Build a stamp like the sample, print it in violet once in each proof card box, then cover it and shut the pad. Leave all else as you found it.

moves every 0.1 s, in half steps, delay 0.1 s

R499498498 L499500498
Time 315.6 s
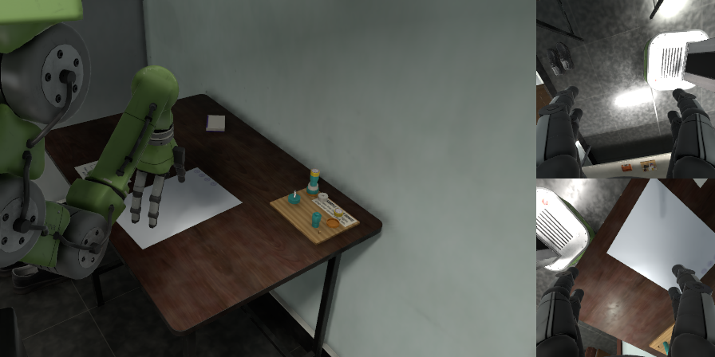C535 R452656453495600507524494597126t518426647i518574647m482574647r482426647e433622380 L355640427502600504535503406126t518574647i518426647m482426647r482574647e345606354

hold
Re502512503 L501498497e500498500
L501498497
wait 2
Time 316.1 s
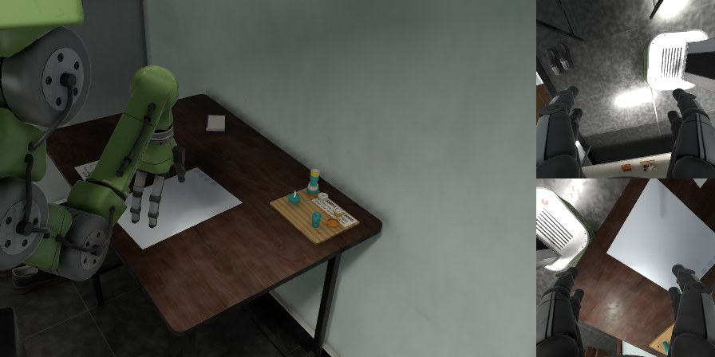C535 R452656453495600507524494597126t518426647i518574647m482574647r482426647e434624381 L356640427502600503535502406126t518574647i518426647m482426647r482574647e345606354

R501500497
hold
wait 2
B502501496
B506502489
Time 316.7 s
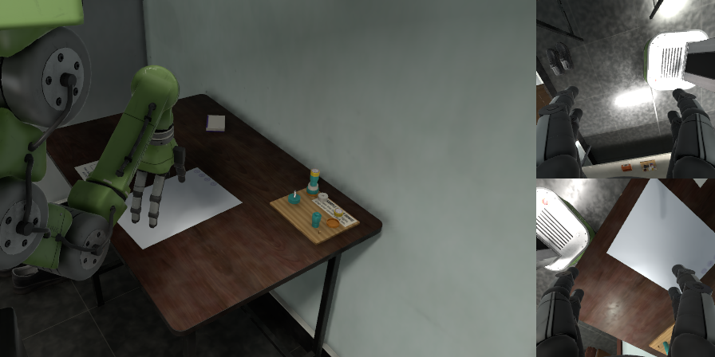C535 R453656452495600507525494597126t518426647i518574647m482574647r482426647e433624381 L356640428502600503535502406126t518574647i518426647m482426647r482574647e345606355

B510504482
B514505474
B518507467
B522508460
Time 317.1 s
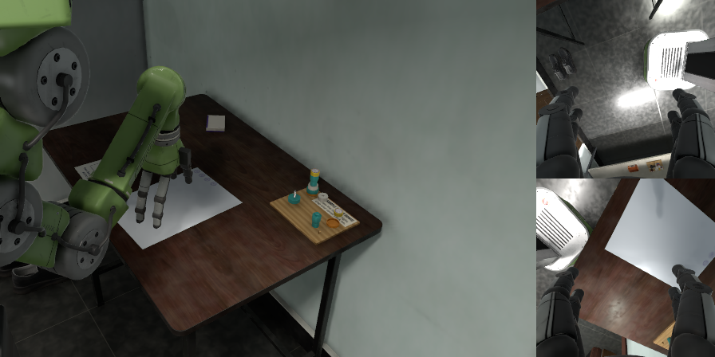C535 R456656452496600508531494595126t518426647i518574647m482574647r482426647e433624382 L358640433502600503529503404126t518574647i518426647m482426647r482574647e343606360

B526509454
B529510447
B532511442
B534512437
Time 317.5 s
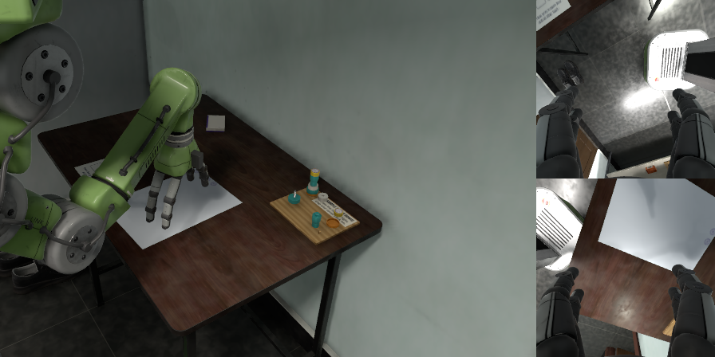C535 R465656451497600508547494588126t518426647i518574647m482574647r482426647e429624386 L365640449503600503512503401126t518574647i518426647m482426647r482574647e337606381

B537513432
B540513428
B542513424
B542514423
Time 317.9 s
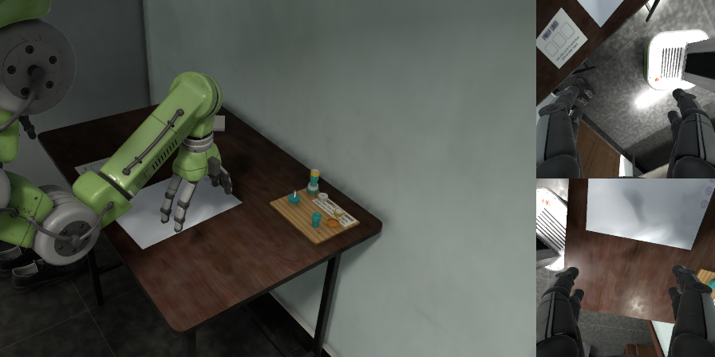C535 R475656447499600509565494576126t518426647i518574647m482574647r482426647e427624391 L377640468504600502490502401126t518574647i518426647m482426647r482574647e336606407

B544514420
B545514418
B545514418
B545515418
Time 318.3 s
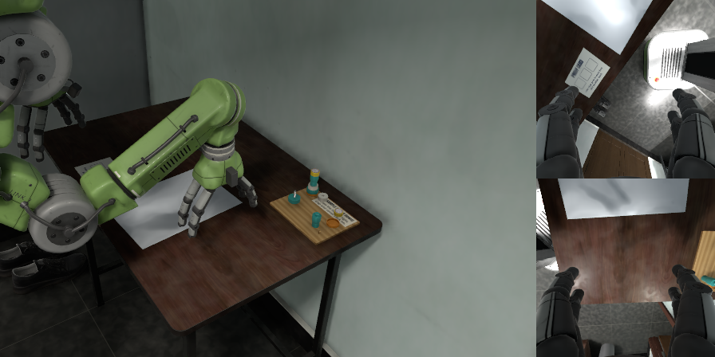C535 R486656440501600509582494557126t518426647i518574647m482574647r482426647e425624398 L397640484504600501465502406126t518574647i518426647m482426647r482574647e341606436

B545515419
B544514421
B543514423
B541513425
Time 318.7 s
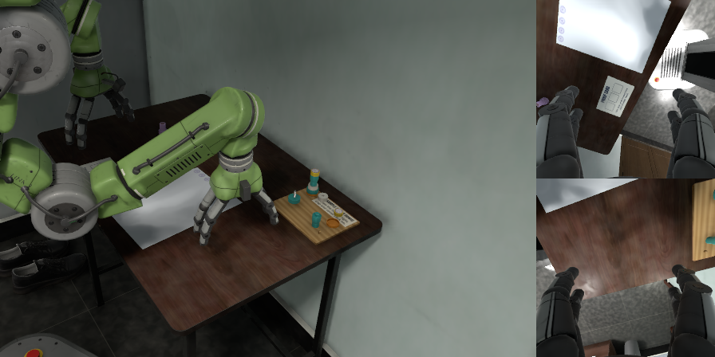C535 R495656431503600508593494536126t518426647i518574647m482574647r482426647e426624405 L419640496504600500444502417126t518574647i518426647m482426647r482574647e353606462

B539513428
B536512433
B534512438
B531511443
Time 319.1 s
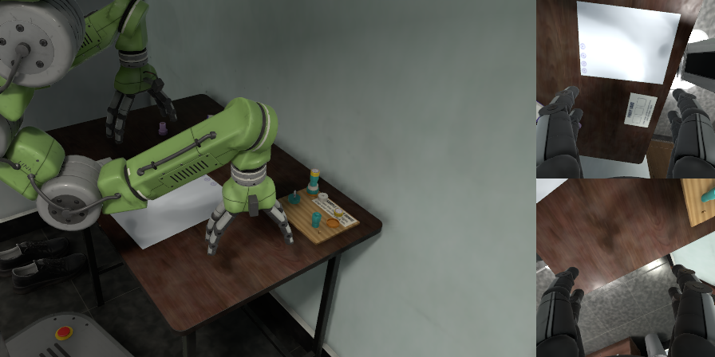C535 R501656422505600507599494516126t518426647i518574647m482574647r482426647e427624411 L439641501504600499428502431126t518574647i518426647m482426647r482574647e368606481

B528510448
B524508455
B521507463
B517506469
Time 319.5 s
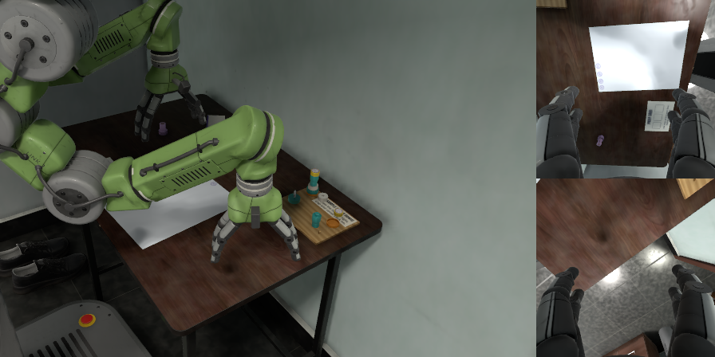C535 R503656415506600507600494502126t518426647i518574647m482574647r482426647e429624414 L454641502504600499419502442126t518574647i518426647m482426647r482574647e381606492

B513505476
B509504483
B505502491
hold
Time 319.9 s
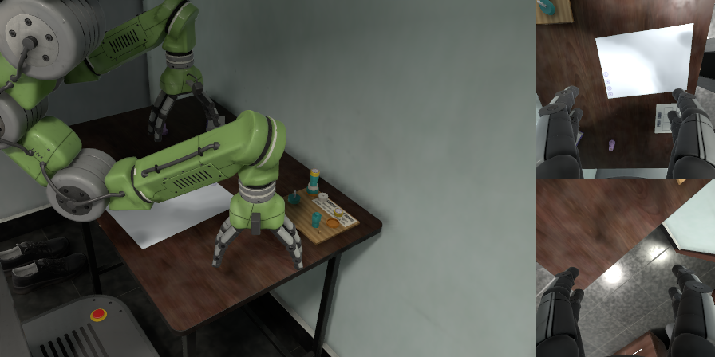C535 R504656412506600506600494496126t518426647i518574647m482574647r482426647e430624415 L460641502504600498415502447126t518574647i518426647m482426647r482574647e386606496

hold
R506496515495478498500t500502500i500498500m500498500r500502500 L499498498504520495500
R517494534489454497500t500508500i500492500m500492500r500508500 L500498500510542492500e494514497
R525498553484432495500t500512500i500488500m500488500r500512500 L501504502513562490500
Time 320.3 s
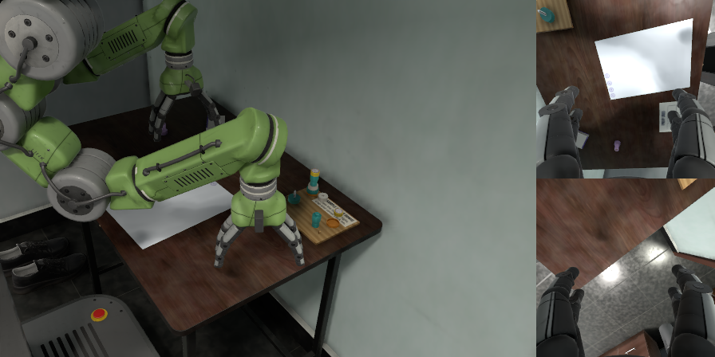C535 R506655415506600503599493513125t518429647i518571647m482571647r482429647e431623415 L460640501507600501408506461126t518574647i518426647m482426647r482574647e385608496

R530502563481416495500t500511500i500489500m500489500r500511500 L502510503516578487500
R533504568481408495500t500508499i500489499m500489499r500511499e514474508 L501514502517586486500e469534497
R533504568480406493500t500506500i500489500m500489500r500511500e512474509 L500514500519588485500e467532498
R531506568480406493500t500505500i500489500m500489500r500511500e518490513 L500514500523588487500e462522498
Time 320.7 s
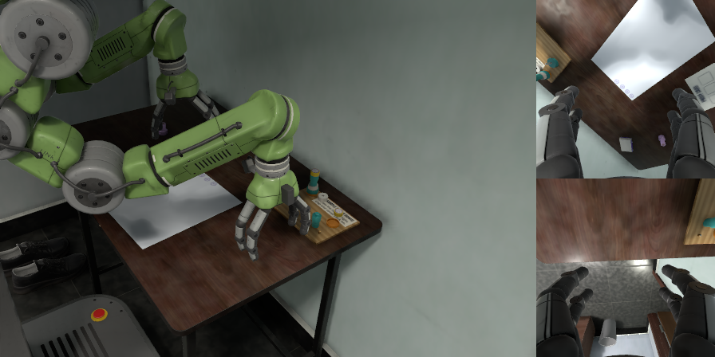C535 R514657429511599493568497573097t518442647i518556647m482556647r482444647e435619417 L461643502520598506405518524126t518574647i518426647m482426647r482574647e379614495

R531506568479406496500t500506500i500488500m500488500r500512500e523496517 L498516501528588489500e460516497
R533504568475406500500t500507500i500489500m500489500r500511500e530490522 L500514500531586490500e460512497
R534506570472408504500t500508500i500489500m500489500r500511500e536486528 L502514499534584491500e459510500
R534506570472408507500t500509500i500488500m500488500r500512500e520494516 L503514501536584491500e457508501
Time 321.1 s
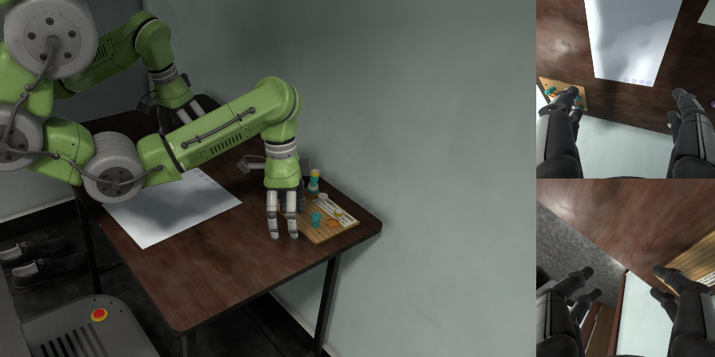C535 R521658445518597485502515599076t518450647i518542647m482542647r482458647e442617422 L462646502533594511442511581126t518574647i518426647m482426647r482574647e370617495

R533506568470408508500t500509500i500488500m500488500r500512500e539482538 L501516502539584492500e475506500
R533506568466410509500t500509500i500489500m500489500r500511500e539484542 L500516500542582493500e457510501
R533504568466410509500t500509500i500495500m500495500r500505500e536484544 L500516500544580494500e458514503
R532506567467410511500t500512500i500496500m500496500r500504500 L498516501550578495500e461516503
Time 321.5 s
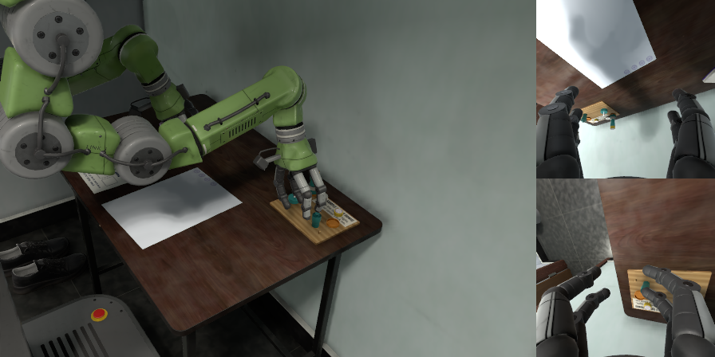C535 R529660460525594476438535570053t518461647i518530647m482530647r482470647e451613432 L463650502546588515502482598126t518574647i518426647m482426647r482574647e361619495

R532506567467412514500t500505500 L500514500553574496500
R535506567462412519500t500509498i500483496m500483496r500517496 L502514499551572497500
R535506567460414522500t500502500i500499500m500499500r500501500 L501512502546566497500
R535506567458416523500t500505500i500495499m500495499r500505499 L500510500537552498500
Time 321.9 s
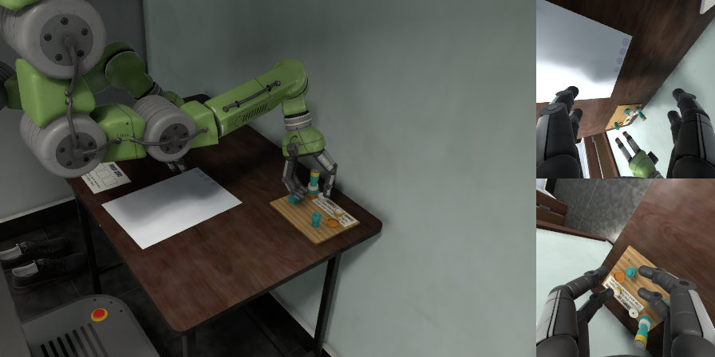C535 R537661475530590467406534505033t518471646i518521645m482521645r482479645e460607444 L464653503557580519549448570126t518574647i518426647m482426647r482574647e353621496

R535506567458416523500t500501501i500507502m500507502r500493502 L500506500526536497500
R533506564460420522500i500504501m500504501r500496501 L497504499512518498500
R528508558463426520500 L497500499503506498500
R522514543474444515500i500502500m500502500r500498500e520498539 Le509526500
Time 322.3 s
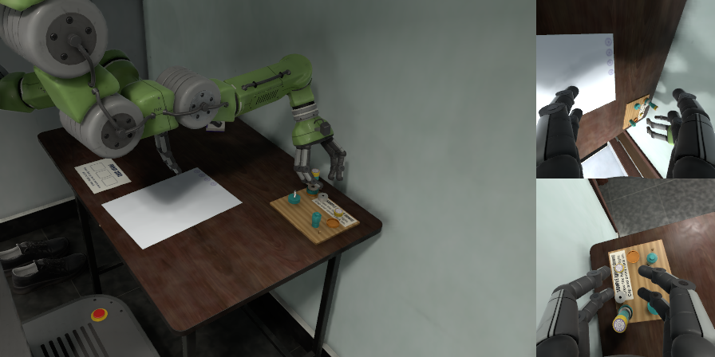C535 R545663489537584460419508442038t518472647i518526647m482526647r482474647e469598459 L464654503562577518559440553126t518574647i518426647m482426647r482574647e350621496

R515518526484464509500e513514523 Le511526499
R508514510493482504500e506508510
R503504501498494501500e501502502
Re502502499
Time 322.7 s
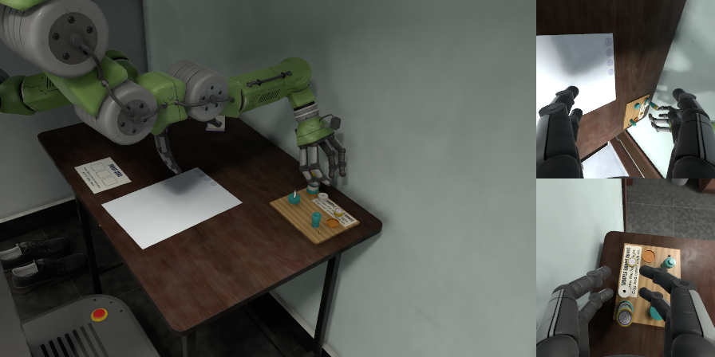C535 R547666493540582460430499429039t518472647i518527647m482527647r482473647e470600462 L464654503562577518559440554126t518574647i518426647m482426647r482574647e350623496

hold
hold
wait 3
R498496497
hold
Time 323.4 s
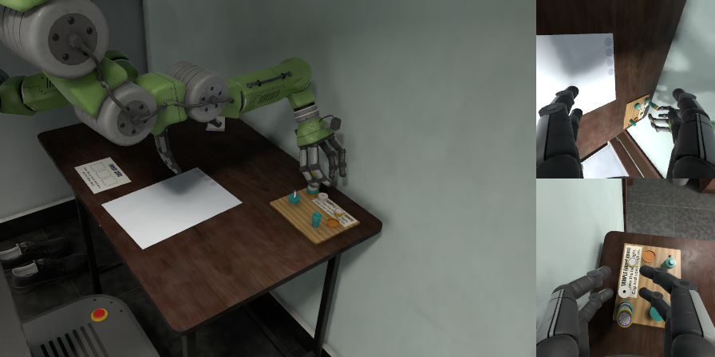C535 R547666493540582460430500429039t518472647i518527647m482527647r482473647e470600462 L464654503562577518559440554126t518574647i518426647m482426647r482574647e350623496

hold
hold
R500518500
R504536503
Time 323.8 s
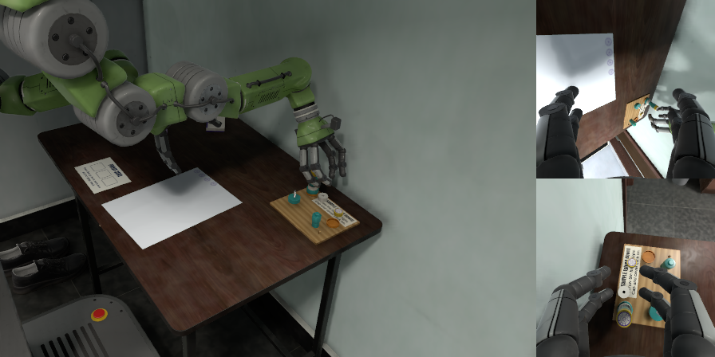C535 R547667493540582460430500429039t518472647i518527647m482527647r482472647e470600462 L464654503562577518559440554126t518574647i518426647m482426647r482574647e350623496

R504542503
R501540502
R497540499
R497532499
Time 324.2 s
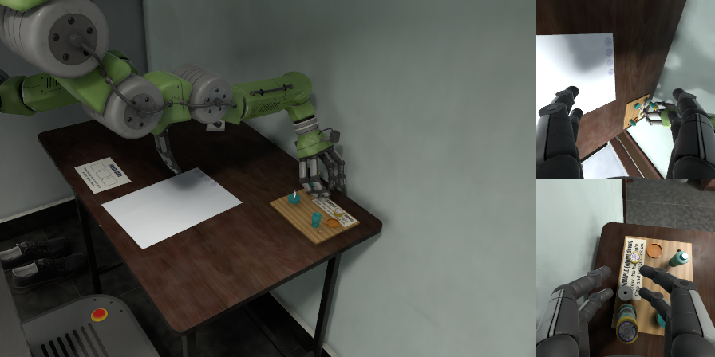C535 R548677493540582460430499429039t518472647i518527647m482527647r482472647e472602464 L464654503562577518559440554126t518574647i518426647m482426647r482574647e350623496

R499518498
hold
hold
hold
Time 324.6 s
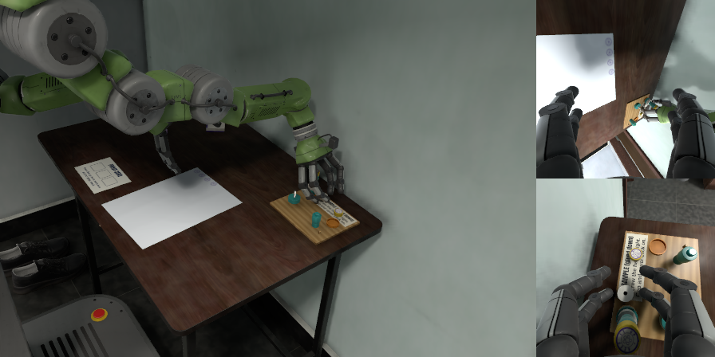C535 R548679493540582460430500429039t518472647i518527647m482528646r482472647e473603465 L464654503562577518559440554126t518574647i518426647m482426647r482574647e350623496

R499502498t500503500i500497500m500497500r500503500
R499500498t500509500i500491500m500492500r500509500
Rt500512500i500488500m500488500r500512500
Rt500512500i500488500m500488500r500512500
Rt500505500i500494500m500488500r500506500
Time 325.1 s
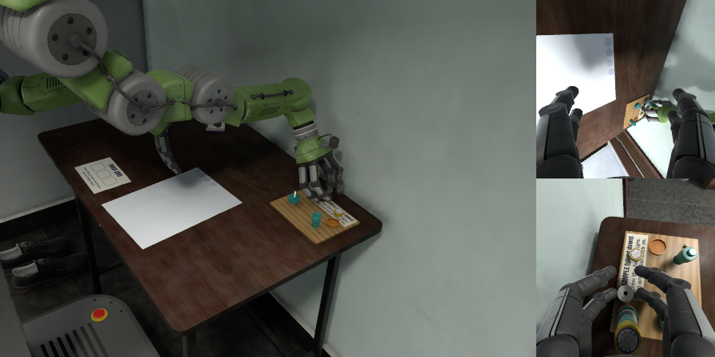C535 R548679493540582460430499429021t518482647i518519647m482522647r482481647e473602465 L464654503562577518559440554126t518574647i518426647m482426647r482574647e350623496

Rt500505500i500494500m500500499r500501500
Rt500502499i500496498m500495498r500506497
R498498497t500503499i500496498m500494498r500508497
R497474499
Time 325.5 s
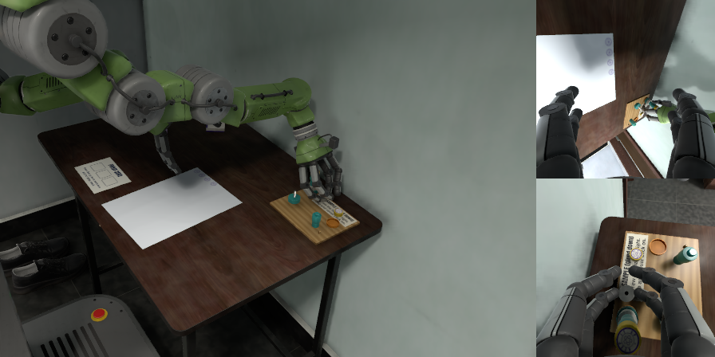C535 R548678493540582460430500429007t518488646i518511645m482519646r482483647e473603465 L464654503562577518559440554126t518574647i518426647m482426647r482574647e350623496

R497444499
R496422497500494500500
R494418497500486500500
R490438499500470500500
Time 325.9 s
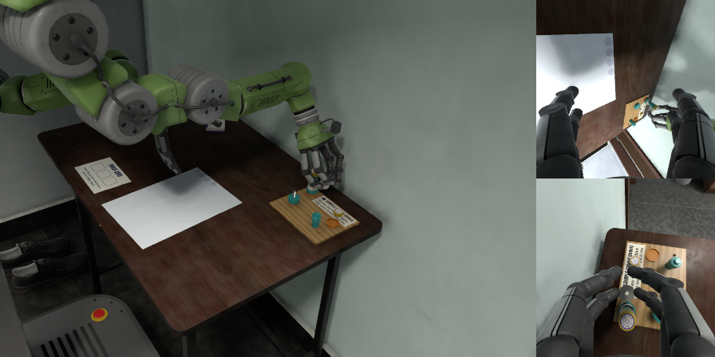C535 R547664494542583463434500425005t518489646i518510645m482519647r482483647e469601461 L464654503562577518559440554126t518574647i518426647m482426647r482574647e350623496

R484464500500452500500
R482484501498444501500
R484492500498444501500
R484496500500444500500
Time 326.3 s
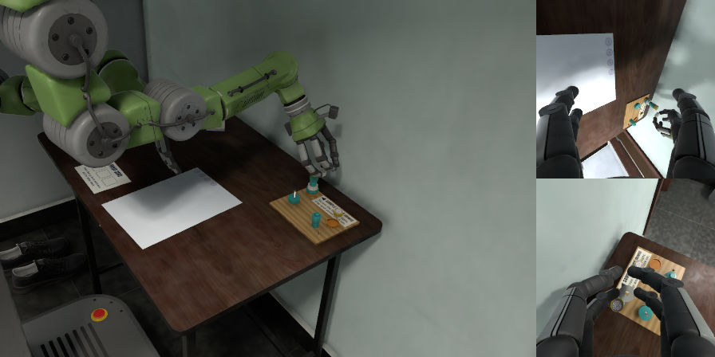C535 R544659494553583482468500405005t518489646i518510645m482519647r482483647e459606449 L464654503562577518559440554126t518574647i518426647m482426647r482574647e350623496

R484496500502444499500
R484496500500444500500
R484496500500444500500
R484494500500444500500
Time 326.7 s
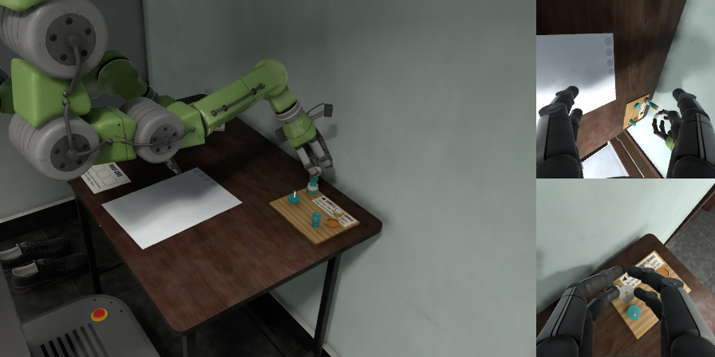C535 R541658495556583503505500400005t518489646i518510645m482519647r482483647e452610440 L464654503562577518559440554126t518574647i518426647m482426647r482574647e350623496

R486496499500448500500
R488500500502460499500
R493504499502472499500
R497504499500486500500
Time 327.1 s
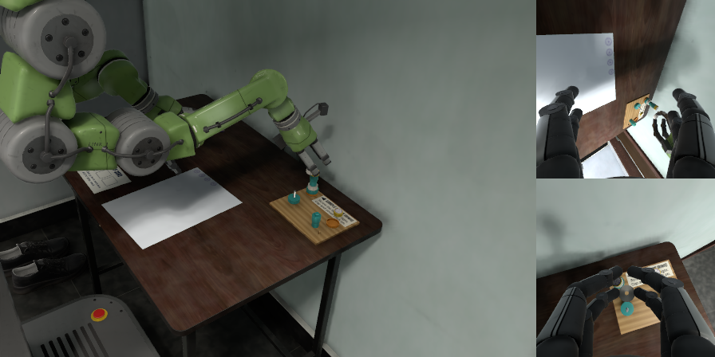C535 R538658496552582523541500409005t518489646i518510645m482519647r482483647e447612432 L464654503562577518559440554126t518574647i518426647m482426647r482574647e350623496

hold
hold
R497498499
hold
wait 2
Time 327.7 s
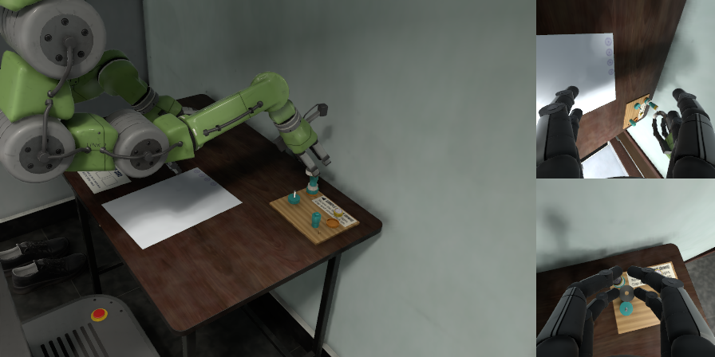C535 R538658496551583524542500409005t518489646i518510645m482519647r482483647e447612432 L464654503562577518559440554126t518574647i518426647m482426647r482574647e350623496

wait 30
R484500493
R470504487
R462510485
R462516485
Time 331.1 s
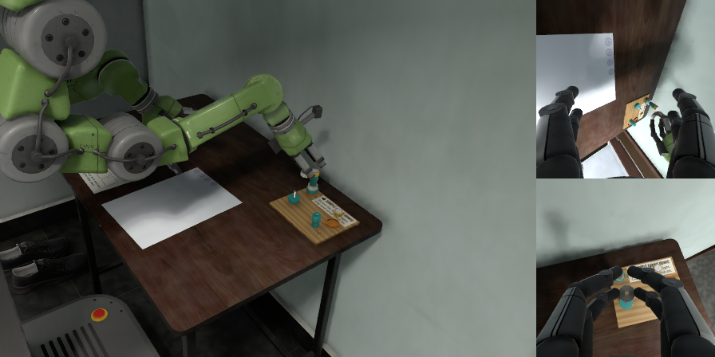C535 R533660494551582524542500409005t518489646i518510645m482519647r482483647e443613429 L464654503562577518559440554126t518574647i518426647m482426647r482574647e350623496

R474528489
R488536495
R495536498
R498528501
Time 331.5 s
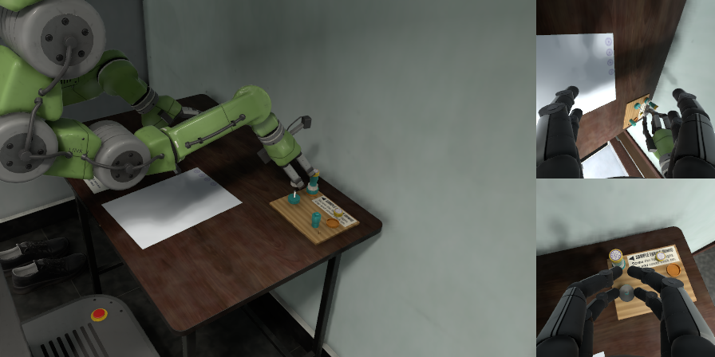C535 R529667493551583524542500409005t518489646i518510645m482519647r482483647e440616426 L464654503562577518559440554126t518574647i518426647m482426647r482574647e350623496

R500518500
R499508498
R499508498
R499510498
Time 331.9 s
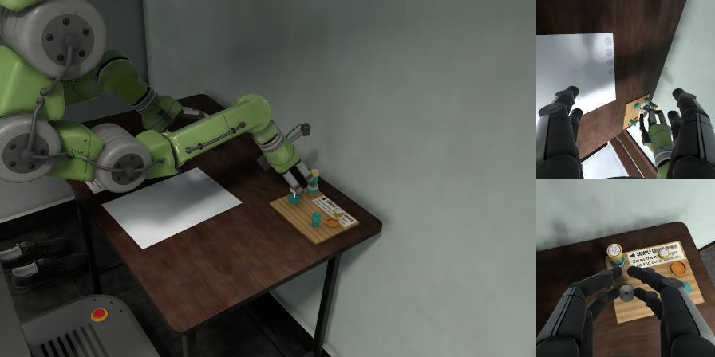C535 R530670493551583524542500409005t518489646i518510645m482519647r482483647e440617426 L464654503562577518559440554126t518574647i518426647m482426647r482574647e350623496

hold
hold
R497500499
hold
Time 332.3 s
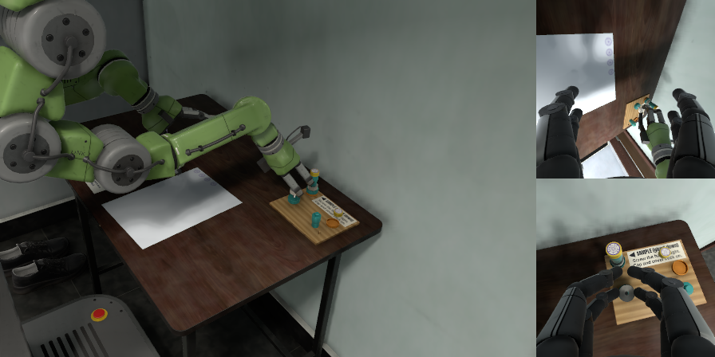C535 R530671493551583524542500409005t518489646i518510645m482519647r482483647e440617426 L464654503562577518559440554126t518574647i518426647m482426647r482574647e350623496

hold
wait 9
R500502500
R500508500t500498500i500502500m500496498r500504498
R497510499t500492500i500509501m500501499r500498499
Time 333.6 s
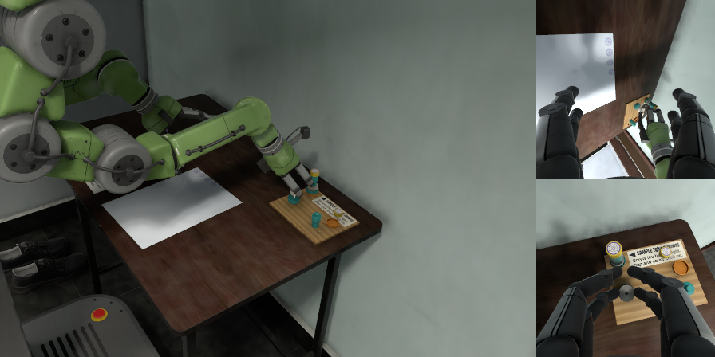C535 R530672493551583524542500409006t518489646i518511645m482520647r482483647e440617427 L464654503562577518559440554126t518574647i518426647m482426647r482574647e350623496

R497512499t500487501i500514502m500506500r500492500
R499508498t500487501i500514501m500507500r500491500
R499504498r500492500
R497502499m500503500r500496500
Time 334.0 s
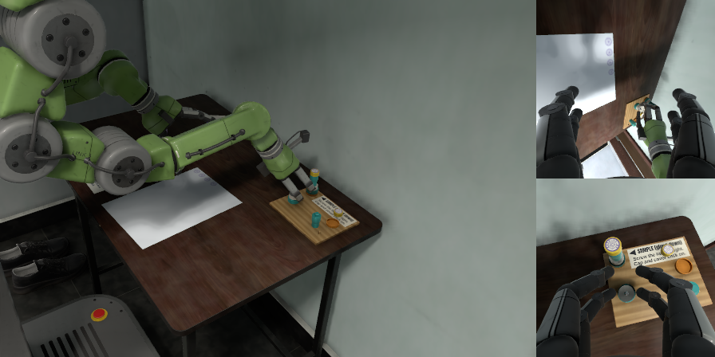C535 R530674493551583524542500409034t518474647i518525646m482526647r482475647e440618427 L464654503562577518559440554126t518574647i518426647m482426647r482574647e350623496

R497502499t500499500
hold
R500500500
hold
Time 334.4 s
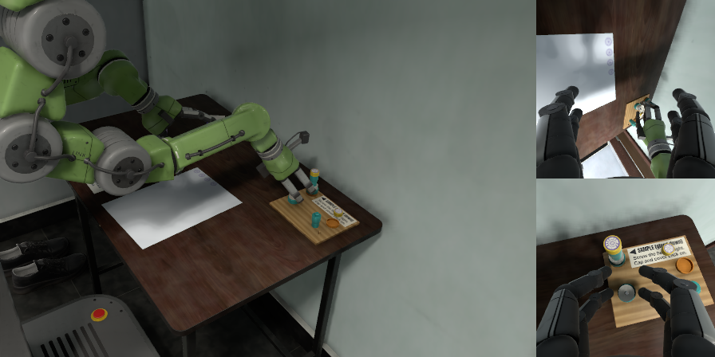C535 R529675493551583524542500409037t518474647i518526646m482526647r482473647e440618427 L464654503562577518559440554126t518574647i518426647m482426647r482574647e350623496

hold
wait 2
R499494498
R499490498
R497486499
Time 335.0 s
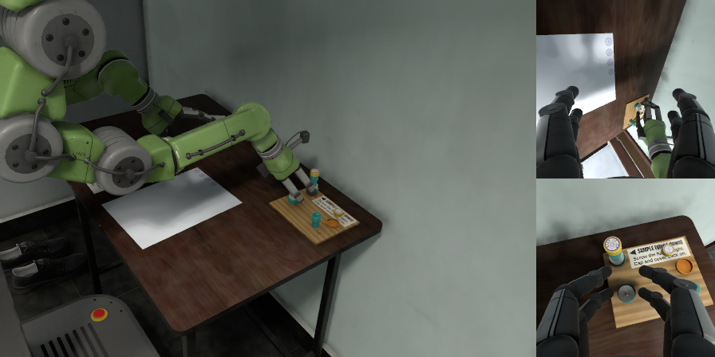C535 R530674493551583524542500409037t518474647i518526646m482526647r482473647e440618427 L464654503562577518559440554126t518574647i518426647m482426647r482574647e350623496

R497478499
R499460498
R507446496500498500500
R534446483500494500500e516478505
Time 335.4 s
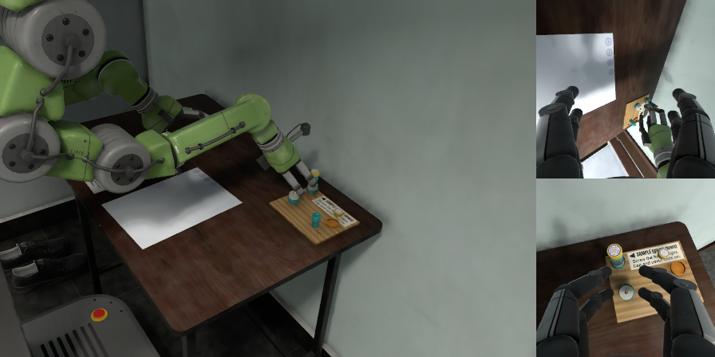C535 R530668493551582524542500409037t518474647i518526646m482526647r482473647e440617426 L464654503562577518559440554126t518574647i518426647m482426647r482574647e350623496

R563458470500490500500e532476508 Le504506500
R581478460500486500500
R588494456500486500500
R575506463500488500500
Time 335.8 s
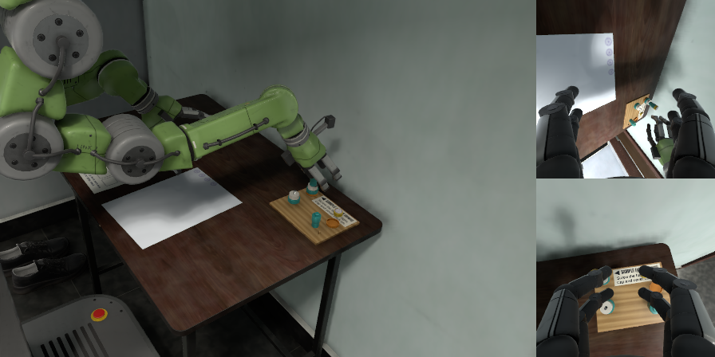C535 R547661485548583529551500414037t518474647i518527646m482526647r482473647e450612428 L464654503562577518559440554126t518574647i518426647m482426647r482574647e350624496

R553518473499492498500
R528528484499496498500
R508530493
R499520498
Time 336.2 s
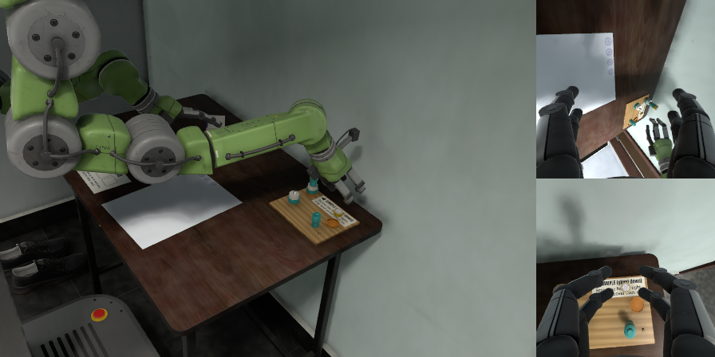C535 R555666481547583531555500416037t518474647i518527646m482526647r482473647e455613429 L464654503562577518559440554126t518574647i518426647m482426647r482574647e350624496

hold
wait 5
R498498501
hold
hold
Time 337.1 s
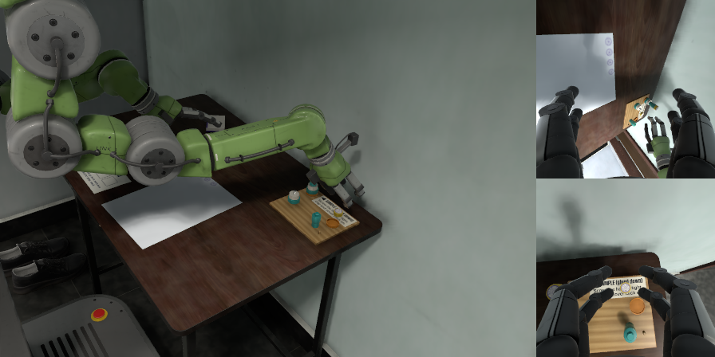C535 R554667481547583531555500416037t518474647i518527646m482526647r482473647e455613429 L464654503562577518559440554126t518574647i518426647m482426647r482574647e350624496

hold
R501512502
R502526503
R503532505
R503532505
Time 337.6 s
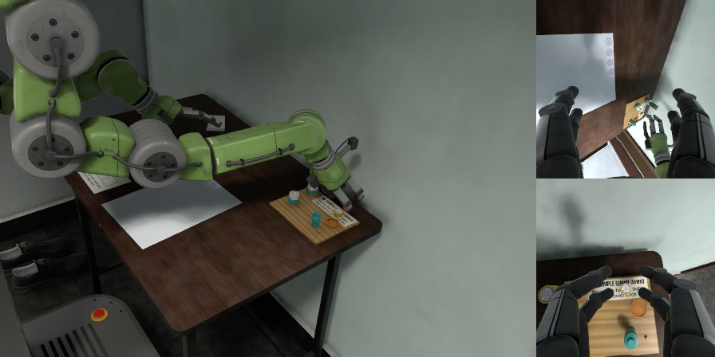C535 R555672482547583531555500416037t518474647i518527646m482526647r482473647e456617429 L464654503562577518559440554126t518574647i518426647m482426647r482574647e350624496

R504530503
R503524501
R500512500
R498502501
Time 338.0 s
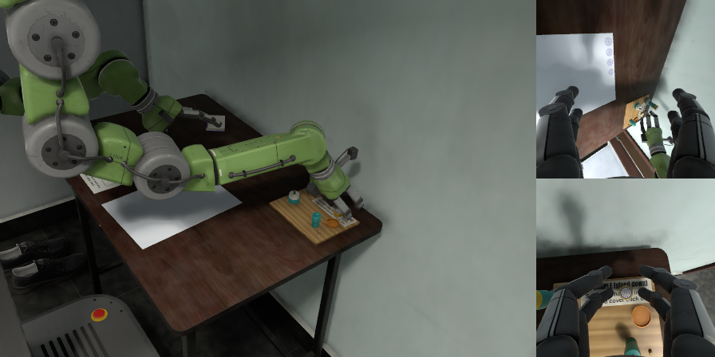C535 R556678482547583531555500416037t518474647i518527646m482526647r482473647e457622430 L464654503562577518559440554126t518574647i518426647m482426647r482574647e350624496

hold
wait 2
R499502498t500506500i500495500m500495500r500506500
R499506498t500512500i500490500m500489500r500511500
Rt500513500i500489500m500488500r500512500
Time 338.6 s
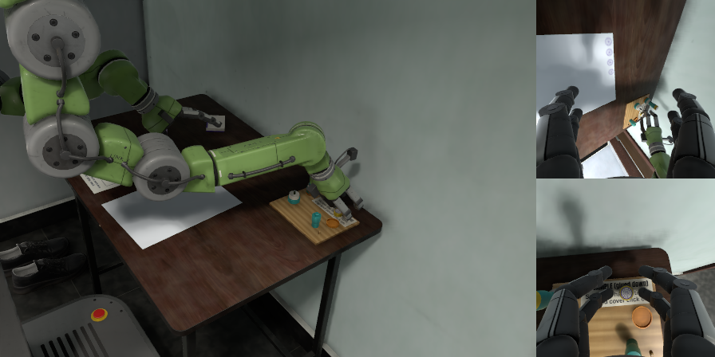C535 R556678482547583531555500416032t518477647i518524646m482524647r482476647e457623430 L464654503562577518559440554126t518574647i518426647m482426647r482574647e350624496

Rt500506500i500489500m500488500r500511500
Rt500505500i500495500m500495500r500506500
Ri500495500m500500499r500500499
Rt500503499i500498499m500494498r500507498
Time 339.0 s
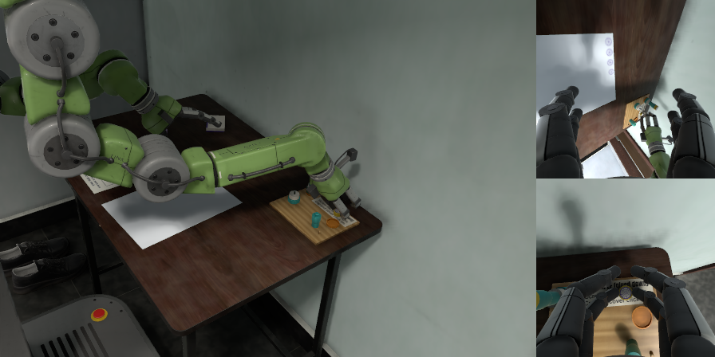C535 R556678483547583531555500416010t518487647i518514646m482517648r482482648e457623430 L464654503562577518559440554126t518574647i518426647m482426647r482574647e350624496

R499500498500502500500t500502498i500497498m500492497r500508497
R494480494500506500500
R491460489500510500500
R484456479500520500500
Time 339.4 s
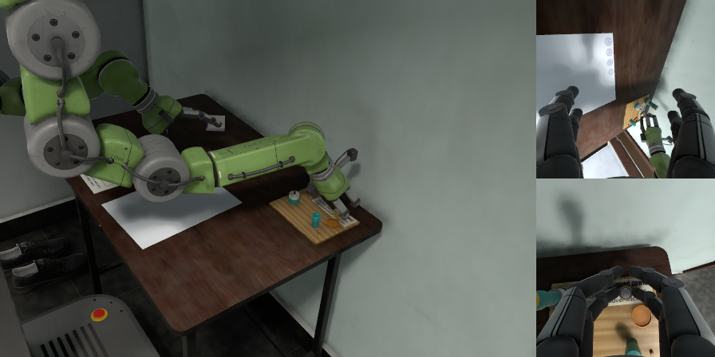C535 R556676482548583529552500415004t518490645i518510645m482517647r482483647e456623429 L464654503562577518559440554126t518574647i518426647m482426647r482574647e350624496

R476462470500528500500
R474468466500532500500
R477472467499530498500
R481482474499524498500 L500500500
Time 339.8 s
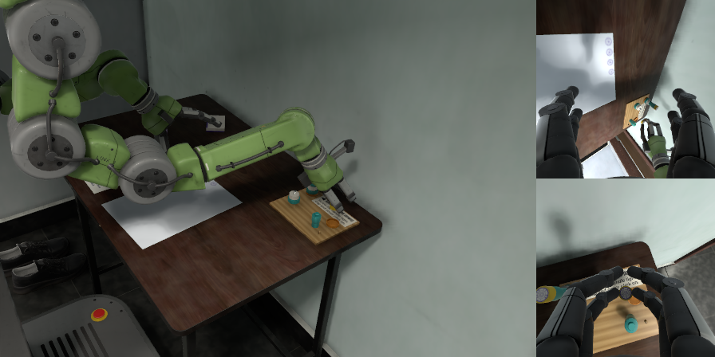C535 R551668475553583519533500406004t518490645i518510644m482517647r482483647e449623427 L464654503562577518559440554126t518574647i518426647m482426647r482574647e350624496

R486492483500518500500
hold
hold
R499498498
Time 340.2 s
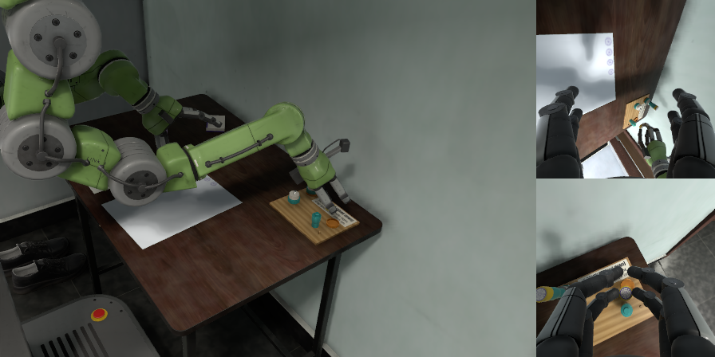C535 R549666472555582513523500403004t518490645i518510644m482517647r482483647e447623426 L464654503562577518559440554126t518574647i518426647m482426647r482574647e351624496

hold
hold
Re506520503
Re506520503
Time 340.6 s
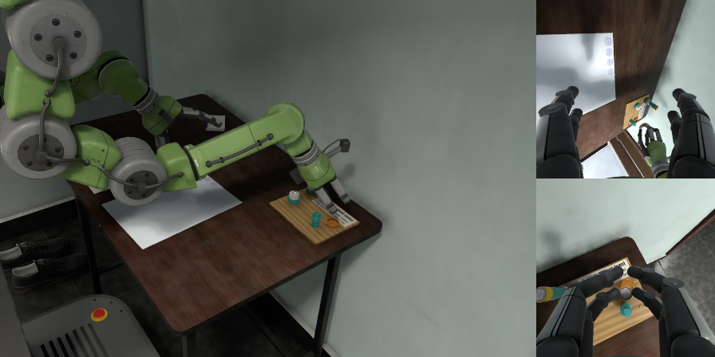C535 R549666471555582513523500403004t518490645i518510644m482517647r482483647e447623426 L464654503562577518559440554126t518574647i518426647m482426647r482574647e351624496

Re504514503 Le500498500
hold
hold
hold
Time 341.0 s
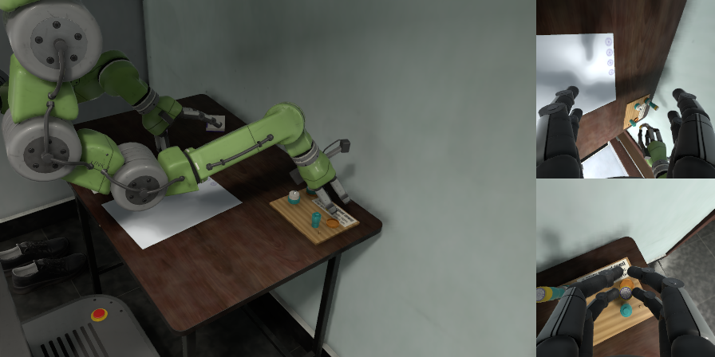C535 R549666471555582513523500403004t518490645i518510644m482517647r482483647e448626427 L464654503562577518559440554126t518574647i518426647m482426647r482574647e351624496

hold
hold
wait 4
R482502496
R466504492
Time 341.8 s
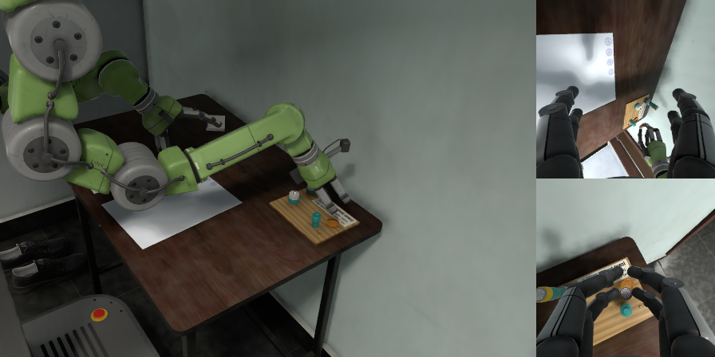C535 R548667471555582513523500403004t518490645i518510644m482517647r482483647e446626426 L464654503562577518559440554126t518574647i518426647m482426647r482574647e351624496

R463504491
R468504492
R482506496
R495508498
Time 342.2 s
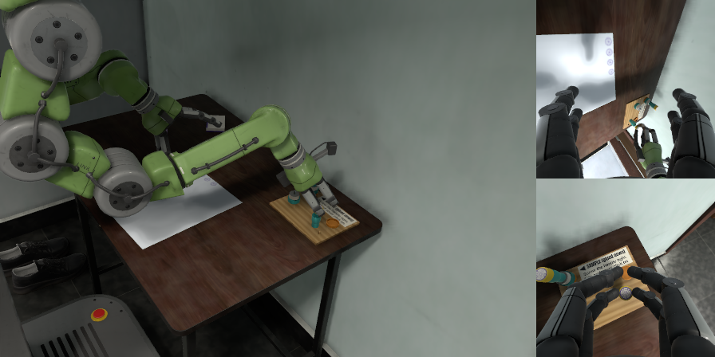C535 R541668470555582513523500403004t518490645i518510644m482517647r482483647e441627423 L464654503562577518559440554126t518574647i518426647m482426647r482574647e351624496

R499510498
R500510500
R499506498
hold
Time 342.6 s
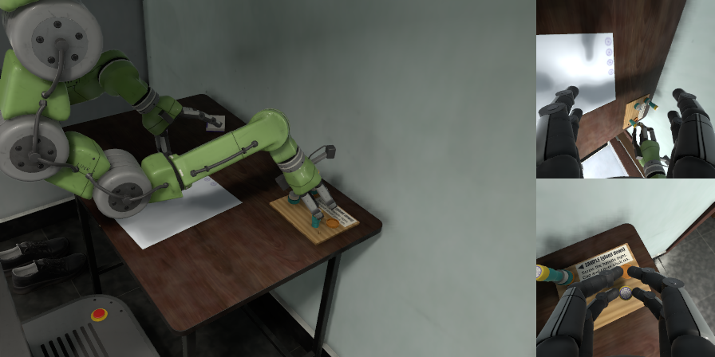C535 R542670470555582513523500403004t518490645i518510644m482517647r482483647e441628423 L464654503562577518559440554126t518574647i518426647m482426647r482574647e351624496

hold
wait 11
R498502501i500501501m500493498r500507498
Rt500495501i500505501m500498498r500502498
Rt500489501i500511501m500504499r500496499
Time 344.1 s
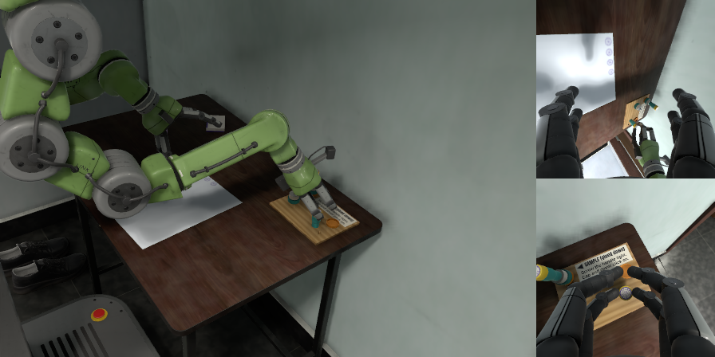C535 R542670470555582513523500403005t518490645i518511645m482517647r482483647e441628423 L464654503562577518559440554126t518574647i518426647m482426647r482574647e351624496

R499502498t500488502i500512502m500506500r500494500
Ri500509501m500506500r500494500
Rr500496500
Rm500502500r500499500
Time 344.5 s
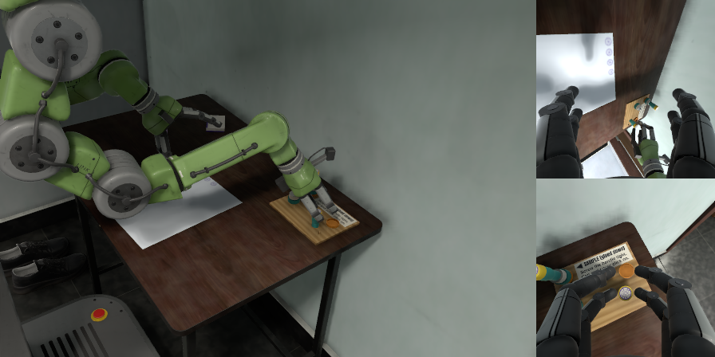C535 R542671470555582513523500403028t518478647i518522647m482522647r482477647e441628423 L464654503562577518559440554126t518574647i518426647m482426647r482574647e351624496

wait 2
R498496501
R497490499
R497482499
R497482499
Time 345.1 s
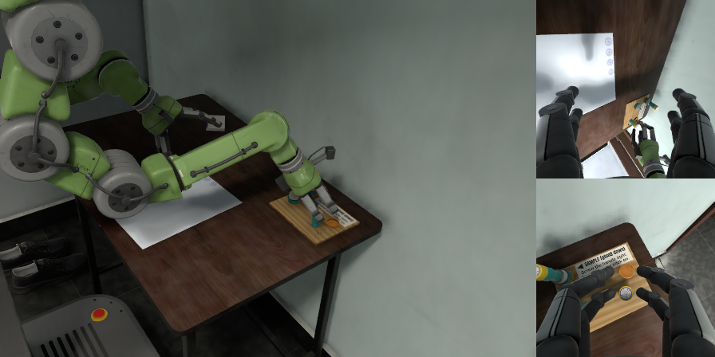C535 R541669470555582513523500403030t518477647i518523646m482523646r482477647e441628423 L464654503562577518559440554126t518574647i518426647m482426647r482574647e351624496

R498484501
hold
hold
R499498498
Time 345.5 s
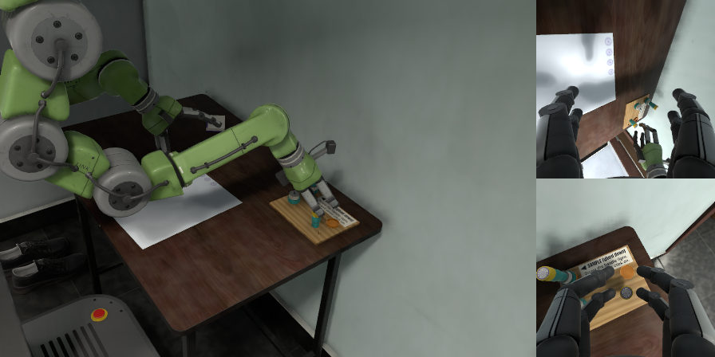C535 R541667470555582513523500403030t518477647i518523646m482523646r482477647e441627423 L464654503562577518559440554126t518574647i518426647m482426647r482574647e351624496

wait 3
R499496498t500506499i500495500m500495500r500505500
R499494498
Rt500506500m500495500r500505500
R498496501t500505500i500495500m500495500r500505500
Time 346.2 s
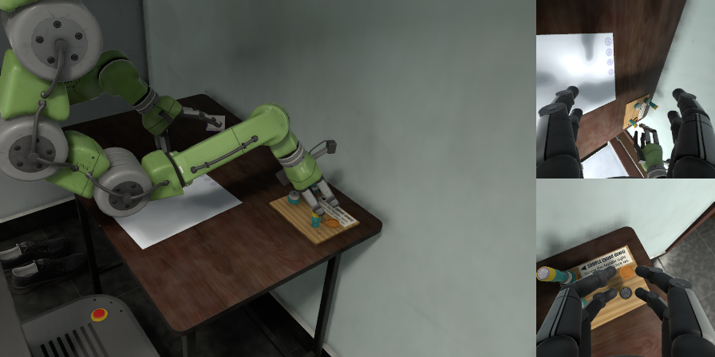C535 R541666470555582513523500403021t518482646i518520646m482520647r482481647e441627423 L464654503562577518559440554126t518574647i518426647m482426647r482574647e351624496

R498498501t500504500i500495500m500495500r500505500
R497502499t500505500i500495500m500495500r500505500
R499504498t500505500i500495500m500495500r500505500
R499502498t500505500i500495500m500495500r500505500
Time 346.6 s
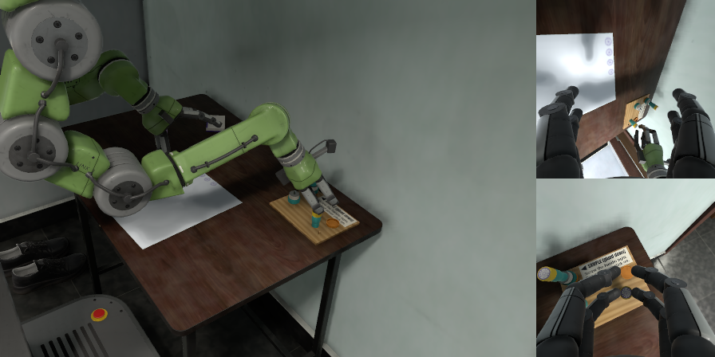C535 R541667470555582513523500403012t518487647i518515646m482515647r482485647e441627423 L464654503562577518559440554126t518574647i518426647m482426647r482574647e351624496

R497502499t500505500i500495500m500495500r500505500
R497506499t500505500i500495500m500495500r500505500
R500510500t500504500i500495500m500495500r500505500
R500512500i500495500m500495500r500505500
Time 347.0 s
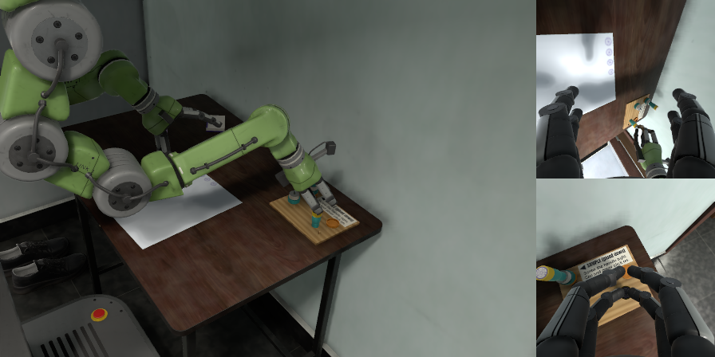C535 R542668470555582513523500403000t518494647i518509647m482509647r482492647e441627423 L464654503562577518559440554126t518574647i518426647m482426647r482574647e351624496

R499518498t500504498i500494497m500495498r500505498
R499522498t500516492i500478488m500479489r500521489
R499526498t500511495i500486493m500486493r500514493
R499530498t500504499i500495498m500496499r500504499
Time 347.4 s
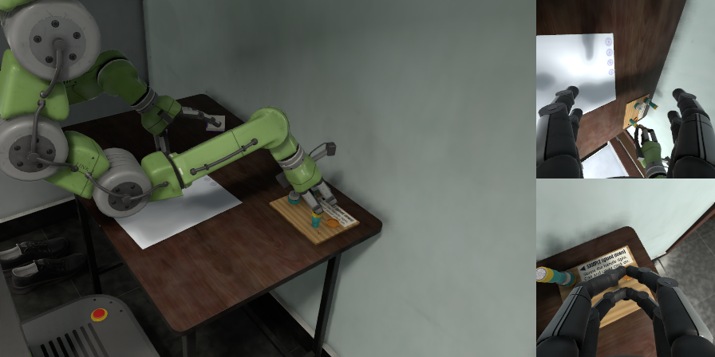C535 R542668470556582513523500403000t518496646i518507646m482505645r482495645e441628424 L463654503562577518559440554126t518574647i518426647m482426647r482574647e351624496

R497534499t500502499i500496498m500497499r500503499
R496538497i500496498m500497499
Rt500503498m500498500r500502500
Rm500498500r500502500
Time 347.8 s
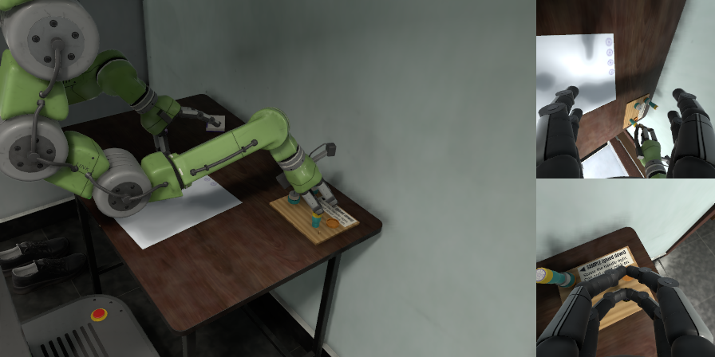C535 R542668470557581514523500403000t518495647i518508646m482506645r482495645e442628424 L463654503562576518559439554126t518574647i518426647m482426647r482574647e351624496

R496528497i500496498
R495516496r500501500
R494506497m500499500
R495496496
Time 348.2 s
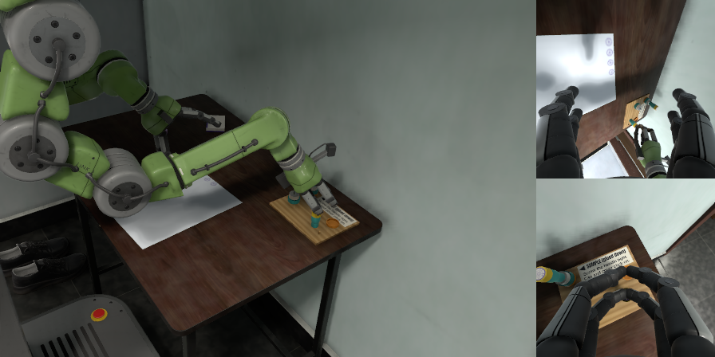C535 R542668470555582513523500403000t518495646i518508646m482506645r482494645e441628423 L464654503562577518559440554126t518574647i518426647m482426647r482574647e351624496

R496488497t500502499r500501500
R497484499
R498488501500500500500
hold
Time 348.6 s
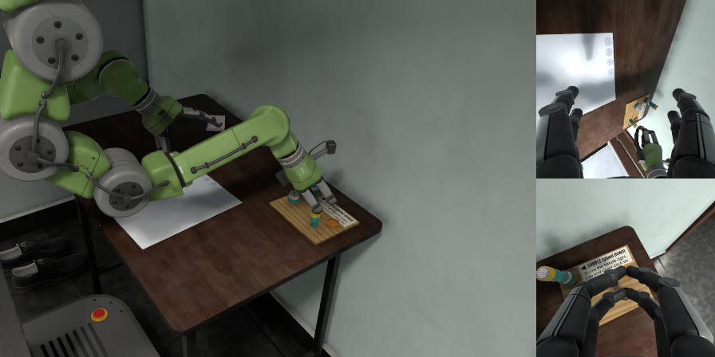C535 R541666470555583513523500403000t518495646i518508646m482507645r482493645e441627424 L464654503562577518559440554126t518574647i518426647m482426647r482574647e351624496

Rr500502499
R499498498
R497498499501502502500
R495492498500506509500t500496500i500502500m500503501r500496501
R491488500499512519500t500486500i500512500m500513501r500486501
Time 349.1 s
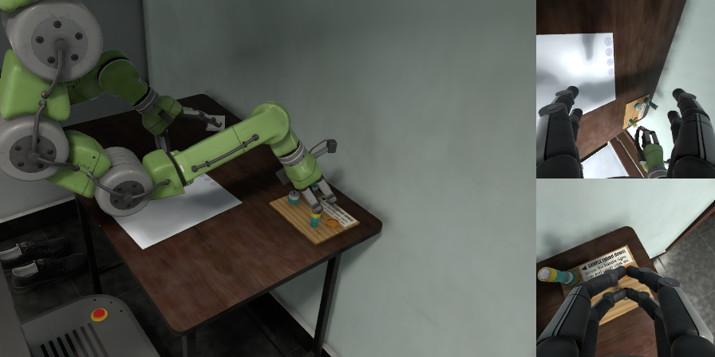C535 R541666470553584512521501402000t518494646i518508646m482507645r482493645e442626424 L464654503562577518559440554126t518574647i518426647m482426647r482574647e351624496

R489492501499520530500t500480500i500519500m500520501r500480501
R488496502498526538500t500483500i500517501m500517501r500483501
R487496501498528542500
R487496501498528542500t500497500i500504500r500496500
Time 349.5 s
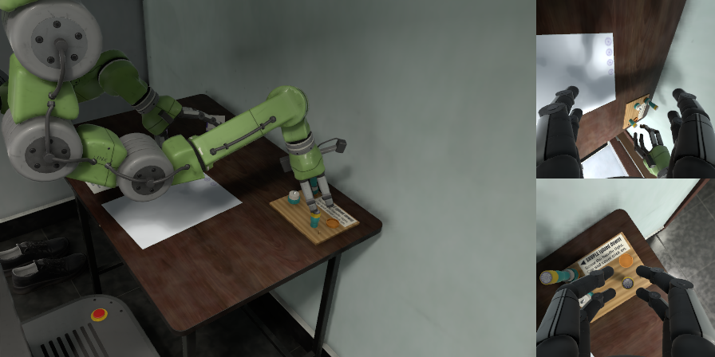C535 R538665470530595504503503400035t518474646i518525647m482526647r482474647e453620430 L464654503562577518559440554126t518574647i518426647m482426647r482574647e351624496

R485498502499526539500i500501500m500501500r500499500
R487498501500524537500
R490506499500518530500t500501500m500499500r500501500
R493514499499512519500
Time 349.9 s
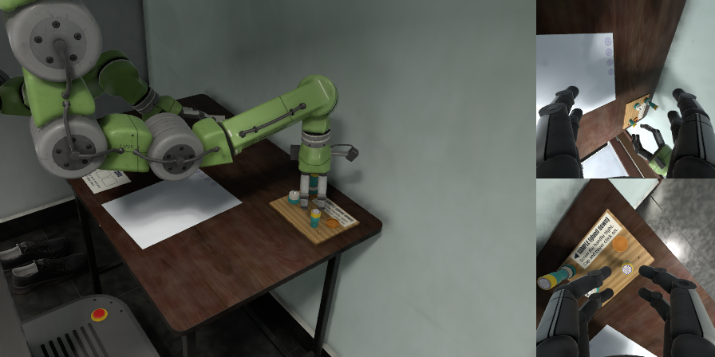C535 R535666470504600500485501401037t518473647i518526647m482527647r482473647e465613435 L464654503562577518559440554126t518574647i518426647m482426647r482574647e350624496

R493510499499506510500i500499500
Rr500501500
hold
hold
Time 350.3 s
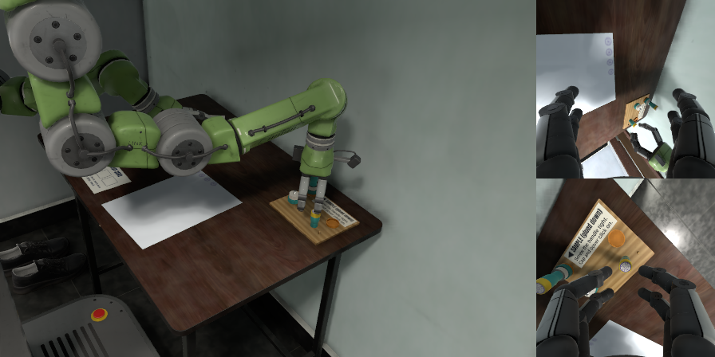C535 R534667470499600499482499402035t518474646i518526647m482526647r482474647e466612435 L464654503562577518559440554126t518574647i518426647m482426647r482574647e350624496

R500500500
hold
hold
hold
R497518499
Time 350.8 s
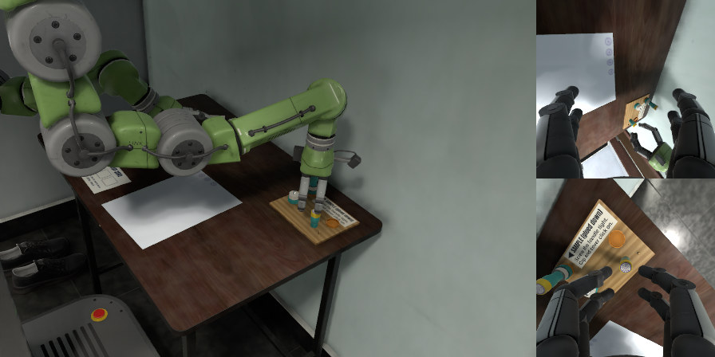C535 R534667470499600499482499402035t518474646i518526647m482526647r482474647e466612435 L464654503562577518559440554126t518574647i518426647m482426647r482574647e350624496

R496536500
R496540500
R497534499
R497520499
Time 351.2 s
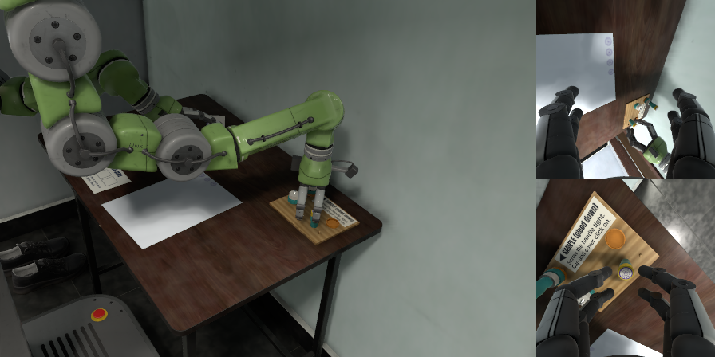C535 R534676470499600499482499402035t518474646i518526647m482526647r482474647e466616435 L464654503562577518559440554126t518574647i518426647m482426647r482574647e350624496

hold
hold
hold
R499502498t500503500i500497500m500497500r500503500
R499504498t500508500i500492500m500492500r500508500
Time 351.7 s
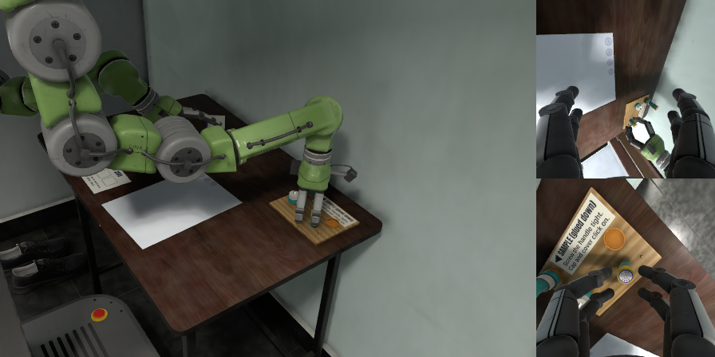C535 R534677470499600499482499402034t518475646i518525647m482525647r482475647e466616435 L464654503562577518559440554126t518574647i518426647m482426647r482574647e350624496

Rt500512500i500488500m500488500r500512500
R497500499t500512500i500488500m500488500r500512500
Rt500504499i500493498m500493498r500507498
Rt500516492i500475488m500478489r500522489
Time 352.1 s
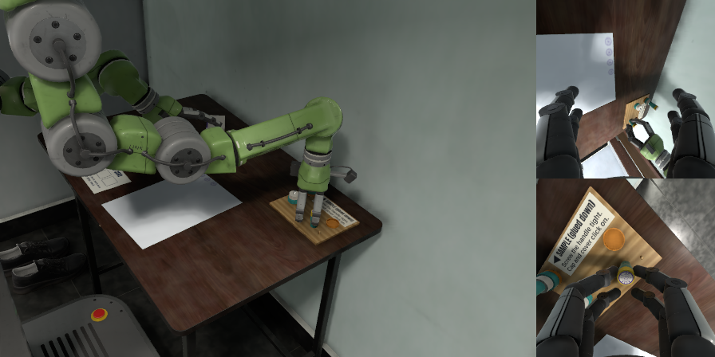C535 R534677470499600500482499402017t518484647i518518648m482513646r482487646e465616435 L464654503562577518559440554126t518574647i518426647m482426647r482574647e350624496

Rt500527483i500459473m500465476r500535476
R498496501t500532479i500456468m500464473r500536473
R496478505500494500500t500532480i500455468m500468476
R490462510500484500500t500533480i500453467m500466476r500534475
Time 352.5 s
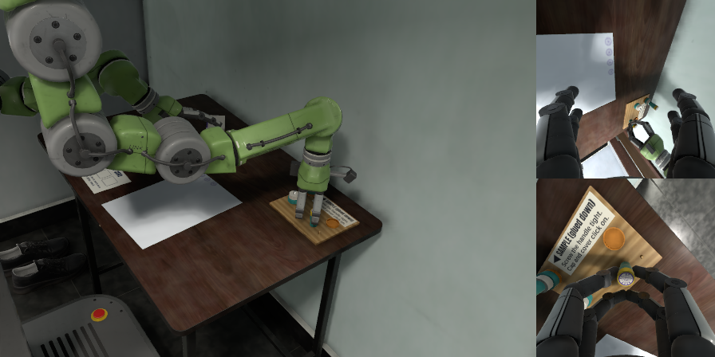C535 R533675470499600499484499401013t518486645i518516646m482505641r482496641e465616435 L464654503562577518559440554126t518574647i518426647m482426647r482574647e350624496

R483464519502472499500
R476476527500460500500i500453466
R474484531500454500500
R474484531500454500500
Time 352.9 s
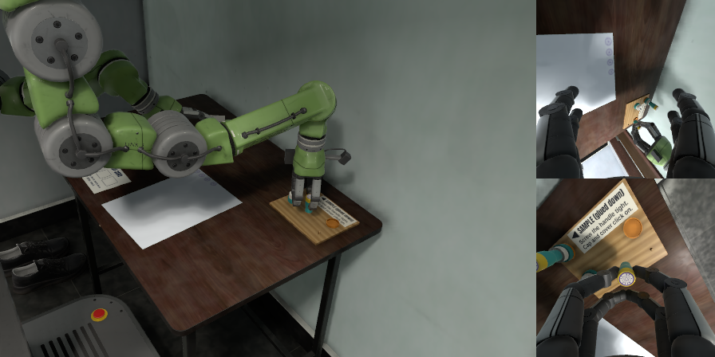C535 R529670476500600500512500401013t518486645i518516646m482505642r482495642e463613437 L464654503562577518559440554126t518574647i518426647m482426647r482574647e350624496

R474484531500454500500
R474486531500454500500
R474486531500456500500
R476486527500460500500
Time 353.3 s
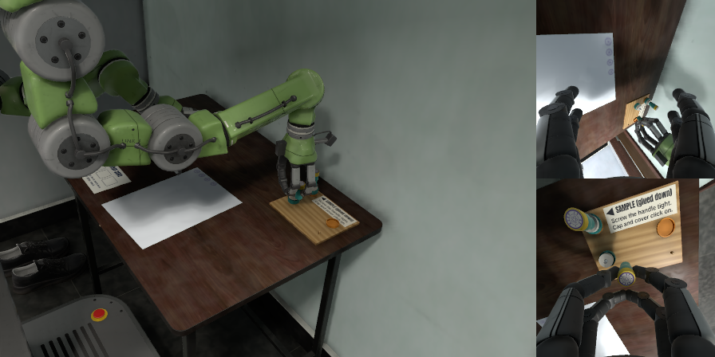C535 R523667483500600499545499411013t518486645i518516646m482505642r482495642e461611439 L464654503562577518559440554126t518574647i518426647m482426647r482574647e350624496

R479494521501468502500
R485500515503478501500
R492500507502488499500
R498498501500496500500
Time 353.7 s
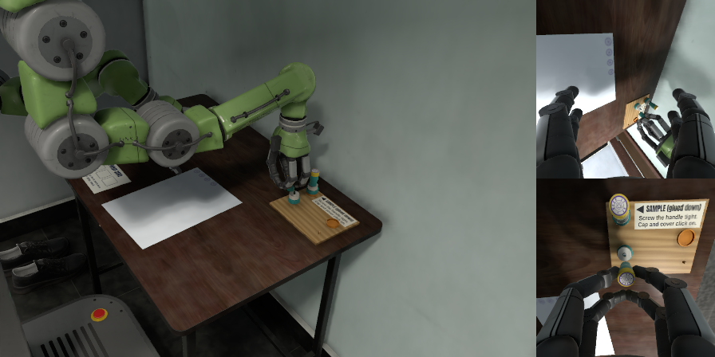C535 R520666486500600500561500420013t518486645i518516646m482505642r482495642e459611440 L464654503562577518559440554126t518574647i518426647m482426647r482574647e350624496

hold
hold
hold
R511502508
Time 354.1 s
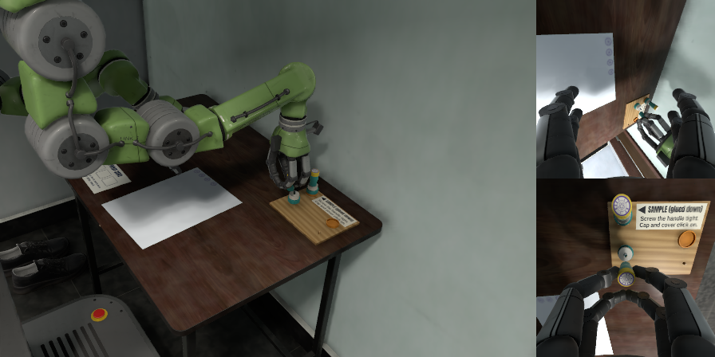C535 R520666486500600500561500421013t518486645i518516646m482505642r482495642e459611440 L464654503562577518559440554126t518574647i518426647m482426647r482574647e350624496

R521506513
R515508510
R504508503
R497510499
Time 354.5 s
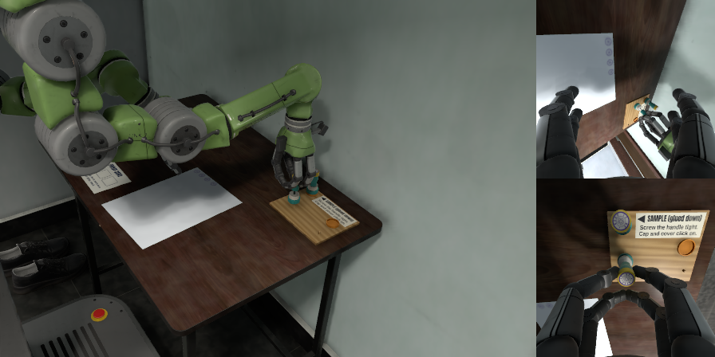C535 R524668489500600500561500420013t518486645i518516646m482505642r482495642e462610442 L464654503562577518559440554126t518574647i518426647m482426647r482574647e350624496

R497510499
R497506499
hold
hold
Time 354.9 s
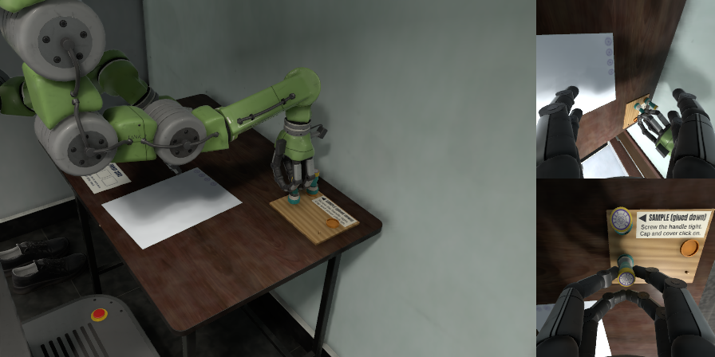C535 R523670488500600500561500420013t518486645i518516646m482505642r482495642e462611442 L464654503562577518559440554126t518574647i518426647m482426647r482574647e350624496

hold
R499500498 Lt500494500i500506500m500506500r500494500
R499504498 Lt500489500i500511500m500511500r500489500
R499506498 Lt500489500i500512500m500512500r500488500
R498504501500502500500 Lt500491500i500511500m500511500r500489500
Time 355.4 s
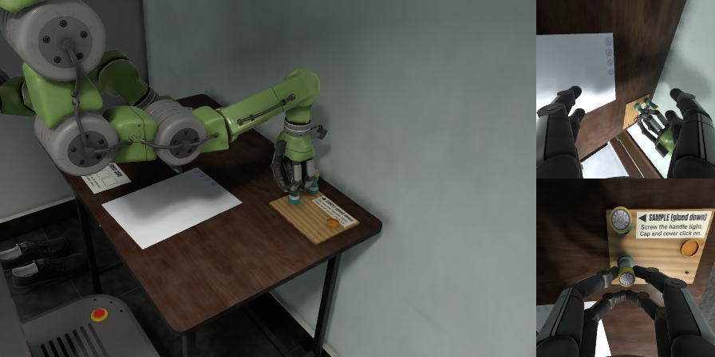C535 R523670488500600500561500420013t518486645i518516646m482505642r482495642e462611442 L464654503562577518559440554115t518566647i518434647m482434647r482566647e350624496

R497504502500514500500 Lt500493500i500511500m500511500r500489500
R497504502500530500500 Lt500494500i500511500m500511500r500489500
R495502503500544500500 Lt500495500i500511500m500511500r500489500
R494502506500552500500 Lt500494500i500511500m500511500r500489500
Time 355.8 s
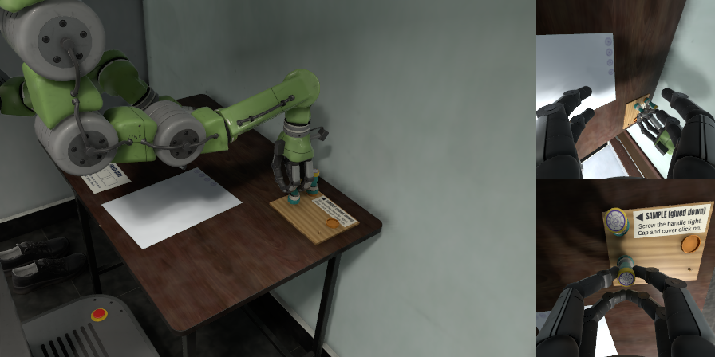C535 R523671489500600500547500412013t518486645i518516646m482505642r482495642e462612442 L464654503562577518559440554093t518556647i518448647m482448647r482552647e350624496

R495502507500556500500 Lt500493500i500511500m500511500r500489500
R497502506500556500500 L502498499503502501500t500492500i500511500m500511500r500489500
R497502506500548500500 L511502496514510497500t500491500i500512500m500512500r500488500
R497502504501538502500 L525508495527520494500t500491500i500510500m500510500r500490500
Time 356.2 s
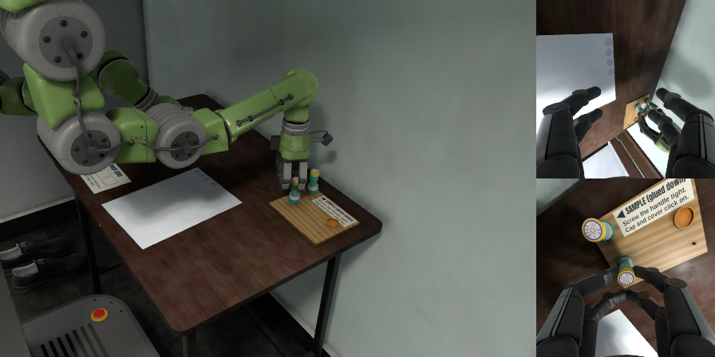C535 R523671491501600500509500400013t518486645i518516646m482505642r482495642e462614443 L464654503562576519560438551071t518548647i518460647m482460647r482540647e351624496

R498496501501522502500 L539512492539530492500t500491500i500505500m500505500r500495500
R498488501 L548514492549536489500t500490500i500503500m500503500r500497500
R498472501500494500500 L551516490553540489500t500497499i500506499m500506499r500494499
R498460501500486500500 L551516490555540488500t500486497i500524494m500524494r500476494
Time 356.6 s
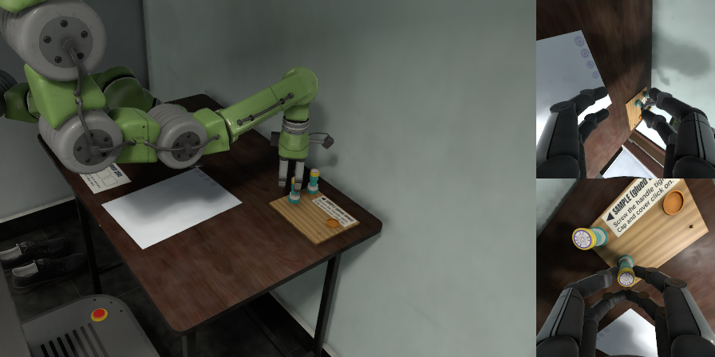C535 R523669491500600500496500400013t518486645i518516646m482505642r482495642e463613443 L474657502572565526563424514053t518536647i518468647m482468647r482532647e354627497

R497460504500472500500 L552516491555540488500t500496500i500501500m500501500r500499500
R497468506500458500500t500532481i500453465m500466474 L552516491558540489500t500489499i500509498m500509498r500491498
R499474507500452500500 L553516493560536489500t500502501i500488502m500488502r500512502
R499476507500450500500 L555518492562532488500
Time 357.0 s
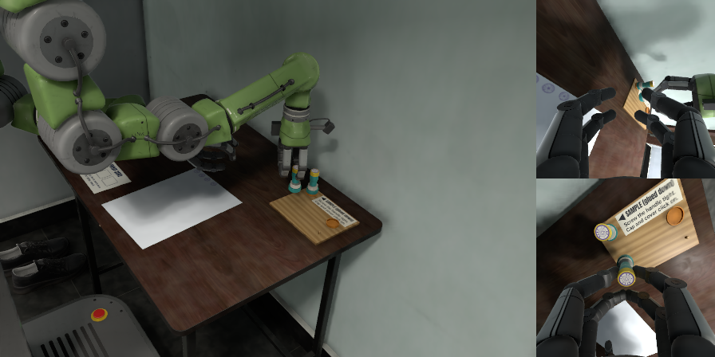C535 R523661492500600500521500402013t518486645i518516646m482505642r482495642e463609444 L487660500584547527554425463033t518527646i518478645m482478645r482522645e359631497

R499476507500448500500 L555518492563526490500
R498476505500448500500 L554518491566520491500
R497476506500450500500 L554516491568518490500
R498476508500450500500 L552516491568518490500
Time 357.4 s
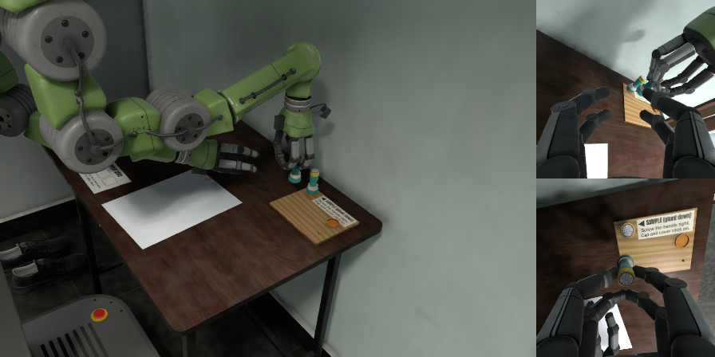C535 R523656494500600500557500418013t518486645i518516646m482505642r482495642e464604445 L500663499592527529539451422045t518530646i518470646m482470646r482530646e369635495

R498478508500452500500 L551516492563516490500
R497480506500458500500 L546516493557516491500
R497482504500466500500 L537512496546512493500
R499486503500476500500 L524508498534508495500
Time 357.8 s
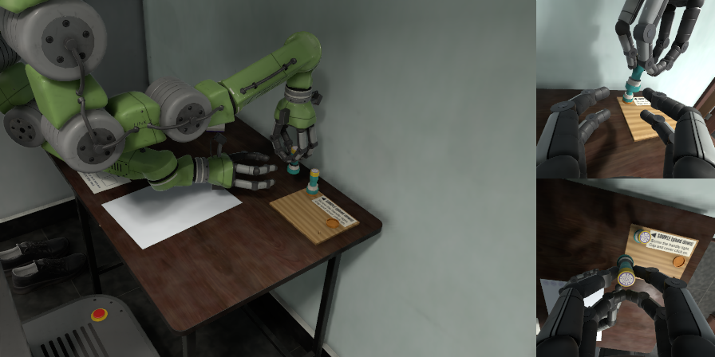C535 R523652496500600500581500442013t518486645i518516646m482505642r482495642e464600446 L511667497596508526527489404045t518531646i518469646m482469646r482531646e379640493

R498494501500488500500 L512502498517504497500
R498496501500496500500 L502498499504502500500
hold
R497498499
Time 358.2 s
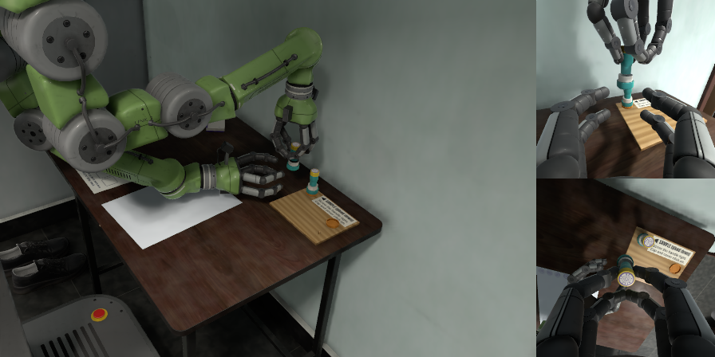C535 R523651496500600500586500449013t518486645i518516646m482505642r482495642e464599447 L514667497597504524524500403045t518531646i518469646m482469646r482531646e380640493

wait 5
L497498499
hold
hold
L511498503t500498500i500502500m500502500r500498500
L525498509502500499500t500496499i500505499m500505499r500495499
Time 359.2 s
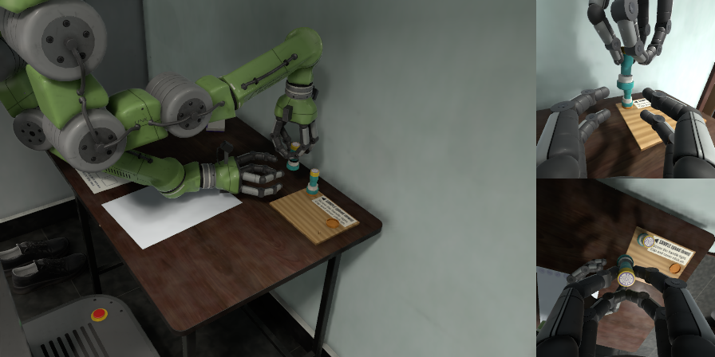C535 R523651496500600500586500449013t518486645i518516646m482505642r482495642e464599447 L514667497597504524524500403045t518531646i518469646m482469646r482531646e381640493

L533498509t500487497i500519495m500519495r500481495
L530502509t500499500i500502500m500502500r500498500
L527500508i500496502m500496502r500504502
L522500506t500506502i500491503m500491503r500509503
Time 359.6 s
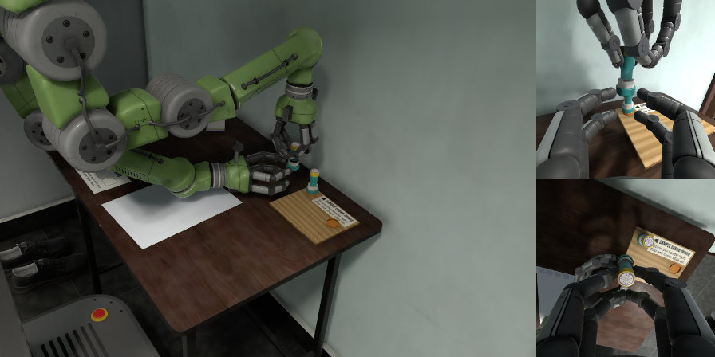C535 R523651496500600500586500449013t518486645i518516646m482505642r482495642e464599447 L521667499597503524524500403029t518524645i518479645m482479645r482521645e389639492

L511498503
hold
hold
R496498500499508498500 Lt500497500i500503500m500503500r500497500
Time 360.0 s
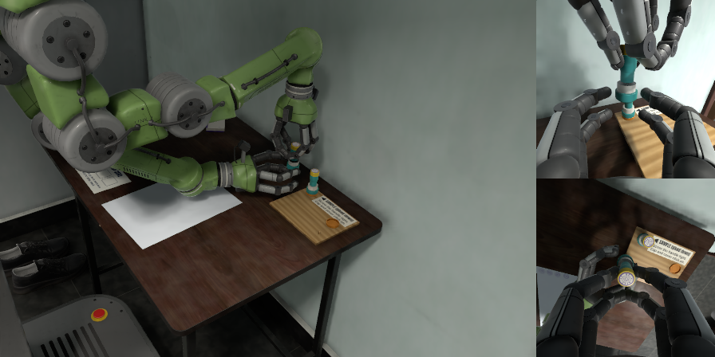C535 R523651496500600500586500449013t518486645i518516646m482505642r482495642e464599447 L523667500597503524524500403040t518528647i518472647m482472647r482528647e390639492

R496498500499516498500 Lt500492500i500509500m500509500r500491500
R495498503500526500500 Lt500488500i500512500m500512500r500488500
R495498503500536500500 Lt500488500i500512500m500512500r500488500
R493498504500548500500 Lt500492497i500513495m500512495r500488495
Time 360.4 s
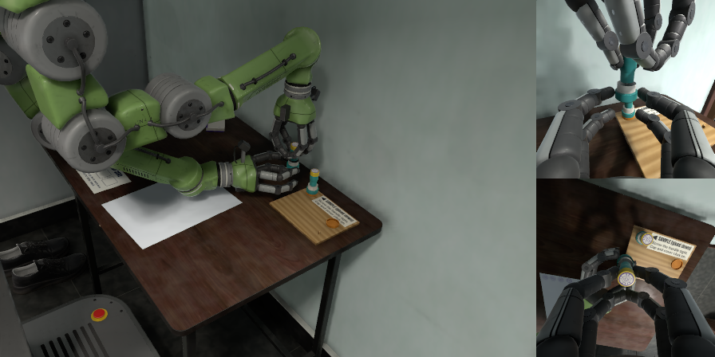C535 R522651496500600500577500436013t518486645i518516646m482505642r482495642e464601447 L523667500597503524524500403027t518521647i518478648m482481647r482519647e390639492

R492498507500564500500 Lt500480490i500533483m500527485r500473485
R491498509500584500500 Lt500468480i500547467m500538472r500462472
R492498511500602500500 Lt500467480m500530478r500470478
R494498515499610498500 Lt500463479i500548468m500531479r500469479
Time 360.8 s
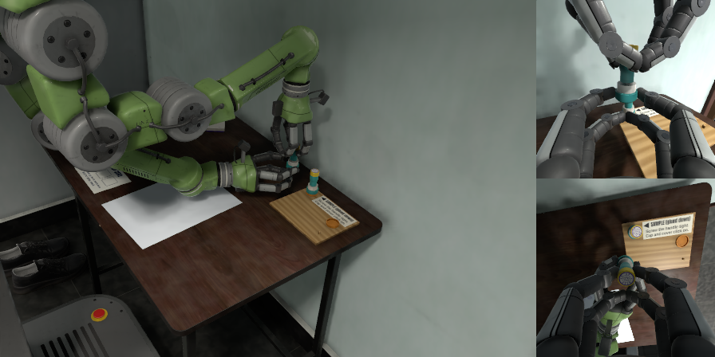C535 R521651498500600500532500405013t518486645i518516646m482505642r482495642e464604448 L523667500597503524524500403023t518520646i518481646m482495640r482505640e390639492

R498498517499612498500
R502498515500612500500 Lt500464480
R505498513502612499500
R509498511501610497500
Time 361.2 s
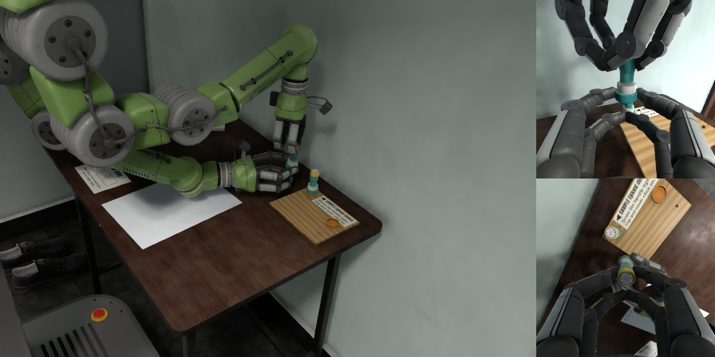C535 R521651502500600500449499414013t518486645i518516646m482505642r482495642e466607451 L523667500597503524524500403023t518519646i518481646m482495641r482505641e390639492

R509498509500612500500
R511498508500612500500
R514498504500612500500
R513498499500612500500
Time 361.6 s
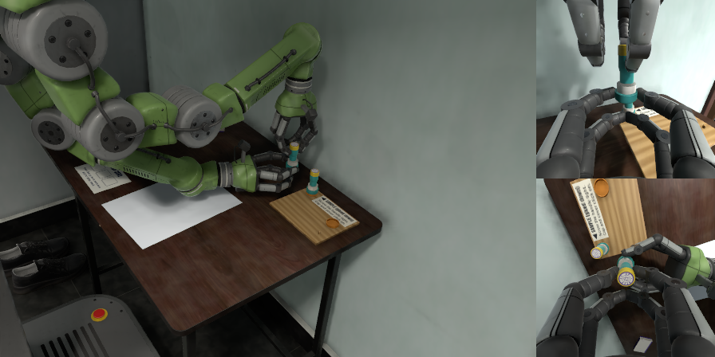C535 R524651504499600500402499481013t518486645i518516646m482505642r482495642e469609454 L523667500597503524524500403023t519519646i518480646m482495641r482505641e390639492

R514498497499612498500
R513498495499610498500
R510498492501610497500
R508498489501612497500
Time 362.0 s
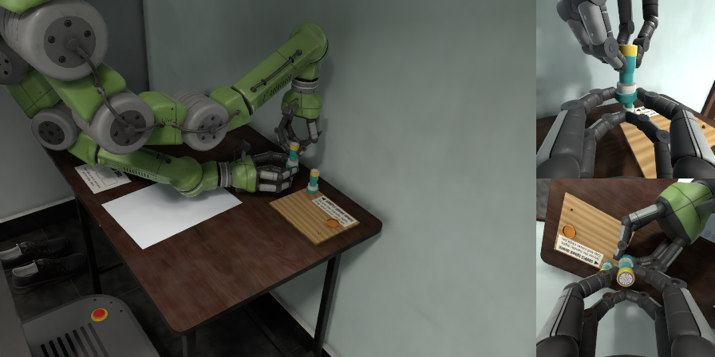C535 R527651503500600500421500562013t518486645i518515646m482505642r482495642e472612454 L523667500597503524524500403023t519519646i518481646m482495641r482505641e390639492

R507498487500612500500
R504498486500612500500e506502494 L499498498
R500498484500612500500e500498491
R496498484500612500500e498500492
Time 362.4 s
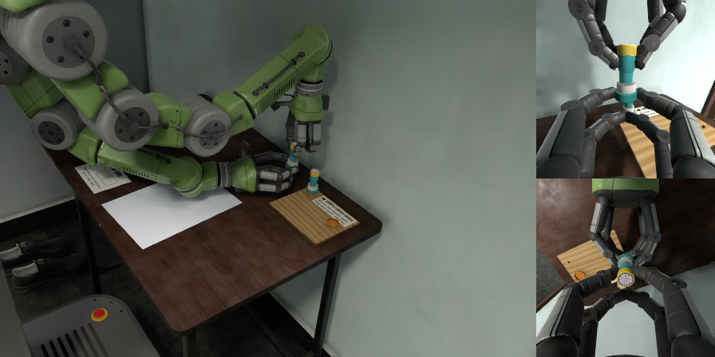C535 R529651500500600500495500600013t518486645i518515646m482505642r482495642e472613453 L524667500597503524524500403023t519519646i518480646m482495641r482505641e391638492

R492498486500612500500e494498490 Le503500501
R490498487500612500500e492496490
R487498489500612500500e490496490 Le503500501
R485498490500612500500e488496491 Le500504500
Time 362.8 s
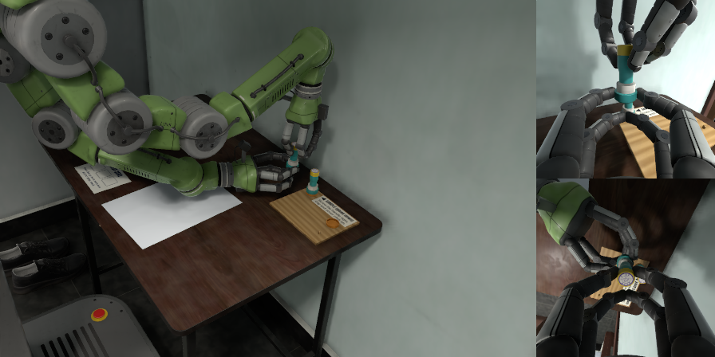C535 R527651497500600500572500570013t518486645i518515646m482505642r482495642e470613450 L524667500597503524524500403023t519519646i518480646m482495641r482505641e391638492

R484498493500610500500e490504494
R486498496499594498500
R488498500499570498500
R493498499502540499500
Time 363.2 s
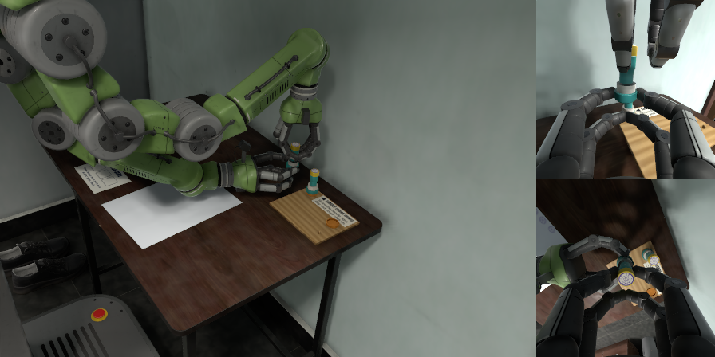C535 R525651495500600500600500502013t518486645i518515646m482505642r482495642e468614449 L524667499597503524524500403023t519519646i518480646m482495641r482505641e391638492

hold
hold
R500498500499492498500 Lt500472487i500539478m500525484r500475484
R500498500499484498500 Lt500490497i500515495m500509496r500491496
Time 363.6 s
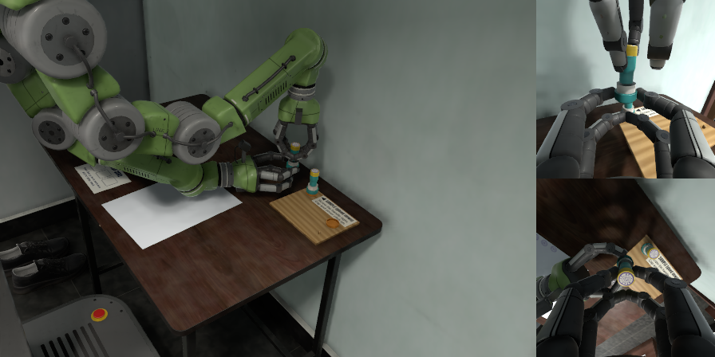C535 R524651495500600501600500491013t518486645i518515646m482505642r482495642e468615449 L524667499597503524524500403023t519519646i518480646m482495641r482505641e391638492

R502496499500474500500 Lt500501500i500500501m500500501r500500501
R503498501500464500500 Li500499500m500499500r500501500
R505498502500450500500 Lt500501499i500499499m500499499r500501499
R506498503500436500500 Lt500501499i500499499m500499499r500501499
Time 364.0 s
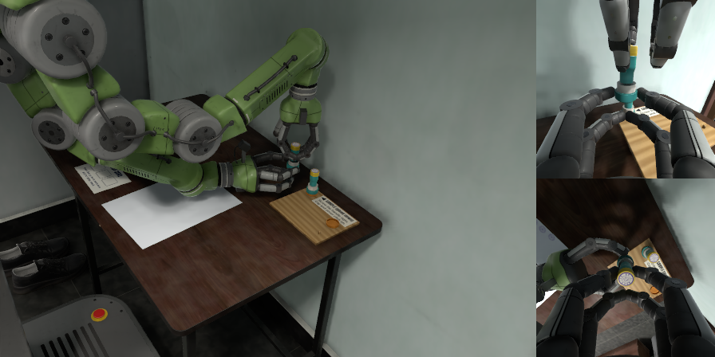C535 R525651496500600500599500514013t518486645i518515646m482505642r482495642e469613449 L523667499597503524524500403028t519522646i518478647m482493642r482507642e391638492

R507496505500416500500 Lt500505500i500496500m500492501r500508501
R508496507501398497500 Lt500507500i500494500m500486503r500514503
R508498510502390499500 Lt500505501i500495500m500485504r500515504
R507498512500390500500 Lt500501500i500498500m500488503r500512503
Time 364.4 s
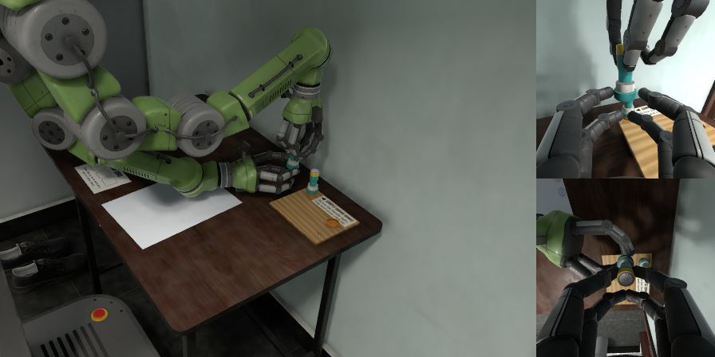C535 R528651497500600500568500574013t518486645i518515646m482505642r482495642e470610450 L523667499597503524524500403038t519527646i518473646m482484643r482516643e391638492

R503498514500390500500 Lm500492502r500508502
R500498516500388500500e502472508 Lt500499500i500501500e503502501
R497498515500388500500
R492498514502388499500
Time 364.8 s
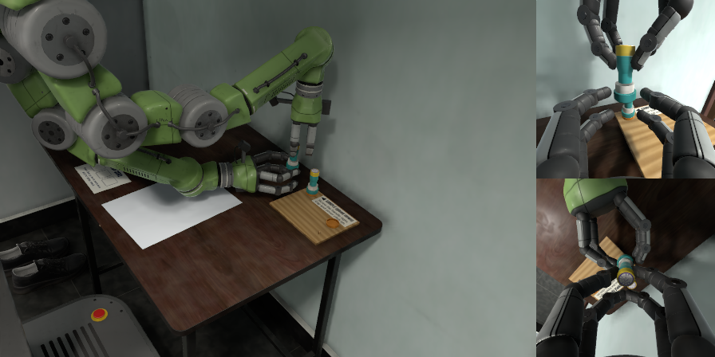C535 R529651500499600500489500599013t518486645i518515646m482505642r482495642e471604452 L524667499597503524524500403039t519527646i518473646m482474646r482526646e390639492

R489498513502388499500
R488498511499388498500
R486496508499390498500
R485498506500390500500
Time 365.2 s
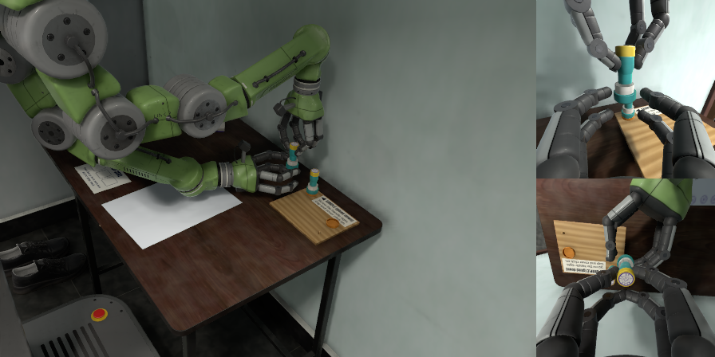C535 R527651503500600500418500557013t518486645i518515646m482505642r482495642e469601453 L523667499597503524524500403038t519527646i518473646m482474646r482526646e390639492

R483498503500388500500t500532482i499453465
R481498499500388500500
R482498496500388500500e487480493 Le503502501
R484498493500388500500
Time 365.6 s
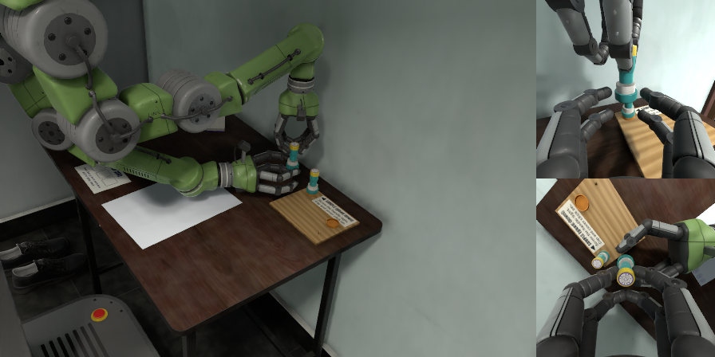C535 R523651503500600500403500476013t518486646i518515646m482505642r482495642e467598451 L523667499597503524524500403038t519527646i518473646m482474646r482526646e390639492

R485498490500388500500
R487498489500388500500
R490498487500388500500
R494498485500388500500
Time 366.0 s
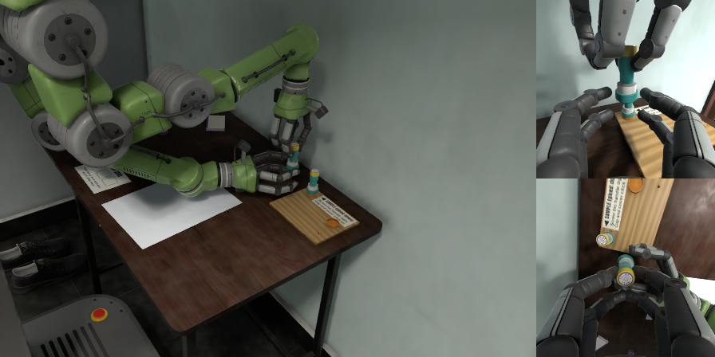C535 R521651501500600500454500411013t518486646i518515646m482505642r482495642e464595449 L523667499597503524524500403038t519527646i518473646m482474646r482526646e390639492

R497498483500388500500e497494490
R500498484500390500500e498504492
R503498485500388500500e502502495 Le503494501
R507498487500390500500e504504495
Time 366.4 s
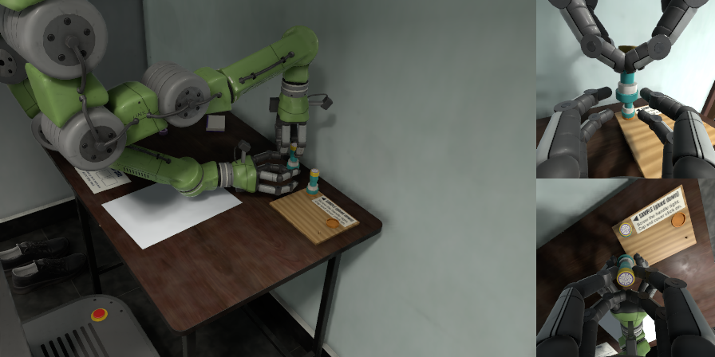C535 R521651498500600500526500404013t518486646i518515646m482505642r482495642e463595447 L523667499597503524524500403038t519527646i518473646m482474646r482526646e390639492

R506498490500406500500
R505498493500428500500
R503496496500460500500
hold
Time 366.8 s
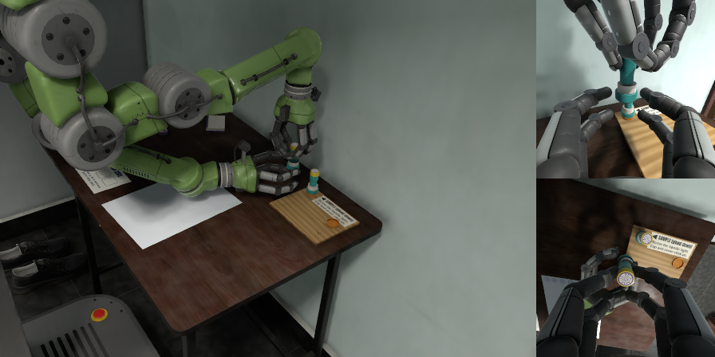C535 R523651496500600500585500447013t518486646i518515646m482505642r482495642e464594446 L524667499597503524524500403038t519527646i518473646m482474646r482526646e391639492

hold
R497498502499508498500 Lt500498500i500502500m500502500r500498500
R497498502499516498500 Lt500493500i500508500m500507500r500493500
R494498501500526500500 Lt500489500i500512500m500511500r500489500
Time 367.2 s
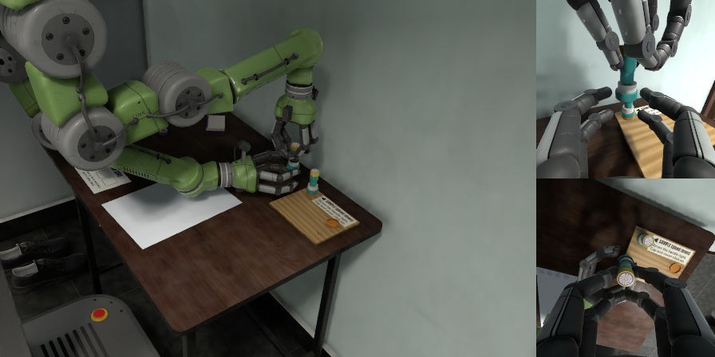C535 R523651496500600500584500445013t518486646i518515646m482505642r482495642e464594446 L523667499597503524524500403036t519526646i518474646m482475646r482525646e391639492

R492498502502536499500 Lt500489500i500512500m500511500r500489500
R493498504502548499500 Lt500496498i500508497m500507498r500493498
R492498507500564500500 Lt500483491i500528485m500523488r500477488
R491498509500584500500 Lt500471483i500544471m500536475r500464475
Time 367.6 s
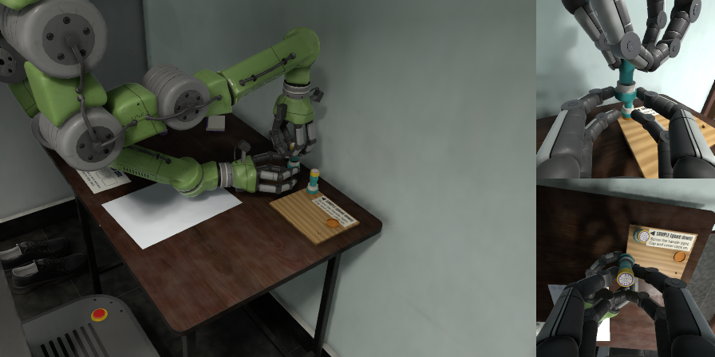C535 R522651497500600500562500422013t518486646i518515646m482505642r482495642e463596447 L523667499597503524524500403026t519521647i518479647m482486645r482514645e390639492

R493500513500602500500 Lt500467481i500546469m500534475r500466475
R494500515500610500500 Lt500464480i500547469m500530479r500470479
R497498515500612500500 Lt500465481r500470480
R502498515500612500500
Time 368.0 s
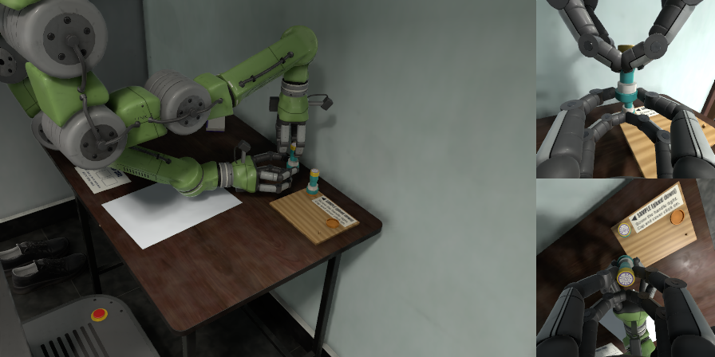C535 R521651500500600500490500401013t518486646i518515646m482505642r482495642e464600449 L523667499597503524524500403023t519520645i518481645m482495640r482505640e391639492

R505498513500612500500
R506498510500612500500
R509498509500612500500
R511498508500612500500
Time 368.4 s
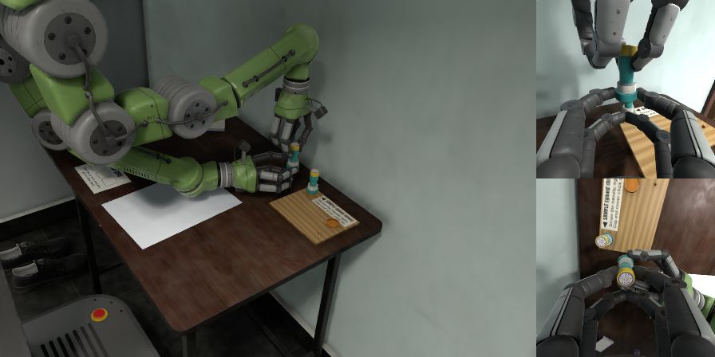C535 R522651503500600500418500442013t518486646i518515646m482505642r482495642e467603452 L523667499597503524524500403023t519519645i518480646m482495640r482504640e390639492

R512498505500612500500
R512498500500612500500
R512498498500612500500
R512498493500612500500
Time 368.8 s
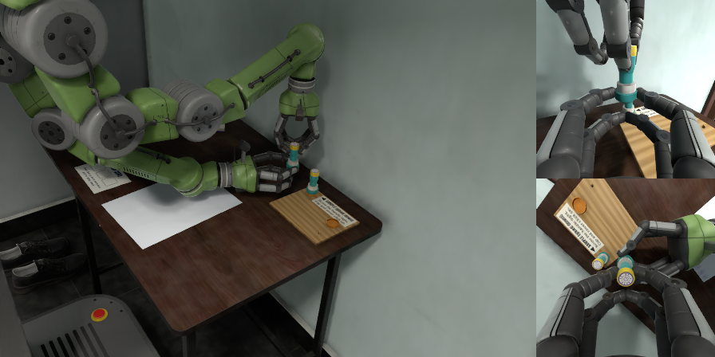C535 R525651503500600500403500524013t518486646i518515646m482505642r482495642e470606453 L523667500597503524524500403023t519519645i518480646m482495640r482504640e390639492

R511500491500612500500
R508498489500612500500
R505498488500612500500
R503498485500612500500
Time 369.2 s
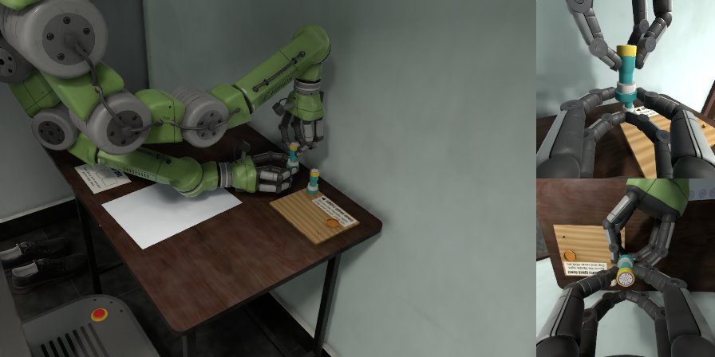C535 R528651501500600500454500589013t518486646i518515646m482505642r482495642e472609453 L523667500597503524524500403023t519519645i518480646m482495640r482504640e390639492

R500498484500612500500
R497498486500612500500
R494498485500610500500
R490498487500612500500e493504492 Le502502499
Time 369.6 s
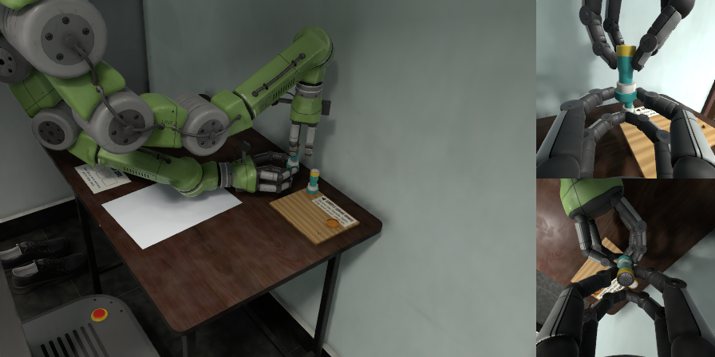C535 R528651498500600500537500593013t518486646i518515646m482505642r482495642e471613451 L523667500597503524524500403023t519519645i518480646m482495640r482504640e391639492

R489500488500612500500e491496491
R485498490500612500500e490500494
R484498493500608500500e492508498
R486500496500592500500e496512500
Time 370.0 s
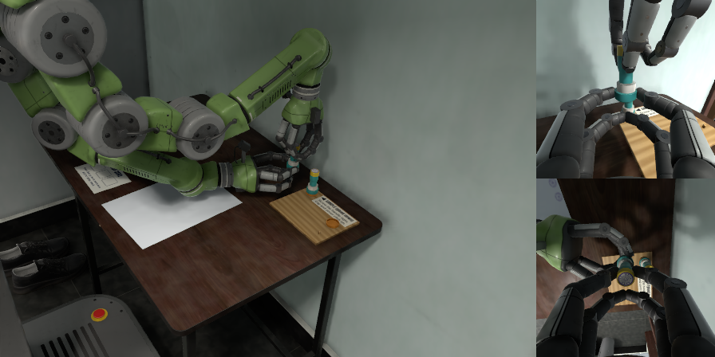C535 R526651496500600500590500543013t518486646i518515646m482505642r482495642e470613450 L524667499597503524524500403023t519519645i518480646m482495640r482504640e391638492

R487498498500572500500i499453465e496510500
R493498499500540500500i499453465
Ri499453465
R497498499500502500500i499453465
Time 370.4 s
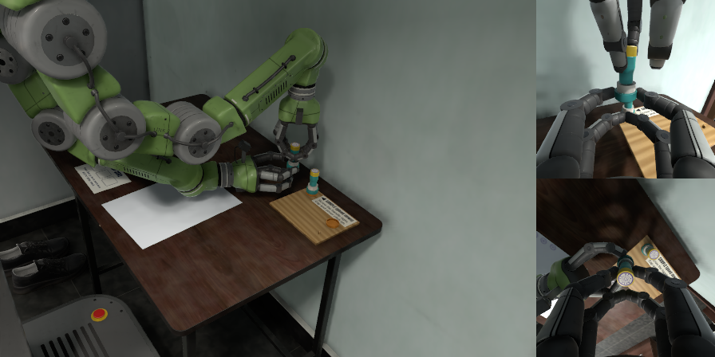C535 R524652496500600500600500491013t518486646i518515646m482505642r482495642e469615449 L524667499597503524524500403023t519519645i518480646m482495640r482504640e390639492

Rt501532481i499453465
R497498499499498498500i499453465 Lt500474487i500539478m500524485r500477485
R499498498499492498500i499453465 Lt500491497i500515495m500509496r500491496
R500498500500484500500i499453464 Lt500501500i500500501m500500501r500500501
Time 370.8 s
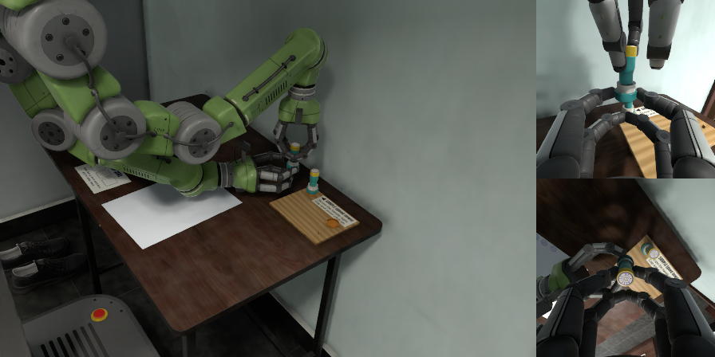C535 R524651495500600500600500491013t519486646i518515646m482505642r482495642e468615449 L524667499597503524524500403023t519519645i518480646m482495640r482505640e390639492

R503498501500474500500t499532481i499453465 Lt500501500i500499500m500499500r500501500
R503498501500464500500 Lt500501499i500499499m500499499r500501499
R504498500500452500500 Lt500501500i500499499m500499499r500501499
R505498502500438500500 Lt500505500i500495500m500493501r500508501
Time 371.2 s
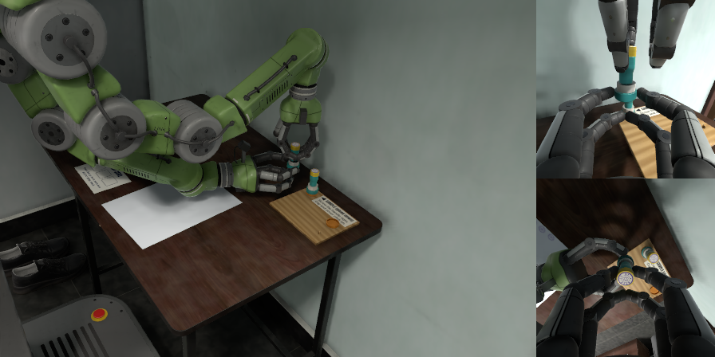C535 R525652496500600500599500514013t518486646i518515646m482505642r482495642e469614450 L523667499597503524524500403029t519522645i518477646m482493641r482507641e390639492

R507498505502416499500 Lt500507501i500494501m500486504r500514504
R509498509502398499500 Lm500485505r500515505
R509498511500390500500 Lt500501501i500499500m500488504r500512504
R507496512500388500500 Lm500493502r500508502
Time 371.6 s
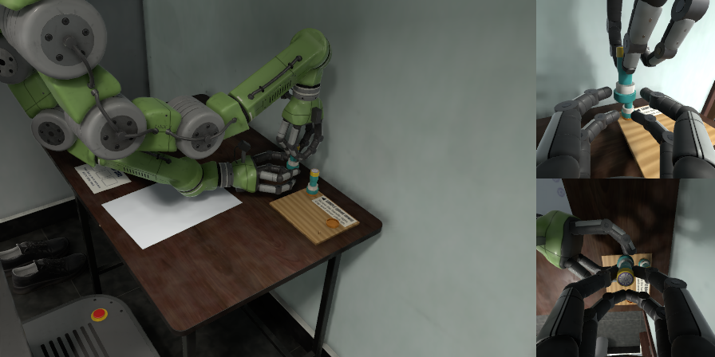C535 R528652497500600500568500573013t518486646i518515646m482505642r482495642e471610451 L523667499597503524524500403041t519528646i518472647m482479645r482520645e390639492

R502498512500388500500 Lm500496501
R501498513501388497500 Lm500497500
R497496515501390497500e499474507 Lm500498500e500500500
R493498516500388500500e498482505 Lr500501500e504492500
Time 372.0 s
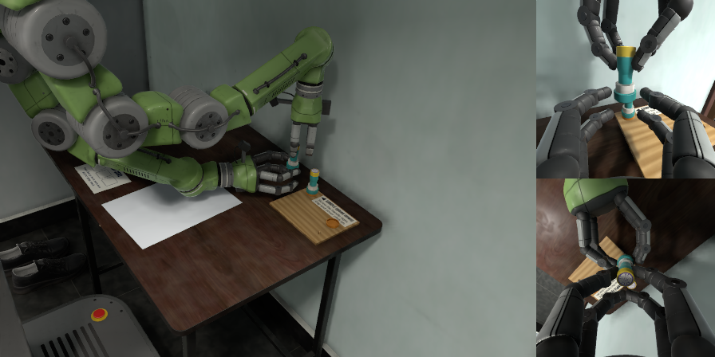C535 R529652500500600500489500599013t518486646i518515646m482505642r482495642e471606452 L523667499597503524524500403038t519527647i518473647m482474646r482526646e390639492

R489498513500388500500e497480506 Le504494500
R488498511500388500500
R484498509500388500500
R483496507500388500500
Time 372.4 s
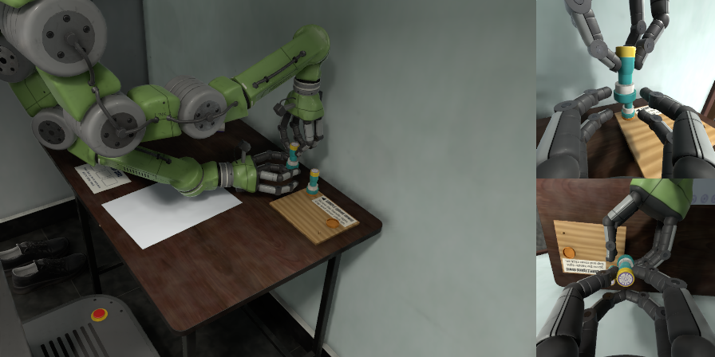C535 R527652503499600500418500557013t518486646i518515646m482505642r482495642e470602453 L524667499597503524524500403038t519527647i518473647m482473646r482527646e391638492

R482498501500390500500
R483500498500388500500
R482498496500388500500
R484498493500388500500
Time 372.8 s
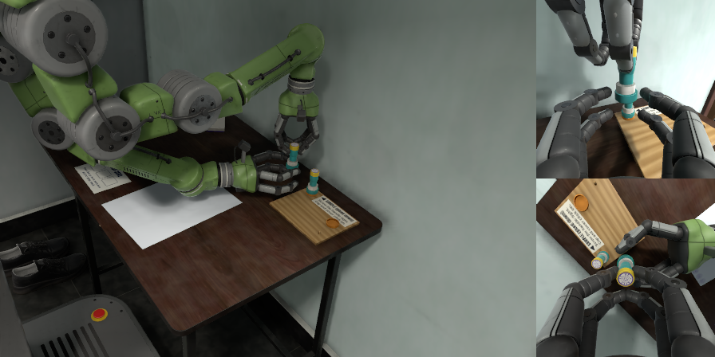C535 R523652503499600500403499476013t518486646i518515646m482505642r482495642e467599452 L523667499597503524524500403038t519527647i518473647m482473646r482527646e391638492

R485498490500388500500e487482489 Le503502501
R489498488500390500500e489480488 Le502504499
R490498487500388500500e491484489
R494498485500388500500i499453465e491484489 Le503498501
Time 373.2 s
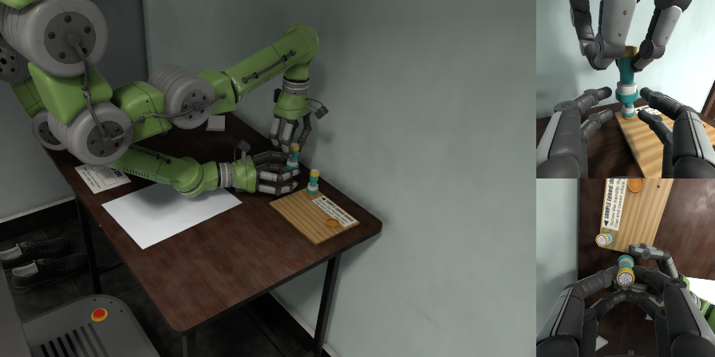C535 R521652501500600500454500411013t518486646i518515646m482505642r482495642e464596449 L523667499597503524524500403038t519527647i518473647m482473646r482527646e390639492

R497498483500390500500i499453465e494496490
R500498484500388500500i499453465
R504498486500388500500i499453465e501502493
R505498488500392500500i499453465
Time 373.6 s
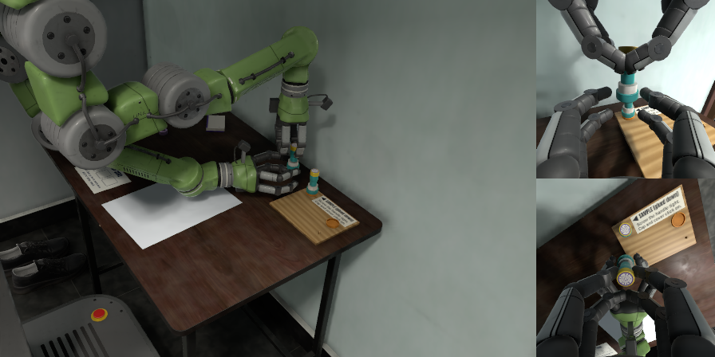C535 R521651498500600500537500407013t518486646i518515646m482505642r482495642e463595447 L523667499597503524524500403038t519527647i518473647m482473646r482527646e390639492

R506498490500408500500i499453465
R505496493500428500500i499453465e506500499
R503498496500460500500i499453465
R499498498500488500500i499453465
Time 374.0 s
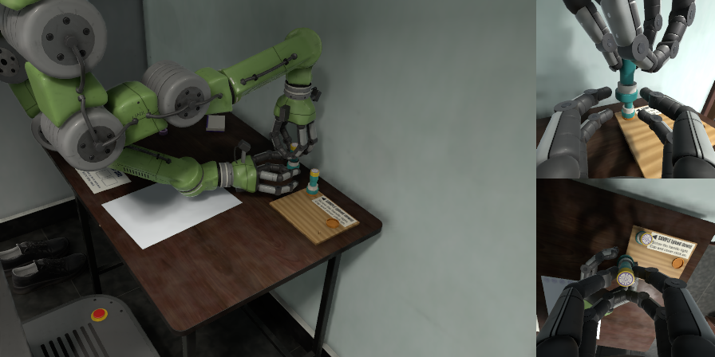C535 R523652496500600500585500447013t518486646i518515646m482505642r482495642e464595446 L523667499597503524524500403038t519527647i518473647m482473646r482527646e390640492

R497498499500498500500i499453465
Ri499453465
Ri499453465
R498498501i499453465 Lt500497500i500503500m500502500r500498500
R497498502500508500500i499453465 Lt500491500i500508500m500508500r500492500
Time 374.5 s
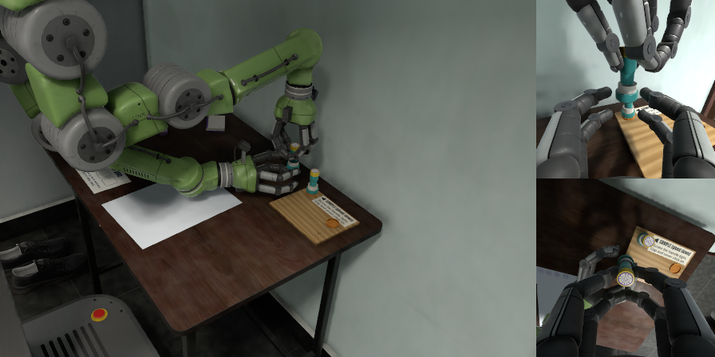C535 R523652496500600500586500449013t518486646i518515646m482505642r482495642e464595446 L523667499597503524524500403038t519527647i518473647m482473646r482527646e390640492

R497498502500516500500i499453465 Lt500488500i500512500m500511500r500489500
R494498501500526500500i499453465 Lt500489500i500512500m500511500r500489500
R494498501500534500500i499453465 Lt500492496i500513495m500511496r500489496
R493498504499548498500i499453465 Lt500479489i500532483m500526486r500474486
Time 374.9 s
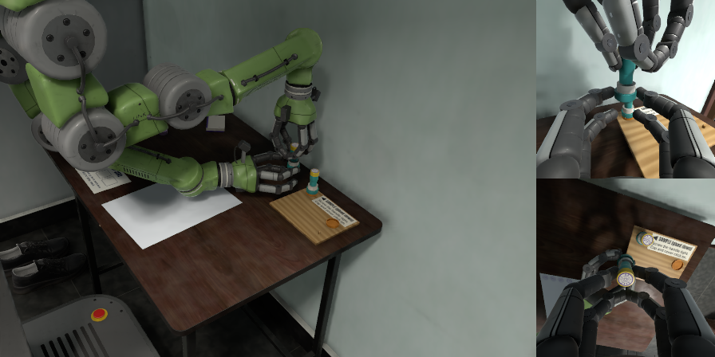C535 R522652496500600500577500436013t518486646i518515646m482505642r482495642e464596446 L523667499597503524524500403026t519520648i518478648m482484646r482516646e390640492

R492498507499564498500i499453465 Lt500468480i500546468m500537473r500463473
R491498509500586500500i499453465 Lt500466480i500545469m500531478r500469478
R493498513500602500500i499453465 Lt499463479i500548468m500530479r500470479
R496498514500610500500i498453465 Lm500530480
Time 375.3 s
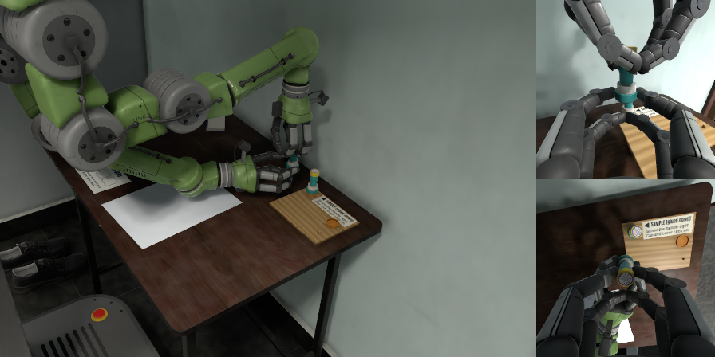C535 R521652498500600500531500405013t518485646i518515646m482505642r482495642e464599448 L523667499597503524524500403023t519519646i518480646m482495640r482505640e390640492

R497498515500612500500i498453465
R501498513499612498500i498453465
R503498514499612498500i498453465
R507498512500612500500i498453465
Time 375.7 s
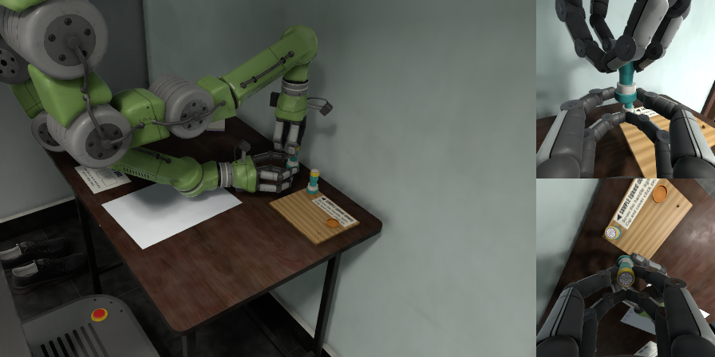C535 R521652501500600500449500414013t518486646i518515646m482505642r482495642e465603451 L523667499597503524524500403023t518519646i518480646m482495640r482505640e390640492

R509498509500612500500i498453465
R510498506500612500500i498453465
R512498505500612500500i498453465
R513496502500612500500i498453465
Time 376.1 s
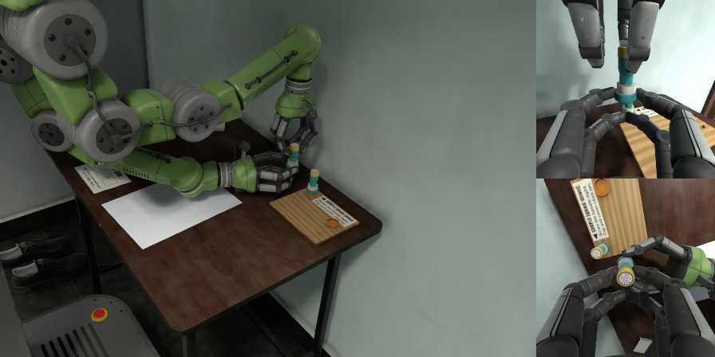C535 R524652503500600500402500481013t518485646i518515646m482505642r482495642e469606453 L523667500597503524524500403023t518519646i518480646m482495640r482505640e390640492

R512496498500612500500i498453465
R512498493500612500500i498453465
R511498491500612500500i498453465
R509498491500612500500i498453465
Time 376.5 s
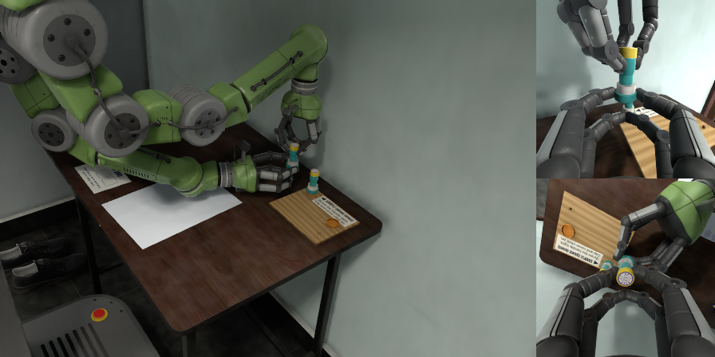C535 R527652503500600500421500562013t518485646i518515646m482505642r482495642e471609453 L523667500597503524524500403023t518519646i518480646m482495640r482505640e390640492

R507496487500612500500i498453465
R503498485498612501500i498454465
R500498484498612501500t501533481i498453465
R497498486499612498500i498453466
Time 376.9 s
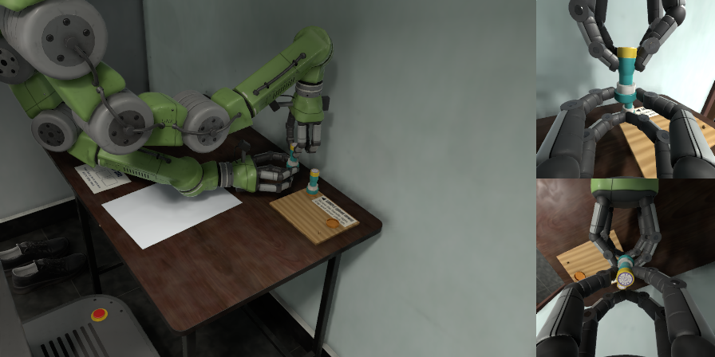C535 R529652500499600500495500600013t518485646i518515646m482505642r482495642e472612452 L523667499597503524524500403023t518518646i518480646m482495640r482505640e390640492

R492498486499612498500i498453466e496510493
R490498485500612500500i498454465e492498490 Le504498500
R489496488500612500500i498454465e491496491 Lt501465480i499549467m500530479
R485498490500612500500i498454465e491496491 Le503500501
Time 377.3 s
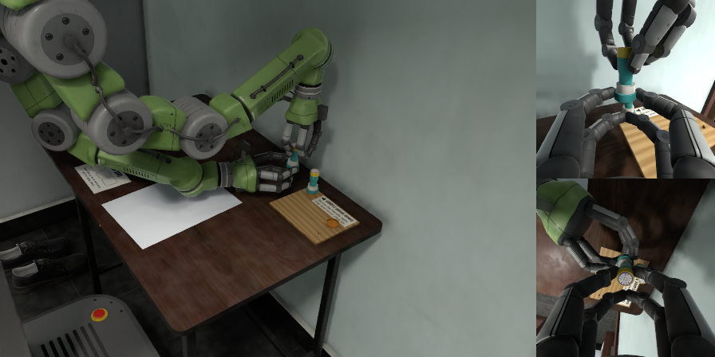C535 R528652497500600500572500569013t519485646i518515646m482505642r482495642e470613450 L523667500597503524524500403023t518518646i518479646m482495640r482505640e390639492

R484498493500608500500t499533481i498453466e490504494
R485498497500594500500i498453466e494510497
R488498500500572500500i498453465
R493498499500540500500i499453465
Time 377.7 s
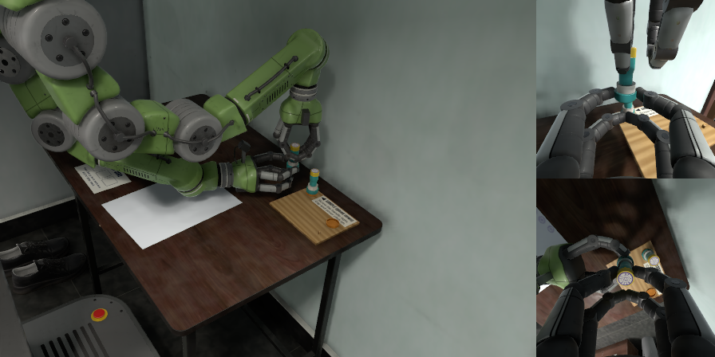C535 R525652496500600500600500501013t518485646i518515646m482505642r482495642e468615449 L524667499597503524524500403023t519518646i518480646m482496640r482505640e390640492

Ri499454465
Ri499454465
Ri498454465
Ri498454466 Lt499472486i499540478m500524485r500476485
R499498498500492500500i498454466 Lt500490497i500515495m500509496r500491496
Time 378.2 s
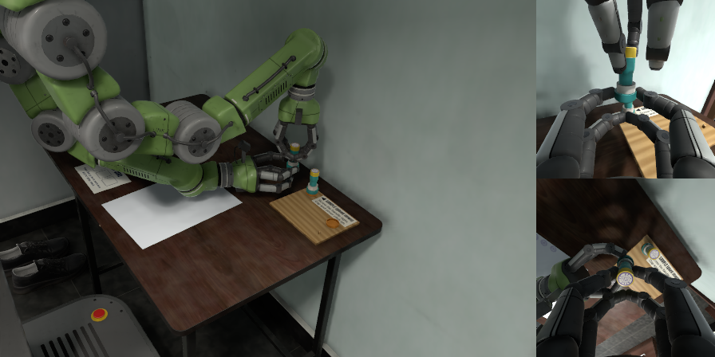C535 R524652496500600500600500490013t518485646i518515646m482505642r482495642e468615449 L524667499597503524524501403023t519519646i518480646m482496640r482505640e390640492

R502498499500484500500i498453465 Lt500501500i500500501m500500501r500500501
R502498499501476497500i498453465 Li500499500m500499500r500501500
R502498499501466497500i498453465 Lt500501499i500499499m500499499r500501499
R503498501500450500500i498454465 Lt500501499i500498499m500499499r500501499
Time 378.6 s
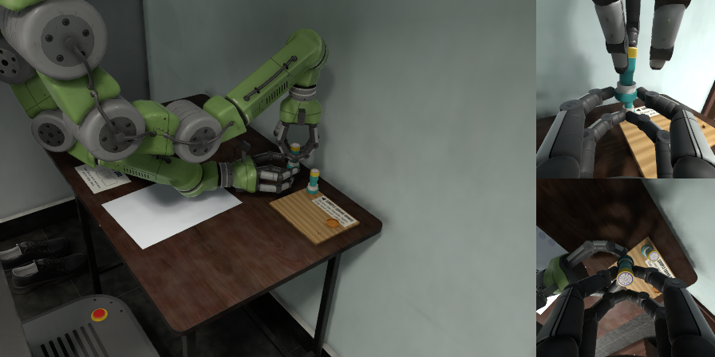C535 R525652495500600500600500505013t518485646i518515646m482505642r482495642e468614449 L524667499597503524524500403028t519521647i518478647m482493642r482507642e390640492

R506498503500436500500i498454465 Lt500505500i500495500m500492501r500508501
R510496506500416500500i498453466 Lt500507500i500493500m500486503r500514503
R508498507500398500500i498453466 Lt500505500i500496500m500484504r500515504
R508498510500390500500i498453465 Lt500501500i500499500m500488504r500512504
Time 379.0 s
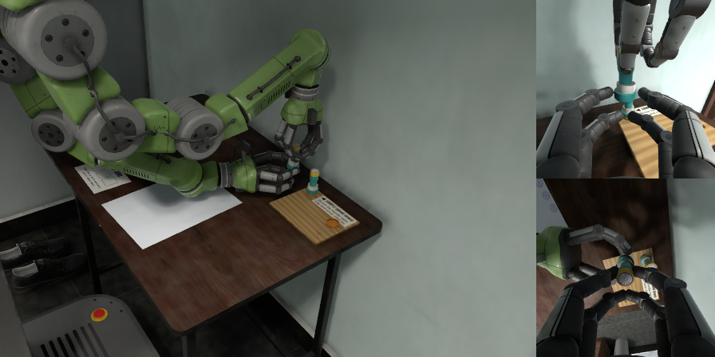C535 R527652496500600500582500557013t518485646i518515646m482505642r482495642e470611450 L523667499597503524524500403039t519527646i518472647m482484643r482516643e390640492

R507498512500390500500i498453465 Li500501500m500492502
R503496514500390500500i498453465 Lm500496501r500504501
R499498514502388499500i498454466
R495498516502388499500i498454466e499478507
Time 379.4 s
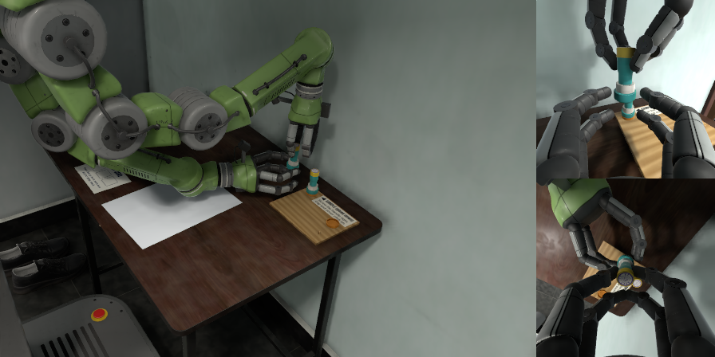C535 R529652499499600500511500599013t518485646i518515646m482505642r482495642e471607452 L523667499597503524524500403038t519527646i518473647m482474646r482525646e390640492

R493498516500390500500i498453466e498474508 Le504494500
R491496512499390498500i498453466e497476506 Le503500501
R487498510499388498500i498453465
R484498509500388500500i498453465
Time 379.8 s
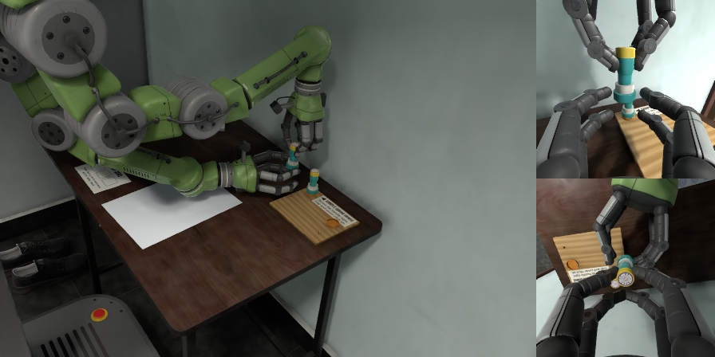C535 R528652502500600500441500581013t518485646i518515646m482505642r482495642e470603452 L523667499597503524524500403038t519527646i518473647m482474646r482526646e390639492

R485498506500390500500i498454466
R483498503500390500500i498454466
R482498501500388500500i498454466
R482498496500388500500i498453466
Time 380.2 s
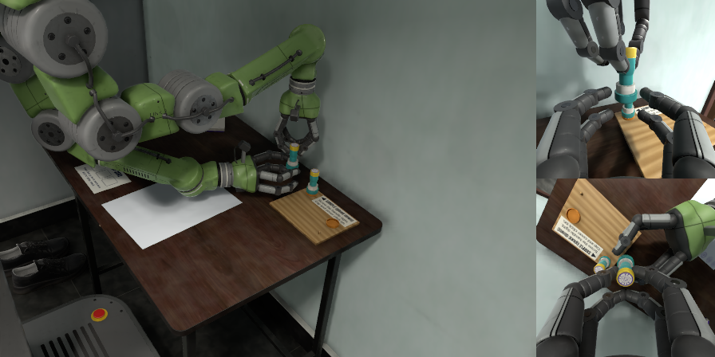C535 R524652504500600500400500499013t518485646i518515646m482505642r482495642e467599452 L523667499597503524524500403038t519527646i518473647m482474646r482526646e390639492

R484498493500388500500i498453466
R486498492500390500500i498454466
R487498489500390500500t501533480i498454465e490478490 Le503502501
R490498487500390500500i498454466
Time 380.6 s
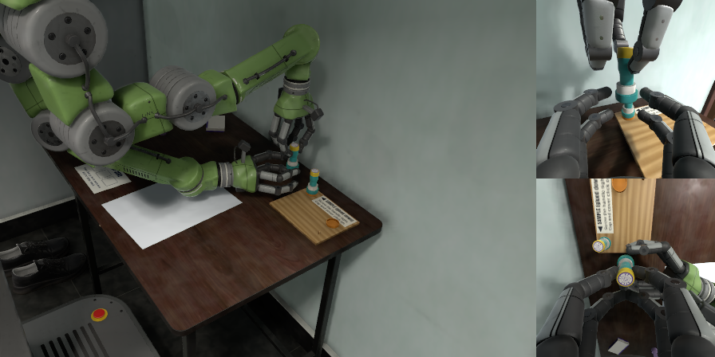C535 R521652502500600500435500424013t518485646i518515646m482505642r482495642e464596450 L523667499597503524524500403038t519527646i518473647m482474646r482526646e390639492

R493498483500392500500i498454466
R497498486500406500500i498454466e498500492
R499498489500428500500i498453466
R497498495500460500500t499533481i498454466
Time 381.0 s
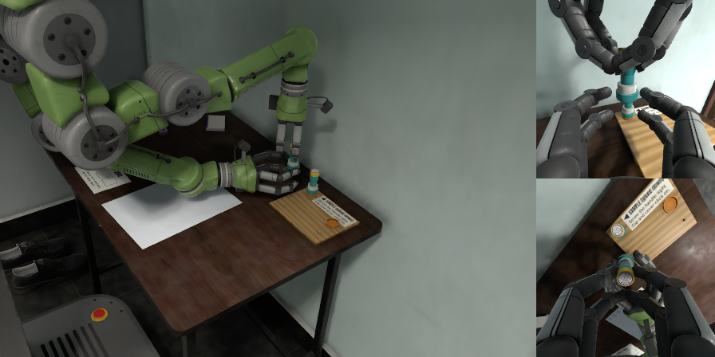C535 R521652499500600500504500400013t520486646i518515646m482505642r482495642e463595447 L523667499597503524524500403038t519527646i518473647m482474646r482526646e390640492

Ri498454466
Ri498454466
Ri499454466
Ri499454466 Lt499498500i500503500m500501500r500498500
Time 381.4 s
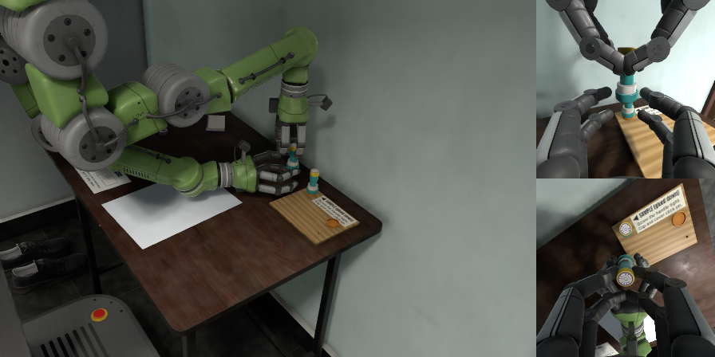C535 R520652499500600500515500401013t519485646i518515646m482505642r482495642e463595447 L523667499597503524524500403038t519527646i518473647m482474646r482526646e390640492

R498498501500508500500i499454466 Lt499493500i500508500m500507500r500493500
R498498501500516500500i499454466 Lt500489500i500512500m500511500r500489500
R497498504500524500500i499454466 Lt500489500i500512500m500511500r500489500
R498498505499534498500i499454466 Lt500499500i500502500m500504501r500495501
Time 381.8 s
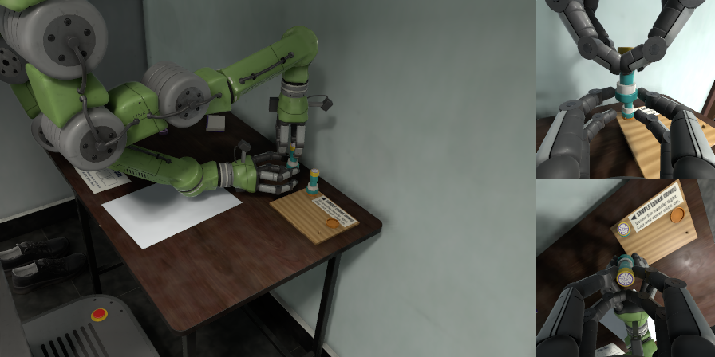C535 R521652499500600500507500400013t519485646i518515646m482505642r482495642e463595447 L523667499597503524524500403027t518521647i518479647m482481646r482519646e390640492

R498498505499546498500i499454466 Lt500487494i500521491m500515493r500485493
R498498505500560500500i499454466 Lt500474486i500539477m500531481r500469481
R500498509500578500500i499454466 Lt500465479i500548466m500540470r500461470
R504498511500592500500i499454466 Li500546468m500530478r500470478
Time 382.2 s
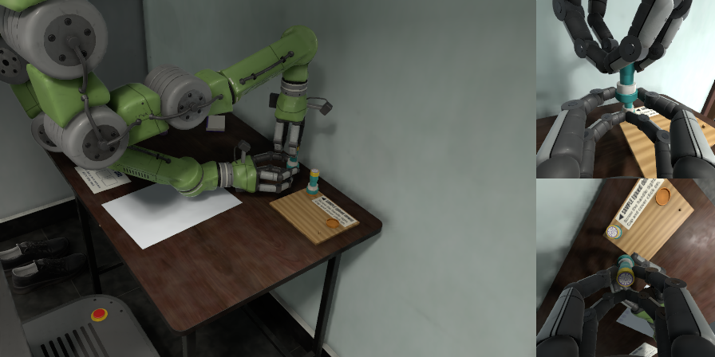C535 R521652501500600500459500409013t519485646i518515646m482505642r482495642e464597449 L523667499597503524524500403023t518520646i518481646m482495640r482505640e390640492

R506498510500600500500i499454466 Lt500464479i500548467m500531478r500469478
R508498510500602500500i499454466 Lt500464480m500531479
R508498507500602500500i499454466
R512498505500600500500i499454466
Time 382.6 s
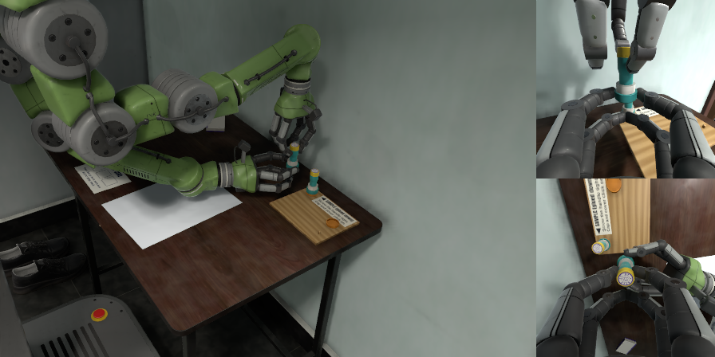C535 R523652503500600500407500463013t519485646i518515646m482505642r482495642e467600452 L523667499597503524524500403023t518519646i518481646m482495641r482505640e390640492

R513498502499600498500i499454466
R511498499500600500500i499454466
R511498496500602500500i499454466
R510498494500600500500i499454466
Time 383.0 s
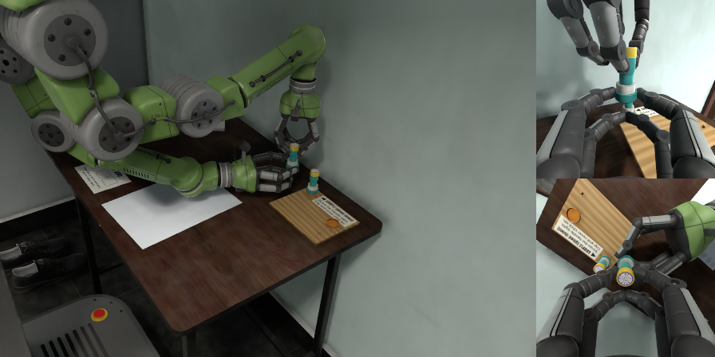C535 R526652503500600500407500538013t519485646i518515646m482505642r482495642e469603453 L523667499597503524524500403023t518519646i518480646m482495641r482505641e390640492

R506498494500584500500i499454466
R504498495500564500500t500533480i499454466
R501498497500536500500
R499498498500512500500
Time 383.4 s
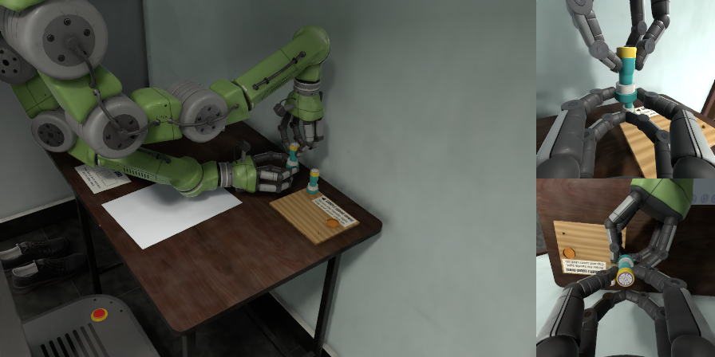C535 R528652502499600500436500577013t518485646i518515646m482505642r482495642e471605453 L523667500597503524524500403023t518519646i518480646m482495641r482505641e390640492

hold
hold
R499498498500526500500i499454466e502496499
R502498495500554500500i499454466
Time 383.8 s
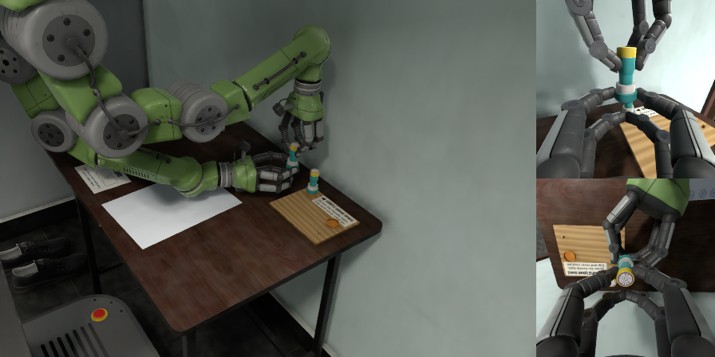C535 R528652502499600500443500582013t518485646i518515646m482505642r482495642e471605453 L523667500597503524524500403023t518519646i518480646m482495641r482505641e390640492

R501498490500576500500i499454466
R502498487500592500500i499454466
R499498487500598500500i499454466
R497498486500598500500i499454466
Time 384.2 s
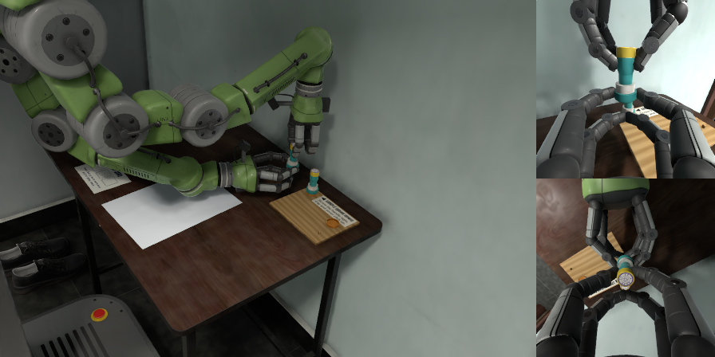C535 R529652499499600500504500600013t518485646i518515646m482505642r482495642e471608452 L524667499597503523523500403023t518518645i518480647m482495641r482505641e390640492

R496498489500584500500i499454466 Lt500466481i500550466
R495498491499564498500i499454466
R497498495499536498500i498454466 Lt500468483i500551464
R499498498500514500500i498454466
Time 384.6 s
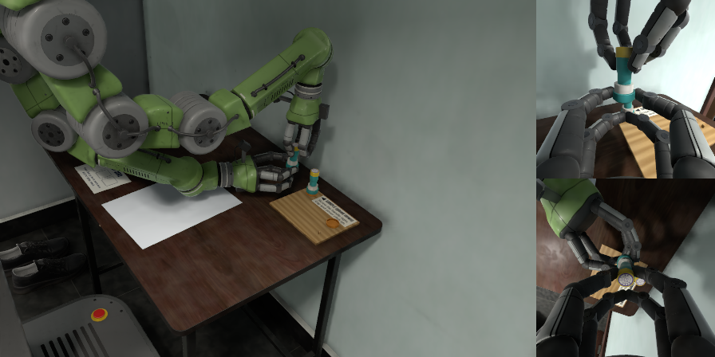C535 R528652498500600500549500587013t517486646i518515646m482505642r482495642e471611451 L524667499597503523523501403023t518517644i518478648m482495641r482505641e390640492

R499498498t502533480i498454466
Ri498454466
R499498498500504500500i498454466
R495498496500524500500i498454466
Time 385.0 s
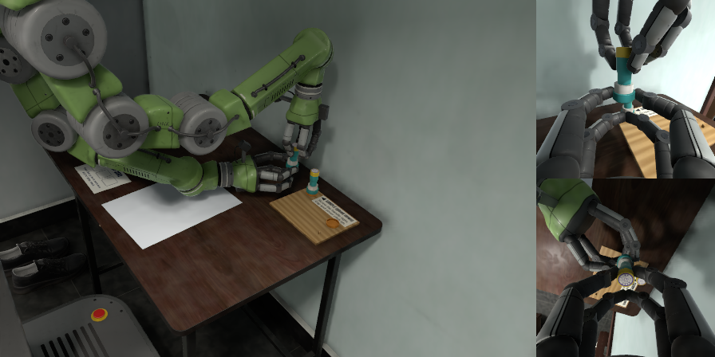C535 R528652498499600500551500586013t518486646i518515646m482505642r482495642e471611451 L524667499597503523523501403023t518517644i518478648m482495641r482505641e390640492

R494498494499546498500i498454466 Lt501469484i500552463
R493498492499556498500i498454466
R493498495500556500500i498454466
R495498496500536500500i498454466
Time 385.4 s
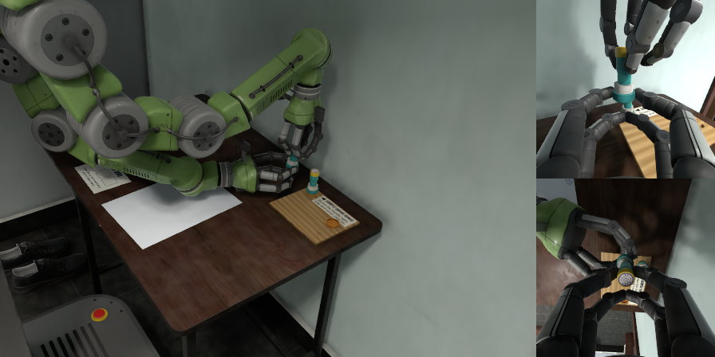C535 R527652497499600500579500562013t518486646i518515646m482505642r482495642e470613450 L524667499597503523523501403023t519517644i518478648m482495641r482505641e390640493

Ri498454466 L497498502
Ri498454466
Ri498454466 Lt500470485i500552462
Ri498454466 Lt500477490i500543475m500524485r500476485
R499498498500496500500i498454466 Lt500492497i500517494m500509496r500491496
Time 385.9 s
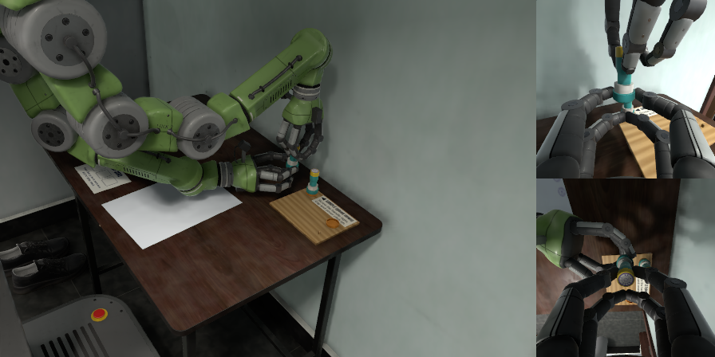C535 R527652496499600500581500558013t518486646i518515646m482505642r482495642e470613450 L524667499597503523523501403023t519517644i518478648m482495641r482505641e390640493

R500498500500492500500i498454466 Lt500501500i500499500m500500501r500500501
R500498500501494497500i498454466 Lt500501500m500499500r500501500
Ri498454466 Lt500502500i500499499m500499499r500501499
Rt500533480i498454466 Lt500502500i500499499m500499499r500501499
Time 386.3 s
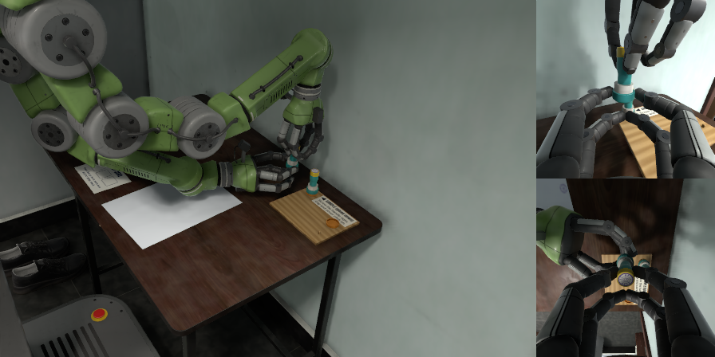C535 R527652497500600500579500562013t519486646i518515646m482505642r482495642e470613450 L523667500597503523523501403028t518519645i518475649m482493642r482507642e390640492

Ri498454466 Lt500506501i500495499m500492501r500508501
Ri498454466 Lt500510502i500495499m500484504r500515504
R497498499i498454466 L497498499i500497499m500483504r500516504
Ri498454466 L495498498t500504501m500487503r500513503
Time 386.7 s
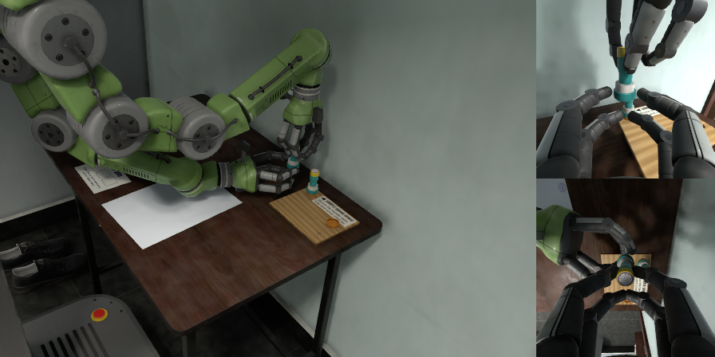C535 R527652496500600500579500561013t519486646i518515646m482505642r482495642e470613450 L523667500597503524524500403040t518527646i518471647m482483644r482517644e390640492

Ri498454466 L489498497t500499501m500492502r500508502
Ri498454466 L476498495t500499500i500501500
Ri498454466 L463496491
Ri498454466 L445496487
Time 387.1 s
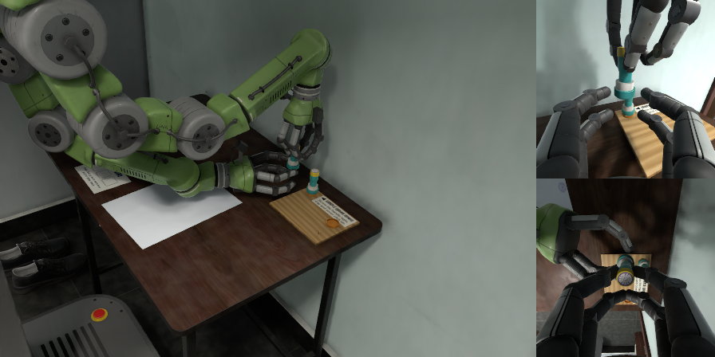C535 R527652496500600500579500561013t519486646i518515646m482505642r482495642e470613450 L520667499597503524524500403041t518528647i518471647m482473646r482527646e385641493

Ri498454466 L437494485r500501500
Ri498454466 L456496490
Ri498454466
Ri498454466
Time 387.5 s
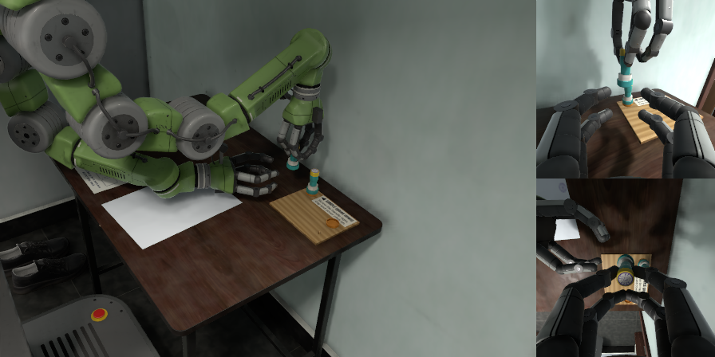C535 R527652496500600500579500561013t519486646i518515646m482505642r482495642e470613450 L510667496597504524524500403040t518528647i518472647m482473647r482528647e376642493

Ri498454466
Ri498454466
Ri498454466
Ri498454466
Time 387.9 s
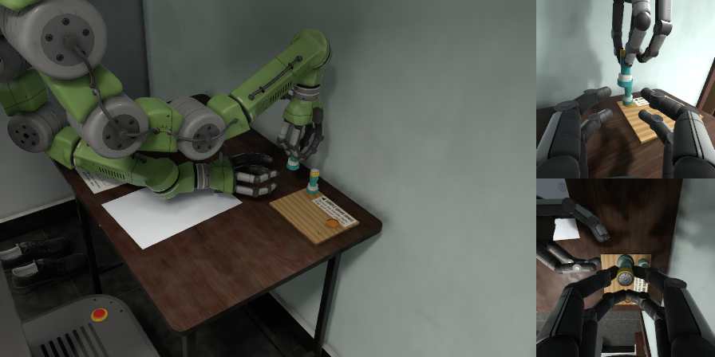C535 R527652496500600500579500561013t519486646i518515646m482505642r482495642e470613450 L510667496597503524524500403040t518528647i518472647m482473647r482528647e377642493

R495496498i498454466 L497498499
Ri499454466
Ri499454466
Ri499454466
Ri499454466
Ri499454466 L497492499
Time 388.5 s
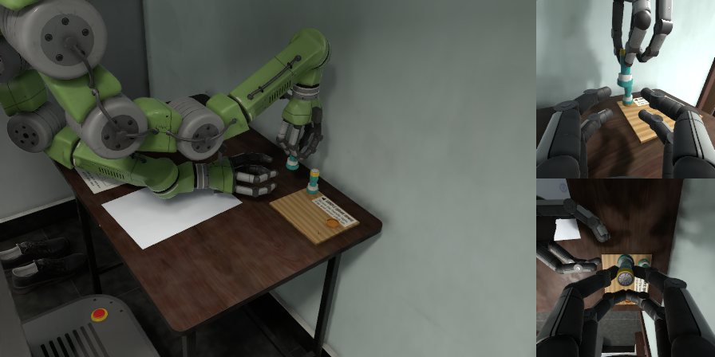C535 R527652496500600500579500561013t519486646i518515646m482505642r482495642e470613450 L510667496597503524524500403040t518528647i518472647m482473647r482528647e376642493

L499484498
L499482498
hold
hold
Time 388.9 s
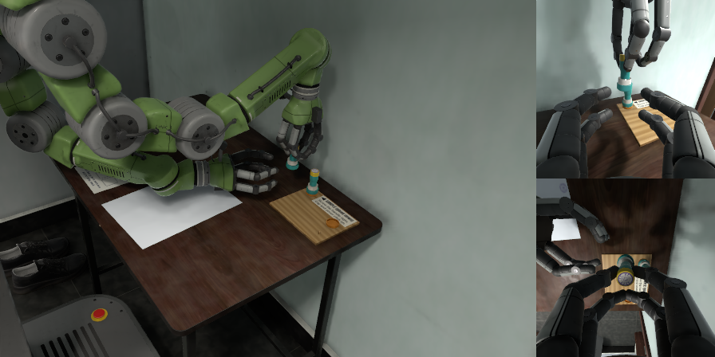C535 R527652496500600500579500561013t519486646i518515646m482505642r482495642e470613450 L510664496597503524524500403040t518528647i518472647m482473647r482528647e376642494

hold
B500500502
B500500511
B500500523
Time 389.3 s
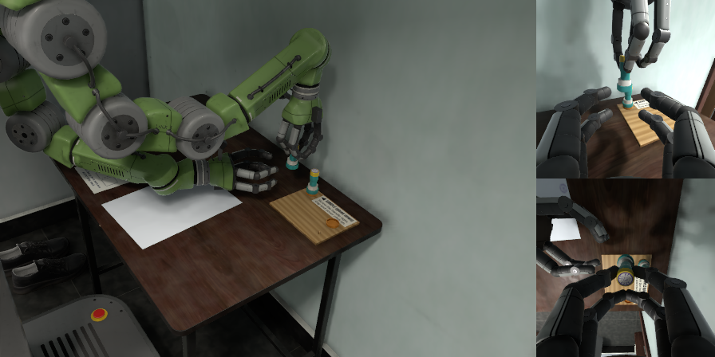C535 R527652497500600500579500562013t519486646i518515646m482505642r482495642e470613450 L510664497597503524524500403040t518528647i518472647m482473647r482528647e376642494

R498498501 B500500535
B500501546
B501501555
B501501563
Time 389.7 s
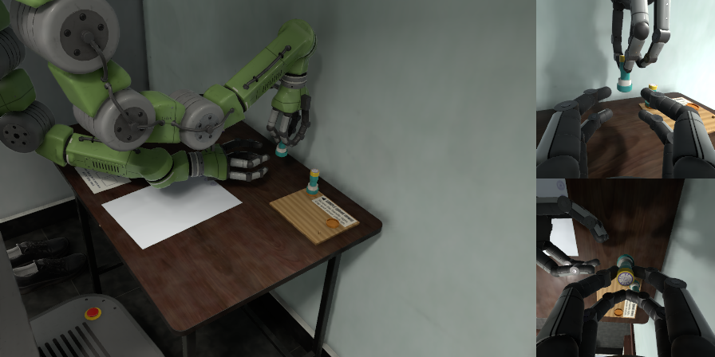C535 R518652517500600500569500572013t519486646i518515646m482505642r482495642e468613463 L501664515592503538538500407040t518528647i518472647m482473647r482528647e368642492

B500500569
B500501574
B500501576
B500501576
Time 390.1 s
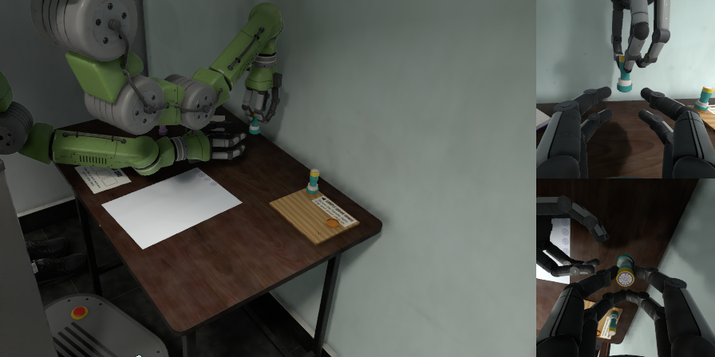C535 R498652546500600500551500586013t519486646i518515646m482505642r482495642e461613482 L482664539582503557557500418040t518528647i518472647m482473647r482528647e358642488

B500500574
B500500570
B500501564
B500501556
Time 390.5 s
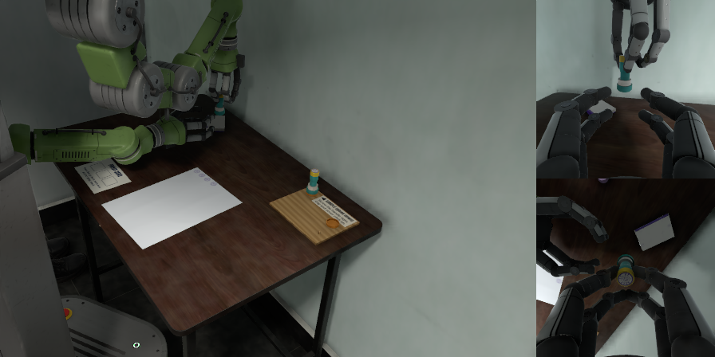C535 R473652569500600500532500595013t519486646i518515646m482505642r482495642e451613498 L459664559568503574574500432040t518528647i518472647m482473647r482528647e348642482

B500500547
B500500537
B500500525
B500500513
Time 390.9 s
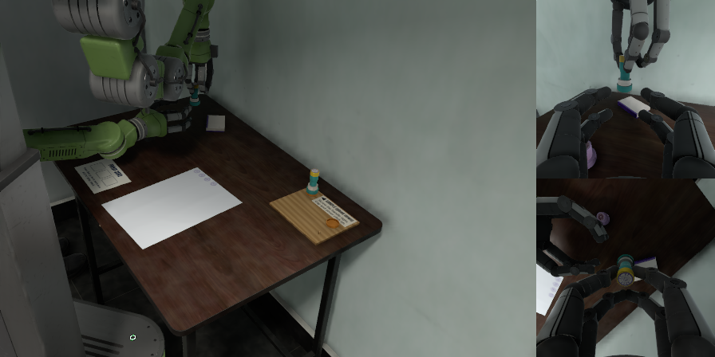C535 R457652578500600500520500598013t519486646i518515646m482505642r482495642e444613506 L444664567558503581581500442040t518528646i518472647m482473647r482528647e344642478

hold
hold
hold
hold
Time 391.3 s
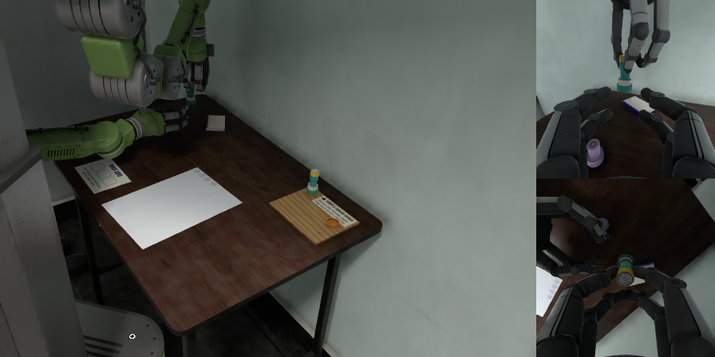C535 R457652579500600500519500598013t519486646i518515646m482505642r482495642e444613506 L444664568558503582582500442040t518528646i518472647m482473647r482528647e344642478

hold
R507504492500480500500 Lt500495500i500506500m500505500r500495500
R516510484500458500500
R526514477500440500500 Lt500495500i500506500m500505500r500495500
R530518472500428500500 Lt500497499i500506498m500505499r500495499
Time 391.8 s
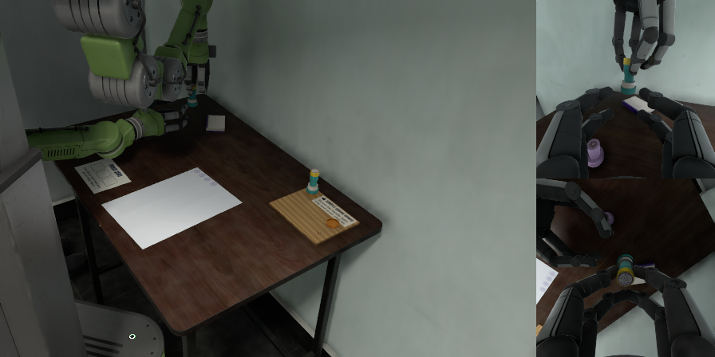C535 R459653577500600500498500600013t519486646i518515646m482505642r482495642e445614504 L444664568558503582582500442031t518524646i518477647m482476647r482524647e344642478

R534520470500422500500 Lt500488496i500518493m500517494r500483494
R534520470499420498500 Lt500497500i500505499m500504499r500496499
R534522470499418498500 L502500499495500503500t500493498i500510497m500511497r500489497
R534522470500418500500 L508500498489502509500t500505502i500490503m500491503r500508503
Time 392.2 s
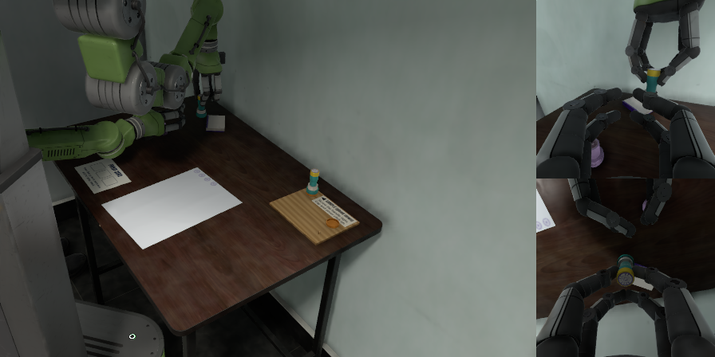C535 R467658571500600500442500582013t519486646i518515646m482505642r482495642e447616498 L444664568558504582582500442013t518517645i518488644m482486644r482514644e344642478

R535522469500418500500 L513500495484504513500i500491503
R534522470500418500500 L515500494481504515500
R534520470499418498500 L518500495477504517500m500496501
R534520470499418498500 L520502496476506518500
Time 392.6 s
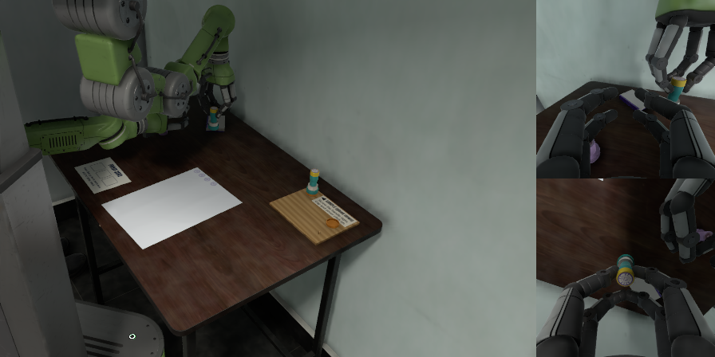C535 R475663564500600500405500532013t519486646i518515646m482505642r482495642e449617493 L447665567558520579580501440025t518520646i518480647m482479646r482520646e346639479

R532520471500422500500 L519504494477506517500
R528520473500428500500 L517506493480506513500
R522518478499444498500 L510512494485504510500
R513516486500462500500t499533480i501454467 L505514497490502508500
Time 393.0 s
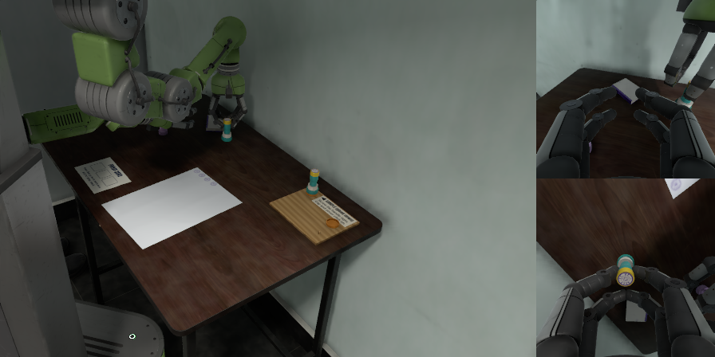C535 R482668558500600500403500476013t519486646i518515646m482505642r482495642e451617489 L451667566558539572578500437026t518521646i518479647m482479646r482521646e349635481

R505514493500480500500 L502508499
R501512497 L499502498
R497508499
R497504499
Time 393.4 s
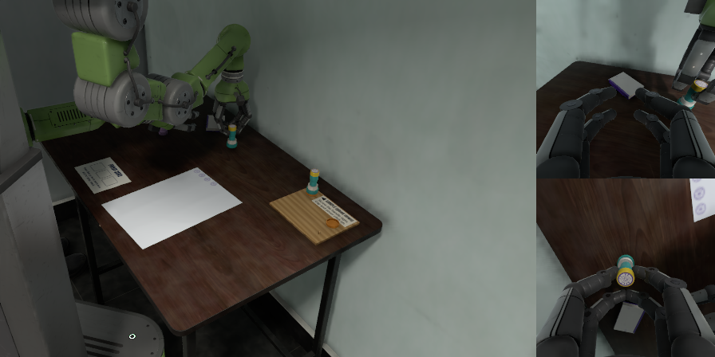C535 R483672557500600499407499464013t518486646i518515646m482505642r482495642e451618488 L452669566558542570577500436026t518521646i518479647m482479646r482521646e350635482

hold
R499500498502500499500
hold
hold
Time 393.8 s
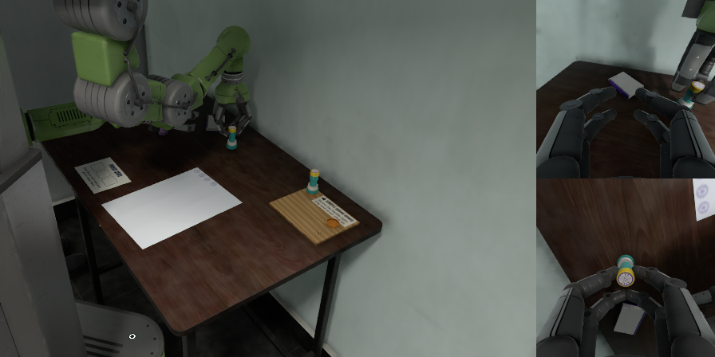C535 R483672557500600500407500464013t518486646i518515646m482505642r482495642e451619488 L452669565558542570577500436026t518521646i518479647m482479646r482521646e350635482

hold
hold
R497498499
hold
R497498499
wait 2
R497500499t500518492i501473487m500481489r500519489
R497502499t500501500i500499500m500499500r500501500
Rt500499500i500501500m500501500r500499500
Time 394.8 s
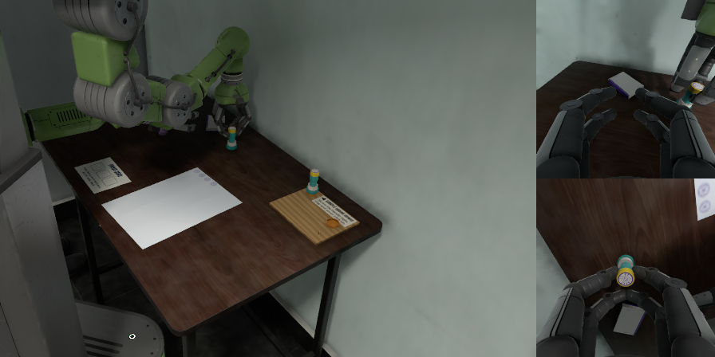C535 R483673557500600500407500464015t518485646i518516646m482505642r482495642e450619488 L452669565558542570577500436026t518521646i518479647m482479646r482521646e350635482

Rt500499500i500501500m500501500r500499500
R499500498t500498499i500501499m500501499r500499499
Rt500498500i500501500m500502500r500499500
Rt500491500i500508500m500513502r500488502
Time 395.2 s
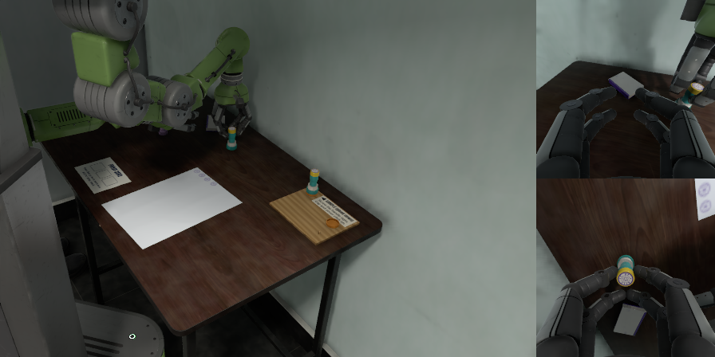C535 R483673557500600500407500464020t518482646i518518646m482508642r482492642e451619488 L452669565558542570577500436026t518521646i518479647m482479646r482521646e350635482

Rt500486500i500515500m500520503r500480503
Rt500482500i500518500m500525503r500474503
Rt500482500i500519500m500525502r500475502
R497492499t500482500i500518500m500523501r500477501
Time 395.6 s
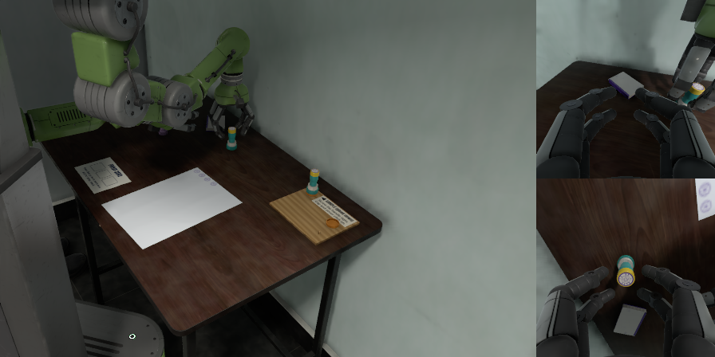C535 R483673557500600500407500464056t518463646i518536646m482532646r482468646e451619488 L452669565558542570577500436026t518521646i518479647m482479646r482521646e350635482

R497486499t500482501i500519501m500521501r500479501
R499476498t500483500i500518500m500519500r500480500
R499468498t500489500m500513500
R499462498
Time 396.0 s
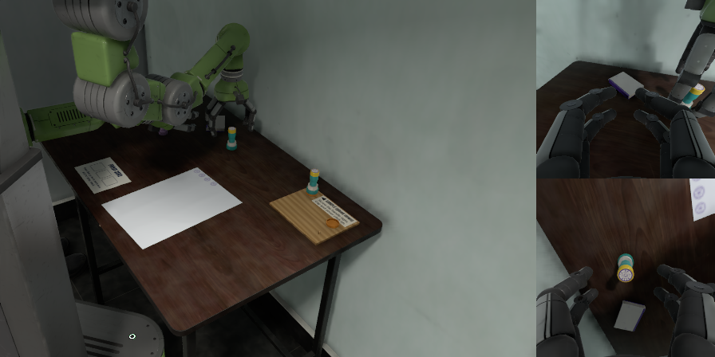C535 R483669557500600500407500464098t518442647i518557647m482556647r482444647e451617488 L452669565558542570577500436026t518521646i518479647m482479646r482521646e350635482

R497462499500498500500
R493474508500490500500
R489490517498478501500m500501500
R485500527500466500500
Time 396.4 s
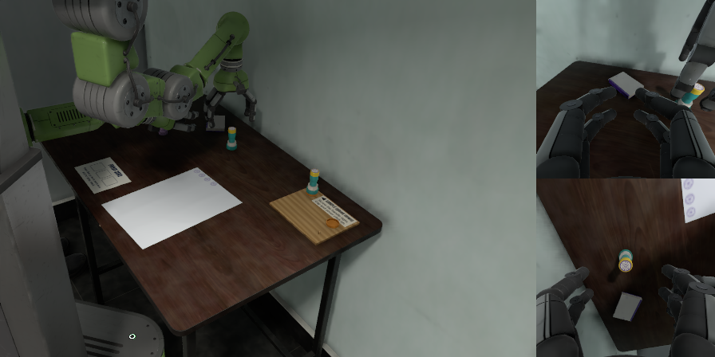C535 R482663559500600500410500456102t518441647i518559647m482558647r482442646e451614490 L452669565558542570577500436026t518521646i518479647m482479646r482521646e350635482

R482508533500458500500
R481510536500452500500e500486530
R480510538502450499500e499484528
R477512538502450499500
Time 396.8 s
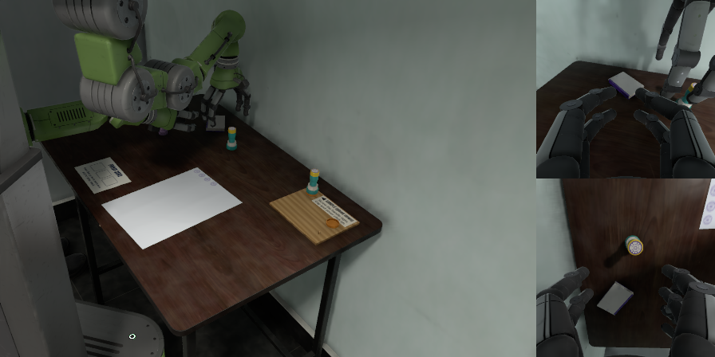C535 R478666568500600499431499427102t518441647i518559647m482559647r482442646e451611496 L452669566558542570577500436026t518521646i518479647m482479646r482521646e350634482

R479512537502450499500
R479512537502450499500
R480510538500452500500
R480510538500452500500
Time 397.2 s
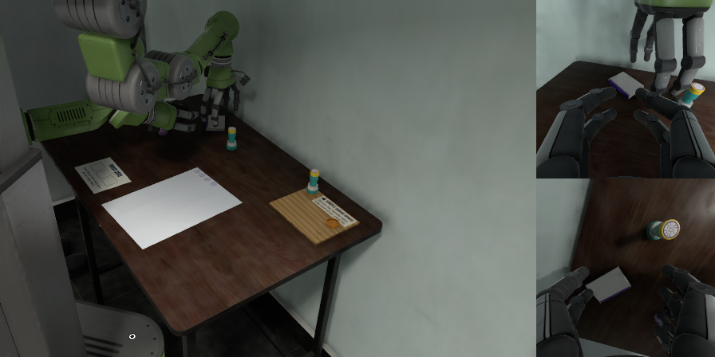C535 R474669576500600499463499407102t518441647i518559647m482559647r482442646e450608503 L452669565558542570577500436026t518521646i518479647m482479646r482521646e350634482

R479510537503450501500
R480512534503454501500
R483512532502460499500 L499498498
R488518523502470499500
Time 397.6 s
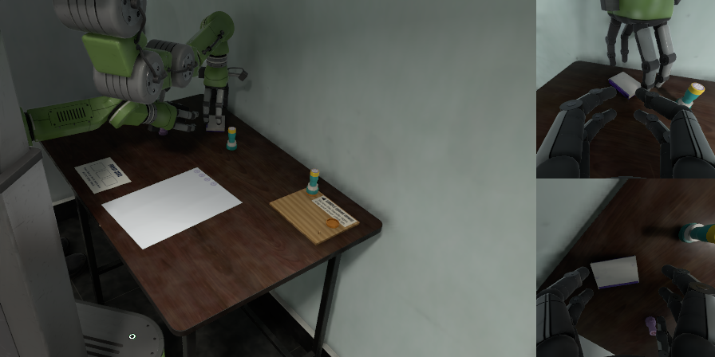C535 R470672584500600499498499400102t518441647i518559647m482559647r482442646e450605510 L452669565558542570577500437026t518521646i518479647m482479646r482521646e350634482

R491522512502482499500
R495514503
R498502501502498499500
hold
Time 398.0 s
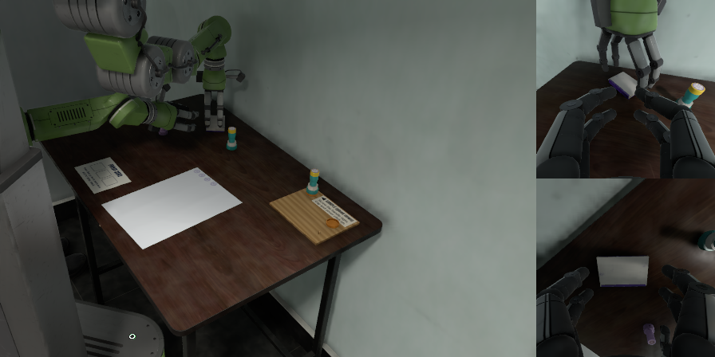C535 R469675586500600500507500400102t518441647i518559647m482559647r482442646e449605512 L452669566558542570577500436026t518521646i518479647m482479646r482521646e350634482

hold
hold
R503512501501502502500
R507526505
R506528503
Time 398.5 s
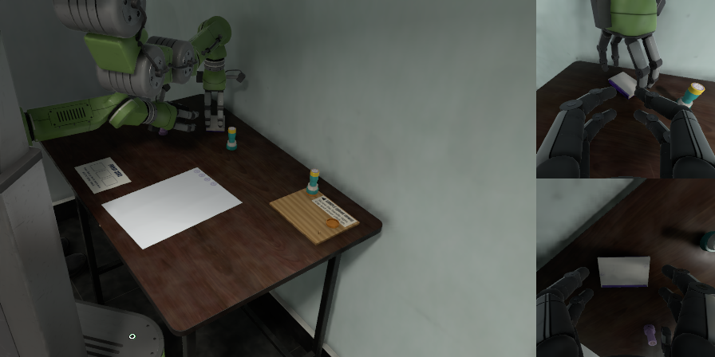C535 R470678587500600500506500400102t518441647i518559647m482559647r482442646e450605513 L452669565558542570577500436026t518521646i518479647m482479646r482521646e350634482

R503524501
R499514498
hold
hold
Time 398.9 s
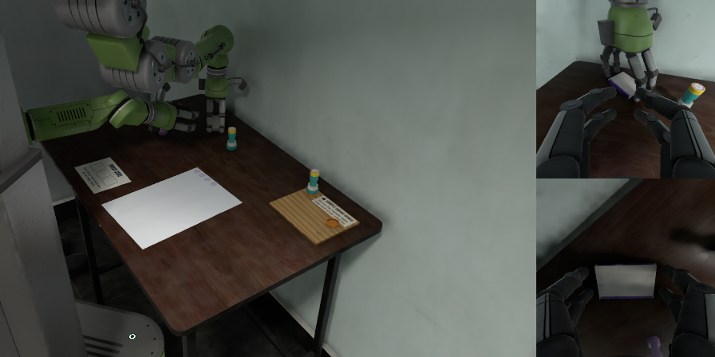C535 R470682587499600500506500400102t518441647i518559647m482559647r482442646e451606514 L452669566558542570577500436026t518521646i518479647m482479646r482521646e350634482

R499500498t500503500i500497500m500498500r500503500
R499504498t500509500i500492500m500492500r500509500
Rt500512500i500488500m500488500r500513500
Rt500510500i500488500m500488500r500512500
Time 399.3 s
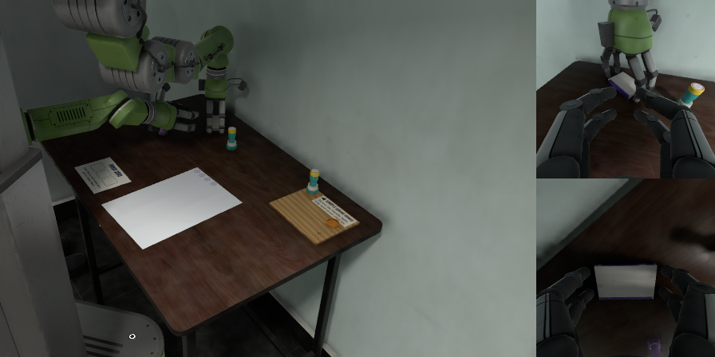C535 R470683587500600500506500400091t518447647i518554647m482554647r482447646e451606514 L452669566558542570577500436026t518521646i518479647m482479646r482521646e350634482

Ri500495500m500495500r500506500
Rt500499501i500491500m500491500r500510500
Rt500515500i500468496m500468496r500532496
Rt500531495i500449486m500449486r500552485
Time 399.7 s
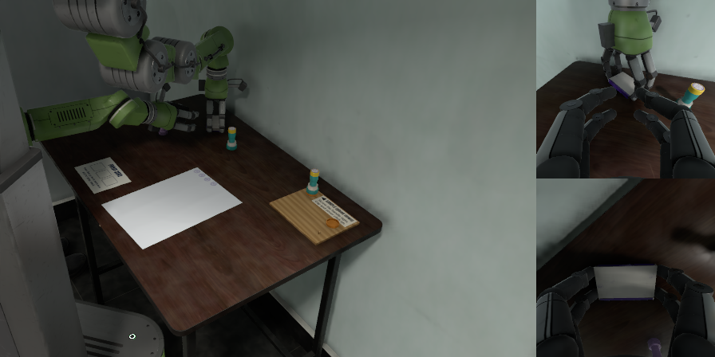C535 R470683587500600500506500400080t518451647i518547647m482547647r482452646e451606514 L452669565558542570577500436026t518521646i518479647m482479646r482521646e350634482

R499494498500490500500t500537492i500445482m500445482r500559480
R499492498500478500500
R499494498500462500500t500534493i500448484m500448484r500556482
R499496498500448500500t500531495i500451486m500451486r500552485
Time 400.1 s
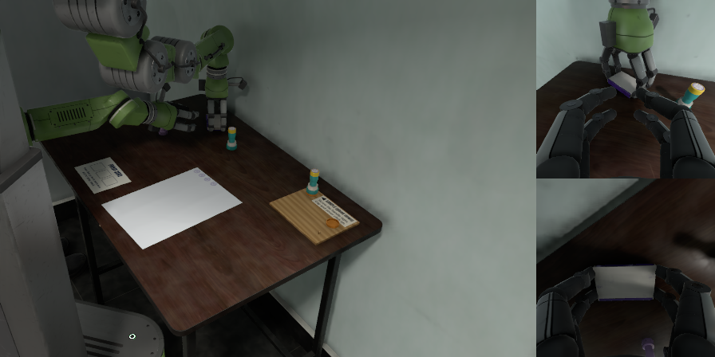C535 R470682587499600500522500403077t518452647i518546646m482546647r482453646e451605514 L452669566558542570577500436026t518521646i518479647m482479646r482521646e350634482

R497496499500440500500t500529496i500454488m500454488r500550487
R497498499500434500500t500527496i500456489m500456489r500548488 L501500502
R497498499500436500500t500526497i500457490m500457490r500546489 L513504516500498500500
R499498498500442500500i500458490m500458490 L527506528500494500500
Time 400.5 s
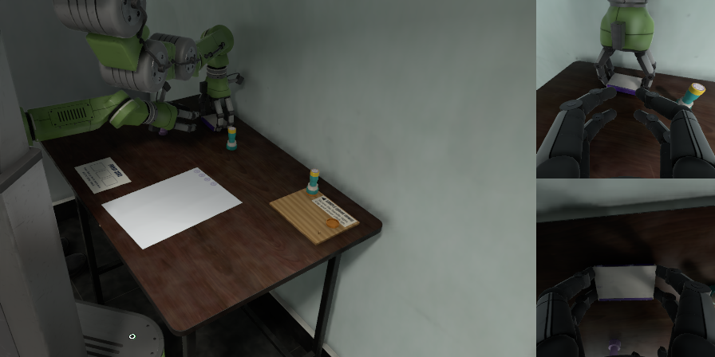C535 R470682587499600500565500424078t518452647i518546646m482546647r482452646e451604515 L453670567557542570578500437026t518521646i518479647m482479646r482521646e352634483

R500498500502454499500i500459491 L535508538500494500500
R499500498500468500500 L538512540500494500500
R498504497500484500500 L538514540500492500500
R499502498 L535514538500492500500
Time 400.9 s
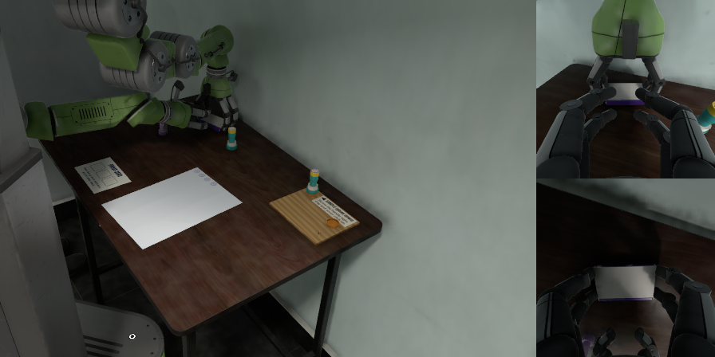C535 R470682588500600500582500443078t518452647i518546647m482546647r482452646e451603515 L462673576553542573581500441026t518521646i518479647m482479646r482521646e364632490

L525514529
R497498499500500500500 L515512519500498500500
L507508508
hold
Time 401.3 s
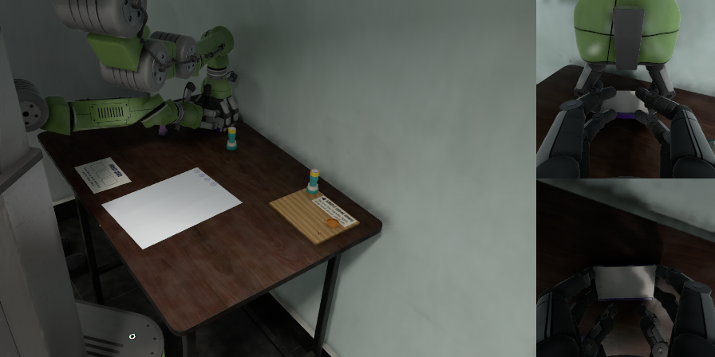C535 R470683588499600500582501443078t518452647i518546647m482546647r482452646e451603515 L466676581551542575582500443026t518521646i518479647m482479646r482521646e370630494

R498498497
hold
hold
L497498499
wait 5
L497498499
hold
hold
L497500499500498500500
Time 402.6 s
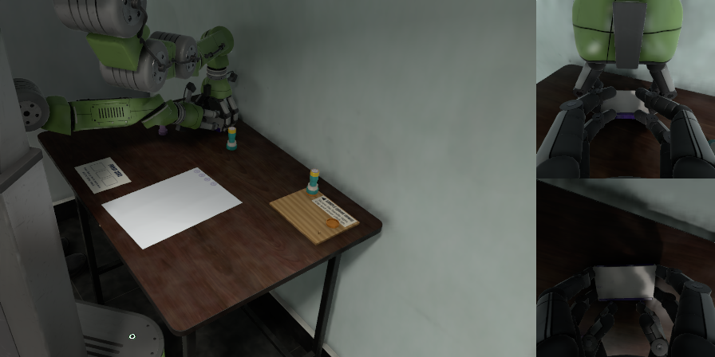C535 R470683588499600500582501443078t518452647i518546647m482546647r482452646e451603515 L466676581551542575582500443026t518521646i518479647m482479646r482521646e370630494

L496502497500496500500
L498504497500496500500
L499508498
L499512498
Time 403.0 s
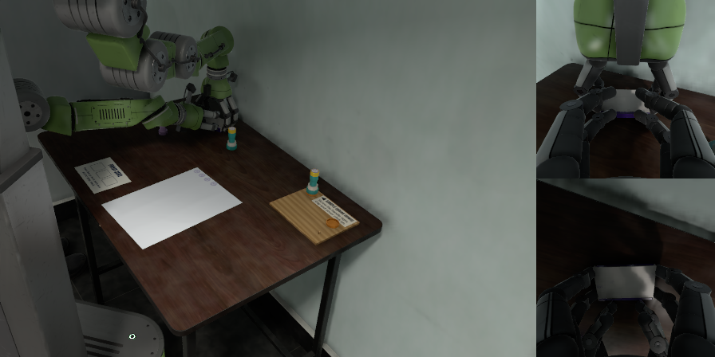C535 R470683588499600500582501443078t518452647i518546647m482546647r482452646e451603515 L466676581550542576584500445026t518521646i518479647m482479646r482521646e371629495

L496516497
R500498500493500504500i500458490 L496518497r500501501
R500498500484500509500e516464546
R499498503483500510500
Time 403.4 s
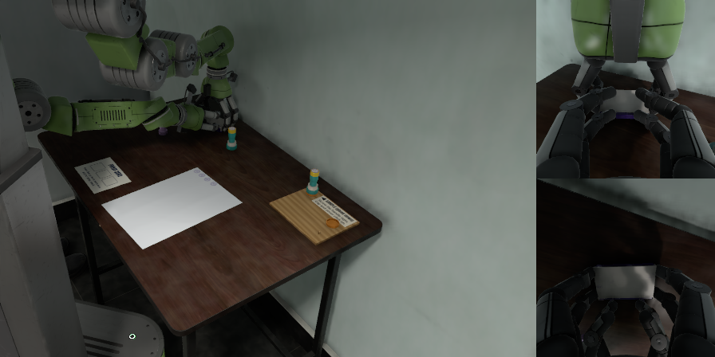C535 R470682588497600497582500443078t518452647i518546646m482546647r482452646e453599519 L466676581550541576584500445026t518521646i518479647m482478646r482520646e372630495

R499496503483500511500 Lr500503502
R501490502492500507500e510476522 Lm500501501
R500484500503500498500e495528482
R499478498508500493500e485546460 L495518498e504494503
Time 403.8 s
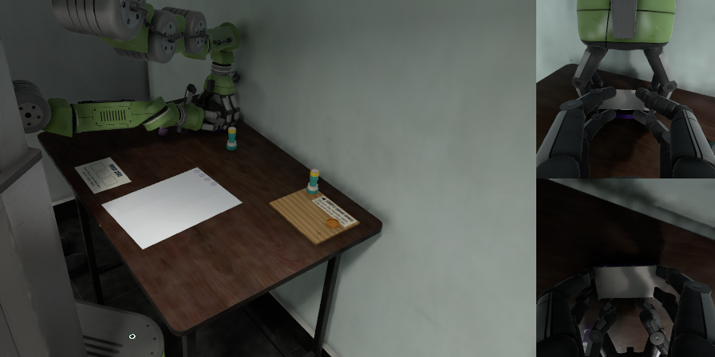C535 R471681588493599490582500443078t518452647i518546646m482546647r482452646e454596523 L466676581550541576584500445026t518521646i518479647m482478646r482519646e372630495

R497482495513500490500e481552453 Lr500504501e498506501
R497488495513500490500 Lr500504501
R498494497510500494500 Lr500505501
R499498498
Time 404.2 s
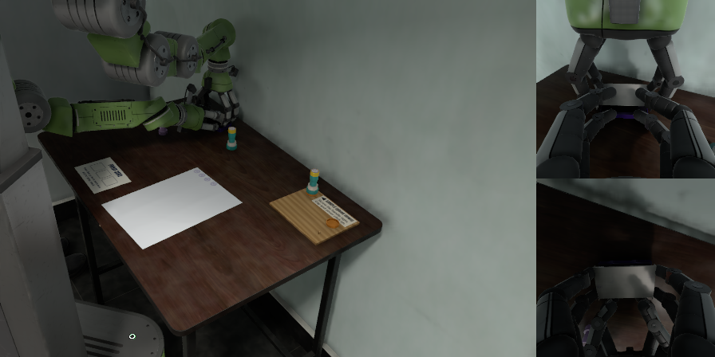C535 R470678588499600499582500443078t518452647i518546646m482546647r482452646e451606514 L466676581550541576584500445026t518521646i518479647m482479647r482520646e372630495

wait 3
Lr500505502
hold
R502500499
hold
hold
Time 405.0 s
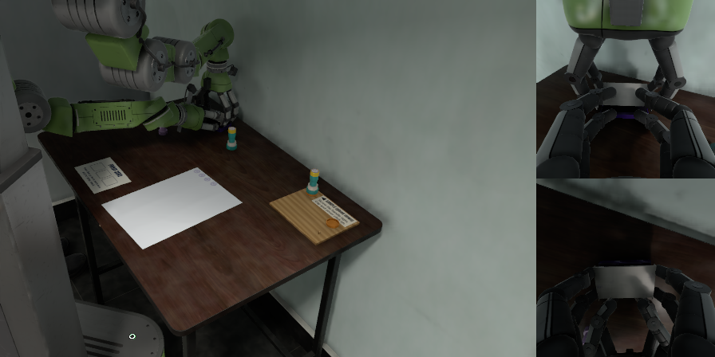C535 R471678588499600500582500443078t518452647i518546646m482546647r482452646e451606514 L466676582550541576584500445026t518521646i518479647m482479647r482520646e372630495

R504498507 L494512497t500502500i500498499m500498500r500507501
R508496514 L494506497t500506500i500494499m500493500r500513501
R511490517 L496500497i500494500m500491500r500513501
R510482515 L496492497m500491500r500512500
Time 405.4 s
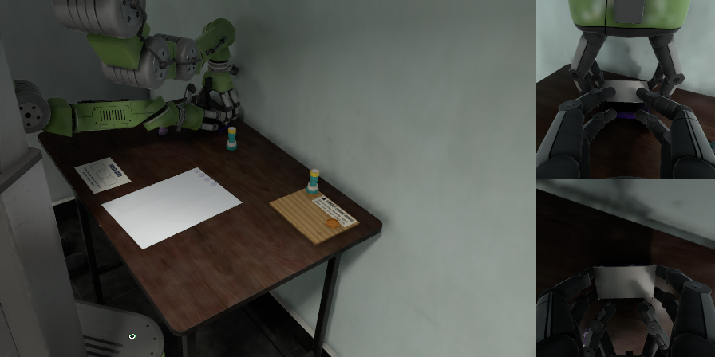C535 R472678590499600500582500443078t518452647i518546646m482546647r482452646e452603517 L466676581550542576584500445033t518524646i518476646m482476647r482526647e371631494

R505462509502500499500 L498486497m500497500r500507500
R504442503 L498482497m500501500r500499500
R513428486501502497500 L499486498r500494500
R522430465501508497500 Lr500493499
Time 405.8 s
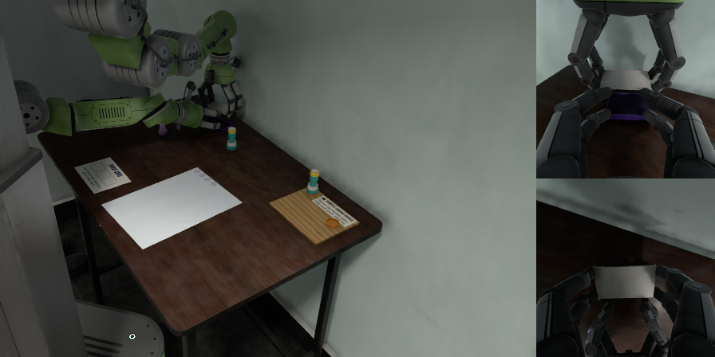C535 R473669591501600501582500443078t518452647i518546646m482546647r482452646e452602515 L466674581550542576584500445038t518527646i518473647m482472647r482533647e370630494

R537454438504512495500
R549478420507516492500
R553492411508518489500 Lr500499500
R554498408508518489500 L497492499
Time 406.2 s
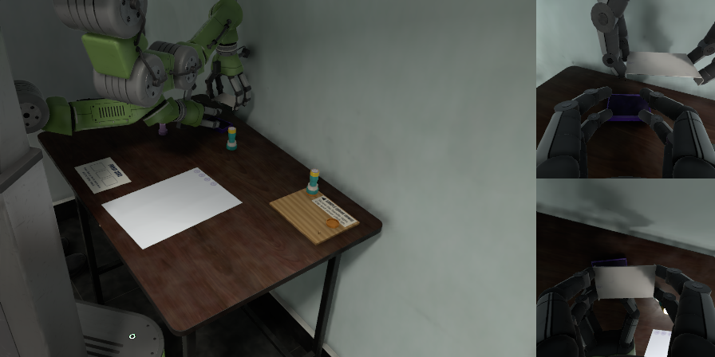C535 R483661578507600507576499435078t518452647i518546646m482546647r482452646e452610500 L466674581550542576584500445038t518527646i518473647m482473647r482528646e370630494

R554500408508518489500 L497474499
R555500410507518487500 L498452497
R555500410508520486500 L505436484497504502500
R555500410509520488500 L511432466494508506500
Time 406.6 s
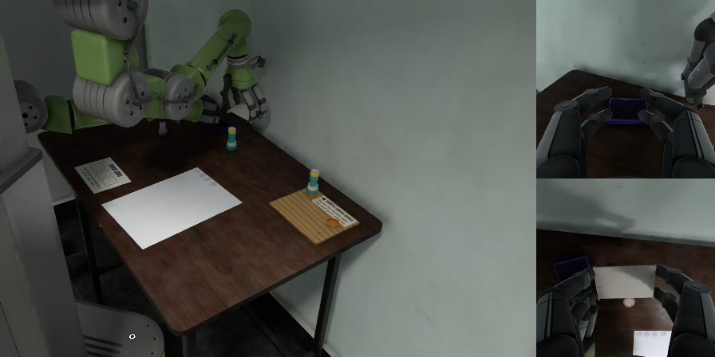C535 R496661559517598512567497426078t518452647i518546646m482546647r482452646e450617482 L466667581550543575583500445038t518527646i518473647m482473647r482527646e369630493

R555500410508518489500 L523452442488514511500
R556500412507518487500 L533476420483520514500
R554500413508518486500 L537490411481524515500
R553500414509518488500 L536496412483524514500
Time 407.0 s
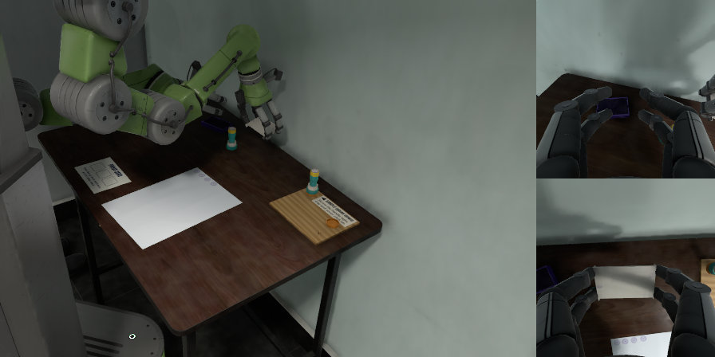C535 R509661539527595516555498417078t518452647i518546646m482546647r482452646e446622468 L472658566554554564576501435038t518527646i518473647m482473647r482527646e370627490

R550500417508518489500 L532502421484520513500
R544504427508516489500 L526510435486516512500
R531514449504510491500 L514520460490512508500
R518520470502506495500 L505526484495506503500
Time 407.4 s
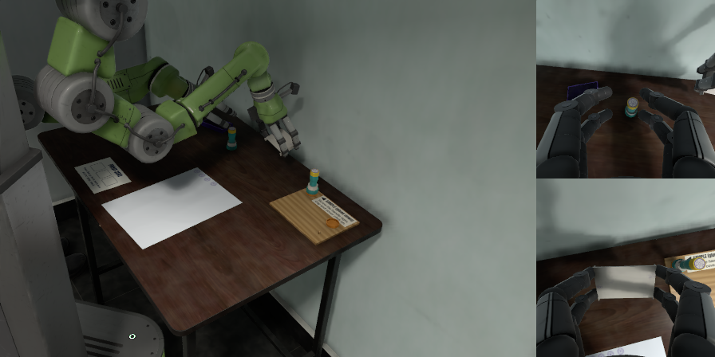C535 R519661524535592518546500411078t518452647i518546646m482546647r482452646e443625461 L478660551556565551567500425038t518527646i518473647m482473647r482527646e372625489

R507514487 L502518495498502501500
R500504496
L497500499
hold
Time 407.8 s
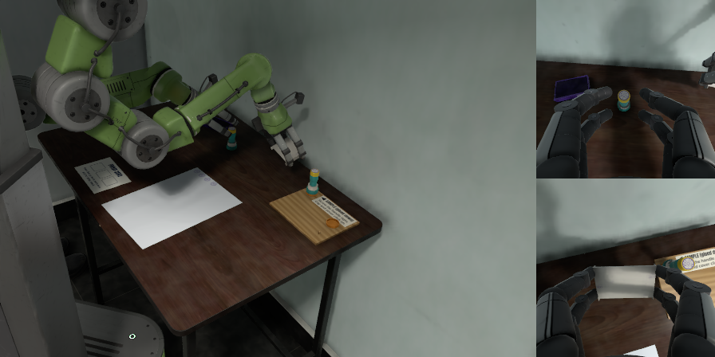C535 R522664520538591518543500410078t518452647i518546646m482546647r482452646e442626459 L479664549557567548565500424038t518527646i518473647m482473647r482527646e373625489

hold
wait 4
R497496499
hold
hold
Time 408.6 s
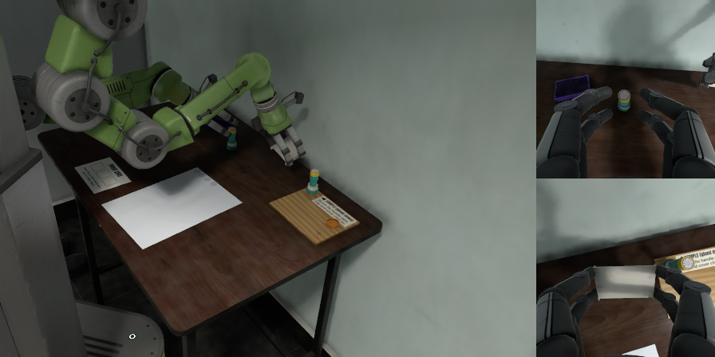C535 R522664520538591518543500410078t518452647i518546646m482546647r482452646e442626459 L479664549557567548565500424038t518527646i518473647m482473647r482527646e373625489

hold
L505510509
L514524517
L518528520
L519526517
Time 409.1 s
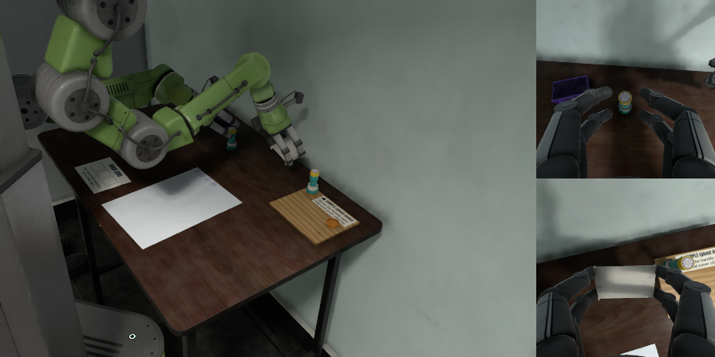C535 R521664520538591518543500410078t518452647i518546646m482546647r482452646e442626459 L482667551557567548565500424038t518527646i518473647m482473647r482527646e376624491

L518524515
L514522513
L506512506
hold
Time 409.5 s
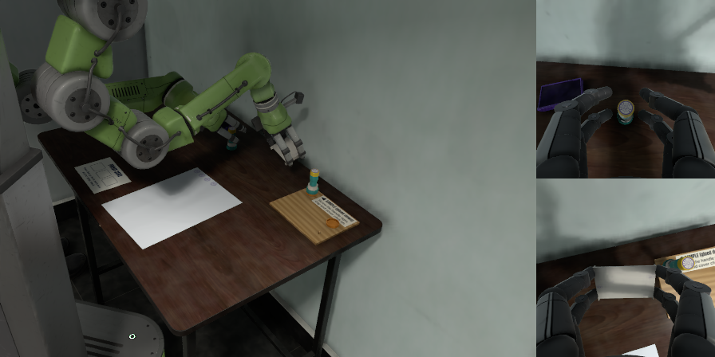C535 R522664520538591518543500410078t518452647i518546646m482546647r482452646e442626459 L486673555557567548565500424038t518527646i518473647m482473647r482527646e380623493

hold
L499500498t500498500i500503500m500503500r500498500
L499504498t500492500i500509500m500508500r500492500
Lt500489500i500512500m500512500r500489500
Lt500489500i500512500m500512500r500488500
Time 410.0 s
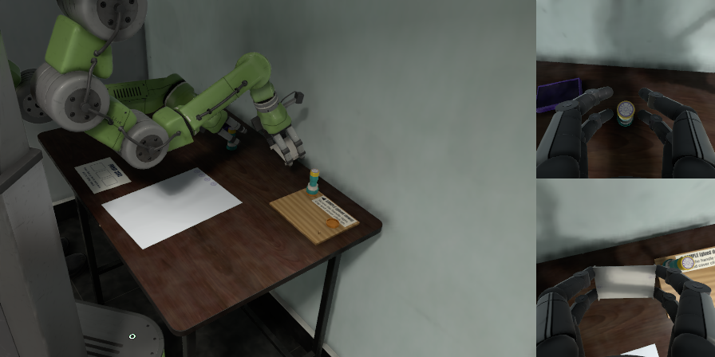C535 R522664520538591518543500410078t518452647i518546646m482546647r482452646e442626459 L486674555557567548565500424028t518522646i518478647m482477647r482523646e380623493

Lt500495500i500502500m500505500r500495500
Lt500491497i500514495m500514495r500486495
Lt500480490i500530484m500530484r500471485
L498494501t500470482i500543470m500543470r500458471
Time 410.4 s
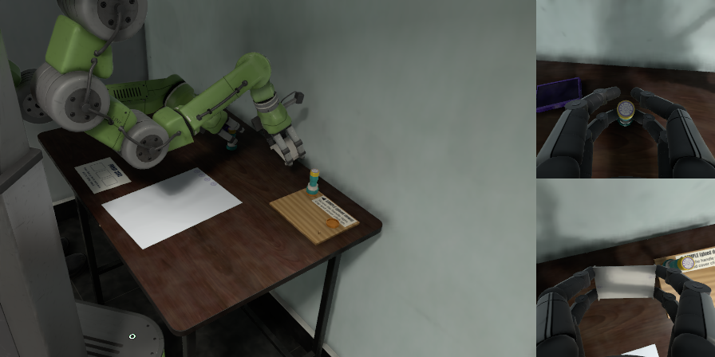C535 R522664520538591518543500410078t518452647i518546646m482546647r482452646e442626459 L486674555557567548565500424005t518511645i518490645m482486646r482514646e380623493

L494480510500498500500t500475483i500535473m500544467r500456468
L486464524500496500500t500481488i500526481m500537476r500463476
L474466551500490500500t500488492i500518489m500530483r500470484
L464476575500486500500t500495497i500509495m500521490r500479491
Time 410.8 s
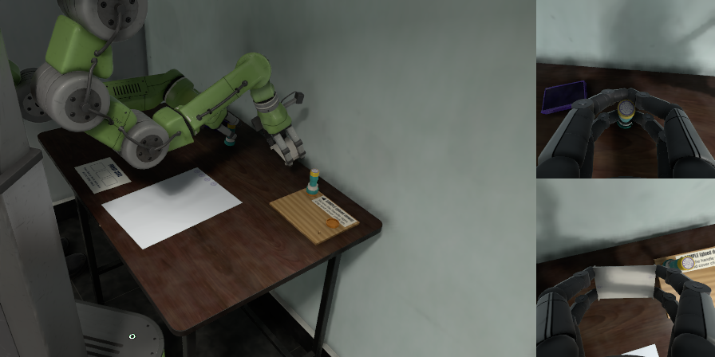C535 R522664520538591518543500410078t518452647i518546646m482546647r482452646e442626459 L484669559556567549566500425000t518507643i518497642m482488645r482513645e379622495

L459484587500484500500t500501500i500500499m500512496r500488496
L458484590500482500500t500499499i500502499m500514494r500486495
L459486587500482500500t500485492i500519488m500531482r500468482
L461488579502484499500t500474483i500533474m500544466r500456467
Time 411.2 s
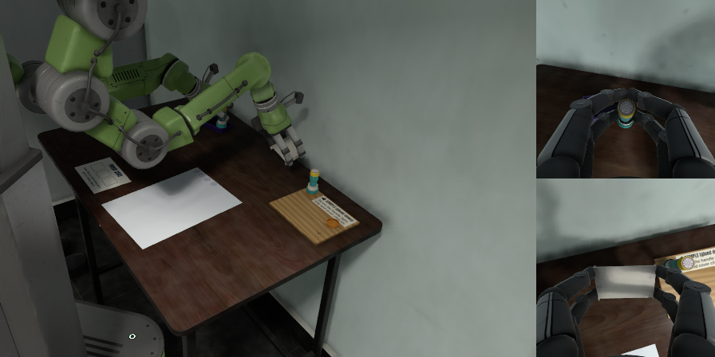C535 R522664520538591518543500410078t518452647i518546646m482546647r482452646e442626459 L476666576550567555574500433000t518509643i518496642m482487646r482514646e380620500

L469494560502488499500m500544467r500456467
L478498539500492500500i500531476m500543468r500457468
L488498520t500476484i500531476r500457469
hold
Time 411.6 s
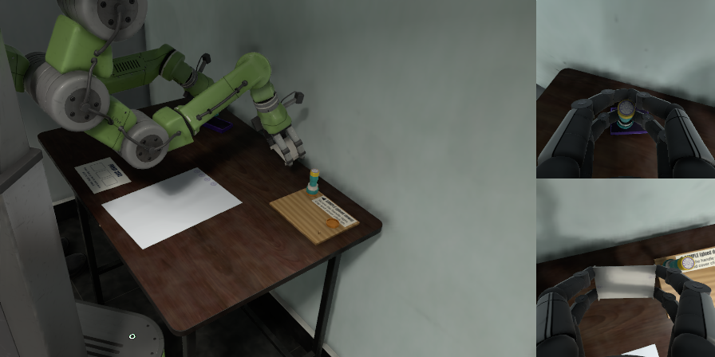C535 R522664520538591518543500410078t518452647i518546646m482546647r482452646e442626459 L469665591545567559580499440000t518507642i518497641m482488645r482513645e380617507

Li500532476
hold
hold
L495510496497498504500t500475484
L494522494495498507500
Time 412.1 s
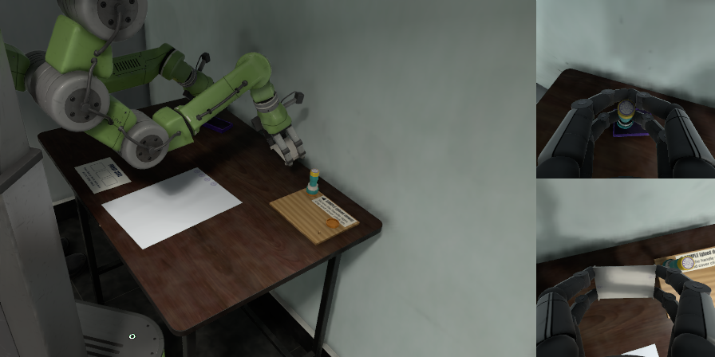C535 R522664520538591518543500410078t518452647i518546646m482546647r482452646e442626459 L469665591544567559580500440000t518507642i518498641m482488645r482513645e381617507

L497524495496500505500
L496522497
L497516499
L497512499t500476484
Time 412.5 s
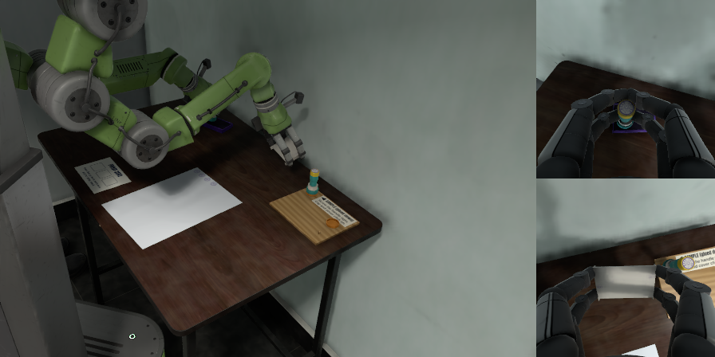C535 R522664520538591518543500410078t518452647i518546646m482546647r482452646e442626459 L469671591542570558581501441000t518506642i518497641m482488645r482513645e382617508

L496508497
Lr500458470
L496508497
Lr500457469
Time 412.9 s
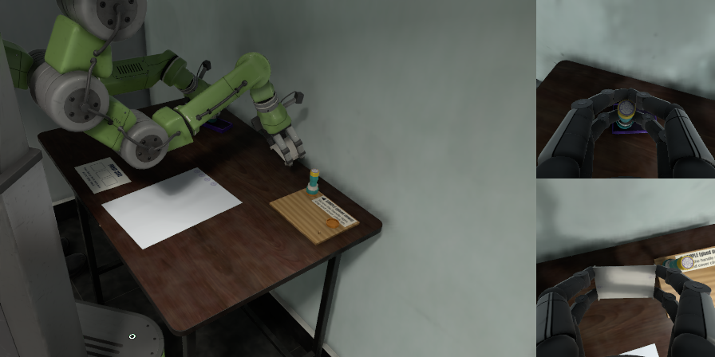C535 R521664520538591518543500410078t518452647i518546646m482546647r482452646e442626459 L469671591542570558581501441000t518507642i518497641m482488645r482513645e382617508

hold
L496504497
L496498497
L496490497
L495482496
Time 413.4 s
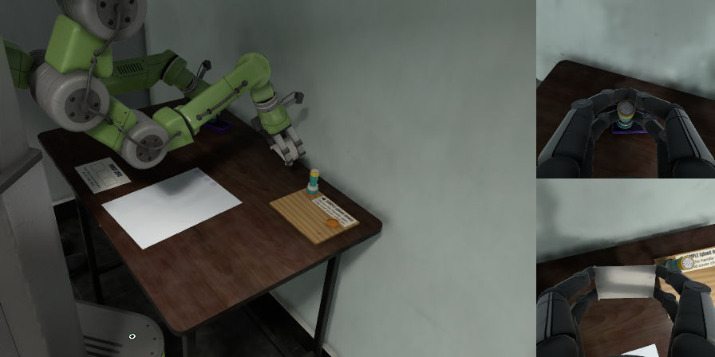C535 R522664520538591518543500410078t518452647i518546646m482546647r482452646e442626459 L469671590542570558581501441000t518506642i518497641m482488645r482513645e381617508

L485474485
L470472471500502500500
L451484452
L434492438
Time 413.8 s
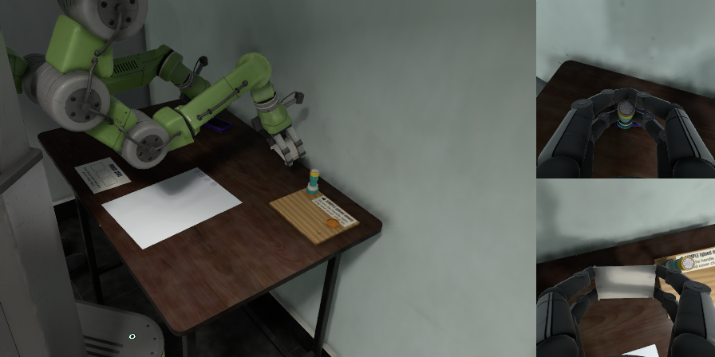C535 R522664520538591518543500410078t518452647i518546646m482546647r482452646e442626459 L464666586542570557580500440000t518507642i518497641m482488645r482513645e374621502

L426498429500502500500
L425500427
L425500427
L425500427500502500500
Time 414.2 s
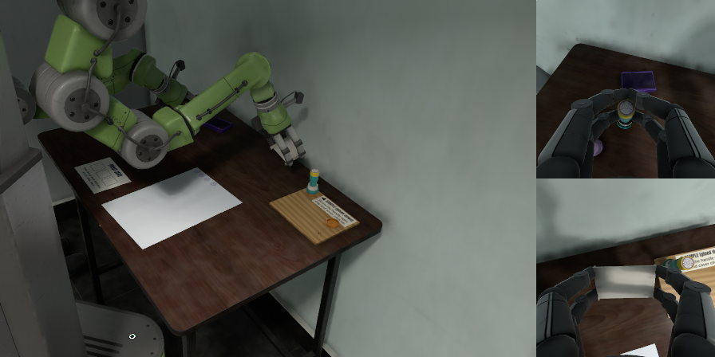C535 R521664520538591518543500410078t518452647i518546646m482546647r482452646e442626459 L448666571543570557579500439000t518507642i518497641m482488645r482513645e357629488

L424500428
L424500428501502502500
L425500427
L425500427500502500500
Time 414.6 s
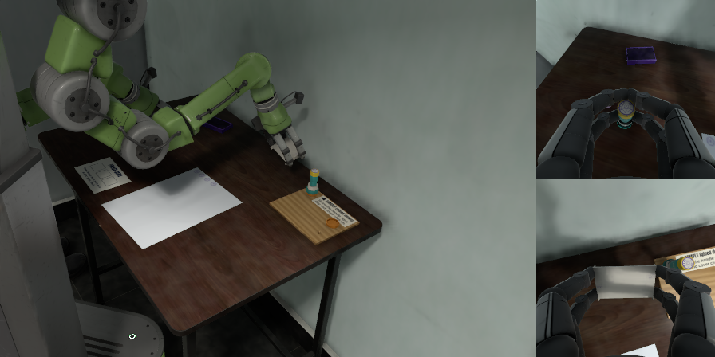C535 R522664520538591518543500410078t518452647i518546646m482546647r482452646e442626460 L432666555544570556578501438000t518507642i518497641m482488645r482513645e339631475

L424500428
L424502425500502500500
L424502425
L425502427500502500500
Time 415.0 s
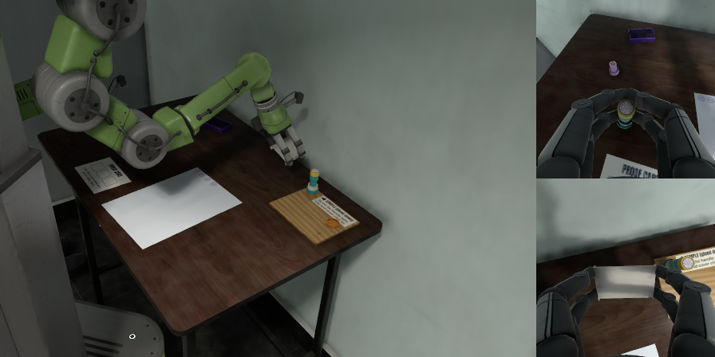C535 R521664520538591518543500410078t518452647i518546646m482546647r482452646e442626460 L416666539545570556578501437000t518507642i518497641m482488645r482513645e319629463

L427502431500502500500
Re500498500 L433502437500502500500e414484477
L447504449
L465506467
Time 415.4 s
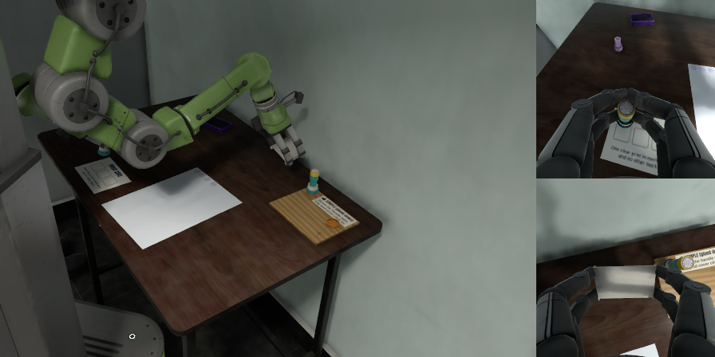C535 R521664520538591518543500410078t518452647i518546646m482546647r482452646e442626460 L402666526545570555577501436000t518507642i518497641m482488645r482513645e304624458

L483504482
hold
hold
L500502500
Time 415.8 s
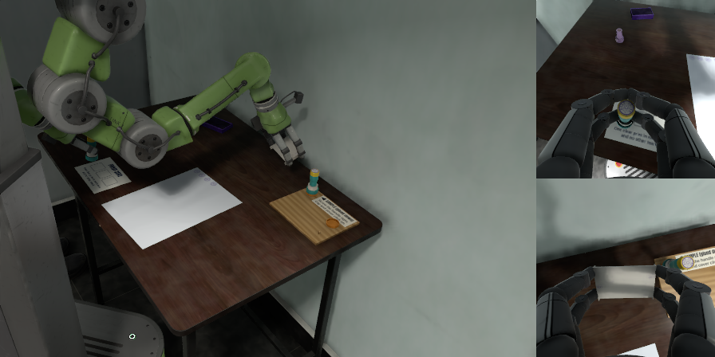C535 R521664520538591518543500410078t518452647i518546646m482546647r482452646e442626459 L397667521545570555577501436000t518507642i518497641m482488645r482513645e298622458

hold
hold
hold
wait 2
L501500497
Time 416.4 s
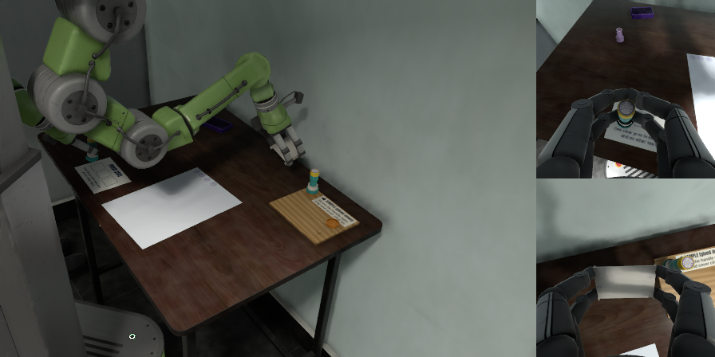C535 R521664520538591518543500410078t518452647i518546646m482546647r482452646e442626459 L398667521545570555577501436000t518507642i518497641m482488645r482513645e298622458

hold
L500500500
hold
hold
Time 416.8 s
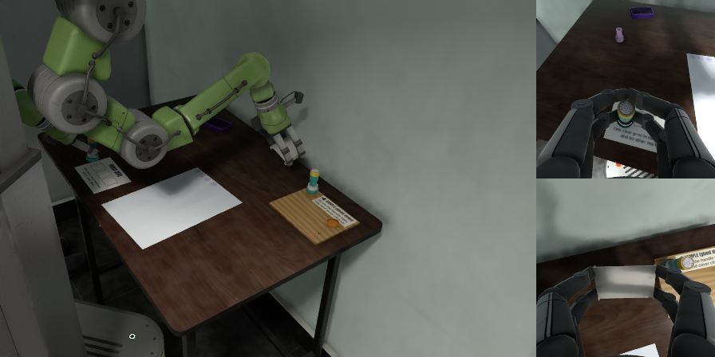C535 R521664520538591518543500410078t518452647i518546646m482546647r482452646e442626459 L398667521545570555577501436000t518507642i518497641m482488645r482513645e298623458

hold
L510486510
L525474525
L548480545502500499500
L563492561503498496500
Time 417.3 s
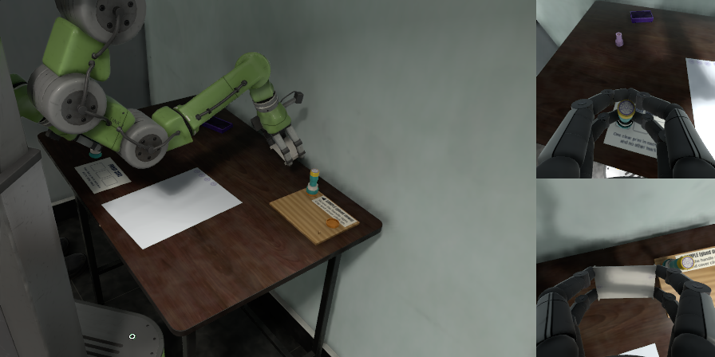C535 R521664520538591518543500410078t518452647i518546646m482546647r482452646e442626459 L402664525545570555577501436000t518507642i518497641m482488645r482513645e306626459

L571496570503498496500
L574498571503498498500
L574500571503498498500
L573498569503498496500
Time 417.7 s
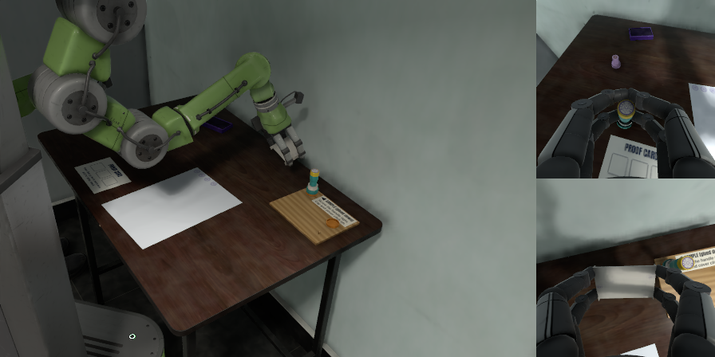C535 R521664520538591518543500410078t518452647i518546646m482546647r482452646e442626459 L418664541546568557578501437000t518507642i518497641m482488645r482513645e326632467

L573498569503498496500
L574498571503498496500
L574498571503500496500
L573498569503500496500
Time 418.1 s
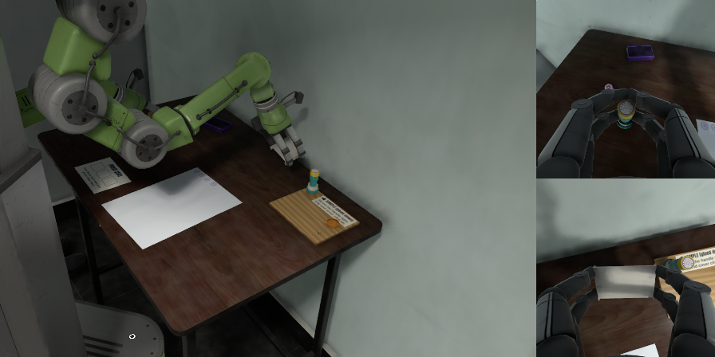C535 R521664520538591518543500410078t518452647i518546646m482546647r482452646e442626459 L434664557547566559579500438000t518507642i518497641m482488645r482513645e344634479

L573498569504498495500
L572500568
L572498568503498496500
L570498569503498496500
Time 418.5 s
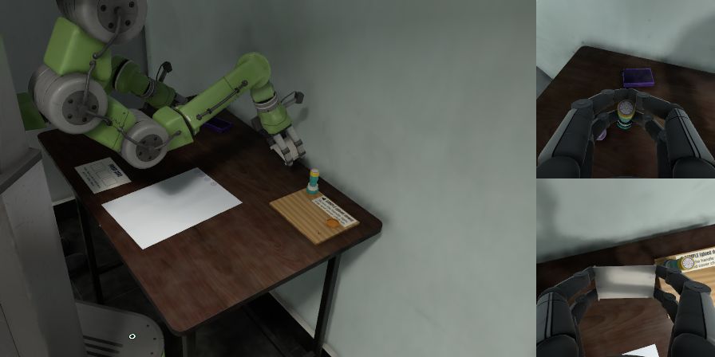C535 R522664520538591518543500410078t518452647i518546646m482546647r482452646e442626459 L451664573547564561579499439000t518507642i518497641m482488645r482513645e361631491

L568500565503498496500
L565500560503498496500
L550502545503500496500
L533504530
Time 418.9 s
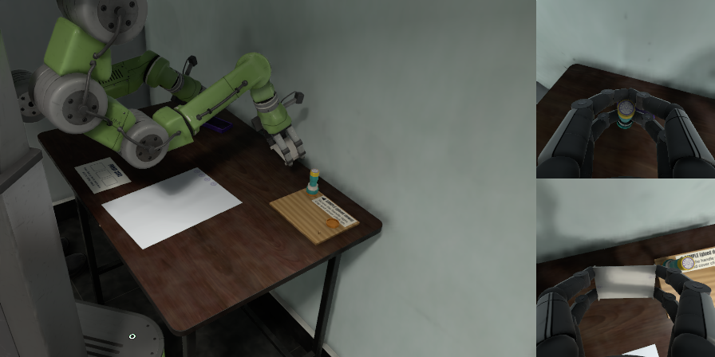C535 R522664520538591518543500410078t518452647i518546646m482546647r482452646e442626459 L466664588548562563580499440000t518507642i518497641m482488645r482513645e375624502

L514504513502500499500
hold
L499498498
hold
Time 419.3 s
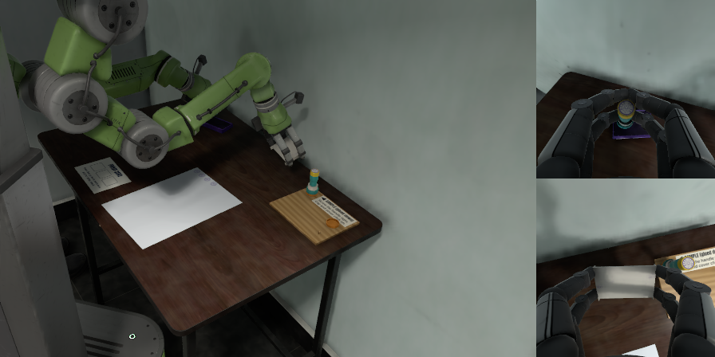C535 R521664520538591518543500410078t518452647i518546646m482546647r482452646e442626459 L469665590548561563580499440000t518507642i518497641m482488645r482513645e377622504

hold
hold
hold
L500512496
L502524492501500497500
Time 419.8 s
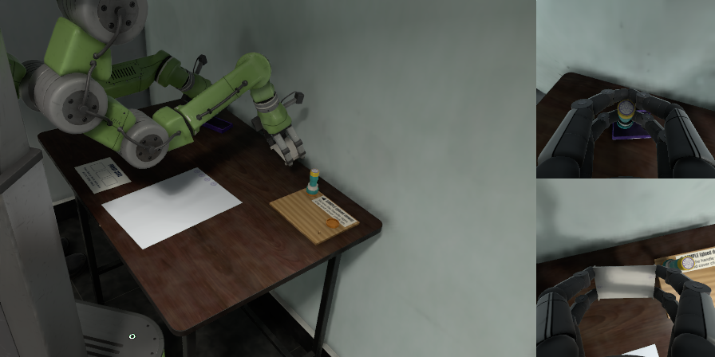C535 R522664520538591518543500410078t518452647i518546646m482546647r482452646e442626459 L469665591548561563580499440000t518507642i518497641m482488645r482513645e378622504

L503526494
L500520496502500499500
L498516497
L499512498
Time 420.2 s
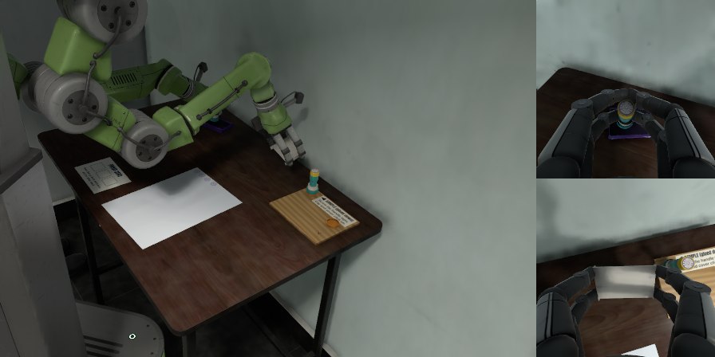C535 R522664520538591518543500410078t518452647i518546646m482546647r482452646e442626459 L470671590548560564580499440000t518507642i518497641m482488645r482513645e378623504

L497508499
hold
hold
L496504497
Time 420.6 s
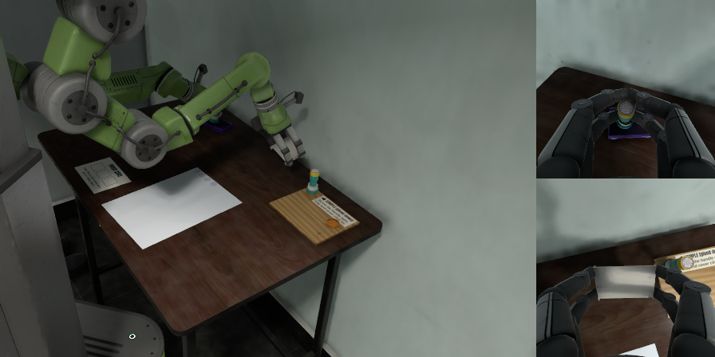C535 R521664520538591518543500410078t518452647i518546646m482546647r482452646e442626459 L470671590549559564580498440000t518507642i518497641m482488645r482513645e378623504

L496500497
L496492497
L494484497
L485474485
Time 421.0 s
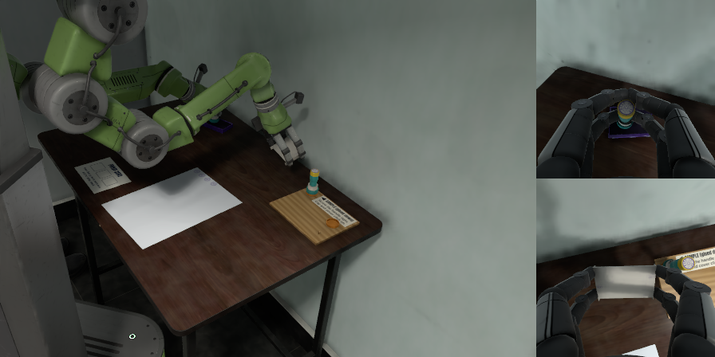C535 R522664520538591518543500410078t518452647i518546646m482546647r482452646e442626459 L469670590548560564580499440000t518507642i518497641m482488645r482513645e377623504

L470472471
L449482453500502500500
L434492438
L425498432500502500500
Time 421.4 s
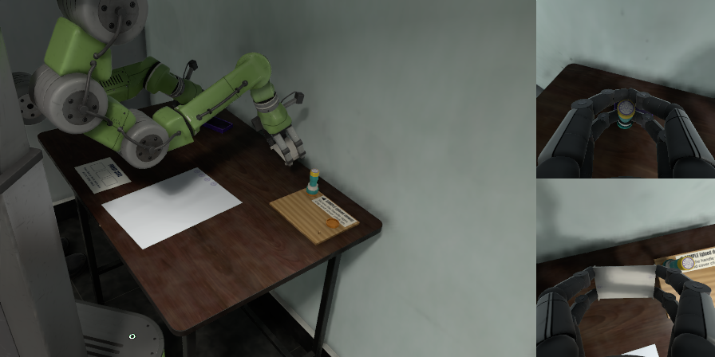C535 R522664520538591518543500410078t518452647i518546646m482546647r482452646e442626459 L460666580549560563580499440000t518507642i518497641m482488645r482513645e366629495

L424498428
L424500428500502500500
L424500428
L424500428
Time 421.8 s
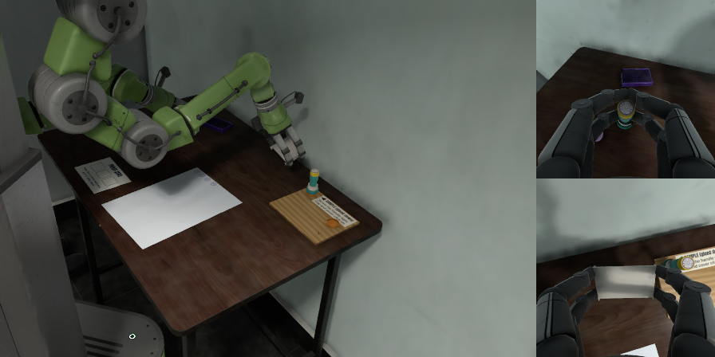C535 R522664520538591518543500410078t518452647i518546646m482546647r482452646e442626459 L443666564550560562579498438000t518507642i518497641m482488645r482513645e348634481

L422500429500502500500
L423500431
L424500428
L424500428502502499500
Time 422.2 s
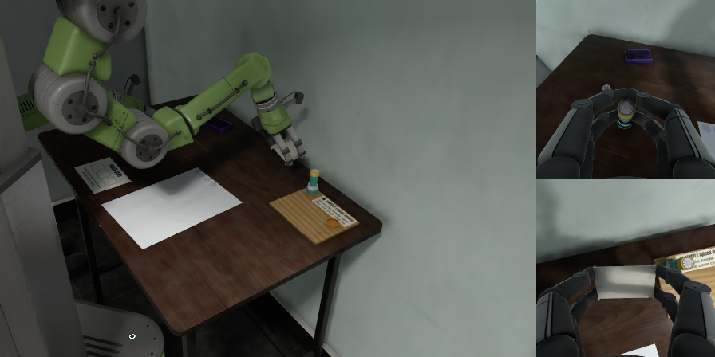C535 R521664520538591518543500410078t518452647i518546646m482546647r482452646e442626460 L426666548551560562578498437000t518507642i518497641m482488645r482513645e330634469

L424500428
L423500426500502500500
L424500428
L427502431500502500500
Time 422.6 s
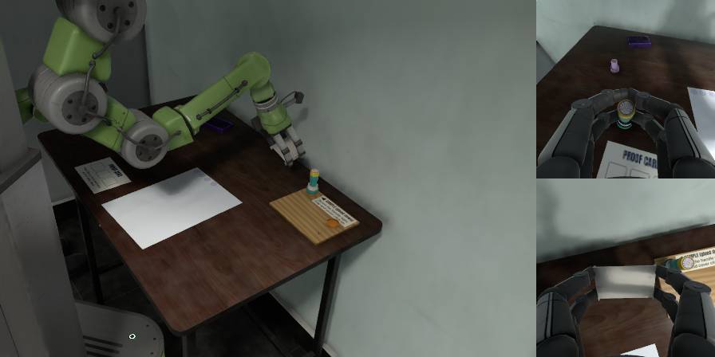C535 R521664520538591518543500410078t518452647i518546646m482546647r482452646e442626460 L412666534552560561577498436000t518507642i518497641m482488645r482513645e314630461

L433502437
L448504451
L464506468500502500500
L481504483
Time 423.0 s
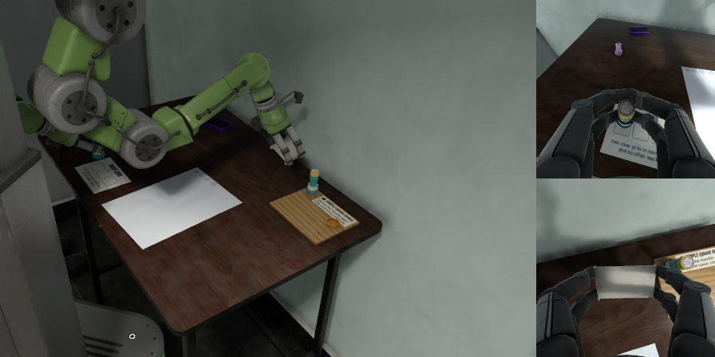C535 R521664520538591518543500410078t518452647i518546646m482546647r482452646e442626460 L398666522553560560576498435000t518507642i518497641m482488645r482513645e293621458

Le490522506
Le497526504
Le499526503
Le497526504
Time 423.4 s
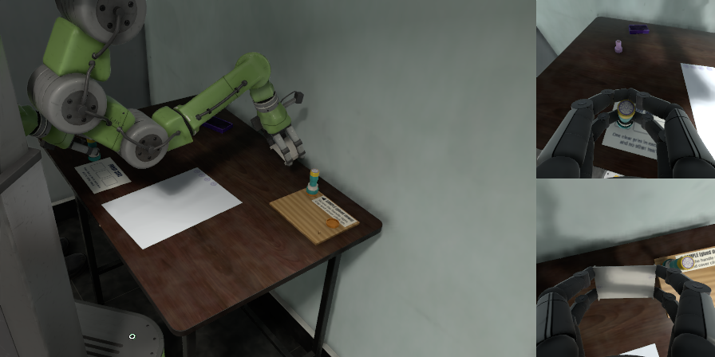C535 R521664520538591518543500410078t518452647i518546646m482546647r482452646e442626459 L398667521553560560576498435000t518507642i518497641m482488645r482513645e292621459

Le499522503
hold
hold
L502516503
Re500498500 L505530509e512520493
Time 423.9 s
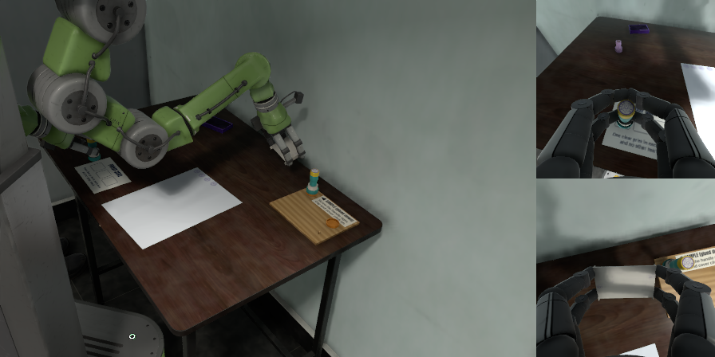C535 R521664520538591518543500410078t518452647i518546646m482546647r482452646e442626459 L398668521553560560576498435000t518507642i518497641m482488645r482513645e293622458

L502528508
L500522504
L500518500
L500516500
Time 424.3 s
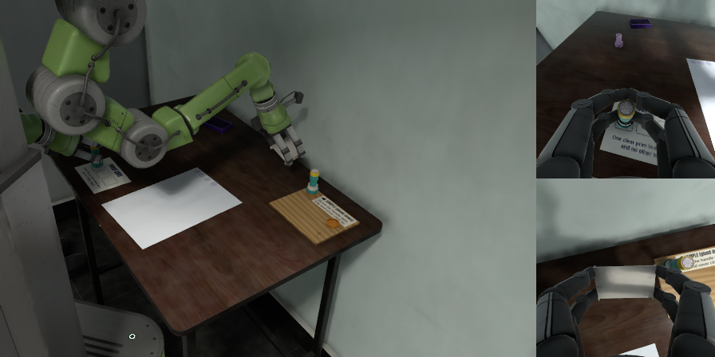C535 R521664520538591518543500410078t518452647i518546646m482546647r482452646e442626459 L398674523553560560576498435000t518507642i518497641m482488645r482513645e294625457

L500514500
L497518499r500458470
L497520499
Lr500458470
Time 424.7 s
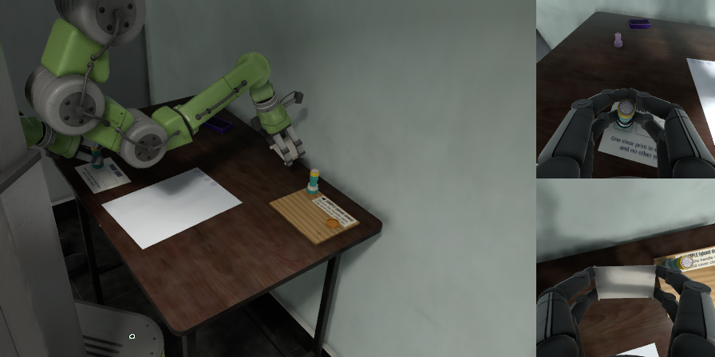C535 R521664520538591518543500410078t518452647i518546646m482546647r482452646e442626459 L399674523553559561576498435000t518507642i518497641m482487645r482512644e295625457

hold
hold
L496510500
L496500500
L497492499
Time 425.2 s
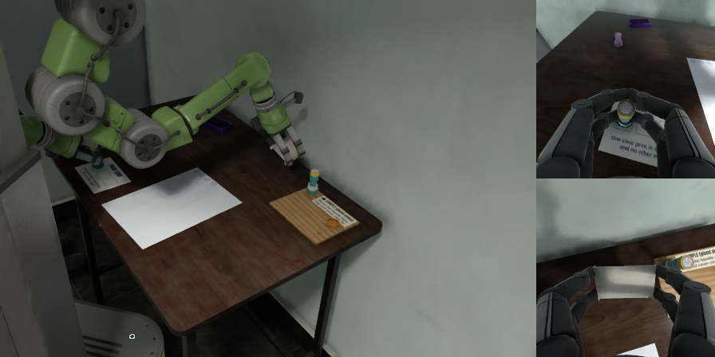C535 R521664520538591518543500410078t518452647i518546646m482546647r482452646e442626459 L398674523553560560576498435000t518506642i518497641m482487645r482512644e295625457

L501484502
L513474511
L526470522
L549478539500498500500
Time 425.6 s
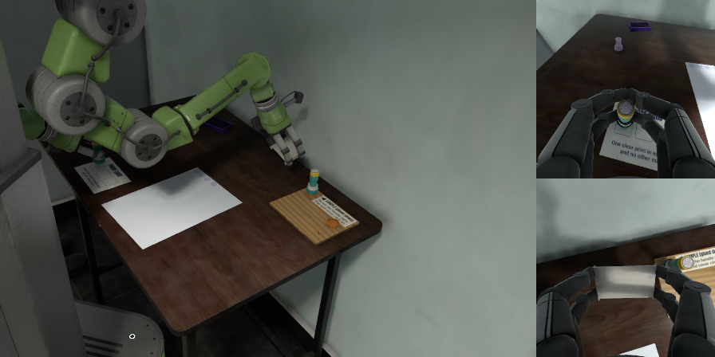C535 R521664520538591518543500410078t518452647i518546646m482546647r482452646e442626459 L401669525553560560576498435000t518506642i518497641m482487645r482513644e298626457

L569486555
L577492565
L578494567
L579492564
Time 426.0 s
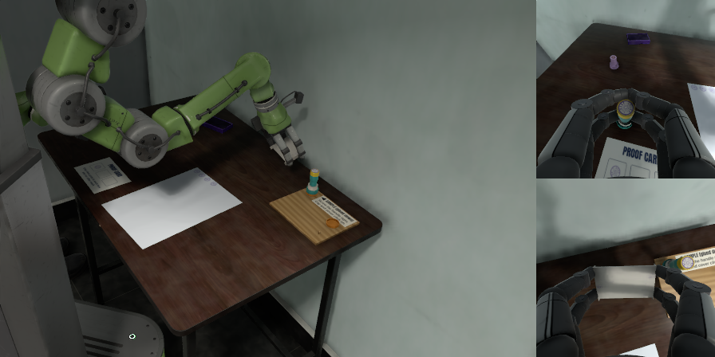C535 R521664520538591518543500410078t518452647i518546646m482546647r482452646e442626459 L418667539552560561577498436000t518506642i518497641m482487645r482513644e318634463

L579492564
L577494565500498500500
L579492564
L579494564
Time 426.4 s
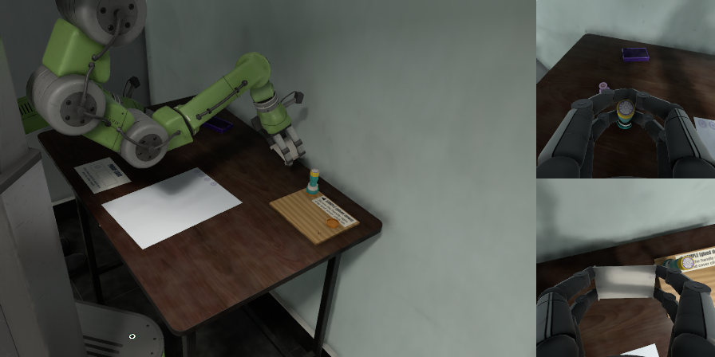C535 R521664520538591518543500410078t518452647i518546646m482546647r482452646e442626459 L435666554552560561577499436000t518506642i518497641m482487645r482513644e338637474

L577494565
L576494563
L578494562500498500500
L578494562
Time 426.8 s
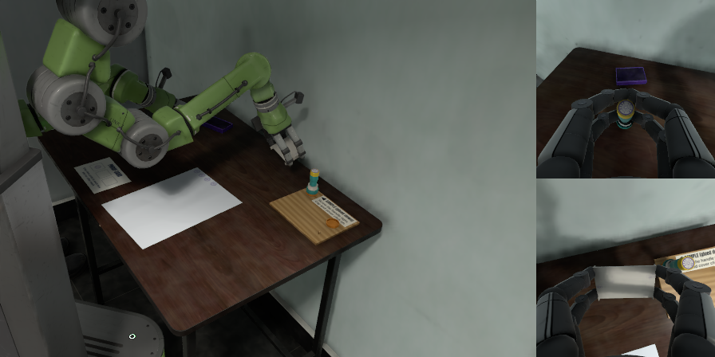C535 R522664520538591518543500410078t518452647i518546646m482546647r482452646e442626459 L453665569551560561578499437000t518506642i518497641m482487645r482513644e357634487

L576492563
L572494560
L567496554
L552498540
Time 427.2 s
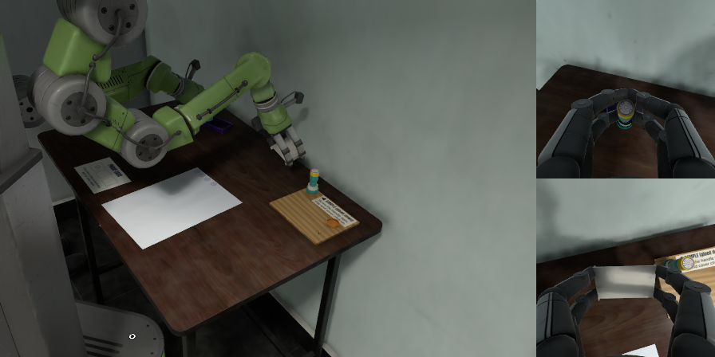C535 R522664520538591518543500410078t518452647i518546646m482546647r482452646e442626459 L470664583551560562578499437000t518506642i518497641m482487645r482513644e375626500

L535502526
L516504512
L503500501
hold
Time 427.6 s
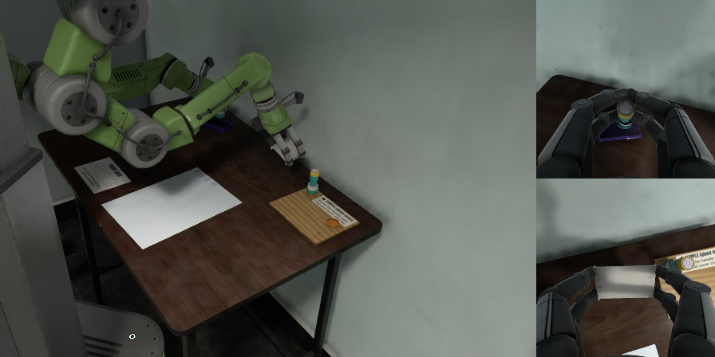C535 R522664520538591518543500410078t518452647i518546646m482546647r482452646e442626459 L475665587551560562578499437000t518506642i518497641m482487645r482513644e380622503

hold
hold
L499512498503500501500
L500524496
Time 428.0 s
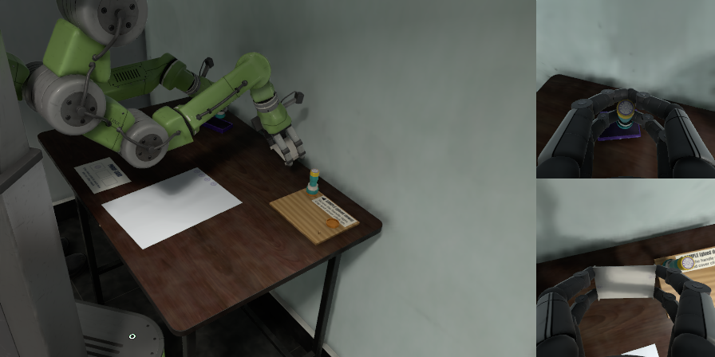C535 R522664520538591518543500410078t518452647i518546646m482546647r482452646e442626459 L475665586551560562578499437000t518506642i518497641m482487645r482513644e380623503

L500524496501500502500
L498520497
L497516499
L497516499
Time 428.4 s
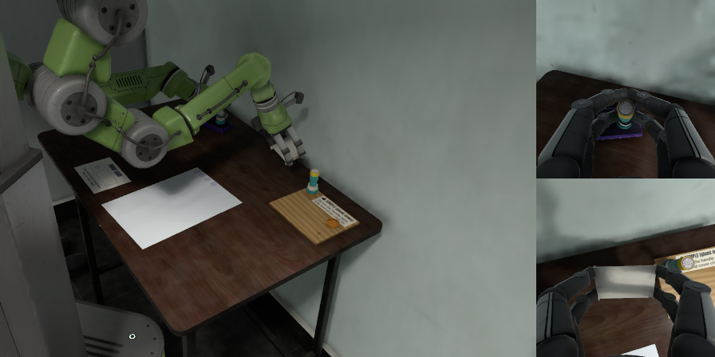C535 R522664520538591518543500410078t518452647i518546646m482546647r482452646e442626459 L475671586550560562578500437000t518506642i518497641m482487645r482513644e381623503

L497510499
hold
hold
L496504497
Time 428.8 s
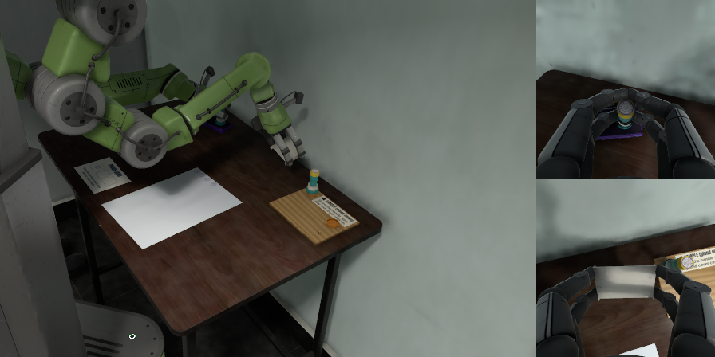C535 R521664520538591518543500410078t518452647i518546646m482546647r482452646e442626459 L475671586550559563578500437000t518506642i518497641m482487645r482512644e381623504

L496500497
L496492497
L494484497
L485474485
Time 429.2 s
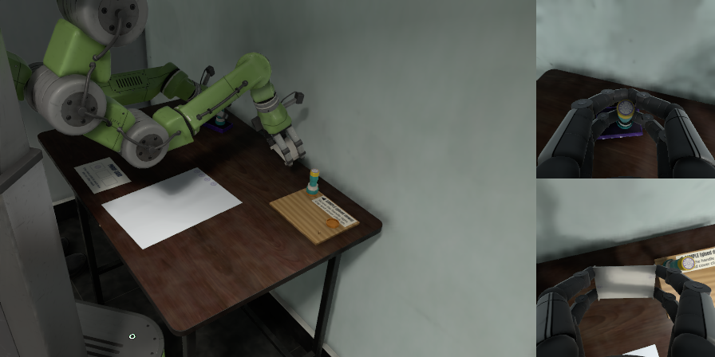C535 R522664520538591518543500410078t518452647i518546646m482546647r482452646e442626459 L475670586550560562578500437000t518506642i518497641m482487645r482513644e380623503

L470472471
L450482450500502500500
L435492436500504500500
L426498429502504499500
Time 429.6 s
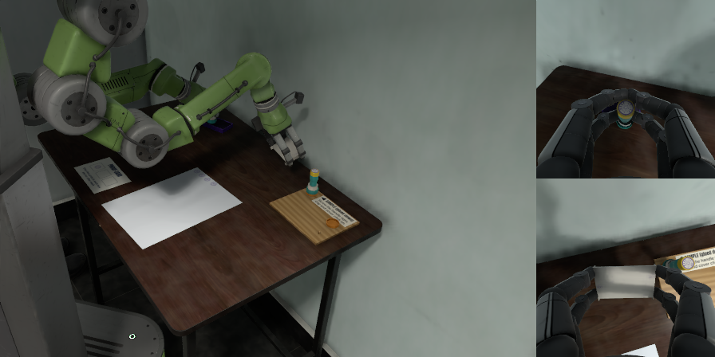C535 R522664520538591518543500410078t518452647i518546646m482546647r482452646e442626459 L465666576551560561577500436000t518506642i518497641m482487645r482513644e369630495

L425498427502504499500
L426500424500504500500
L426500424500504500500
L425500427500504500500
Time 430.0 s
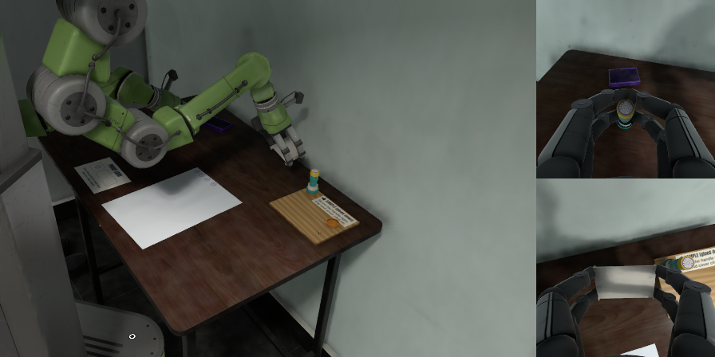C535 R522664520538591518543500410078t518452647i518546646m482546647r482452646e442626459 L449666559553560560575500433000t518506642i518497641m482487645r482513644e350636482

L425500427500504500500
L426500424500504500500
L424500425500504500500
L424500425500504500500
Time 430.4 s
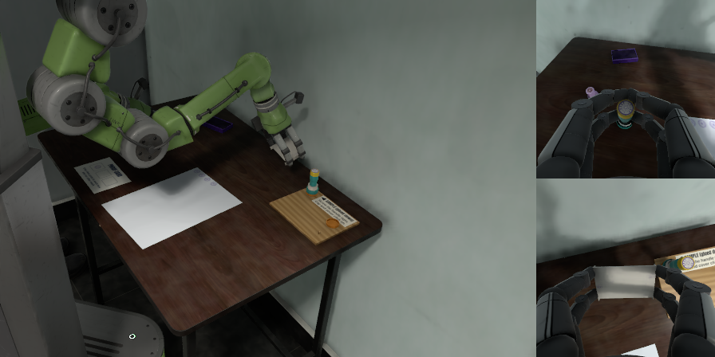C535 R521664520538591518543500410078t518452647i518546646m482546647r482452646e442626459 L433666543555560558572500431000t518506642i518497641m482487645r482513644e331636470

L424500425500504500500
L426500424500504500500
L427500426500504500500
L428500428500504500500
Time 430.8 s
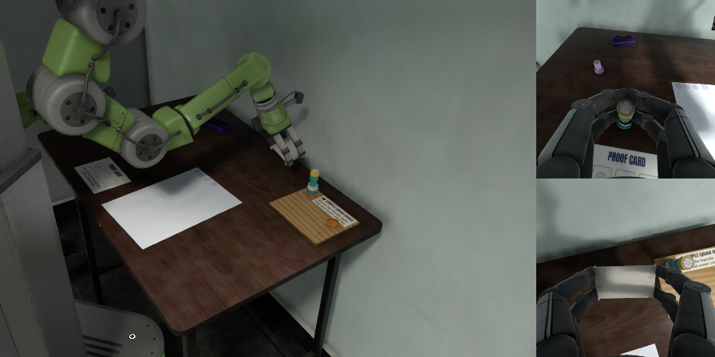C535 R521664520538591518543500410078t518452647i518546646m482546647r482452646e442626459 L417666527557560556570500429000t518506642i518497641m482487645r482513644e310631463

L434502434500504500500
L449504448502504499500
L466508464
L483506482
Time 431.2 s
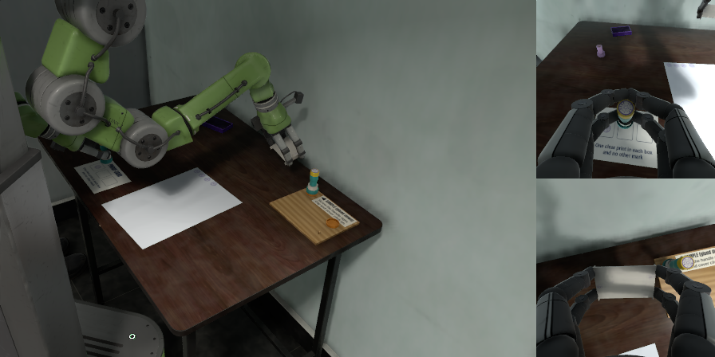C535 R521664520538591518543500410078t518452647i518546646m482546647r482452646e442626459 L405666515558559555569501427000t518506642i518497641m482487645r482513644e294624465

hold
hold
L499516498498500501500
L499532498
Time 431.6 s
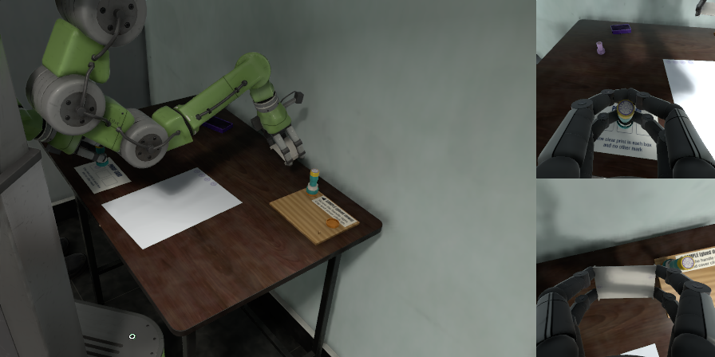C535 R521664520538591518543500410078t518452647i518546646m482546647r482452646e442626459 L405668515558560555569500427000t518506642i518497641m482487645r482513644e293624465

L499532498
L499524498
L501518497
L499516498
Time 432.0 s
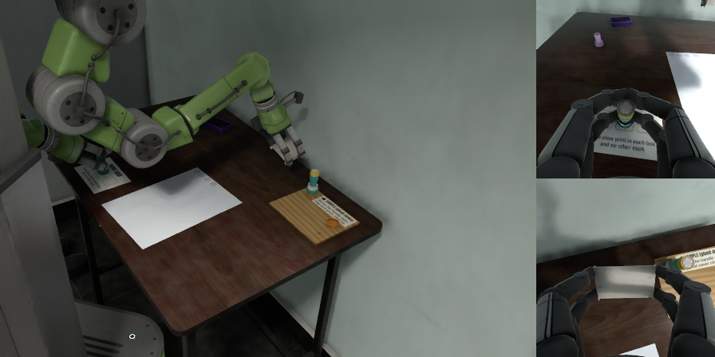C535 R521664520538591518543500410078t518452647i518546646m482546647r482452646e442626459 L405674515558560555569500427000t518507642i518497641m482487645r482512644e294625466

L497514499
L497518499499500503500
hold
hold
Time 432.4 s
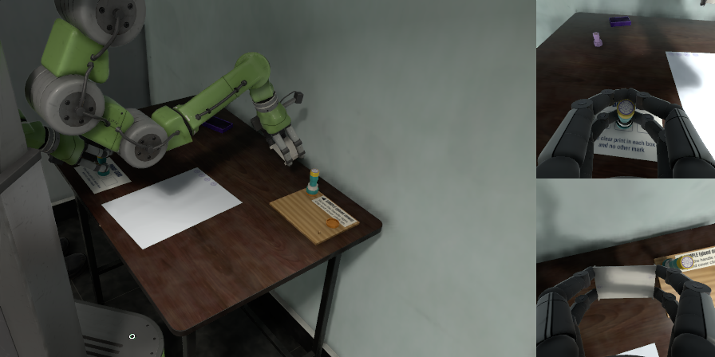C535 R521664520538591518543500410078t518452647i518546646m482546647r482452646e442626459 L405674514558560555568501427000t518507642i518497641m482487645r482512644e294625466

L497518502
R500500500
L496518500
hold
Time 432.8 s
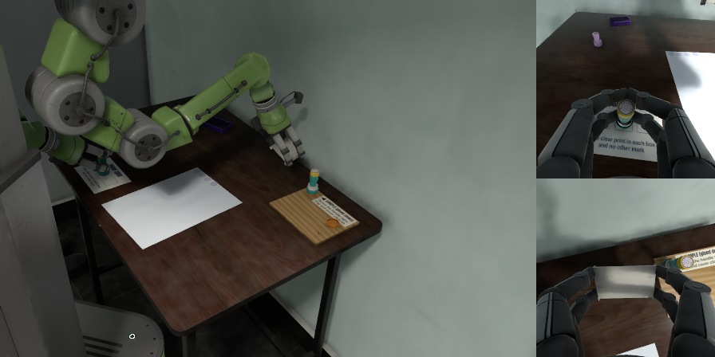C535 R521664520538591518543500410078t518452647i518546646m482546647r482452646e442626459 L405674515558560555568501427000t518507642i518497641m482487645r482512644e294625466

L496510500
L496502500
L498494501
Re500498500 L499484503e499506498
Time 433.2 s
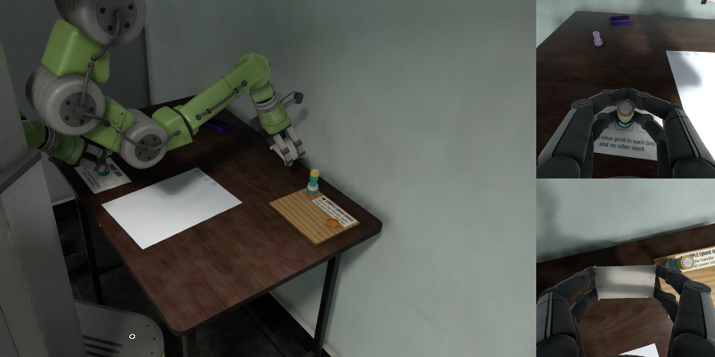C535 R521664520538591518543500410078t518452647i518546646m482546647r482452646e442626459 L405674515558561555568501427000t518506642i518497641m482487645r482512644e294625466

L509474511
L523470526502498499500
L544476546502496499500
L559488566500496500500
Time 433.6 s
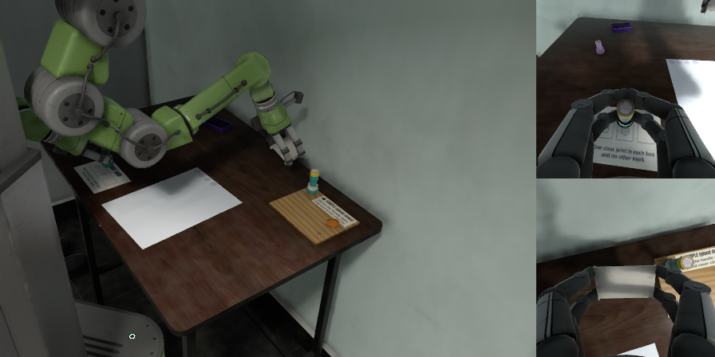C535 R521664520538591518543500410078t518452647i518546646m482546647r482452646e442626459 L408669519557560556569501428000t518506642i518497641m482487645r482512644e297627464

L567492575500496500500
L568494577500494500500
L568494577500494500500
L567494575500494500500
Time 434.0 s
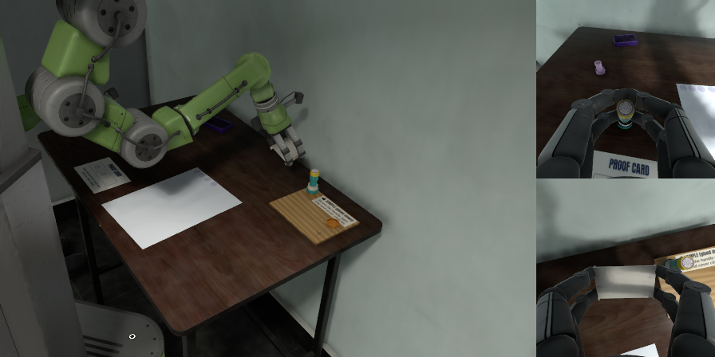C535 R521664520538591518543500410078t518452647i518546646m482546647r482452646e442626459 L425667538555560558572501431000t518506642i518497641m482487645r482512644e322636466

L567492575500494500500
L567492575
L569494574500496500500
L569494574500494500500
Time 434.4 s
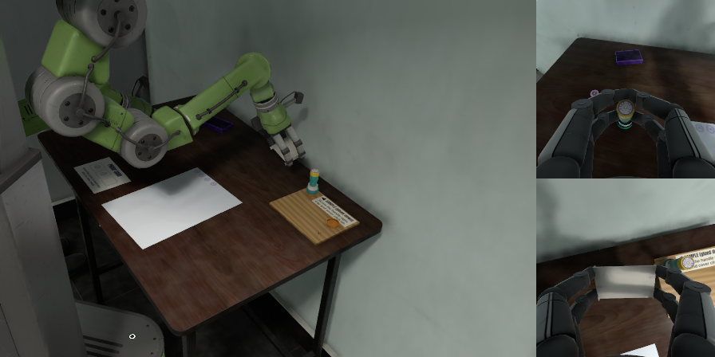C535 R521664520538591518543500410078t518452647i518546646m482546647r482452646e442626459 L440666555553560560575501433000t518506642i518497641m482487645r482512644e342637477

L567494575500494500500
L567494575500494500500
L569492574
L566494573500496500500
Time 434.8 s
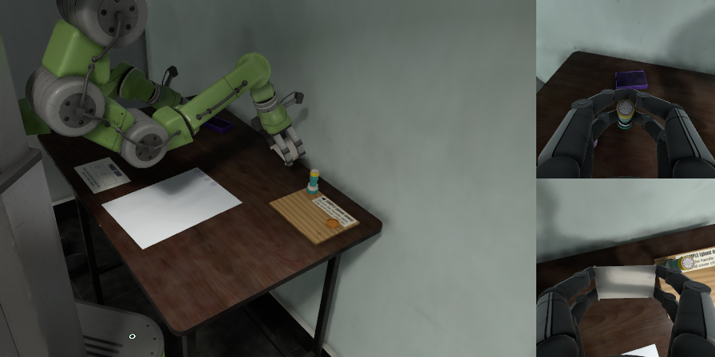C535 R521664520538591518543500410078t518452647i518546646m482546647r482452646e442626459 L456665572550561562577501436000t518506642i518497641m482487645r482512644e361633490

L564494570502494499500
L560494563
L545498548500496500500
L529502532
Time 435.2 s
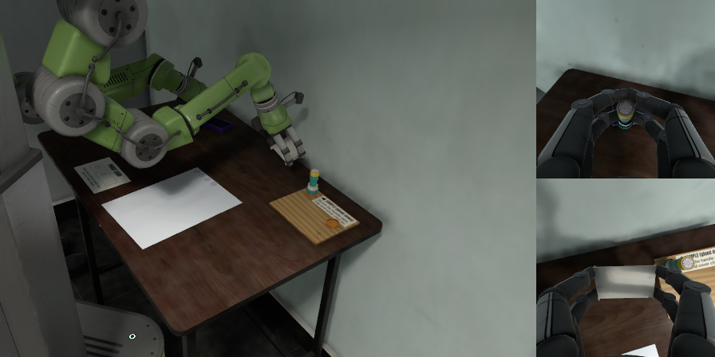C535 R522664520538591518543500410078t518452647i518546646m482546647r482452646e441626459 L468664587548560564579501439000t518506642i518497641m482487645r482512644e376625502

L514504513
L503500501
hold
hold
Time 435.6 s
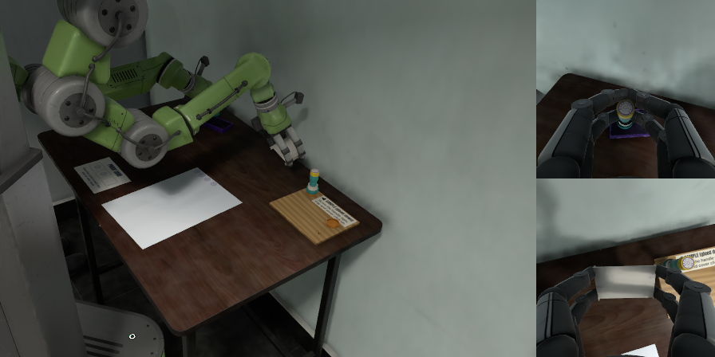C535 R521664520538591518543500410078t518452647i518546646m482546647r482452646e441626459 L470665589547560564580501440000t518506642i518497641m482487645r482512644e378624503

hold
hold
L498512501
L499524503
L498526501
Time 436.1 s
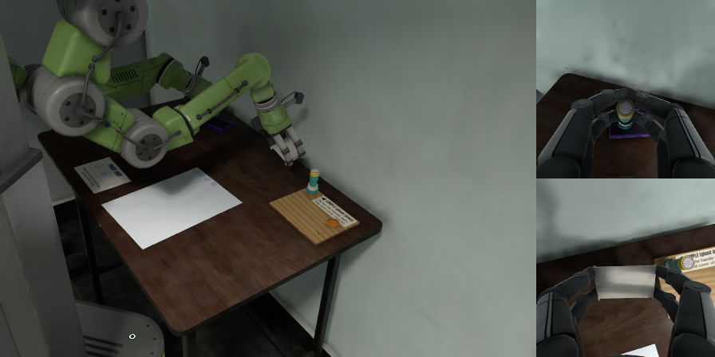C535 R521664520538591518543500410078t518452647i518546646m482546647r482452646e441626459 L470667589547560564580501440000t518506642i518497641m482487645r482512644e378624504

L497520499
L499516498
L499514498
L496510497
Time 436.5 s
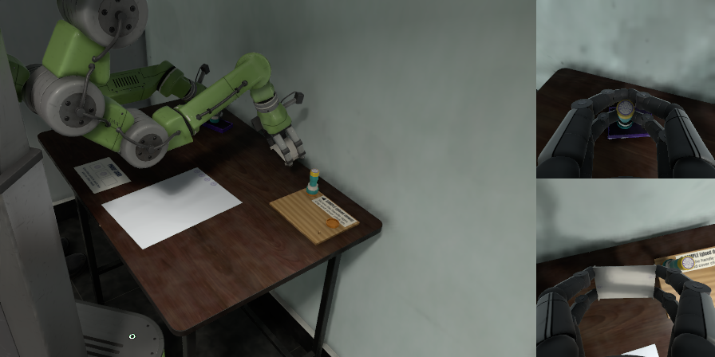C535 R521664520538591518543500410078t518452647i518546646m482546647r482452646e441626459 L471671590548560564580501440000t518507642i518497641m482487645r482512644e379624504

L496510497
hold
hold
L496506497
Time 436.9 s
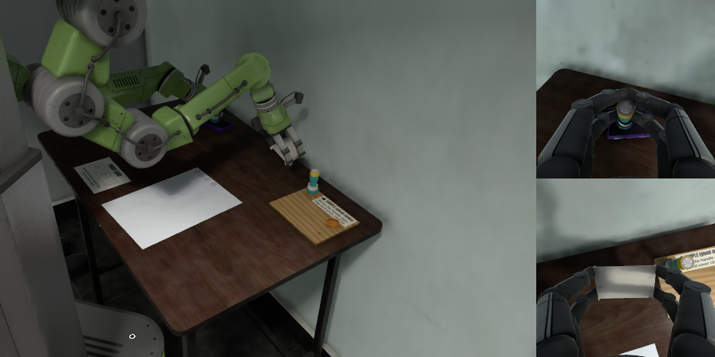C535 R521664520538591518543500410078t518452647i518546646m482546647r482452646e442626459 L471671590548560564580501440000t518507642i518497641m482487645r482512644e379624504

L496500497
L496492497
L495484496
L486474483502502499500
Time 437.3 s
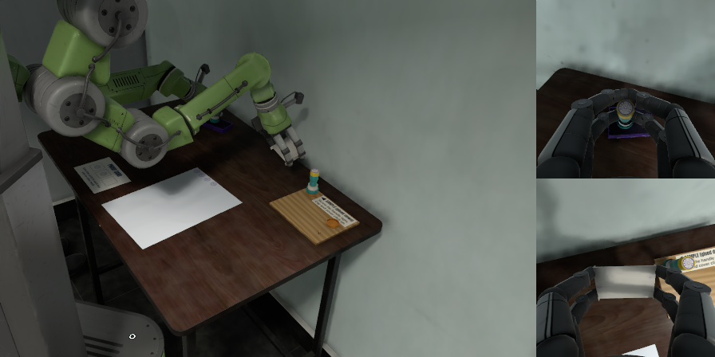C535 R522664520538591518543500410078t518452647i518546646m482546647r482452646e441626459 L470670590548560564580501440000t518506642i518497641m482487645r482512644e379624504

L473474464
L457482444500506500500
L445492425500508500500
L437498416500508500500
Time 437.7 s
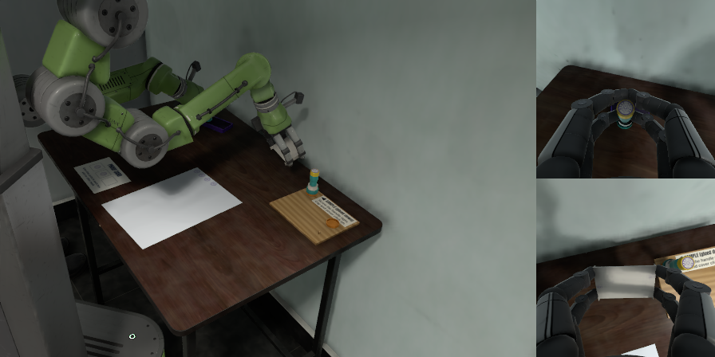C535 R521664520538591518543500410078t518452647i518546646m482546647r482452646e441626459 L462666578550560562577501436000t518506642i518497641m482487645r482512644e367631495

L436498414500508500500
L436500414500510500500
L436500414500510500500
L436500414500508500500
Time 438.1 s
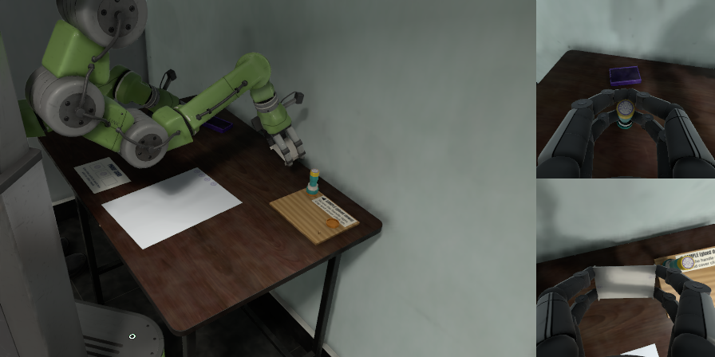C535 R521664520538591518543500410078t518452647i518546646m482546647r482452646e442626459 L448666559554560558572501431000t518507642i518497641m482487645r482512644e349636481

L436498414500508500500
L438500413500510500500
L436500414500510500500
L436500414499508498500
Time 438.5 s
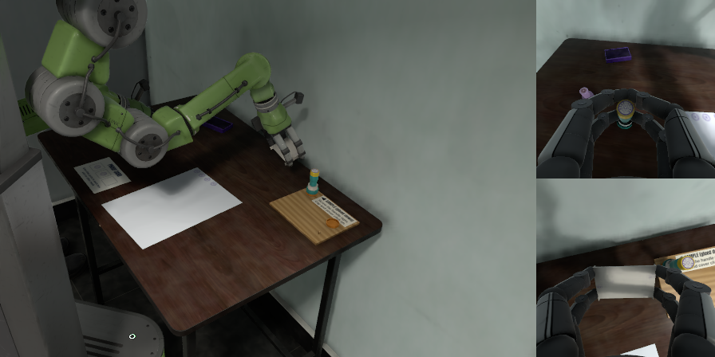C535 R521664520538591518543500410078t518452647i518546646m482546647r482452646e442626459 L435666540558560555568502426000t518507642i518497641m482487645r482512644e330636470

L438500413499508498500
L438502413500510500500
L436502414500510500500
L438500418500508500500
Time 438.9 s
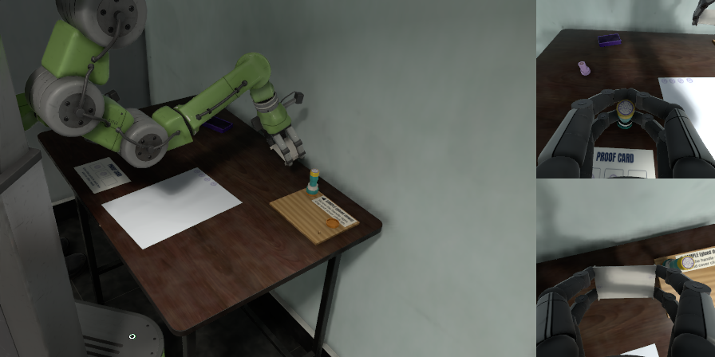C535 R521664520538591518543500410078t518452647i518546646m482546647r482452646e442626459 L421666521562560551563501422000t518507642i518497641m482487645r482512644e309631465

L444500424500508500500
L457506439500508500500
L470508457
L486504478
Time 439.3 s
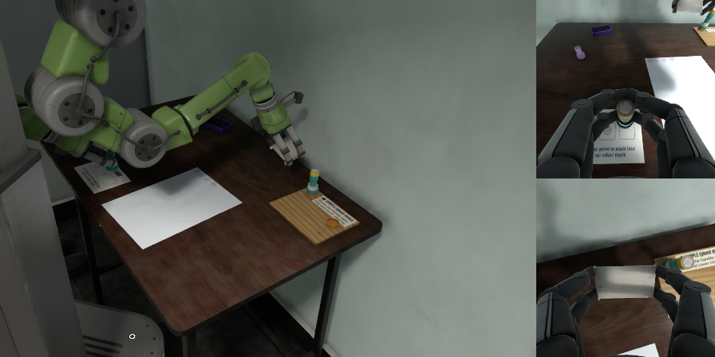C535 R521664520538591518543500410078t518452647i518546646m482546647r482452646e442626459 L411667508564560548559501419000t518507642i518497641m482487645r482512644e295625470

L496502493500502500500
hold
hold
Le499510503
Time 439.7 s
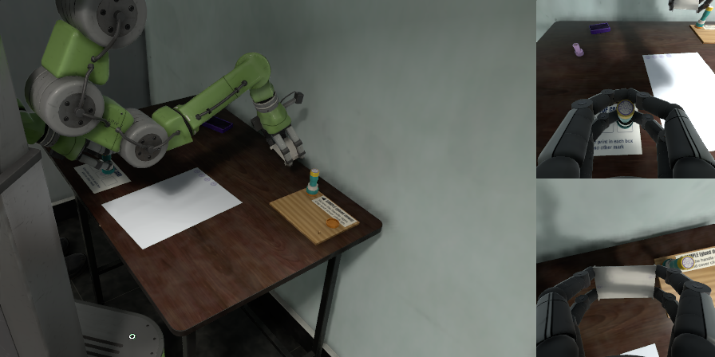C535 R521664520538591518543500410078t518452647i518546646m482546647r482452646e442626459 L411667507564560547558501419000t518507642i518497641m482487645r482512644e294625470

hold
hold
hold
L499514498
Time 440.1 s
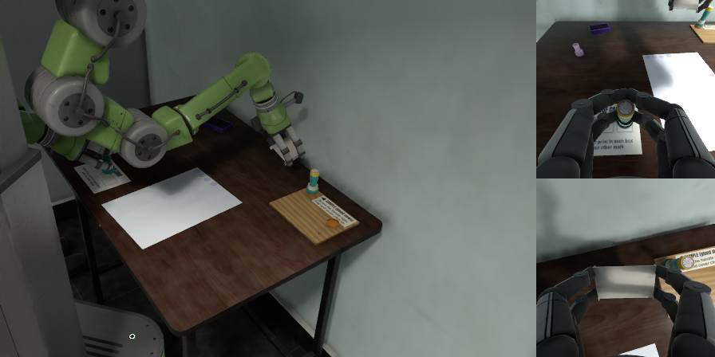C535 R521664520538591518543500410078t518452647i518546646m482546647r482452646e442626459 L411667507564560547558501419000t518507642i518497641m482487645r482512644e294626470

L496530497
L496530497
L497524499
L500518500
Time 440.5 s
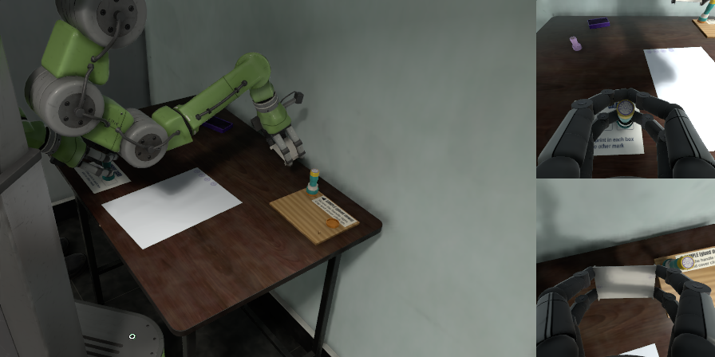C535 R521664520538591518543500410078t518452647i518546646m482546647r482452646e442626459 L410673507564560547558501419000t518507642i518497641m482487645r482512644e294627470

L500514500
L499514498
L497518499
hold
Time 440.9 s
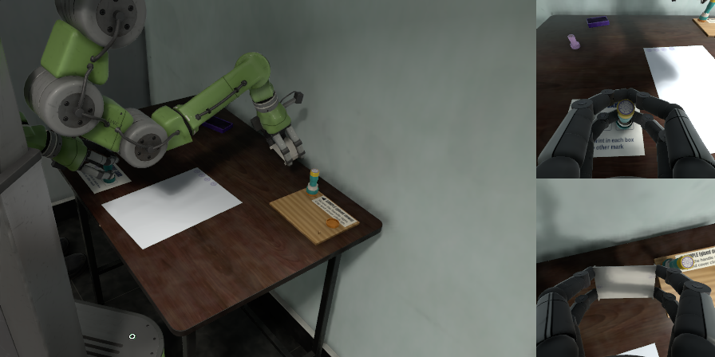C535 R521664520538591518543500410078t518452647i518546646m482546647r482452646e442626459 L411674507565559547558501419000t518507642i518497641m482487645r482512644e294627470

Lr500459471
hold
hold
R500482500 L496510500
R500468500 L496500500
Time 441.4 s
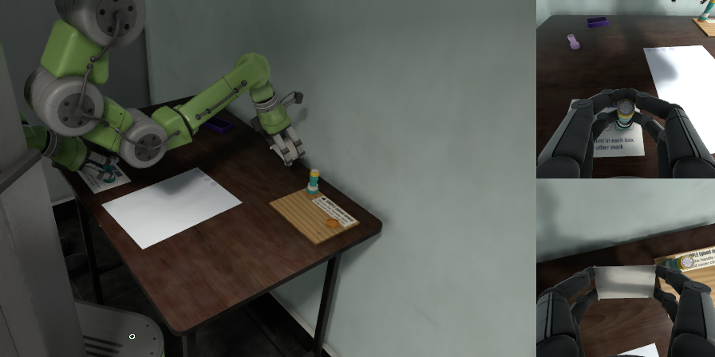C535 R521664520538591518543500410078t518452647i518546646m482546647r482452646e442625460 L411674507565560547558501419000t518507642i518497641m482487645r482512644e294627470

R500466500 L497492499
R500470500 L499486498
R500482500 L500478500
L500474500
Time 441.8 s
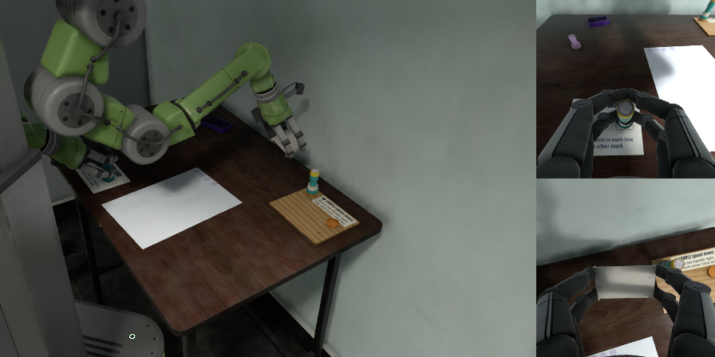C535 R521657520538591518543500410078t518452647i518546646m482546647r482452646e443624460 L410672506564560547558501419000t518507642i518497641m482487645r482512644e294626470

R499498498 L499476498
L499480498
L500488500
hold
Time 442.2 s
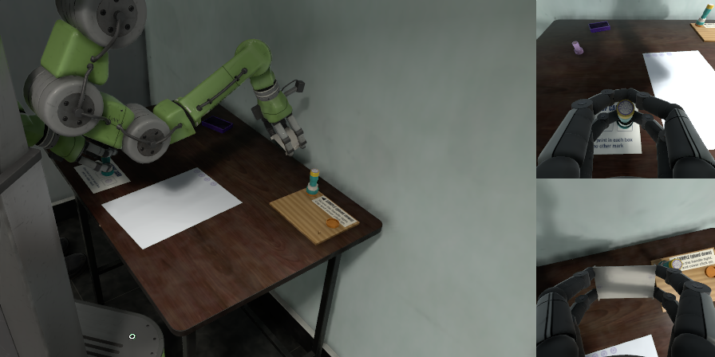C535 R521656520538591518543500410078t518452647i518546646m482546647r482452646e443623460 L410667507564560547558501419000t518507642i518497641m482487645r482512644e294625470

hold
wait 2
B501500497
L499498498 B504500489
B508500477
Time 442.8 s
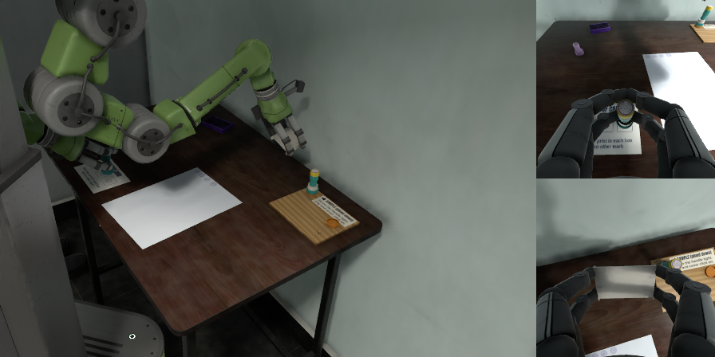C535 R522656519538591518543500410078t518452647i518546646m482546647r482452646e443623460 L411667507565560547558501418000t518507642i518497641m482487645r482512644e294625472

B511499465
B515498454
B518498444
B521498436
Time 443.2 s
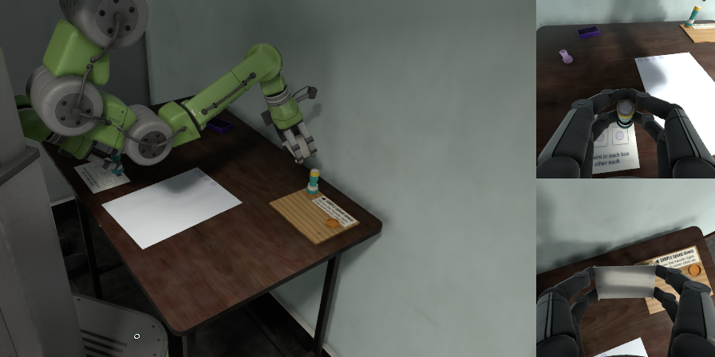C535 R531656508540591513532500405078t518452647i518546646m482546647r482452646e447623458 L420667508570560539548501412000t518507642i518497641m482487645r482512644e301625490

B522498431
B524498428
B524497425
L500500500 B524497425
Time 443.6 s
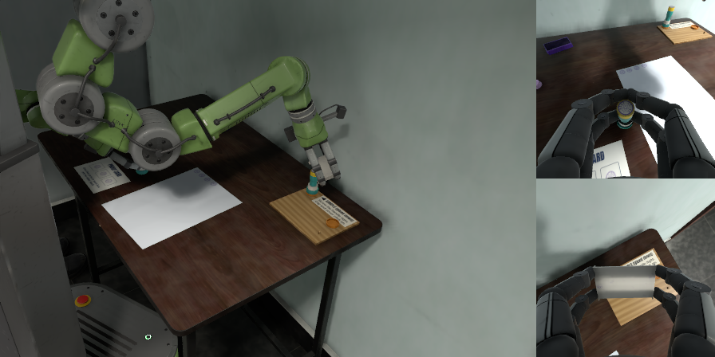C535 R544656487542591505513500401078t518452647i518546646m482546647r482452646e451623454 L434667508576560525530501405000t518507642i518497641m482487645r482512644e312625510

B524497427
B523498431
B520498437
B517498445
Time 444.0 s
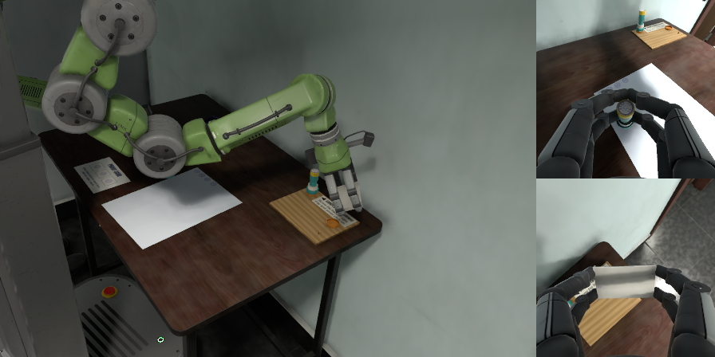C535 R554657456542591495488500401078t518452647i518546646m482546647r482452646e456623447 L453667504580560505506501400000t518507642i518497641m482487645r482512644e337625538

B515499454
B511499465
B507499477
B504500489
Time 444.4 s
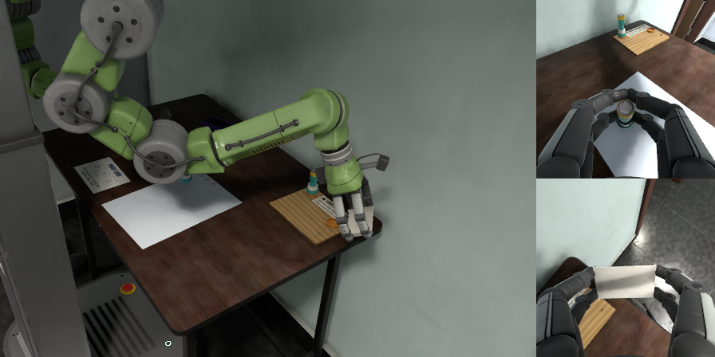C535 R556657440541591490476500403078t518452647i518546646m482546647r482452646e457623443 L462667500580560495493501400000t518507642i518497641m482487645r482512644e350625547

hold
hold
hold
hold
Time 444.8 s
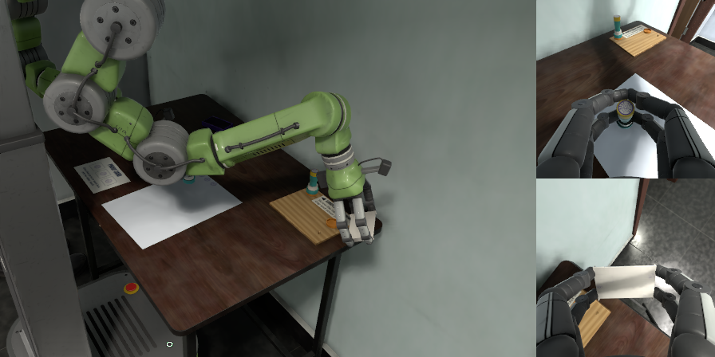C535 R556656438541591489475500403078t518452647i518546646m482546647r482452646e457623444 L463667500580560494492501400000t518507642i518497641m482487645r482512644e350625548

hold
R497506483500504500500 L518488495
R496512463500510500500e497500499 L539480488e525528466
R493522447500514500500e493508495 L564486478e517524477
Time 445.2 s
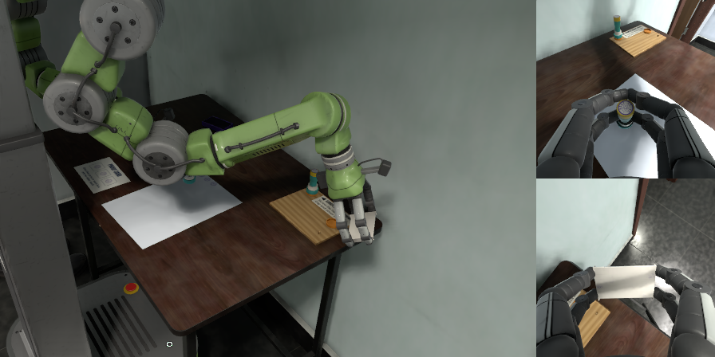C535 R556657436540591488472500404078t518452647i518546646m482546647r482452646e457624443 L466665499580560494492501400000t518507642i518497641m482487645r482512644e353628544

R492530440500516500500e496506497 L586494473e566542438
R494528448499514498500e494510497 L597500469e545534461
R494522464500510500500 L599502468
R497508481 L600500470
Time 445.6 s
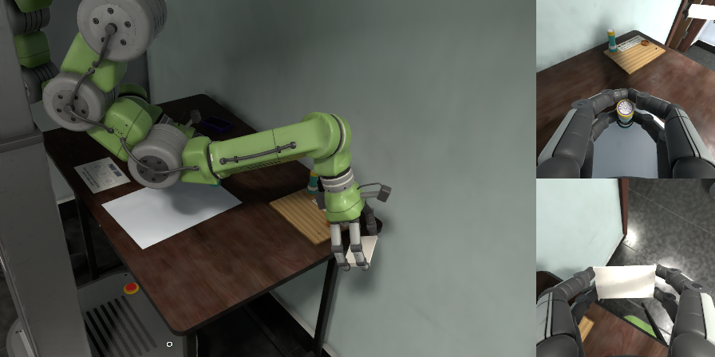C535 R554663424539591484463500407078t518452647i518546646m482546647r482452646e456626442 L484665493580560494492501400000t518507642i518497641m482487645r482512644e369634531

R497504495 L598500471
L595500470
L595500470
L595500470
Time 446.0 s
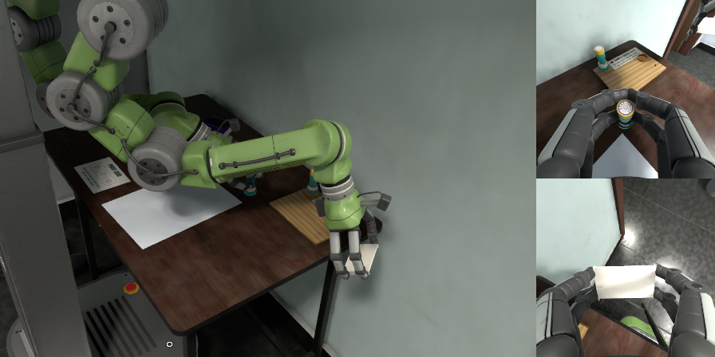C535 R554664423539591484461500408078t518452647i518546646m482546647r482452646e456626442 L507665486580560494492501400000t518507642i518497641m482487645r482512644e390637520

L595502470500502500500
L593502469
L593502469
L595500470
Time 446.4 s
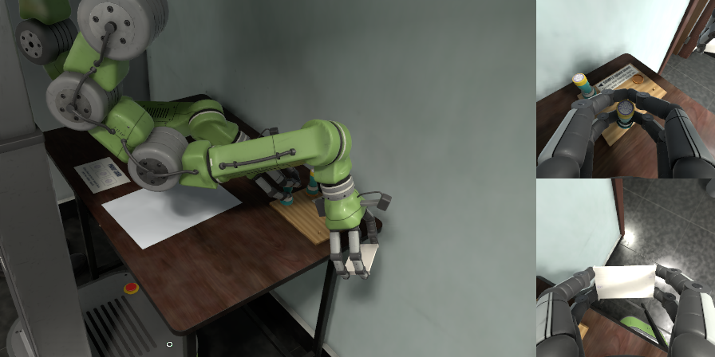C535 R554664423539591484461500408078t518452647i518546646m482546647r482452646e456626442 L529666480579561494491502400000t518507642i518497641m482487645r482512644e411634512

L594500471
L591500470
L583502472
L564504478
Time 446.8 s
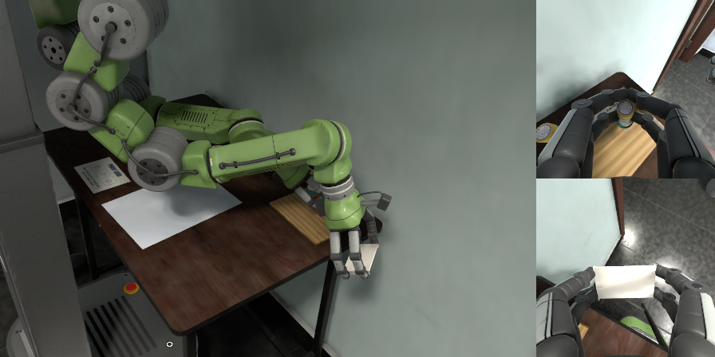C535 R554664423539591484461500408078t518452647i518546646m482546647r482452646e456626442 L550666473579561494491502400000t518507642i518497641m482487645r482512644e431625504

L540506485
Re502498499 L517504493e521496493
Le505504497
L496500500
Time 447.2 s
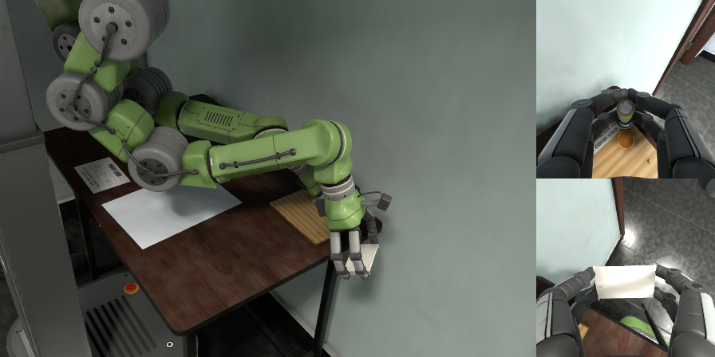C535 R554665423539591484461500408078t518452647i518546646m482546647r482452646e455626442 L559668471579561494491502400000t518507642i518497641m482487645r482512644e437622502

hold
hold
hold
hold
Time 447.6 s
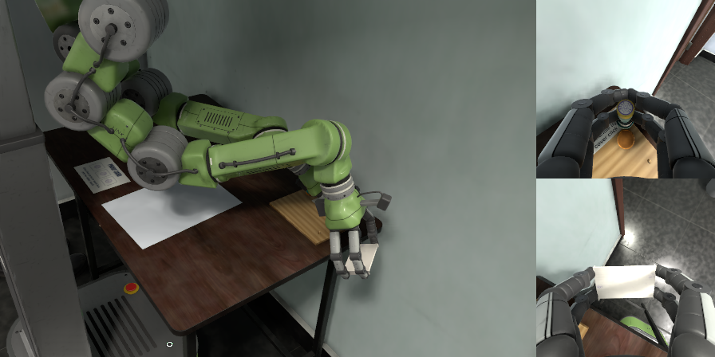C535 R554664423539591484461500408078t518452647i518546646m482546647r482452646e455625442 L558668471579560494491501400000t518507642i518497641m482487645r482512644e437622502

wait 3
L498496501
hold
hold
L496498500
hold
hold
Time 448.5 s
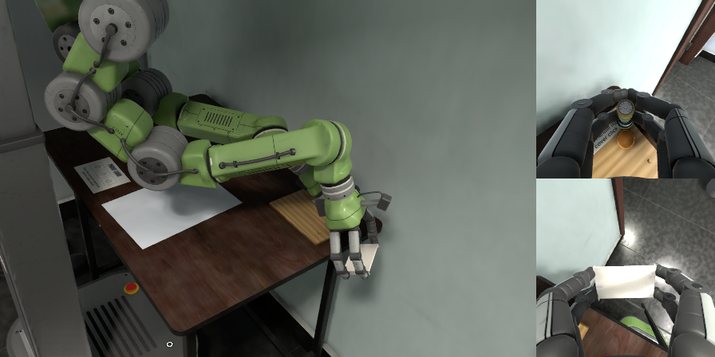C535 R554664423539591484461500408078t518452647i518546646m482546647r482452646e455625442 L558668471579560494491501400000t518507642i518497641m482487645r482512644e437622502

L482500501
L466504501
L463506502501500497500
L469506501
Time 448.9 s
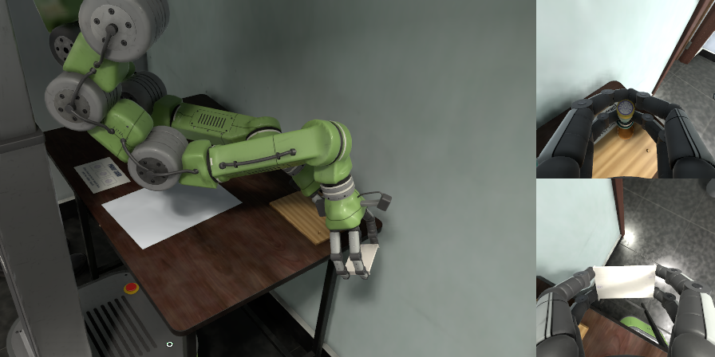C535 R554664423539591484461500408078t518452647i518546646m482546647r482452646e455625442 L553669471580560494491502400000t518507642i518497641m482487645r482512644e431626504

L480504502
L493504499
L500504500
L498506501
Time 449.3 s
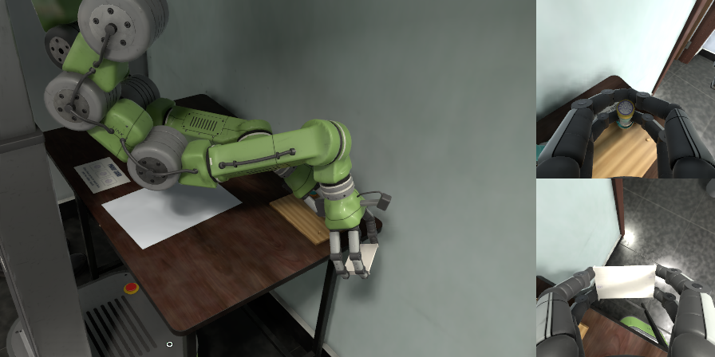C535 R554664423539591484461500408078t518452647i518546646m482546647r482452646e456625442 L551670471580560494491502400000t518507642i518497641m482487645r482512644e429627504

L497506502
L497506502
L498506501r500458470
L498512501
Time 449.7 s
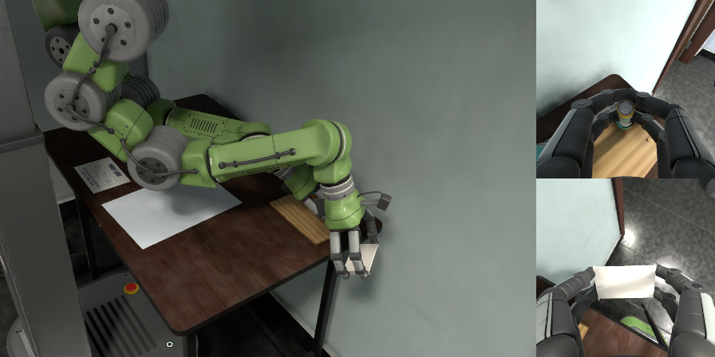C535 R554664423539591484461500408078t518452647i518546646m482546647r482452646e456625442 L551671471580559494491502400000t518507642i518497641m482487645r482512644e429627504

L497518499
L496524500
L495528503
L493532504r500459471
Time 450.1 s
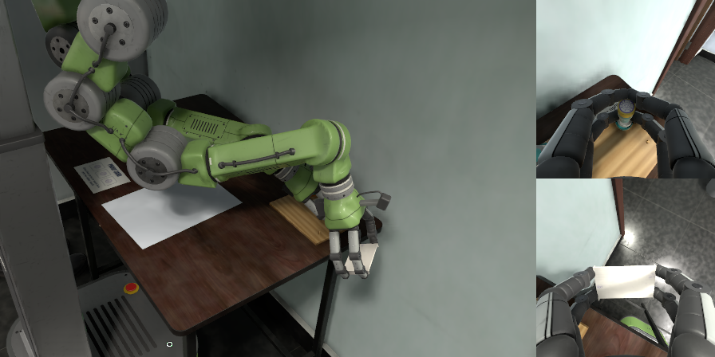C535 R554664423539591484461500408078t518452647i518546646m482546647r482452646e456625442 L551672470581559494491502400000t518507642i518498641m482487645r482512644e430627504

L493532504
Lt500475484
hold
hold
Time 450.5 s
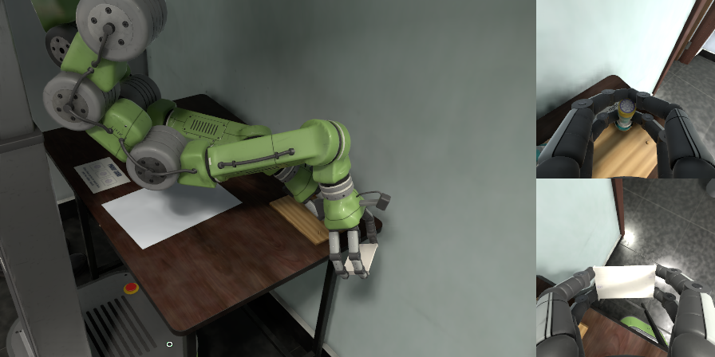C535 R554664423539591484461500408078t518452647i518546646m482546647r482452646e456625442 L552672470581559494491503400000t519507643i518498641m482487645r482512644e430627503

hold
L492520507
L492508507
L493502504
L493494504
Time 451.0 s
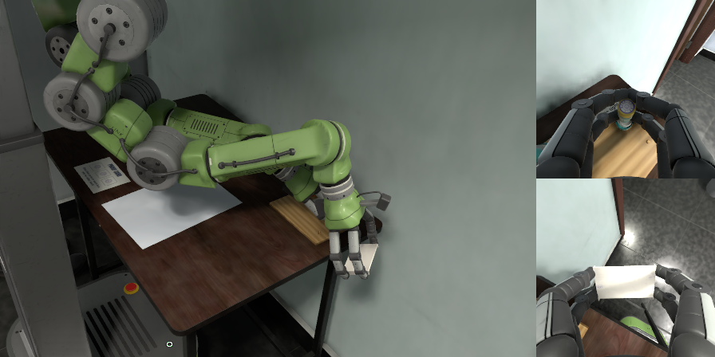C535 R554664423539591484461500408078t518452647i518546646m482546647r482452646e456625442 L551671471580560494491502400000t519507643i518498641m482487645r482512644e430627504

L495488503m500543469
L500480500t500476484r500459471
L511482499
L521486497i500531477r500459472
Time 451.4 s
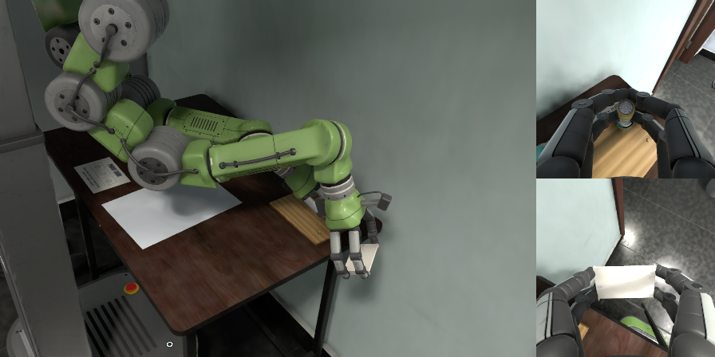C535 R554664423539591484461500408078t518452647i518546646m482546647r482452646e456625442 L551669471580560494491502400000t519507643i518498641m482487645r482512644e430626504

L522494499
L518496499
hold
L500498500
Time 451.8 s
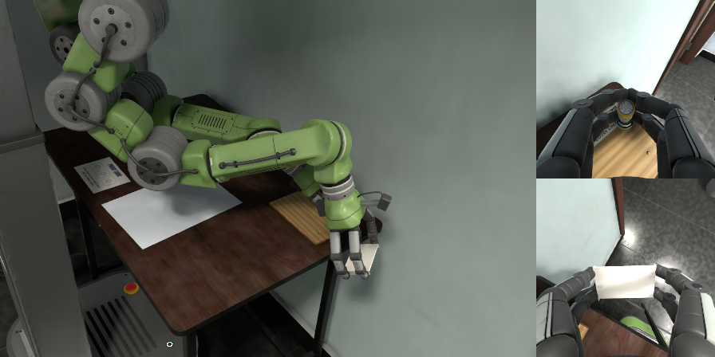C535 R554664423539591484461500408078t518452647i518546646m482546647r482452646e456625442 L556668471580560494491502400000t519507643i518498641m482487645r482512644e434624503

L497498499m500542470
Lt500476485
hold
hold
L493502508497500499500
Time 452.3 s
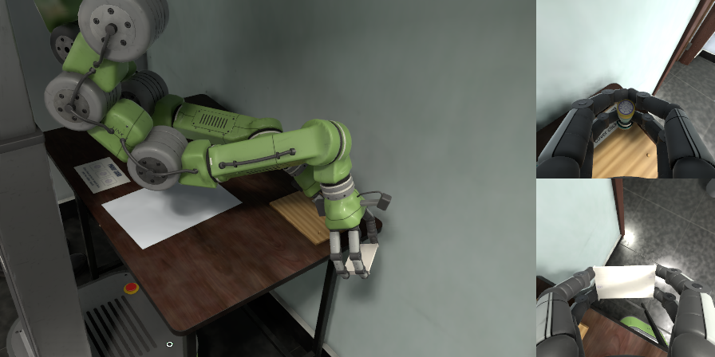C535 R554664423539591484461500408078t518452647i518546646m482546647r482452646e456625442 L556668470580560494491502400000t519507643i518498641m482487645r482512644e434624503

L491506517r500460472
L492510514t500477485i500530478
L495510507m500542471r500460473
L497508504
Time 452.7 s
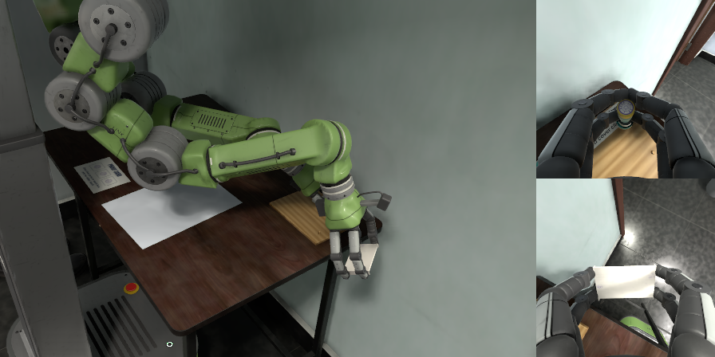C535 R554664423539591484461500408078t518452647i518546646m482546647r482452646e455625442 L555670473580559493491501400000t519507643i518498641m482487645r482512644e433625504

L498502501
hold
hold
L496500500t500480488i500526482m500538475r500464477
L497502499t500496497i500507496m500518490r500483491
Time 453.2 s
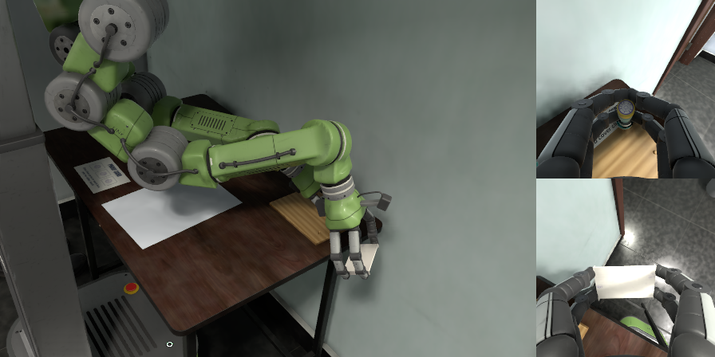C535 R554664423539591484461500408078t518452647i518546646m482546647r482452646e456625442 L555671473580559493491501400000t519507643i518498641m482487645r482512644e433625504

L498502501t500516503i500481505m500492500r500508501
Lt500524503i500472505m500482501r500518502
Lt500521503i500473505m500480501r500520502
Lm500485501
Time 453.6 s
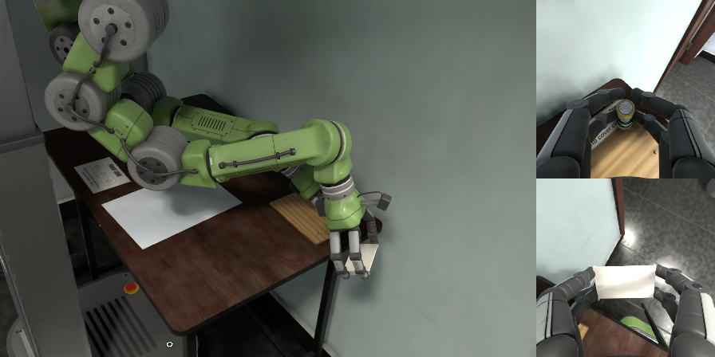C535 R554664423539591484461500408078t518452647i518546646m482546647r482452646e456625442 L555672473580559493491501400029t519525646i518480645m482477646r482522646e433625504

Lm500495501r500506501
Lr500501500
Lr500499500
Lm500501500
L496494500r500499500
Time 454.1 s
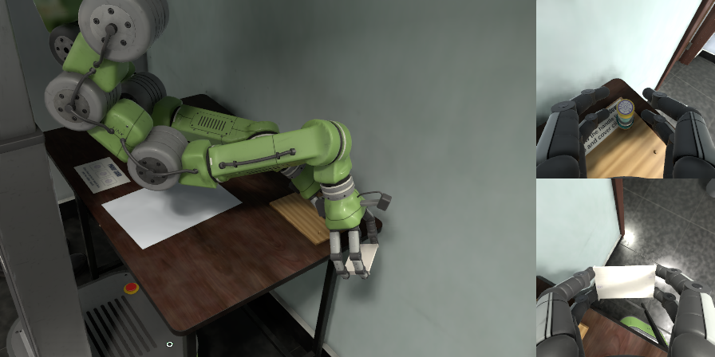C535 R554664423539591484461500408078t518452647i518546646m482546647r482452646e456625442 L555672473580559493491501400046t519531646i518469646m482468647r482532646e433625504

L491490500
L482482501
L474474503
L467464502
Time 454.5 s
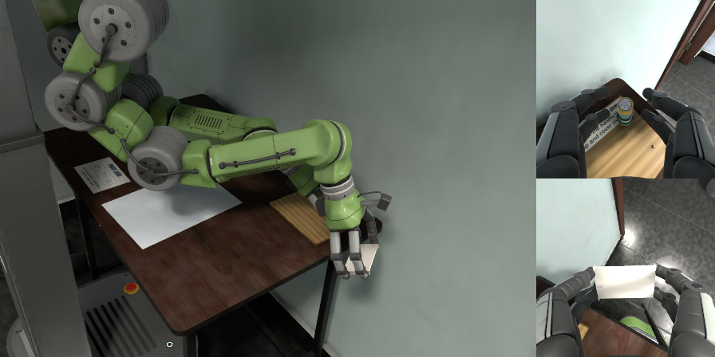C535 R554664423539591484461500408078t518452647i518546646m482546647r482452646e456625442 L552668473580559493491501400046t519531646i518469646m482469647r482531646e429627505

R497496502 L461458503
R494484517498496501500 L453454506
R491476537497492504500 L452454508
R486480565497486506500 L463466525496496500500
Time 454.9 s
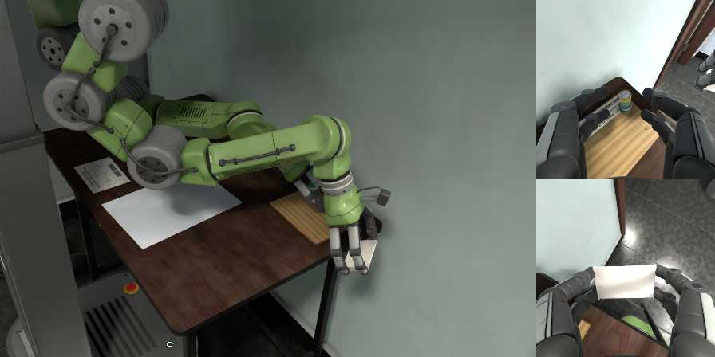C535 R553662427538591484464498407078t518452647i518546646m482546647r482452646e455624443 L542658474580559493491501400046t519531646i518469646m482469647r482531646e421630508

R482490588495482507500 L475482546492492502500
R480496600496478509500 L477492570488488502500
R478498601495478512500 L474494590486484503500
R473498600495478512500 L469498597484484504500
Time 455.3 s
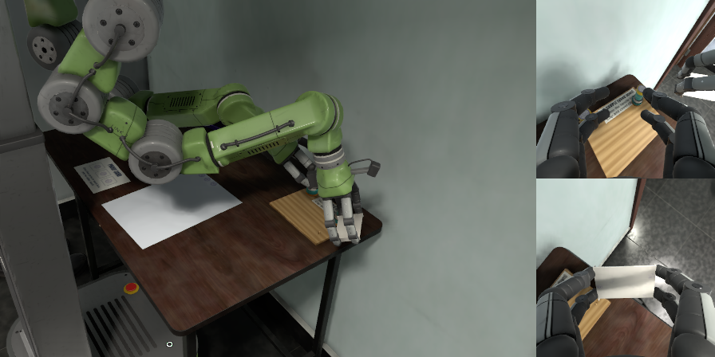C535 R549661447534593485479492402078t518452647i518546646m482546647r482452646e455623445 L537656489580560495500492400046t519531646i518469646m482469647r482531646e414632514

R468498600496478509500 L467498598484482504500
R461498595498480508500 L462496597489482504500
R455498591498480508500 L457496595491482505500
R450498592499480510500 L453498592490482506500
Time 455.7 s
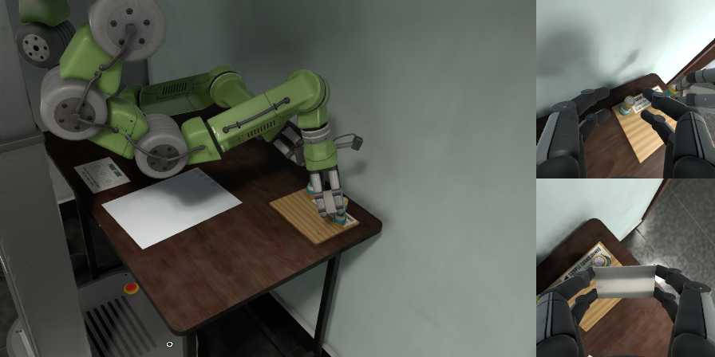C535 R543661466530595487493488401078t518452647i518546646m482546647r482452646e455622446 L530656508578562498511483402046t519531646i518469646m482469647r482531646e408634518

R450498592499480510500 L452498591492482507500
R450500592498480508500 L451498589492482507500
R450498592499480507500 L449498590492482507500
R449498590500480509500 L447498589494482506500
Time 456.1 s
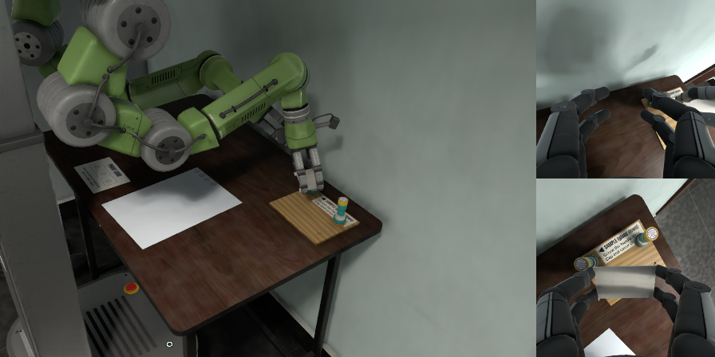C535 R530661489526596489512486402078t518452647i518546646m482546647r482452646e455619450 L518656531575566504527476407046t519531646i518469646m482469647r482531646e397635523

R448498588499480510500 L443496587497482506500
R446498587499480510500 L441498583497480506500
R446498587500480509500 L438498582497480506500
R446498587500478509500i500457490m500457490 L438498582498480508500
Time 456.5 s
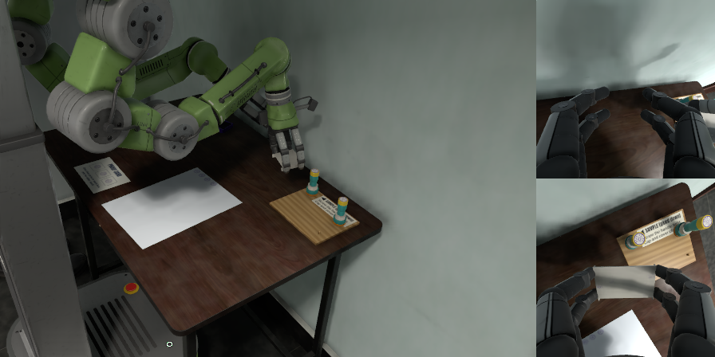C535 R518661509520597491527485405078t518452647i518546646m482546647r482452646e458617457 L505655550571570511540474412046t519531646i518469646m482469647r482531646e390635523

R445498586500478509500 L437498581498480508500
R445498586500480509500 L437498581498478508500
R446500587502478508500 L434498580498478508500
R447498586502478508500 L433498578500478509500
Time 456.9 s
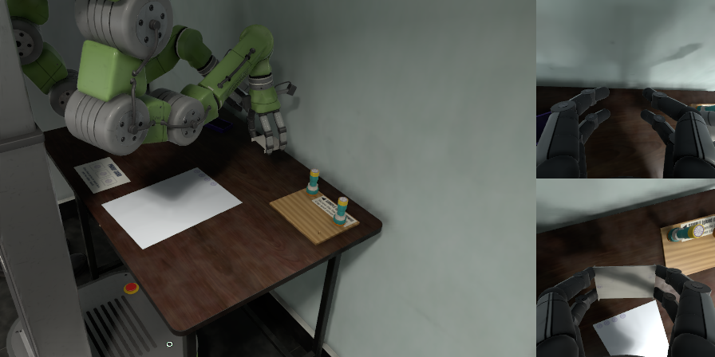C535 R506661529516599493544487411078t518452647i518546647m482546647r482452646e459615467 L491655568564574520555474420046t519531646i518469646m482469647r482531646e386634522

R445498586502478508500 L430498576500478509500
R445498586502478508500 L428498572502476508500
R447498586502476508500 L426498569502474508500
R447498586502476508500 L424498569503474510500
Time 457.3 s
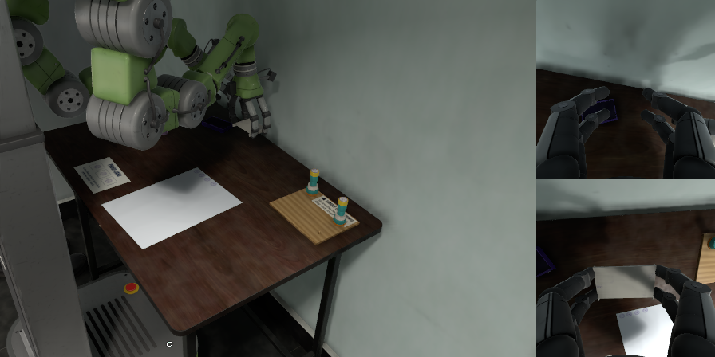C535 R494661548511599495559489420078t518452647i518546647m482546647r482452646e460612480 L475655584555577531569478431046t519531646i518469646m482469647r482531646e384633520

R447498586502476508500 L426498569503476510500
R448498588505476509500 L425498567503474510500
R450498587505478509500 L423498568505472509500
R450498587504478507500 L422498566508472510500
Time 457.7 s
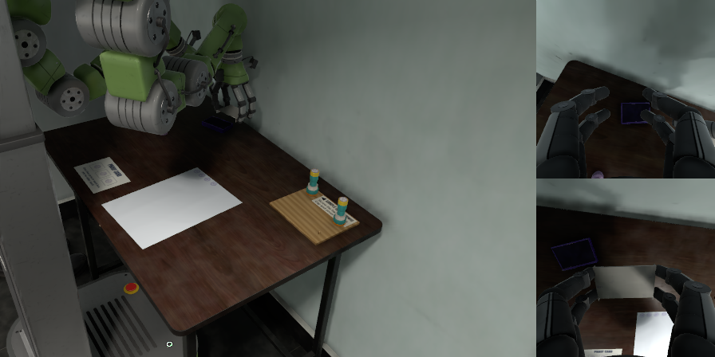C535 R482661568505600497573494432078t518452647i518546647m482546647r482452646e459607495 L457655600544580542582483446046t519531646i518469646m482469647r482531646e384633519

R450502587504476507500 L420498562509470511500
R455518580507478508500 L421498560509468511500
R462536567506482506500 L421498560510466510500
R480554538505488504500 L425496558512466509500
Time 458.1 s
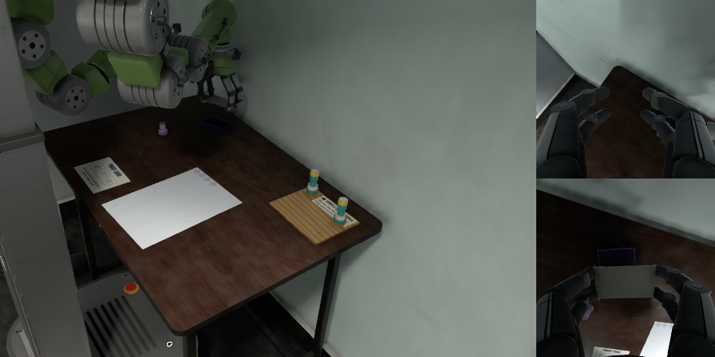C535 R471665585501600498583498444078t518452647i518546647m482546647r482452646e458600510 L439655614527580554594492466046t519531646i518469646m482469647r482531646e384633519

R495562512 L431496552512470509500
R503556498 L445496542509476509500
R503540498 L461498529507482508500
R503522496 L480498513
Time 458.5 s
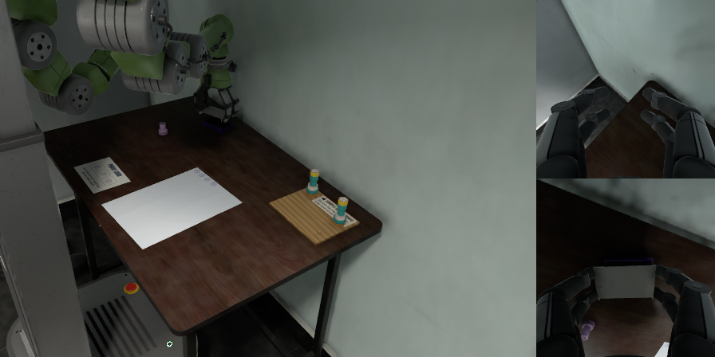C535 R471677587500600500584500446078t518452647i518546647m482546647r482452646e458602512 L426654624511577563599499483046t519531646i518469646m482469647r482531646e386633521

L493498504
hold
hold
hold
hold
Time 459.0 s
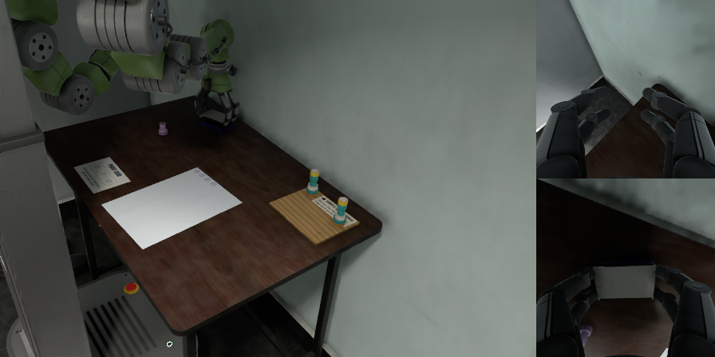C535 R471678587500600500584500446078t518452647i518546647m482546647r482452646e458603512 L426654625510577563599500484046t519531646i518469646m482469647r482531646e386633521

L501498497
R500498496 L502498495
R502498495 L502498495
hold
L501498497
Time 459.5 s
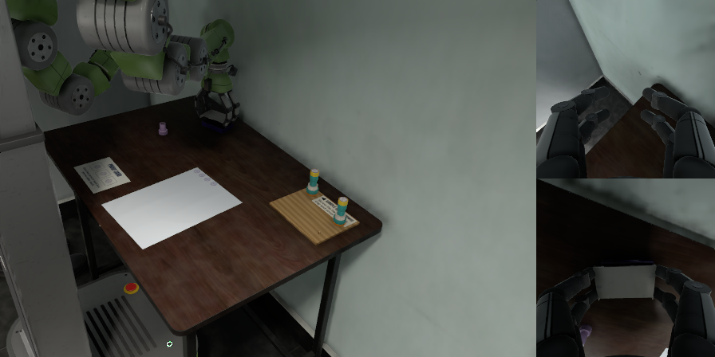C535 R471678587500600500584500446078t518452647i518546647m482546647r482452646e458603511 L426654624510577563599500484046t519531646i518469646m482469647r482531646e386633521

hold
R499500498499500498500
R499506498496502493500
R500510496493504488500
R501510497495502491500
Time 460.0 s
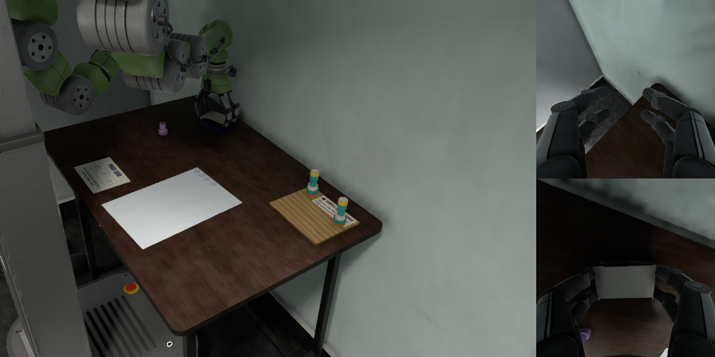C535 R471679587505600497583494445078t518452647i518546647m482546647r482452646e457602513 L426654624510577563599500484046t519531646i518469646m482469647r482531646e386633521

R501508497
R503504496
R505502493
R505502493501500502500
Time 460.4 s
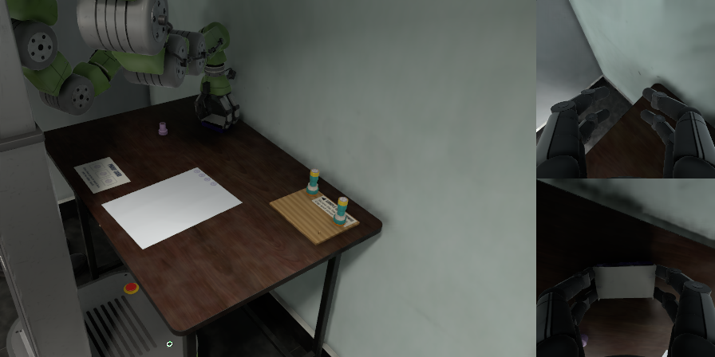C535 R472681586506600496583493445078t518452647i518546647m482546647r482452646e457602514 L426654624510577563599500484046t519531646i518469646m482469647r482531646e386633521

R504504495502500503500
R503506496506500506500
R502508495508500510500
hold
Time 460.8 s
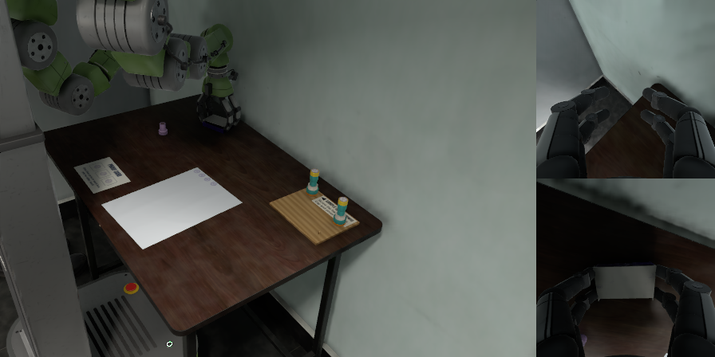C535 R472681586502600500583498445078t518452647i518546646m482546646r482452646e458604512 L426654624510577563599500484046t519531646i518469646m482469647r482531646e386633521

hold
hold
R500500496501500502500
R499490494
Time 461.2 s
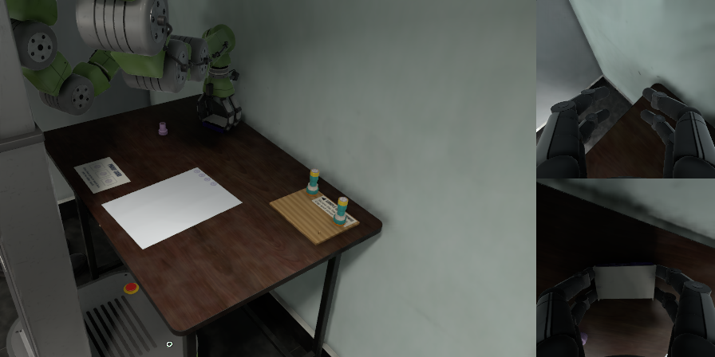C535 R472681586501600499583499445078t518452647i518546647m482546647r482452646e458604512 L426654624510577563599500484046t519531646i518469646m482469647r482531646e386633521

R500484496
R501480497
hold
R499494498
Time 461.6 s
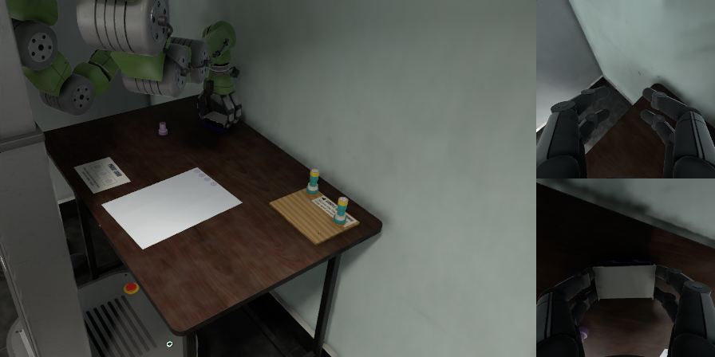C535 R473678586500600500583500445078t518452647i518546647m482546647r482452646e458604511 L426654624510577563599500484046t519531646i518469646m482469647r482531646e386633521

hold
hold
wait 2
R496504500496498493500
R493510504493498488500
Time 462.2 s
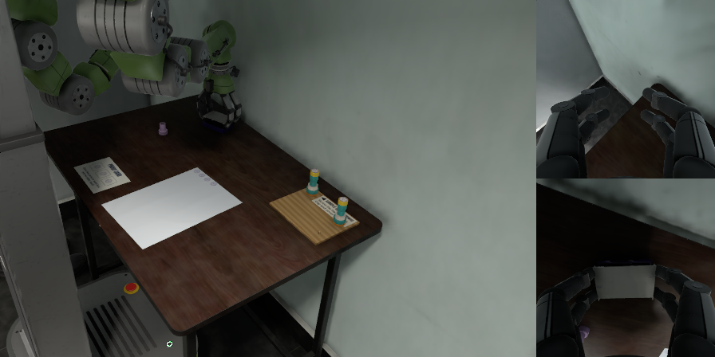C535 R473678586501600500583499445078t518452647i518546647m482546647r482452646e458603512 L426654624510577563599500484046t519531646i518469646m482469647r482531646e386633521

R496508505495498491500
R499506498
R503504494
R505502493
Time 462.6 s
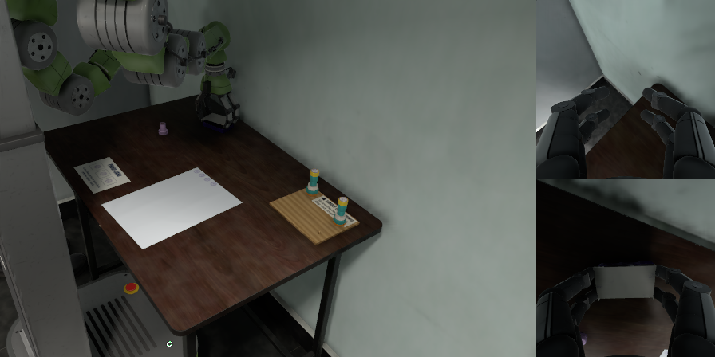C535 R472681587506600496584493446078t518452647i518546647m482546647r482452646e457602514 L426654625510577563599500484046t519531646i518469646m482469647r482531646e386633521

R506502494501500502500
R504504495502500503500
R503506496506500506500
R501506497508500510500
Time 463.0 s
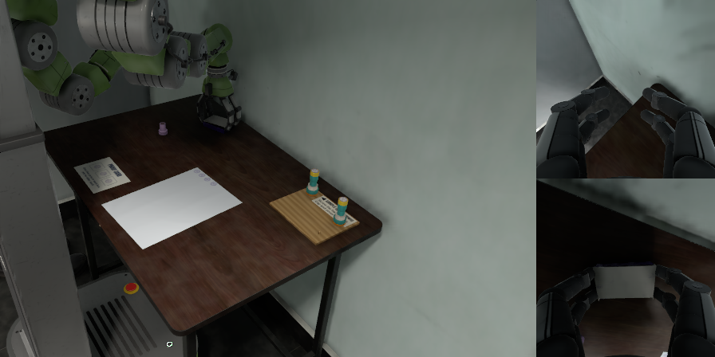C535 R473682586504600497584495446078t518452647i518546646m482546647r482452646e458603513 L426654624510577563599500484046t519531646i518469646m482469647r482531646e386633521

hold
hold
hold
R499498494
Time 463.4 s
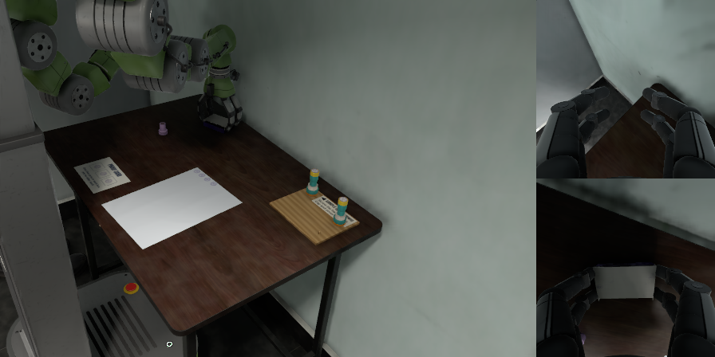C535 R473681586501600500584499446078t518452647i518546646m482546646r482452646e459604512 L426654624510577563599500484046t519531646i518469646m482469647r482531646e386633521

R499488494
R500482496
R501482497
R500490496
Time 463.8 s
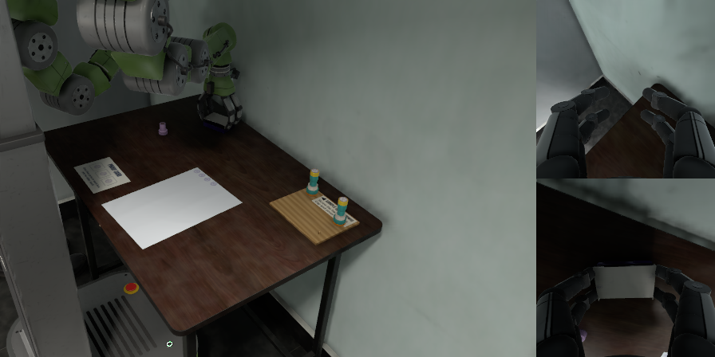C535 R473679586501600500584499446078t518452647i518546647m482546647r482452646e459604511 L426654625510577563599500484046t519531646i518469646m482469647r482531646e386633521

R499494498
hold
hold
hold
R497504502497500495500
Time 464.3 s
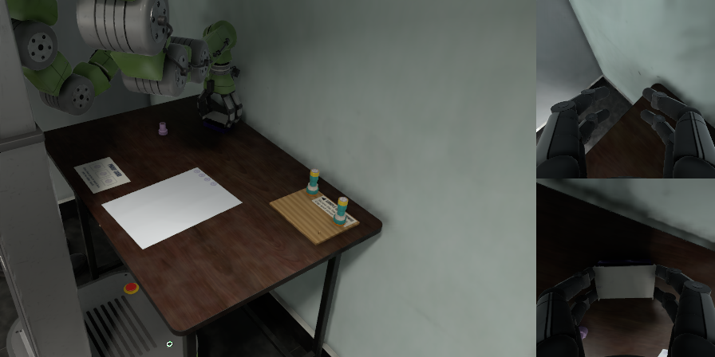C535 R473678586500600500584500446078t518452647i518546647m482546647r482452646e459604511 L426654625510577563599500484046t519531646i518469646m482469647r482531646e386633521

R496508505493500488500
R495508503
R497506499498500497500
R503504494
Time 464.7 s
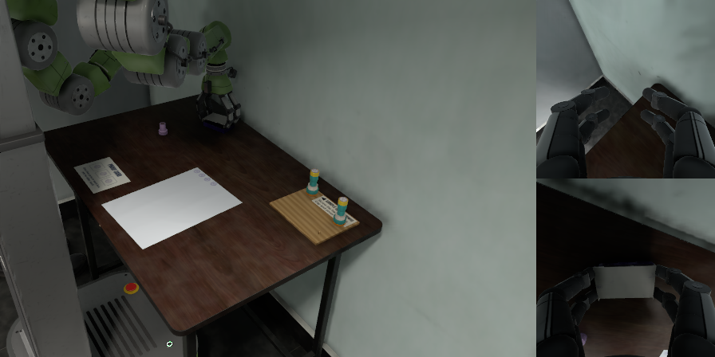C535 R472680587506600496584493446078t518452647i518546647m482546647r482452646e457601515 L426654625510577563599500484046t519531646i518469646m482469647r482531646e386633521

R507502492
R505502493501500502500
R503504496503500505500
R503506496507500508500
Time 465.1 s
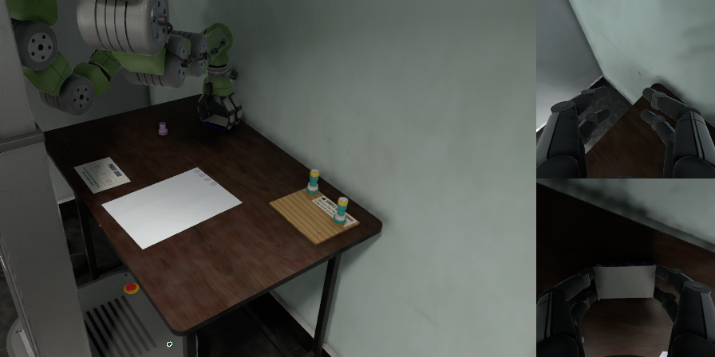C535 R473681586505600497584494446078t518452647i518546647m482546647r482452646e458602514 L426654624510577563599500484046t519531646i518469646m482469647r482531646e386633521

R503506496507500508500
R500508496504500507500
R500508496502500503500
hold
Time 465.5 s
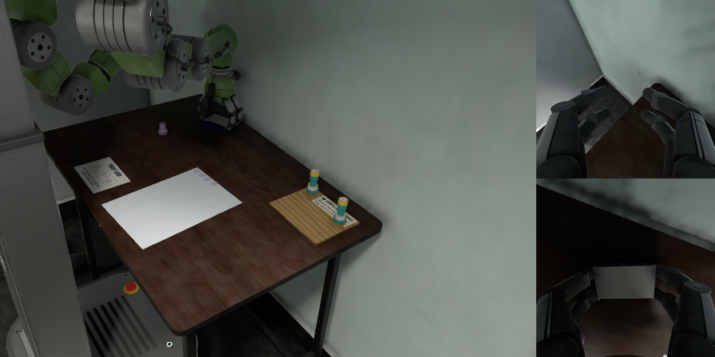C535 R474681586501600500584499446078t518452647i518546646m482546646r482452646e459603512 L426654624510577563599500484046t519531646i518469646m482469647r482531646e386633521

hold
hold
R500498496
R500488496
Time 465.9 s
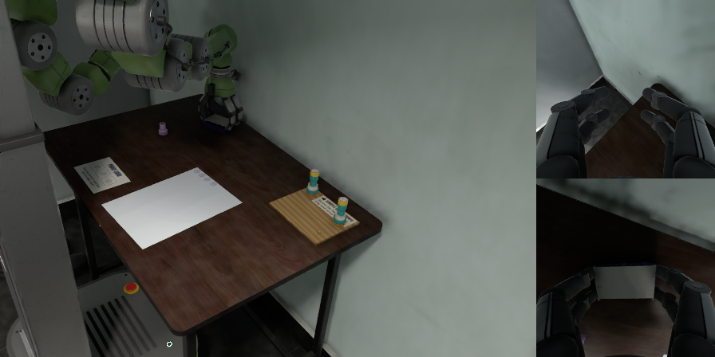C535 R474681586501600499584499446078t518452647i518546647m482546647r482452646e459603512 L426654624510577563599500484046t519531646i518469646m482469647r482531646e386633521

R500484496
R500482496
R498488497
hold
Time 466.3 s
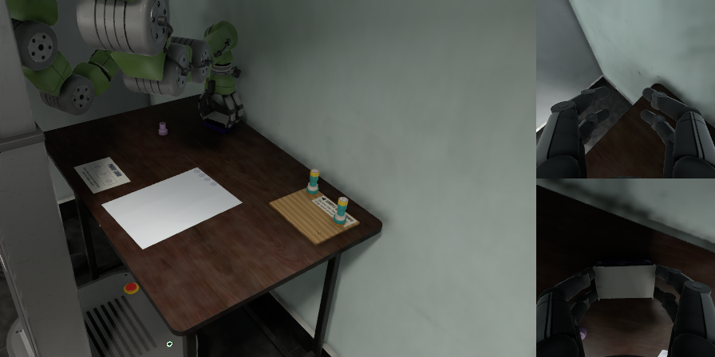C535 R474678586500600500584500446078t518452647i518546647m482546647r482452646e459604511 L426654624510577563599500484046t519531646i518469646m482469647r482531646e386633521

hold
hold
hold
R498504501496500493500
R495508503493498488500
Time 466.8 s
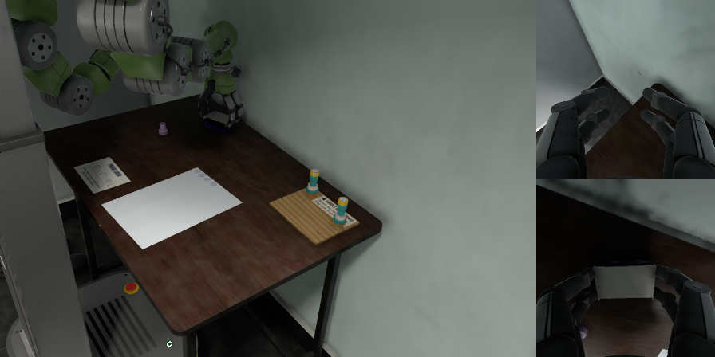C535 R474679586502600499584498446078t518452647i518546647m482546647r482452646e458603512 L426654624510577563599500484046t519531646i518469646m482469647r482531646e386633521

R496508500495498491500
R497508499
R503504496
R505502493
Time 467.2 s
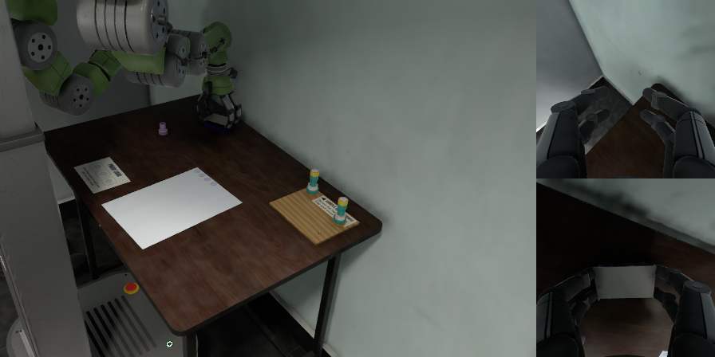C535 R473680587506600497584493446078t518452647i518546647m482546647r482452646e457601514 L426654625510577563599500484046t519531646i518469646m482469647r482531646e386633521

R507504492501500502500
R504504495502500503500
R501504497504500507500
R500506496507500508500
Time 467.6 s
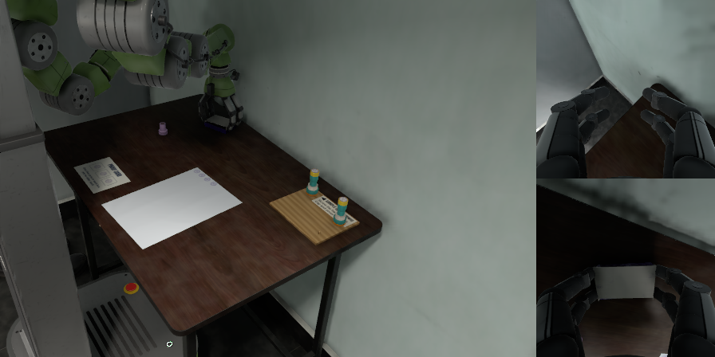C535 R474681586503600498584496446078t518452647i518546647m482546646r482452646e459602513 L426654624510577563599500484046t519531646i518469646m482469647r482531646e386633521

R502508495506500506500
hold
hold
R500498496
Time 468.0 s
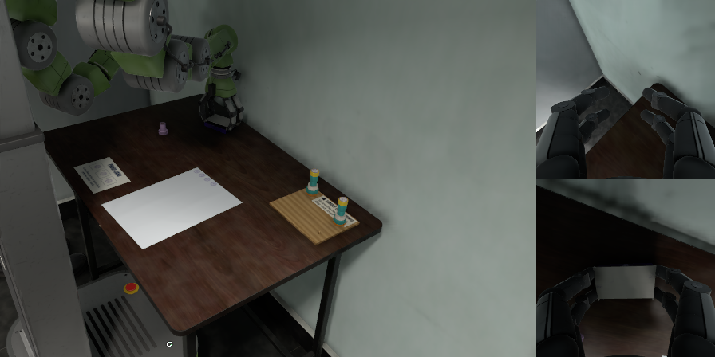C535 R474681586501600500584499446078t518452647i518546646m482546646r482452646e459603512 L426654624510577563599500484046t519531646i518469646m482469647r482531646e386633521

R499488494
R500484496501500502500
R501482497
hold
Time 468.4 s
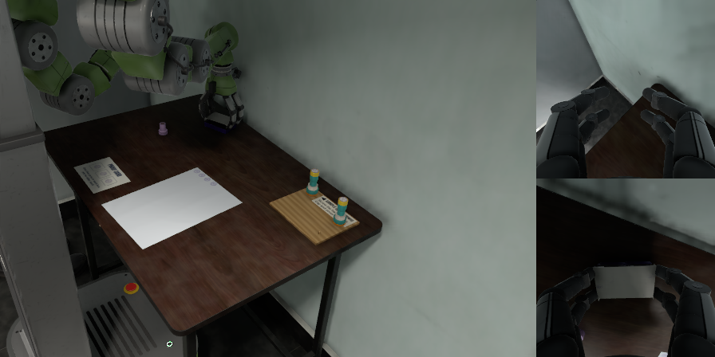C535 R474678586500600500584500446078t518452647i518546647m482546647r482452646e459604511 L426654624510577563599500484046t519531646i518469646m482469647r482531646e386633521

hold
R499496498
hold
hold
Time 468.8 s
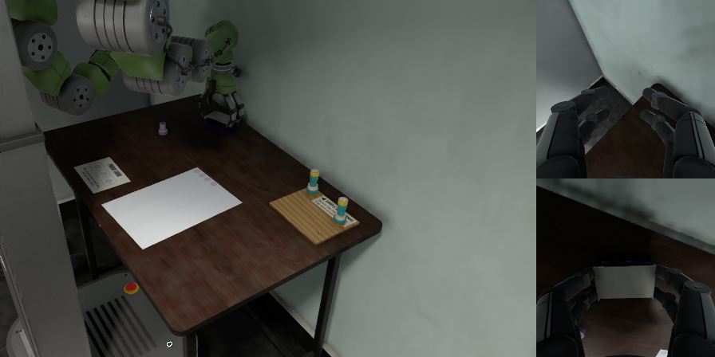C535 R474678586500600500584500446078t518452647i518546647m482546647r482452646e459604511 L426654624510577563599500484046t519531646i518469646m482469647r482531646e386633521

hold
R497504499499500498500
R496508500497500495500
R495508498497500495500
R497506499498500497500
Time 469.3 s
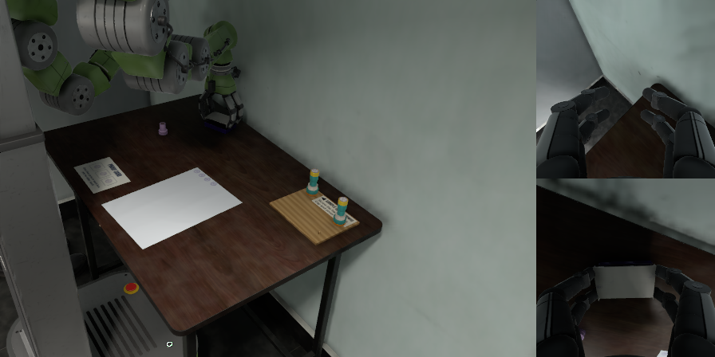C535 R474679586502600498584497446078t518452647i518546647m482546647r482452646e458603513 L426654624510577563599500484046t519531646i518469646m482469647r482531646e386633521

R501506497
R501502497
R502504495
R502500495
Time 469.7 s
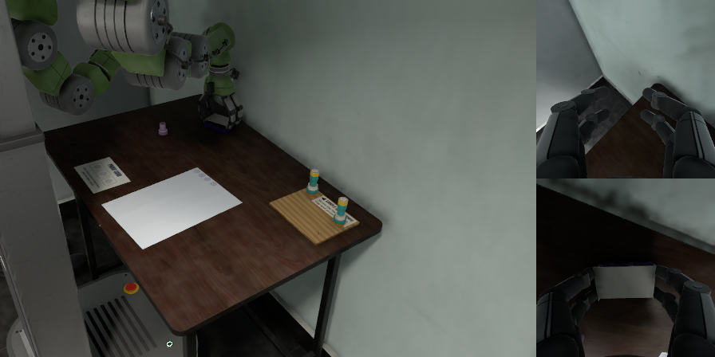C535 R474681586504600498584496446078t518452647i518546647m482546647r482452646e458602513 L426654624510577563599500484046t519531646i518469646m482469647r482531646e386633521

R502498495
R503498494501500502500
hold
R503498496504500503500
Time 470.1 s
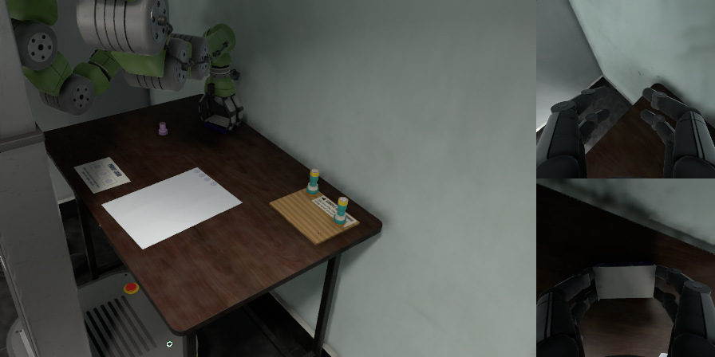C535 R474681586503600498584497446078t518452647i518546647m482546647r482452646e459603512 L426654624510577563599500484046t519531646i518469646m482469647r482531646e386633521

R503500496
R503502496501500502500
R501500497501500502500
R501500497501500502500
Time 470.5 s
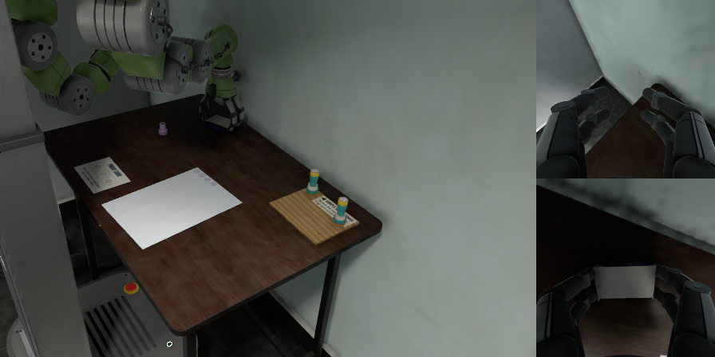C535 R475681586501600499584499446078t518452647i518546647m482546647r482452646e459604511 L426654624510577563599500484046t519531646i518469646m482469647r482531646e386633521

R502502495501500502500
R502502495
R501502497
R499502498
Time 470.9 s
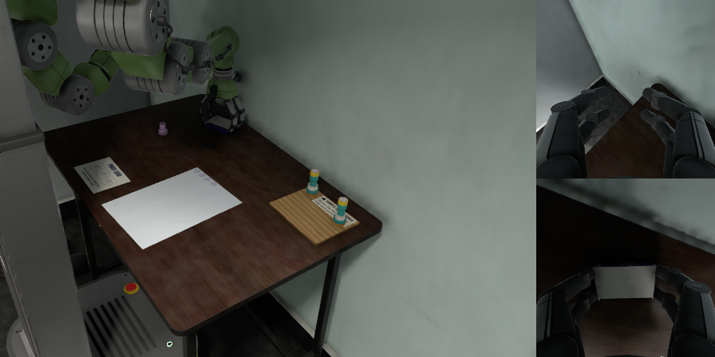C535 R475682585500600500584500446078t518452647i518546647m482546647r482452646e460605511 L426654624510577563599500484046t519531646i518469646m482469647r482531646e386633521

hold
hold
hold
R499506498
R499514498
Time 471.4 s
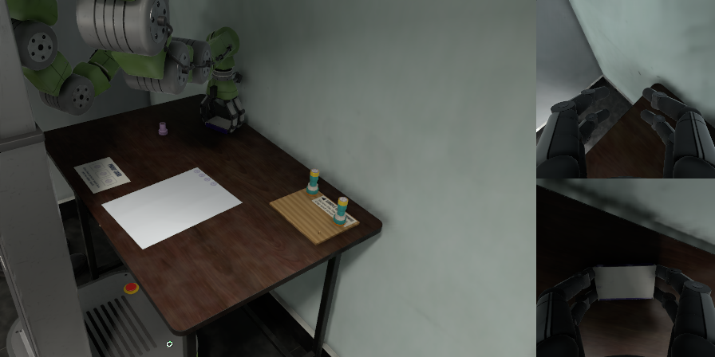C535 R475683585500600500584500446078t518452647i518546647m482546647r482452646e460604511 L426654624510577563599500484046t519531646i518469646m482469647r482531646e386633521

R500520496
R501528493
R501534493e502496503 L500500500500498500500
R500538491e501498502 Le502508503
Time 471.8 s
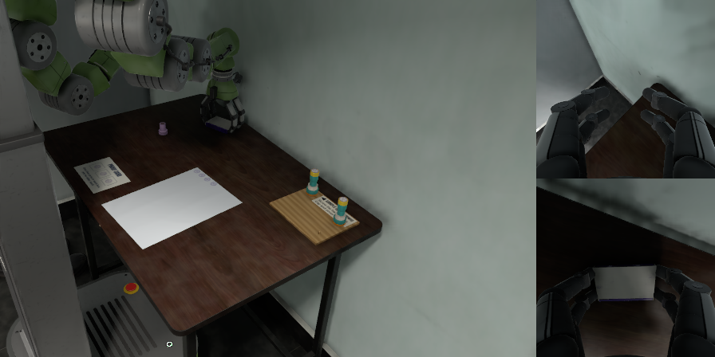C535 R475683586501600500584500446078t518452647i518546646m482546646r482452646e460602513 L426654624510577564599500484046t519531646i518469646m482469647r482531646e386633521

R500540491e500508500 L504502503500500500500
hold
R500528491t501525497i500458490m500458491r500544490
R500514491
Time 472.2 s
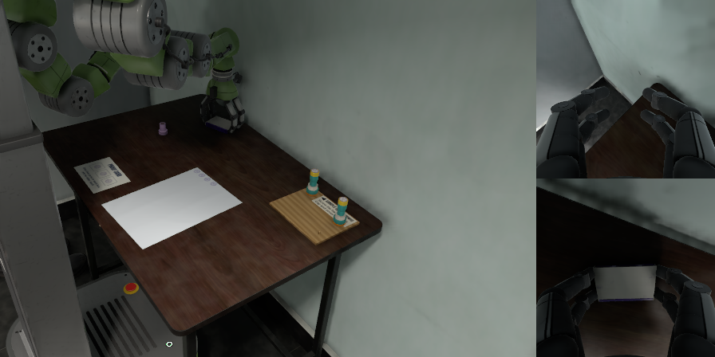C535 R475683586501600500584500446078t518452647i518546646m482546646r482453646e460602513 L426654624510576564599500485046t519531646i518469646m482469647r482531646e386634521

R500502491
R500492491 L500498500
R499488494
R498486497
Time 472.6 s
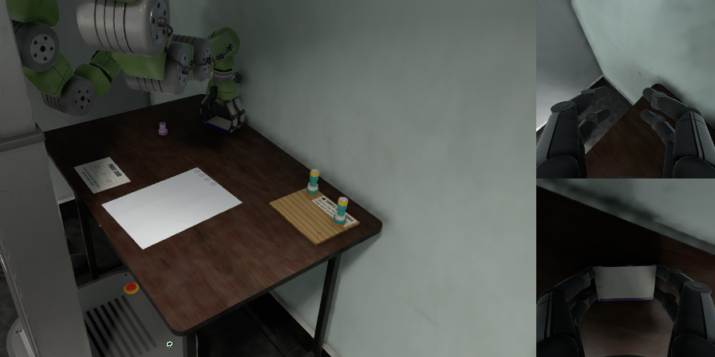C535 R475682586500600500584500446078t518452647i518546646m482546646r482452646e460603511 L426654625510577563599500485046t519531646i518469646m482469647r482531646e386634521

hold
hold
R501498497
hold
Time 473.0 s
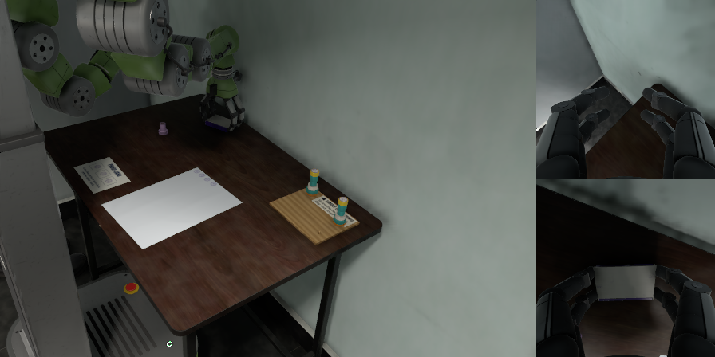C535 R475681585500600500584500446078t518452647i518546646m482546646r482452646e460603511 L426654624510577563599500485046t519531646i518469646m482469647r482531646e386634521

hold
hold
R496498500500518500500
R492498502500536500500
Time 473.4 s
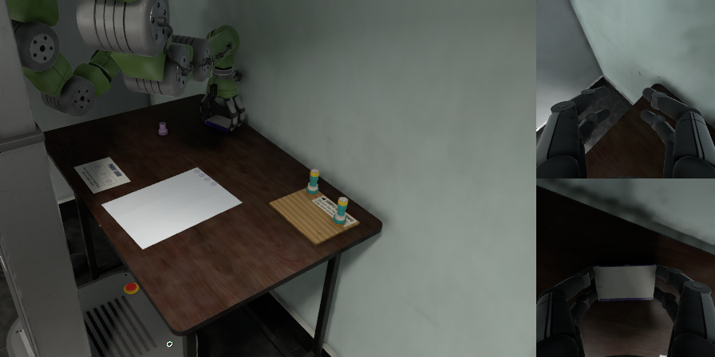C535 R475681585500600500581499442078t518452647i518546646m482546646r482452646e460603511 L426654624510577564599500485046t519531646i518469646m482469647r482531646e386634521

R490498503500550500500
R489498501502562499500
R488498502502568499500
R486498503500568500500
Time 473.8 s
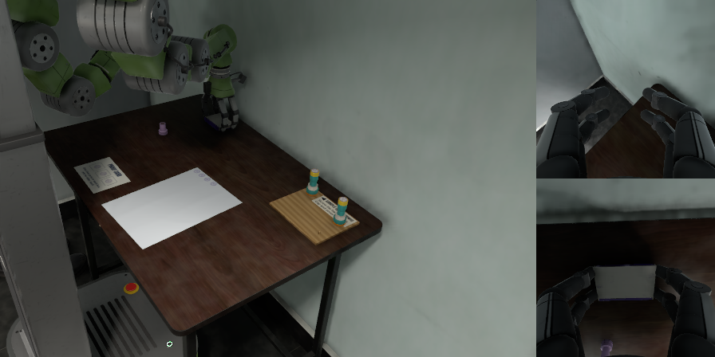C535 R472681587501600500548500412078t518452647i518546646m482546646r482452646e458604512 L426654625510577563599500485046t519531646i518469646m482469647r482531646e386634521

R489496504501562502500
R489500501500552500500
R494502501500536500500
R496504500500522500500
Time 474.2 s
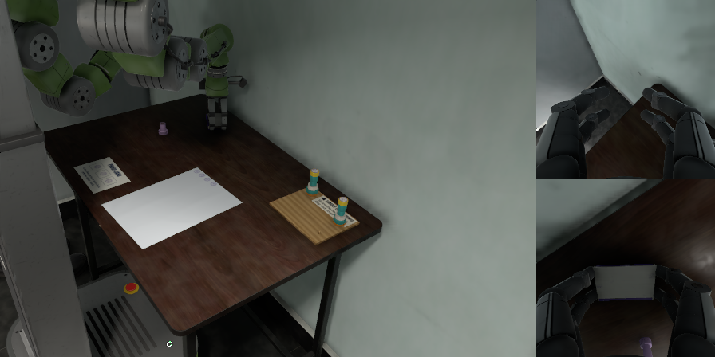C535 R470681588500600500511500401078t518452647i518546646m482546646r482452646e458604513 L426654625510577563599500485046t519531646i518469646m482469647r482531646e386634521

R496504497
hold
R501498497
hold
Rt500519499i500468495m500468495r500534495
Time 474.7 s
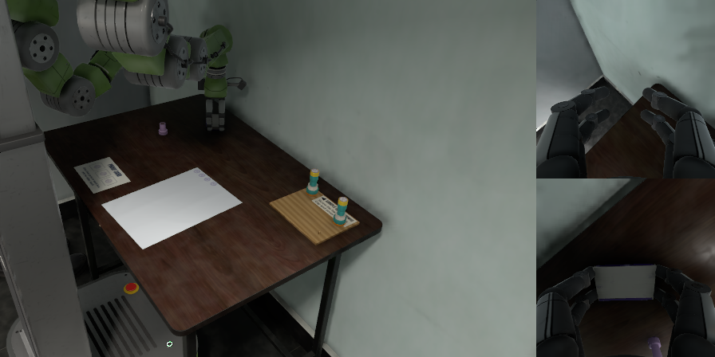C535 R470682588500600499507499400078t518452647i518546646m482546646r482452646e458604513 L426654625510577563599500485046t519531646i518469646m482469647r482531646e386634521

R499502498t500506500i500489500m500489500r500512500
R499504498t500499500i500501500m500501500r500499500
Rt500499500i500501500m500501500
R500500496500502500500t500499500i500501500m500501500r500499500
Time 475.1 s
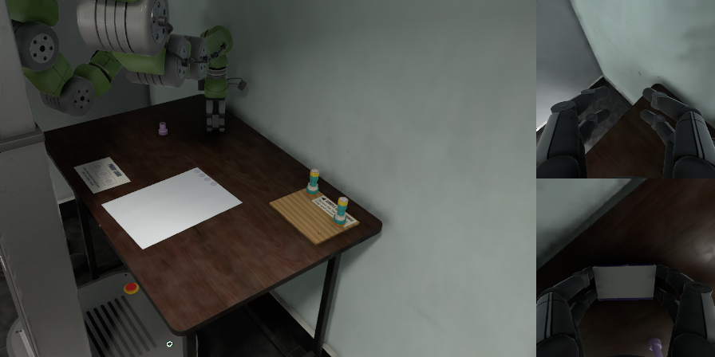C535 R470683588500600500507500400082t518450647i518548647m482548647r482450646e458604514 L426654625510577563599500485046t519531646i518469646m482469647r482531646e386634521

Rt500498500i500501500m500502500r500499500
Rt500495500i500506500m500506500r500495500
Rt500491500i500511500m500510500r500491500
R500494496t500494500i500508500m500508500r500493500
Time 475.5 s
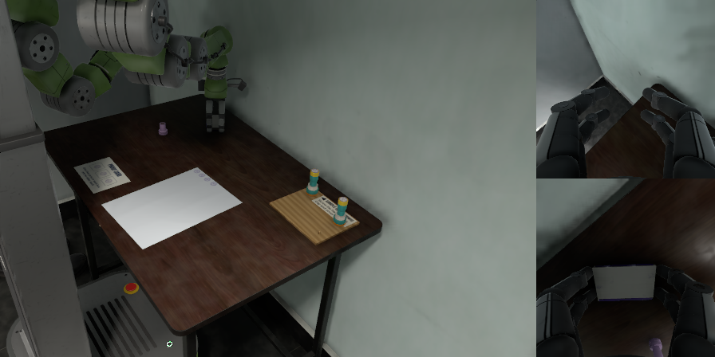C535 R470683588500600499506499400093t518445647i518554647m482554647r482445646e458604514 L426654625510577563599500485046t519531646i518469646m482469647r482531646e386634521

R500476496m500504500
R499458494503500501500
R498446488509500500500
R496440477516500496500
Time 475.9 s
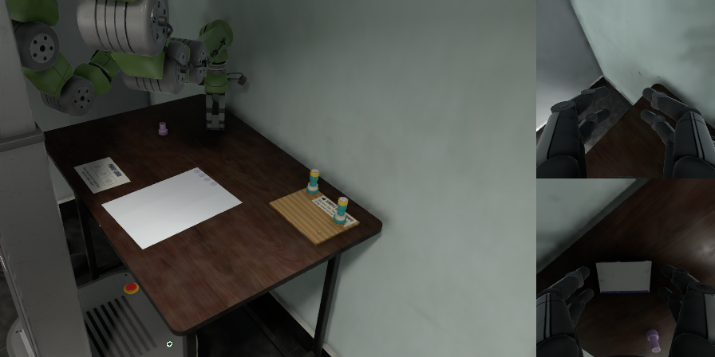C535 R470675587500600503506503400100t518442647i518558647m482558647r482442646e457607509 L426654625510577563599500485046t519531646i518469646m482469647r482531646e386634521

R495438466522500495500
R493438458528500496500
R492442456528500496500
R492448461525500495500
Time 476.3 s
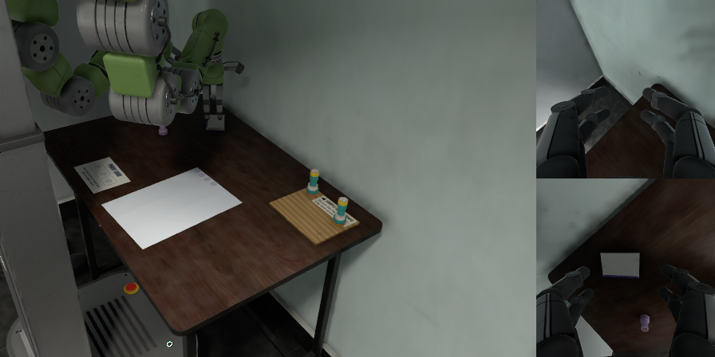C535 R469662580504597522506522403100t518442647i518558647m482558647r482442646e454618491 L426654624510577563599500485046t519531646i518469646m482469647r482531646e386634521

R495460471520500496500
R497472479514500497500
R499486489506500499500
hold
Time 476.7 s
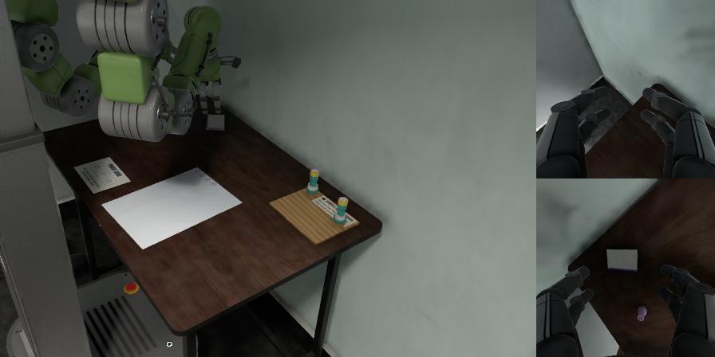C535 R468655575506594534507533406100t518442647i518558647m482558647r482442646e452622483 L426654624510577563599500485046t519531646i518469646m482469647r482531646e386634521

hold
hold
R500498496
hold
hold
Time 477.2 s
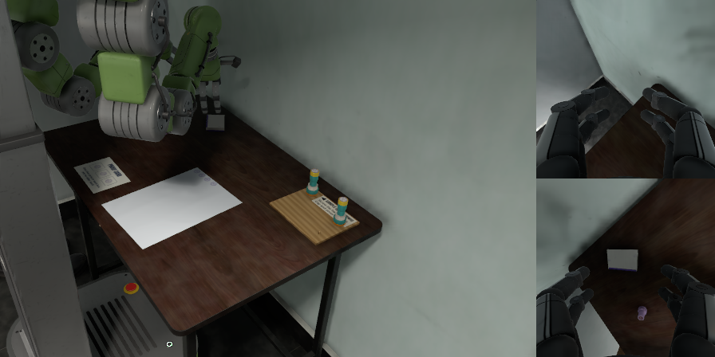C535 R468655575506594533507533406100t518442647i518558647m482558647r482442646e452622483 L426654625510577563599500485046t519531646i518469646m482469647r482531646e386634521

hold
hold
hold
hold
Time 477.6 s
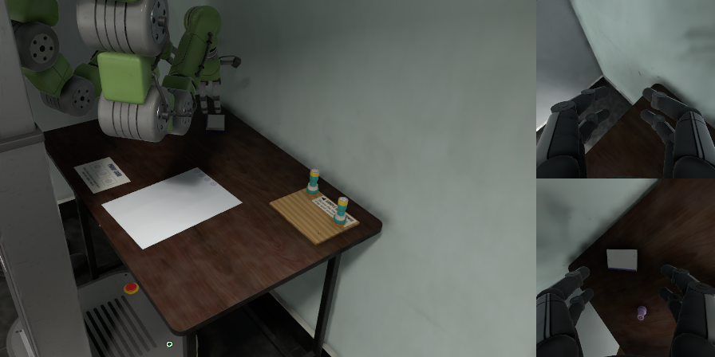C535 R468655575506594533507533406100t518442647i518558647m482558647r482442646e452622483 L426654625510577563599500485046t519531646i518469646m482469647r482531646e386634521

hold
hold
hold
hold
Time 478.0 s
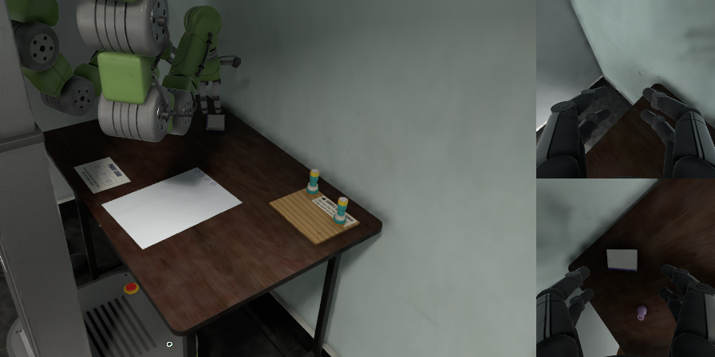C535 R468655575506594533507533406100t518442647i518558647m482558647r482442646e452622483 L426654625510577563599500485046t519531646i518469646m482469647r482531646e386634521

done
